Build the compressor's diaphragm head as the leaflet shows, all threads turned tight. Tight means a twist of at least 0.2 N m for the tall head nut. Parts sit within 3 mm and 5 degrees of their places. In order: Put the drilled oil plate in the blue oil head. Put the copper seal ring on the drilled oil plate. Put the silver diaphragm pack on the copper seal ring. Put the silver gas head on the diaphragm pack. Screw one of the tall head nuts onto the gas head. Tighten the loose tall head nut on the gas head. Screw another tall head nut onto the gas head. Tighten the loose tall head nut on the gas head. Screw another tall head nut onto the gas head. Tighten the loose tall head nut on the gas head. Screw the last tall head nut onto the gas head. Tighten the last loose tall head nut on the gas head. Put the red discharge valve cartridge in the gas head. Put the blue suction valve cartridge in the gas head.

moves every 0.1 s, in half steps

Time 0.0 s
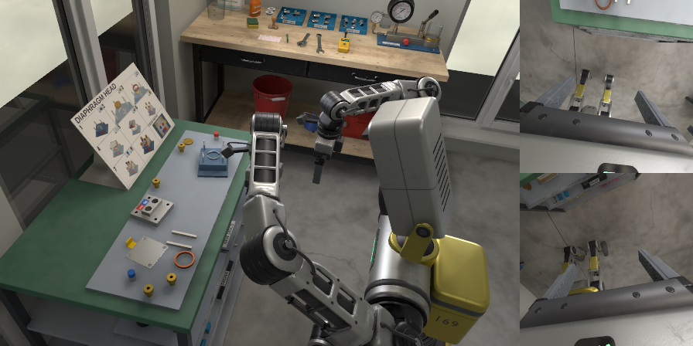C541 R554687472500600500533500594110e620636500 L508674424500600500533500594110e511636354

hold
B500500496
B500500485
B500500471
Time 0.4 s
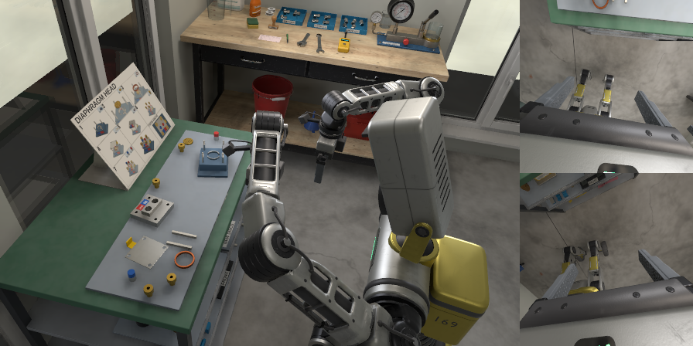C541 R556687473500600500536500593110e622636499 L509674426500600500536500593110e510636355

L501500503 B500500457
R502500501 B500500445
R502500501 B500500436
L502500501 B500500429
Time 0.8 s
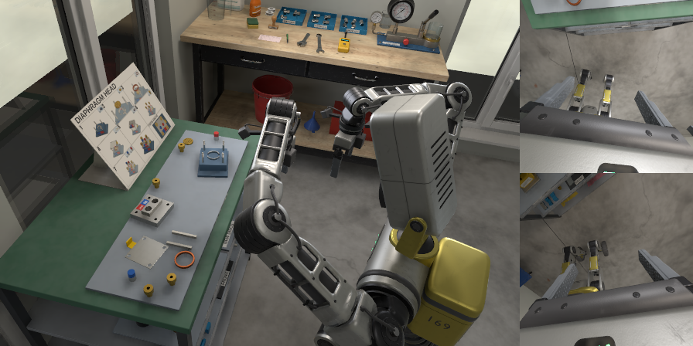C541 R572687480500600500551500586110e640636495 L518674441500600500551500586110e507636370

R502500501 B500500426
B500500426
B500500429
B500500435
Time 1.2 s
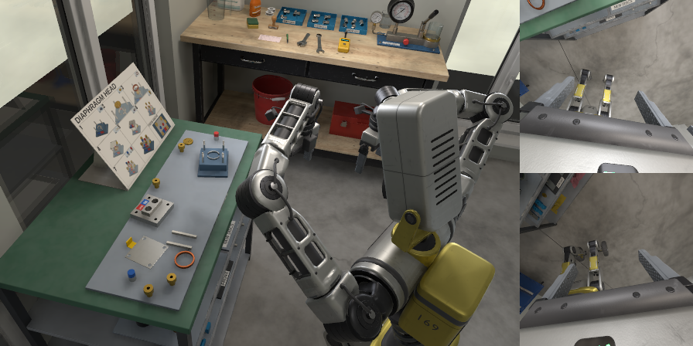C541 R594687483499600500569500573110e664636483 L533674458500600500569500573110e507636391

B500500444
B500500455
R498500499 L498500499 B500500468
B500500483
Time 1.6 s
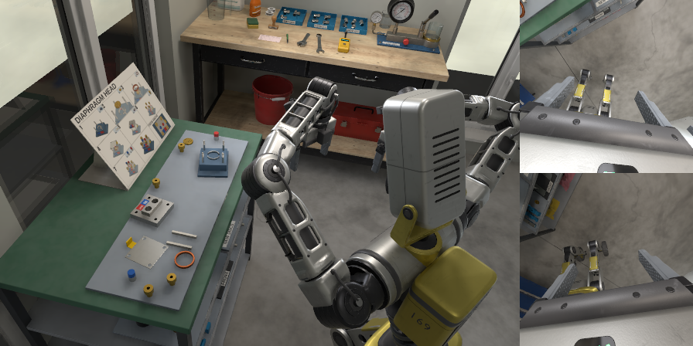C541 R606687483499600500577500564110e677636473 L543674465500600500577500564110e509636404

R496500501 L496500499 B503500498
B512500511
R497500501 B526501522
B540501533
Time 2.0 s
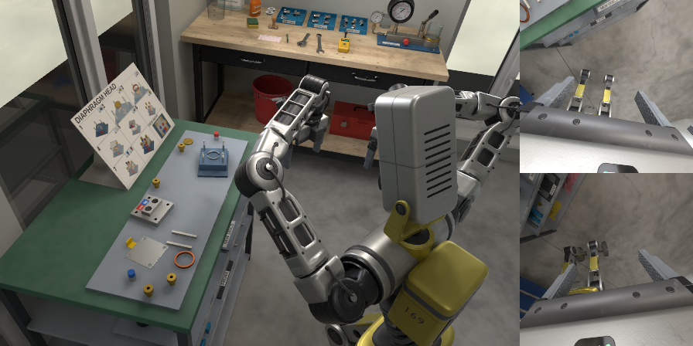C541 R598687489499600500574500567110e672636479 L535673468500600500574500567110e505636405

B550502541
B558502548
R498500499 L498500499 B562503552
B563503553
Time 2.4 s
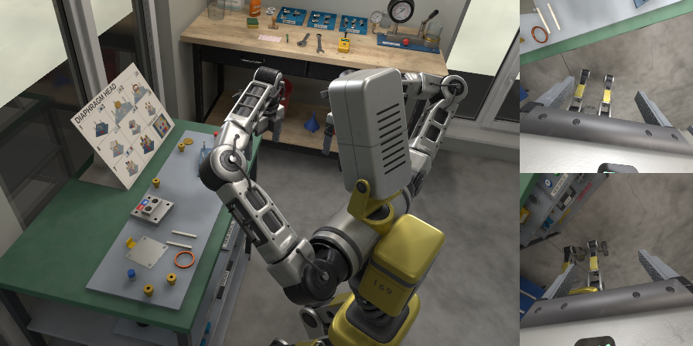C541 R564687506500600500564500577110e641636505 L505674476500600500564500577110e486636409

B561503551
B556502546
B547502540
B536501531
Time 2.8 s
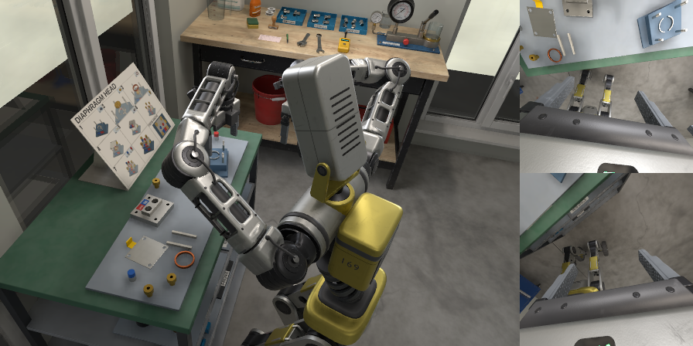C541 R533687517500600500553500585110e607636527 L478674479500600500553500585110e467636410

B524501520
B511500509
R504500499 B501500508
L504498499 B498500518
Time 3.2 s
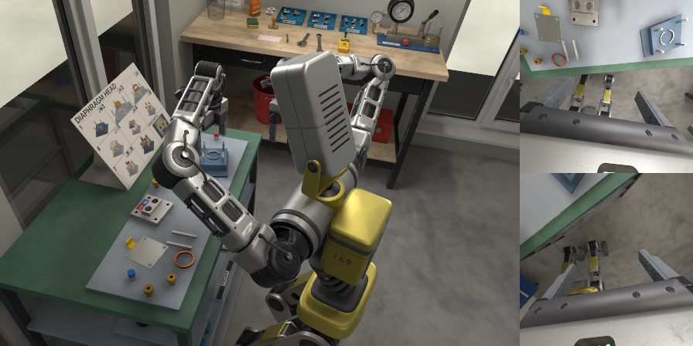C541 R526687518500600500550500587110e597636532 L472674478500600500550500587110e462636410

B499500533
R496500501 B501500547
L496502499 B501500559
B501500567
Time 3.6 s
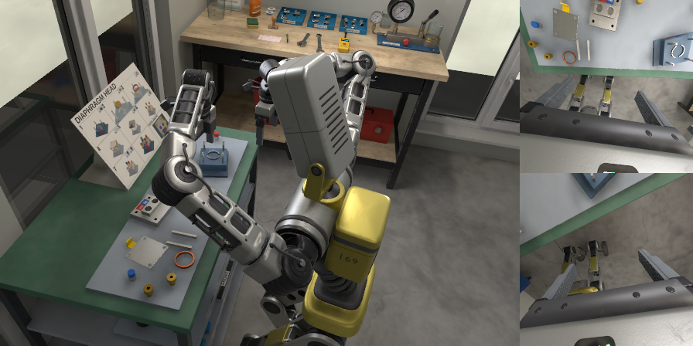C541 R512687512500600500536500593110e582636537 L465674465500600500537500593110e464636398

R499500497 B500500572
B500500574
B500500573
B500500568
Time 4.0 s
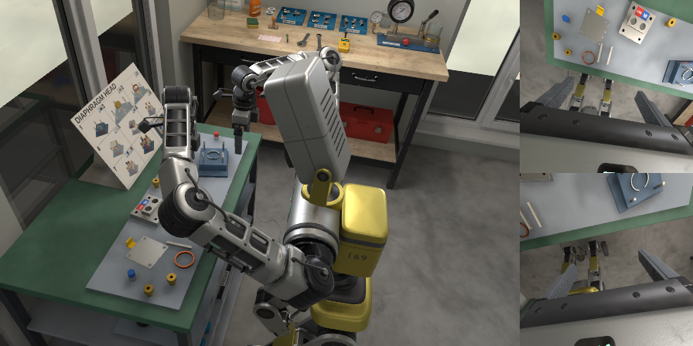C541 R493687500500600500515500599110e556635540 L457674444500600500516500599110e471636378

B500500561
B500500551
B500500539
R501500503 B500500524
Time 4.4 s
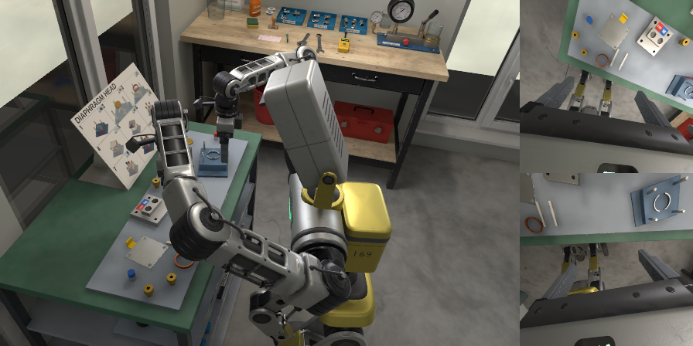C541 R482687490500600500501500600110e538635538 L455674430500600500502500600110e479636365

B500500510
R501500503 L501500503
R502500501
hold
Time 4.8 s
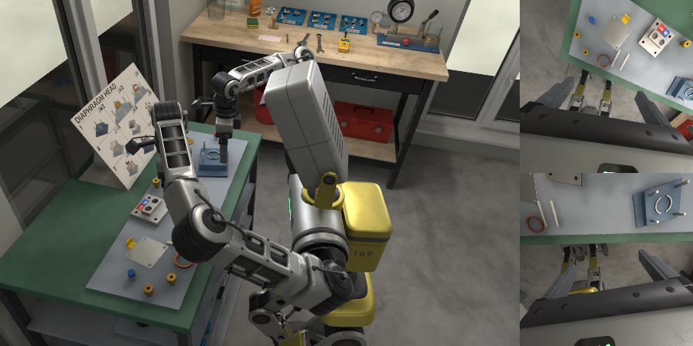C541 R482687490500600500501500600110e536636538 L455674430500600500501500600110e480636364

hold
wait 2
R496498505499502502500
R492496512497504503500
R489492519497508503500e511508506
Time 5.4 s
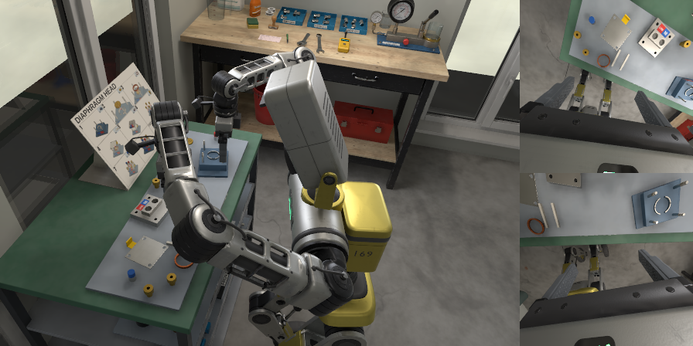C541 R481687491498600499502501600110e536637539 L455674430500600500501500600110e480636364

R484488528494512504500e516508508
R480486538493516508500e520514509
R477486547490518509500e523522514
R476486555490520509500e522528516
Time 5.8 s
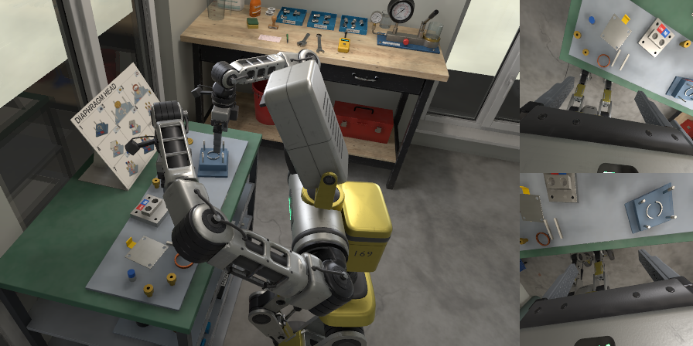C541 R477684499493600494513507599110e541640541 L455674430500600500501500600110e480636364

R476486563488522509500e523534519
R475490572487524508500e523538519
R477496579484526509500e521542518
R479504584485526507500e519548519
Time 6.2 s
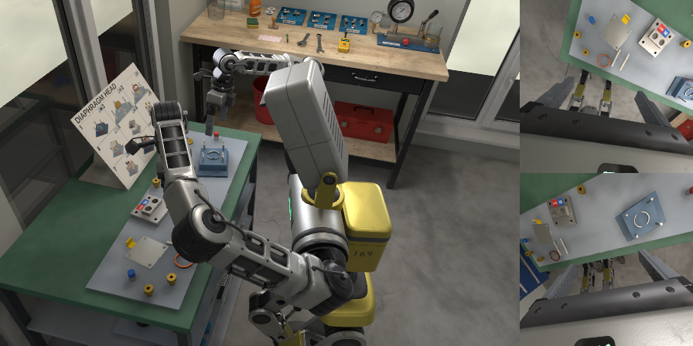C541 R472682514485598485529519594110e546648545 L455674430500600500501500600110e480636364

R480512586485524505500e512554519
R480522586483524505500e507556517
R481532584482524502500e501558515
R482544581484522498500e489558513
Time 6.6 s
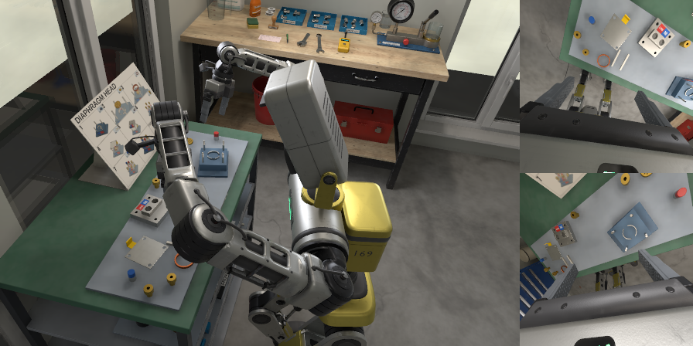C541 R468686532478595476544532584110e547661549 L455674430500600500501500600110e480636364

R481554572484520497500e483558511
R476560562485516495500e476558508
R473564552486512493500e464550506
R470568543489510490500e457548502
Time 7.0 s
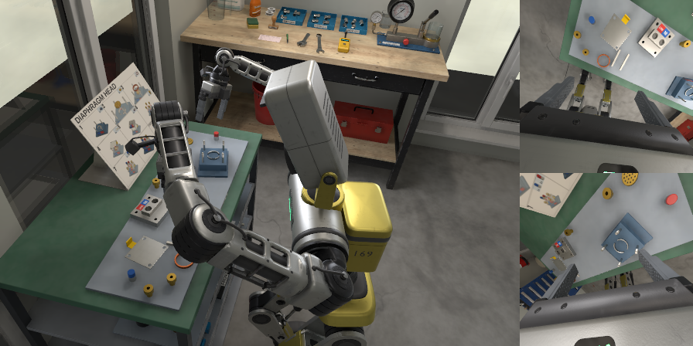C541 R463699546478592467555539574110e542673551 L455674430500600500501500600110e480636364

R470566532492508487500e450540497 Le499500502
R467560522496504486500e444534495
R462554518499502485500e439522491
R463550515502500484500e436514488
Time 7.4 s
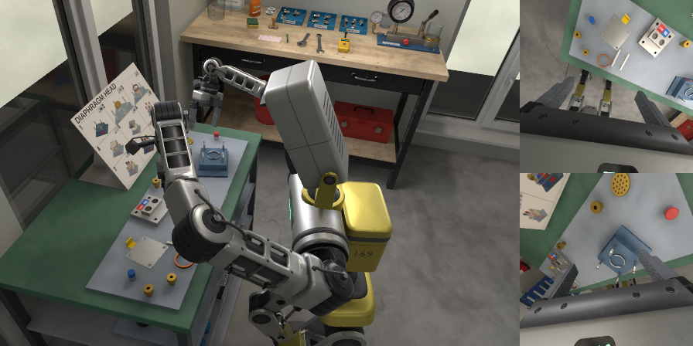C541 R456712552486592464561537570110e530680550 L455674430500600500501500600110e480636364

R466534513507500486500e441500488
R468522512511500487500e443492486
R469512515513500488500e447486483
R470504519515504488500e446482479 Le500498500
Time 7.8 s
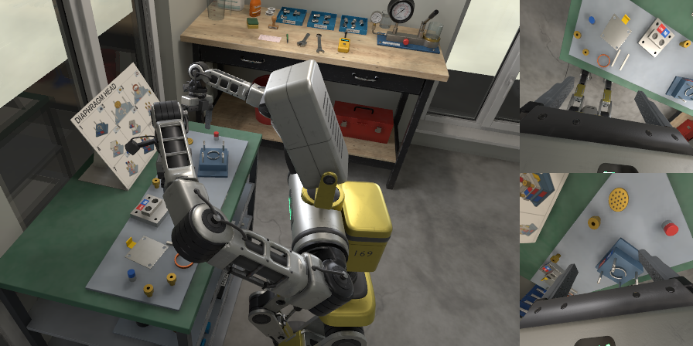C541 R449717555496595469564526572110e518679546 L455674430500600500501500600110e480636364

R468496525517510489500e450476478 Le502500501
R470490532518516491500e455472478
R472482537518518496500e465468479
R478476539520516498500e468468482
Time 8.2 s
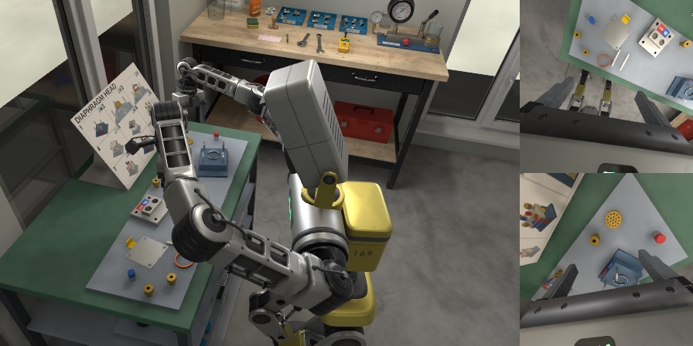C541 R443715561500598482573512567110e508673542 L455674430500600500501500600110e480636364

R483472536520516498500e474472483
R486472533518514498500e477476481
R492472529515512499500e484474486
R494474523513510500500e489478490
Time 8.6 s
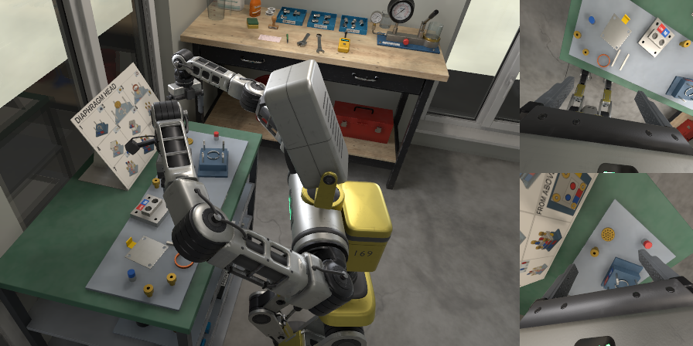C541 R440709568500600494580503560110e503667538 L455674430500600500501500600110e480636364

R497478520510508501500
R497484514506506500500
R499490508504504499500
hold
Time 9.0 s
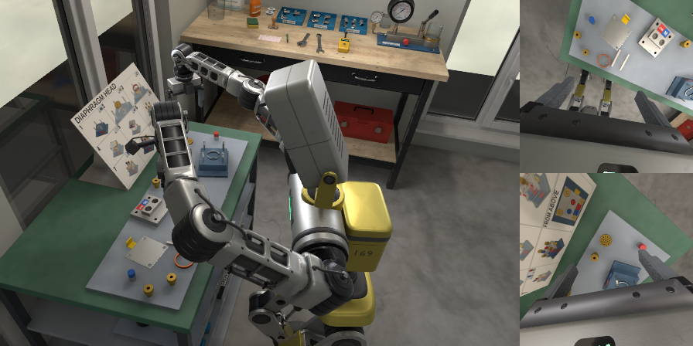C541 R439705572500600500582500557110e501665537 L455674430500600500501500600110e480636364

hold
R500504500 L501500496500498500500
R500522500 L511504476500490500500
R500544500500500500471 L522506450500478500500
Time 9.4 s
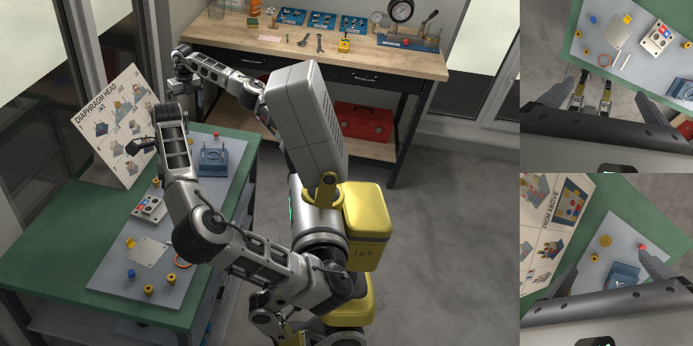C541 R439707572500600500582500557110e501665537 L456674428500600500498500600110e480636362

R500568500 L535508423500460500500
R502584501500500500460 L544512405500444500500
R502584501500500500478 L547514396500430500500
R500576500499500502493 L547514391501420498500e555496392
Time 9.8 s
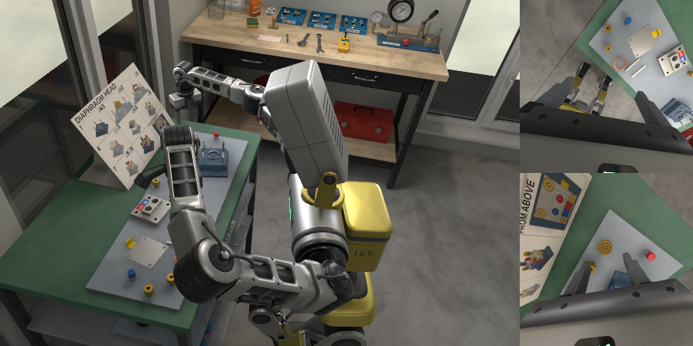C541 R440723572501600500582499557059e504672540 L464677409499600500460500592110e486635341

R498562499 L549512392501414498500e564498395
R500548500 L550512393499412497500e569506401
R500530500 L549512392498414499500e573514407
R502520501 L548514394498418499500e578524411
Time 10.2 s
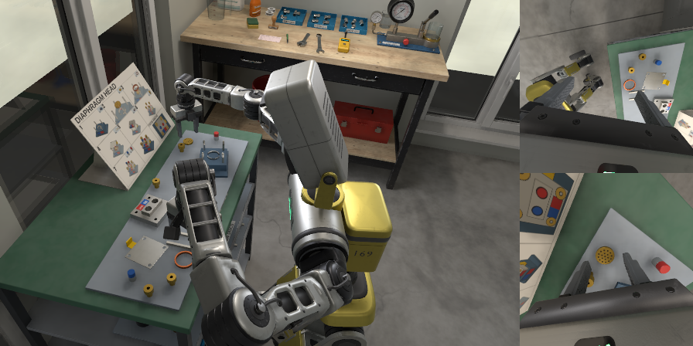C541 R440734572500600500582500557058e505677540 L474679386500600500413500550110e500636319

R500508500 L545512403500430500500e574532422
L539510414501444498500e567538435
L532508428499460497500
R500500500 L524506443498472499500
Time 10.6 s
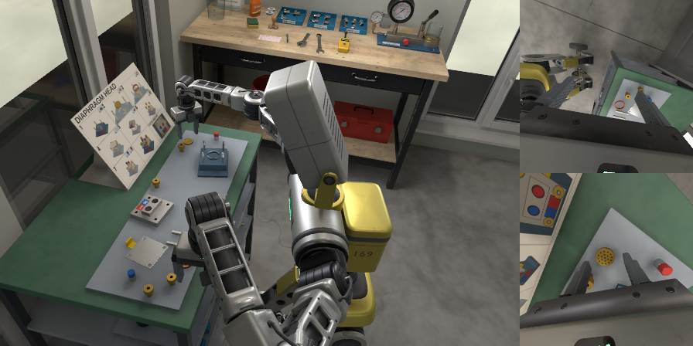C541 R440735572500600500582500557058e505677540 L483682367500600501400500509110e515644305

L515504463498484499500
L510502478498492499500
L504502489498496499500
hold
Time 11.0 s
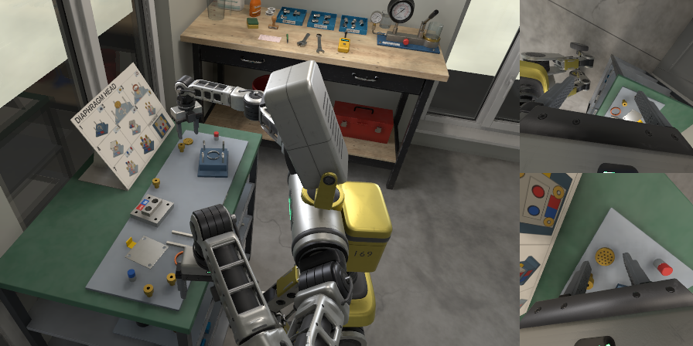C541 R440735572500600500582500557058e505677540 L485683362500600500400500501110e519648301

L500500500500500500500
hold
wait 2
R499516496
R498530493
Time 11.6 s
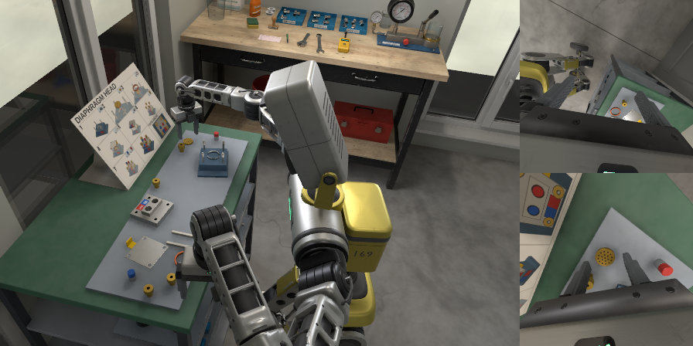C541 R440736571500600500582500557058e505678540 L485683361500600500400500501110e519648301

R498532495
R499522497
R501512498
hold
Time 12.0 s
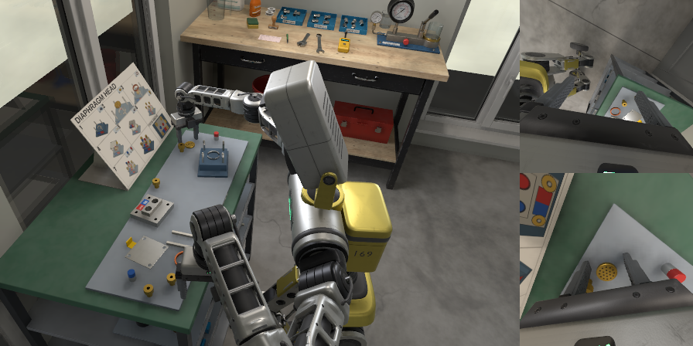C541 R439741570500600500582500557058e505679540 L485683362500600500400500501110e519648301

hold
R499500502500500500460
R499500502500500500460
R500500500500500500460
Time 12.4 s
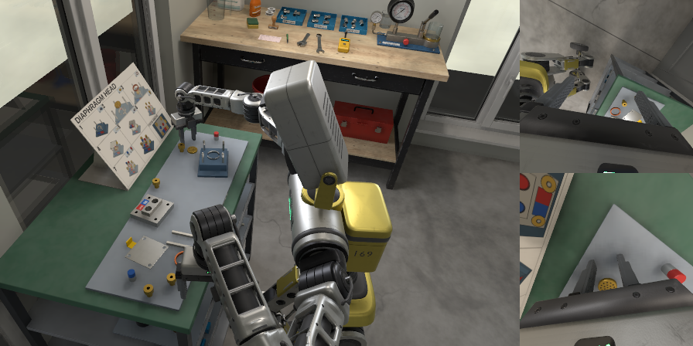C541 R439741571500600500582500557023e505680540 L485683362500600500400500501110e519648301

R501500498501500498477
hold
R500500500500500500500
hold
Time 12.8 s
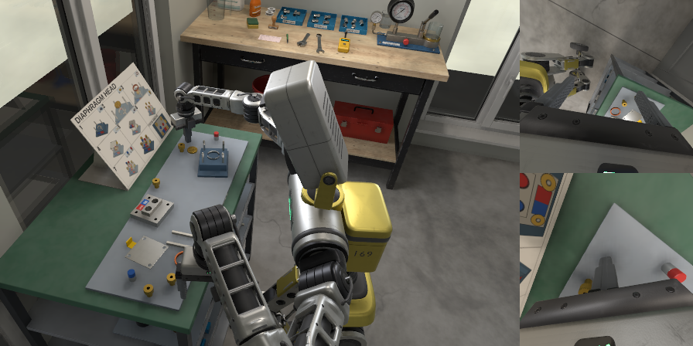C541 R439741570500600500582500557000e504680540 L485683362500600500400500501110e519648301

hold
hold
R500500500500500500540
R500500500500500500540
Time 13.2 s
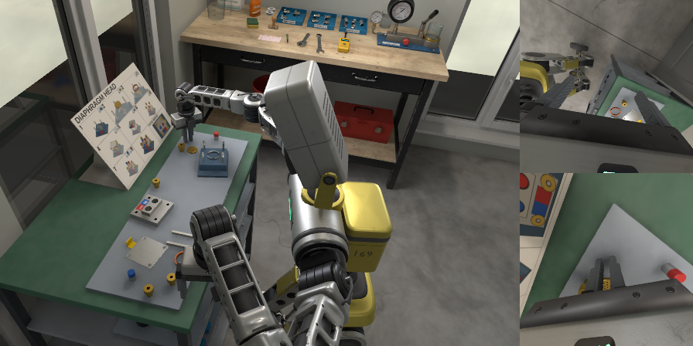C541 R439741570500600500582500557027e505680540 L485683362500600500400500501110e519648301

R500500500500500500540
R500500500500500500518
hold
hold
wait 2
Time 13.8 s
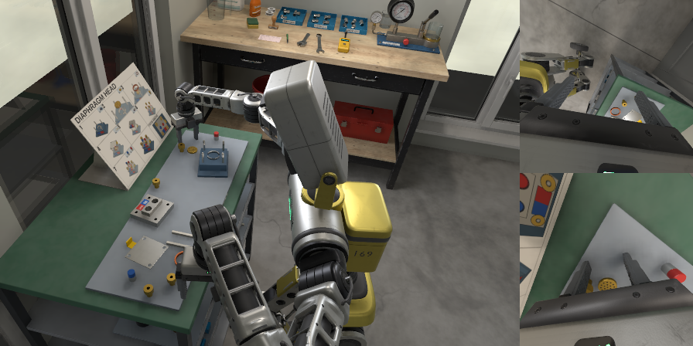C541 R439741570500600500582500557058e505680540 L485683362500600500400500501110e519648301

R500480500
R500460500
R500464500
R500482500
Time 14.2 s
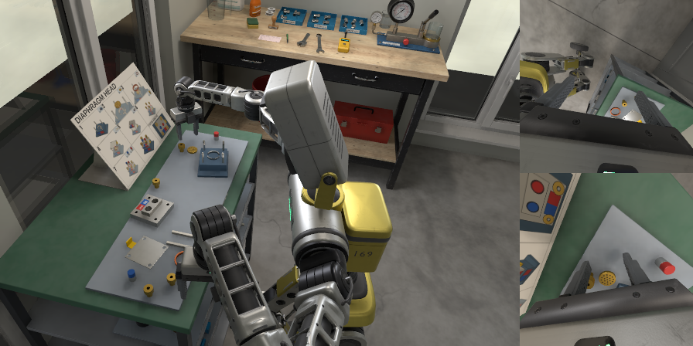C541 R439735570500600500582500557058e505677541 L485683361500600500400500501110e519648301

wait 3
R500500500
hold
hold
R503478492500488500500
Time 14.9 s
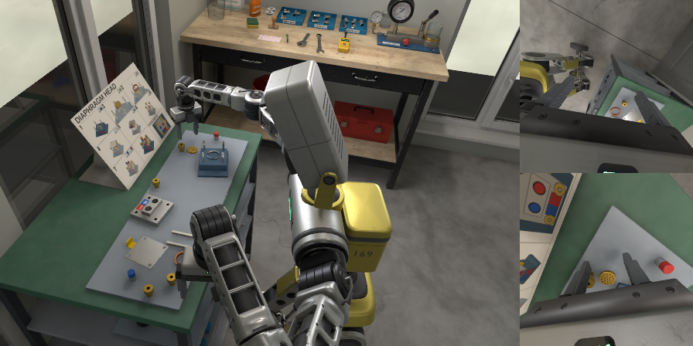C541 R439735570500600500582500557058e505677541 L485683362500600500400500501110e519648301

R509460482500474500500
R518466460500452500500
R526488443500436500500
R525512447500438500500
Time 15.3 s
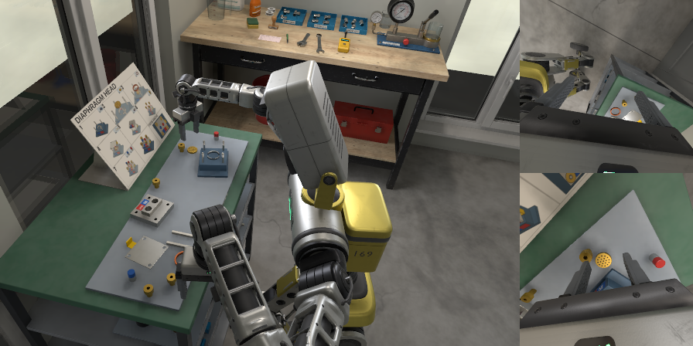C541 R443729561500600500555500583058e513675544 L485683362500600500400500501110e519648301

R518528462500452500500e528500510
R510530478498472499500
R503522491
R501514498
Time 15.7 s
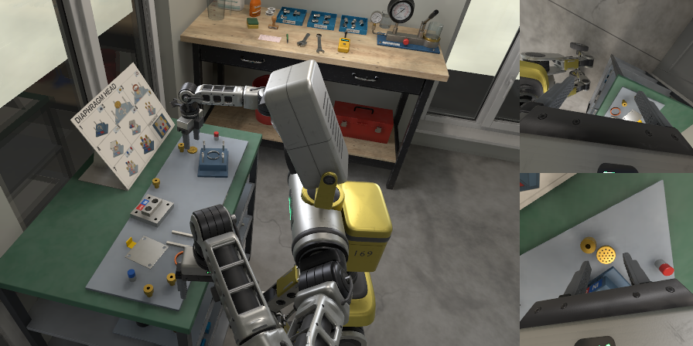C541 R445735557500600500540500592058e517676546 L485683362500600500400500501110e519648301

R500506500500500500500
hold
hold
hold
R500514500
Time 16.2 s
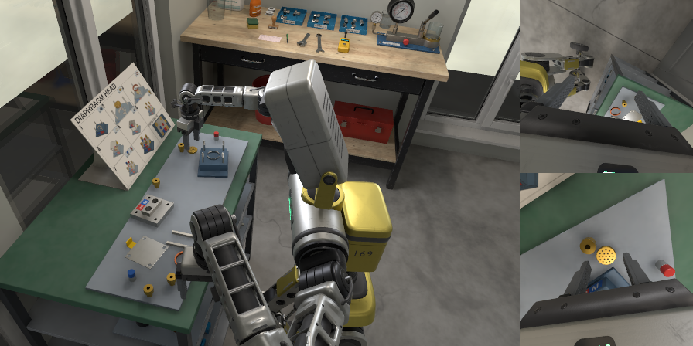C541 R445735557500600500540500592058e517676546 L485683362500600500400500501110e519648301

R500530500
R500532500
R500526500
hold
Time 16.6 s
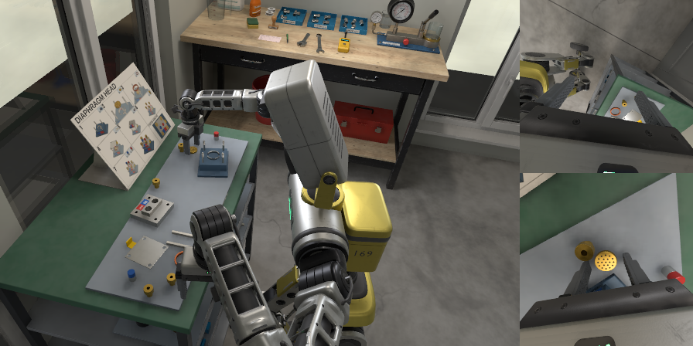C541 R445741557500600500540500592058e516677546 L485683362500600500400500501110e519648301

hold
R500500500
R500500500500500500460
R500500500500500500460
R500500500500500500460
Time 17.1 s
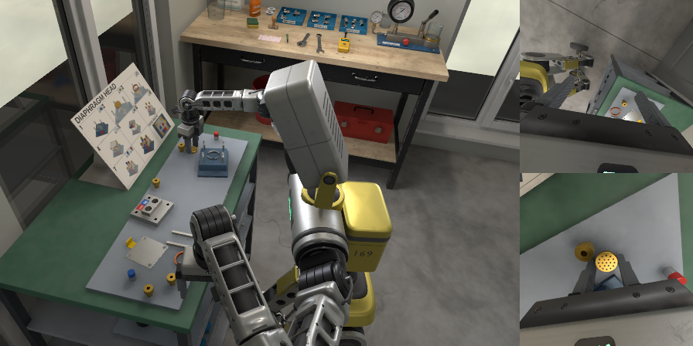C541 R445741557500600500540500592039e516678546 L485683362500600500400500501110e519648301

R500500500500500500490
R500500500500500500490
R500500500500500500490
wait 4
R501472498
R503438499
R506404496
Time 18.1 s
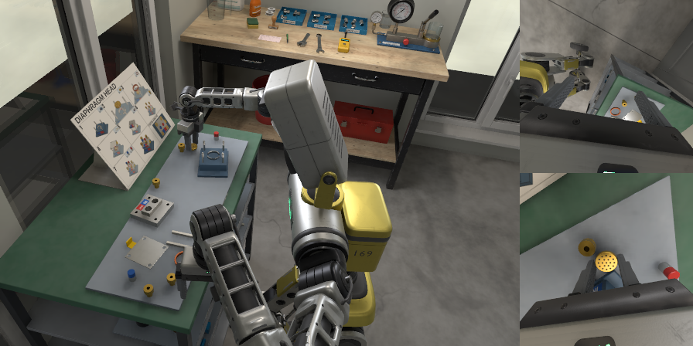C541 R445735557500600500540500592038e517676546 L485683362500600500400500501110e519648301

R512388491
R524384481
R538396469
R562442450
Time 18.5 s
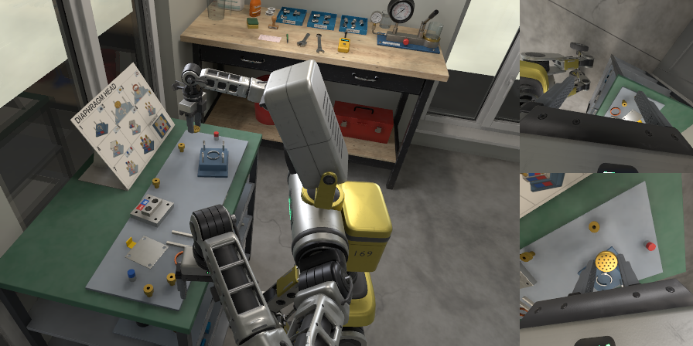C541 R450712553500600500540500592038e521672548 L485683362500600500400500501110e519648301

R580494435
R579536437
R565560447
R539572467
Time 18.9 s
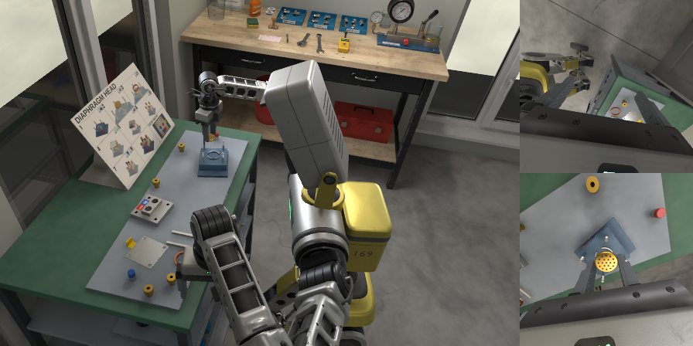C541 R466716541499600501540500592038e536675551 L485683362500600500400500501110e519648301

R516568484
R504552495
R501532498
R502516501
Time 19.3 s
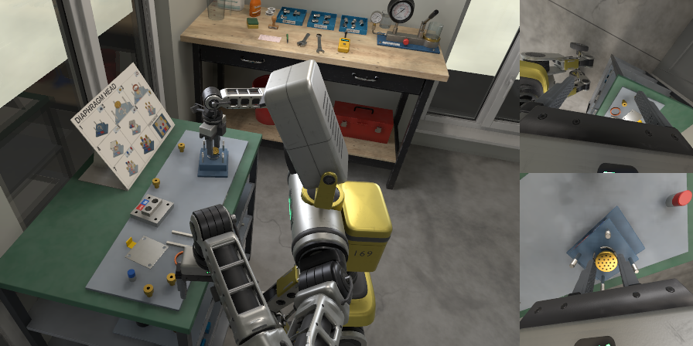C541 R468727539500600500540500592038e539677551 L485683362500600500400500501110e519648301

hold
hold
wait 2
R498500499
R498500495
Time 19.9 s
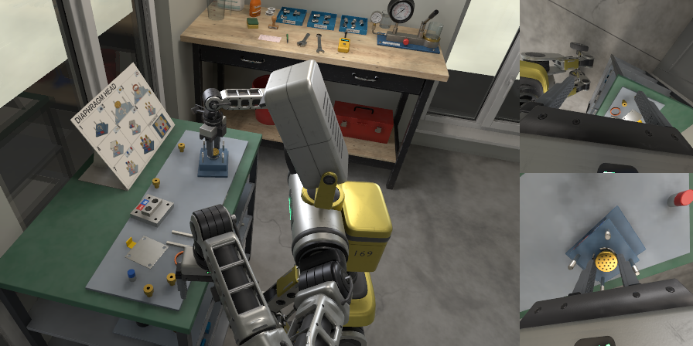C541 R468728539500600500540500592038e539677551 L485683362500600500400500501110e519648301

R498502495
R499504497
R500508500
R500508500
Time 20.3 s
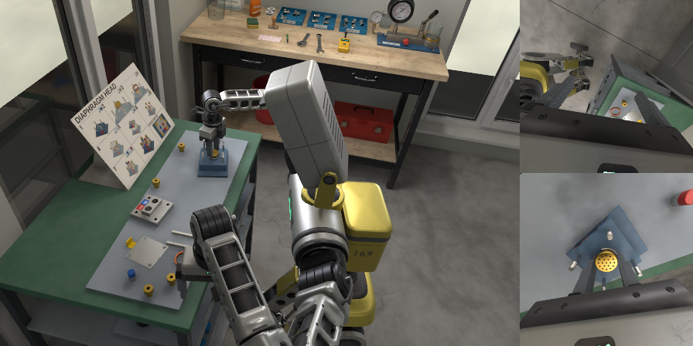C541 R468729538500600500540500592038e539677551 L485683362500600500400500501110e519648301

R500508500
R500508500
R500506500
hold
R500502500
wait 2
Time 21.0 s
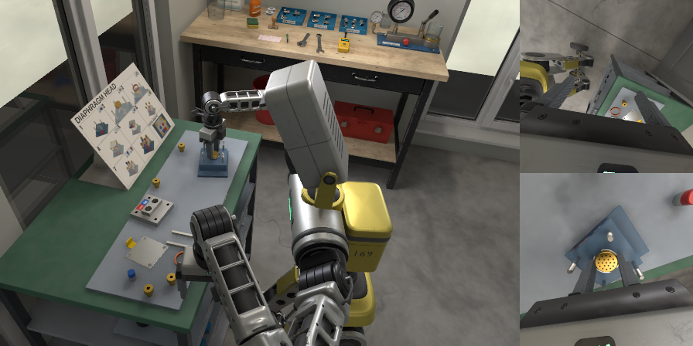C541 R468731538500600500540500592038e539677551 L485683361500600500400500501110e519648301

R500502500500500500510
hold
hold
hold
hold
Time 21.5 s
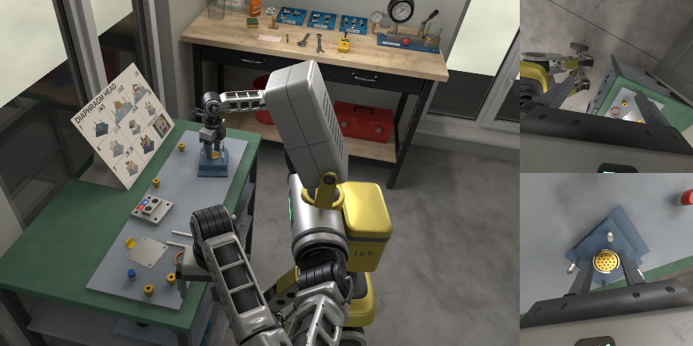C541 R468731538500600500540500592048e539677551 L485683362500600500400500501110e519648301

hold
R500472500
R501440498
R500410489
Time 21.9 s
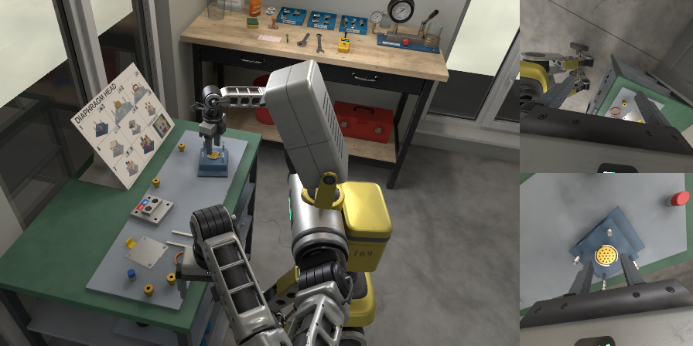C541 R468723538500600500540500592048e539676551 L485683362500600500400500501110e519648301

R497402473500502500500
R493434436500506500500
R490480401501510498503
R491512382501512498500e451486489
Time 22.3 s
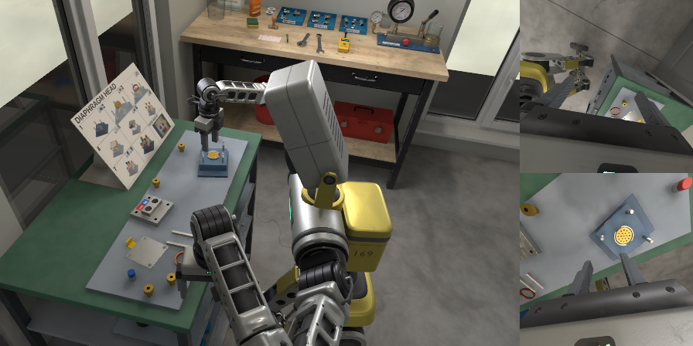C541 R466712522500600501545500589051e532674550 L485683362500600500400500501110e519648301

R489524380498512499505e445484487
R489528380498512499500e435484481 L500500500
R489530380500514500505e428486477
R489528380500516500500e418486467
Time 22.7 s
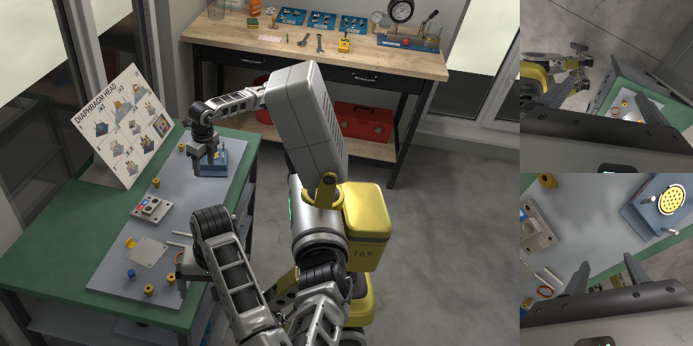C541 R464717496500600501553499585061e518671546 L485682362500600500400500501110e519648301

R489528380498516499505e415488459
R489528380497516501500
R489528380499516502506
R487528379499516502500
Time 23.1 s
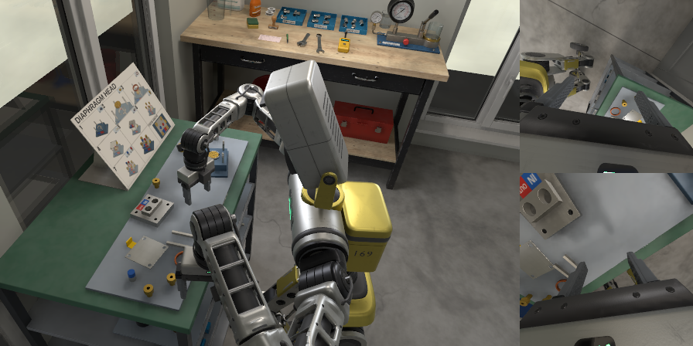C541 R461723471500600501563499578072e499669536 L485682362500600500400500501110e519648301

R487528379498516499504
R489528380498514499500e421498411
R489528382499512502500
R489524388499512502500
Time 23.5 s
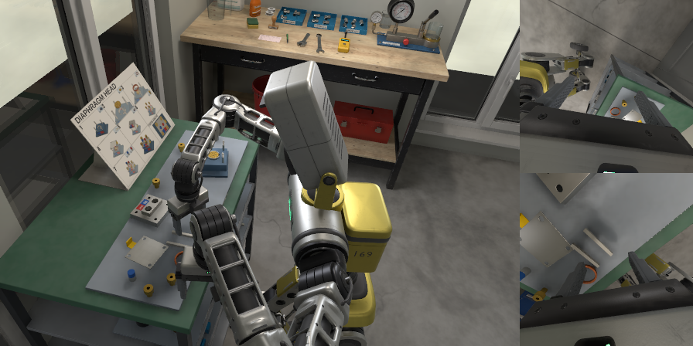C541 R459730445500600501570500571076e481669517 L485682362500600500400500501110e519648301

R490524397498510499500
R492522414498506499500
R493518434499504502500
R497516461
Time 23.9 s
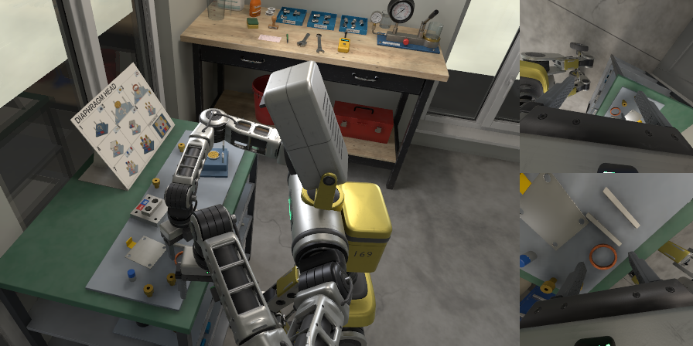C541 R457734428500600500573500568076e473672499 L485682362500600500400500501110e519648301

R498516480
R498510493
R499504497
hold
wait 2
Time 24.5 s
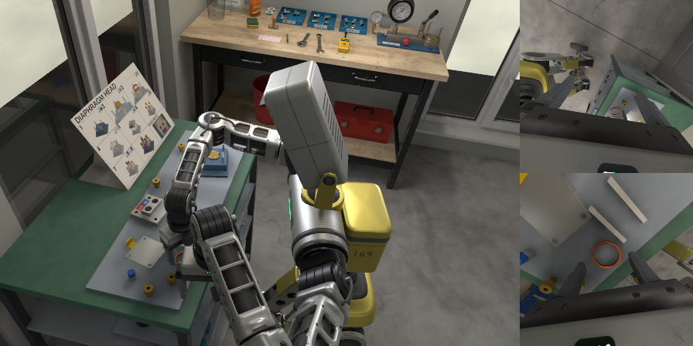C541 R457736426500600500573500568076e472673497 L485682362500600500400500501110e519648301

R499516502
R499530502
R499532502
R499524502
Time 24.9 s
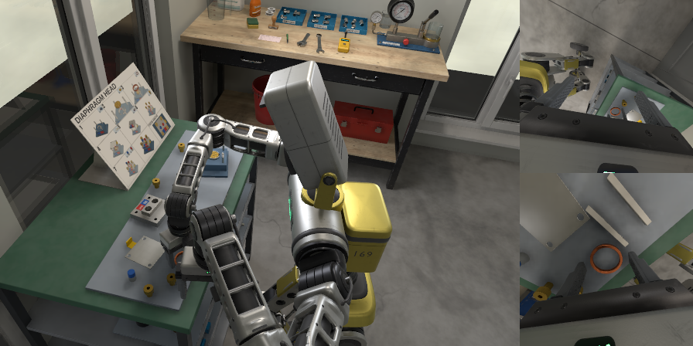C541 R457740427500600500573500568076e472675497 L485682362500600500400500501110e519648301

hold
R500504500
hold
R500500500500502500460
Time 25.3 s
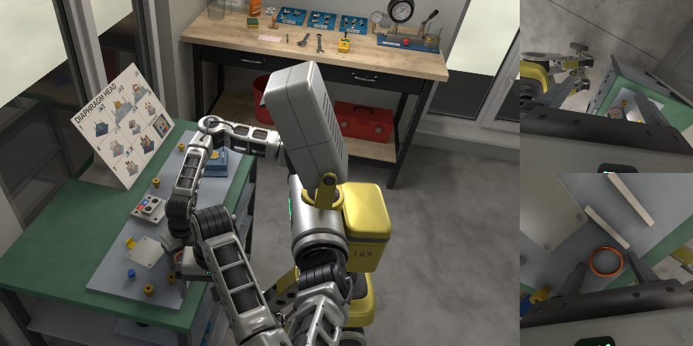C541 R457742427500600500573500568076e472676497 L485682362500600500400500501110e519648301

R500500500500502500460
R500500500500500500460
R500500500500500500490
R500500500500500500490
R500500500500500500490
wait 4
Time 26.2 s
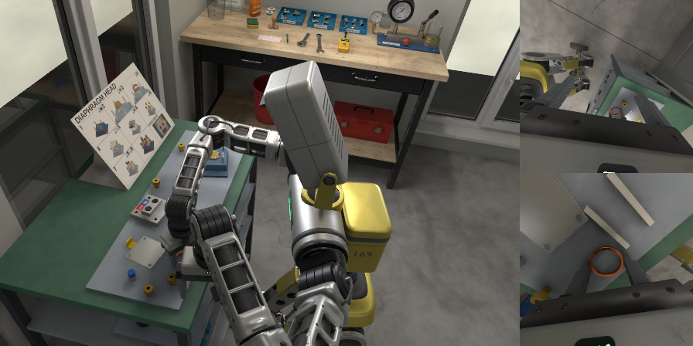C541 R457742427500600500574500567057e472676497 L485682362500600500400500501110e519648301

R501474509
R503446522500504500500
R506436555500508500500
R509442590500514500500
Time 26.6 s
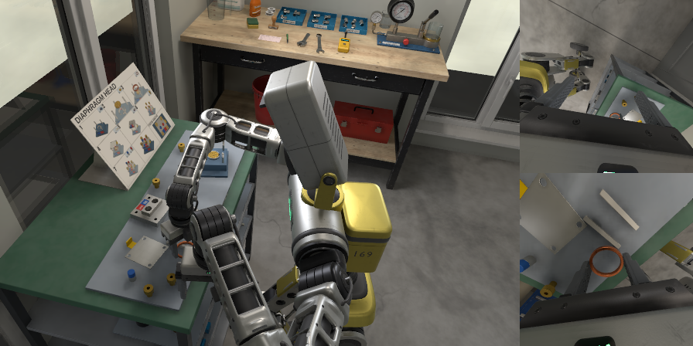C541 R458733433500600500576500565057e474672503 L485683361500600500400500501110e519648301

R510454611500518500500e550474598
R511468618501520498500e562484602
R511476620501522498500e570494597
R510478622501524498500e580494592
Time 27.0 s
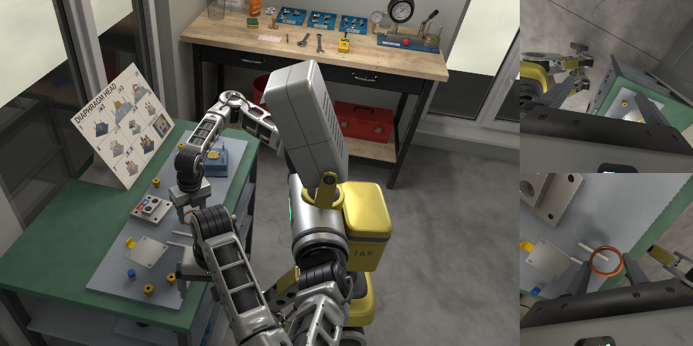C541 R460725457500600499585501553057e487668525 L485682362500600500400500501110e519648301

R512476623501524498500
R513476621502524501500
R511476620502526501500
R510476622501526498500
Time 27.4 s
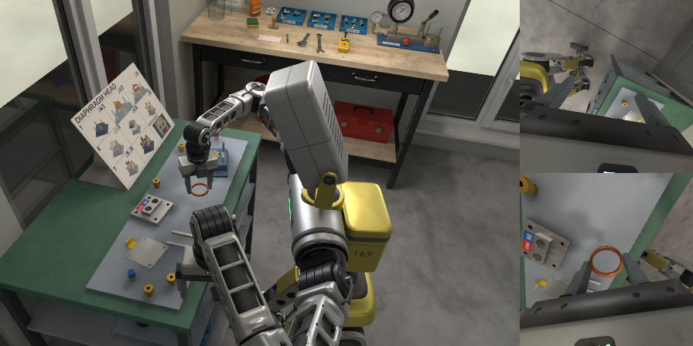C541 R462720483500600500593501537057e506669541 L485682362500600500400500501110e519648301

R510476622501526498500
R510476622502524501500
R510476622502524501500
R512476623500522500500
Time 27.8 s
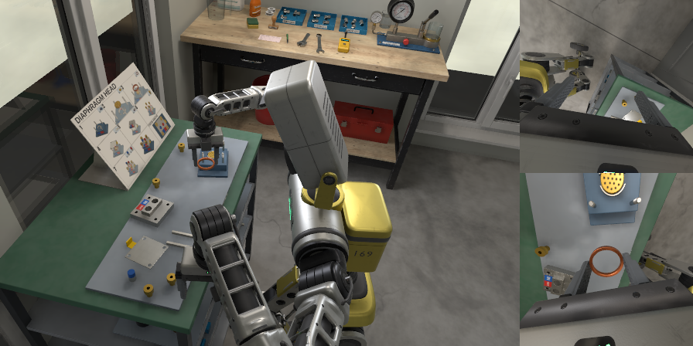C541 R465715510500600500598500519057e525672549 L485682362500600500400500501110e519648301

R513480621500520500500
R512488617503518499500
R508520598503514499500
R505552572502508501500
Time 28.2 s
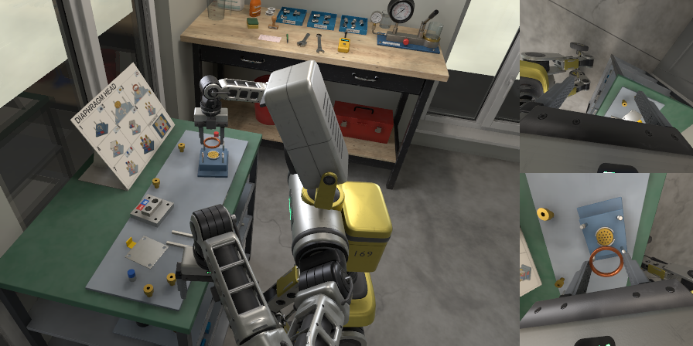C541 R468714534500600499600500506057e536675551 L485682362500600500400500501110e519648301

R501566539502504501500
R500564513
R500548500
R501532498
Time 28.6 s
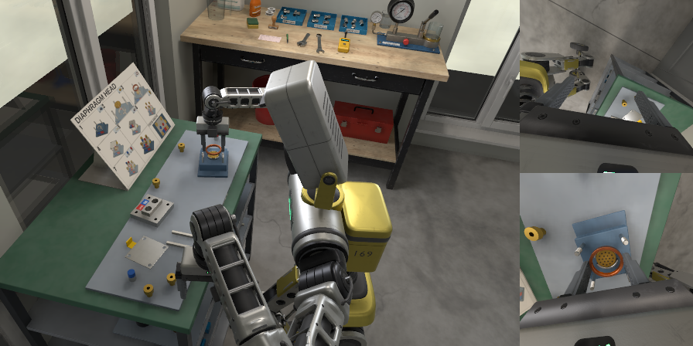C541 R468727539500600500600500504057e539677551 L485682362500600500400500501110e519648301

R500516500
hold
hold
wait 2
R499498497
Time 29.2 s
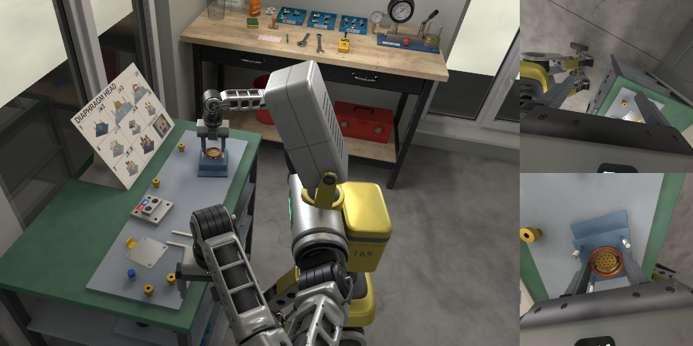C541 R468729539500600500600500504057e539677551 L485682362500600500400500501110e519648301

R498500495
R498504495
R499506497
R501508498
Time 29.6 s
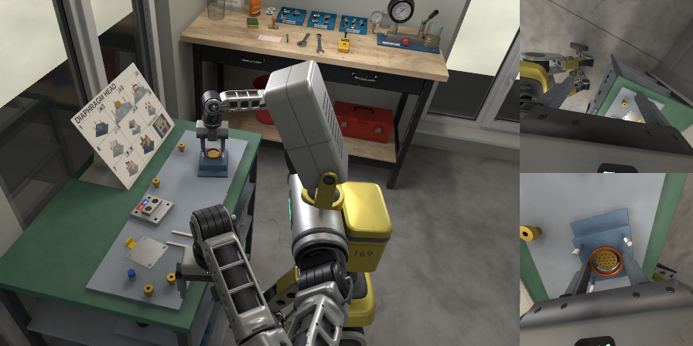C541 R467730538500600500600500504057e539677551 L485682362500600500400500501110e519648301

R501510498
R502512501
R500512500
R500508500
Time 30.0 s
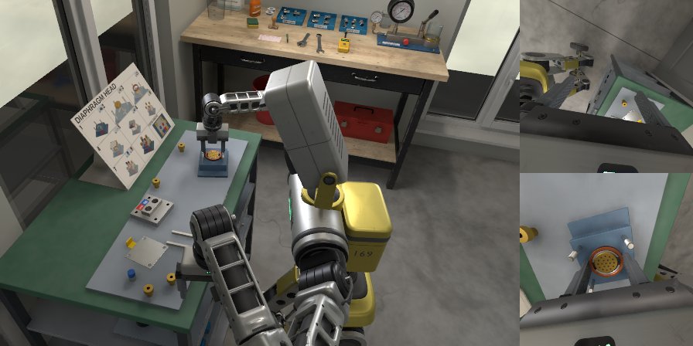C541 R468732538500600500600500504057e539677551 L485682362500600500400500501110e519648301

hold
hold
R500500500
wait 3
R500500500500500500510
R500502500500500500509
hold
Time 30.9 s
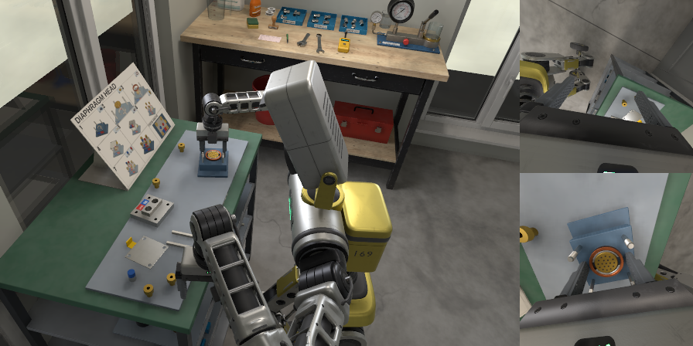C541 R468732538500600500600500504067e539677551 L485682362500600500400500501110e519648301

hold
hold
hold
R500472500
R498440499
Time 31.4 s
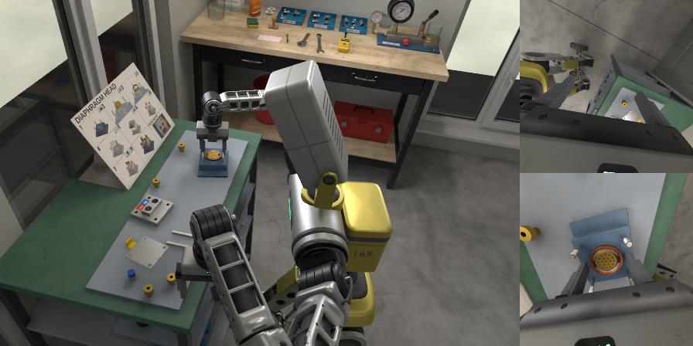C541 R468728538500600500600500504066e539677551 L485682362500600500400500501110e519648301

R494410492500502500500
R488400479500504500500
R472430446500506500500
R454474414500510500494
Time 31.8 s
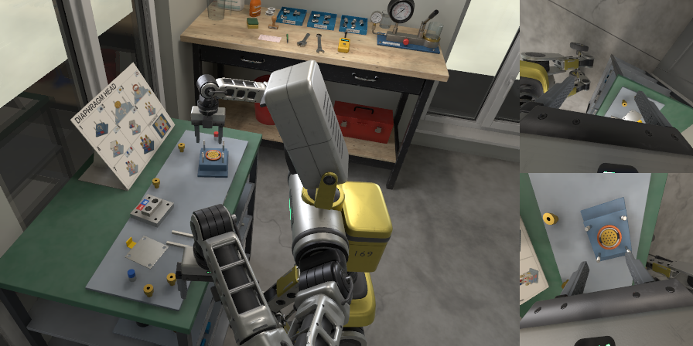C541 R463712530500600500600500501066e533675550 L485682362500600500400500501110e519648301

R443508395501512498500
R442520393500514500491e414486474
R442526393498516499500e414486468
R442524393497516501492
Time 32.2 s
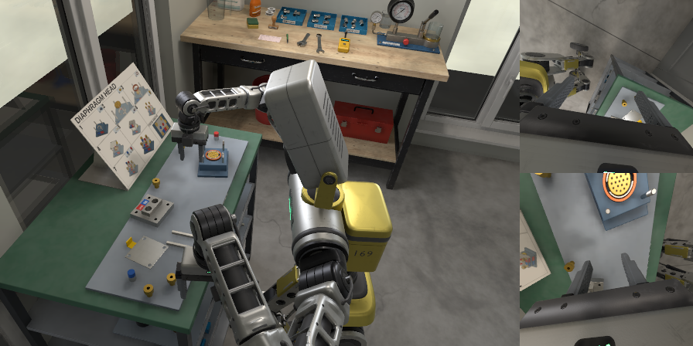C541 R451716507500600500599500490044e514672545 L485682362500600500400500501110e519648301

R442526393500516500500
R442526393500518500492
R443524395499518502500
R443524395499518502492
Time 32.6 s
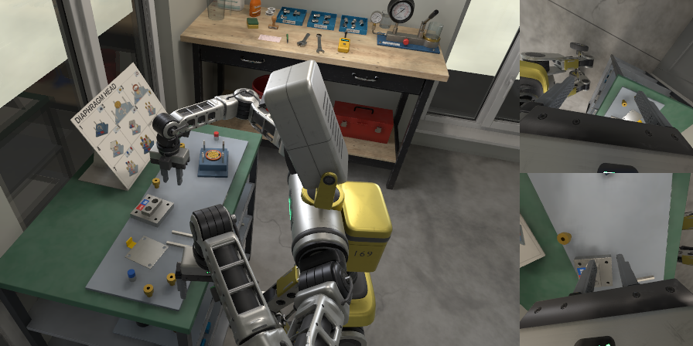C541 R438721484500600500597500477028e495672533 L485682362500600500400500501110e519648301

R442524395500518500500
R442526393500516500493e427500411
R442524393499516502500
R443522395499514502500
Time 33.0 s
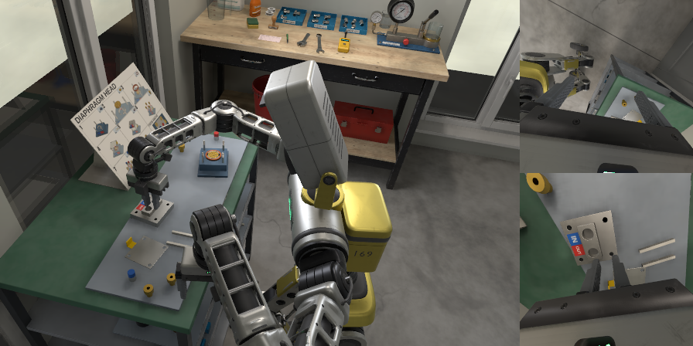C541 R426726461501600500594500465022e479672514 L485682362500600500400500501110e519648301

R446524400499512502500
R451522409499510502500
R459518424499508502500
R467516442500506500500
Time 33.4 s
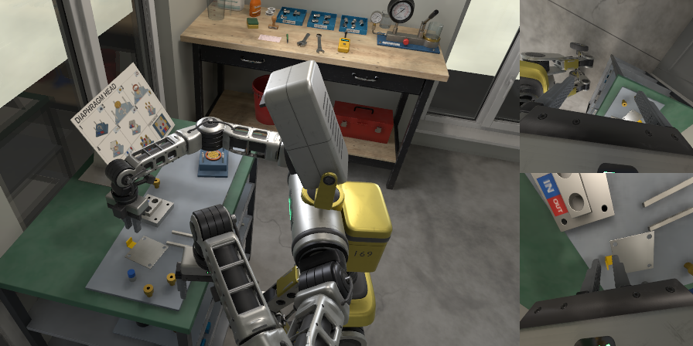C541 R416731443500600500591500458022e471675493 L485682361500600500400500501110e519648301

R478518465
R489516483
R495510496
R498504499499500502500
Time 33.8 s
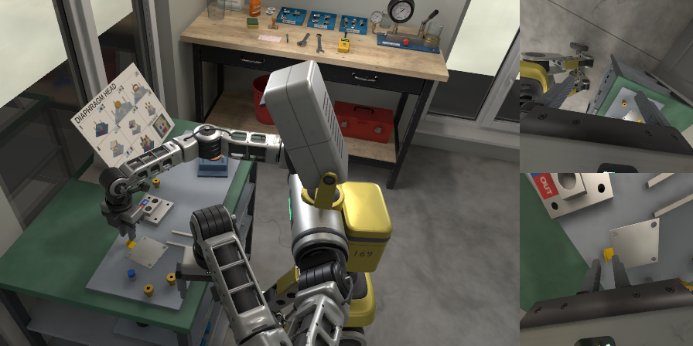C541 R414734440501600500591500458022e469677486 L485682362500600500400500501110e519648301

hold
hold
hold
R500518500
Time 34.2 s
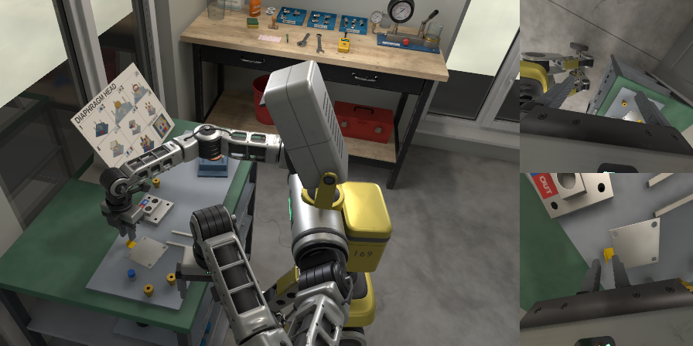C541 R414734440500600500591500458022e469677486 L485682362500600500400500501110e519648301

R500536500500498500500
R502540501
R500530500
R500518500
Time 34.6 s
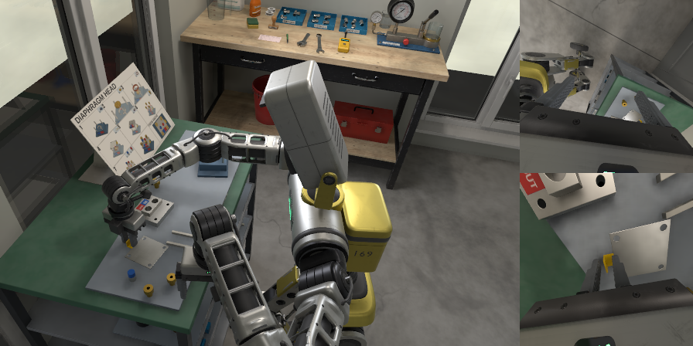C541 R414742440500600500591500458022e469680486 L485682362500600500400500501110e519648301

hold
hold
R500498500500500500478
hold
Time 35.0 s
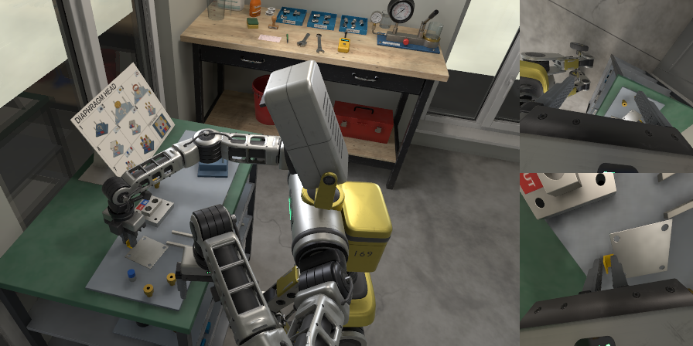C541 R414742440500600500591500458003e469681486 L485682362500600500400500501110e519648301

hold
hold
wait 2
R501474503
R506444508500496500500
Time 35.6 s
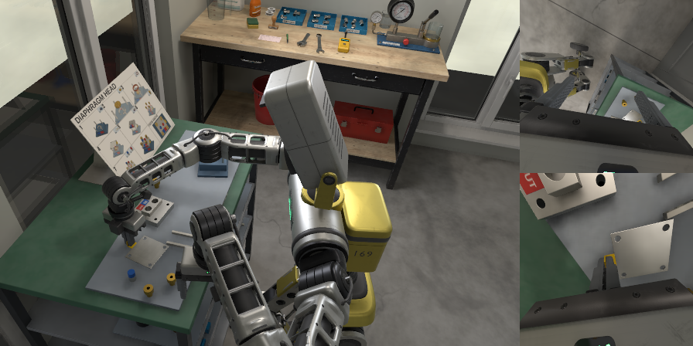C541 R414740440500600500591500458002e469680486 L485683362500600500400500501110e519648301

R517418525500480500500
R529412544500464500500
R544424568498450499500
R555446585499442497500
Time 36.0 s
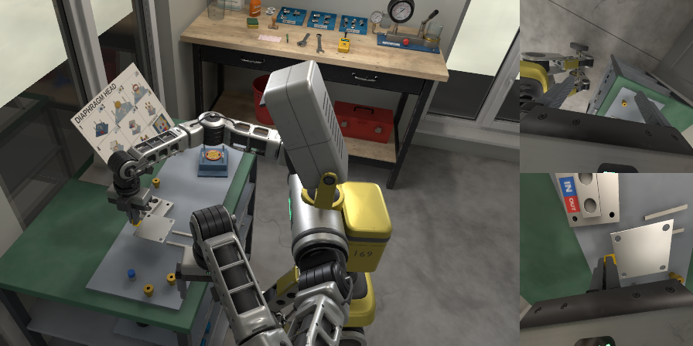C541 R420723449499600500598501481002e472672499 L485683361500600500400500501110e519648301

R562470596501434498500
R565484599501428498500
R567490600501422498500
R565490599501420498500
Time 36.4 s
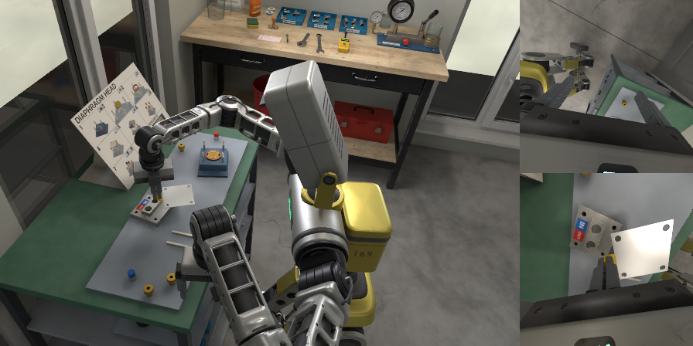C541 R433718469499600500595501533002e484671521 L485682362500600500400500501110e519648301

R564492601501420498500
R564492601501420498500
R565492599501420498500
R565490599501422498500
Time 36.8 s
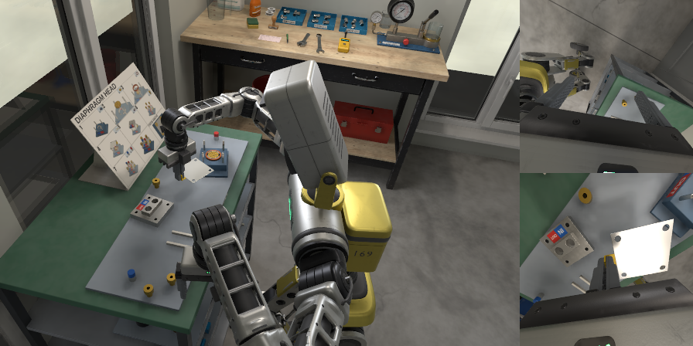C541 R447716490499600500560501580002e501672538 L485682362500600500400500501110e519648301

R565490599501426498500
R565492599501432498500
R560496593501444498500
R554502582501454498500
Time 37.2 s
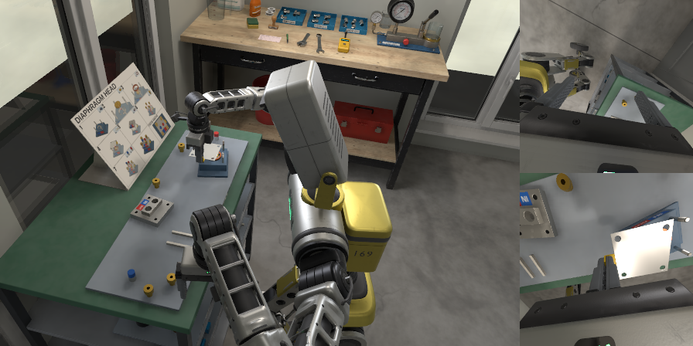C541 R461715511499600499515501599002e522674548 L485682362500600500400500501110e519648301

R543510566501466498500
R531514549502476501500
R519516530502486501500
R509516516
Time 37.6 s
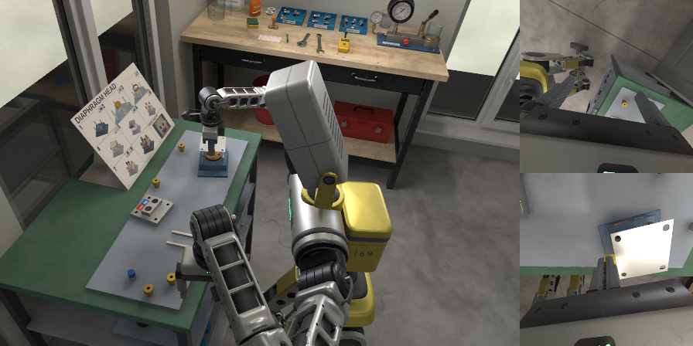C541 R468717522500600500496500600002e534676550 L485682362500600500400500501110e519648301

R502512505
hold
hold
R500498500
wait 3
R499500497
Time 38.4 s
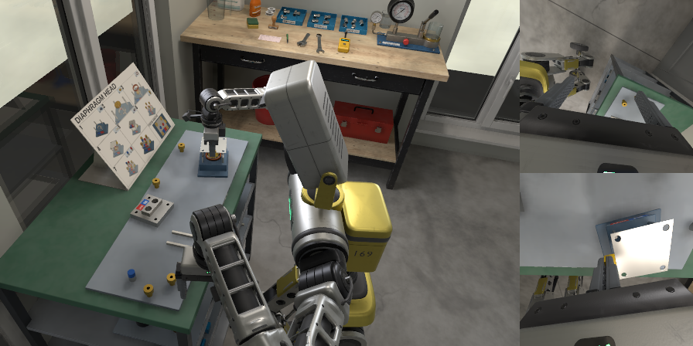C541 R469719523500600500496500600002e534676551 L485682362500600500400500501110e519648301

R497504497
R499506497500498500500
R500508500
R500510500
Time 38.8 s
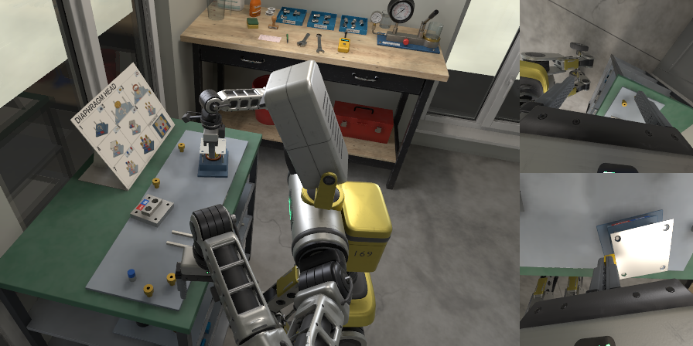C541 R468720522500600500495500600002e534676551 L485682362500600500400500501110e519648301

R500512500
R501512498
R500510500
R500510500
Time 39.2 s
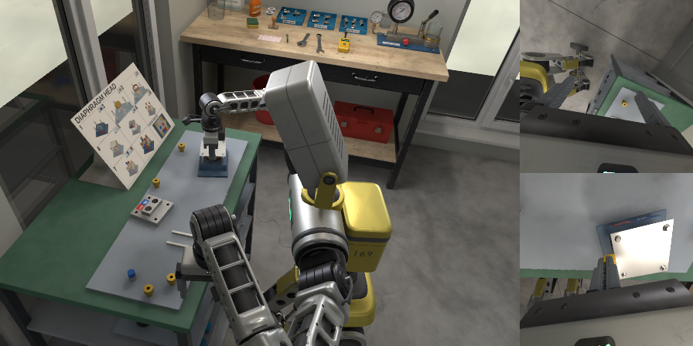C541 R468723522500600500495500600002e534676551 L485682362500600500400500501110e519648301

R500510500
R500510500
R500510500
R500512500
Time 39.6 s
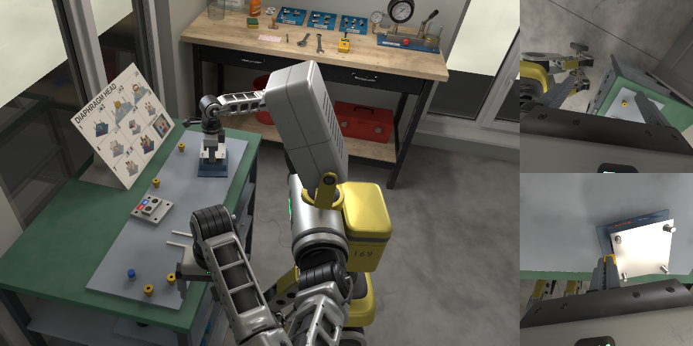C541 R468725522500600500495500600002e535677551 L485682362500600500400500501110e519648301

R502512501
R500510500
R500510500
R500510500
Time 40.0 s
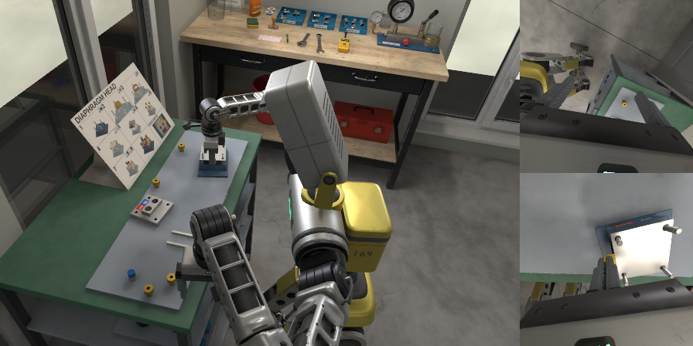C541 R468728522500600500495500600002e535677551 L485682362500600500400500501110e519648301

R500510500
R500510500
R500508500
hold
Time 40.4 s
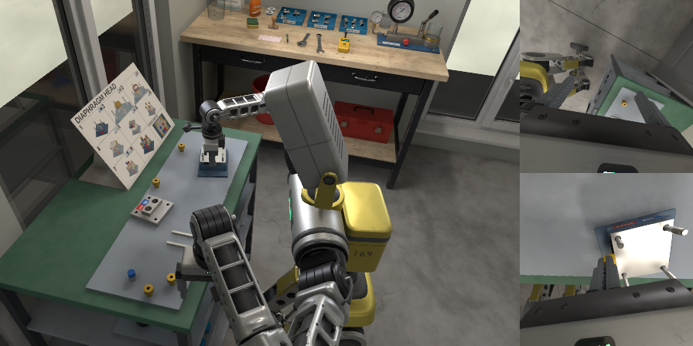C541 R468730522500600500495500600002e535677551 L485682362500600500400500501110e519648301

hold
R500502500500500500512
hold
hold
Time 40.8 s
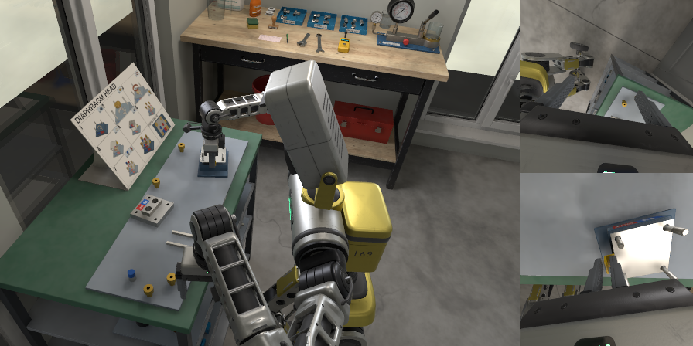C541 R468730522500600500495500600014e535677551 L485683362500600500400500501110e519648301

hold
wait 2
R500474500
R500442500500502500500
R494412494500506500500
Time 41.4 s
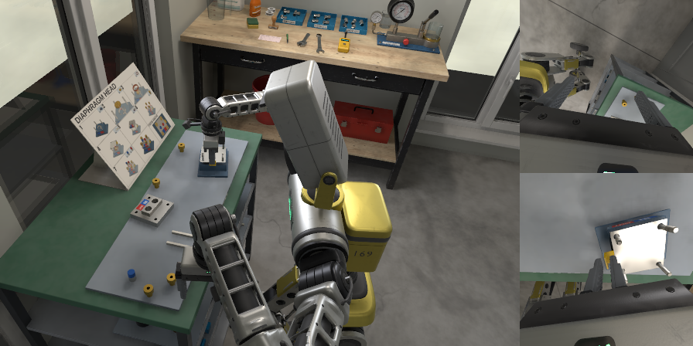C541 R468724522500600500496500600014e534677551 L485682362500600500400500501110e519648301

R486402485500516500503
R462430457500542500500e437478486 Le500500500
R438472429501570498509e412478478
R425510417501592498500e403482468
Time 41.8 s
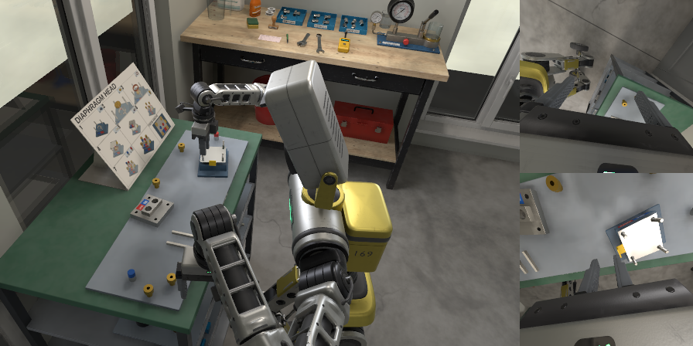C541 R461710514500600500525500597026e522673548 L485682362500600500400500501110e519648301

R425532417500602500510
R429538420499608502500
R430540422499610502510
R430540422500610500500
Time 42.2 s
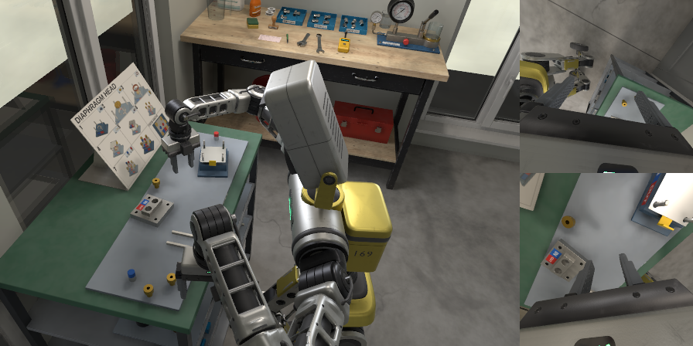C541 R445717497500600500586500552046e503672539 L485682362500600500400500501110e519648301

R429540420500608500504
R432540423499596502500e431504438
R438538429499582502500
R448532443501562503500
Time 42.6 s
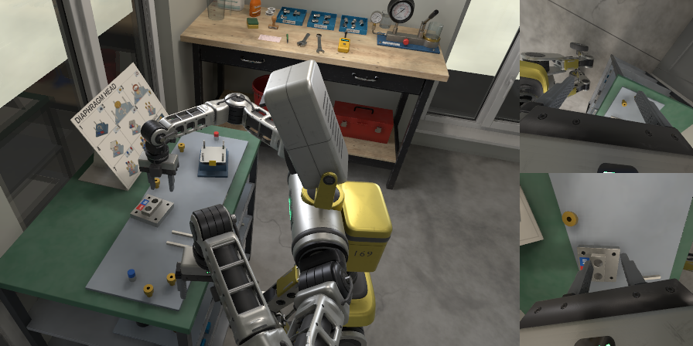C541 R431725480500600500599499484050e487673525 L485682362500600500400500501110e519648301

R460530456502542501500
R474524472499524502500
R486518485499512502500
R494508494
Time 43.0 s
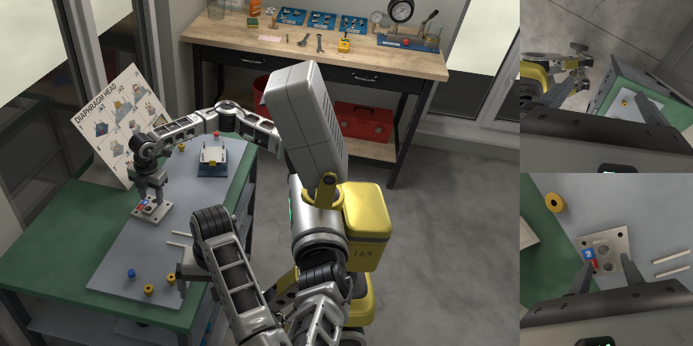C541 R425730474500600500593500463050e481675518 L485682362500600500400500501110e519648301

hold
hold
hold
hold
R500516500
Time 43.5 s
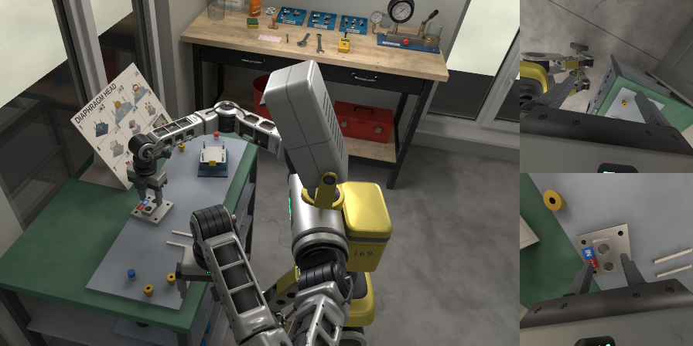C541 R424730473500600500593500463050e481675518 L485682362500600500400500501110e519648301

R500532500
R500536500
R500526500
R500514500
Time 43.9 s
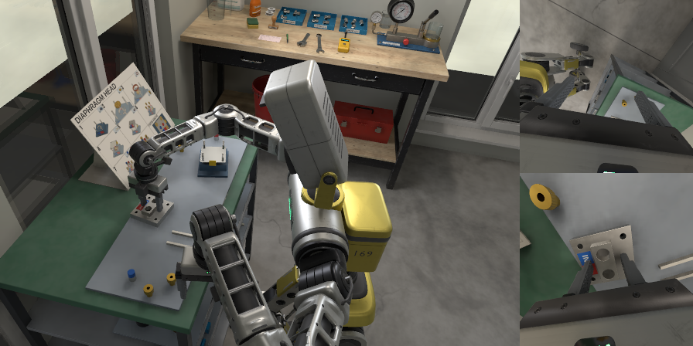C541 R424737473500600500593500463050e481678518 L485682362500600500400500501110e519648301

hold
hold
R500500500500500500460
R500500500500500500460
R500500500500500500460
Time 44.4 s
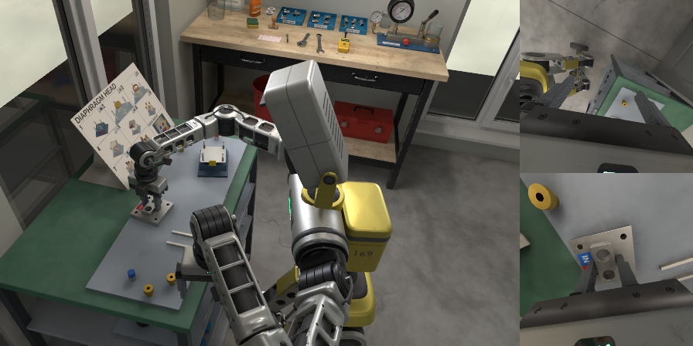C541 R424737473500600500593500463031e481678518 L485682362500600500400500501110e519648301

R500500500500500500490
R500500500500500500490
R500500500500500500490
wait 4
R503472503
R509444512500498500500
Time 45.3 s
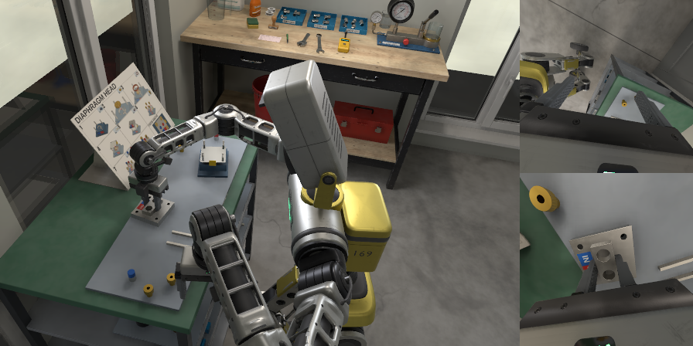C541 R425736474501600501593500463032e481678518 L485683362500600500400500501110e519648301

R522412535497492501500
R539388558497488501500
R554406582499486502500
R559432591499482502500
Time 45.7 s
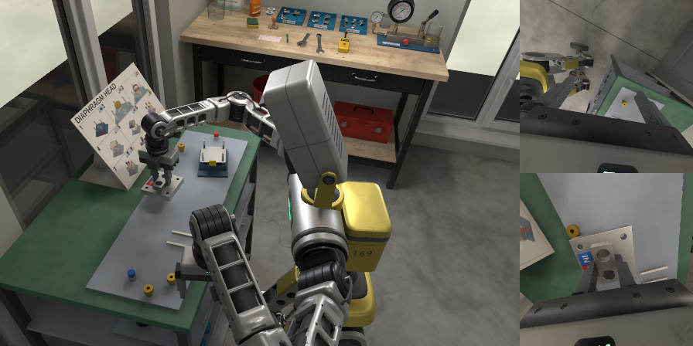C541 R434719488500600500596500472032e490672528 L485682362500600500400500501110e519648301

R565456597500480500500
R567460600500480500500
R567460600500480500500
R567460600500478500500
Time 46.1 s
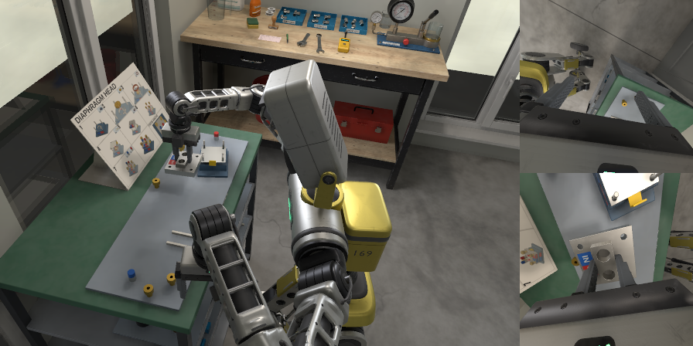C541 R448713509501600500599499487032e508672542 L485682362500600500400500501110e519648301

R567462600499480502500
R567466598499482502500
R565472593500484500500
R557482584502486501500
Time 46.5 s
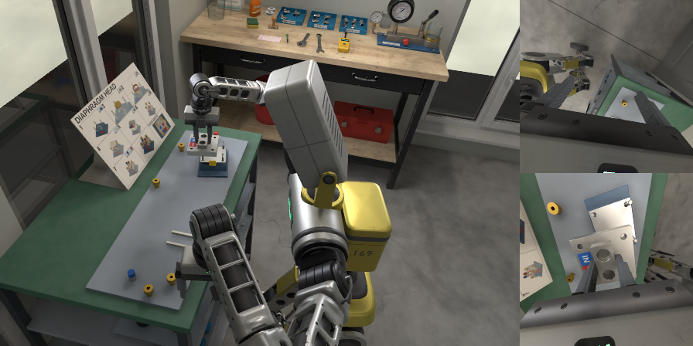C541 R462709530500600500600500501032e526674549 L485682362500600500400500501110e519648301

R544500566502490501500
R532516547500494500500
R517518525
R507512509
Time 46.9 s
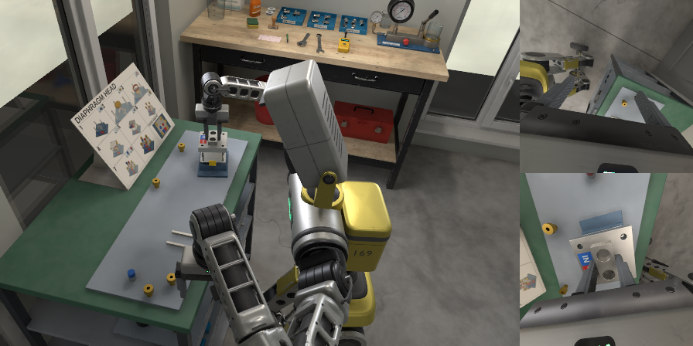C541 R468714539500600500600500505032e537675551 L485682362500600500400500501110e519648301

R503500499
R501492498
hold
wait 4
R501486496
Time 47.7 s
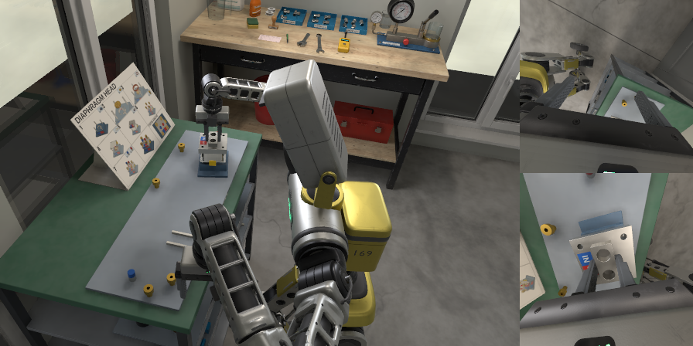C541 R468715539500600500600500504032e537676551 L485682362500600500400500501110e519648301

hold
hold
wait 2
R501490496
R500490494
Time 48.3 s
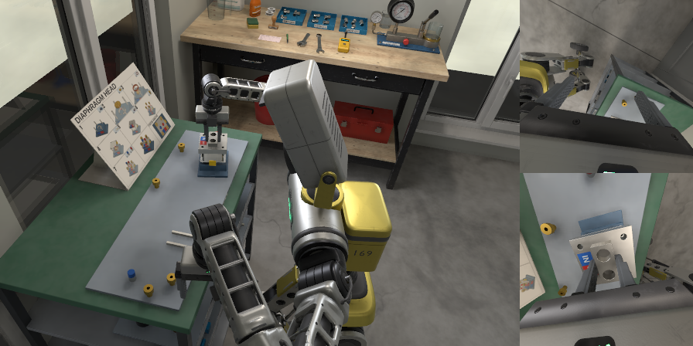C541 R468715538500600500600500505032e537676551 L485682362500600500400500501110e519648301

R502494494
R501496496
R503498499
R501498498
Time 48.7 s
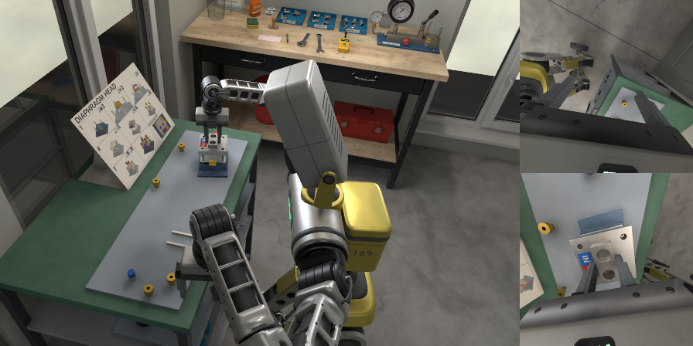C541 R468716538500600500600500505032e537676551 L485682362500600500400500501110e519648301

R501498498
R501498498
R503498499
R503498499
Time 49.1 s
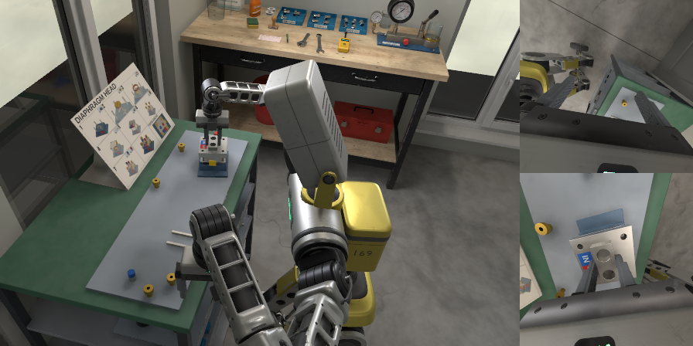C541 R468719538500600500600500505032e538676551 L485682362500600500400500501110e519648301

R501498498
R501500498
R501500498
R503498499
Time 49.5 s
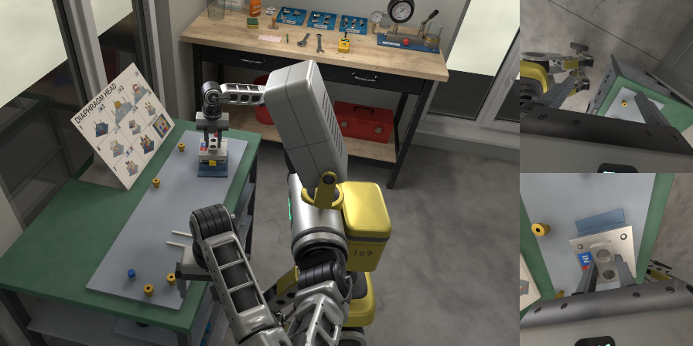C541 R468721538500600500600500504032e538676551 L485682362500600500400500501110e519648301

R501498498
R501498498
R501498498
R501498498
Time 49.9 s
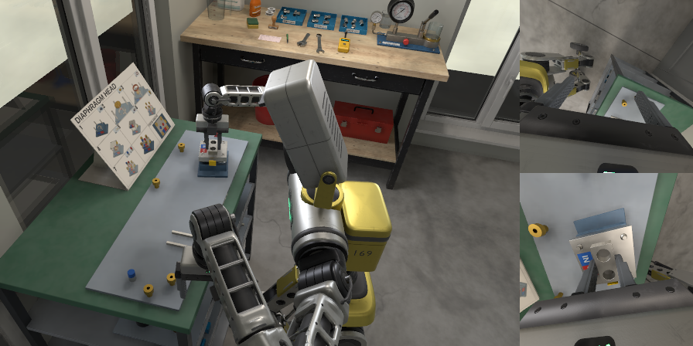C541 R468723538500600500600500504032e538676551 L485682362500600500400500501110e519648301

R501498498
R501498498
hold
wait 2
R503498499
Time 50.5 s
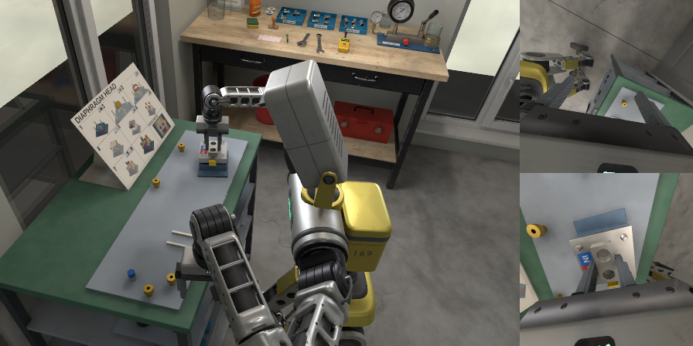C541 R468725538500600500600500504032e539676551 L485682362500600500400500501110e519648301

R503512499500500500510
hold
R503506499
hold
R500502500
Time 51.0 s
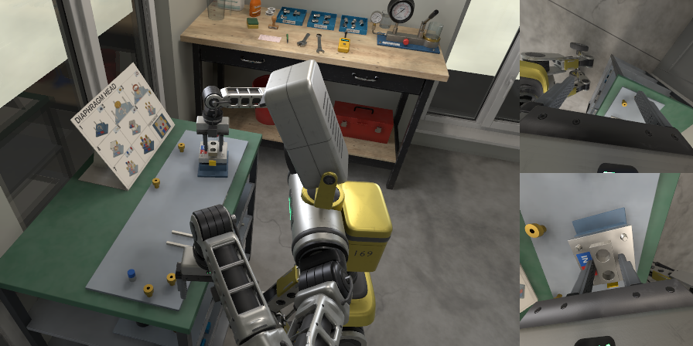C541 R468725538500600500600500505042e539676551 L485683362500600500400500501110e519648301

hold
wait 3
R501478498
R498454489
R488456449500498500500
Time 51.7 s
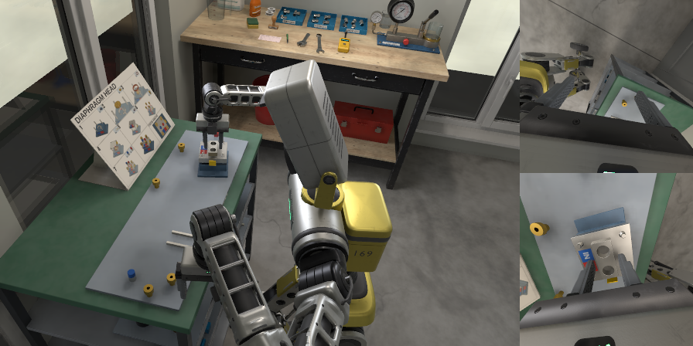C541 R468720537500600500600500504042e538676551 L485683362500600500400500501110e519648301

R481476411
R477494390500498500500e442488490 Le500500500
R477504386500498500500
R477508386500496500500
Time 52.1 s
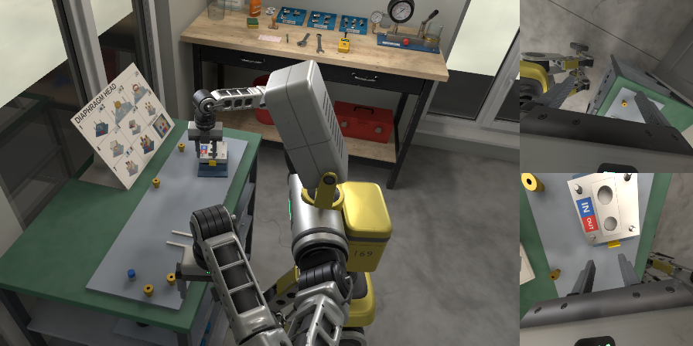C541 R463718515499600501600501506042e526674549 L485682362500600500400500501110e519648301

R477514386
R475512385498496499500
R475510385
R477510386500496500500e414488451
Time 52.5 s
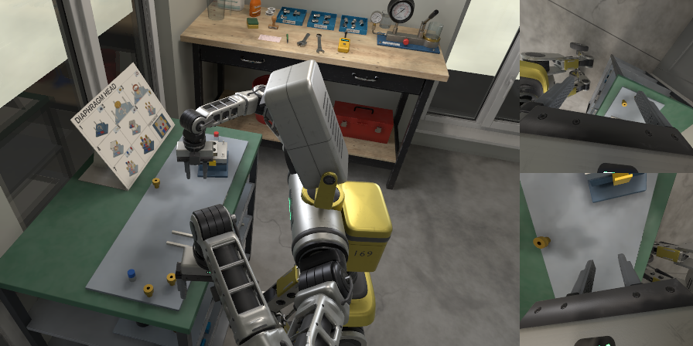C541 R458720491500600500600500509042e508673542 L485682362500600500400500501110e519648301

R477512386500496500500
R477510386499496502500
R475510385497496501500
R475510385498496499500
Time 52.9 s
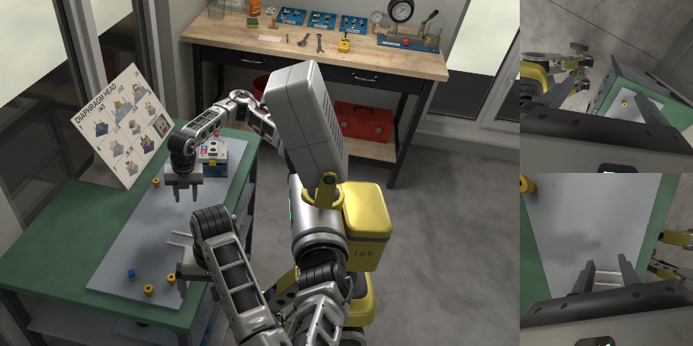C541 R452723466500600500599500512042e489672528 L485682362500600500400500501110e519648301

R477512386500496500500
R477512386499496502500e440498407
R476510388499496502500e448494401
R474510387499496502500
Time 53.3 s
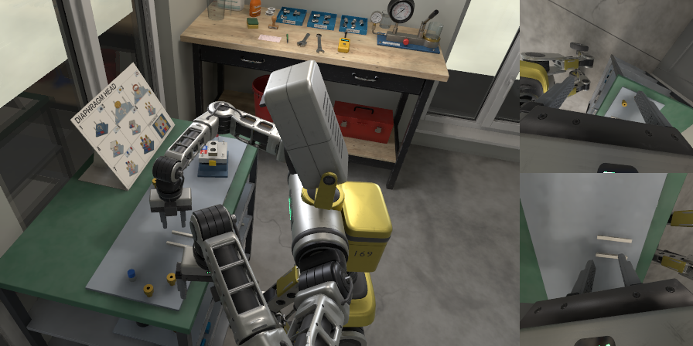C541 R447725442500600501599500515042e476671508 L485683362500600500400500501110e519648301

R475510385498496499500
R477510386498496499500
R476510388
R478510395499498502500
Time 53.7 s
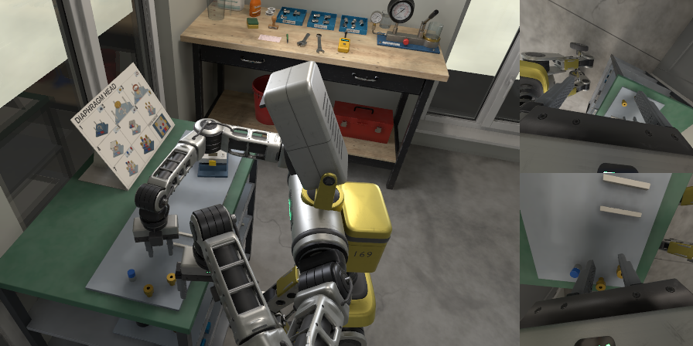C541 R442727417501600500599499517042e469673484 L485682362500600500400500501110e519648301

R480512406499496502500
R484512424
R486512442
R490512463
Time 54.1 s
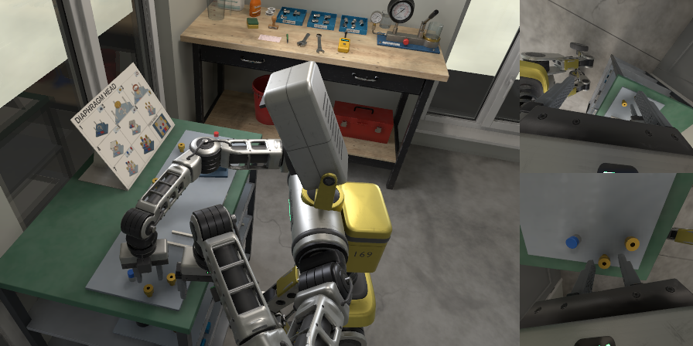C541 R438730400500600500598500518042e470674465 L485682362500600500400500501110e519648301

R495512479
hold
hold
hold
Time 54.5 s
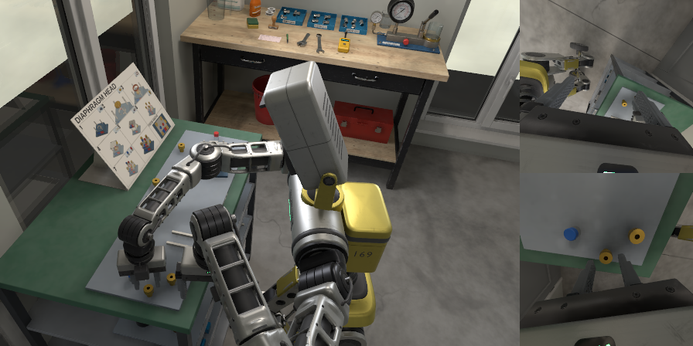C541 R438731397500600500598500518042e470675462 L485682362500600500400500501110e519648301

hold
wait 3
R497502501
hold
hold
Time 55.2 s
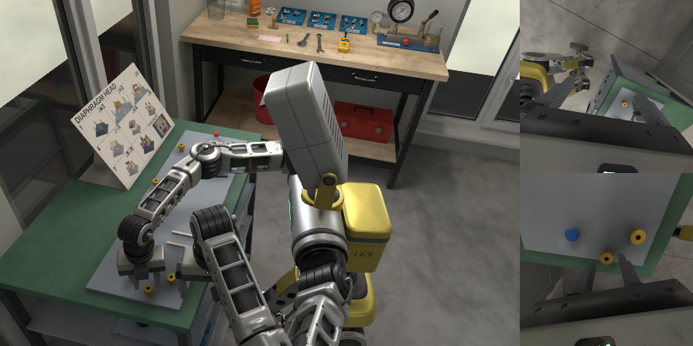C541 R437732398500600500598500518042e470675462 L485682362500600500400500501110e519648301

hold
R502514501
R502528501
R500530500
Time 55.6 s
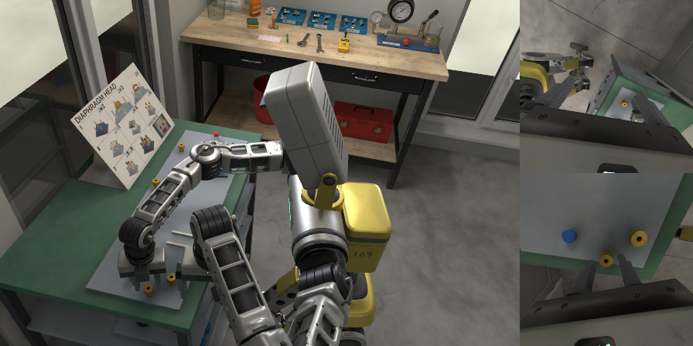C541 R438735398500600500598500519042e470677462 L485682362500600500400500501110e519648301

R500522500
R501512498
R500504500
hold
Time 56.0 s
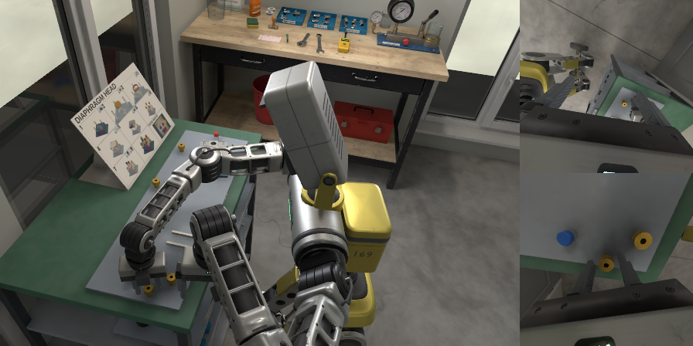C541 R438738398500600500598500519042e470678462 L485682362500600500400500501110e519648301

R500500500500500500460
R500500500500500500460
R500500500500500500460
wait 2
R500500500500500500472
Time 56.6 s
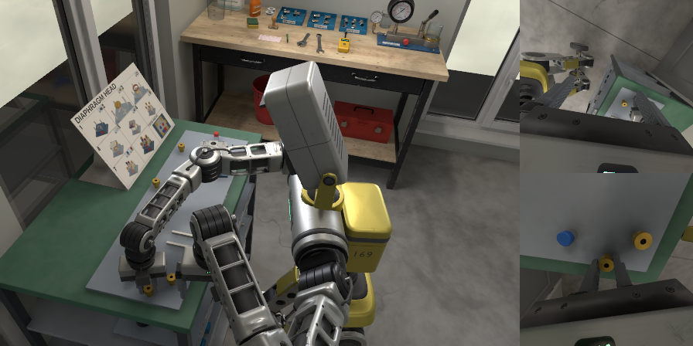C541 R438738398500600500598500518025e470678462 L485682362500600500400500501110e519648301

hold
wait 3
R505480517500496500500
R511460536500492500500
R519454568500486500500
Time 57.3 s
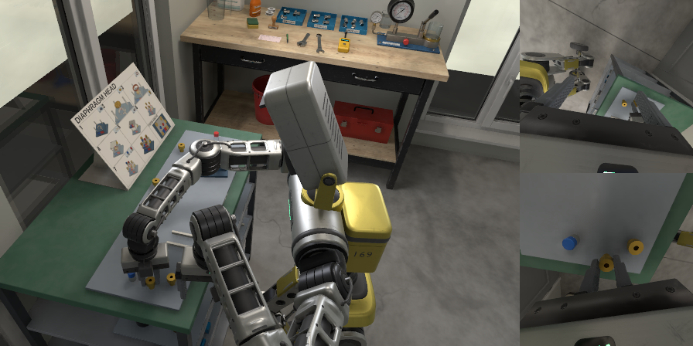C541 R439732403500600500597500523025e469676467 L485682362500600500400500501110e519648301

R528460595500478500500
R533468611501470498500
R534476616501466498500
R535480616501464498500
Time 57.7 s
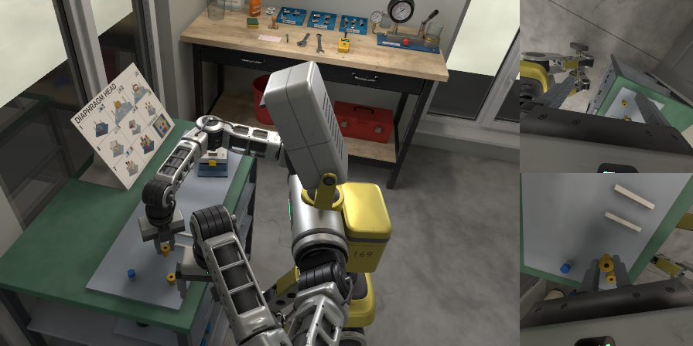C541 R446726426499600500590501543025e470672491 L485683362500600500400500501110e519648301

R535482618501462498500
R535482618501458498500
R534480616501456498500
R534480616500454500500e562494600
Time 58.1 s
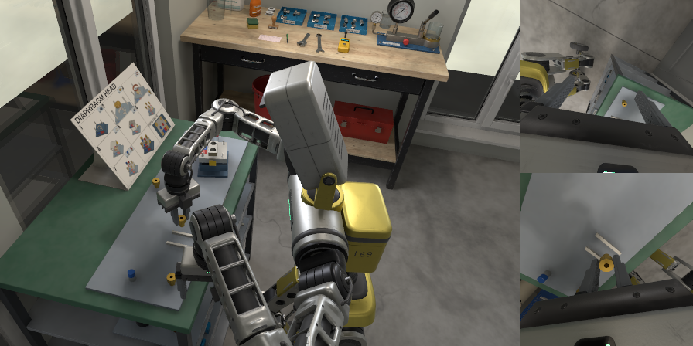C541 R454722451500600499573501569025e480672515 L485682362500600500400500501110e519648301

R535482616500454500500e574492598
R535482618501454498500
R535482618503454499500
R534480616502454501500
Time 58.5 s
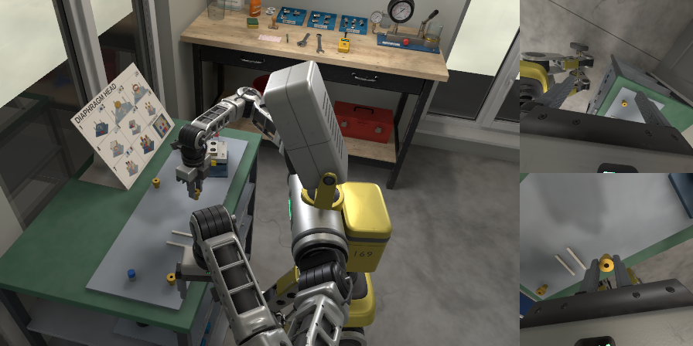C541 R461718476499600500546500589025e497671535 L485683362500600500400500501110e519648301

R534480616500456500500
R534482616501458498500
R535482616501460498500
R535482616501462498500
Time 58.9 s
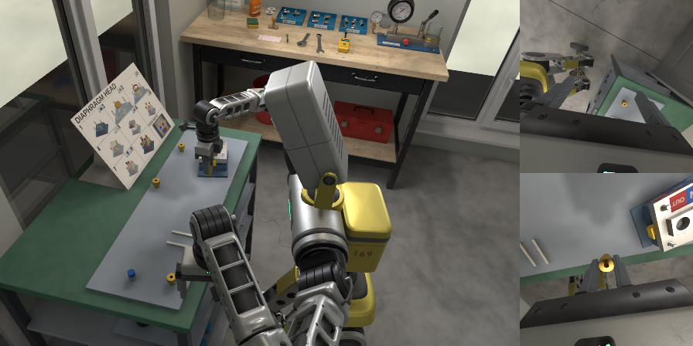C541 R469714500500600499517501599025e519674547 L485682362500600500400500501110e519648301

R534482616500466500500
R530486608502470501500
R529492597502476501500
R523502580501482498500
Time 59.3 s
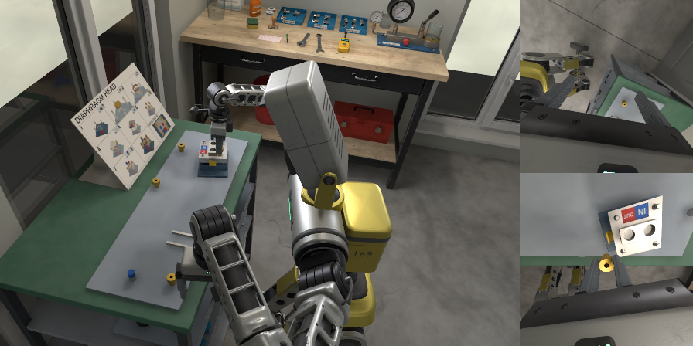C541 R476712522500600499497501600025e538676551 L485682362500600500400500501110e519648301

R516510563501486498500
R510516537
R507518517
hold
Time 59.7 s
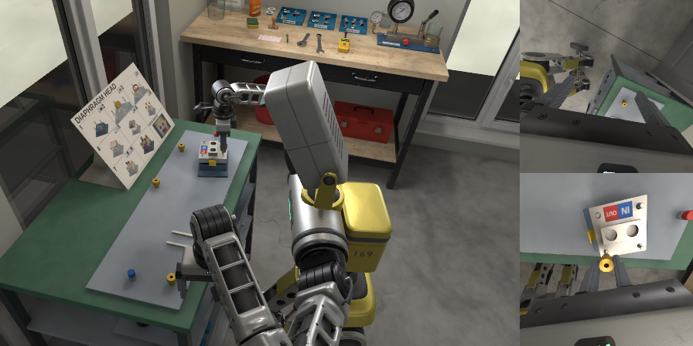C541 R478715530501600500492500600025e544677551 L485682362500600500400500501110e519648301

hold
R498500499
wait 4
R496500499
R496502501
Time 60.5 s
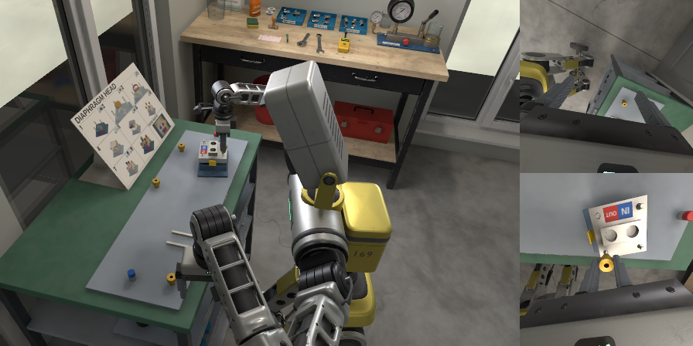C541 R477715529500600500492500600025e544677551 L485682362500600500400500501110e519648301

R497506501
R500508500
R501510498
R500510500
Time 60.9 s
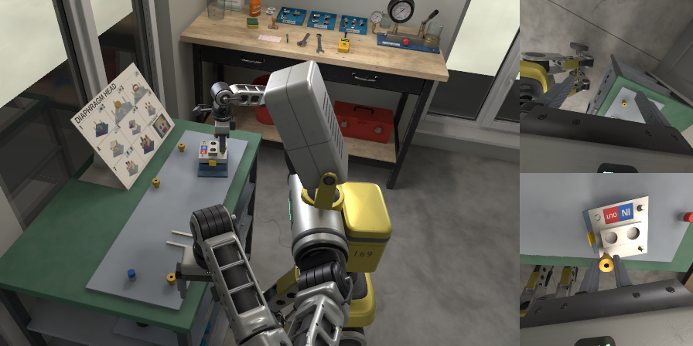C541 R477717529500600500492500600025e544677551 L485682362500600500400500501110e519648301

R500510500
R500510500
R500510500
R500506500
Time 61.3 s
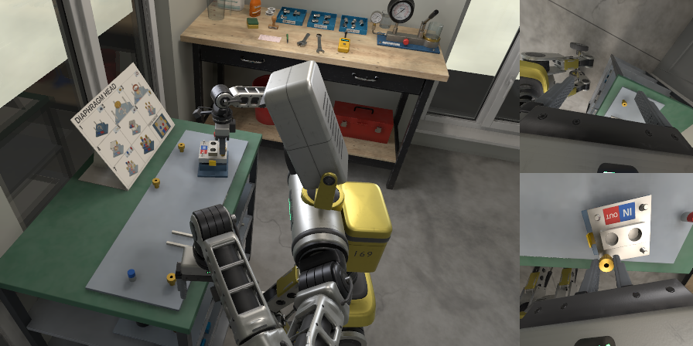C541 R477719529501600500492500600025e544677551 L485682362500600500400500501110e519648301

hold
hold
R499502502501526503500
R499500502502556501500
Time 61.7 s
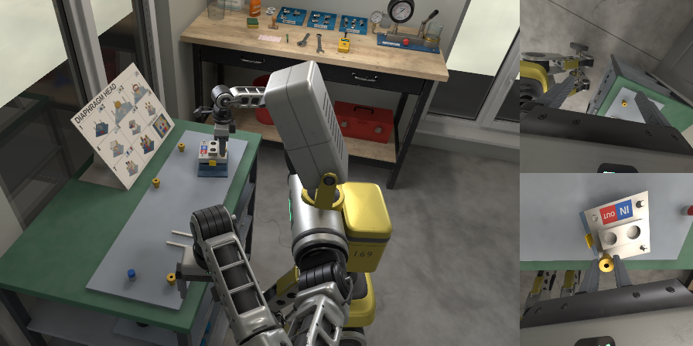C541 R477719529500600500505500600025e545677551 L485683361500600500400500501110e519648301

R499500502500586500500
R499500502500608500500
R499500502500618500500
R499500502500618500500
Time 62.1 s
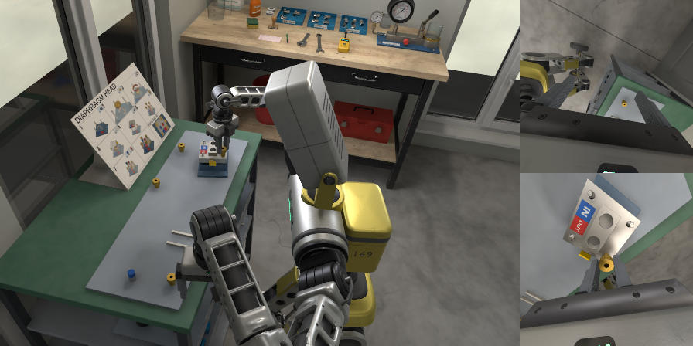C541 R477719529500600500574500568025e545676551 L485682362500600500400500501110e519648301

R499500502502618501500
R499500502502618501500
R499500502500620500500
R499500502500620500500
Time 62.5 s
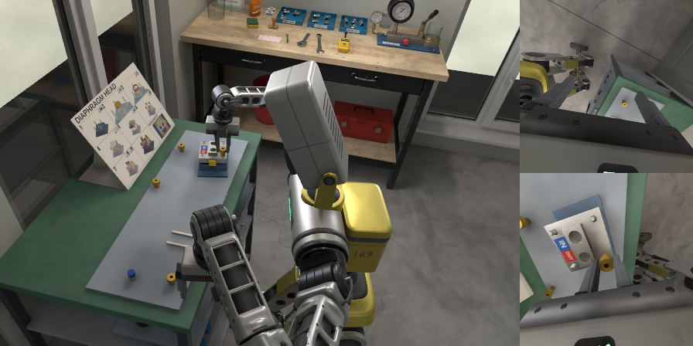C541 R477719530500600500599500487025e545676551 L485682361500600500400500501110e519648301

R497500501501618498500
R497500501501618498500e496506501 Le500498500
R497500501500620500500
R497500501502620501500
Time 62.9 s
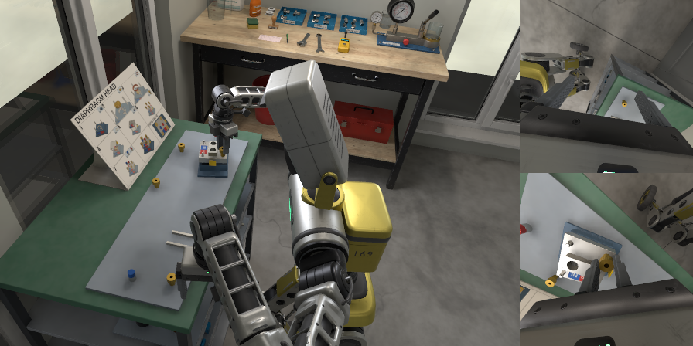C541 R477719529500600500554500416025e545677551 L485682362500600500400500501110e519648301

R497500501502618501500
R497500501500618500500
R497500501500620500500
R497500501502620501500
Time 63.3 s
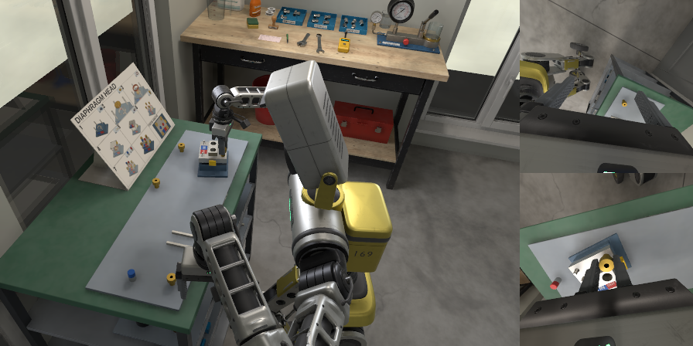C541 R477719529500600500470500405025e545676551 L485682361500600500400500501110e519648301

R497500501502620501500
R497500501500618500500
R497500501500618500500
R497500501501620498500
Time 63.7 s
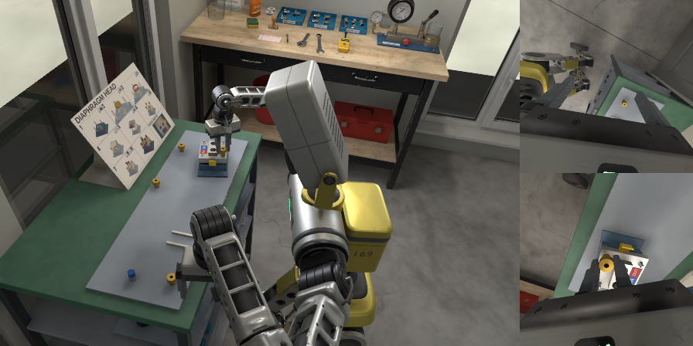C541 R477719529500600499408500462025e545676551 L485682361500600500400500501110e519648301

R499500502503620499500
R499500502503618499500e497504501
R499500502500618500500
R499500502500616500500
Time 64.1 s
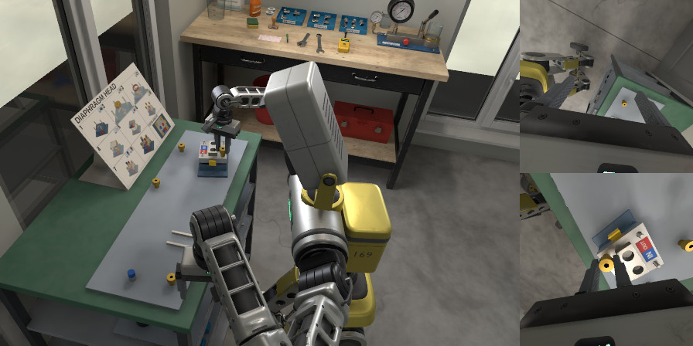C541 R477719529500600500411500546025e545676551 L485683361500600500400500501110e519648301

R499500502500598500500
R499500502501568498510
R499500502501514498508
R499500502500460500500
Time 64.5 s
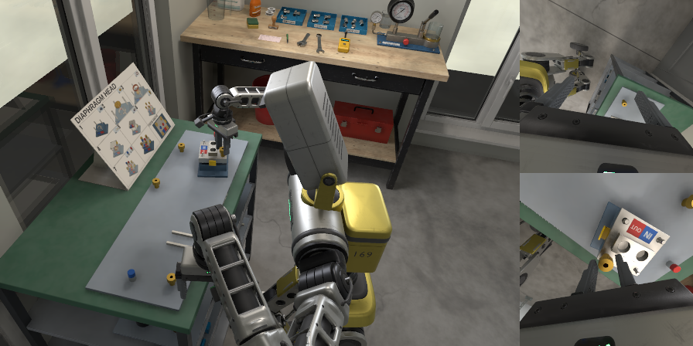C541 R477720530500600500430500571033e545676551 L485682362500600500400500501110e519648301

R500500500500418500500
R501500498500392500500
R501500498500382500500
R500500500500380500500
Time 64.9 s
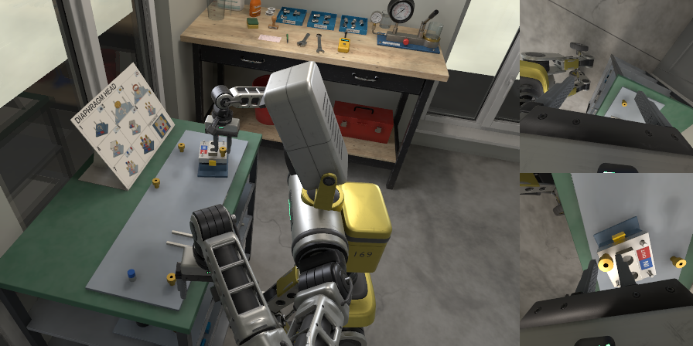C541 R477719529500600500400500501033e545676551 L485682362500600500400500501110e519648301

R500500500500380500500
R500500500500380500500
R500500500498380499500e500506500 Le498500499
R499500502498382499500
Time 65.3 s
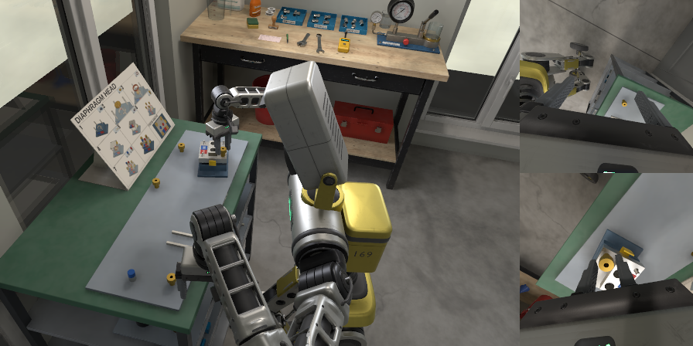C541 R477719529500600500435500424033e545676551 L485682362500600500400500501110e519648301

R497500501499382502500
R502502501500380500500
R502500501500380500500
R500498500499380502500
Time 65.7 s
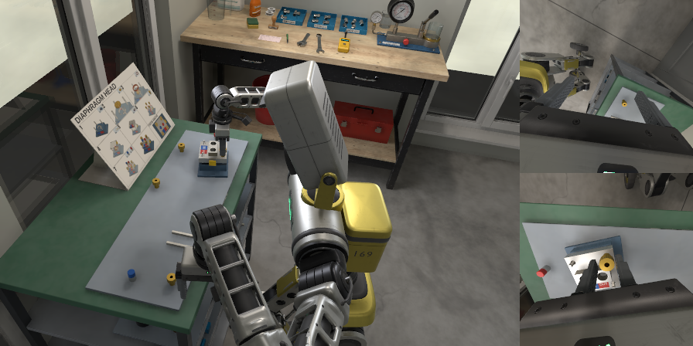C541 R477720530500600500517500402033e545676551 L485682362500600500400500501110e519648301

R500500500499380502500
R500500500500380500500
R500500500500380500500
R500500500500380500500
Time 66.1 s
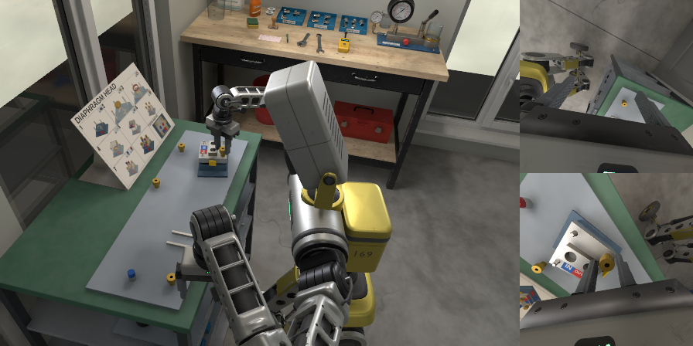C541 R477719530500600500587500451033e545676551 L485682362500600500400500501110e519648301

R500500500500382500500
R500500500500382500500
R500500500500380500500e496506501 Le500498500
R500500500500380500500
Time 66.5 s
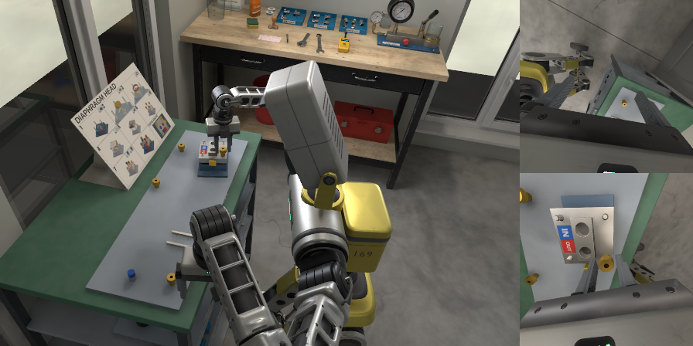C541 R477719530500600500593500536033e545677551 L485682362500600500400500501110e519648301

R498498499500380500500
R500500500501380498500
R500500500500380500500
R500500500498384499500
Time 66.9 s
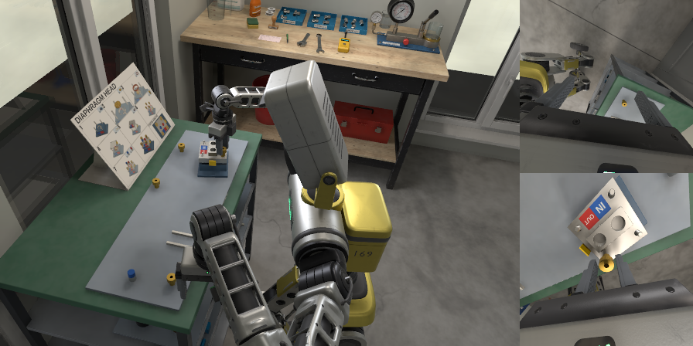C541 R477719529500600500532500595033e545677551 L485683362500600500400500501110e519648301

R500500500498404499500
R500500500500428500500
R500500500500458500500
hold
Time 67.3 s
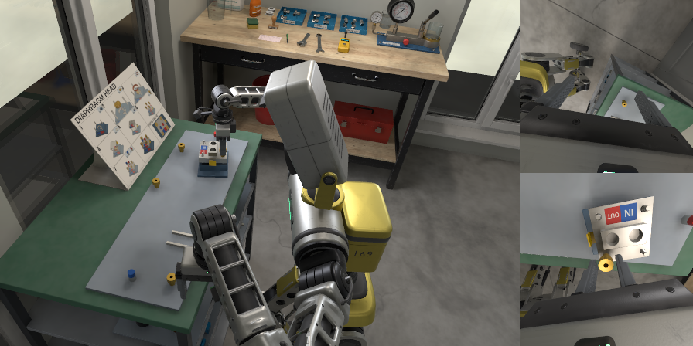C541 R477719530500600500488500599033e545676551 L485682362500600500400500501110e519648301

hold
hold
R500500500502528501467
R500500500502558501500
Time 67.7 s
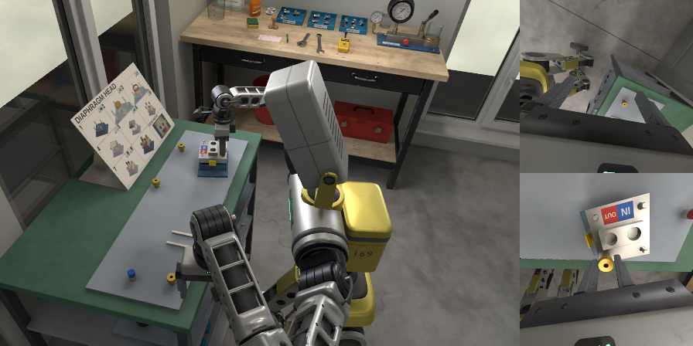C541 R477719529500600500501500600024e545676551 L485682362500600500400500501110e519648301

R500500500500586500500
R499500502500608500500
R500500500500618500500
R500500500500620500500
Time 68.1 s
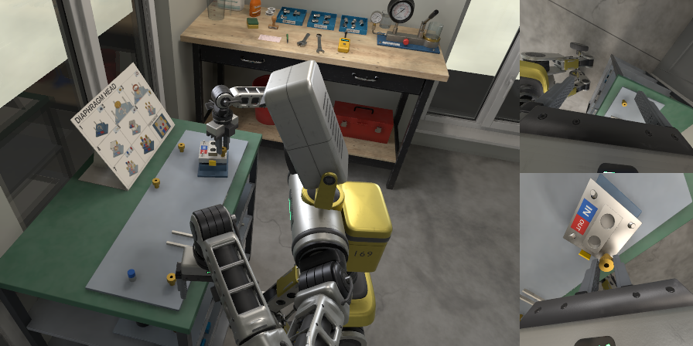C541 R477719529500600500571500570024e545676551 L485682362500600500400500501110e519648301

R500500500500620500500
R500500500500620500500e497504501
R500500500500620500500
R500500500501620498500
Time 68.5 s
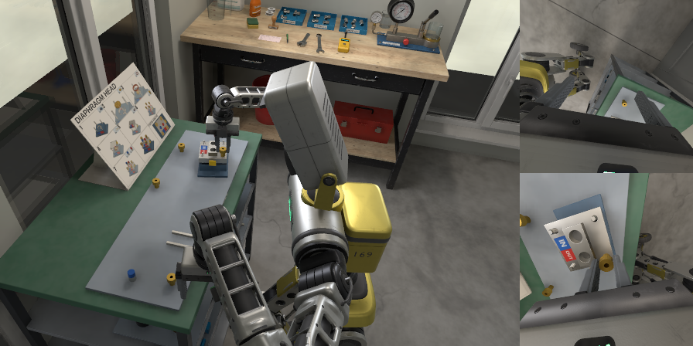C541 R477719530500600500599500489024e545677551 L485682362500600500400500501110e519648301

R498500499501620498500
R498500499500620500500
R498500499500620500500
R498500499500620500500
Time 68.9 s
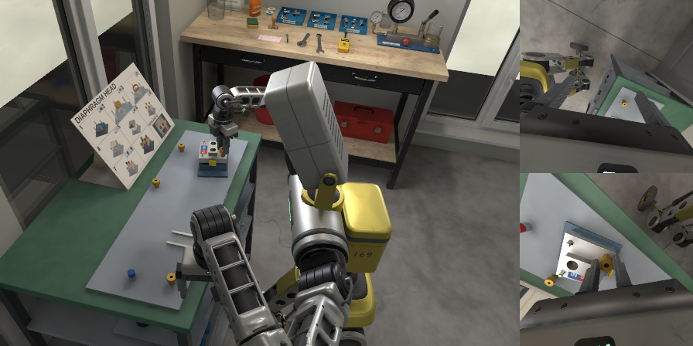C541 R477719529500600500555500417024e545676551 L485682362500600500400500501110e519648301

R497500501500620500500
R497500501500620500500
R497500501500620500500
R497500501500620500500e496506501 Le498500499
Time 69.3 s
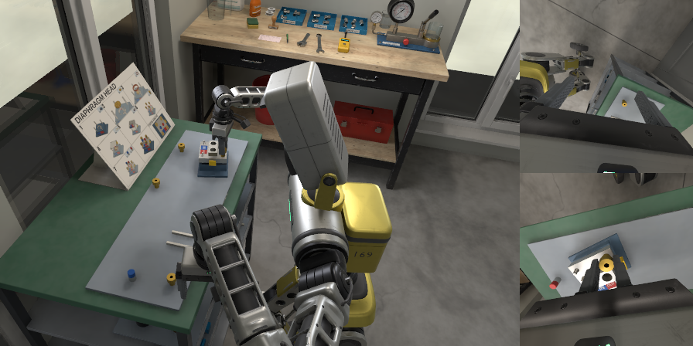C541 R477720529500600499471499404024e545676551 L485682361500600500400500501110e519648301

R497500501501620498500
R497500503503622499500
R497500503502620501500
R497500503502620501500
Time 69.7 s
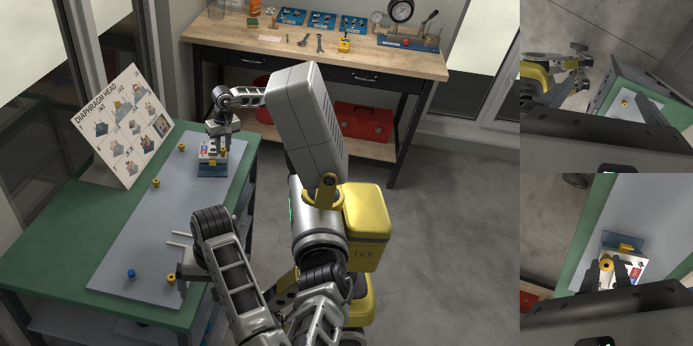C541 R477720529500600499408500461024e545677551 L485683361500600500400500501110e518648301

R497500503502620501500
R499500504503620499500
R499500504503620499500
R499500504501618498500
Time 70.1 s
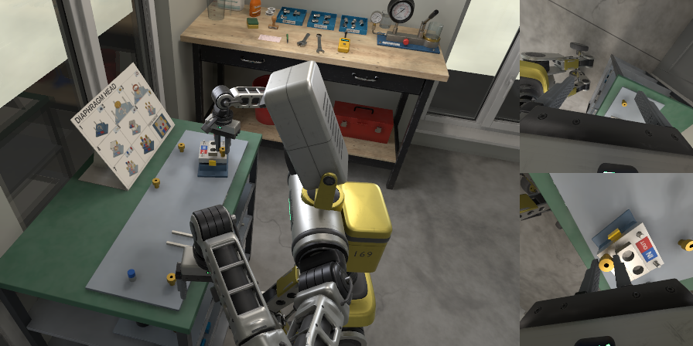C541 R477720529500600500411500546024e545676551 L485683361500600500400500501110e518648301

R499500504500598500500
R499500502500570500510
R499500502500516500509
R501500503500460500500
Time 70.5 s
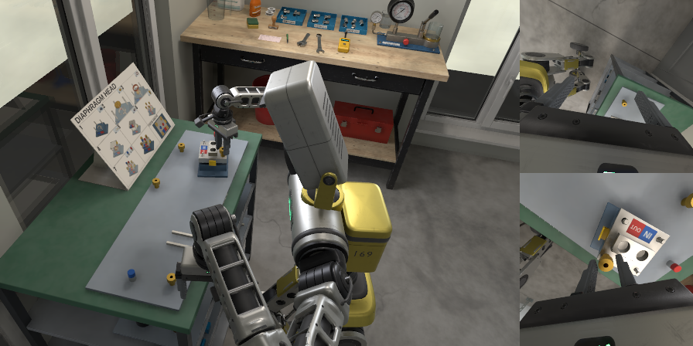C541 R477720529500600500431500572033e545676551 L485682362500600500400500501110e518648301

R502500501500416500500
R500500500500392500500
R500500500500382500500e496508501 Le500498500
R500500500500380500500
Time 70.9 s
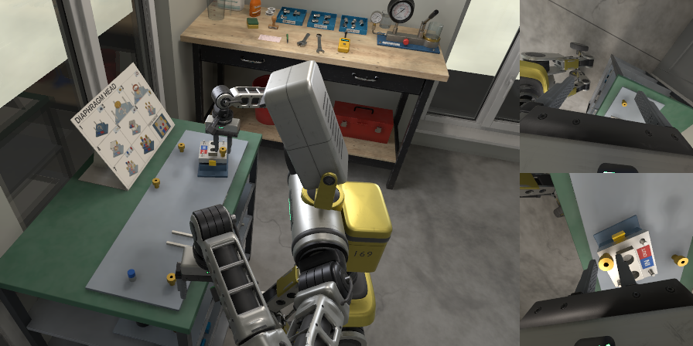C541 R477719530500600500400500504033e545676551 L485682362500600500400500501110e518648301

R498500499500376500500
R500502500500378500500
R500500500499382502500
R500500500500382500500
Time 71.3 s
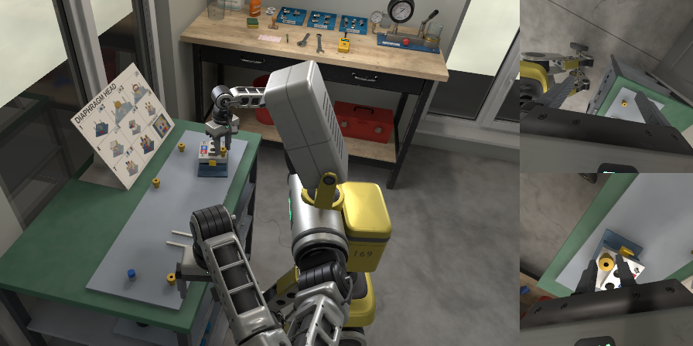C541 R477720529500600500434500425033e545677551 L485682362500600500400500501110e518648301

R500500500500380500500
R500500500500380500500
R500500500499380502500
R500500500499380502500
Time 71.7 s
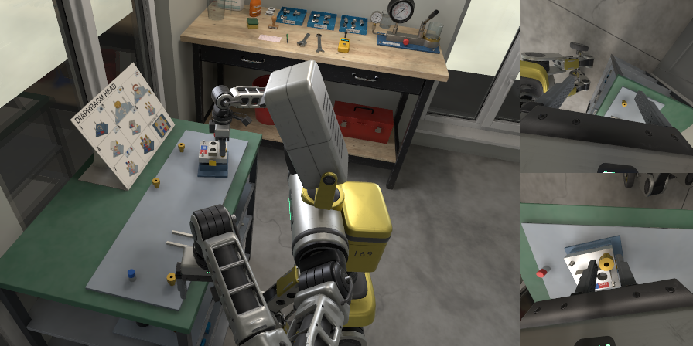C541 R477720529500600500517500401033e545676551 L485682362500600500400500501110e518648301

R500500500500380500500
R500500500500380500500
R500500500500380500500
R500500500500382500500
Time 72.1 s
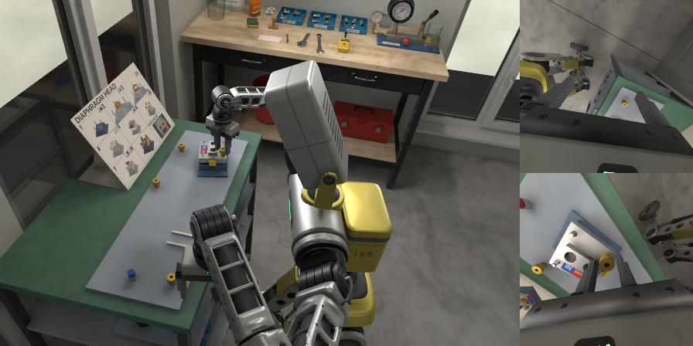C541 R477720529500600500587500450033e545676551 L485682362500600500400500501110e518648301

R500500500500382500500
R500500500500380500500
R500500500500380500500e498508499 Le501500498
R500500500500380500500
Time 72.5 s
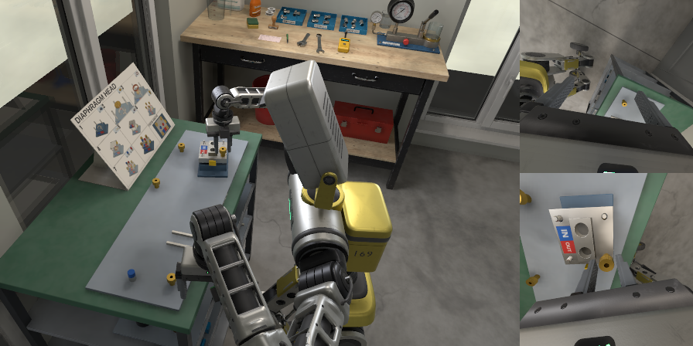C541 R477720529500600500594500533033e545677551 L485682362500600500400500501110e518648301

R500498500500378500500
R502500501501380498500
R500500500498380499500
R500500500498384499500
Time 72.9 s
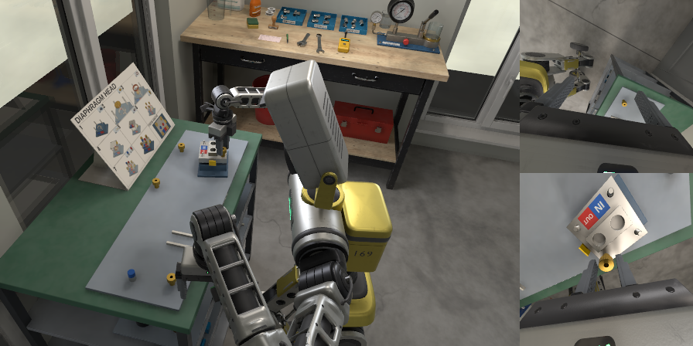C541 R477720529500600500533500594033e545677551 L485682362500600500400500501110e518648301

R500500500500402500500
R500500500500426500500
R498500499500460500500
R500500500500486500500
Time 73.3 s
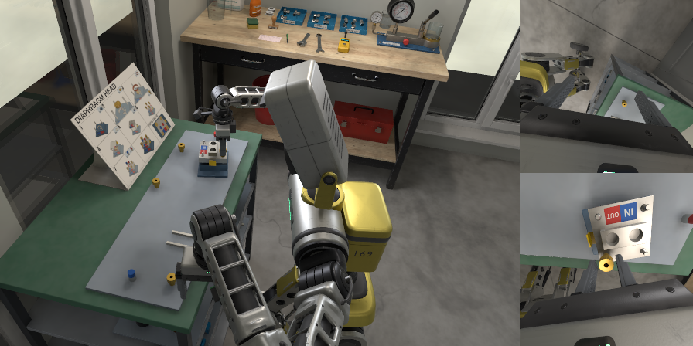C541 R477720529500600500489500599033e545677551 L485682362500600500400500501110e518648301

hold
hold
R499500502500528500467
R499500502500558500500
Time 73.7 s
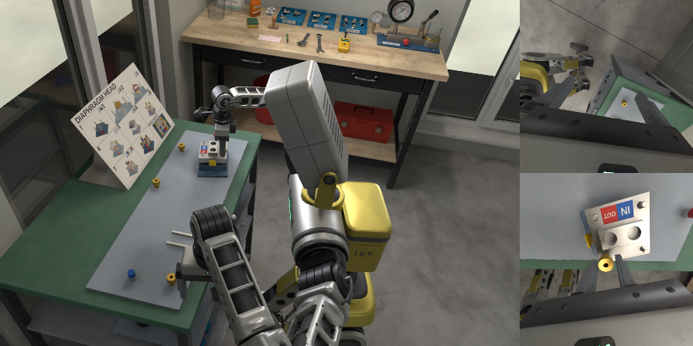C541 R477720529500600500502500600025e545677551 L485682362500600500400500501110e518648301

R500500500500588500500
R499500502502608501500
R499500502502616501500
R499500502502620501500
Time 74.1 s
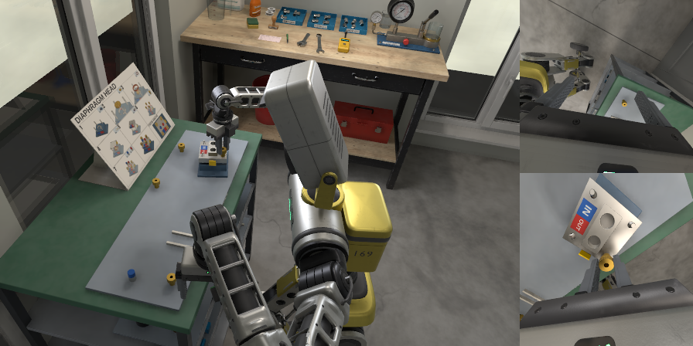C541 R477720529500600500572500570025e545676551 L485682362500600500400500501110e518648301

R499500502501620498500
R499500502501620498500
R499500502501620498500
R499500502503620499500e497504501
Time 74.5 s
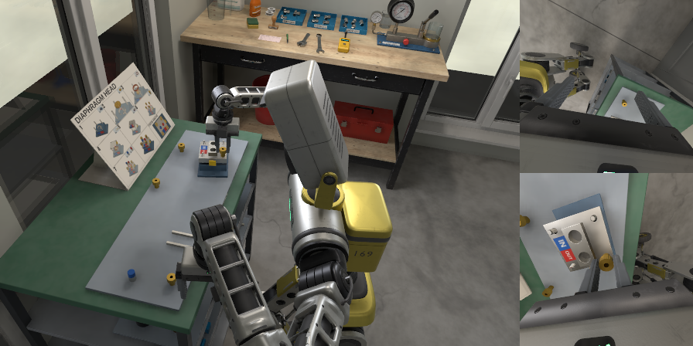C541 R477720529500600499599500489025e545676551 L485682361500600500400500501110e518648301

R499500502503620499500
R497500501503620499500
R497500501500620500500
R497500501500620500500
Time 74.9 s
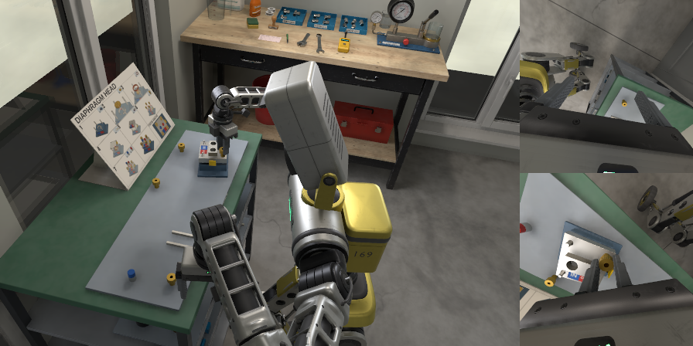C541 R477720529500600500555500416025e545676551 L485682361500600500400500501110e518648301

R497500501500620500500
R497500501502618501500
R497500501502618501500
R497500501502620501500
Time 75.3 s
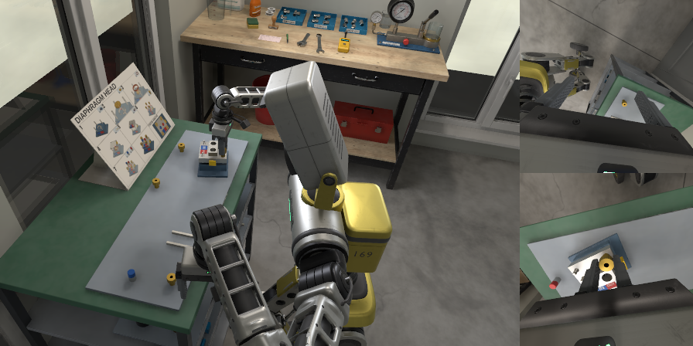C541 R477720529500600500471500404025e545676551 L485682362500600500400500501110e518648301

R497500501500620500500e498506499 Le498500499
R497500501500620500500
R497500501503620499500
R497500501503620499500
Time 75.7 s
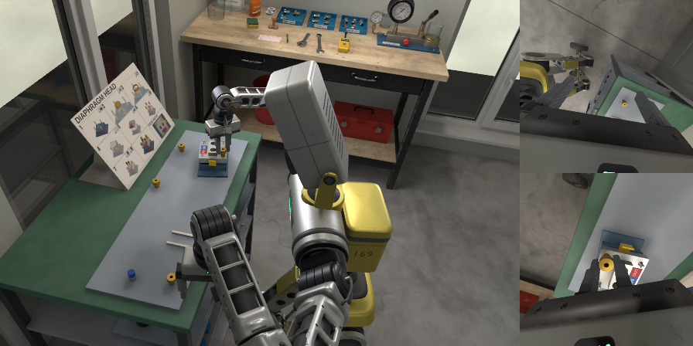C541 R477720529500600500408500462025e545677551 L485682362500600500400500501110e518649301

R499500502500620500500
R499500502500620500500
R499500502501620498500
R499500502501616498500
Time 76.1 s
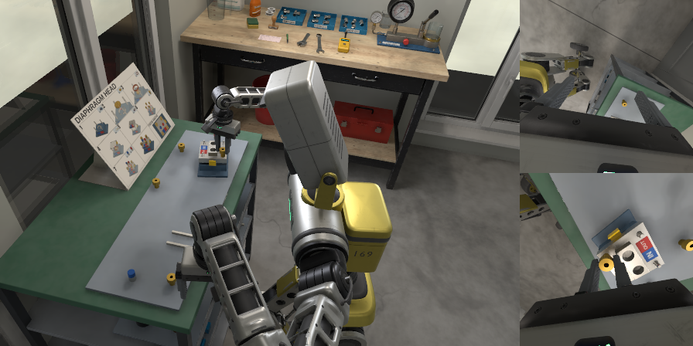C541 R477720529500600500411500546025e545676551 L485682361500600500400500501110e518649301

R499500502501598498500
R499500502501570498510
R499500502501518498508
R499500502500466500500
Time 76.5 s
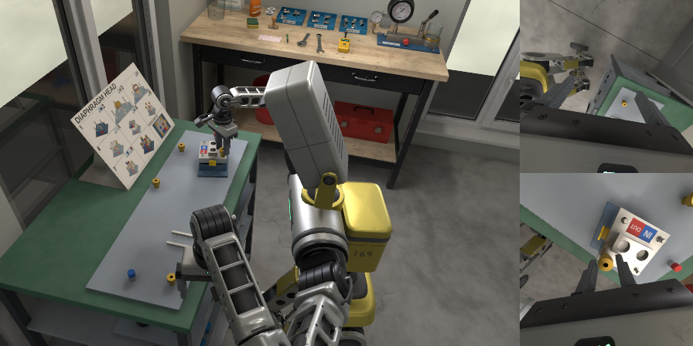C541 R477720530500600500432500573033e545676551 L485682362500600500400500501110e518649301

R500500500500426500500
R500500500500404500500
R500500500500396500500
R500500500500394500500e498506499
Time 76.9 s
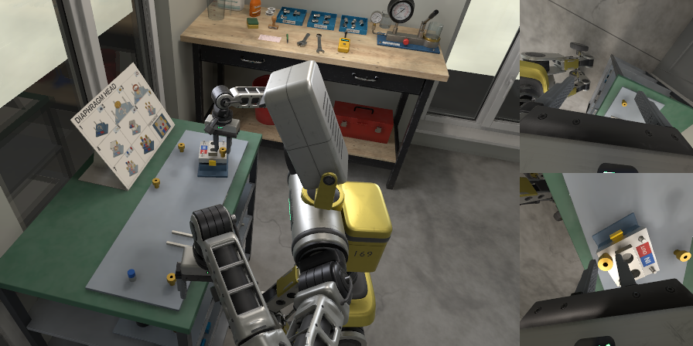C541 R477720530500600500401500512033e545676551 L485682362500600500400500501110e518649301

R501500498500394500500 Le504496499
R500500500500394500500e500504500 Le504492499
R500500500500394500500
R500500500500394500500
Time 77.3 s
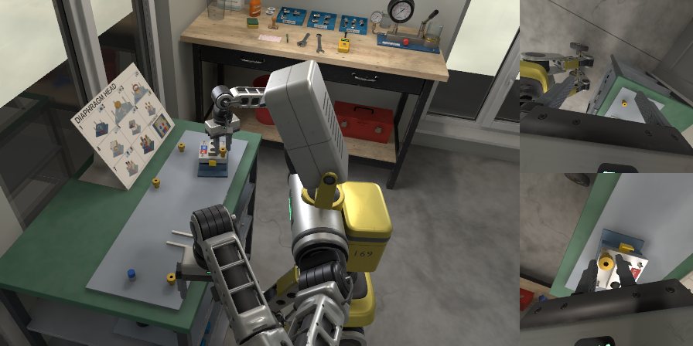C541 R477720530500600500421500439033e545677551 L485682362500600500400500501110e519648301

R500500500500394500500
R500500500498398499500
R500500500498414499500
R500500500500436500500
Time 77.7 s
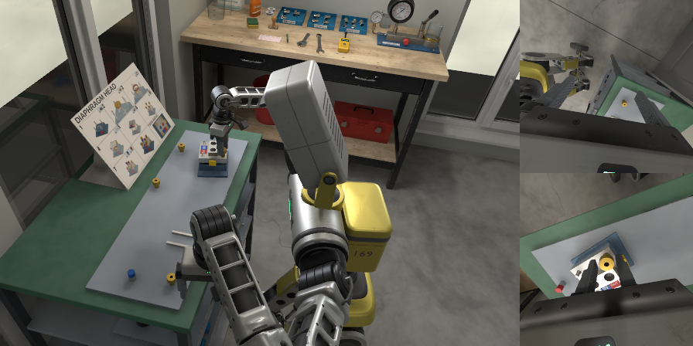C541 R477720530501600500477500403033e545676551 L485682362500600500400500501110e519648301

R500500500499464502500
hold
hold
hold
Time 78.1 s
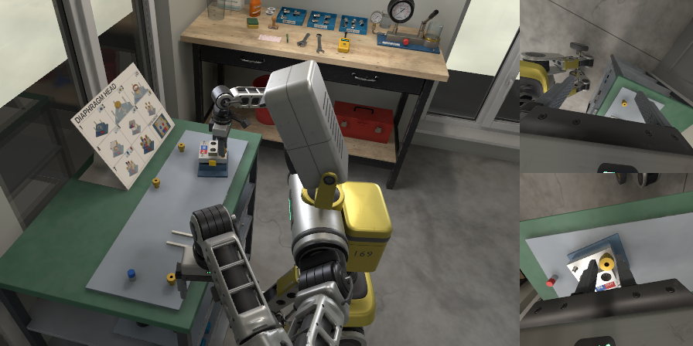C541 R477720530500600500487500401033e545676551 L485682362500600500400500501110e519648301

R500500500500524500467
R500500500500550500500
R499500502503578499500
R500500500501596498500
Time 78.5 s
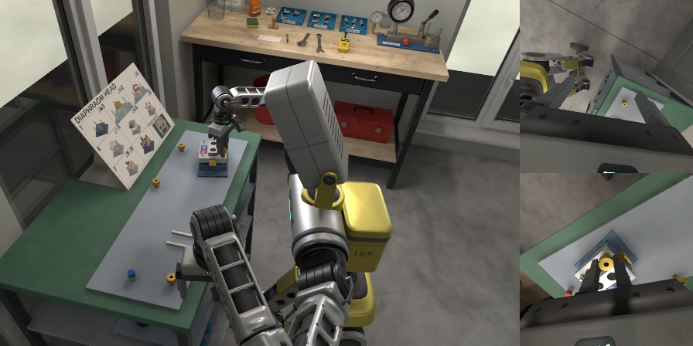C541 R477720529500600500447500415024e545676551 L485682362500600500400500501110e519648301

R500500500500604500500
R500500500500606500500
R500500500500606500500
R500500500501606498500
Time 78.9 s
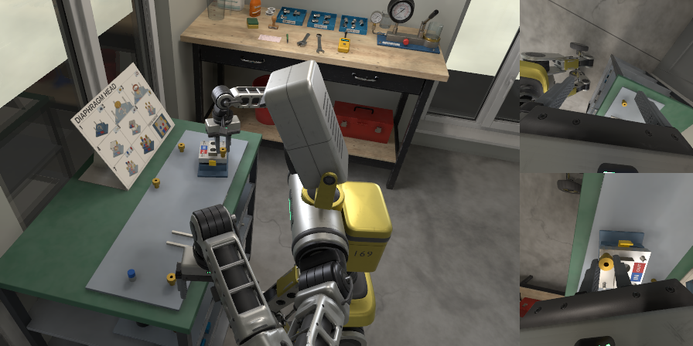C541 R477720530500600500403500476024e545676551 L485682362500600500400500501110e519648301

R500500500501606498500
R500500500501606498500e495504502
R498500499501606498500
R498500499501602498500
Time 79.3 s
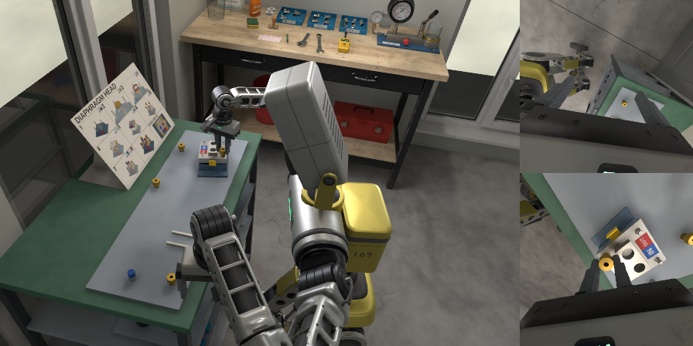C541 R477720530500600500414500551024e545677551 L485682362500600500400500501110e519648301

R498500499500586500500
R498500499500566500500
R497500501500536500500
R497500501500512500500
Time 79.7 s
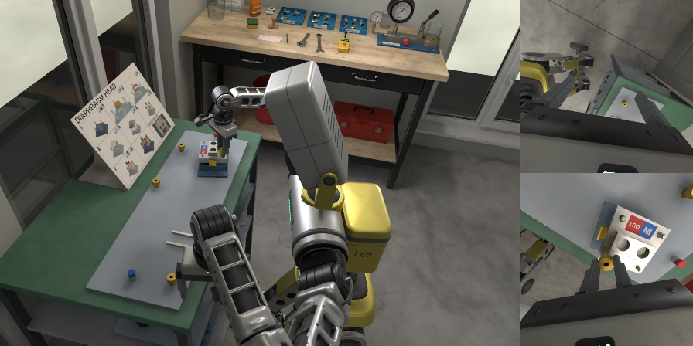C541 R477720529500600500440500580024e545676551 L485682362500600500400500501110e519648301

hold
hold
R500500500
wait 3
R500500500500500500510
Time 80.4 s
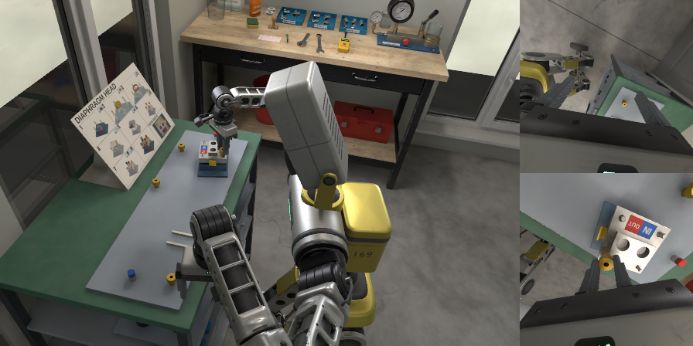C541 R477720529500600500441500580029e545676551 L485682362500600500400500501110e519648301

R500500500500500500509
hold
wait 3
R498474495500498500500
R493450483500494500500
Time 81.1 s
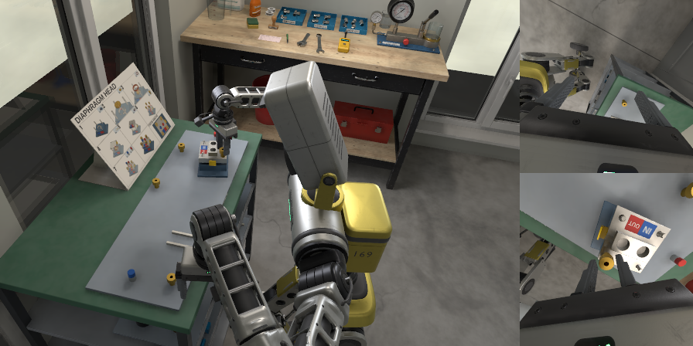C541 R477718529500600500440500580033e545676551 L485682362500600500400500501110e519648301

R486460444500476500500
R479486404500454500500
R475504383500438500500
R476514381500428500500
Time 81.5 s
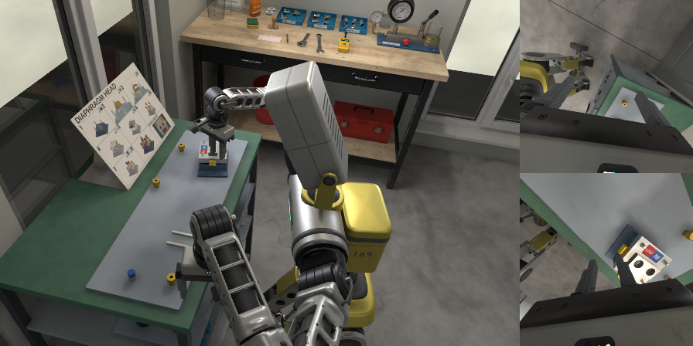C541 R473713512500600500419500559033e531676550 L485682362500600500400500501110e519648301

R476518381500420500500
R474518381500412500503e396504465
R475518379498406499500e393502456
R475518379498404499500e395504444
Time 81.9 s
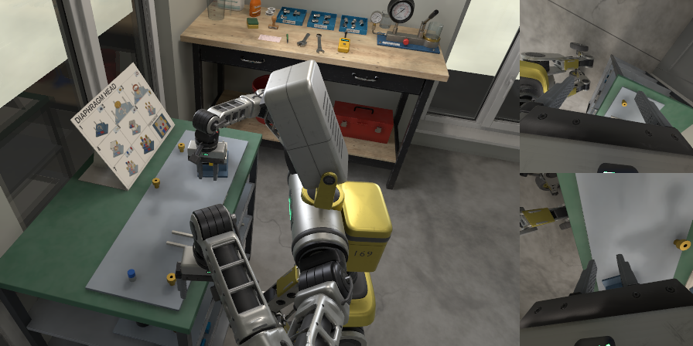C541 R468717486500600500400500499036e509677543 L485682362500600500400500501110e519648301

R476518381498402499500
R474516381497398501503
R476518381497398501500
R477520379500400500500
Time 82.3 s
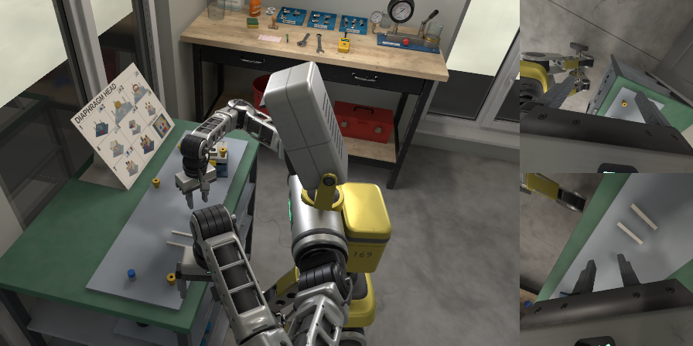C541 R462721460500600500427500431039e488680526 L485682362500600500400500501110e519648301

R475518379500402500500
R474518381497404501500
R476518381497410501500
R475518383497418501503
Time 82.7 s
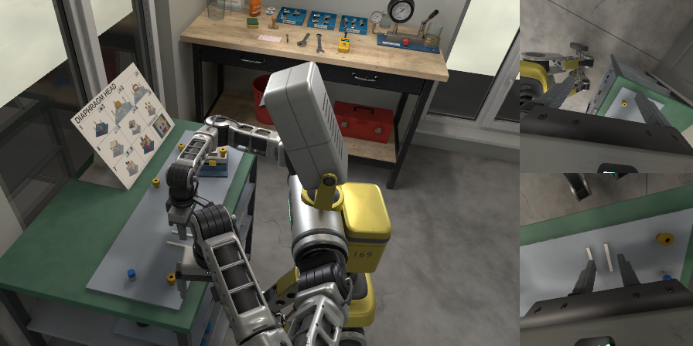C541 R457725435500600500489500401039e474682504 L485682362500600500400500501110e519648301

R476516388500430500500
R478516399500442500500
R480516417497458501500
R484516437497470501500
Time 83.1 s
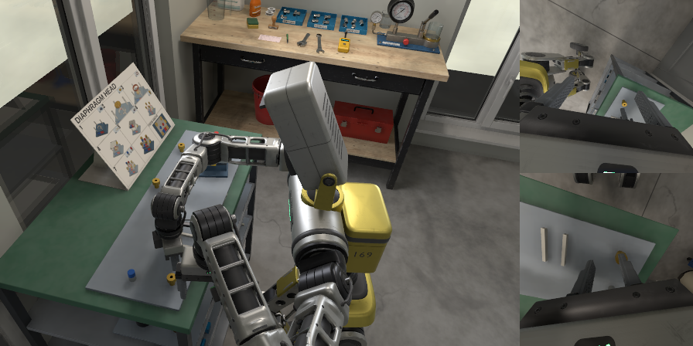C541 R452728413501600501533500406042e469682483 L485682361500600500400500501110e519648301

R489514458497482501500
R493512476499492502500
R496508492
hold
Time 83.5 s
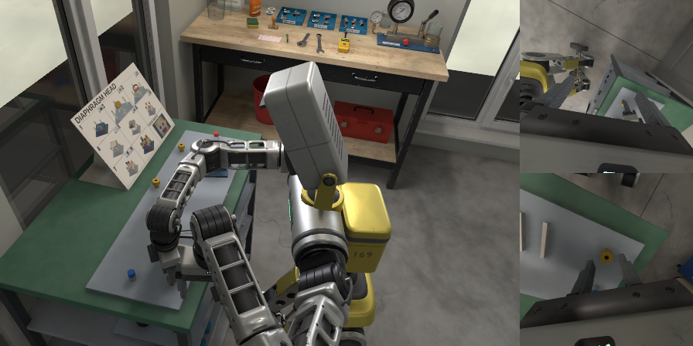C541 R451731407500600500541500409042e469683476 L485682362500600500400500501110e519648301

R500500500
hold
hold
R500514500
R503530499
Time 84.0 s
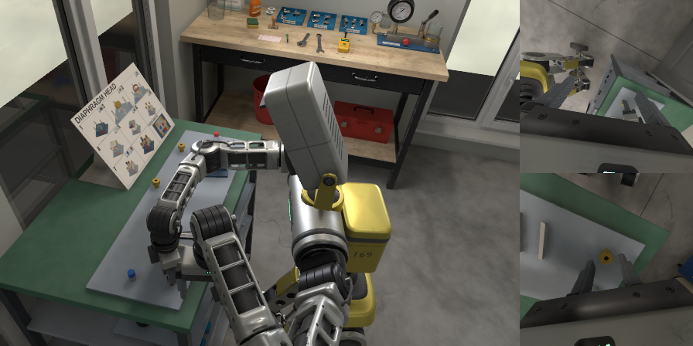C541 R451733407500600500541500409042e469683477 L485682362500600500400500501110e519648301

R502532501
R502524501
R500514500
hold
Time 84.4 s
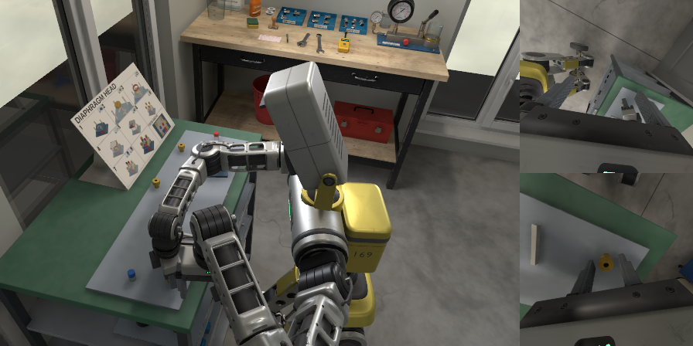C541 R451737407500600500541500409042e469686477 L485682362500600500400500501110e519648301

hold
R500500500500498500460
R500500500500498500460
R500500500500500500469
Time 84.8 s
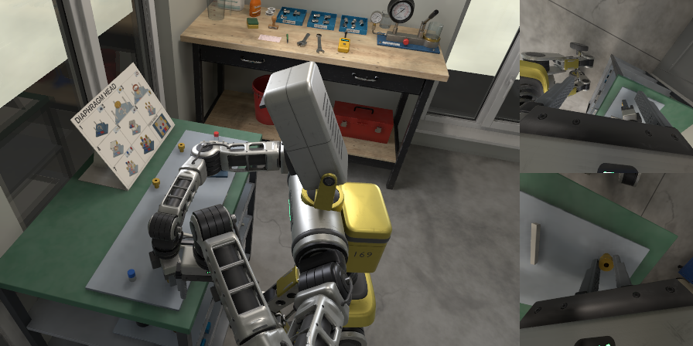C541 R451737407500600500541500409024e469686477 L485682362500600500400500501110e519648301

hold
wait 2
R500486523500492500500
R503472552500484500500
R502466584498470499500
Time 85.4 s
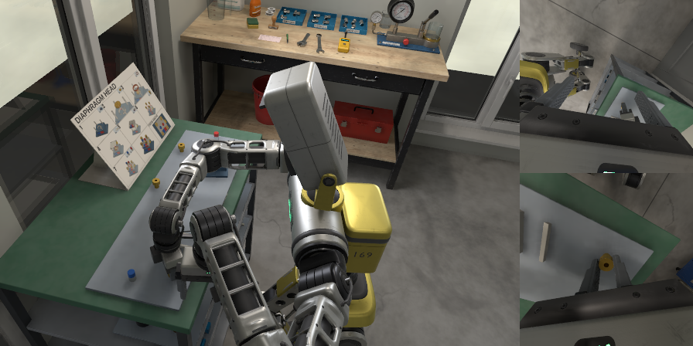C541 R452735412499600500546500411024e469685482 L485683361500600500400500501110e519648301

R505468606501458498500
R505470618501448498500
R506472623500442500500
R506474623500436500500
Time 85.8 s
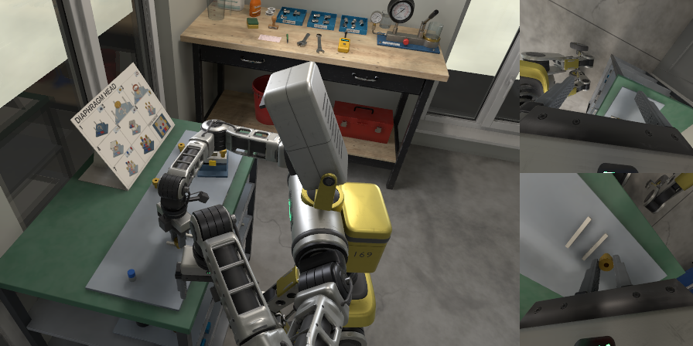C541 R453728436500600499575500434024e474682505 L485682362500600500400500501110e519648301

R506474621501432498500
R506476621503426499500
R504474620500424500500
R504474622500422500500
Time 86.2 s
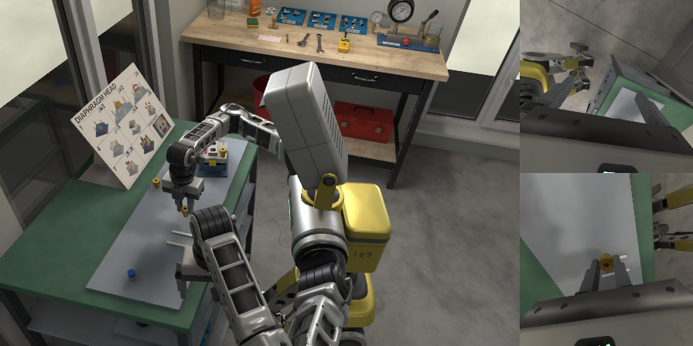C541 R454723462500600500598500481024e487680525 L485682362500600500400500501110e519648301

R506474621500420500500e574484573
R506476621500418500500
R504476620500418500500
R506476621503420499500
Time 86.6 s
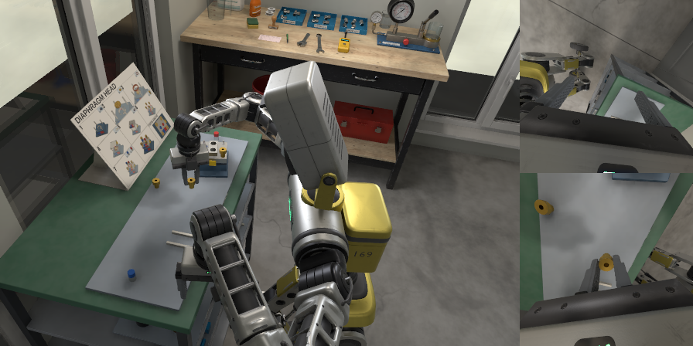C541 R455718488500600499592501538024e504678540 L485682362500600500400500501110e519648301

R506474621502422501500
R504474620500426500500
R504476620500428500500
R504476620502432501500
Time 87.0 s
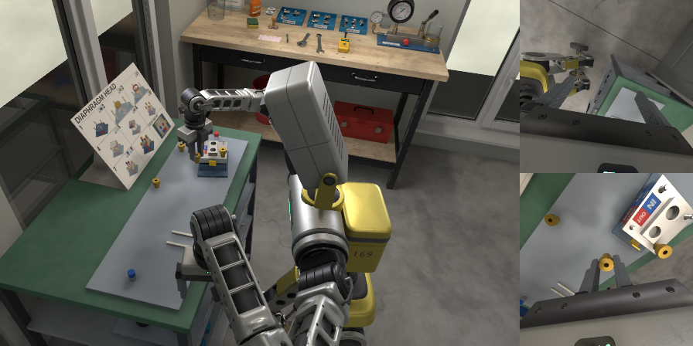C541 R457712514500600499559501581024e518677547 L485682362500600500400500501110e519648301

R504476620502438501500
R504484614500448500500
R504496603500456500500
R505514582502468501500
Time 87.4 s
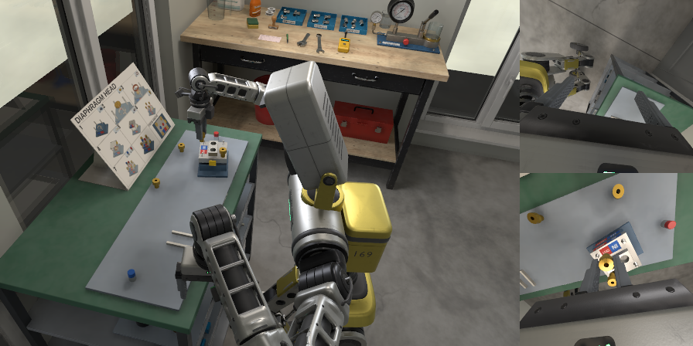C541 R458709538500600499524501597024e526676549 L485682362500600500400500501110e519648301

R503526558502478501500
R501528532502488501500
R500524513
R499514502
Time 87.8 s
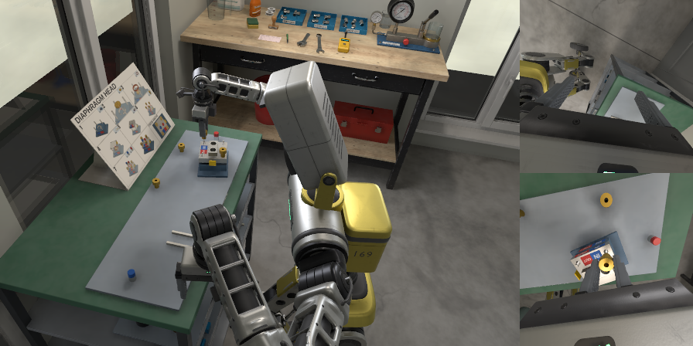C541 R459714547500600500513500599024e529677550 L485682362500600500400500501110e519648301

hold
hold
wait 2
R500502500
R498506499
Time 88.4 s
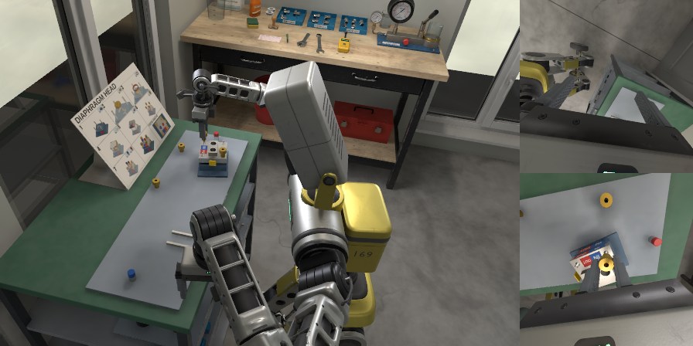C541 R458715547500600500513500599024e529677550 L485682362500600500400500501110e519648301

R498510499
R500510500
R500510500
R500510500
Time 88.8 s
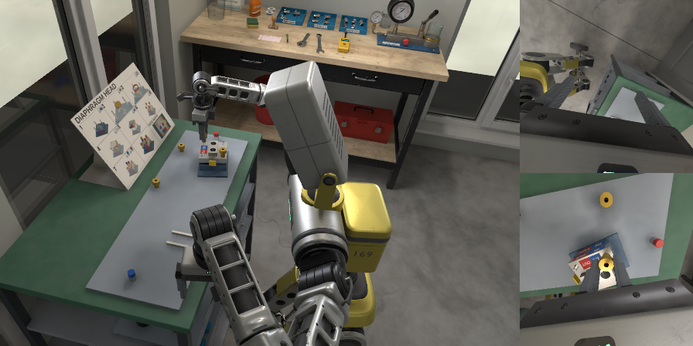C541 R458718547500600500514500599024e529678550 L485682362500600500400500501110e519648301

R501510498
R500510500
R500508500
hold
hold
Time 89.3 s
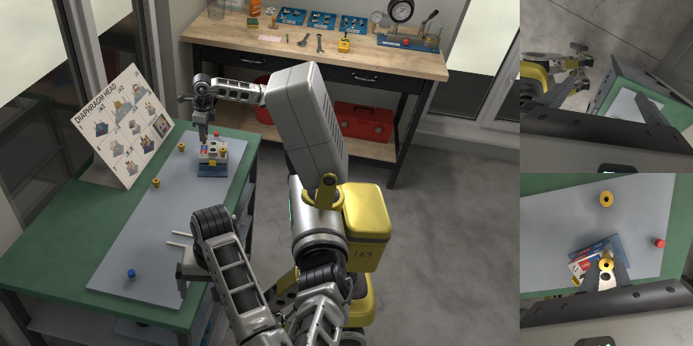C541 R458719546500600500514500599024e529678550 L485682361500600500400500501110e519648301

R500502500500526500500
R500502500500558500500
R500502500500588500500
R498502499500608500500
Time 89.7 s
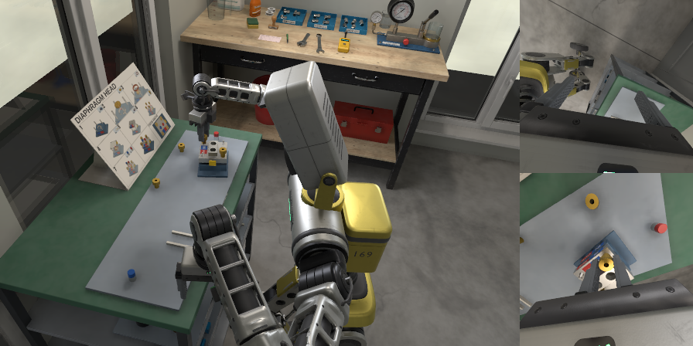C541 R458719546500600500549500587024e529678550 L485683361500600500400500501110e519648301

R498502499500618500500
R498502499500618500500
R498502499500618500500e500494500 Le500500500
R498502499500620500500
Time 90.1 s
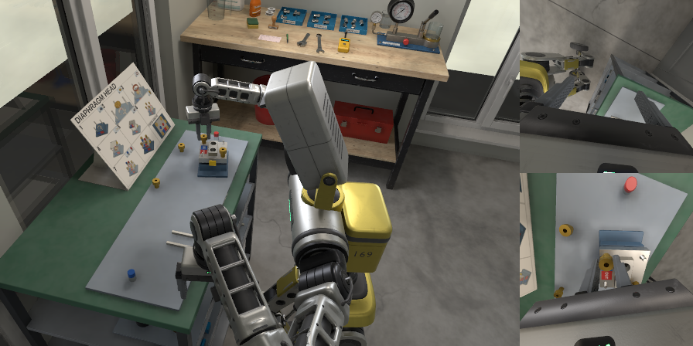C541 R458719546500600500598500519024e529678550 L485682362500600500400500501110e519648301

R498502499500620500500
R499502502500620500500
R499502502500620500500
R499502502500620500500
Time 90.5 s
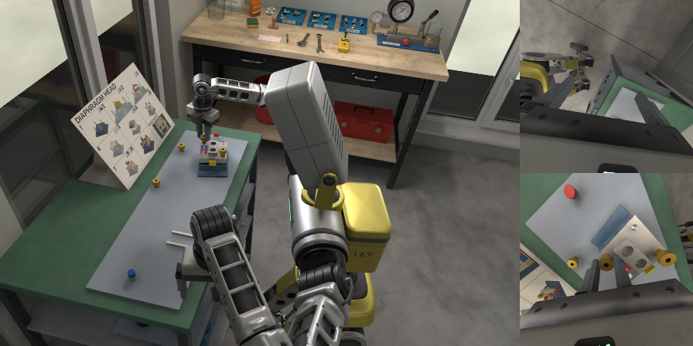C541 R458719546500600500577500436024e529678550 L485682361500600500400500501110e519648301

R497502501500620500500
R499502502500620500500
R499502502500620500500
R499502502500620500500
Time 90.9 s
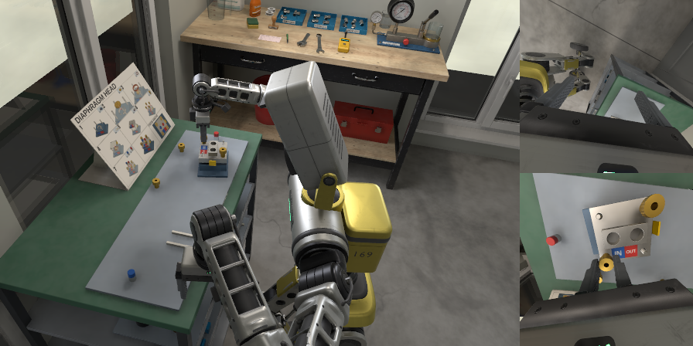C541 R458719547500600500500500400024e529678550 L485682361500600500400500501110e519648301

R499502502500620500500
R499502502500620500500
R499502502500620500500
R499502502500620500500e500494500
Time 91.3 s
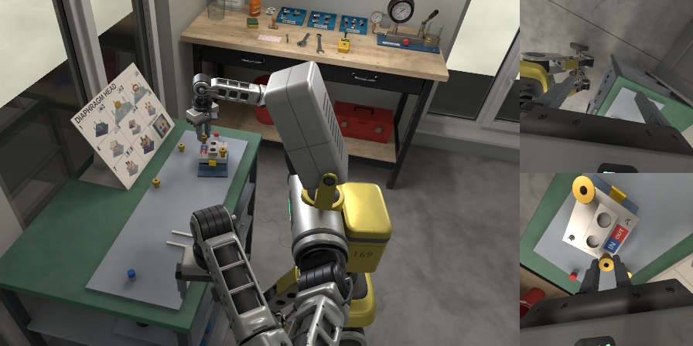C541 R458719547500600500423500436024e529678550 L485682361500600500400500501110e519648301

R500502500500620500500
R500502500500620500500
R500502500500620500500
R500502500500620500500
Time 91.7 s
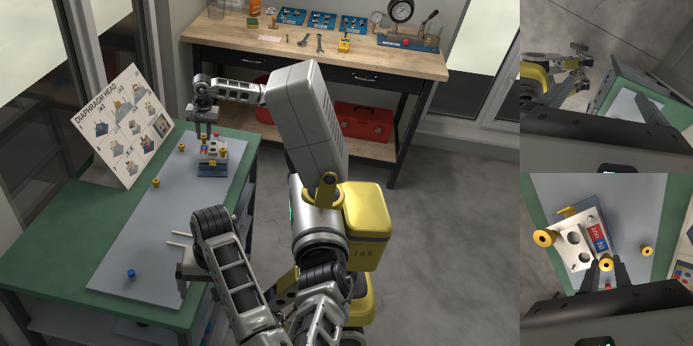C541 R458719547500600500402500519024e529678550 L485683361500600500400500501110e519648301

R500502500500620500500
R500502500500616500500
R500502500500598500500
R500502500500570500510
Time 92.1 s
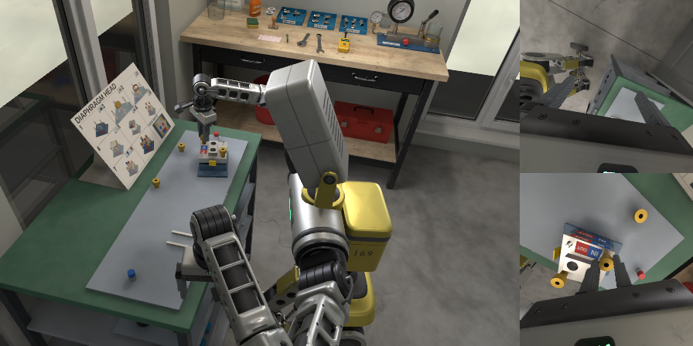C541 R458719547500600500446500584024e529678550 L485682362500600500400500501110e519648301

R500502500500514500509
R500500500500460500500
R500498500500416500500
R500500500500392500500
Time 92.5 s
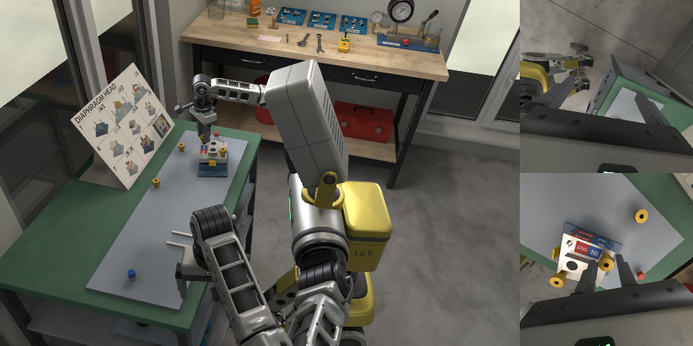C541 R458720547500600500431500573034e529678550 L485682362500600500400500501110e519648301

R498500499500382500500
R498500499500380500500
R500500500500380500500
R500500500500382500500e502492501 Le502500501
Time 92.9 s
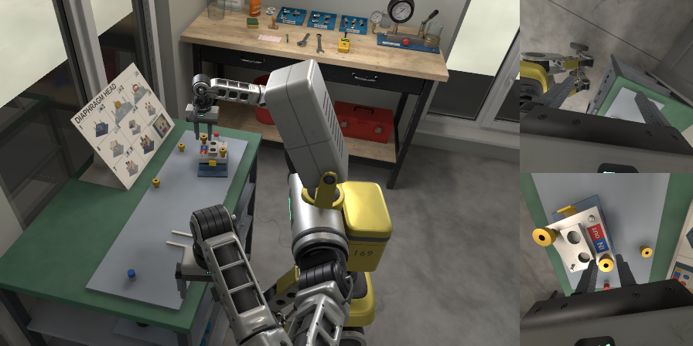C541 R458720546500600500400500494033e529678550 L485682362500600500400500501110e519648301

R500500500500382500500
R500498500498380499500
R502500501498380499500
R500500500500380500500
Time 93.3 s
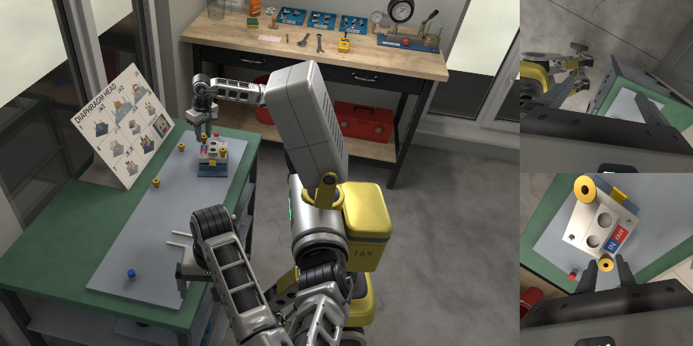C541 R458719546500600500441500420033e529677550 L485682362500600500400500501110e519648301

R499500502499380502500
R500500500499380502500
R500500500500382500500
R500500500500382500500
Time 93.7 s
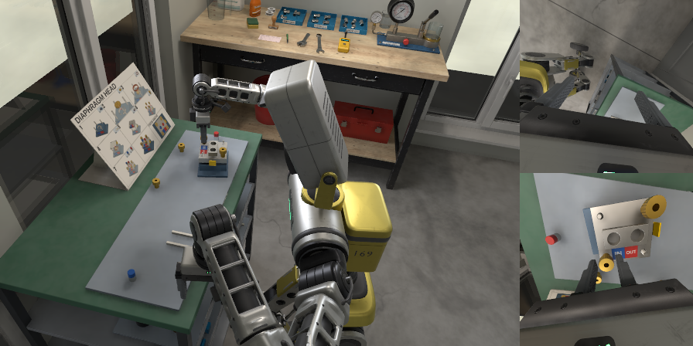C541 R458719547500600500524500403033e529678550 L485682362500600500400500501110e519648301

R500500500500380500500
R500500500500380500500
R500500500500380500500
R500500500500380500500
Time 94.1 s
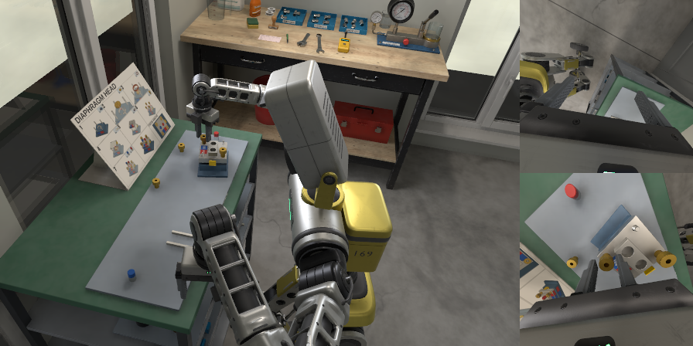C541 R458719546500600500590500457033e529678550 L485682362500600500400500501110e519648301

R500500500500380500500
R500500500498380499500
R500500500498380499500
R500500500500382500500e502494501 Le502500501
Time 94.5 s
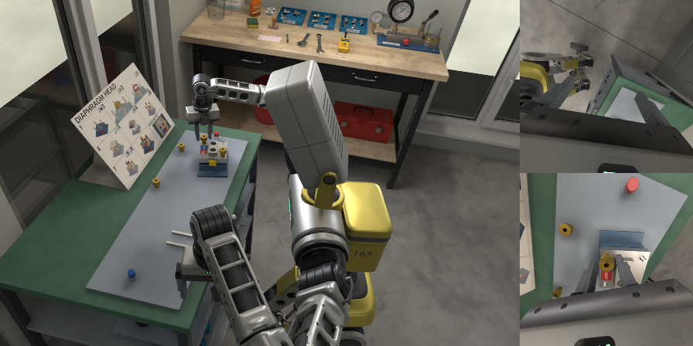C541 R458719547500600500591500542033e529678550 L485682362500600500400500501110e519648301

R500500500500382500500
R500498500499384502500
R500502500500402500500
R500500500500426500500
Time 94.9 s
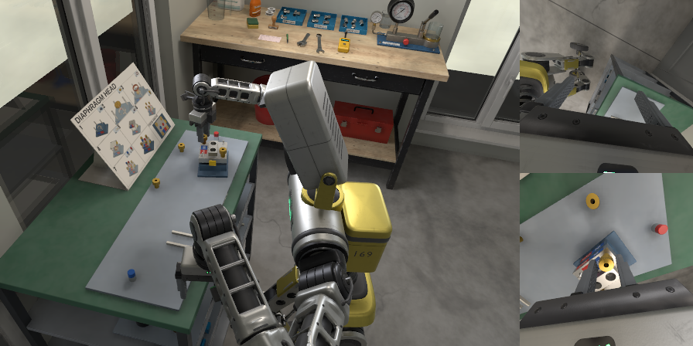C541 R458720547500600500532500595033e530678550 L485682362500600500400500501110e519648301

R500500500500458500500
R500500500
hold
hold
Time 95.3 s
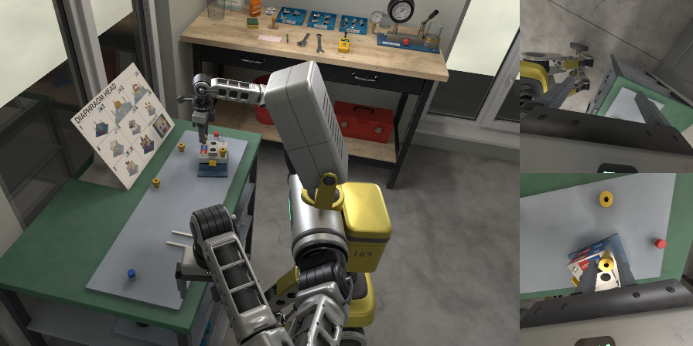C541 R458719547500600500514500599033e529678550 L485682362500600500400500501110e519648301

R500500500500528500467
R500500500500558500500
R500500500500586500500
R500500500500608500500
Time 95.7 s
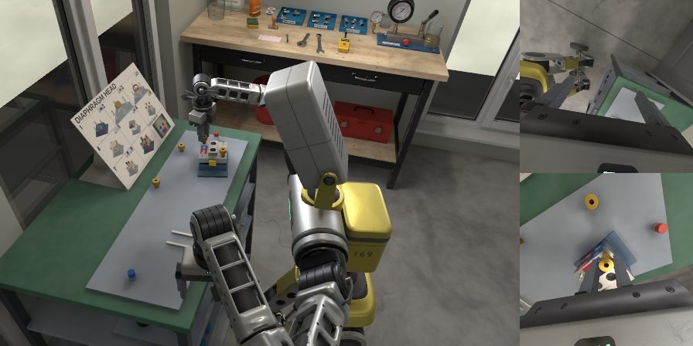C541 R458719547500600500549500587025e529678550 L485682362500600500400500501110e519648301

R500500500500618500500
R500500500500620500500
R500500500500620500500
R500500500500620500500
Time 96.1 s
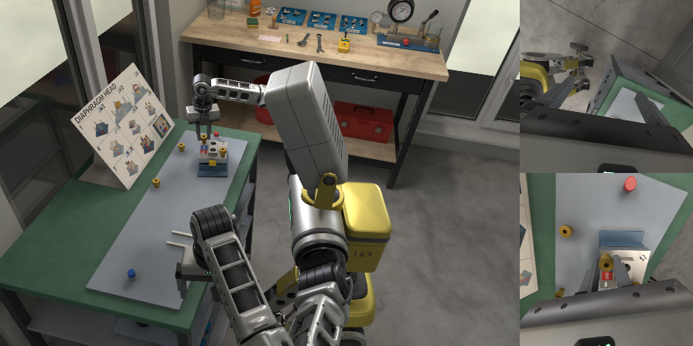C541 R458719547500600500598500518025e530678550 L485682362500600500400500501110e519648301

R500500500500620500500
R500500500500620500500e498494499 Le499500502
R498500499500620500500
R498500499500620500500
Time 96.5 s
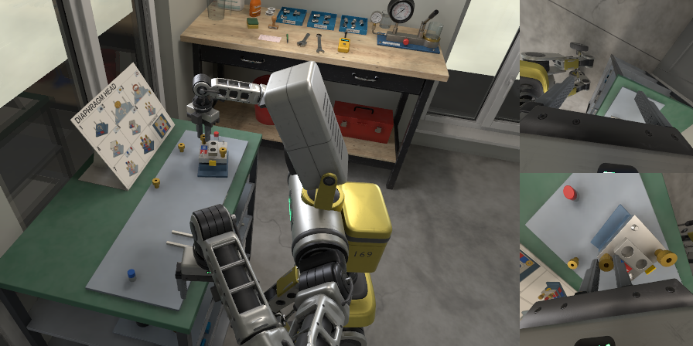C541 R458719547500600500576501436025e530677550 L485682362500600500400500501110e519648301

R498500499500620500500
R498500499500620500500
R498500499500620500500
R498500499500620500500
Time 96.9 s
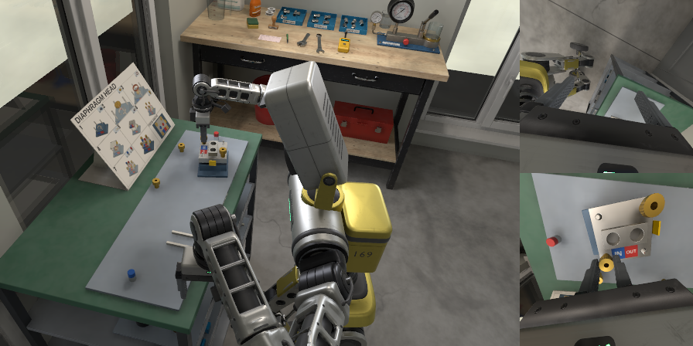C541 R458720546500600500499500400025e529678550 L485682362500600500400500501110e519648301

R498500499500618500500
R497500501500618500500
R497500501500620500500
R497500501500620500500
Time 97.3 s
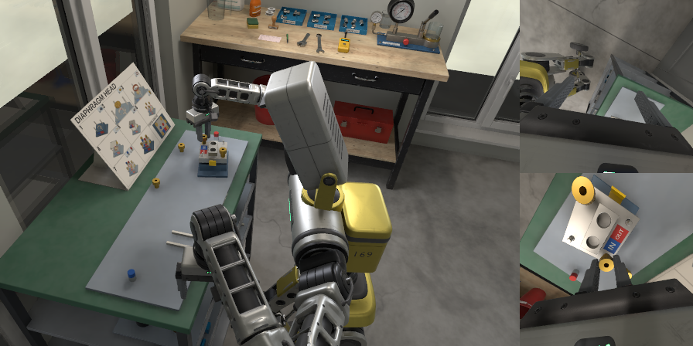C541 R458720546500600500423500437025e529678550 L485682361500600500400500501110e519648301

R499500502500620500500
R499500502500620500500e499496502
R499500502500620500500
R499500502500620500500
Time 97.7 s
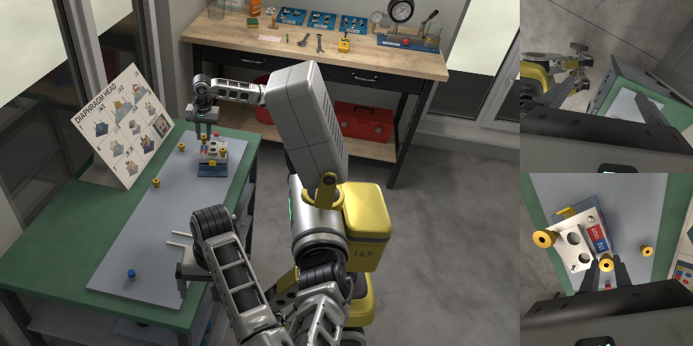C541 R458720546500600500402500519025e529678550 L485682362500600500400500501110e519647301

R499500502500620500500
R499500502500618500500
R499500502500600500500
R500500500500570500510
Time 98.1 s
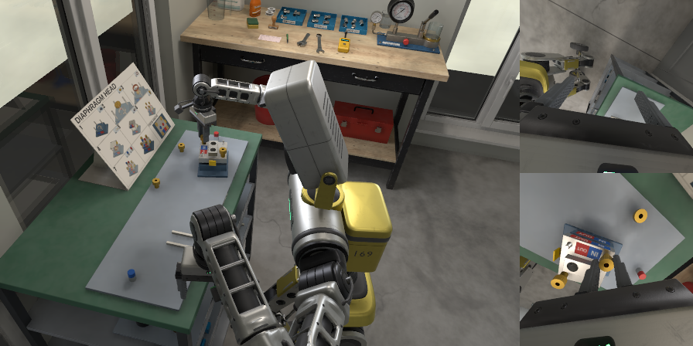C541 R458720546500600500447500585025e529678550 L485683361500600500400500501110e519647301

R500500500500514500508
R500500500500460500500
R500500500500416500500
R500500500500392500500
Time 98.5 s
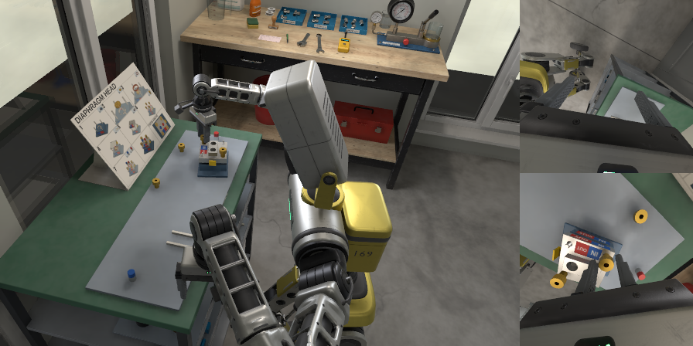C541 R458720546500600500432500573033e529678550 L485682362500600500400500501110e519647301

R500500500500382500500
R500500500500380500500e500494500 Le502500501
R500500500500380500500 Le496508501
R499498502500382500500
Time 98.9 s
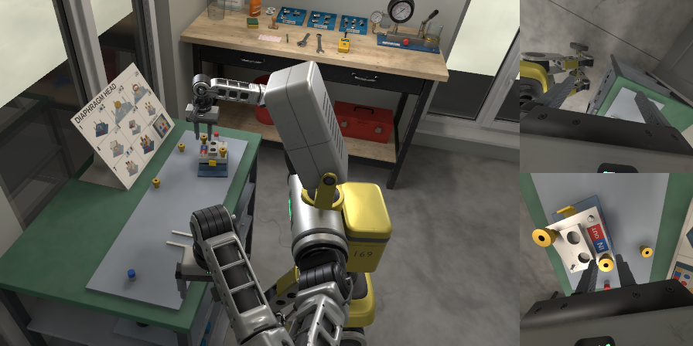C541 R458720547500600500400500495033e529678550 L485682362500600500400500501110e519648301

R500500500500380500500
R500500500500380500500
R502500501500380500500
R500500500500380500500
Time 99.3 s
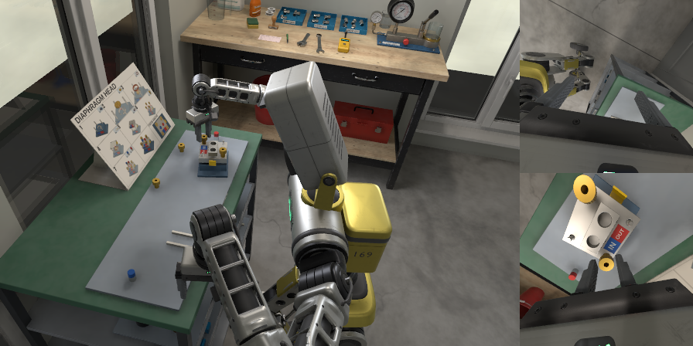C541 R458720547500600500440500420033e529678550 L485682362500600500400500501110e519648301

R500500500499380502500
R500500500500382500500
R500500500500382500500
R498500499500380500500e499496502
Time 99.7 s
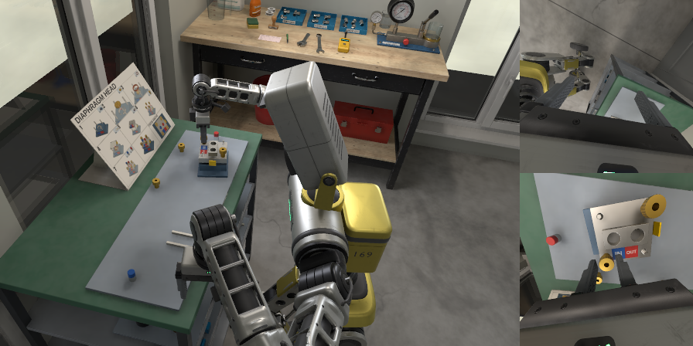C541 R458720547500600500523500403033e529678550 L485682362500600500400500501110e519648301

R500500500498380499500
R500500500498380499500
R500500500500380500500
R500500500499380502500
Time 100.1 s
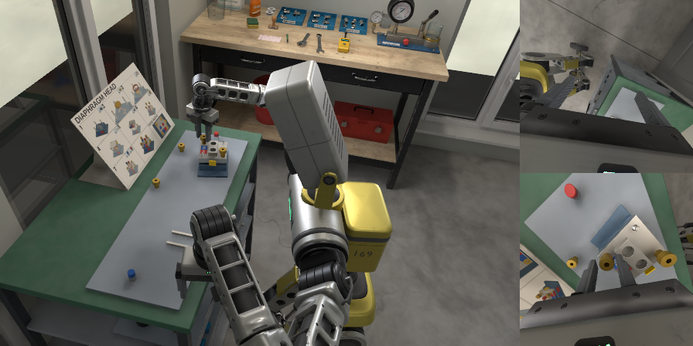C541 R458720547500600500590500456033e529678550 L485683362500600500400500501110e519648301

R500500500500382500500
R500500500500382500500
R500500500500380500500
R500500500498380499500
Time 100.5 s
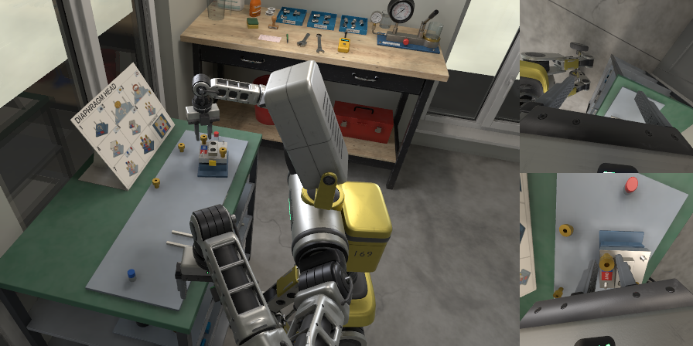C541 R458720547500600500591500541033e529678550 L485682362500600500400500501110e519648301

R500500500500380500500
R500500500500384500500e502494501 Le502500501
R500500500500402500500
R500498500500426500500
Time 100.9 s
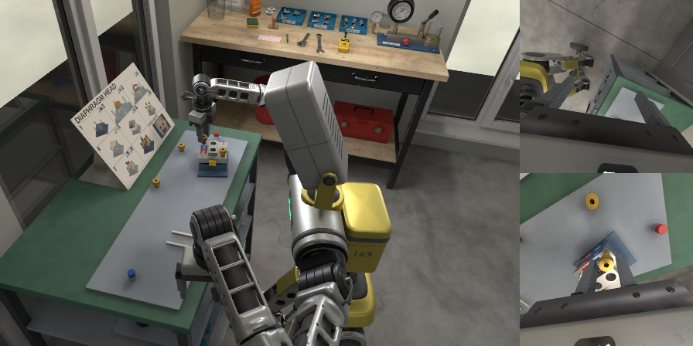C541 R458719547500600500533500595033e529677550 L485683362500600500400500501110e519648301

R500500500500460500500
R500500500500486500500
hold
hold
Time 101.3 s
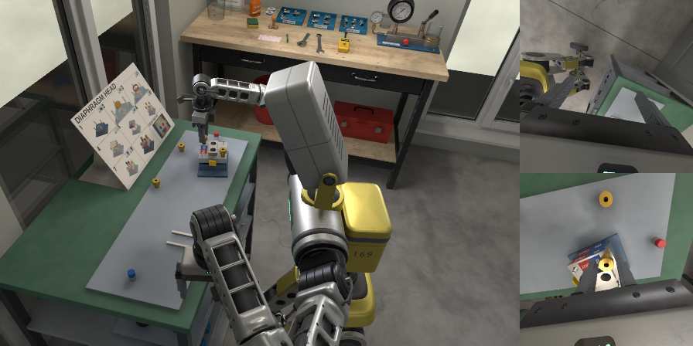C541 R458719547500600500515500599033e529677550 L485682362500600500400500501110e519648301

R500500500500528500467
R500500500500558500500
R500500500500586500500
R500500500500608500500
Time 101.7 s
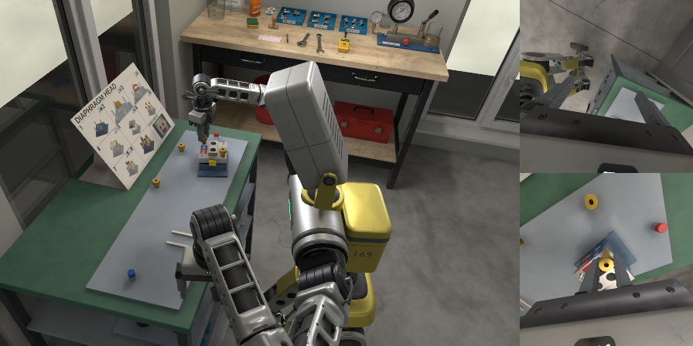C541 R458719547500600500550500587025e529678550 L485682362500600500400500501110e519648301

R500500500500618500500
R500500500500620500500
R500500500500620500500
R500500500500620500500
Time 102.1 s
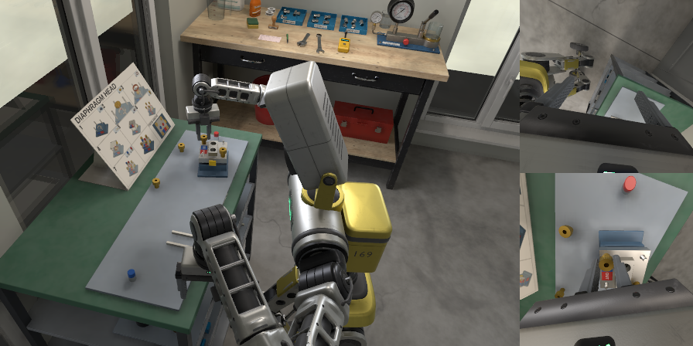C541 R458720547500600500598500517025e529678550 L485682362500600500400500501110e519648301

R500500500500618500500
R500500500500618500500
R498500499500620500500
R498500499501620498500e498494499 Le500500500
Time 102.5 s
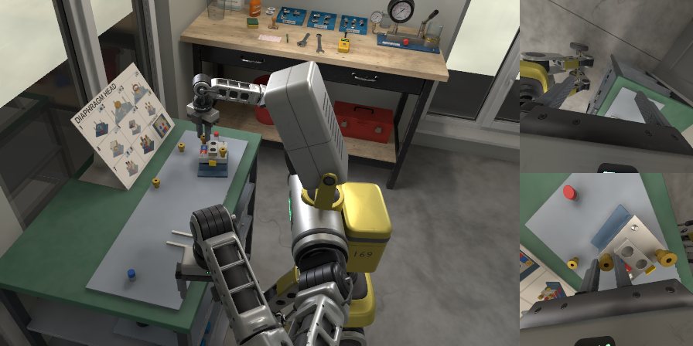C541 R458720547500600500576500436025e530678550 L485682362500600500400500501110e519648301

R498500499501620498500
R498500499500620500500
R498500499500620500500
R498500499500620500500
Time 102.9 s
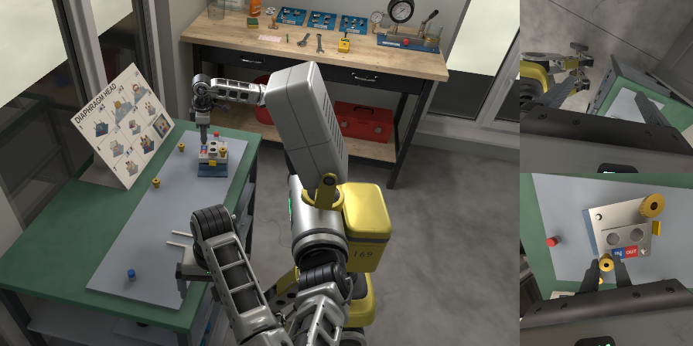C541 R458720546500600500499500400025e529678550 L485682362500600500400500501110e519648301

R497500501500620500500
R497500501500620500500
R497500501502620501500
R497500501502620501500
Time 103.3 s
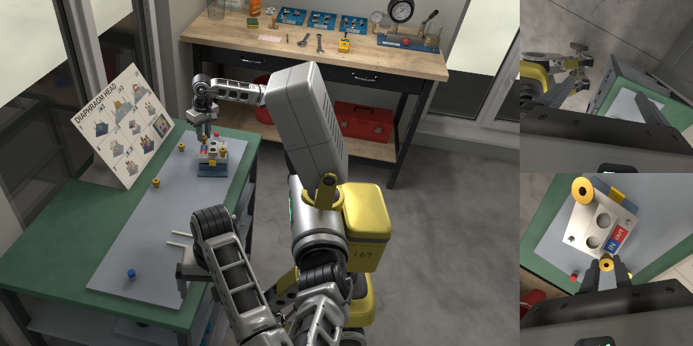C541 R458720546500600500422500437025e529678550 L485682362500600500400500501110e519648301

R499500502502620501500
R499500502500620500500
R499500502500620500500
R499500502501620498500
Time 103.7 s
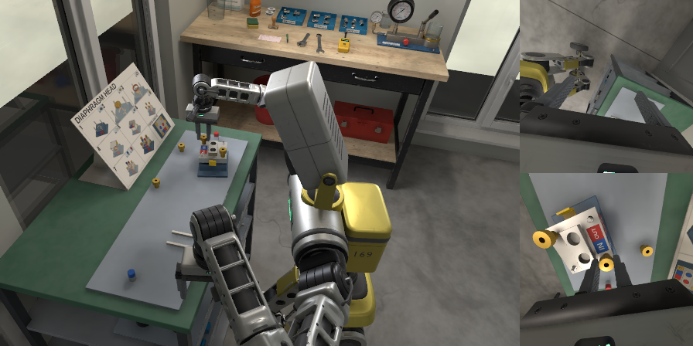C541 R458720546500600500402500520025e529678550 L485682362500600500400500501110e519648301

R499500502501620498500
R499500502501616498500e500494500 Le500500500
R499500502501598498500
R499500502500570500510
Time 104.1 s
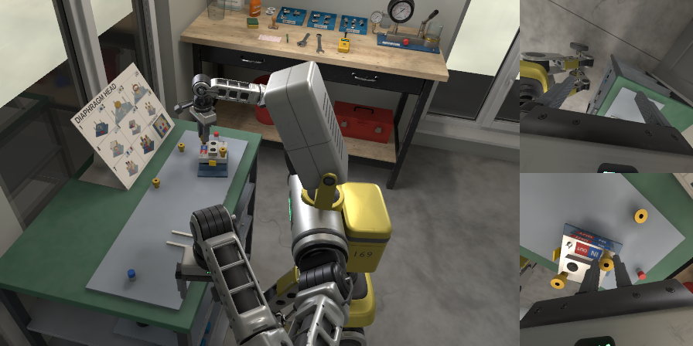C541 R458720546500600500447500585025e529677550 L485682361500600500400500501110e519648301

R500500500500514500508
R500500500500460500500
R500500500500416500500
R500500500500392500500
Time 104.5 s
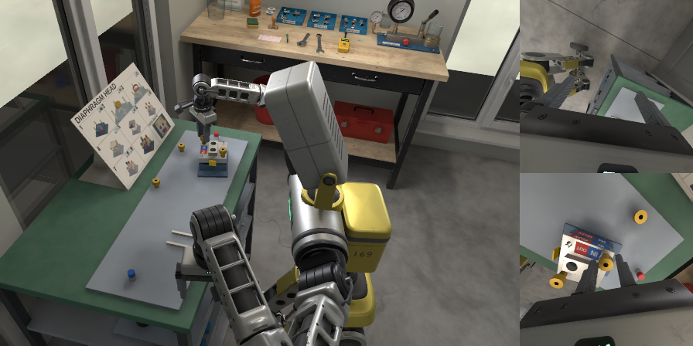C541 R458720547499600500432500573033e529678550 L485682362500600500400500501110e519648301

R500502500500384500500
R500500500500382500500
R500500500500380500500
R500500500500380500500
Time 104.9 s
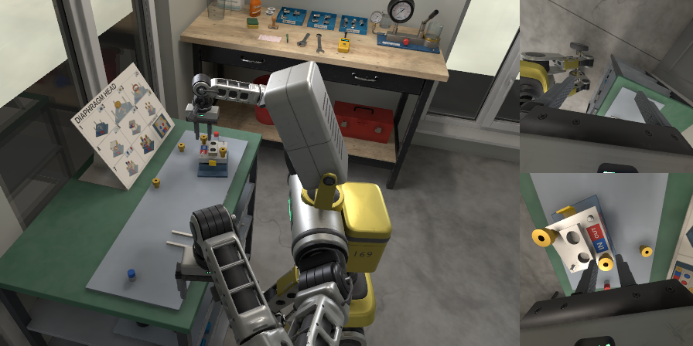C541 R458720547500600500400500495033e529678550 L485682362500600500400500501110e519648301

R500500500500382500500
R500500500500382500500
R500500500500380500500
R500500500500380500500
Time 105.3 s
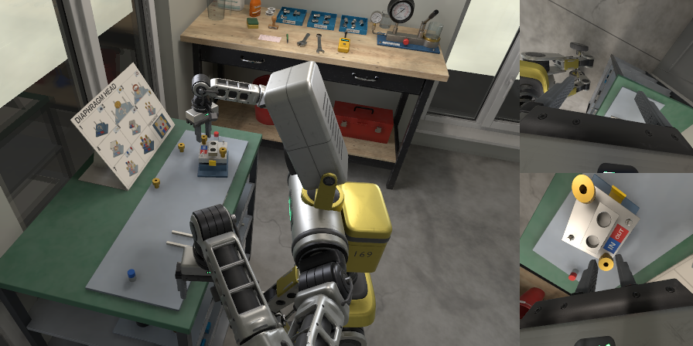C541 R458720547500600500439500420033e529678550 L485682362500600500400500501110e519648301

R500500500499380502500
R500500500499382502500e504492501 Le500500500
R502500501500382500500
R500500500500380500500
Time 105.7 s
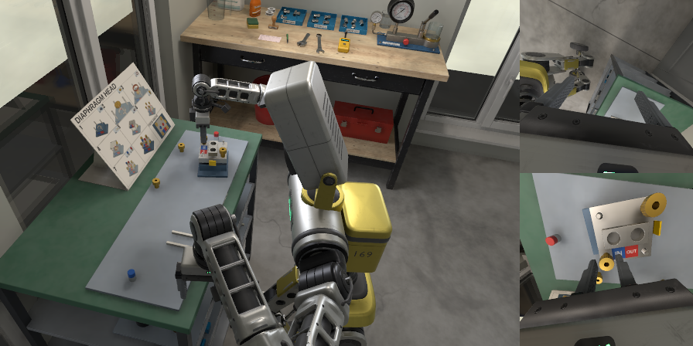C541 R458720547500600500522500402033e529677550 L485682362500600500400500501110e519648301

R500502500500380500500
R500500500500384500500
R500498500500404500500
R500500500500428500500
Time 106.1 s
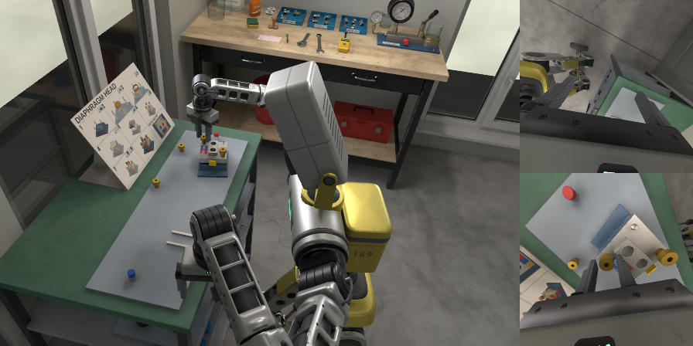C541 R458720547500600500586500449033e529678550 L485682362500600500400500501110e519648301

R500500500500460500500
R500500500500486500500
hold
hold
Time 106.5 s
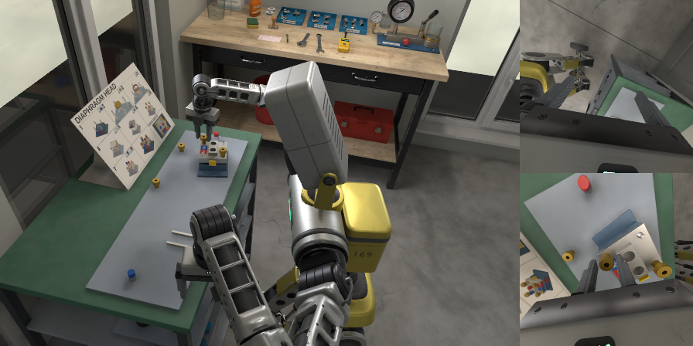C541 R458720547500600500594500466033e529678550 L485682362500600500400500501110e519648301

R500500500500526500467
R500500500500556500500
R500500500500586500500
R500500500500608500500
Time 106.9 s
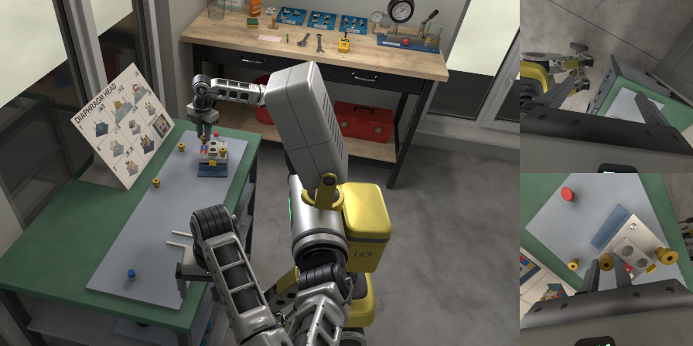C541 R458720547500600500575500434025e529678550 L485682362500600500400500501110e519648301

R500500500500618500500
R500500500500618500500
R500500500500618500500
R498500499500614500500
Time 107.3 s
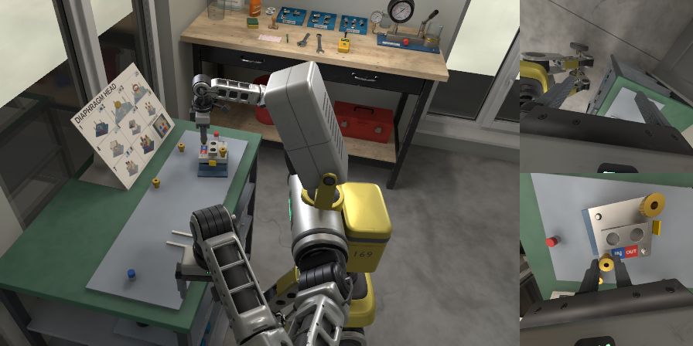C541 R458720546500600500499500400025e529678550 L485682362500600500400500501110e519648301

R498500499500588500500
R500500500500558500500
R500500500500544500500
R500500500500540500500
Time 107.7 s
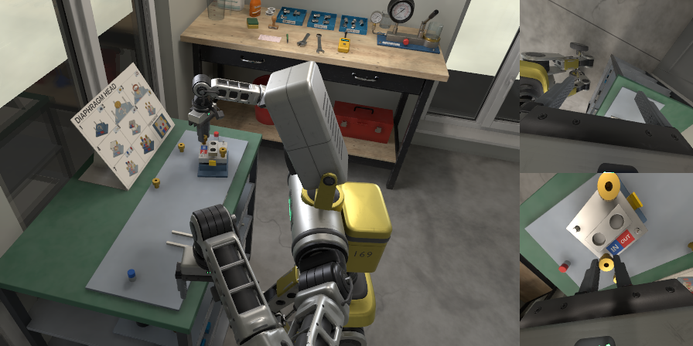C541 R458720546500600500450500413025e530678550 L485682362500600500400500501110e519648301

R500500500500540500500e497494501
R499500502500540500500
R499500502500540500500
R500500500500540500500
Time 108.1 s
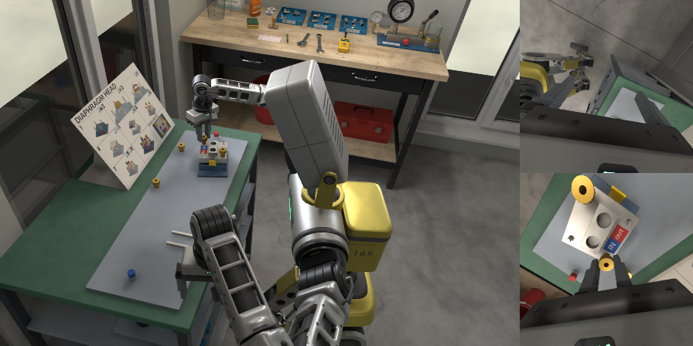C541 R458720547500600500428500431025e530678550 L485683361500600500400500501110e519647301

R500500500500490500500
hold
hold
hold
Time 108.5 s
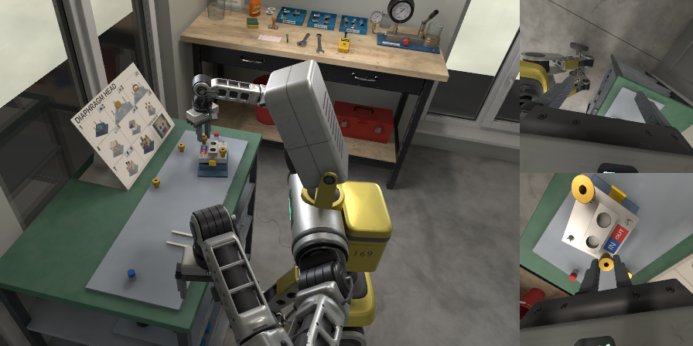C541 R458720547500600500430500428025e530678550 L485682362500600500400500501110e519648301

hold
R500500500500520500500
R500500500500544500500
R500500500500570500500
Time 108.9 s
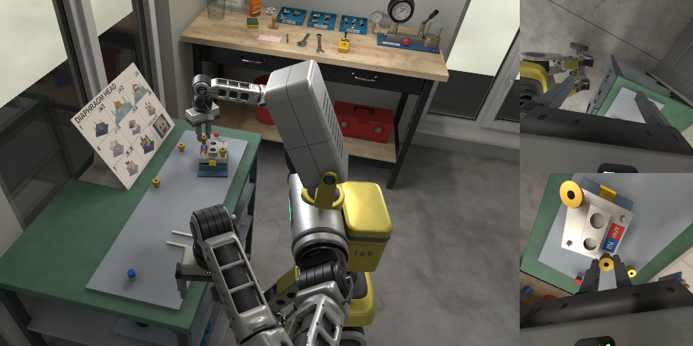C541 R458720547500600500417500444025e530678550 L485682362500600500400500501110e519648301

R500500500500584500500
R500500500500578500500
R500500500500560500500
R500500500500536500500
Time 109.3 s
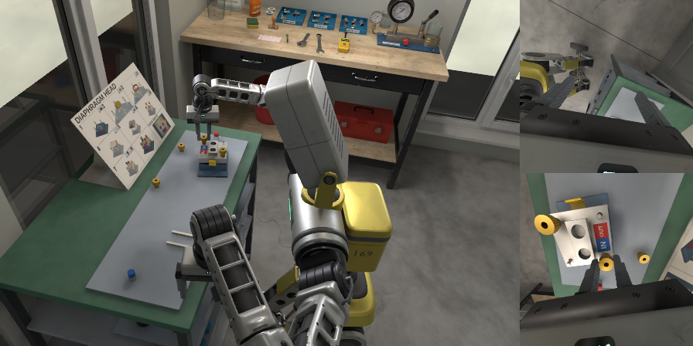C541 R458720547500600500401500490025e530678550 L485682362500600500400500501110e519648301

hold
hold
hold
R500500500500502500510
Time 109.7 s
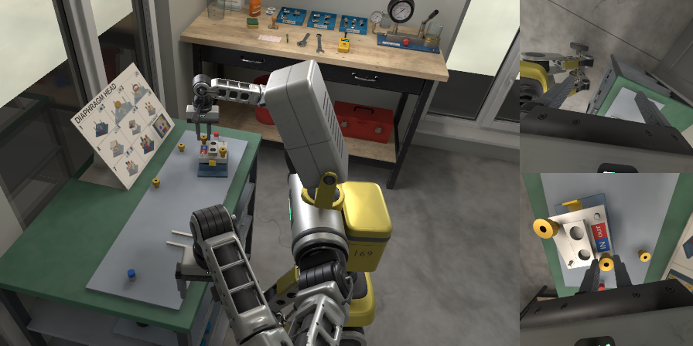C541 R458720547500600500400500493027e530678550 L485682362500600500400500501110e519648301

R500500500500502500508
hold
hold
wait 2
R499476497500498500500
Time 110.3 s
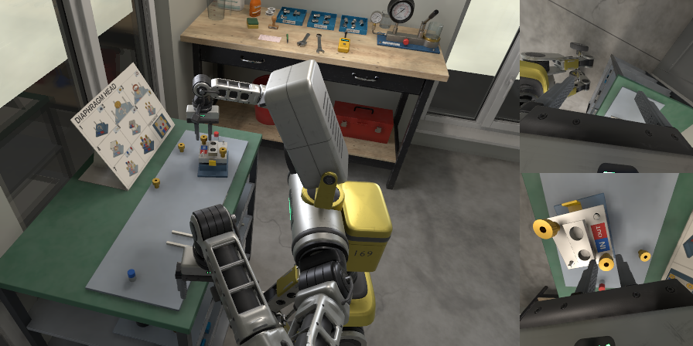C541 R458720547500600500400500493033e530678550 L485682362500600500400500501110e519648301

R493452491500492500500
R474440472500466500500
R458446451500434500503
R446476437500412500500e435496481
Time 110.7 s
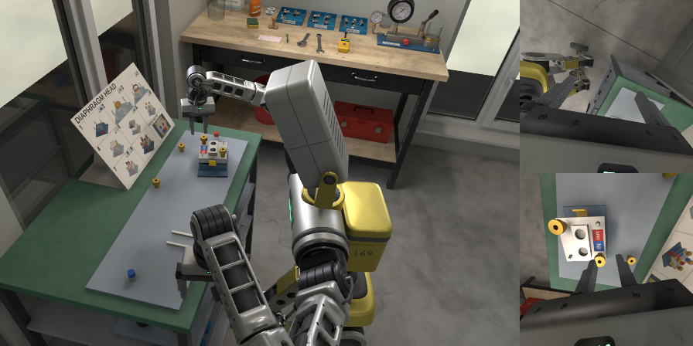C541 R453709541500600500405500468036e522677548 L485682362500600500400500501110e519648301

R443510433500404500500e440500479
R446530437500400500500e446502479
R449536440500398500503e449508476
R450536442500398500500
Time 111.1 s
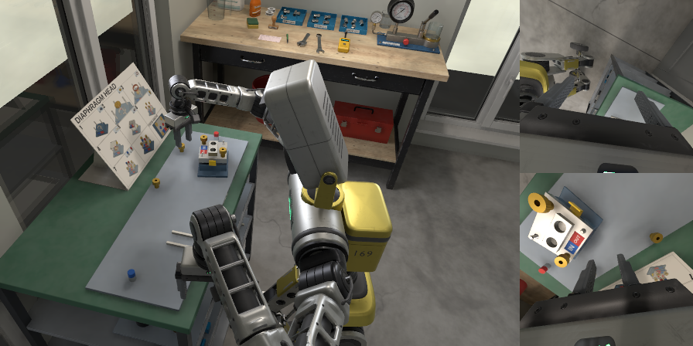C541 R442713527500600500450500413039e509678543 L485683362500600500400500501110e519648301

R452538443499400502500
R450540442497400501500
R451540440500402500503
R451540440500410500500
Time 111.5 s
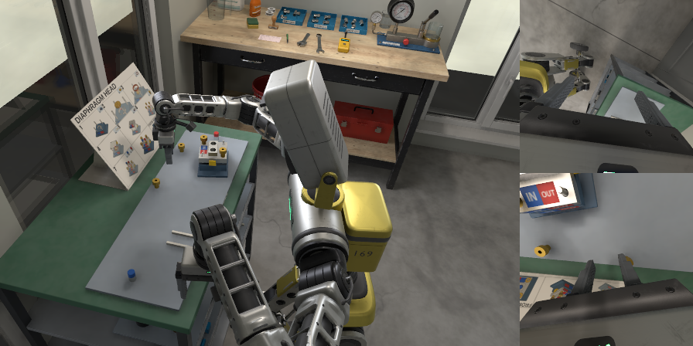C541 R431721515500600500522500402042e498681536 L485682362500600500400500501110e519648301

R453538445499422502500
R461536454499440502500
R470530464500458500500
R481522476500476500500
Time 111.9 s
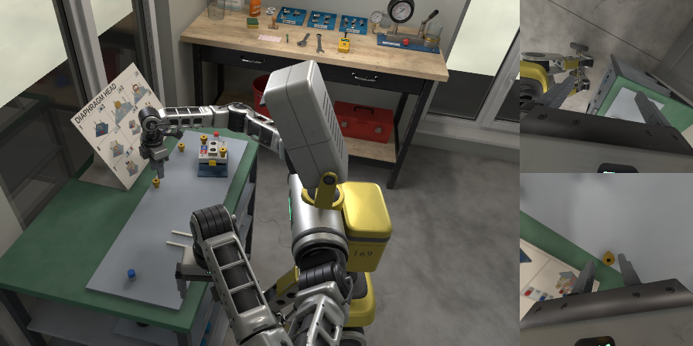C541 R422729505501600500563500422042e490683528 L485682362500600500400500501110e519648301

R489514488499490502500
R495508496499496502500
hold
hold
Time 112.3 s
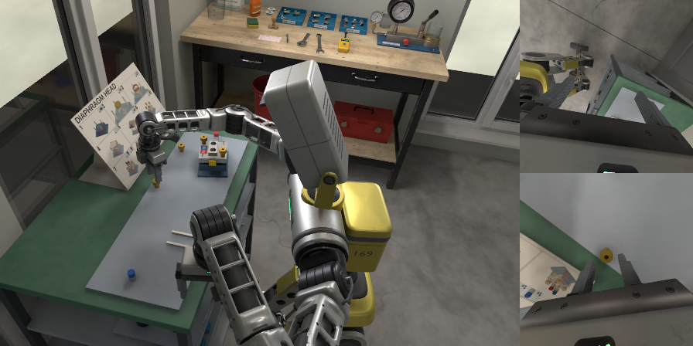C541 R421731503500600500567500426042e489684527 L485682362500600500400500501110e519648301

hold
hold
R504514501
R506530500
R504532501
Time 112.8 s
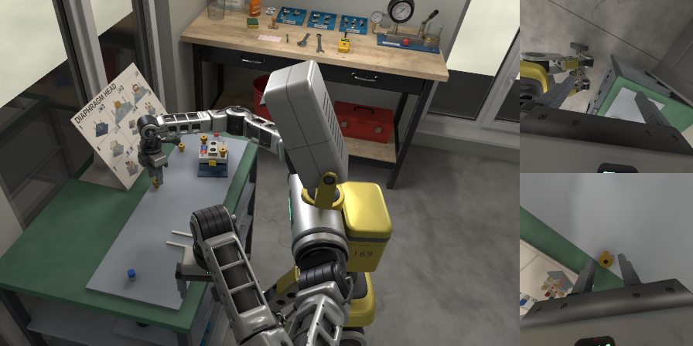C541 R422735503500600500567500426042e490685528 L485682362500600500400500501110e519648301

R500524500
R500514500
hold
hold
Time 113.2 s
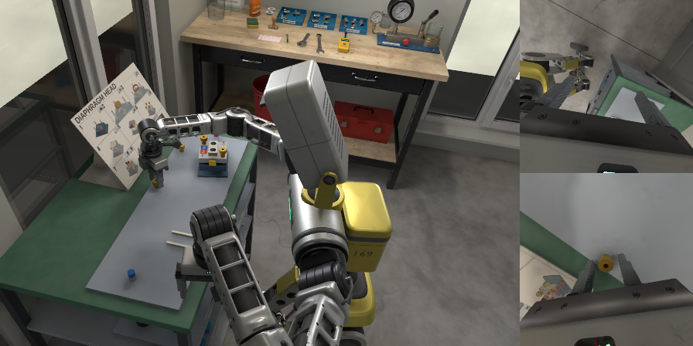C541 R422738503500600500567500426042e490687528 L485682362500600500400500501110e519648301

R500498500500500500460
R500500500500500500460
R500500500500500500475
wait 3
R514480509500484500500
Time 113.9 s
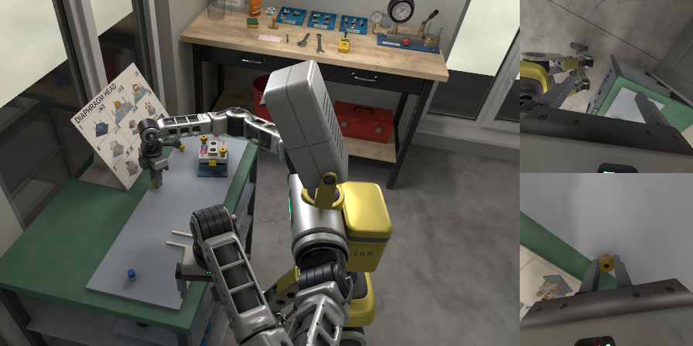C541 R422738503500600500567500426025e490687528 L485682362500600500400500501110e519648301

R531458521500464500500
R551442535500434500500
R565440544500410500500
R566444547498396499500
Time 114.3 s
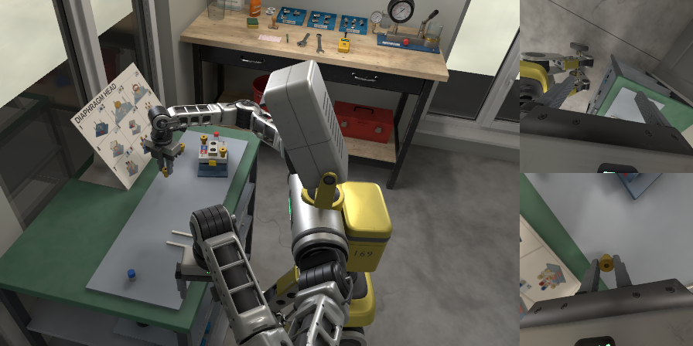C541 R432727510499600500593501462025e499683536 L485682362500600500400500501110e519648301

R564448546499392497500
R563450543501390498500
R563452543500392500500
R567456545500398500500
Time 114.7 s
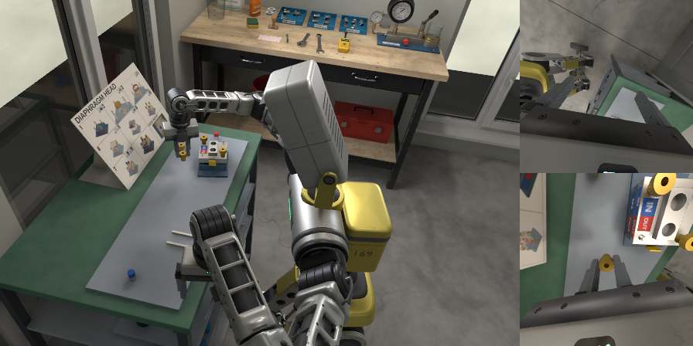C541 R445716519500600500592500540025e511679544 L485682362500600500400500501110e519648301

R567464545501408498500
R558482541501430498500
R546502533501454498500
R527516520500476500500
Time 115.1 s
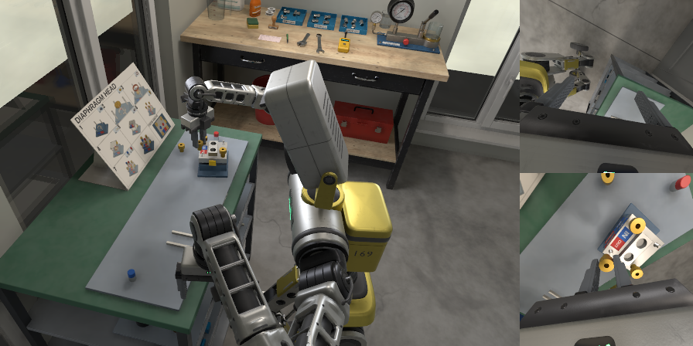C541 R458712528500600501559499581025e524677549 L485682362500600500400500501110e519648301

R510520508
R502514501
hold
hold
hold
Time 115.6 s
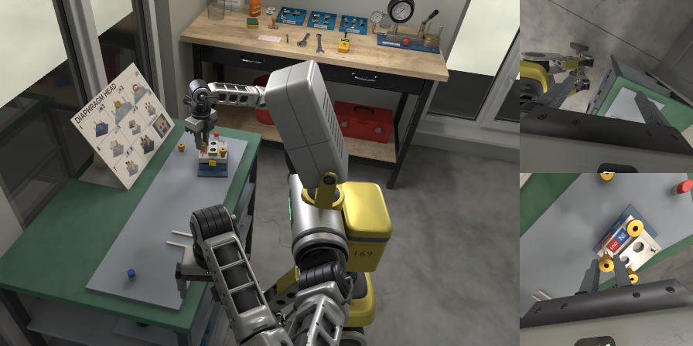C541 R459715529500600500556500583025e526678549 L485682362500600500400500501110e519648301

hold
R500502500
R500506500
R500510500
R500512500
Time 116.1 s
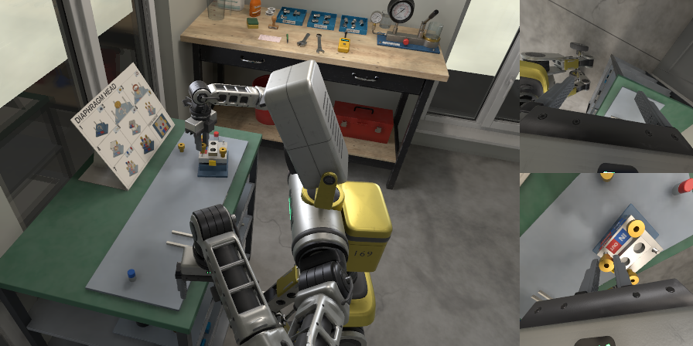C541 R459716529500600500556500583025e526678549 L485682362500600500400500501110e519648301

R500512500
R500510500
R500510500
R500510500
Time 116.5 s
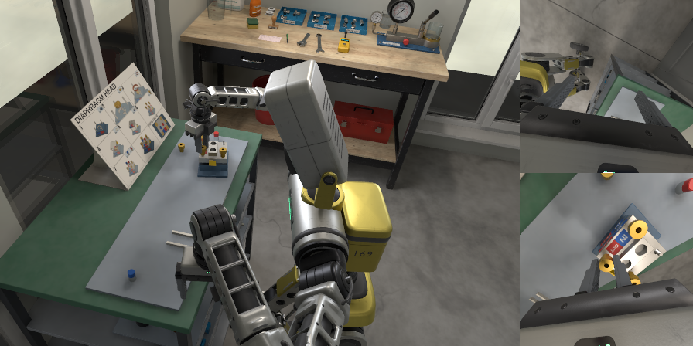C541 R459719529500600500556500583025e527678549 L485682362500600500400500501110e519648301

R500508500
hold
hold
R502504501500524500500
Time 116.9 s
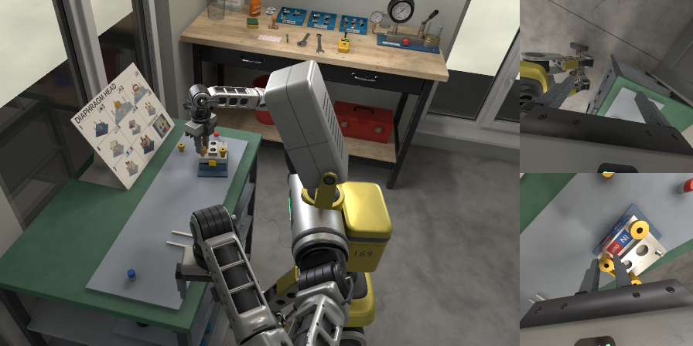C541 R459719529500600500558500582025e527678549 L485683361500600500400500501110e519648301

R502502501500554500500
R502502501498584499500
R502502501498604499500
R502502501501612498500e501496503
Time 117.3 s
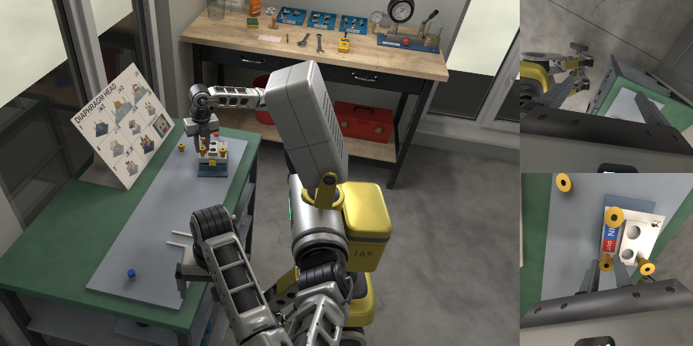C541 R459719529500600500595500531025e527678549 L485682362500600500400500501110e519648301

R502502501501612498500
R502502501500612500500
R502502501500614500500
R502502501501614498500
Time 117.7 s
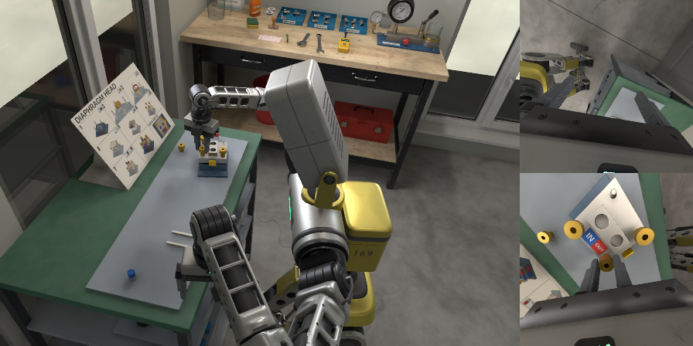C541 R459719529500600500587500450025e527678549 L485683361500600500400500501110e519647301

R502502501501614498500
R500502500500614500500
R499502502500614500500
R499502502500614500500
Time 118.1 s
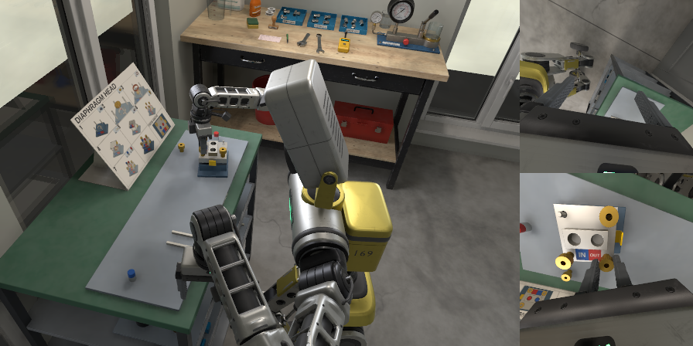C541 R459719529500600500522500402025e527678549 L485683361500600500400500501110e519647301

R499502502500614500500
R499502502500614500500e502494501 Le499500502
R499502502500614500500
R499502502500614500500
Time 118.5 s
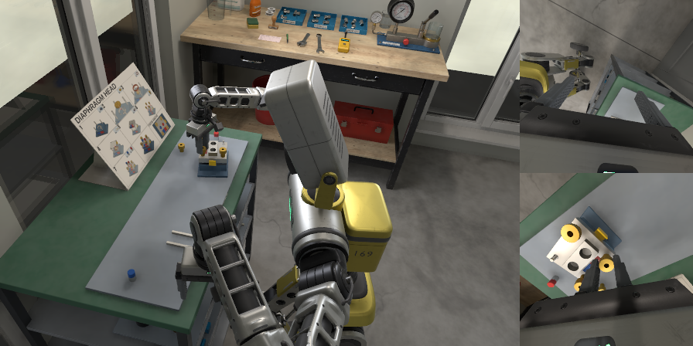C541 R459719528499600500442499419025e528678549 L485683361500600500400500501110e519647301

R499502502501614498500
R499502502501614498500
R501502503500614500500
R501502503500614500500
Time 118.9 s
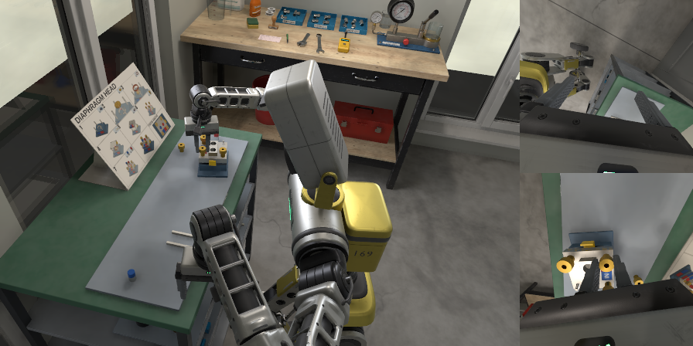C541 R459719528499600500401499488025e528678549 L485683361500600500400500501110e519647301

R501502503501614498500
R501502503501614498500
R501502503501610498500
R501502503501594498500
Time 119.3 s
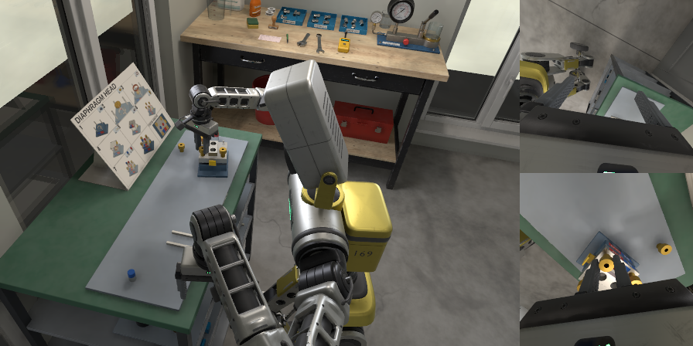C541 R459719528499600500423499564025e527678549 L485683361500600500400500501110e519647301

R501502503501566498510
R501502503501512498508
R501502503501460498500e499494502
R500500500500416500500
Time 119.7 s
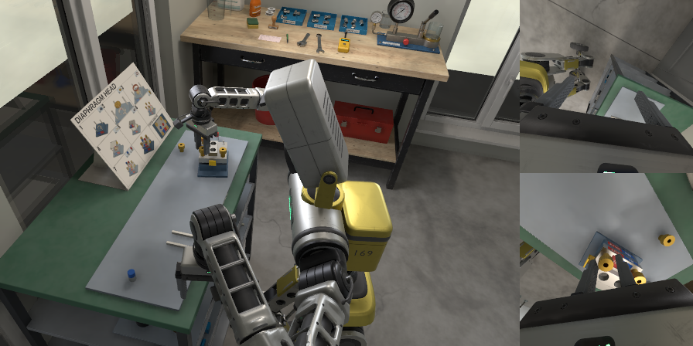C541 R459720529500600500421500562033e527678549 L485682362500600500400500501110e519647301

R500498500500392500500
R500500500500382500500
R500500500500380500500
R501500498500380500500
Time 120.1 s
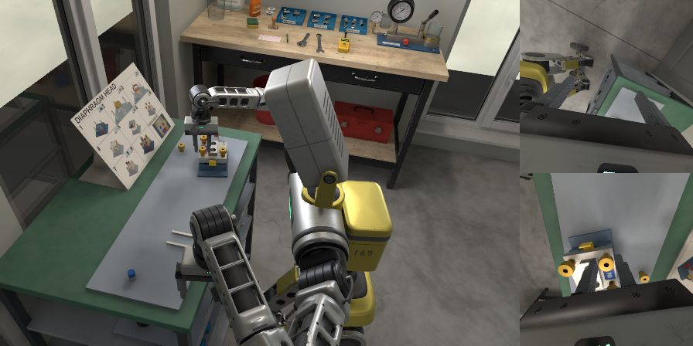C541 R459720529500600500402500480033e527678549 L485683362500600500400500501110e519647301

R500500500500380500500
R500500500498380499500
R500500500498382499500
R500500500500382500500
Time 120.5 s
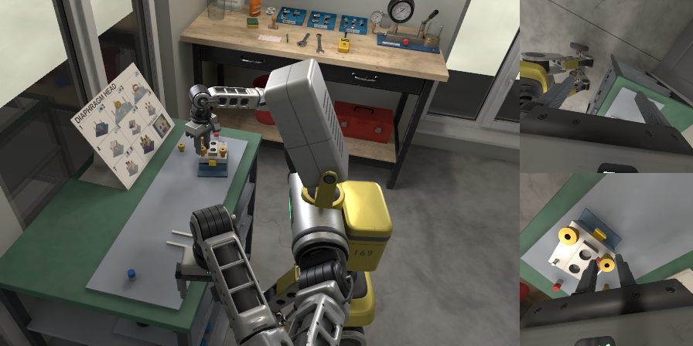C541 R459720529500600500452500412033e527678549 L485682362500600500400500501110e519647301

R500500500499380502500
R500500500499380502500
R500500500500380500500e500494500 Le502500501
R500500500500380500500
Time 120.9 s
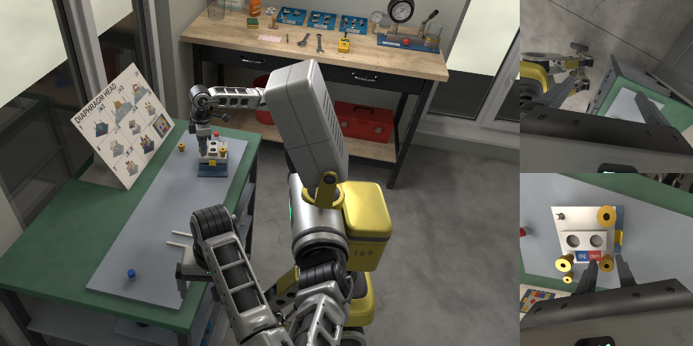C541 R459720529500600500538500407033e527678549 L485683362500600500400500501110e519647301

R500498500500380500500
R500500500500380500500
R500500500500380500500
R499500502500382500500
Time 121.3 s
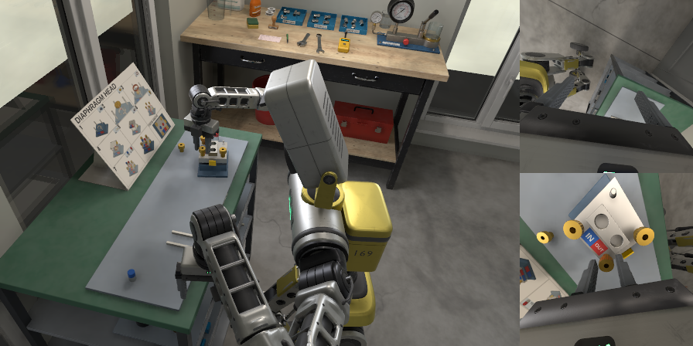C541 R459720529500600500595500470033e527678549 L485682362500600500400500501110e519647301

R500500500500382500500
R500500500498380499500
R500500500498380499500
R500500500500380500500
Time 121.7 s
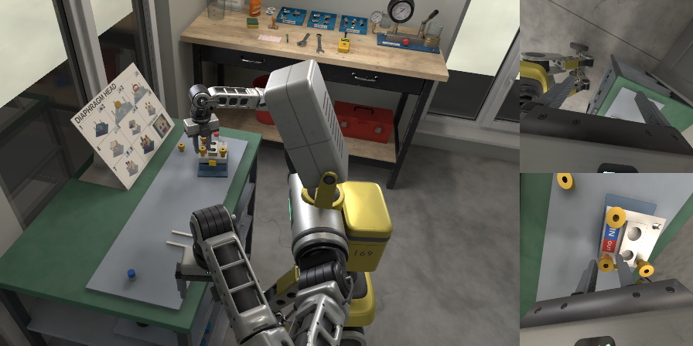C541 R459720529500600500584500554033e527678549 L485682362500600500400500501110e519647301

R500500500500380500500
R500500500500380500500e502494501
R500500500500384500500
R500500500500404500500
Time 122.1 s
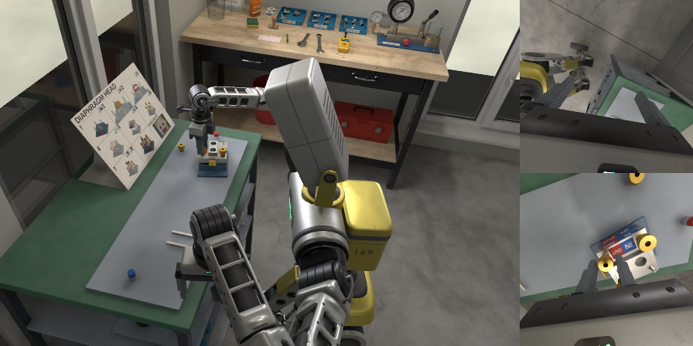C541 R459720529500600500515499599033e527677549 L485682362500600500400500501110e519646301

R500500500500428500500
R500500500500458500500
hold
hold
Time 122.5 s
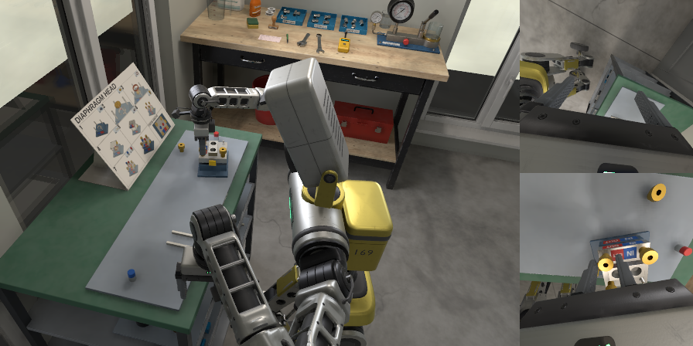C541 R459720529500600501489499599033e527678549 L485682362500600500400500501110e519647301

hold
R500500500500528500467
R500500500500558500500
R499500502500588500500
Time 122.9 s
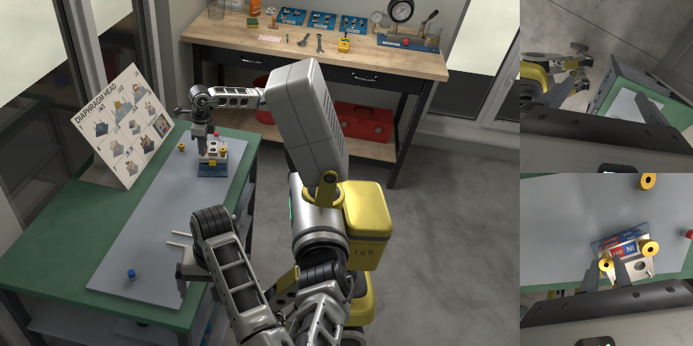C541 R459720528500600500517500599025e527678549 L485682361500600500400500501110e519647301

R499500502500608500500
R499500502500618500500
R499500502500620500500
R499500502500620500500
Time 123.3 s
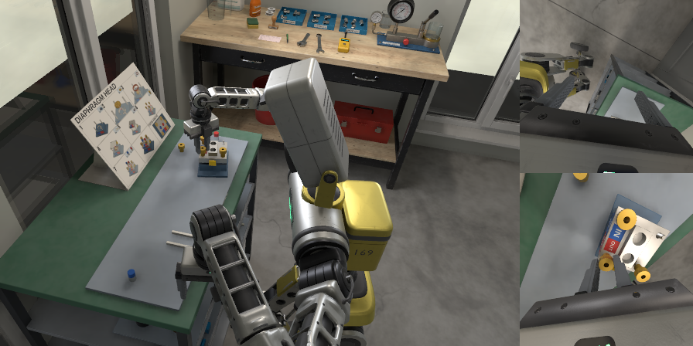C541 R459720528500600500585500552025e527678549 L485682361500600500400500501110e519647301

R499500502500620500500
R501500503501620498500
R501500503501620498500
R501500503501622498500e502492501 Le502500501
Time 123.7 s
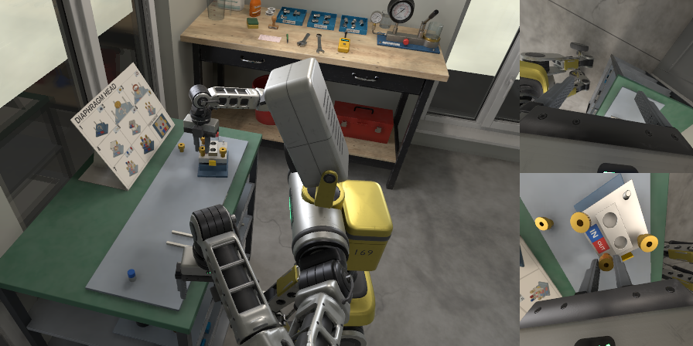C541 R459720528500600499595500468025e527678549 L485683361500600500400500501110e519647301

R501500503501622498500 Le497506501
R501500503501620498500
R501500503501620498500
R501500503501620498500
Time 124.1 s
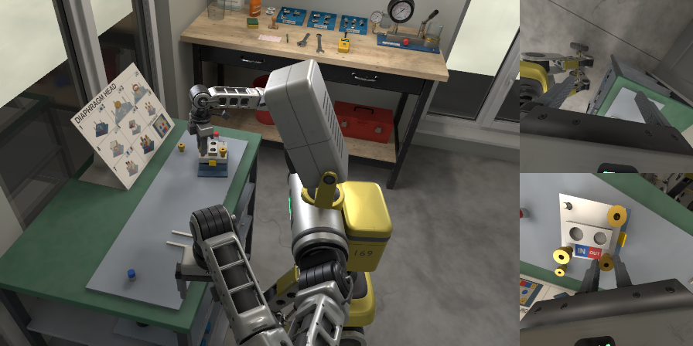C541 R459720528499600499535500406025e527678549 L485682362500600500400500501110e519647301

R501500503501620498500
R501500503501620498500
R501500503501620498500
R502500501501620498500
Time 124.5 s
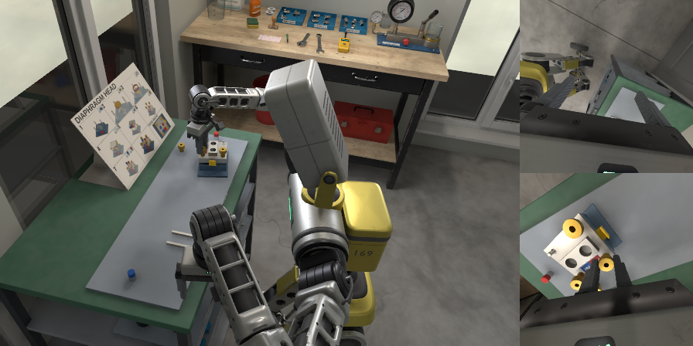C541 R459720529499600500450500413025e527678549 L485682362500600500400500501110e519647301

R502500501500620500500
R502500501500620500500
R502500501501620498500e500494500 Le499500502
R502500501501620498500
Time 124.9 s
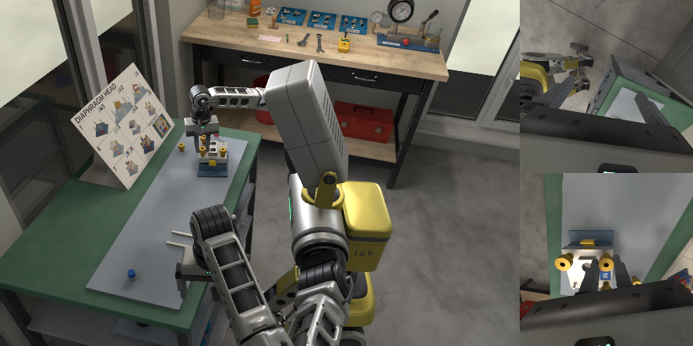C541 R459720529499600500401499484025e528678549 L485683362500600500400500501110e519647301

R502500501500620500500
R502500501500620500500
R500500500501616498500
R500500500501598498500
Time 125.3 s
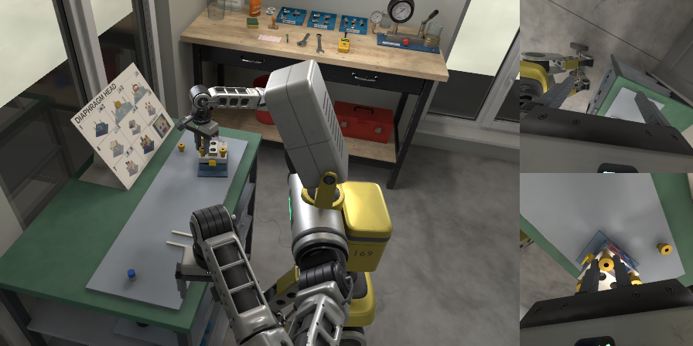C541 R459720529500600500423500563025e527678549 L485682362500600500400500501110e519647301

R500500500500570500510
R499500502500514500508
R500500500500460500500
R500500500500416500500
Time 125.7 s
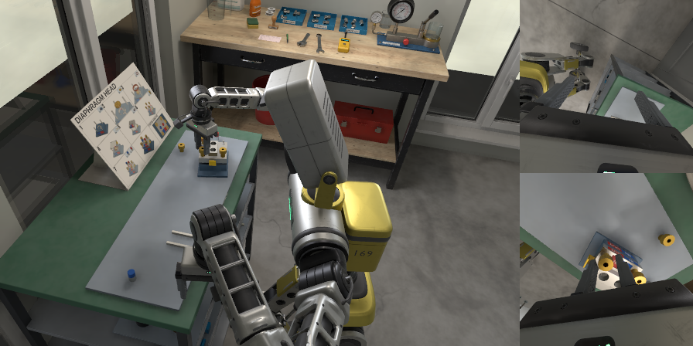C541 R459720529500600500422499562033e527678549 L485682362500600500400500501110e519647301

R500498500500392500500
R500498500500382500500
R500500500500380500500
R500500500500380500500
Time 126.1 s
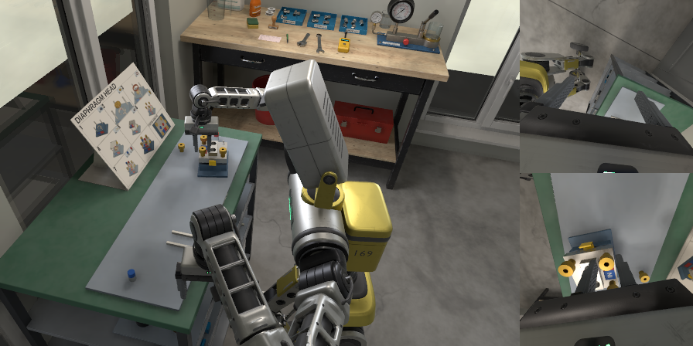C541 R459720529499600500402499481033e528678549 L485682362500600500400500501110e519647301

R500500500500382500500e499494502
R500500500500380500500
R500500500500380500500
R500500500500380500500
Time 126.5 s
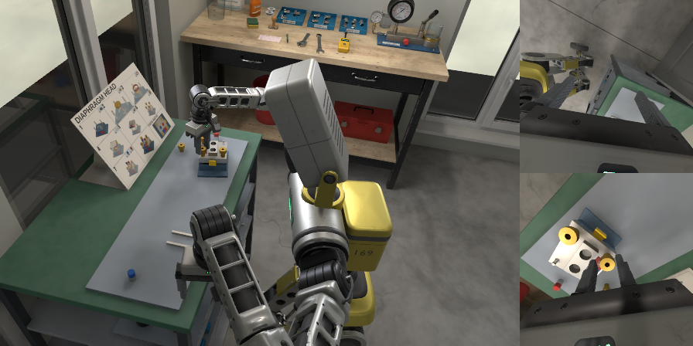C541 R459720529500600500452500412033e528678549 L485683362500600500400500501110e519647301

R500500500500380500500
R500500500500380500500
R501500498498382499500
R500500500498382499500
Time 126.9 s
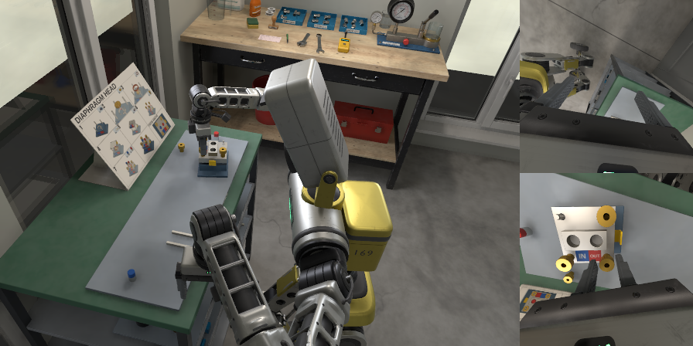C541 R459720529500600499537499407033e527678549 L485682362500600500400500501110e519647301

R500500500500380500500
R500498500500380500500
R500498500500380500500
R500500500500380500500e502494501 Le502500501
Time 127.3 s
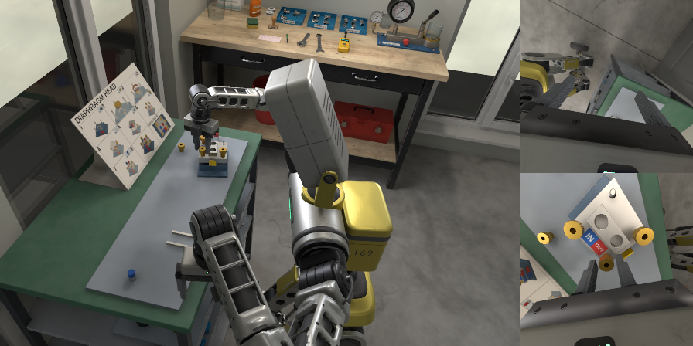C541 R459719529500600500595500469033e527678549 L485682362500600500400500501110e519647301

R500502500500380500500
R500498500497382501500
R500500500498382499500
R500500500500380500500
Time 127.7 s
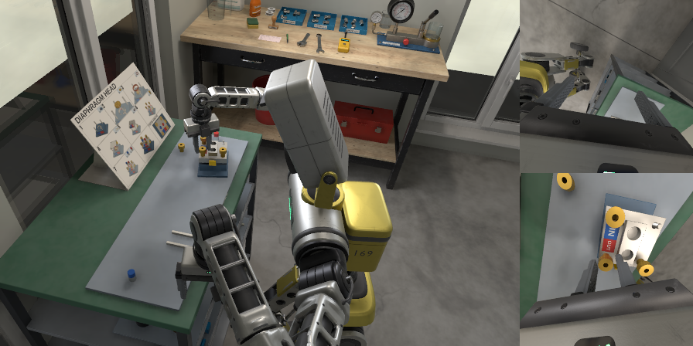C541 R459719529500600500585500553033e527678549 L485682362500600500400500501110e519647301

R500500500500380500500
R500500500500380500500
R499500502500384500500
R500500500500402500500
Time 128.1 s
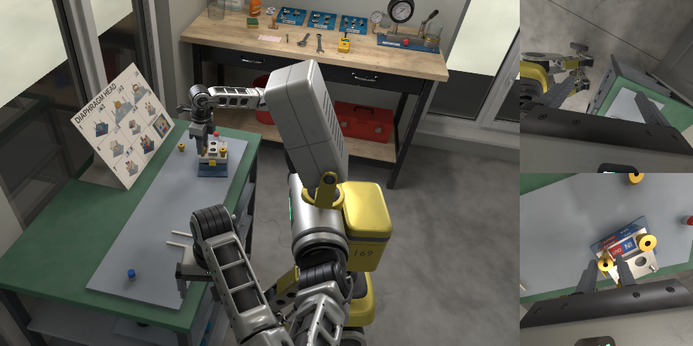C541 R459719529500600500515500599033e527678549 L485682362500600500400500501110e519647301

R500500500500426500500
R500500500500460500500
R500500500500486500500
hold
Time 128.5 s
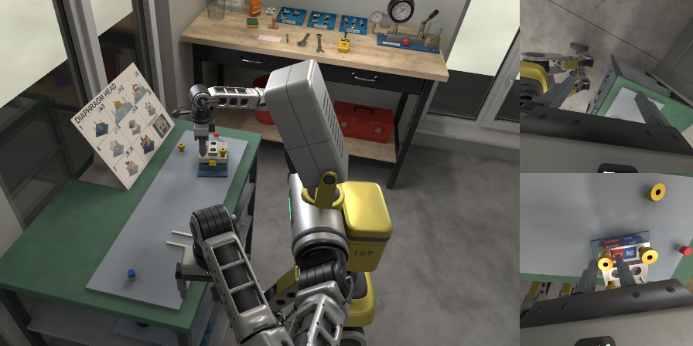C541 R459719529500600500489500599033e527678549 L485682362500600500400500501110e519647301

hold
R500500500500528500467
R500500500500558500500
R500500500500588500500
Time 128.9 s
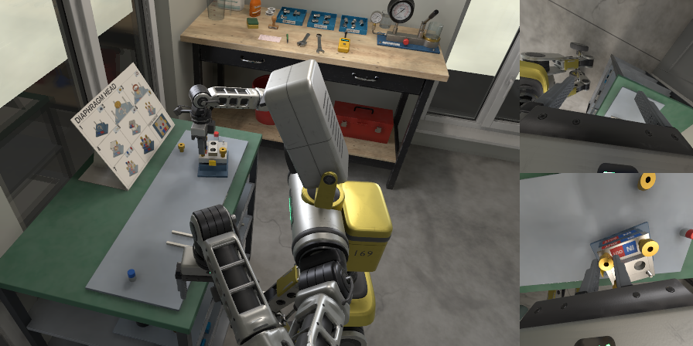C541 R459719528500600500517500599024e527678549 L485683361500600500400500501110e519647301

R499500502500608500500e499494502
R499500502500618500500
R499500502502620501500
R499500502502620501500
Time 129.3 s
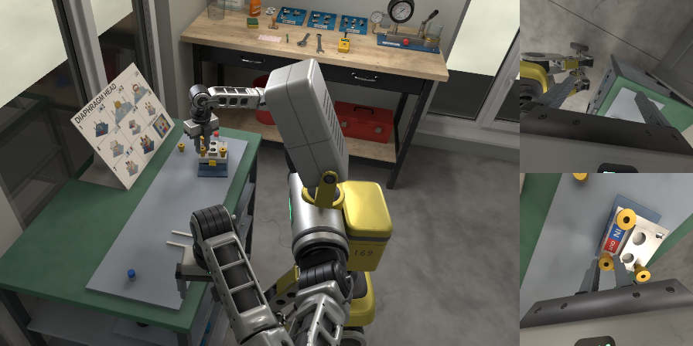C541 R459719528500600500586500552024e527678549 L485683362500600500400500501110e519647301

R501500504501620498500
R501500504501620498500
R501500504503620499500
R501500503503620499500
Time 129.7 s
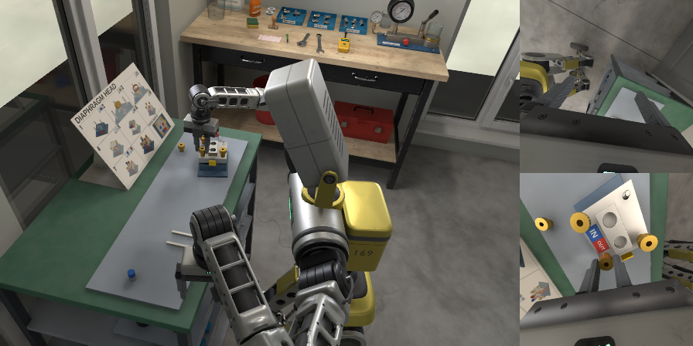C541 R459720528500600499594500467024e527678549 L485683361500600500400500501110e519647301

R501500503503620499500
R501500503501620498500
R501500503501620498500
R501500503501620498500e502494501 Le502500501
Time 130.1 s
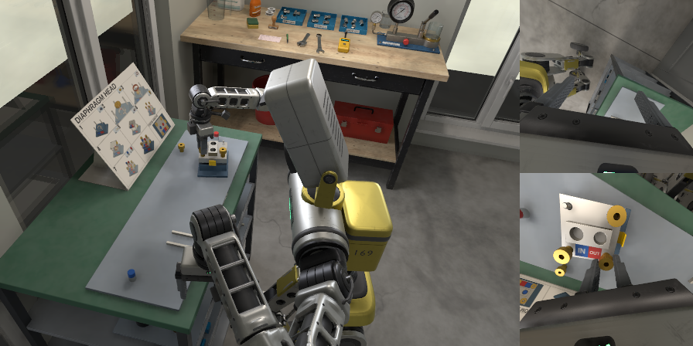C541 R459720528499600499535500406024e527678549 L485682361500600500400500501110e519647301

R501500503501620498500
R501500503501620498500
R501500503501620498500
R502500501501620498500
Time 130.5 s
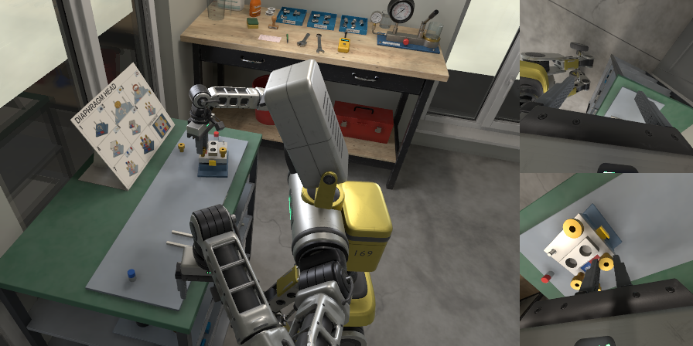C541 R459720529500600500450499413024e527678549 L485682362500600500400500501110e519647301

R502500501500620500500
R502500501500620500500
R502500501501620498500
R502500501501620498500
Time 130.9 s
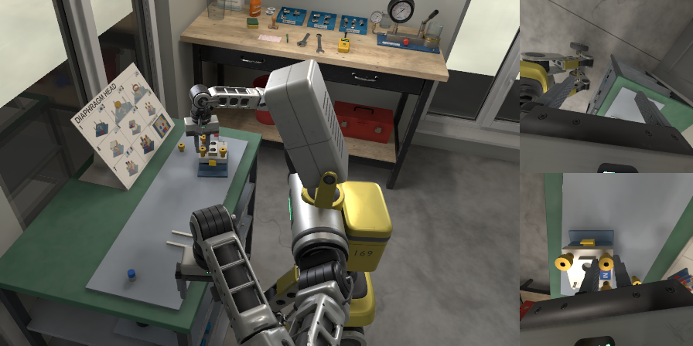C541 R459720529499600500401499484024e528678549 L485682362500600500400500501110e519647301

R502500501501620498500
R502500501501620498500
R500500500501616498500e500494500 Le499500502
R500500500501598498500
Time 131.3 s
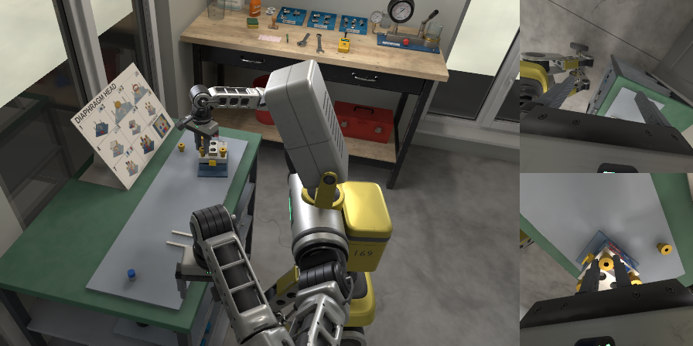C541 R459720529500600500423500564024e527678549 L485683362500600500400500501110e519647301

R500500500500570500510
R499500502500516500509
R500500500500462500500
R500500500500420500500
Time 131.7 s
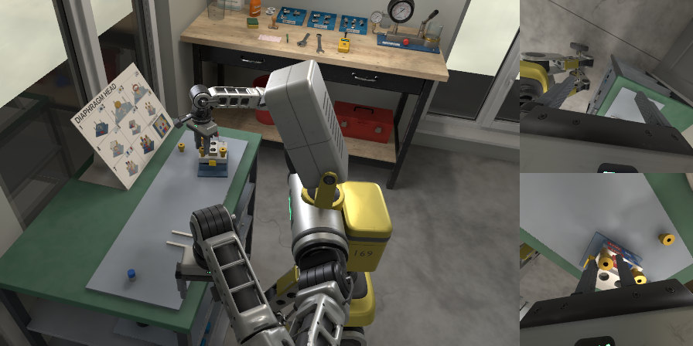C541 R459720529500600500422499563033e528677549 L485682362500600500400500501110e519647301

R500500500500396500500
R500500500500386500500
R500500500500384500500
R500500500500384500500
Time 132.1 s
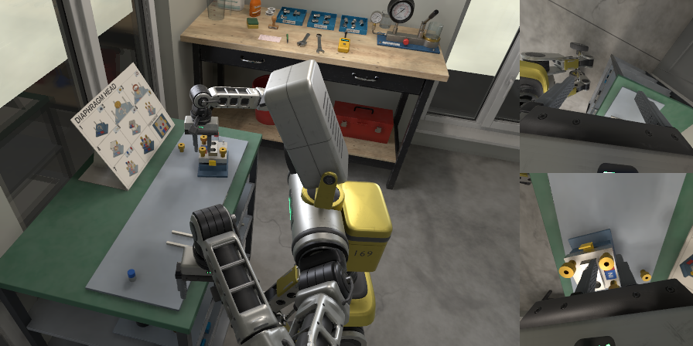C541 R459720529500600500401500485033e528678549 L485682362500600500400500501110e519647301

R500500500500386500500
R500500500500386500500
R500500500500386500500
R500500500500384500500
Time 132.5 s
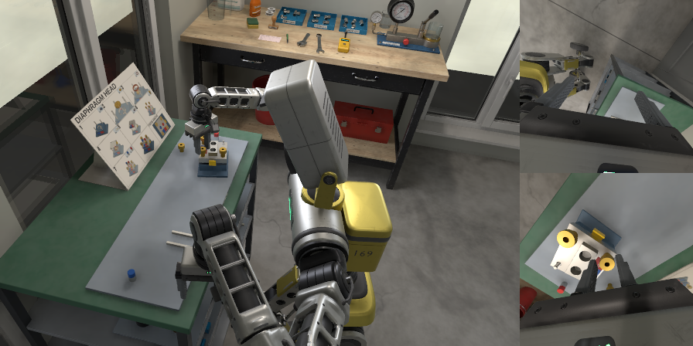C541 R459720529500600500445500416033e527678549 L485682362500600500400500501110e519647301

R500500500500384500500
R500500500500386500500e499496502
R500500500500386500500
R500500500498384499500
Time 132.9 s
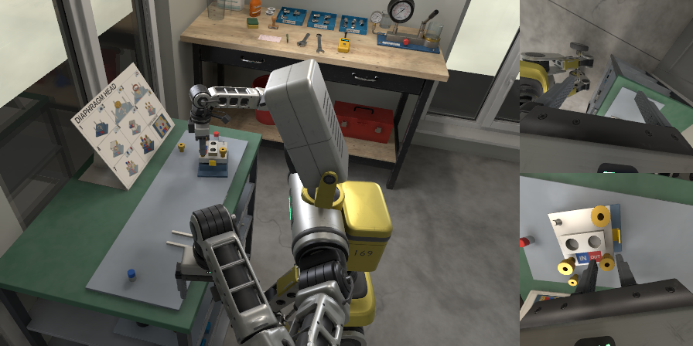C541 R459720529500600500526500403033e527678549 L485682362500600500400500501110e519647301

R500500500498384499500
R500500500500386500500
R500500500499386502500
R500500500499384502500
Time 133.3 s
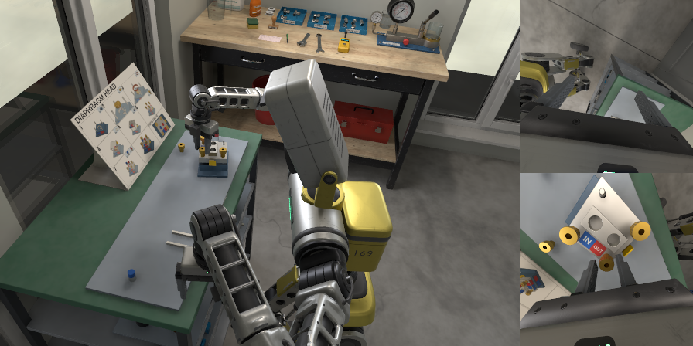C541 R459720529500600500590500456033e527678549 L485682362500600500400500501110e519647301

R500500500500384500500
R500500500500386500500
R500500500500390500500e497494501
R500500500500406500500 Le496506501
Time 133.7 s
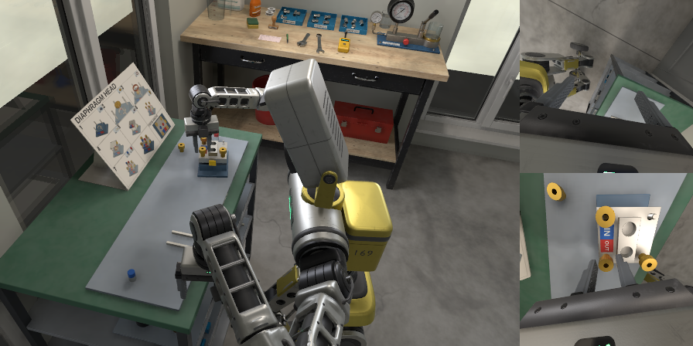C541 R459720529500600500594500535033e527678549 L485682362500600500400500501110e519647301

R500500500500428500500
R500500500500460500500
hold
hold
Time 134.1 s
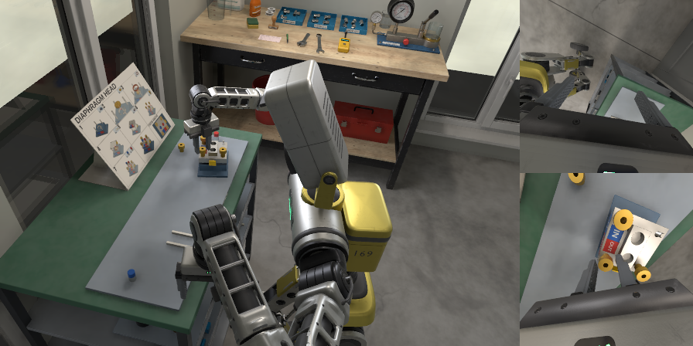C541 R459720529500600500582500557033e527678549 L485682362500600500400500501110e519648301

R500500500500526500467
R500500500500556500500e499496502
R500500500501584498500
R502500501501604498500
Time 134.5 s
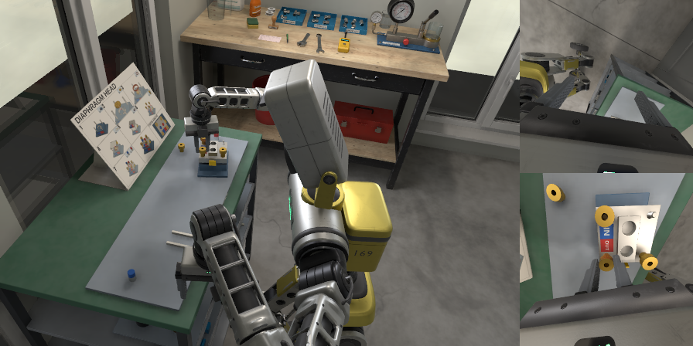C541 R459720529500600500599500515025e527678549 L485682362500600500400500501110e519647301

R502500501500612500500
R502500501500614500500
R500500500500616500500
R500500500500616500500
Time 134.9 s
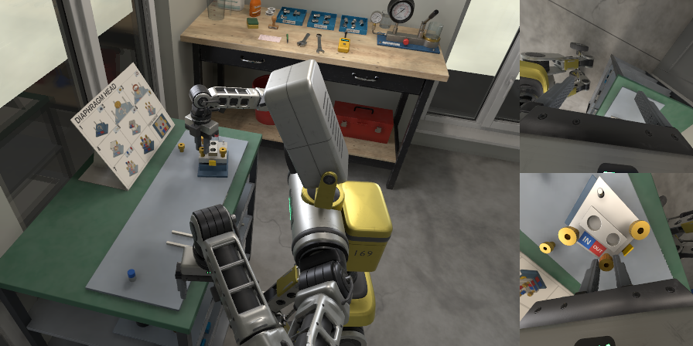C541 R459720529500600500577500436025e527678549 L485682362500600500400500501110e519647301

R500500500500616500500e499494502
R500500500500614500500
R499500502500614500500
R499500502500616500500
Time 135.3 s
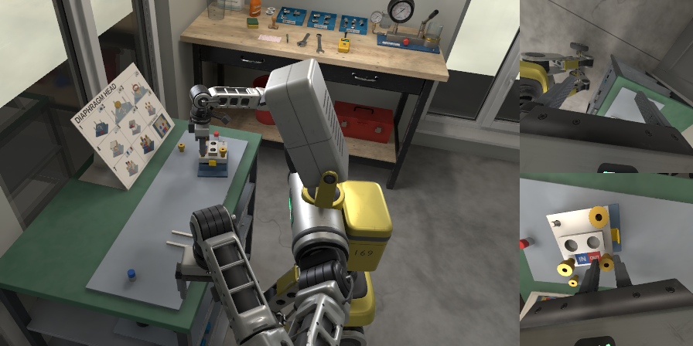C541 R459720529499600500503500400025e528678549 L485683361500600500400500501110e519647301

R499500502500616500500
R499500502500616500500
R499500502500616500500
R499500502500614500500
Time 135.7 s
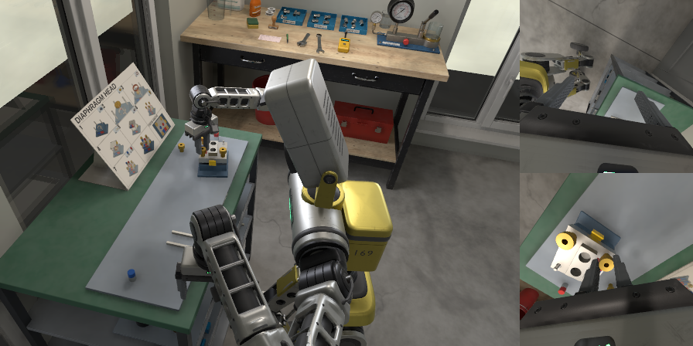C541 R459720528499600500427500431025e528678549 L485683361500600500400500501110e519647301

R499500502500614500500
R501500503500612500500
R502500501500586500500
R502500501500558500500
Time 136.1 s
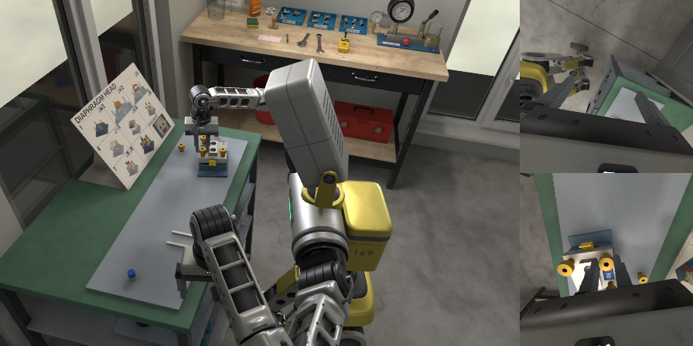C541 R459720529499600500400499493025e528678549 L485682362500600500400500501110e519647301

R500500500500492500500
hold
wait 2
R501500498500500500500
R501500498500502500500
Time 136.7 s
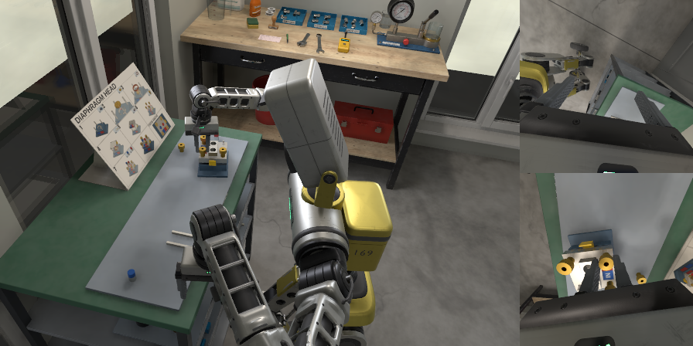C541 R459720529499600500401499485025e528678549 L485682362500600500400500501110e519647301

R501500498500520500500
R501500498500540500500
R500500500500552500500
R499500502500552500500
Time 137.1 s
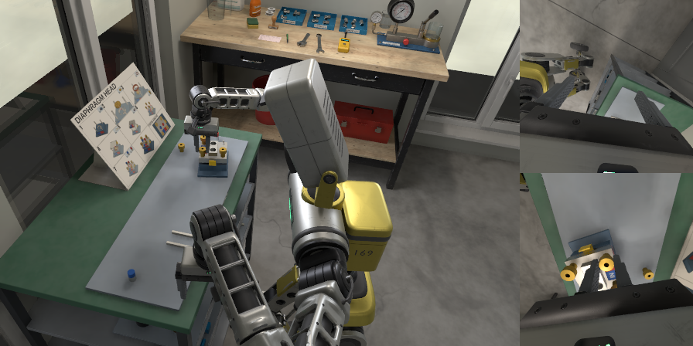C541 R459720528499600501400499508025e527678549 L485682361500600500400500501110e519647301

R499500502500534500500
R500500500
hold
hold
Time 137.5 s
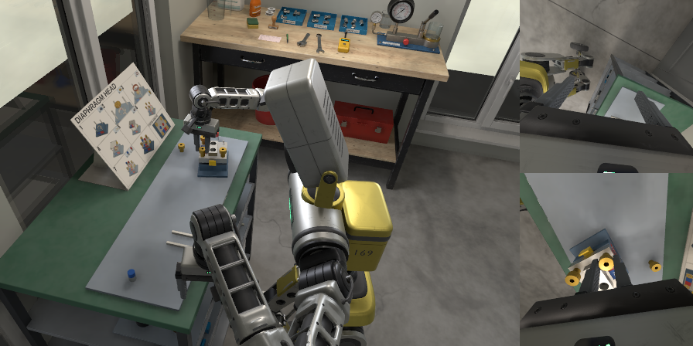C541 R459720529499600501403499523024e527679549 L485682362500600500400500501110e519647301

R500500500500502500510
R500500500500502500508
hold
hold
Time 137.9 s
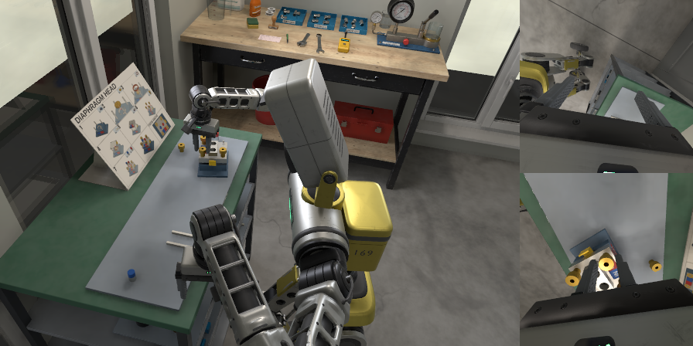C541 R459720529500600501403499524032e527679549 L485682362500600500400500501110e519647301

hold
hold
R496474505500496500500
R486448514500488500503
R463448540500468500500
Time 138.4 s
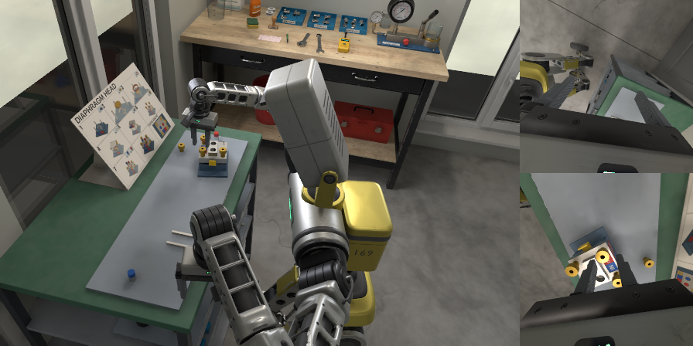C541 R457713531499600501401499517035e525678549 L485682362500600500400500501110e519647301

R438470567500448500504
R425502582498432499500
R424530584500424500503
R434554574502428501500
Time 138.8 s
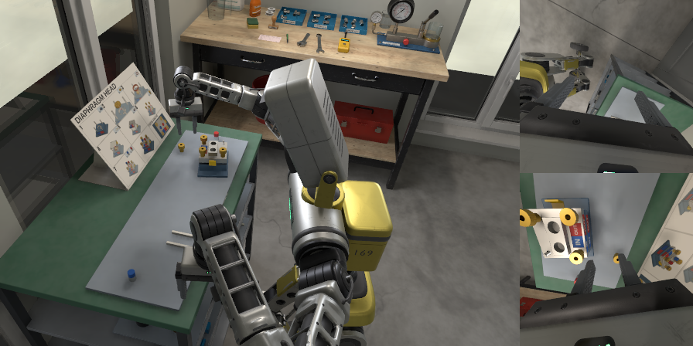C541 R442715548500600499405500468042e513679545 L485682362500600500400500501110e519647301

R447566560502440501500
R465568541502458501500
R479564524502476501500
R492548512502488501500
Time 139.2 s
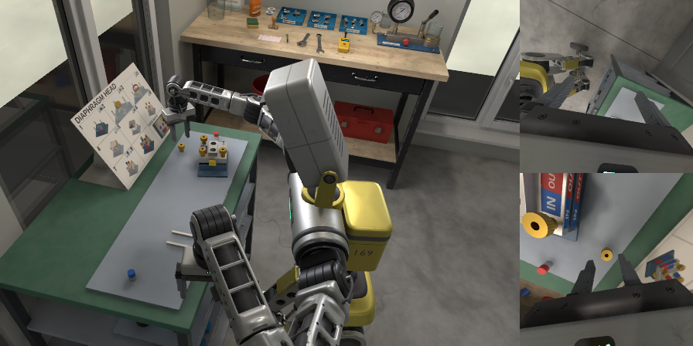C541 R435728555501600499417500444042e505682540 L485682362500600500400500501110e519647301

R496532505
R499516502
hold
hold
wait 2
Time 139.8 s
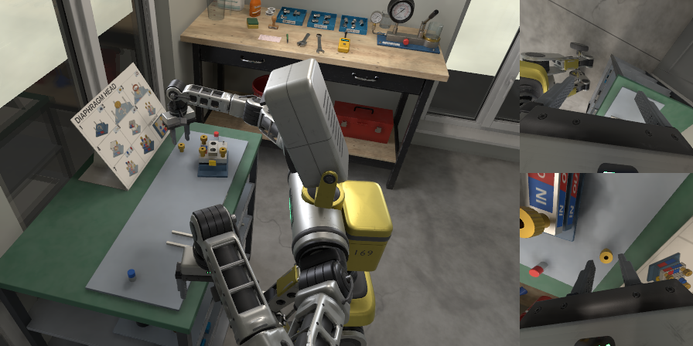C541 R435731556500600500418500443042e505683540 L485682362500600500400500501110e519647301

R501516498
R501530498
R500532500
R500524500
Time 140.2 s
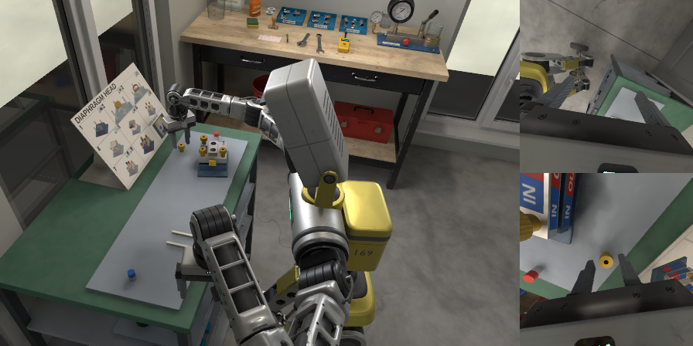C541 R435736555500600500418500443042e506685540 L485682362500600500400500501110e519647301

R500514500
hold
hold
R500500500500500500460
R500500500500500500460
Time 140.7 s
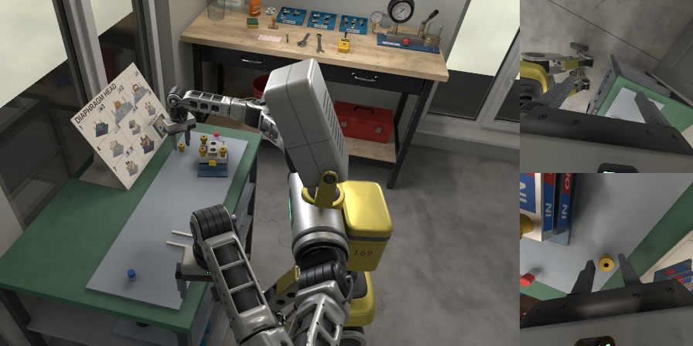C541 R435737555500600500418500443042e506686540 L485682362500600500400500501110e519647301

R500500500500500500460
R500500500500500500490
R500500500500500500490
R500500500500500500490
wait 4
R501474498
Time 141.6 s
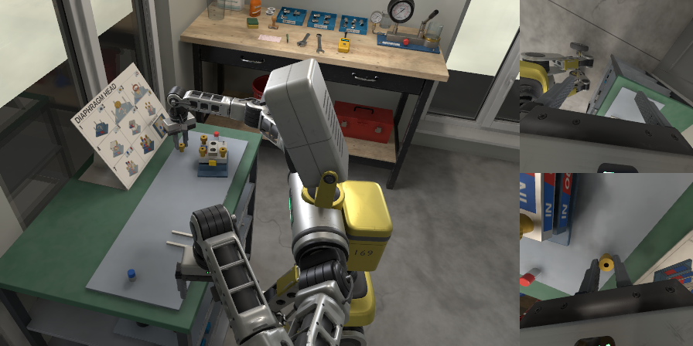C541 R435737555501600500418500443025e506686540 L485682362500600500400500501110e519647301

R505446498500496500500
R514416496499472502500
R527402495499444502500
R545404493500420500500
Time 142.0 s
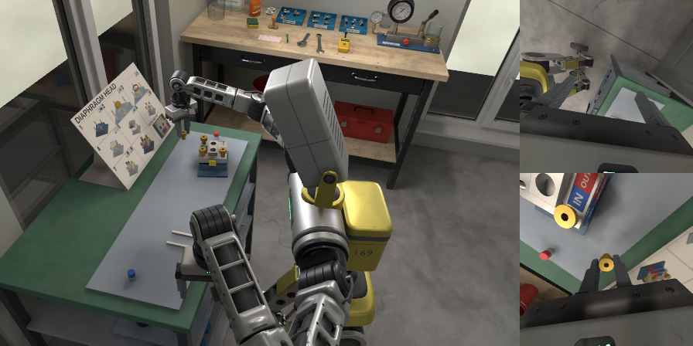C541 R439719554499600500437500422025e508681542 L485682362500600500400500501110e519647301

R561418490500404500500
R572438487498398499500
R582454484499396497500
R589468482499396497500
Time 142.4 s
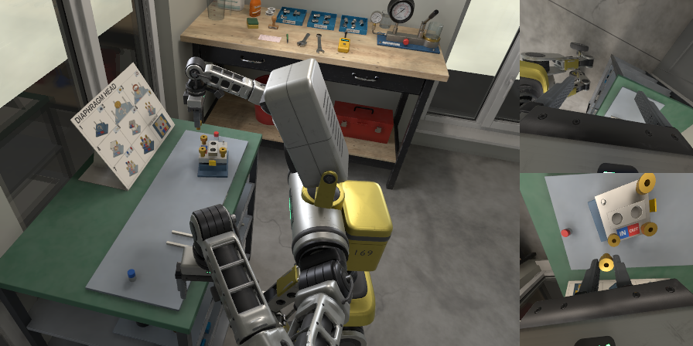C541 R455707551500600500507500400025e521677548 L485682362500600500400500501110e519647301

R593482482498398499500
R591500483498410499500
R582520484498424499500
R560536487498448499500
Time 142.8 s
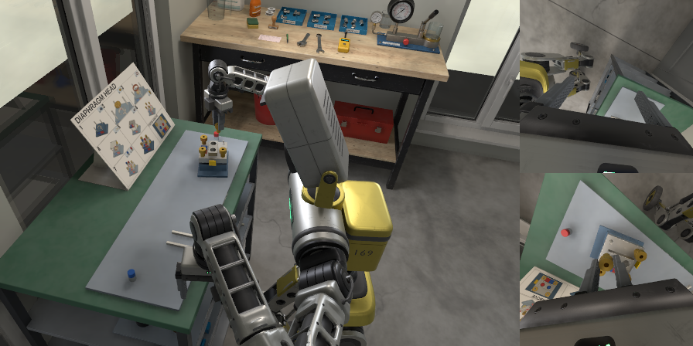C541 R473708548500600500564500423025e540674551 L485682362500600500400500501110e519647301

R534544493498470499500
R514538496
R504528499500496500500
R502514501
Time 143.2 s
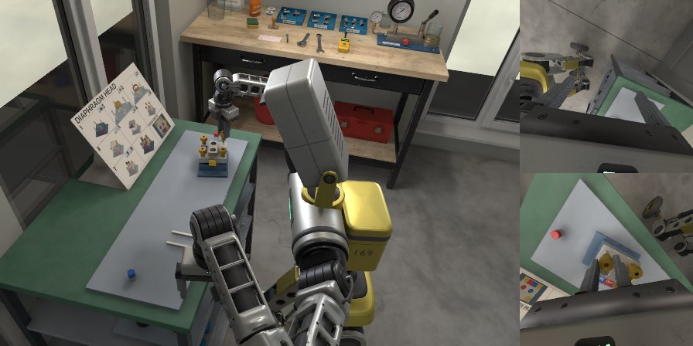C541 R477715547500600500570500429025e547673551 L485682362500600500400500501110e519647301

hold
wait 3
R498502499
R498506499
R500510500
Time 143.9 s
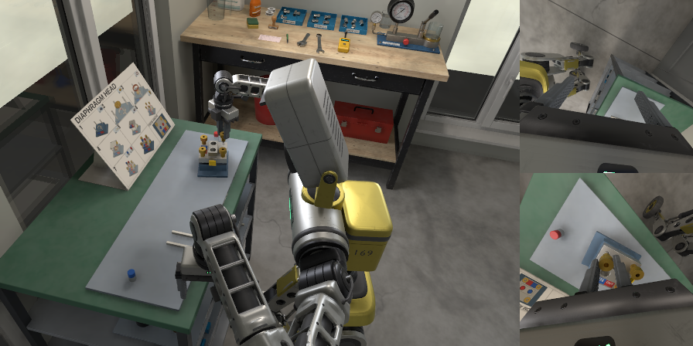C541 R476716547500600500570500429025e547673551 L485682362500600500400500501110e519647301

R500510500
R500510500
R500510500
R500510500
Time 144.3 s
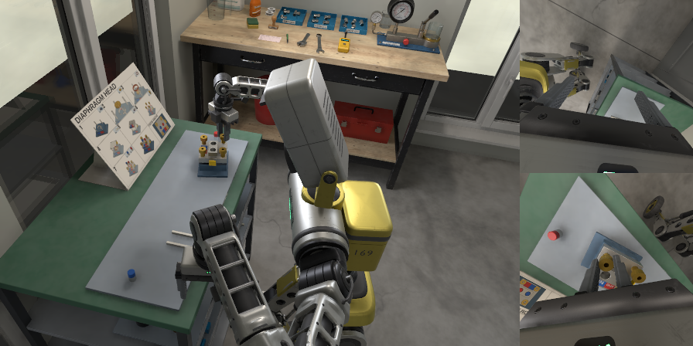C541 R476718547500600500570500429025e548673551 L485682362500600500400500501110e519647301

R500510500
R500506500
hold
hold
R500502500500528500500e499506502
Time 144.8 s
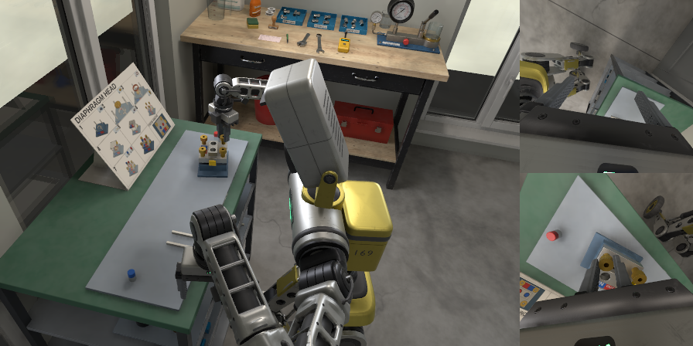C541 R476719547500600500570500429025e548673551 L485682361500600500400500501110e519647301

R500502500500558500500
R500502500500586500500
R500502500500606500500
R500502500501616498500
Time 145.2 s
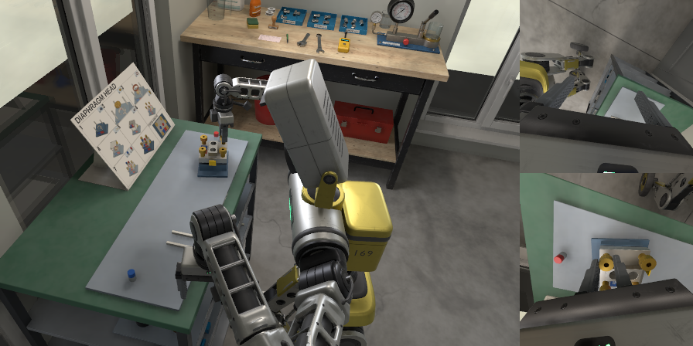C541 R476719547500600500520500402025e548673551 L485682361500600500400500501110e519647301

R500502500501620498500
R500502500500620500500
R500502500500620500500
R500502500500618500500e499504502
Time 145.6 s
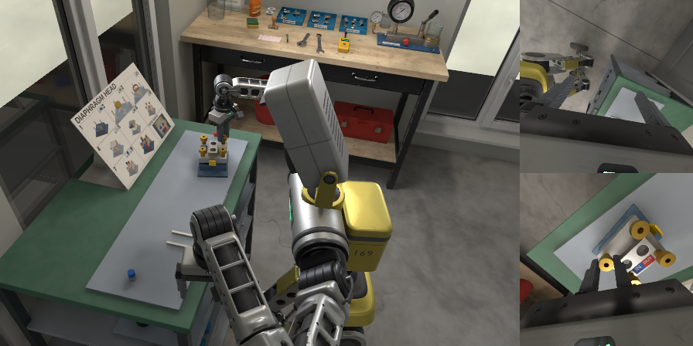C541 R476719547500600500437500422025e548673551 L485682362500600500400500501110e519647301

R500502500500618500500
R500502500501620498500
R500502500501620498500
R500502500500618500500
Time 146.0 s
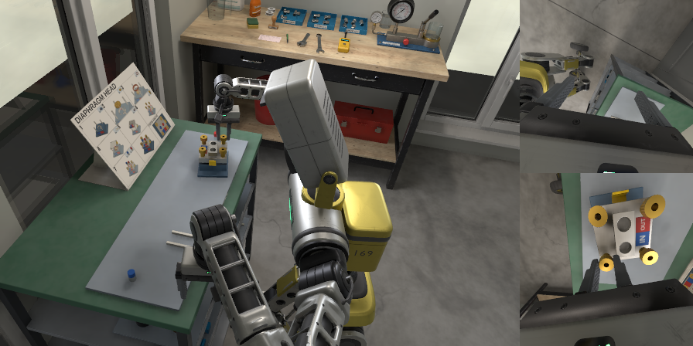C541 R476719547500600500400500498025e548673551 L485682362500600500400500501110e519647301

R500502500500618500500
R500502500501620498500
R500502500501616498500
R501502498500598500500
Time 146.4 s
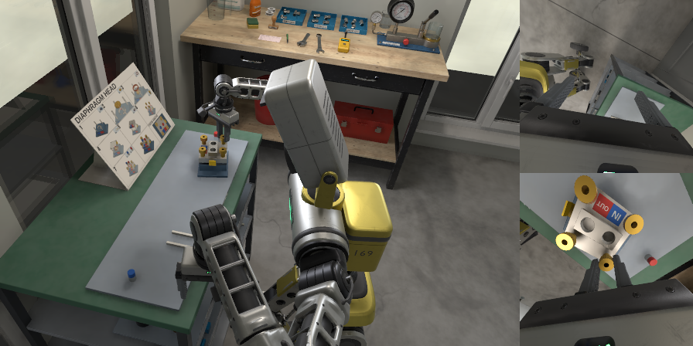C541 R476719547500600500434500575025e548673551 L485682362500600500400500501110e519647301

R501502498500568500510e499506502
R500502500500514500508
R500502500500460500500
R500500500500418500500
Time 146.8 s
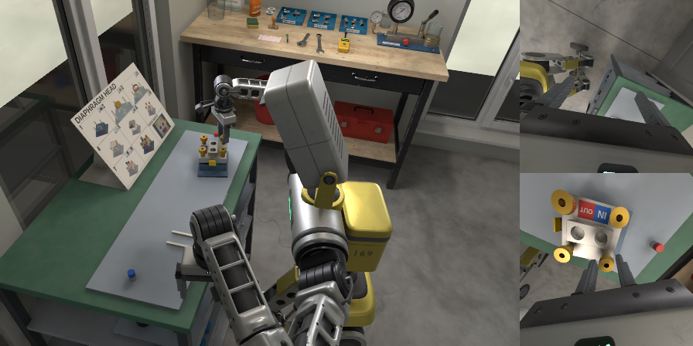C541 R476720547500600500446500584033e548673551 L485682362500600500400500501110e519647301

R500500500500392500500
R500498500500382500500
R500498500500380500500
R500500500500380500500
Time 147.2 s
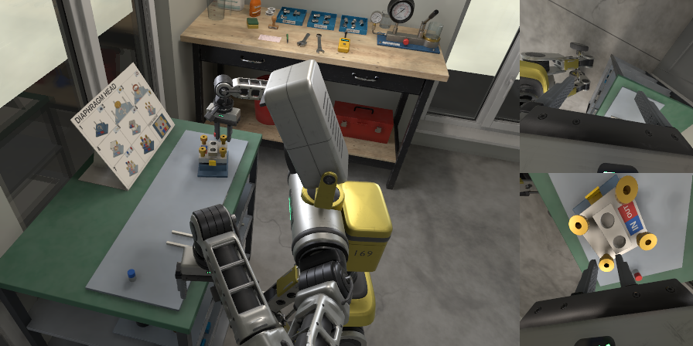C541 R476719547500600500401500517033e548673551 L485682362500600500400500501110e519647301

R500500500498380499500
R500500500500382500500
R500500500500382500500
R499500502500380500500e500506500 Le498500499
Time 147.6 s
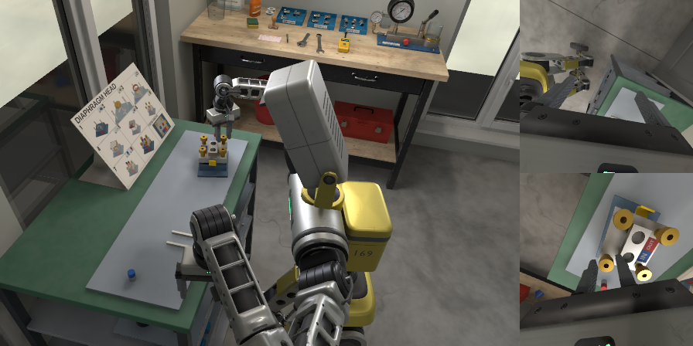C541 R476719547500600500424500435033e548673551 L485682362500600500400500501110e519647301

R499500502500380500500
R498500499499380502500
R501500498500380500500
R500500500500380500500
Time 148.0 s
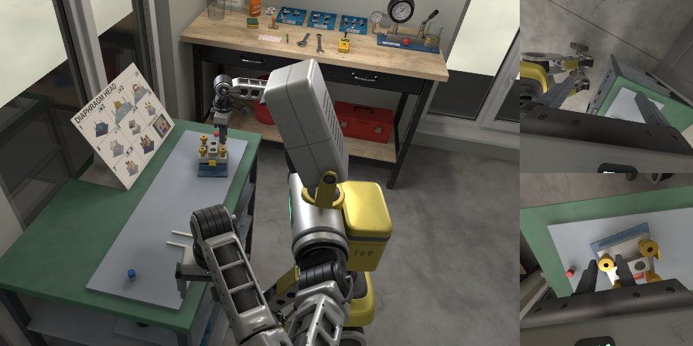C541 R476719547500600500502500400033e548673551 L485682362500600500400500501110e519647301

R500500500500380500500
R500500500498380499500
R500500500500380500500
R500500500500382500500
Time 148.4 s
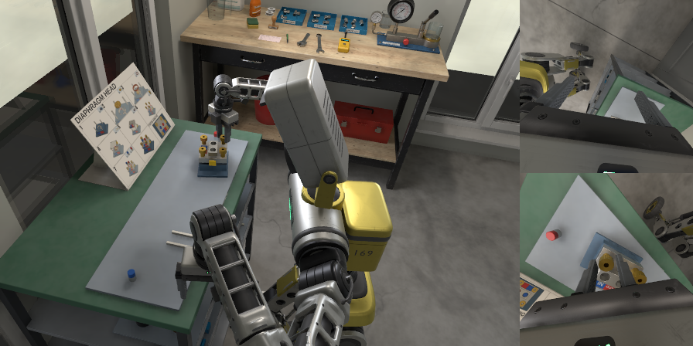C541 R476720547500600500578500438033e548673551 L485682362500600500400500501110e519647301

R500500500500382500500
R500500500500380500500e499506502
R500500500500380500500
R500498500498380499500
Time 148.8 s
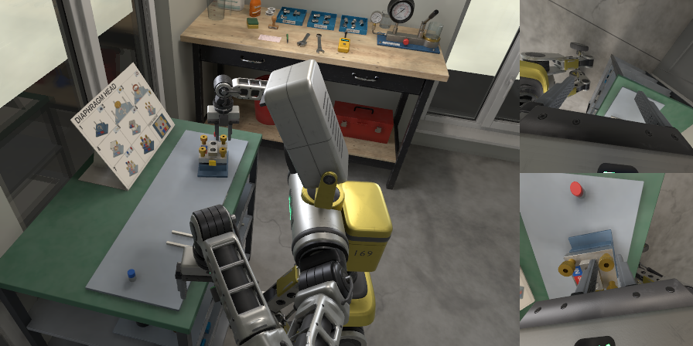C541 R476719547500600500598500520033e548674551 L485683362500600500400500501110e519648301

R500500500498380499500
R500500500500380500500
R500500500500384500500
R500500500500402500500
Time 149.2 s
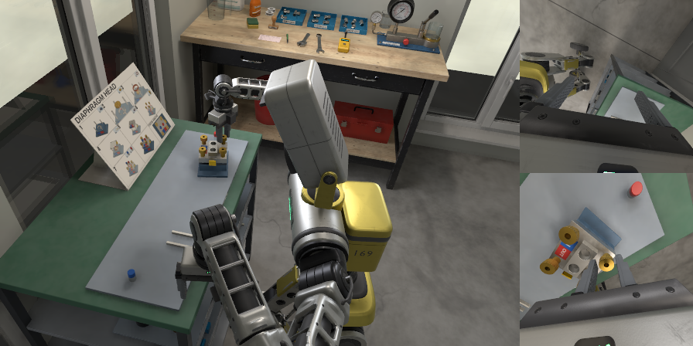C541 R476719547500600500547500588033e548673551 L485682362500600500400500501110e519648301

R500500500500428500500
R500500500500460500500
hold
R500500500500498500500
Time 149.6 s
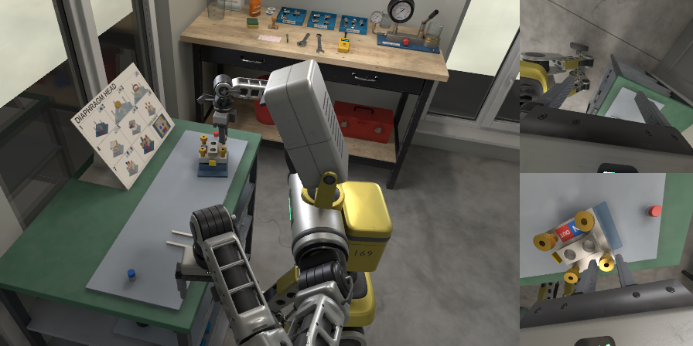C541 R476719547500600500515500599033e548673551 L485682362500600500400500501110e519648301

hold
R500500500500504500467
R500500500500528500500
R500500500500556500500
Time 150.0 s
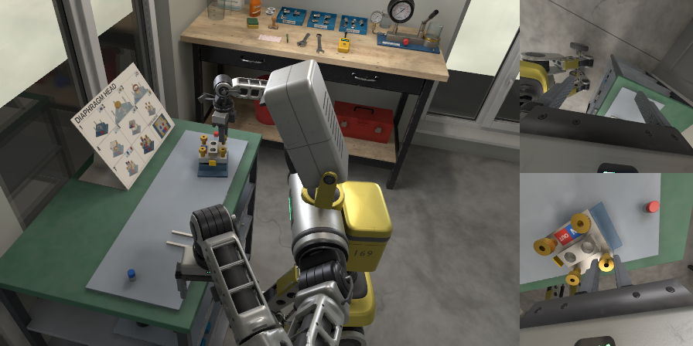C541 R476719547500600500528500596025e548673551 L485682362500600500400500501110e519648301

R500500500500584500500
R500500500500606500500
R500500500500618500500
R500500500500620500500
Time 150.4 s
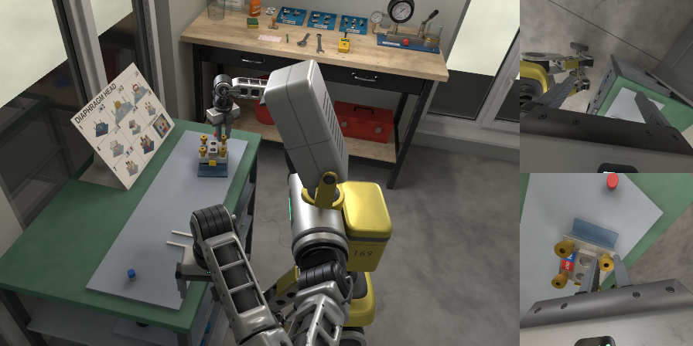C541 R476719547500600500587500549025e548673551 L485682362500600500400500501110e519648301

R500500500500620500500
R500500500500620500500
R500500500500620500500
R500500500501620498500
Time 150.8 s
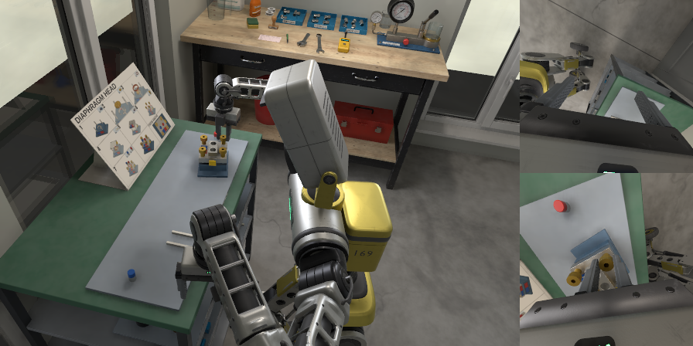C541 R476719547500600500593500464025e548672551 L485682362500600500400500501110e519648301

R500500500501620498500e497508503
R500500500501620498500
R500500500500618500500
R500500500500618500500
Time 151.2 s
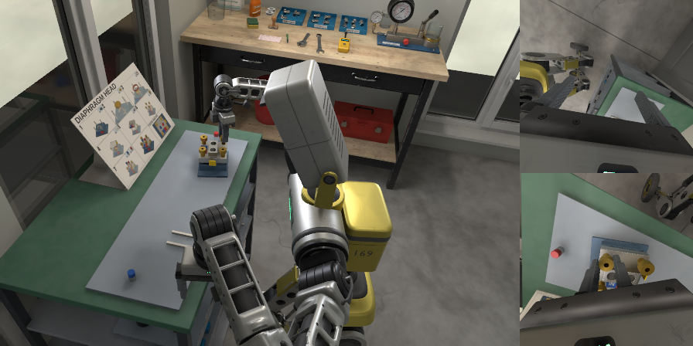C541 R476719547500600500532500405025e548673551 L485682362500600500400500501110e519648301

R500500500500620500500
R500500500500620500500
R500500500500620500500
R500500500500620500500
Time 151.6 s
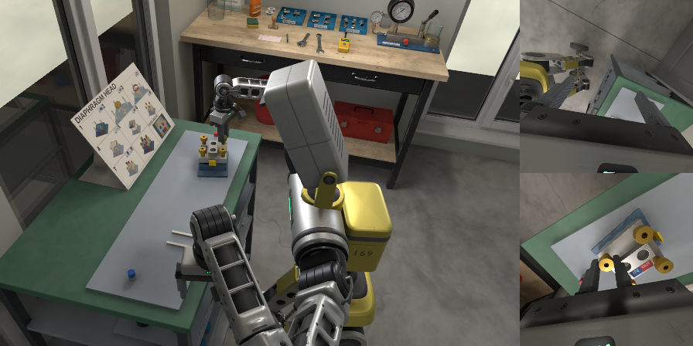C541 R476720547500600500447500415025e548672551 L485682362500600500400500501110e519648301

R500500500501620498500
R500500500501620498500
R500500500500620500500
R500500500500620500500
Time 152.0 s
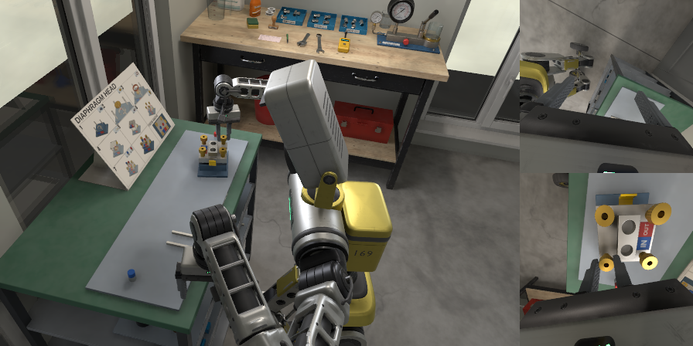C541 R476720547500600500401500486025e548672551 L485682362500600500400500501110e519648301

R500500500500620500500e497504501
R500500500501618498500
R500500500501618498500
R500500500500616500500
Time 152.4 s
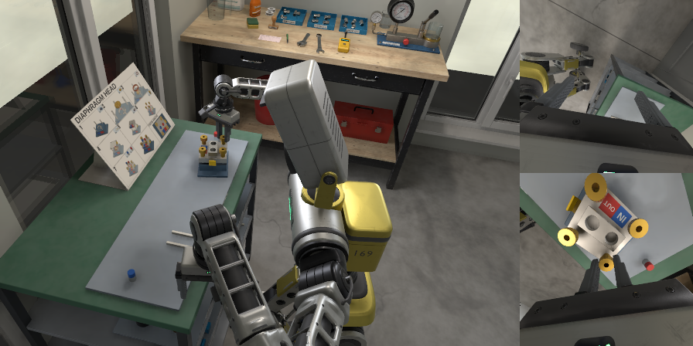C541 R476720547500600500426500567025e548672551 L485682362500600500400500501110e519648301

R500500500500598500500
R500500500500570500510
R500500500500514500508
R500500500500460500500
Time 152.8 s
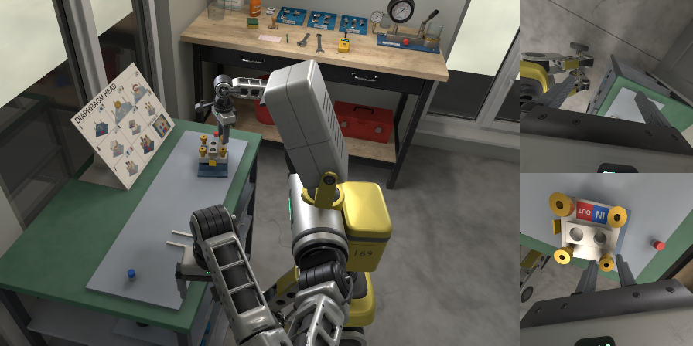C541 R476720547500600500450500587033e548672551 L485682362500600500400500501110e519648301

R500500500500418500500
R500500500500392500500
R500500500500382500500e499506502
R500500500500380500500
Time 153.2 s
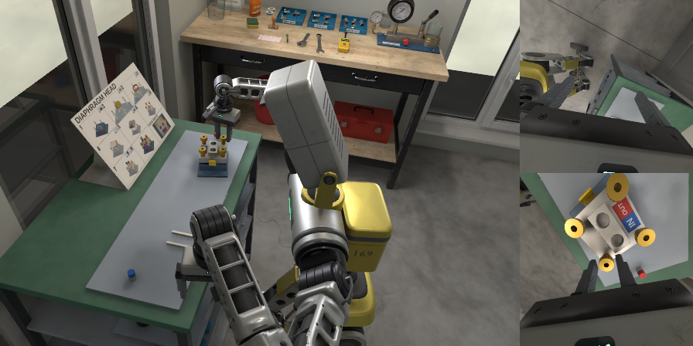C541 R476720547500600500404500527033e548672551 L485682362500600500400500501110e519648301

R500500500500380500500
R500500500500380500500
R500500500500380500500
R500500500500382500500
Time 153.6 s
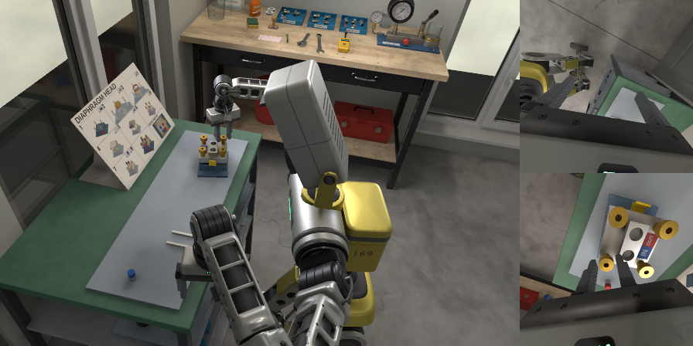C541 R476720547500600500418500443033e548672551 L485682362500600500400500501110e519648301

R500500500500382500500
R500500500500380500500
R500500500500380500500
R500500500498380499500
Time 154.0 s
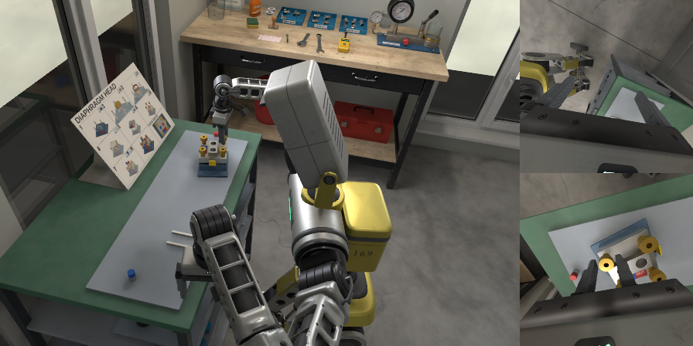C541 R476720547500600500491500400033e548672551 L485682362500600500400500501110e519648301

R500500500498380499500e501506503
R500500500499380502500
R500498500499380502500
R502500501500382500500
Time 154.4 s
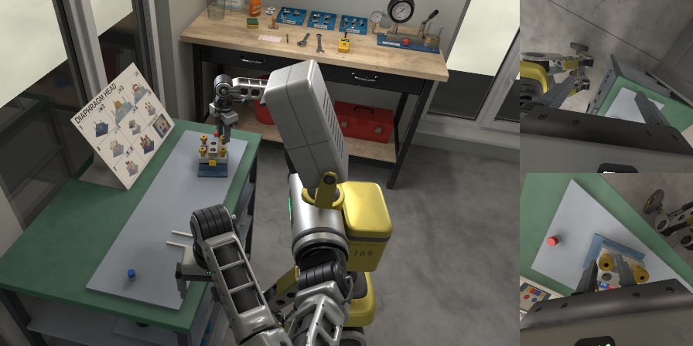C541 R476719547500600500571500430033e548673551 L485682362500600500400500501110e519648301

R500500500500382500500
R500500500500380500500
R500500500500380500500
R500500500500380500500
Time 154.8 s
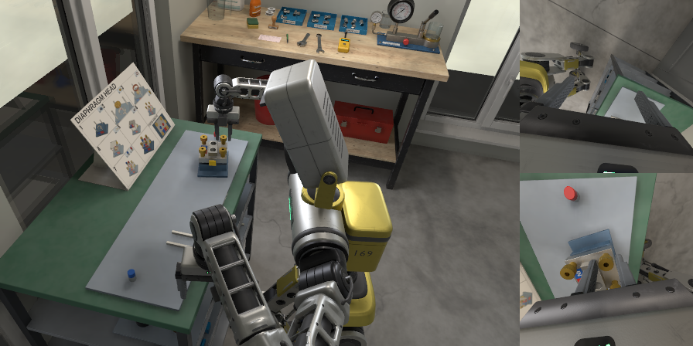C541 R476720547500600500599500510033e548672551 L485682362500600500400500501110e519648301

R500500500500380500500
R500500500500380500500e497508503
R500500500500380500500
R498498499500384500500
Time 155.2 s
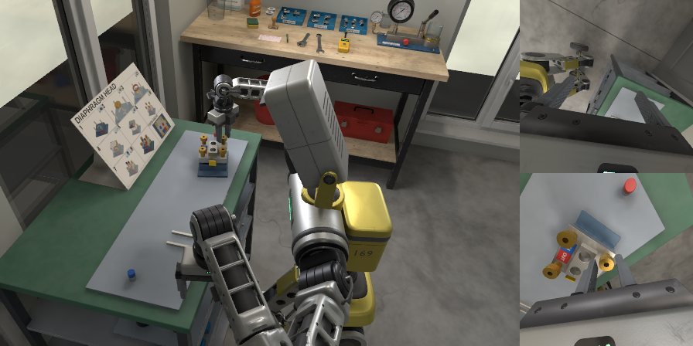C541 R476719547500600500556500583033e548673551 L485682362500600500400500501110e519648301

R500500500500404500500
R500500500500428500500
R500500500500458500500
R500500500
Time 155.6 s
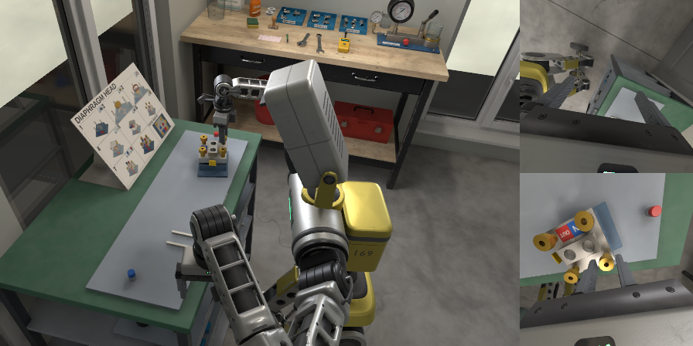C541 R476719547500600500514500599033e548673551 L485682362500600500400500501110e519648301

hold
hold
R500500500500528500467
R500500500500558500500
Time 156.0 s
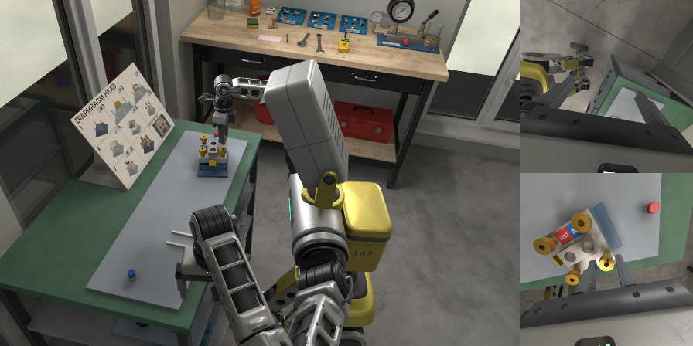C541 R476719547500600500527500596025e548673551 L485682362500600500400500501110e519648301

R500500500500588500500
R500500500500608500500
R500500500500616500500
R500500500500618500500
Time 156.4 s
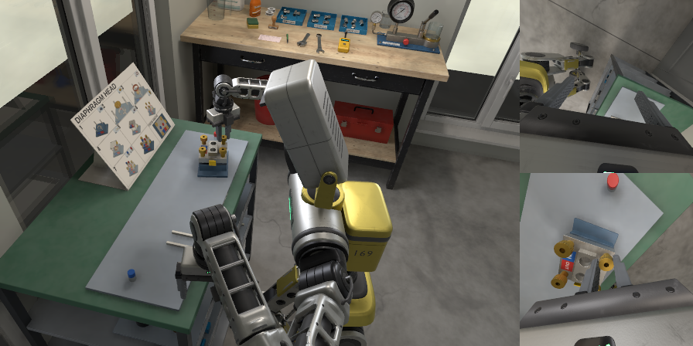C541 R476719547500600500587500550024e548673551 L485682362500600500400500501110e519648301

R500500500500620500500
R500500500500620500500
R500500500500620500500
R500500500500620500500e497504501
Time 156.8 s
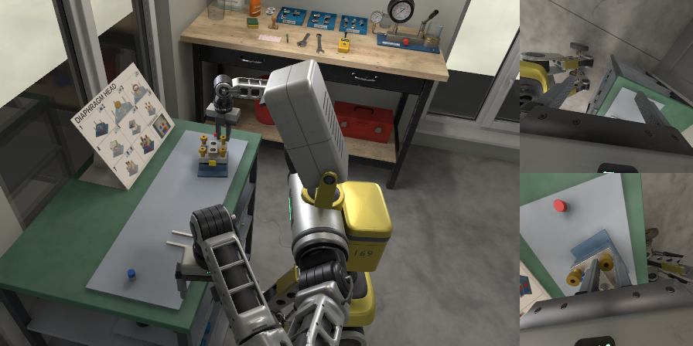C541 R476720547500600500593500464024e548672551 L485682362500600500400500501110e519648301

R500500500500620500500
R500500500500620500500
R500500500500620500500
R500500500500620500500
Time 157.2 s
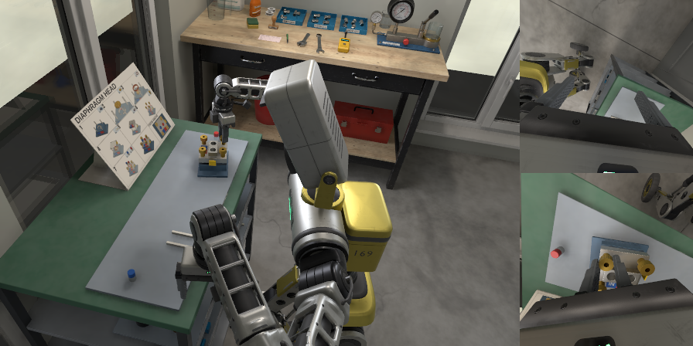C541 R476720547500600500532500405024e548672551 L485682362500600500400500501110e519648301

R500500500500620500500
R500500500500620500500
R500500500500620500500e495506502
R500500500500620500500
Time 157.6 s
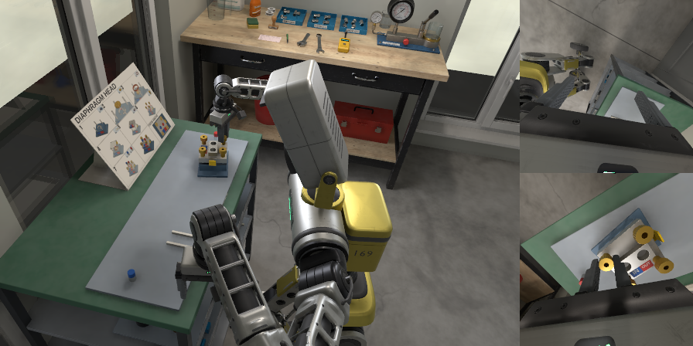C541 R476720547500600500447500415024e548673551 L485682362500600500400500501110e519648301

R500500500500620500500
R500500500500620500500
R500500500500620500500
R500500500500620500500
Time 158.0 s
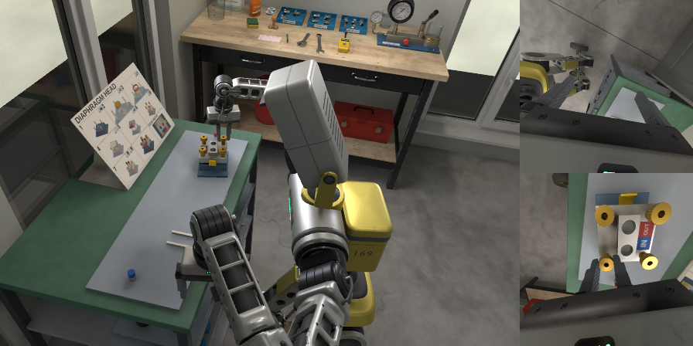C541 R476720547500600500401500487024e548672551 L485682362500600500400500501110e519648301

R500500500500620500500
R500500500500620500500
R500500500500620500500
R500500500500616500500
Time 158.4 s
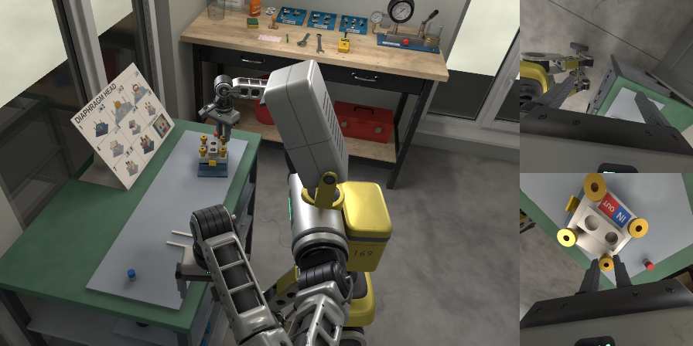C541 R476720547500600500426500568024e548672551 L485682362500600500400500501110e519648301

R500500500500598500500
R500500500500568500510e499506502
R500500500500514500508
R500500500500460500500
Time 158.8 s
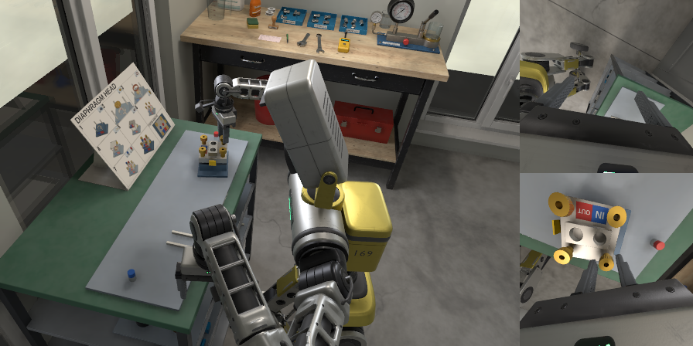C541 R476720547500600500451500587032e548673551 L485682362500600500400500501110e519648301

R500500500500416500500
R500500500500392500500
R500500500500384500500
R500500500500382500500
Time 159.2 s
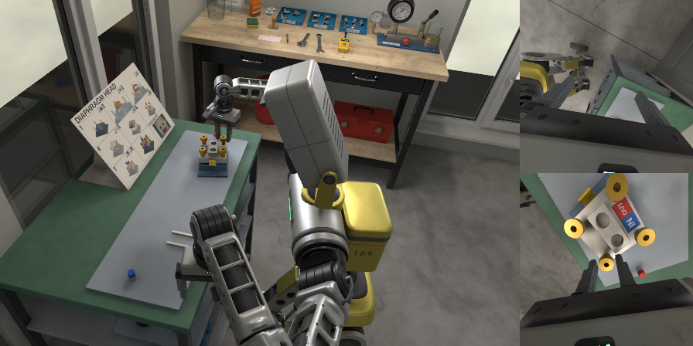C541 R476720547500600500404500528032e548672551 L485682362500600500400500501110e519648301

R500500500500380500500
R500500500500380500500
R500500500500380500500
R500500500500380500500
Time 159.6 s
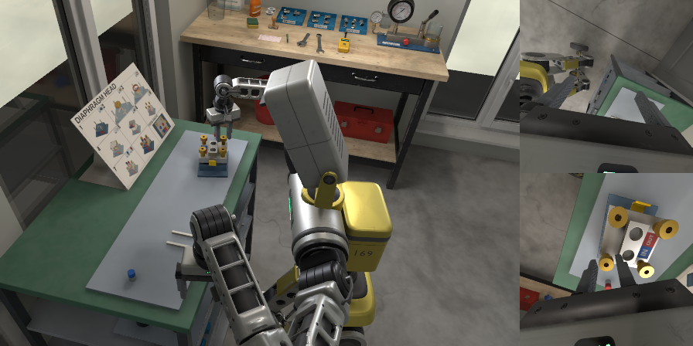C541 R476720547500600500418500443032e548672551 L485682362500600500400500501110e519648301

R500500500500380500500e497506501
R500500500500380500500
R500500500500380500500
R500500500500380500500
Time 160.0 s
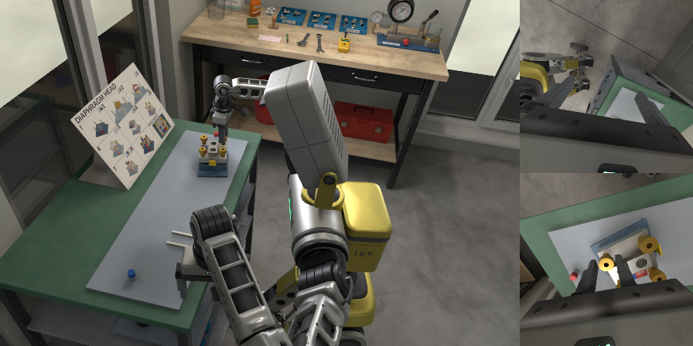C541 R476720547500600500491500400032e548673551 L485682362500600500400500501110e519648301

R500500500500382500500
R500500500500382500500
R500500500498380499500
R500500500498380499500
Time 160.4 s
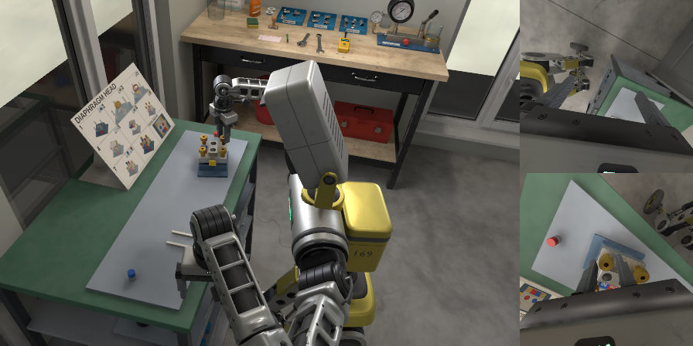C541 R476720547500600500571500430032e548672551 L485682362500600500400500501110e519648301

R500500500500380500500
R500500500499380502500
R500500500500380500500e499504502
R500500500500382500500
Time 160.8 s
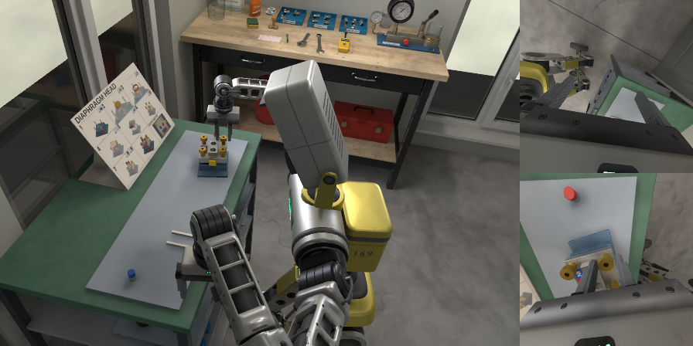C541 R476720547500600500600500510032e548672551 L485682362500600500400500501110e519648301

R500500500500380500500
R500500500500380500500
R500500500500380500500
R500500500500384500500
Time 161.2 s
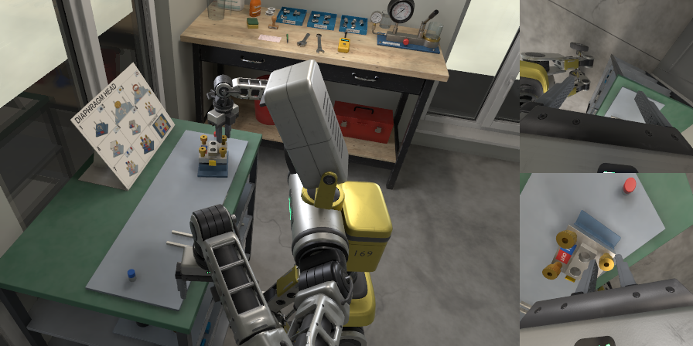C541 R476720547500600500556500583032e548672551 L485682362500600500400500501110e519648301

R500500500500402500500
R500500500500428500500
R500500500500460500500
hold
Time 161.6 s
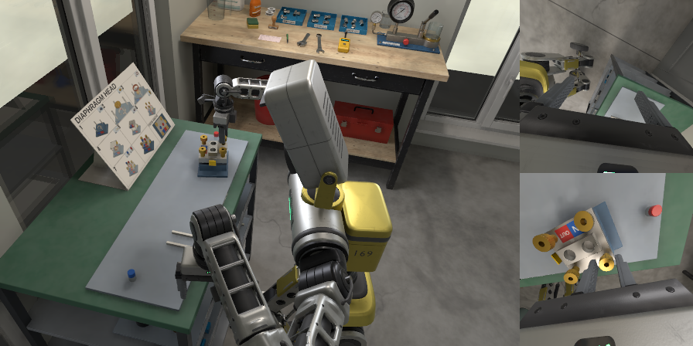C541 R476720547500600500514500599032e548672551 L485682362500600500400500501110e519648301

hold
hold
R500500500500526500467
R500500500500556500500e497508503
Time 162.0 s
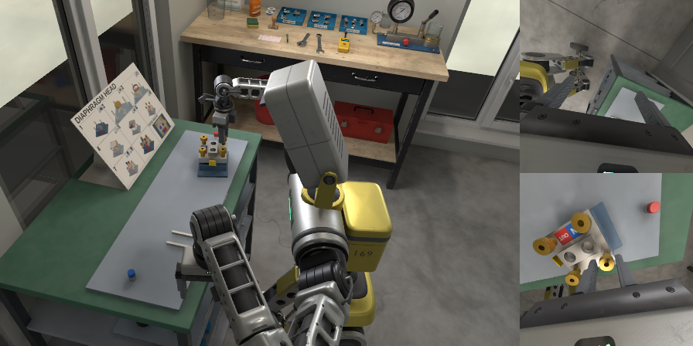C541 R476720547500600500527500596032e548672551 L485682362500600500400500501110e519648301

R500500500500588500500
R500500500500608500500
R500502500500616500500
R500500500500618500500
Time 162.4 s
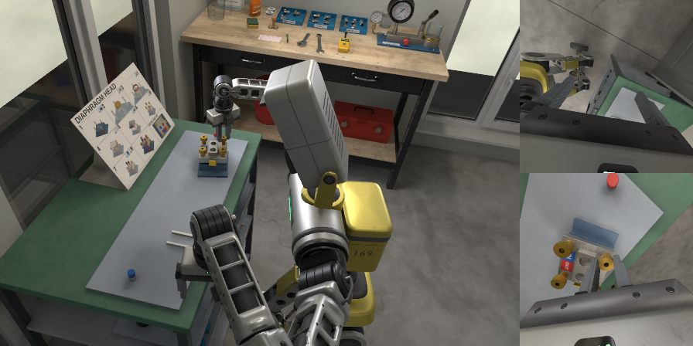C541 R476720547500600500587500549025e548673551 L485682362500600500400500501110e519648301

R500500500500620500500
R500500500500620500500
R500500500500620500500
R500500500500620500500
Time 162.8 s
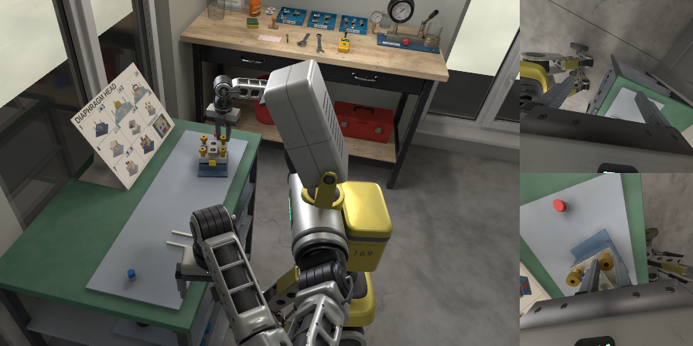C541 R476720547500600500593500464025e548672551 L485682362500600500400500501110e519648301

R500500500500620500500
R500500500500620500500
R500500500500620500500e499506502
R502500501500620500500
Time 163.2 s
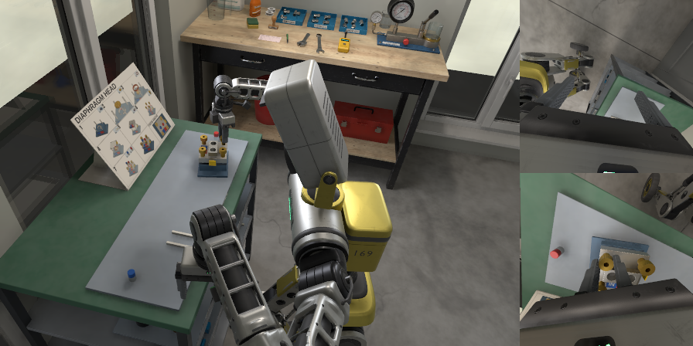C541 R476720547500600500532500405025e548673551 L485683362500600500400500501110e519648301

R500500500500620500500
R500500500500620500500
R500500500500618500500
R500500500501618498500
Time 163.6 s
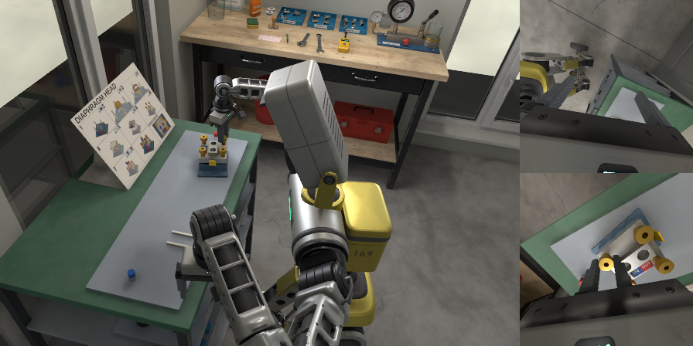C541 R476720547500600500448500415025e548673551 L485682362500600500400500501110e519648301

R500500500501620498500
R500500500500620500500
R501500498500620500500
R501500498500620500500
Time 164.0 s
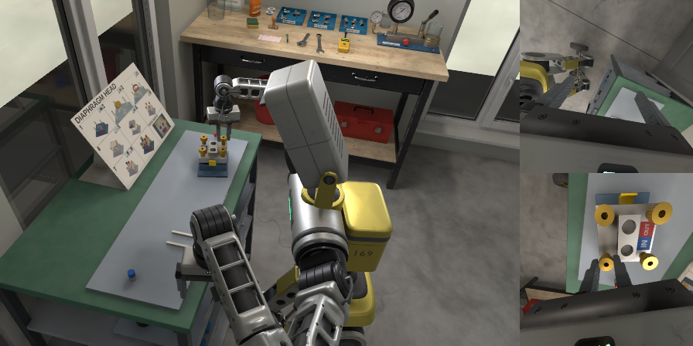C541 R476720547500600500401500486025e548672551 L485682362500600500400500501110e519648301

R501500498500620500500e497504501
R500500500501620498500
R500500500501618498500
R500500500500614500500
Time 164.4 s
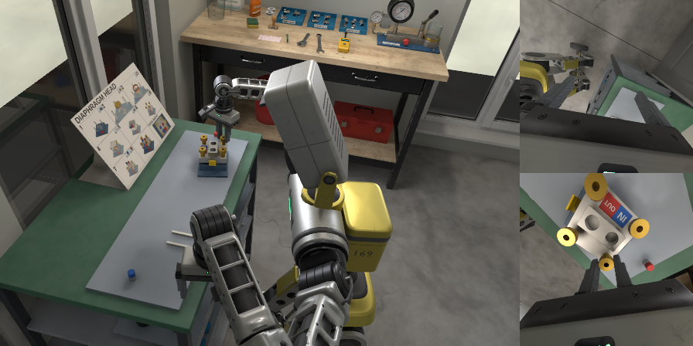C541 R476720547500600500425500567025e548673551 L485682362500600500400500501110e519648301

R500500500500582500500
R500500500500546500500
R500500500500490500500
hold
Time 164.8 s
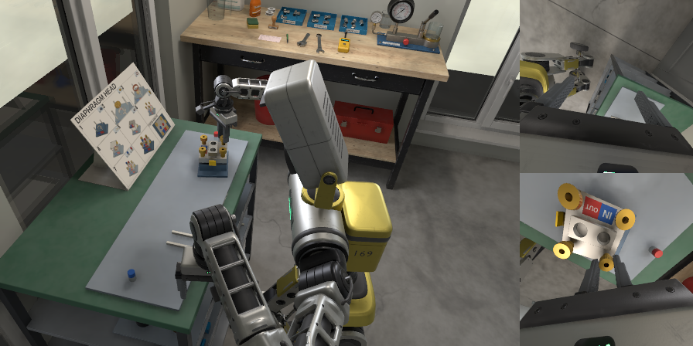C541 R476720547500600500439500579025e548672551 L485682362500600500400500501110e519648301

hold
hold
hold
R500500500500520500500
R500500500500540500500
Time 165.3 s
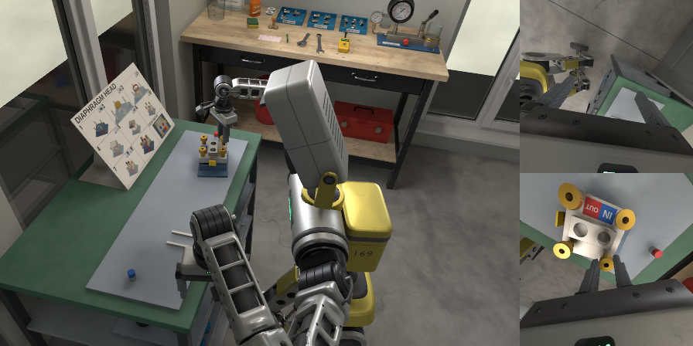C541 R476720547500600500445500583025e548672551 L485682362500600500400500501110e519648301

R500500500500550500500
R500500500500548500500
R500500500500530500500
R500500500500512500500
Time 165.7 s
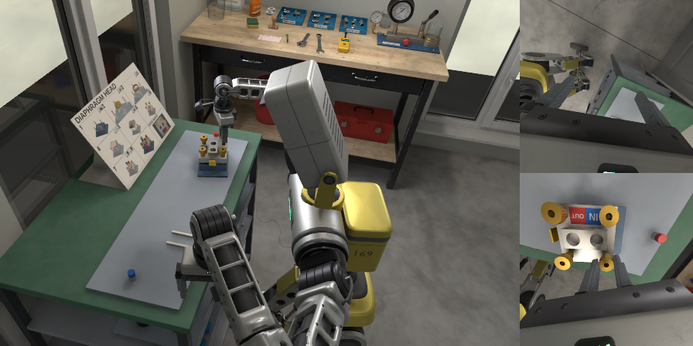C541 R476720547500600500469500595025e548672551 L485682362500600500400500501110e519648301

hold
hold
R500500500500500500510
R500500500500500500508
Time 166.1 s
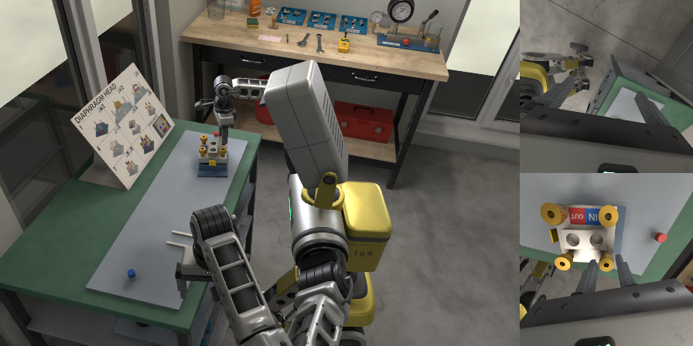C541 R476720547500600500469500595035e548672551 L485682362500600500400500501110e519648301

hold
hold
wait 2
R501476498500490500500
R500452494500474500500
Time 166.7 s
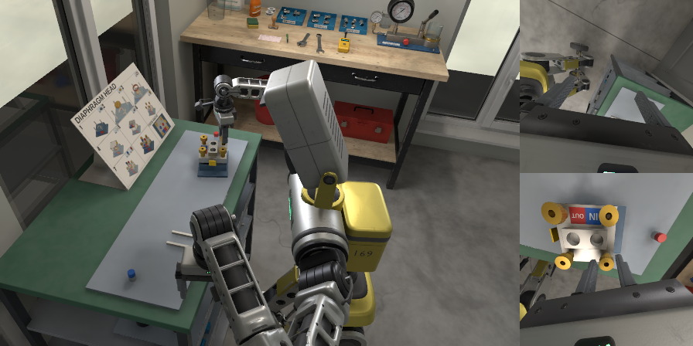C541 R476718547500600500467500594033e548672551 L485682362500600500400500501110e519648301

R502444484500442500500
R501452473500412500500
R502470465500394500500
R501488460500390500503
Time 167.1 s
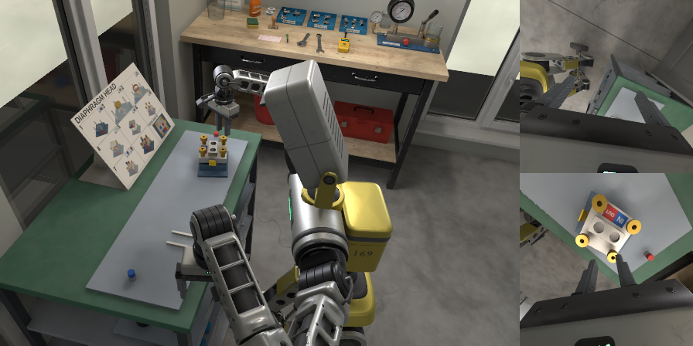C541 R477708542499600500421499561033e546673551 L485682362500600500400500501110e519648301

R502504458500390500500
R503514456498392499500
R503524461498398499500
R502530469500408500500
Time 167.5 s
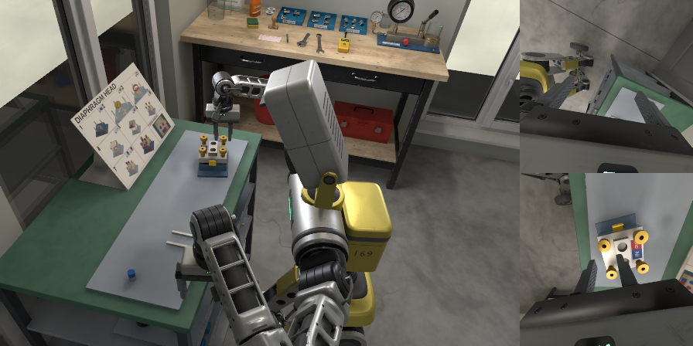C541 R477711533500600500401500487036e545673551 L485682362500600500400500501110e519648301

R502534477500424500500
R501536485500442500500
R501534492500468500500
R501526496500488500500
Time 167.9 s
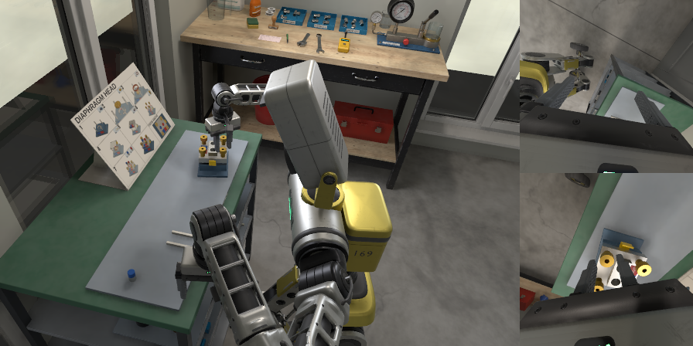C541 R477718530500600500416500446036e546673551 L485682362500600500400500501110e519648301

R501514498
hold
hold
R499500502499522502464
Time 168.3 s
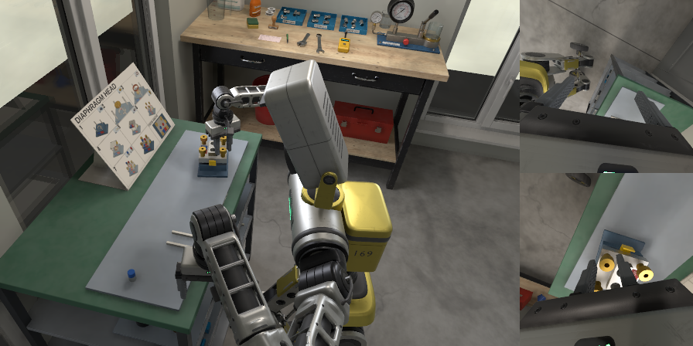C541 R477720529500600500416500445036e546673551 L485682362500600500400500501110e519648301

R499500502500544500500
R502500501500566500500
R502500501500584500500e499504502
R502500501500592500500
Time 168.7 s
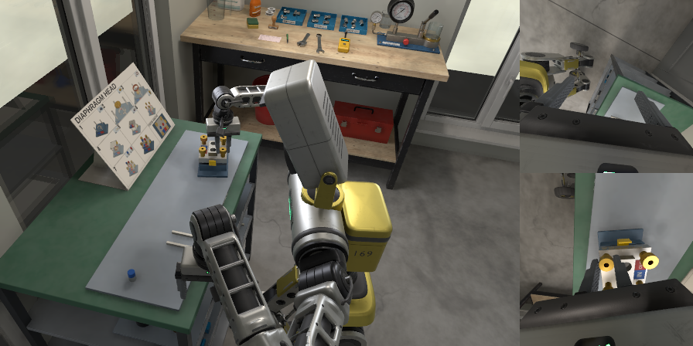C541 R477720529499600500401499487025e546673551 L485682361500600500400500501110e519648301

R501500503501592498500
R501500503500594500500
R500500500500592500500
R501500498500576500500
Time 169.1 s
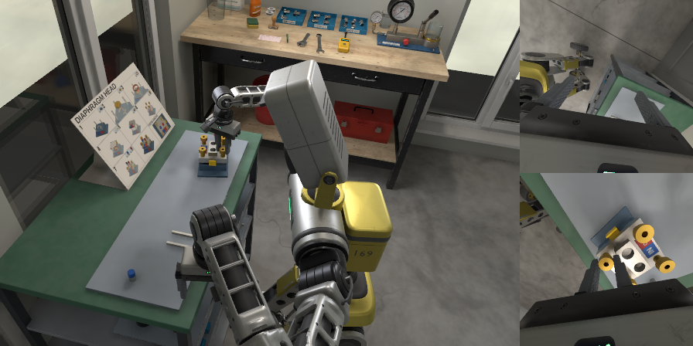C541 R477720530499600500414499551026e546673551 L485682362500600500400500501110e519648301

R500500500500558500500
R500500500500532500500
R500500500500512500500
hold
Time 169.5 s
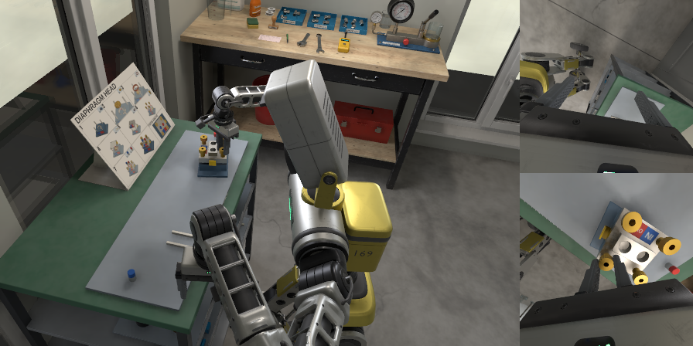C541 R477720529499600500431500572025e546673551 L485682362500600500400500501110e519648301

hold
R500500500500500500510
R500500500500500500508
hold
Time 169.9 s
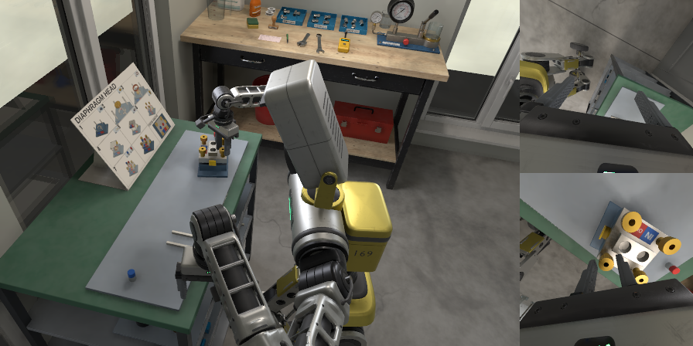C541 R477720529499600500431500572032e546673551 L485682362500600500400500501110e519648301

hold
hold
hold
R500500500500480500500
R500500500500456500500
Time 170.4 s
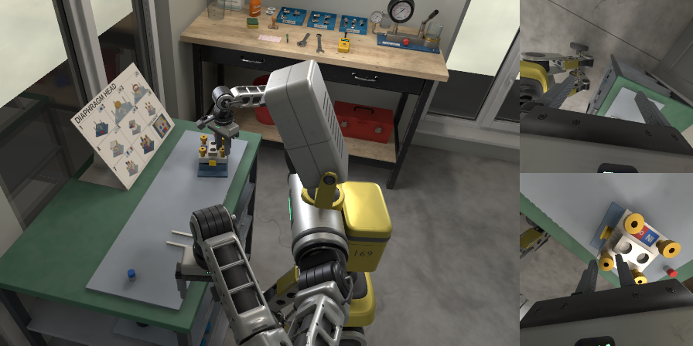C541 R477720529499600500424500565033e546673551 L485682362500600500400500501110e519648301

R500500500500432500500
R500500500500416500500
R500500500500410500500
R500500500500408500500
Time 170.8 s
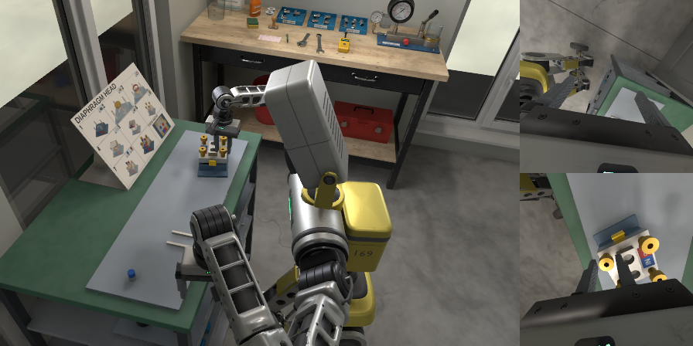C541 R477720529499600500400499510033e546672551 L485682362500600500400500501110e519648301

R500500500500408500500
R500500500500410500500
R500500500500424500500
R500500500500444500500
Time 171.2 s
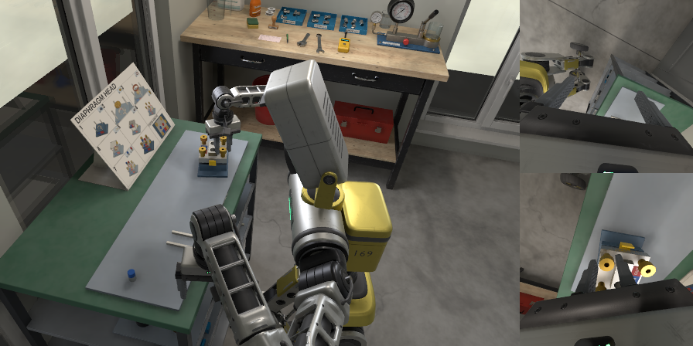C541 R477720529500600500412500452033e546672551 L485682362500600500400500501110e519648301

R500500500500470500500
hold
R500500500500498500500
hold
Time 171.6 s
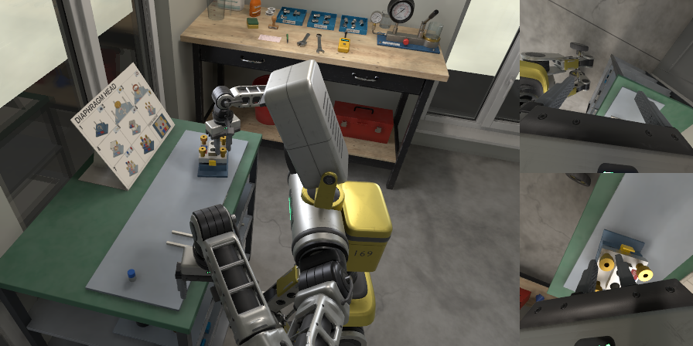C541 R477720529500600500417500444033e546672551 L485682362500600500400500501110e519648301

hold
R500500500500524500467
R500500500500550500500e499506502
R502500501500574500500
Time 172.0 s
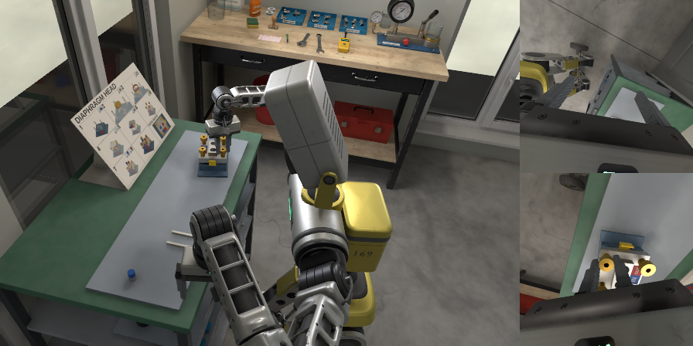C541 R477720529500600500406500465025e546673551 L485683361500600500400500501110e519648301

R501500503500586500500
R500500500500472500500
hold
hold
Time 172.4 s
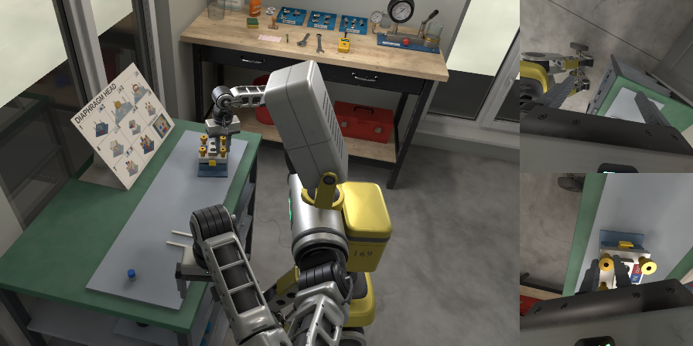C541 R477720529499600500407499462025e546673551 L485682362500600500400500501110e519648301

hold
hold
R501500498500498500510
R501500498500498500509
hold
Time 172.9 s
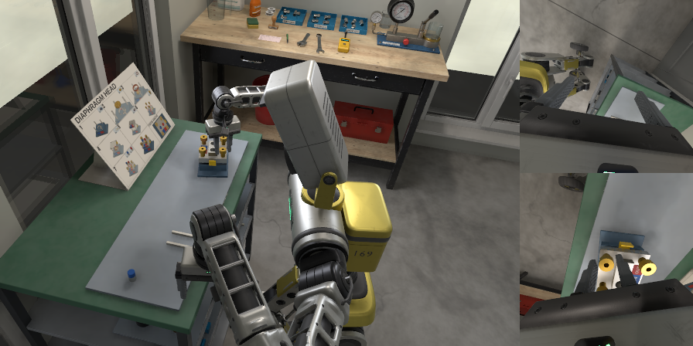C541 R477720529500600500408499461033e546673551 L485682362500600500400500501110e519648301

hold
hold
hold
R501480504
R500460513
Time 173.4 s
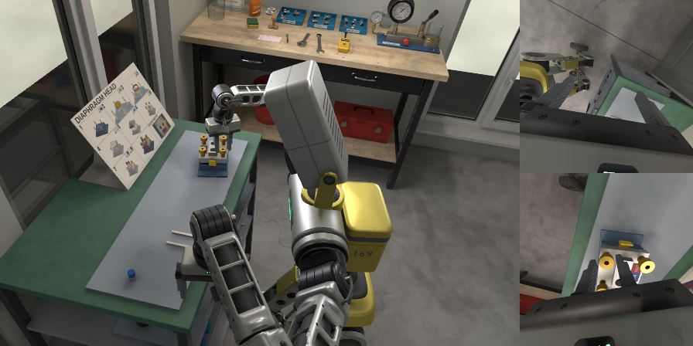C541 R477717530499600500408499461033e546673551 L485682362500600500400500501110e519648301

R497454539
R496462564501500498503
R498488573
R498516565
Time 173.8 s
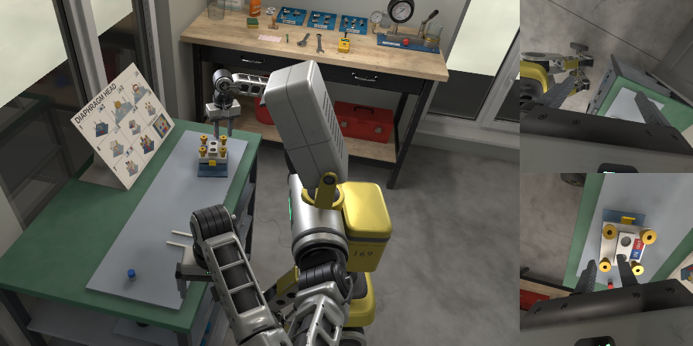C541 R477712543500600500408500461036e546673551 L485682362500600500400500501110e519648301

R499532544
R498538525
R499532510
R501522504
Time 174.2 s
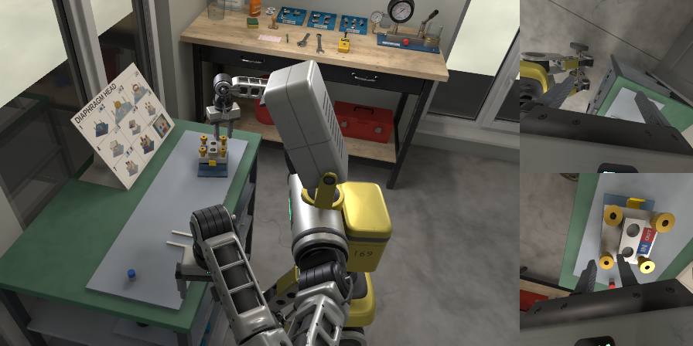C541 R476719548500600500408500461036e548672551 L485682362500600500400500501110e519648301

R500510500
hold
hold
R500500500
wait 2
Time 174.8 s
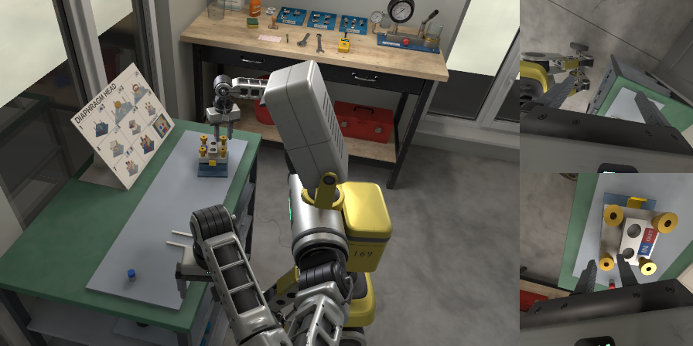C541 R476720548500600500408500461036e548672551 L485682362500600500400500501110e519648301

R500500500500520500464
R500500500500544500500
R500500500500566500500
R502500501500582500500
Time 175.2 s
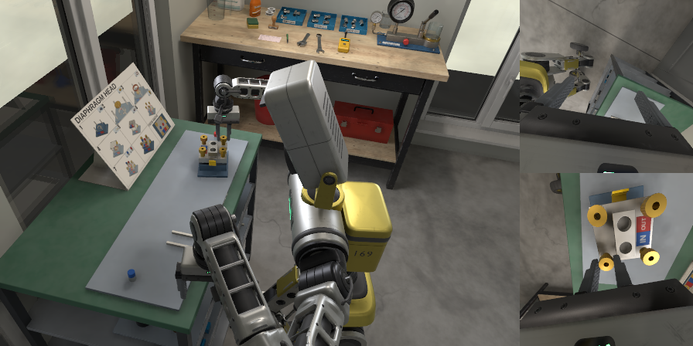C541 R476720548500600500400500496026e548671551 L485682362500600500400500501110e519648301

R500500500500590500500
R500500500500590500500
R500500500500576500500
R500500500500556500500
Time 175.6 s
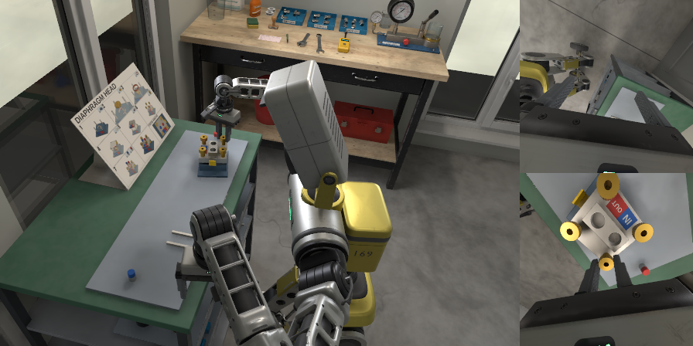C541 R476720548500600500414500551026e549671551 L485682362500600500400500501110e519648301

R500500500500534500500
hold
hold
hold
R500500500500500500510
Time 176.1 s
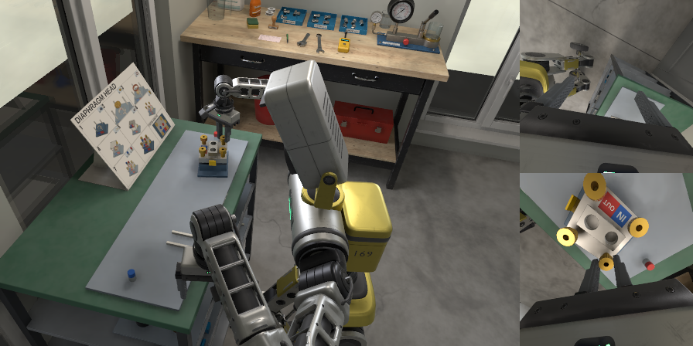C541 R476720548500600500419500559025e549671551 L485682362500600500400500501110e519648301

R500500500500500500508
hold
hold
hold
hold
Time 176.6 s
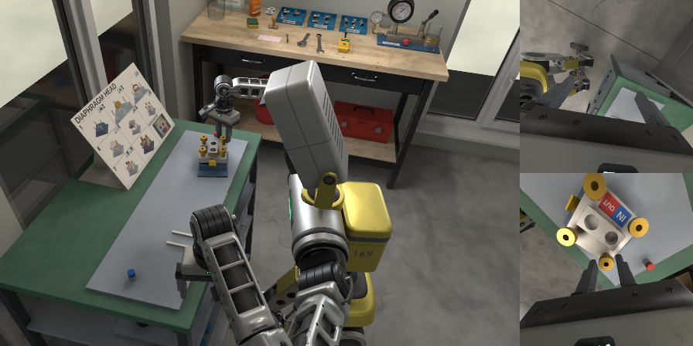C541 R476720548500600500419500559033e549671551 L485682362500600500400500501110e519648301

R499478504
R495458513
R485460542
R477482572500500500504
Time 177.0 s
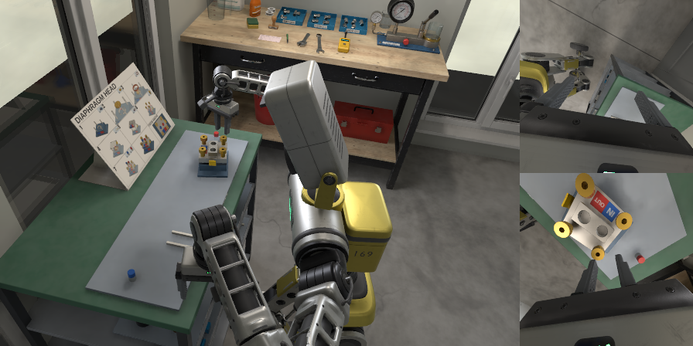C541 R474713554500600500419500559036e546672551 L485682361500600500400500501110e519648301

R471516587
R471542587
R475554578
R479554565
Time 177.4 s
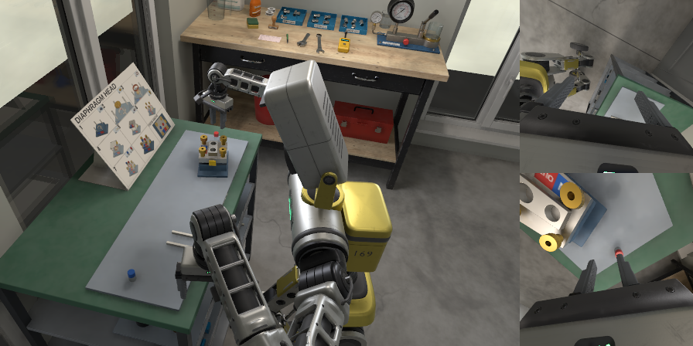C541 R469721571500600499420501559037e538677551 L485682362500600500400500501110e519648301

R483550547
R488542534
R493532519
R497522509
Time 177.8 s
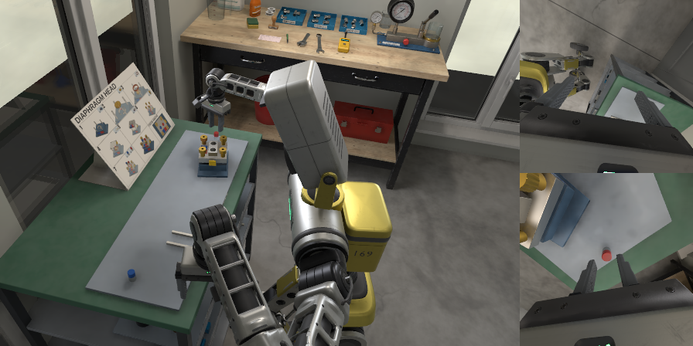C541 R467730577500600500419500559037e534680550 L485682362500600500400500501110e519648301

hold
R500504500
hold
hold
hold
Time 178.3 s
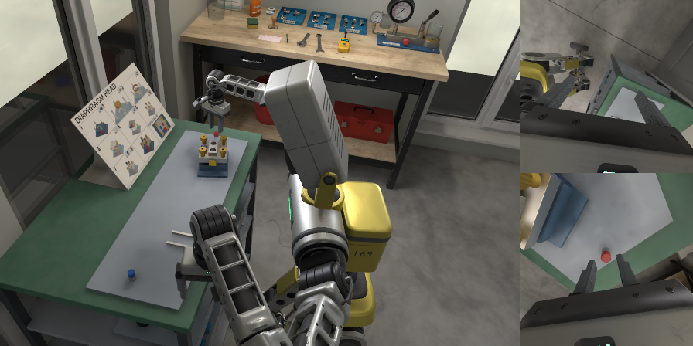C541 R467731577500600500419500559037e534680550 L485682362500600500400500501110e519648301

R500516500
R502530501
R502534501
R500526500
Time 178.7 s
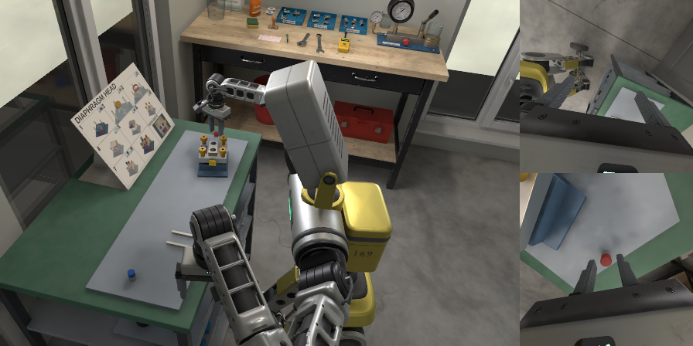C541 R467735578500600500419500559037e534680550 L485682362500600500400500501110e519648301

R500514500
R500504500
R500500500
R500500500500500500463
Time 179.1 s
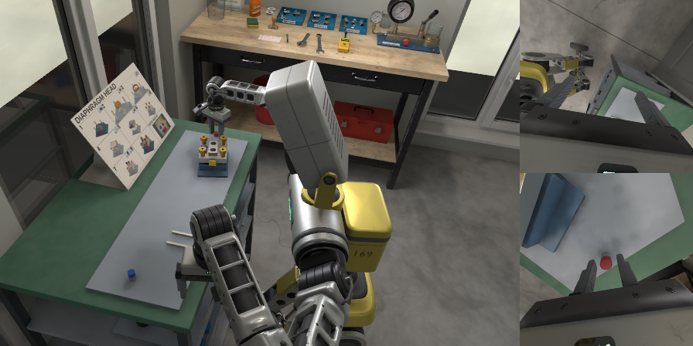C541 R467737577500600500419500559037e534681550 L485682362500600500400500501110e519648301

hold
hold
hold
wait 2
R499476497
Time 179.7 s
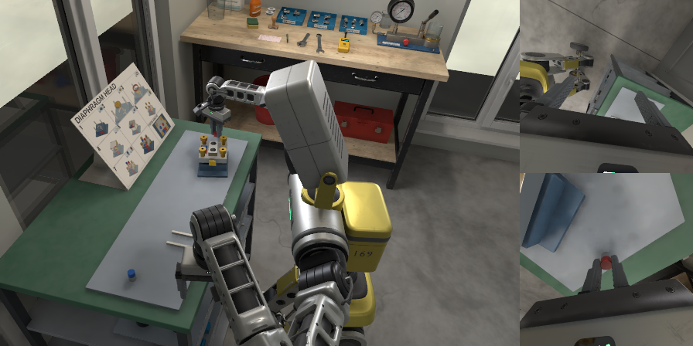C541 R467737577500600500419500559019e534681550 L485682362500600500400500501110e519648301

R499448491
R502422475500498500500
R503410456500494500500
R503418431500492500500
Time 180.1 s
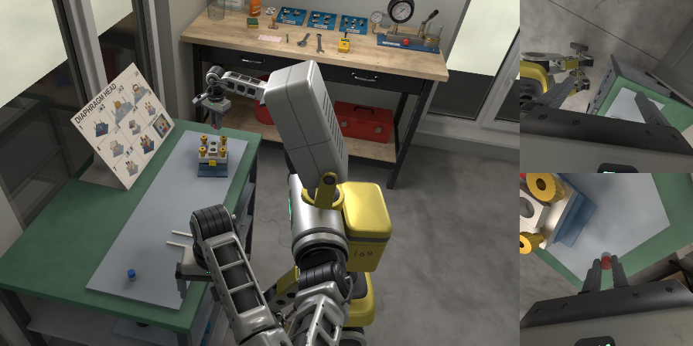C541 R467723572499600500418499558019e536678551 L485682362500600500400500501110e519648301

R503436412501490498500
R504456398499490497500
R502472392498490499500
R502484397498490499500
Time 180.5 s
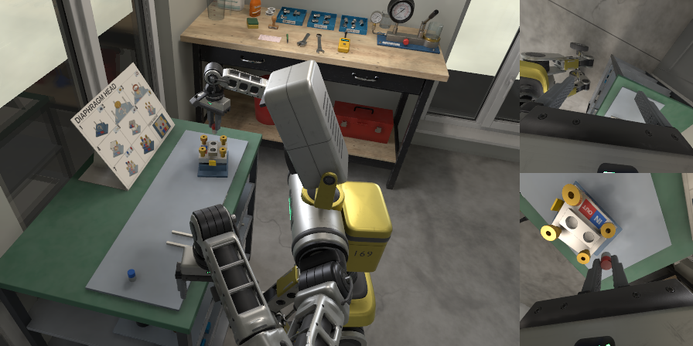C541 R468712552500600501414499552019e537677551 L485682362500600500400500501110e519648301

R503494408498492499500
R501504424
R502512441498498499500
R502516465498498499500
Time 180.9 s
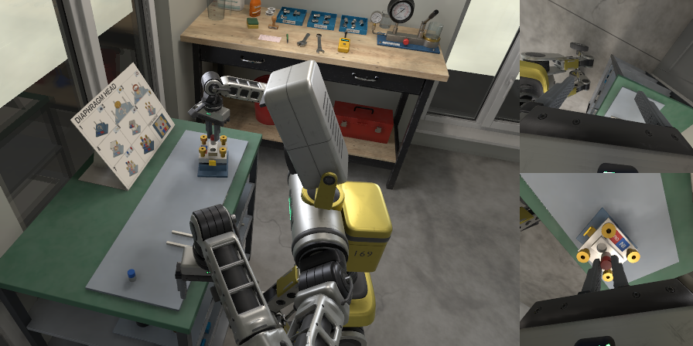C541 R468712535500600501412500548019e536678551 L485682362500600500400500501110e519648301

R500516483
R499510496
hold
hold
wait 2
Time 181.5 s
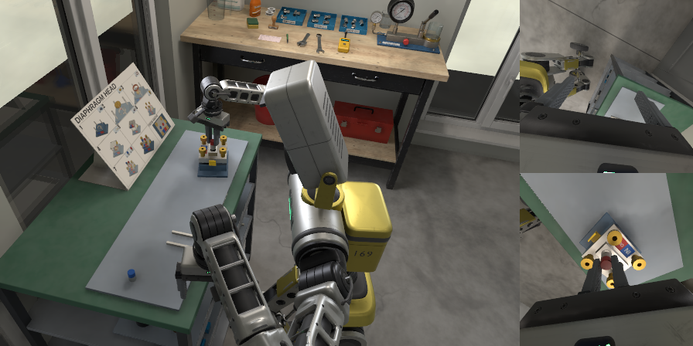C541 R468714533500600500412500548019e536678551 L485682362500600500400500501110e519648301

R500504500
R500510500
R500512500
R499510502
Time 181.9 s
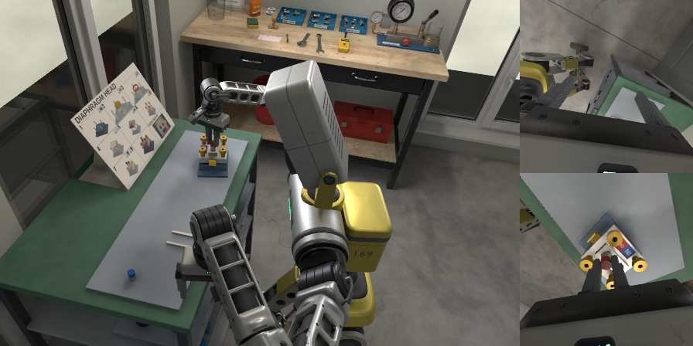C541 R468716533500600500412500548019e536678551 L485682362500600500400500501110e519648301

R500510500
R500510500
R500508500
hold
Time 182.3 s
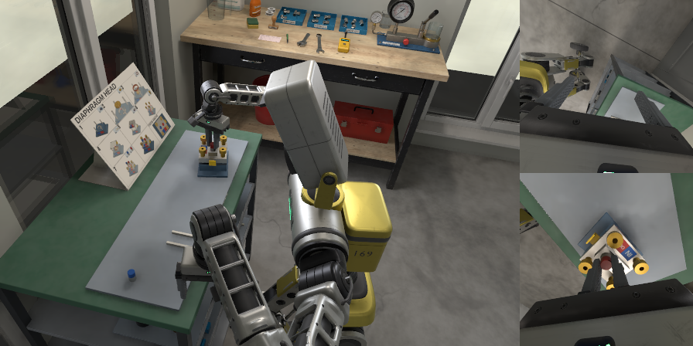C541 R468718533500600500412500548019e536678551 L485682362500600500400500501110e519648301

hold
hold
R500498500500470500500
R500498500500442500500
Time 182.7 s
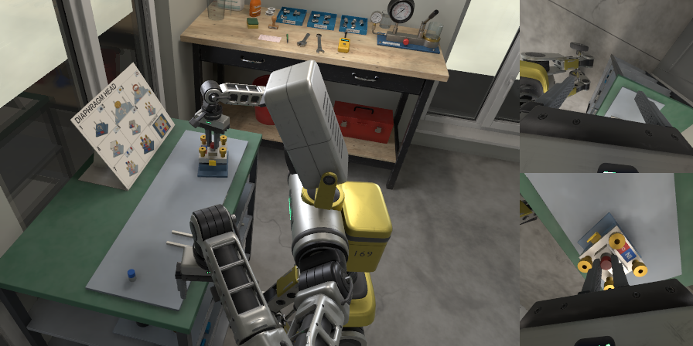C541 R468718533500600500406500535019e536678551 L485682362500600500400500501110e519648301

R500500500500430500500
R500502500500434500500
R500504500500458500500
R500506500
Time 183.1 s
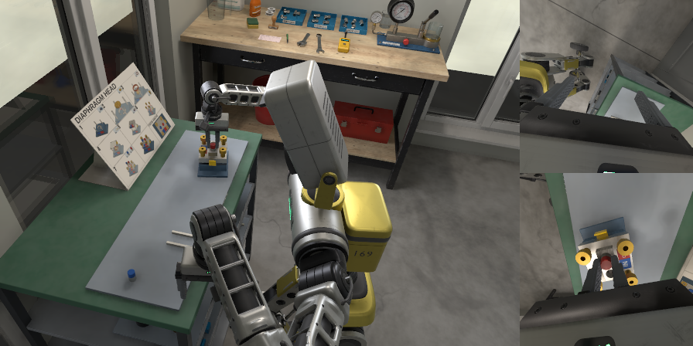C541 R468719533500600500400500497019e536678551 L485682362500600500400500501110e519648301

hold
hold
hold
R500500500500470500500
R500500500499442502500
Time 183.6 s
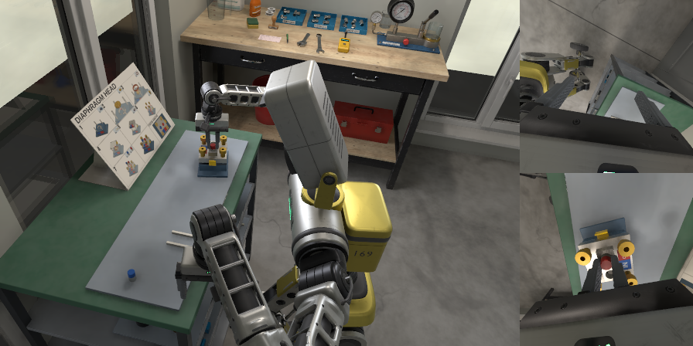C541 R468719533500600500401500489019e537678551 L485682362500600500400500501110e519648301

R500500500499430502500
R500500500500434500500
R500502500500458500500
R500502500500484500500
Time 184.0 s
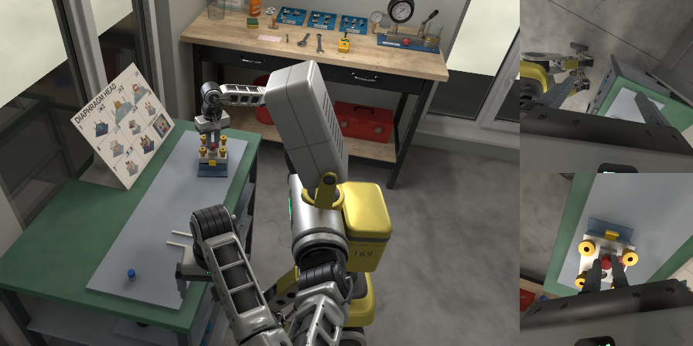C541 R468719533500600500414500449019e537677551 L485682362500600500400500501110e519648301

R500504500
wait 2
R500506500
R500512500
R500518500
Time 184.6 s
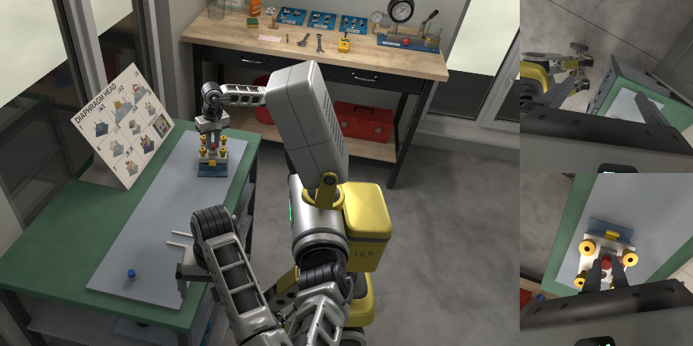C541 R468719533499600500415499448019e537677551 L485682361500600500400500501110e519648301

R500524500
R500526500
R500528500
R500532500
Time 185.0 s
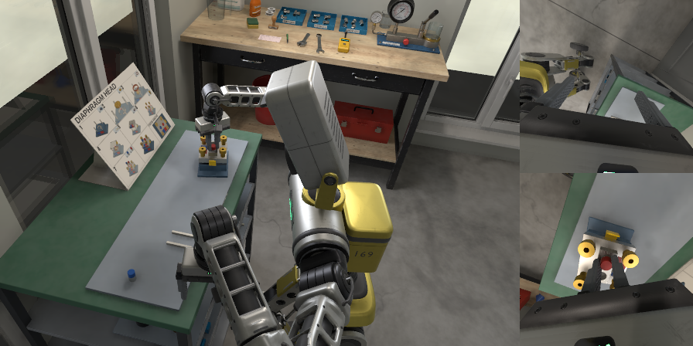C541 R468720533499600501415499448019e537677551 L485683361500600500400500501110e519648301

R500534500
R500536500
hold
R500538500
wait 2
R500522500
R500510500
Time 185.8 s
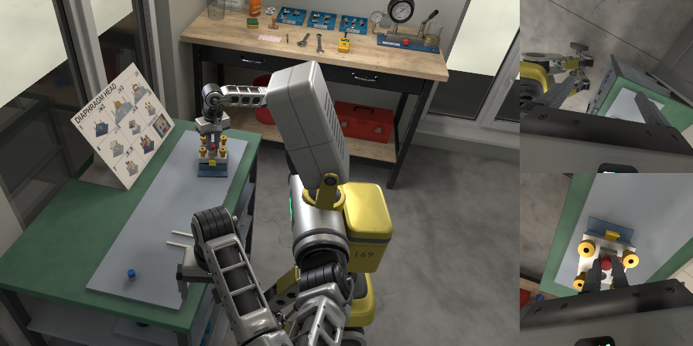C541 R468720533499600501415499448019e537677551 L485683361500600500400500501110e519648301

R500502500
R500496500499500497500
hold
hold
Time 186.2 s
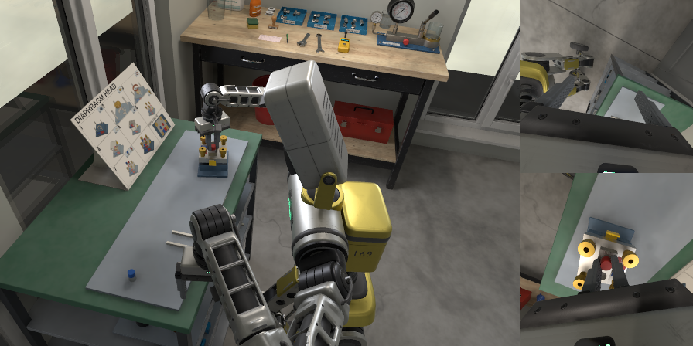C541 R468720533500600500415500447019e537678551 L485682362500600500400500501110e519648301

hold
R500498500500500500510
R500500500500500500507
hold
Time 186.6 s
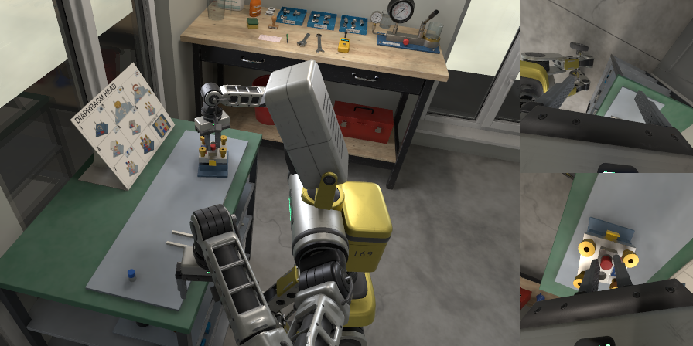C541 R468720533500600500415500447026e537678551 L485682362500600500400500501110e519648301

R500504500
hold
hold
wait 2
R499474497
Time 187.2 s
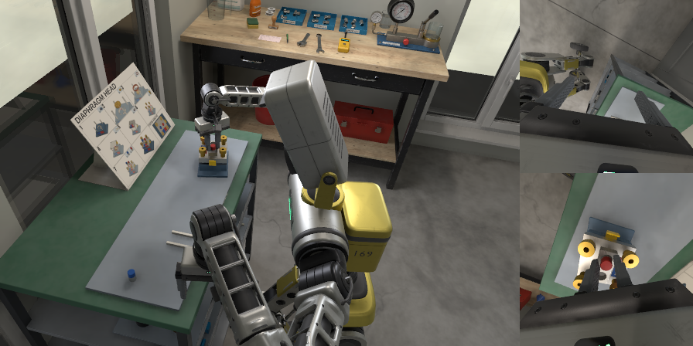C541 R468720533500600500415500447026e537678551 L485682362500600500400500501110e519648301

R496452488500496500500
R484458450500482500500
R469482413500464500500
R461502393500450500500e411540475
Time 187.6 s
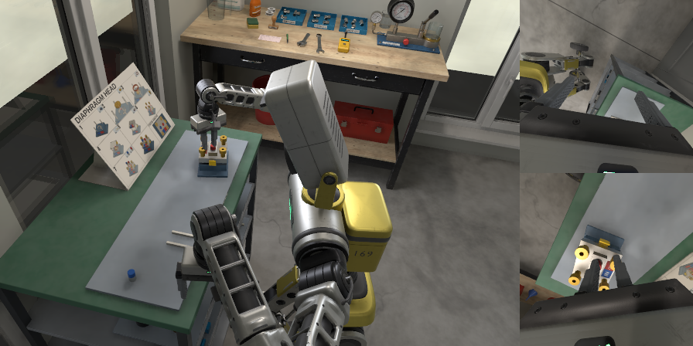C541 R464713523500600500423500436026e527682549 L485682362500600500400500501110e519648301

R461512389500444500503e414520472
R461516389500436500500e418496469
R461516389500430500500e421486466
R461516389498426499500e418484456
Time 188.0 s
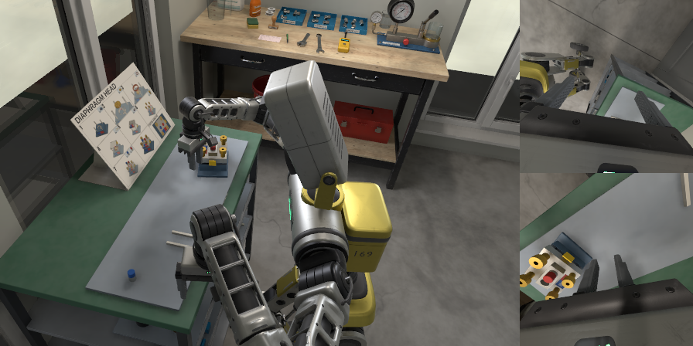C541 R456716500500600501460501408029e509684542 L485682362500600500400500501110e519648301

R463516389498422499503e420486451
R463516389497420501500e422488443
R461516389497418501500e422492432
R461516389499416502500
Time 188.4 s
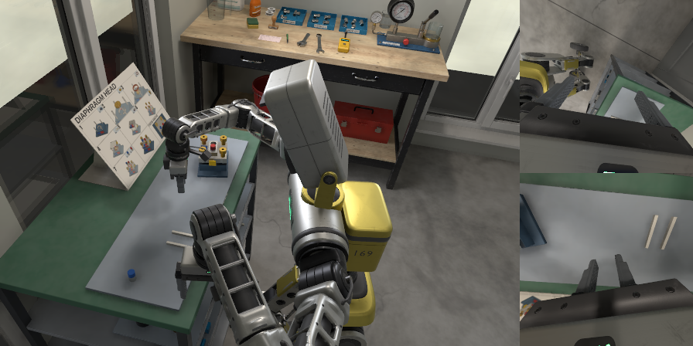C541 R447719476500600500518500402032e492681530 L485682362500600500400500501110e519647301

R460516391500416500504
R460514391498416499500
R461516389497418501500
R461516389497420501500
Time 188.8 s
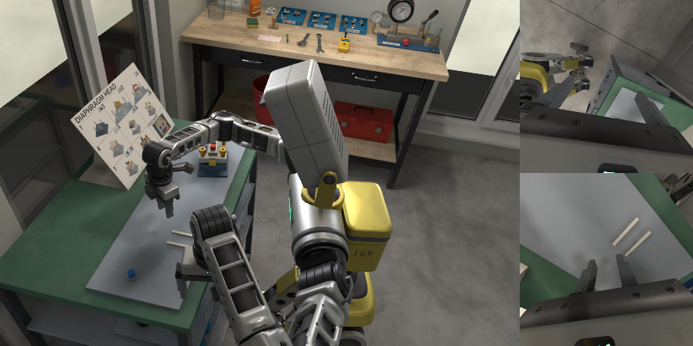C541 R439722452501600500572500431036e477682511 L485682362500600500400500501110e519648301

R461516389499424502500
R461516389499430502500
R462516391497436501503
R463514400497444501500
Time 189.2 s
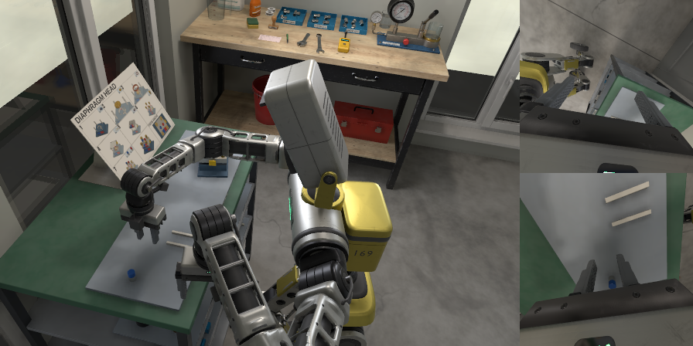C541 R431726428500600500597500476039e470681488 L485682362500600500400500501110e519648301

R466514410499454502500
R473514427499468502500
R480514442500478500500
R485514465500486500500
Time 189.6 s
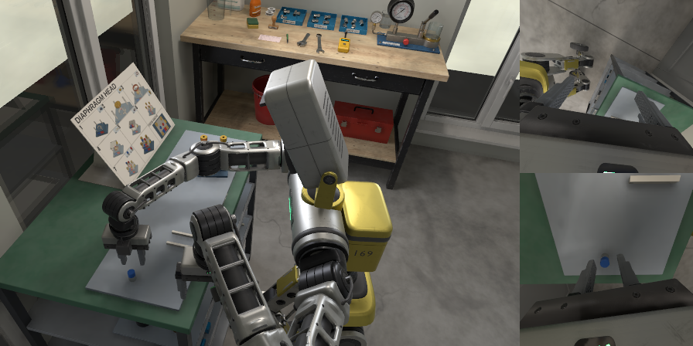C541 R425729412500600501600500503039e469680468 L485682362500600500400500501110e519648301

R490512480
R496508492497498501500
hold
hold
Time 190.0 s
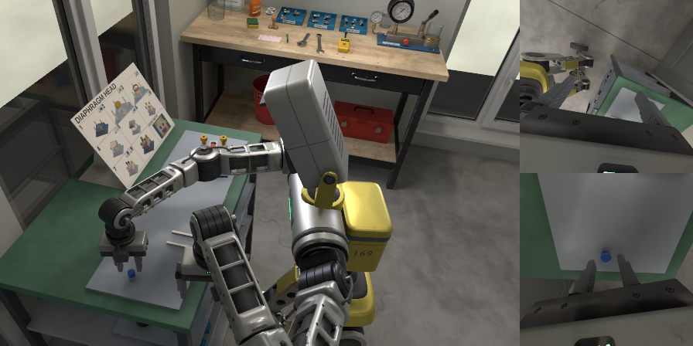C541 R424730409500600500600500506039e470680465 L485682362500600500400500501110e519648301

hold
hold
R499518502
R499534502
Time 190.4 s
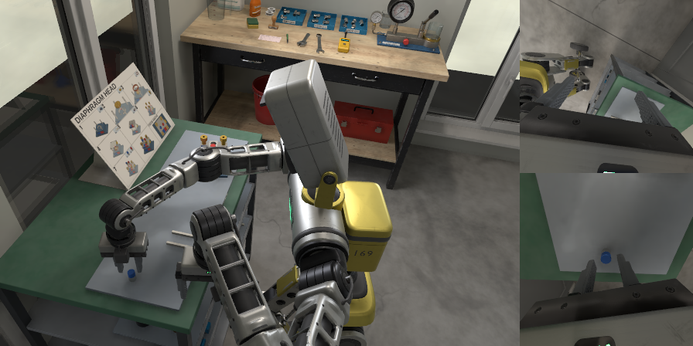C541 R424733409500600500600500506039e470681465 L485682362500600500400500501110e519648301

R500536500
R500526500
R500516500
hold
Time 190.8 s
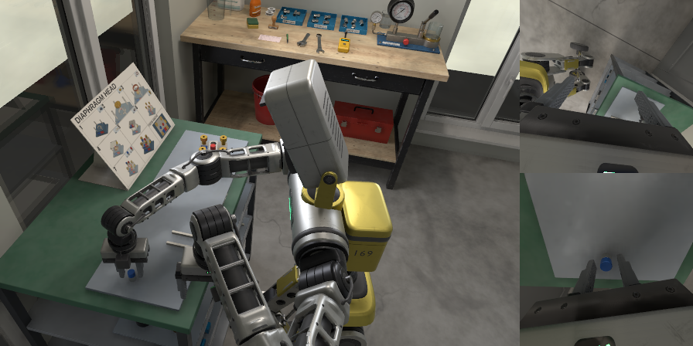C541 R423738409500600500600500506039e470684465 L485682362500600500400500501110e519648301

hold
R500498500500500500461
hold
hold
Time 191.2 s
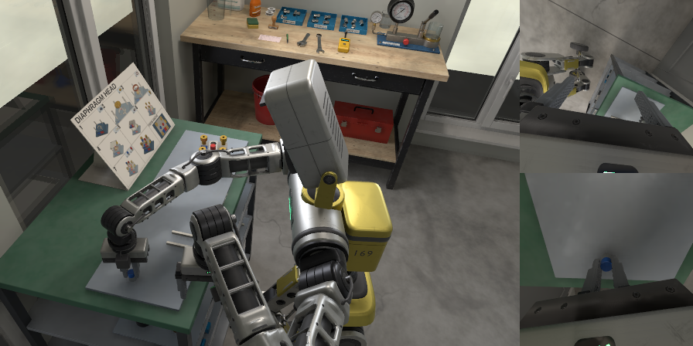C541 R423738409500600500600500506019e470684465 L485682362500600500400500501110e519648301

hold
hold
hold
R506486519
R514472543500498500500
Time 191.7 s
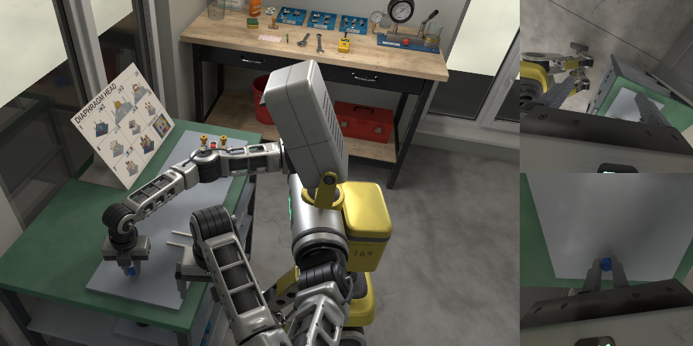C541 R424736412500600500600500507019e470684467 L485683361500600500400500501110e519648301

R523466574500498500500
R530466595501496498500
R534468607501494498500
R536470610501494498500
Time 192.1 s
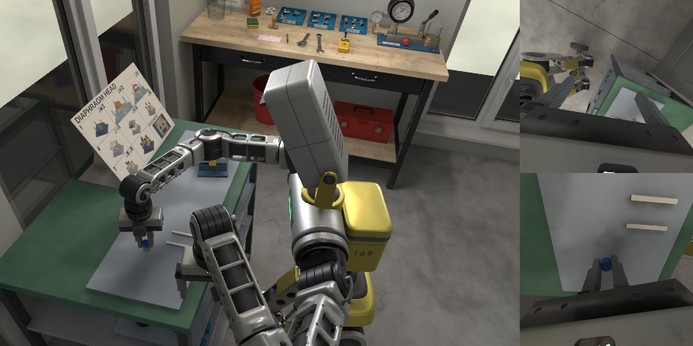C541 R431729432499600500599501510019e470682489 L485682362500600500400500501110e519648301

R536472610501494498500
R536472610501494498500
R536472610500494500500
R536470610500492500500
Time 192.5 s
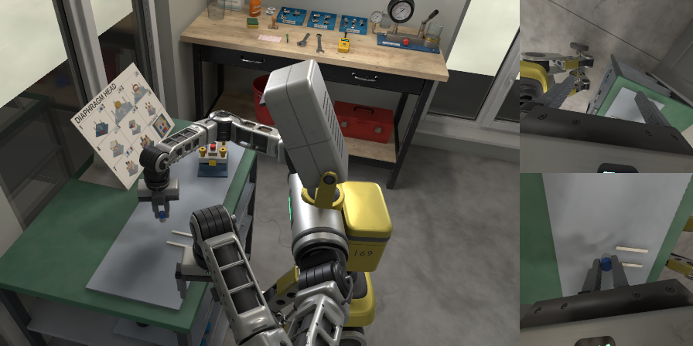C541 R439723455499600500599501514019e478680512 L485682362500600500400500501110e519648301

R536470610501492498500
R536472610501492498500
R536472610501492498500
R536472610501492498500
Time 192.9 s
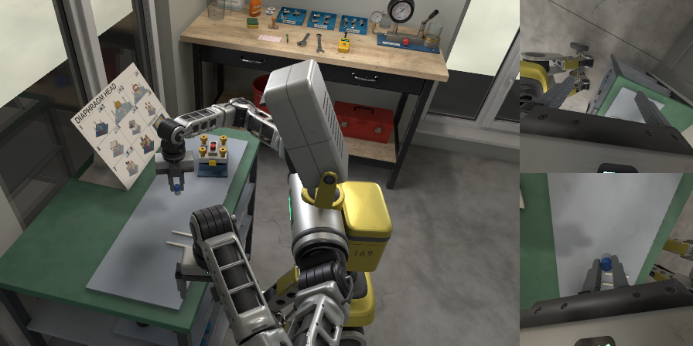C541 R446717479500600500598500521019e491679530 L485682362500600500400500501110e519648301

R534472609500492500500
R534472607500492500500
R536472610503492499500
R536472608503492499500
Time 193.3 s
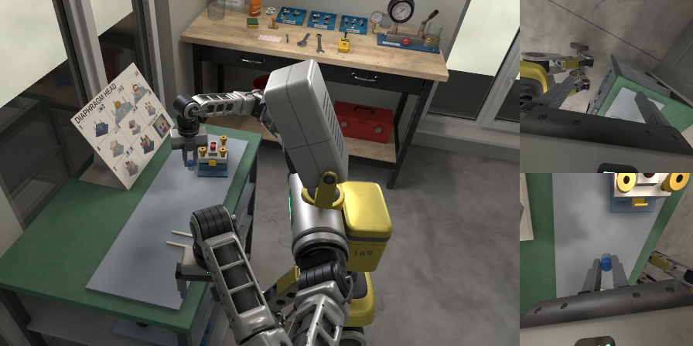C541 R454711502500600500596500526019e508677542 L485682362500600500400500501110e519648301

R534472607500494500500
R534472609500494500500
R536474610500494500500
R534480607500494500500
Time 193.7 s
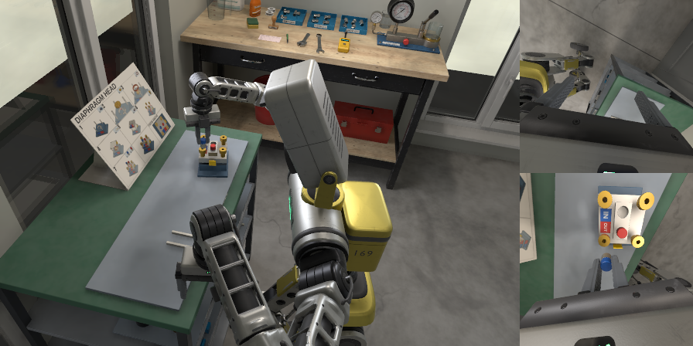C541 R462705526500600499595501531019e524676549 L485682362500600500400500501110e519648301

R531498598
R527518586503496499500
R519536560
R511546534500498500500
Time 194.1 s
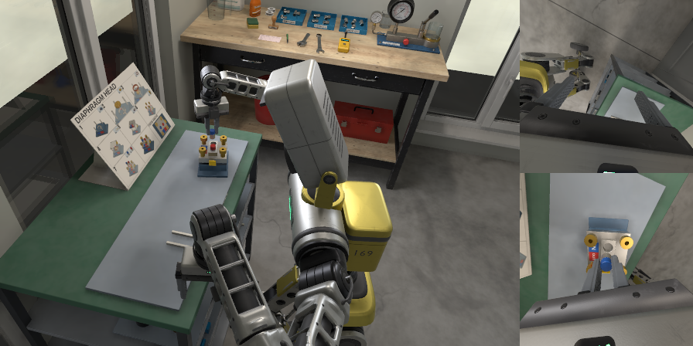C541 R467710541500600500594500533019e535675551 L485682362500600500400500501110e519648301

R505540515
R502526507
R500512500
hold
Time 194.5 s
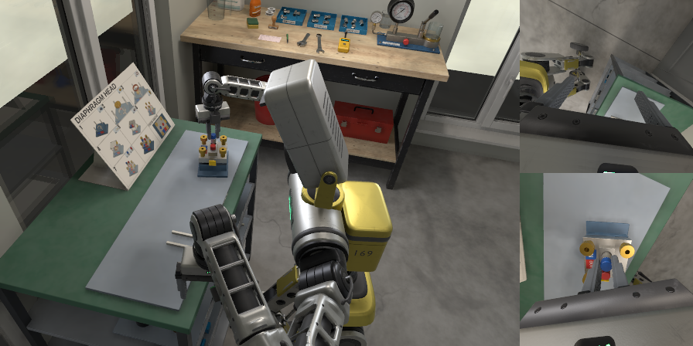C541 R467715543500600500594500533019e538676551 L485682362500600500400500501110e519648301

R500500500
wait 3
R500502500
R500508500
R502510501
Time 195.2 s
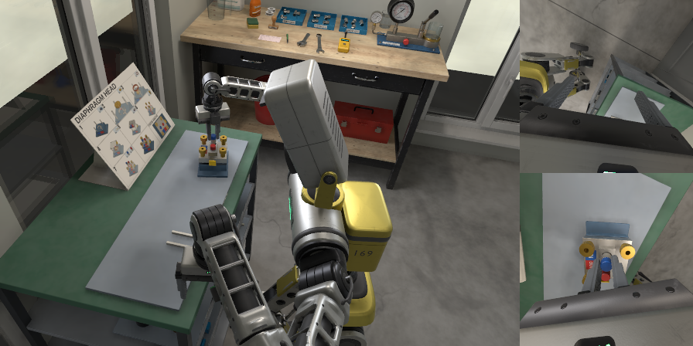C541 R467716543500600500594500533019e538676551 L485682362500600500400500501110e519648301

R500510500
R500510500
R500510500
hold
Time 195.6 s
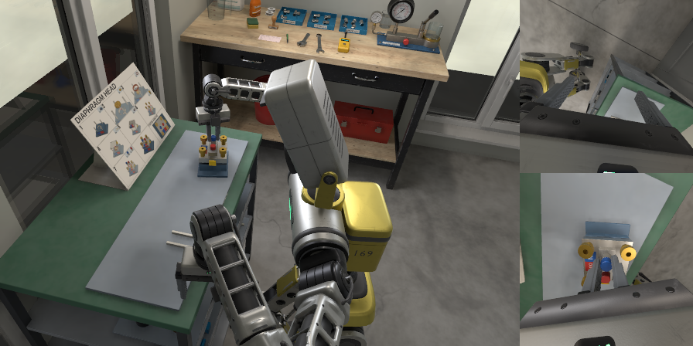C541 R467717543499600500594501533019e538676551 L485682361500600500400500501110e519648301

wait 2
R500508500
R500514500
R500518500
R500522500
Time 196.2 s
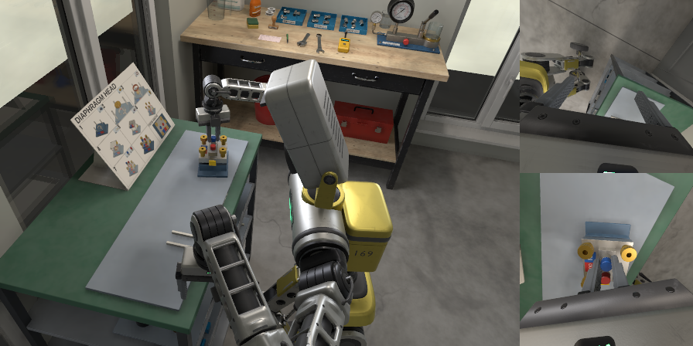C541 R467718543499600500594501533019e538676551 L485682361500600500400500501110e519648301

R500526500
R502526501
R502530501
R502530501
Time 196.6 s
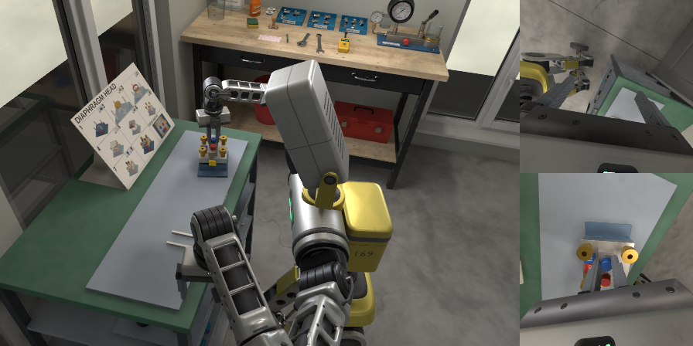C541 R467720543499600500594501533019e539676551 L485683361500600500400500501110e519648301

R502530501
R502532501
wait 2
R502520501
R502508501
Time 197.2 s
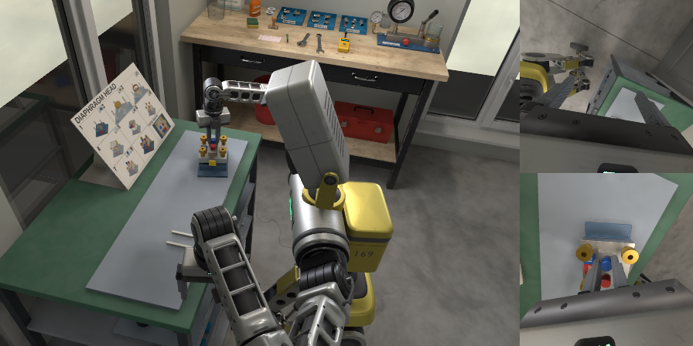C541 R467720543499600500594501533019e539676551 L485683361500600500400500501110e519648301

R502502501
R502498501
R502496501
hold
hold
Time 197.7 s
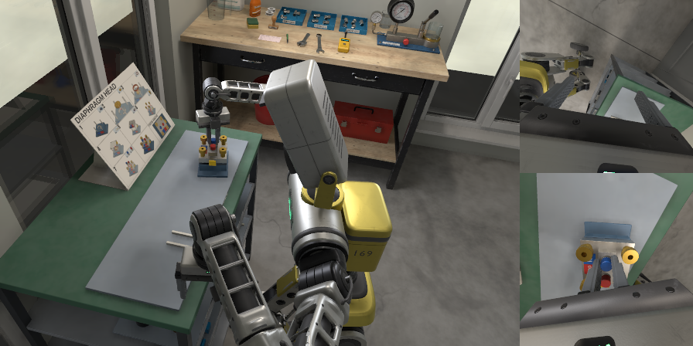C541 R467720543499600500594501533019e539676551 L485682362500600500400500501110e519648301

R502498501501500498510
R502500501501500498507
R500502500
hold
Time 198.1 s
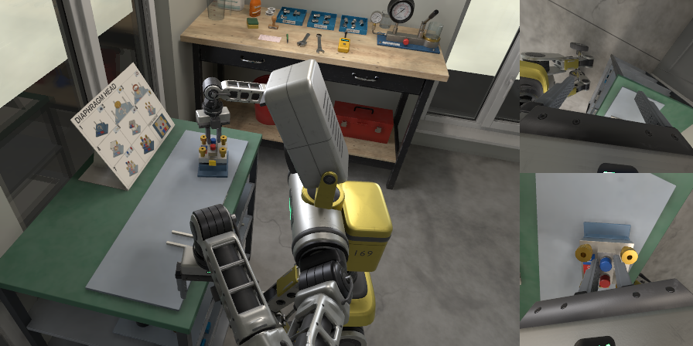C541 R468720543500600500594500533026e539676551 L485682362500600500400500501110e519648301

hold
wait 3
R502480501
R506456500500500500516
R515434499
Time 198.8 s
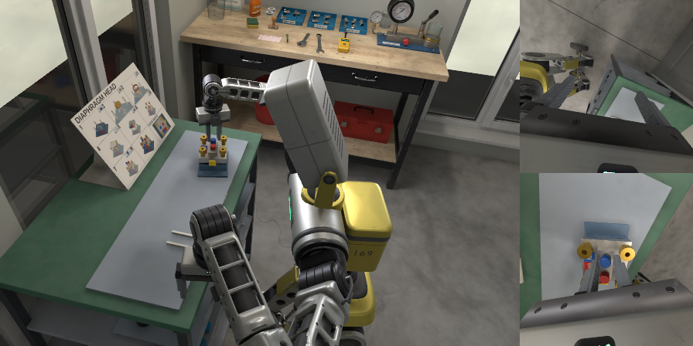C541 R468716543500600500594500533030e538676551 L485682362500600500400500501110e519648301

R528426499500500500527
R538430501
R539442499500500500503
R528462499
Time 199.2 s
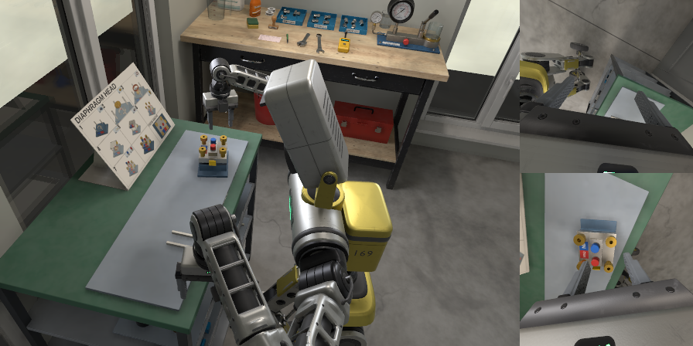C541 R475701543500600500594500533060e541674551 L485682362500600500400500501110e519648301

R517480500
R512488502
R512488502
R511486500e511486500 Le502500501
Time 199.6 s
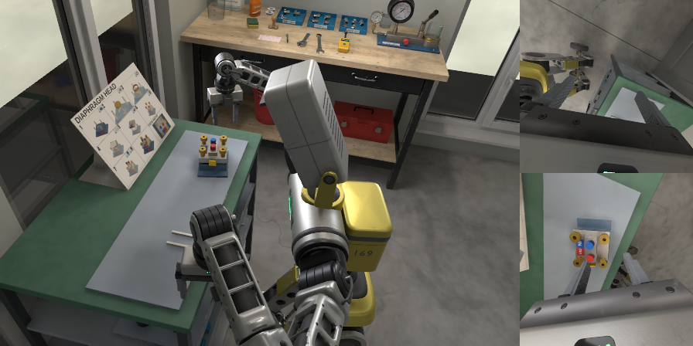C541 R478697543500600500594500533060e543674551 L485682362500600500400500501110e519648301

R509486499e511484498
R507488498e510484497
R504490499
hold
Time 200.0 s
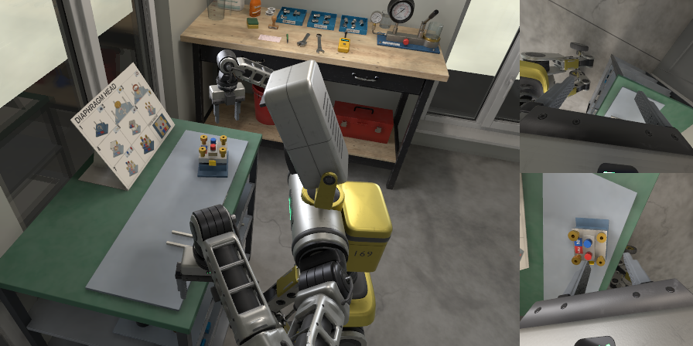C541 R480695543500600500594500533060e544672551 L485683362500600500400500501110e519648301

hold
hold
hold
hold
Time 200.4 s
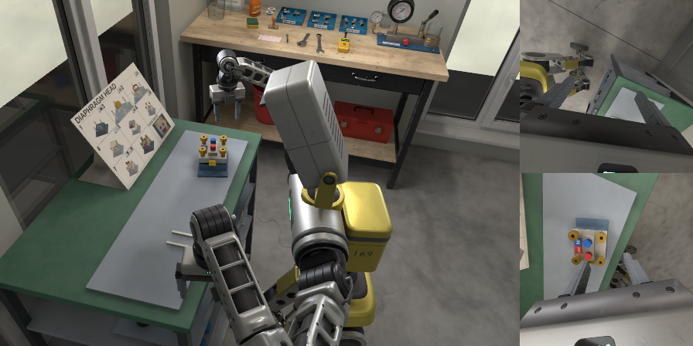C541 R480695543500600500594500533060e544672551 L485682362500600500400500501110e519648301

hold
hold
hold
hold
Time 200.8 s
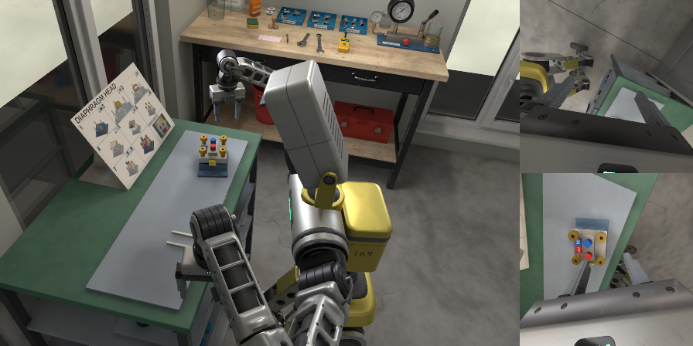C541 R480695543500600500594500533060e544672551 L485682362500600500400500501110e519648301

done
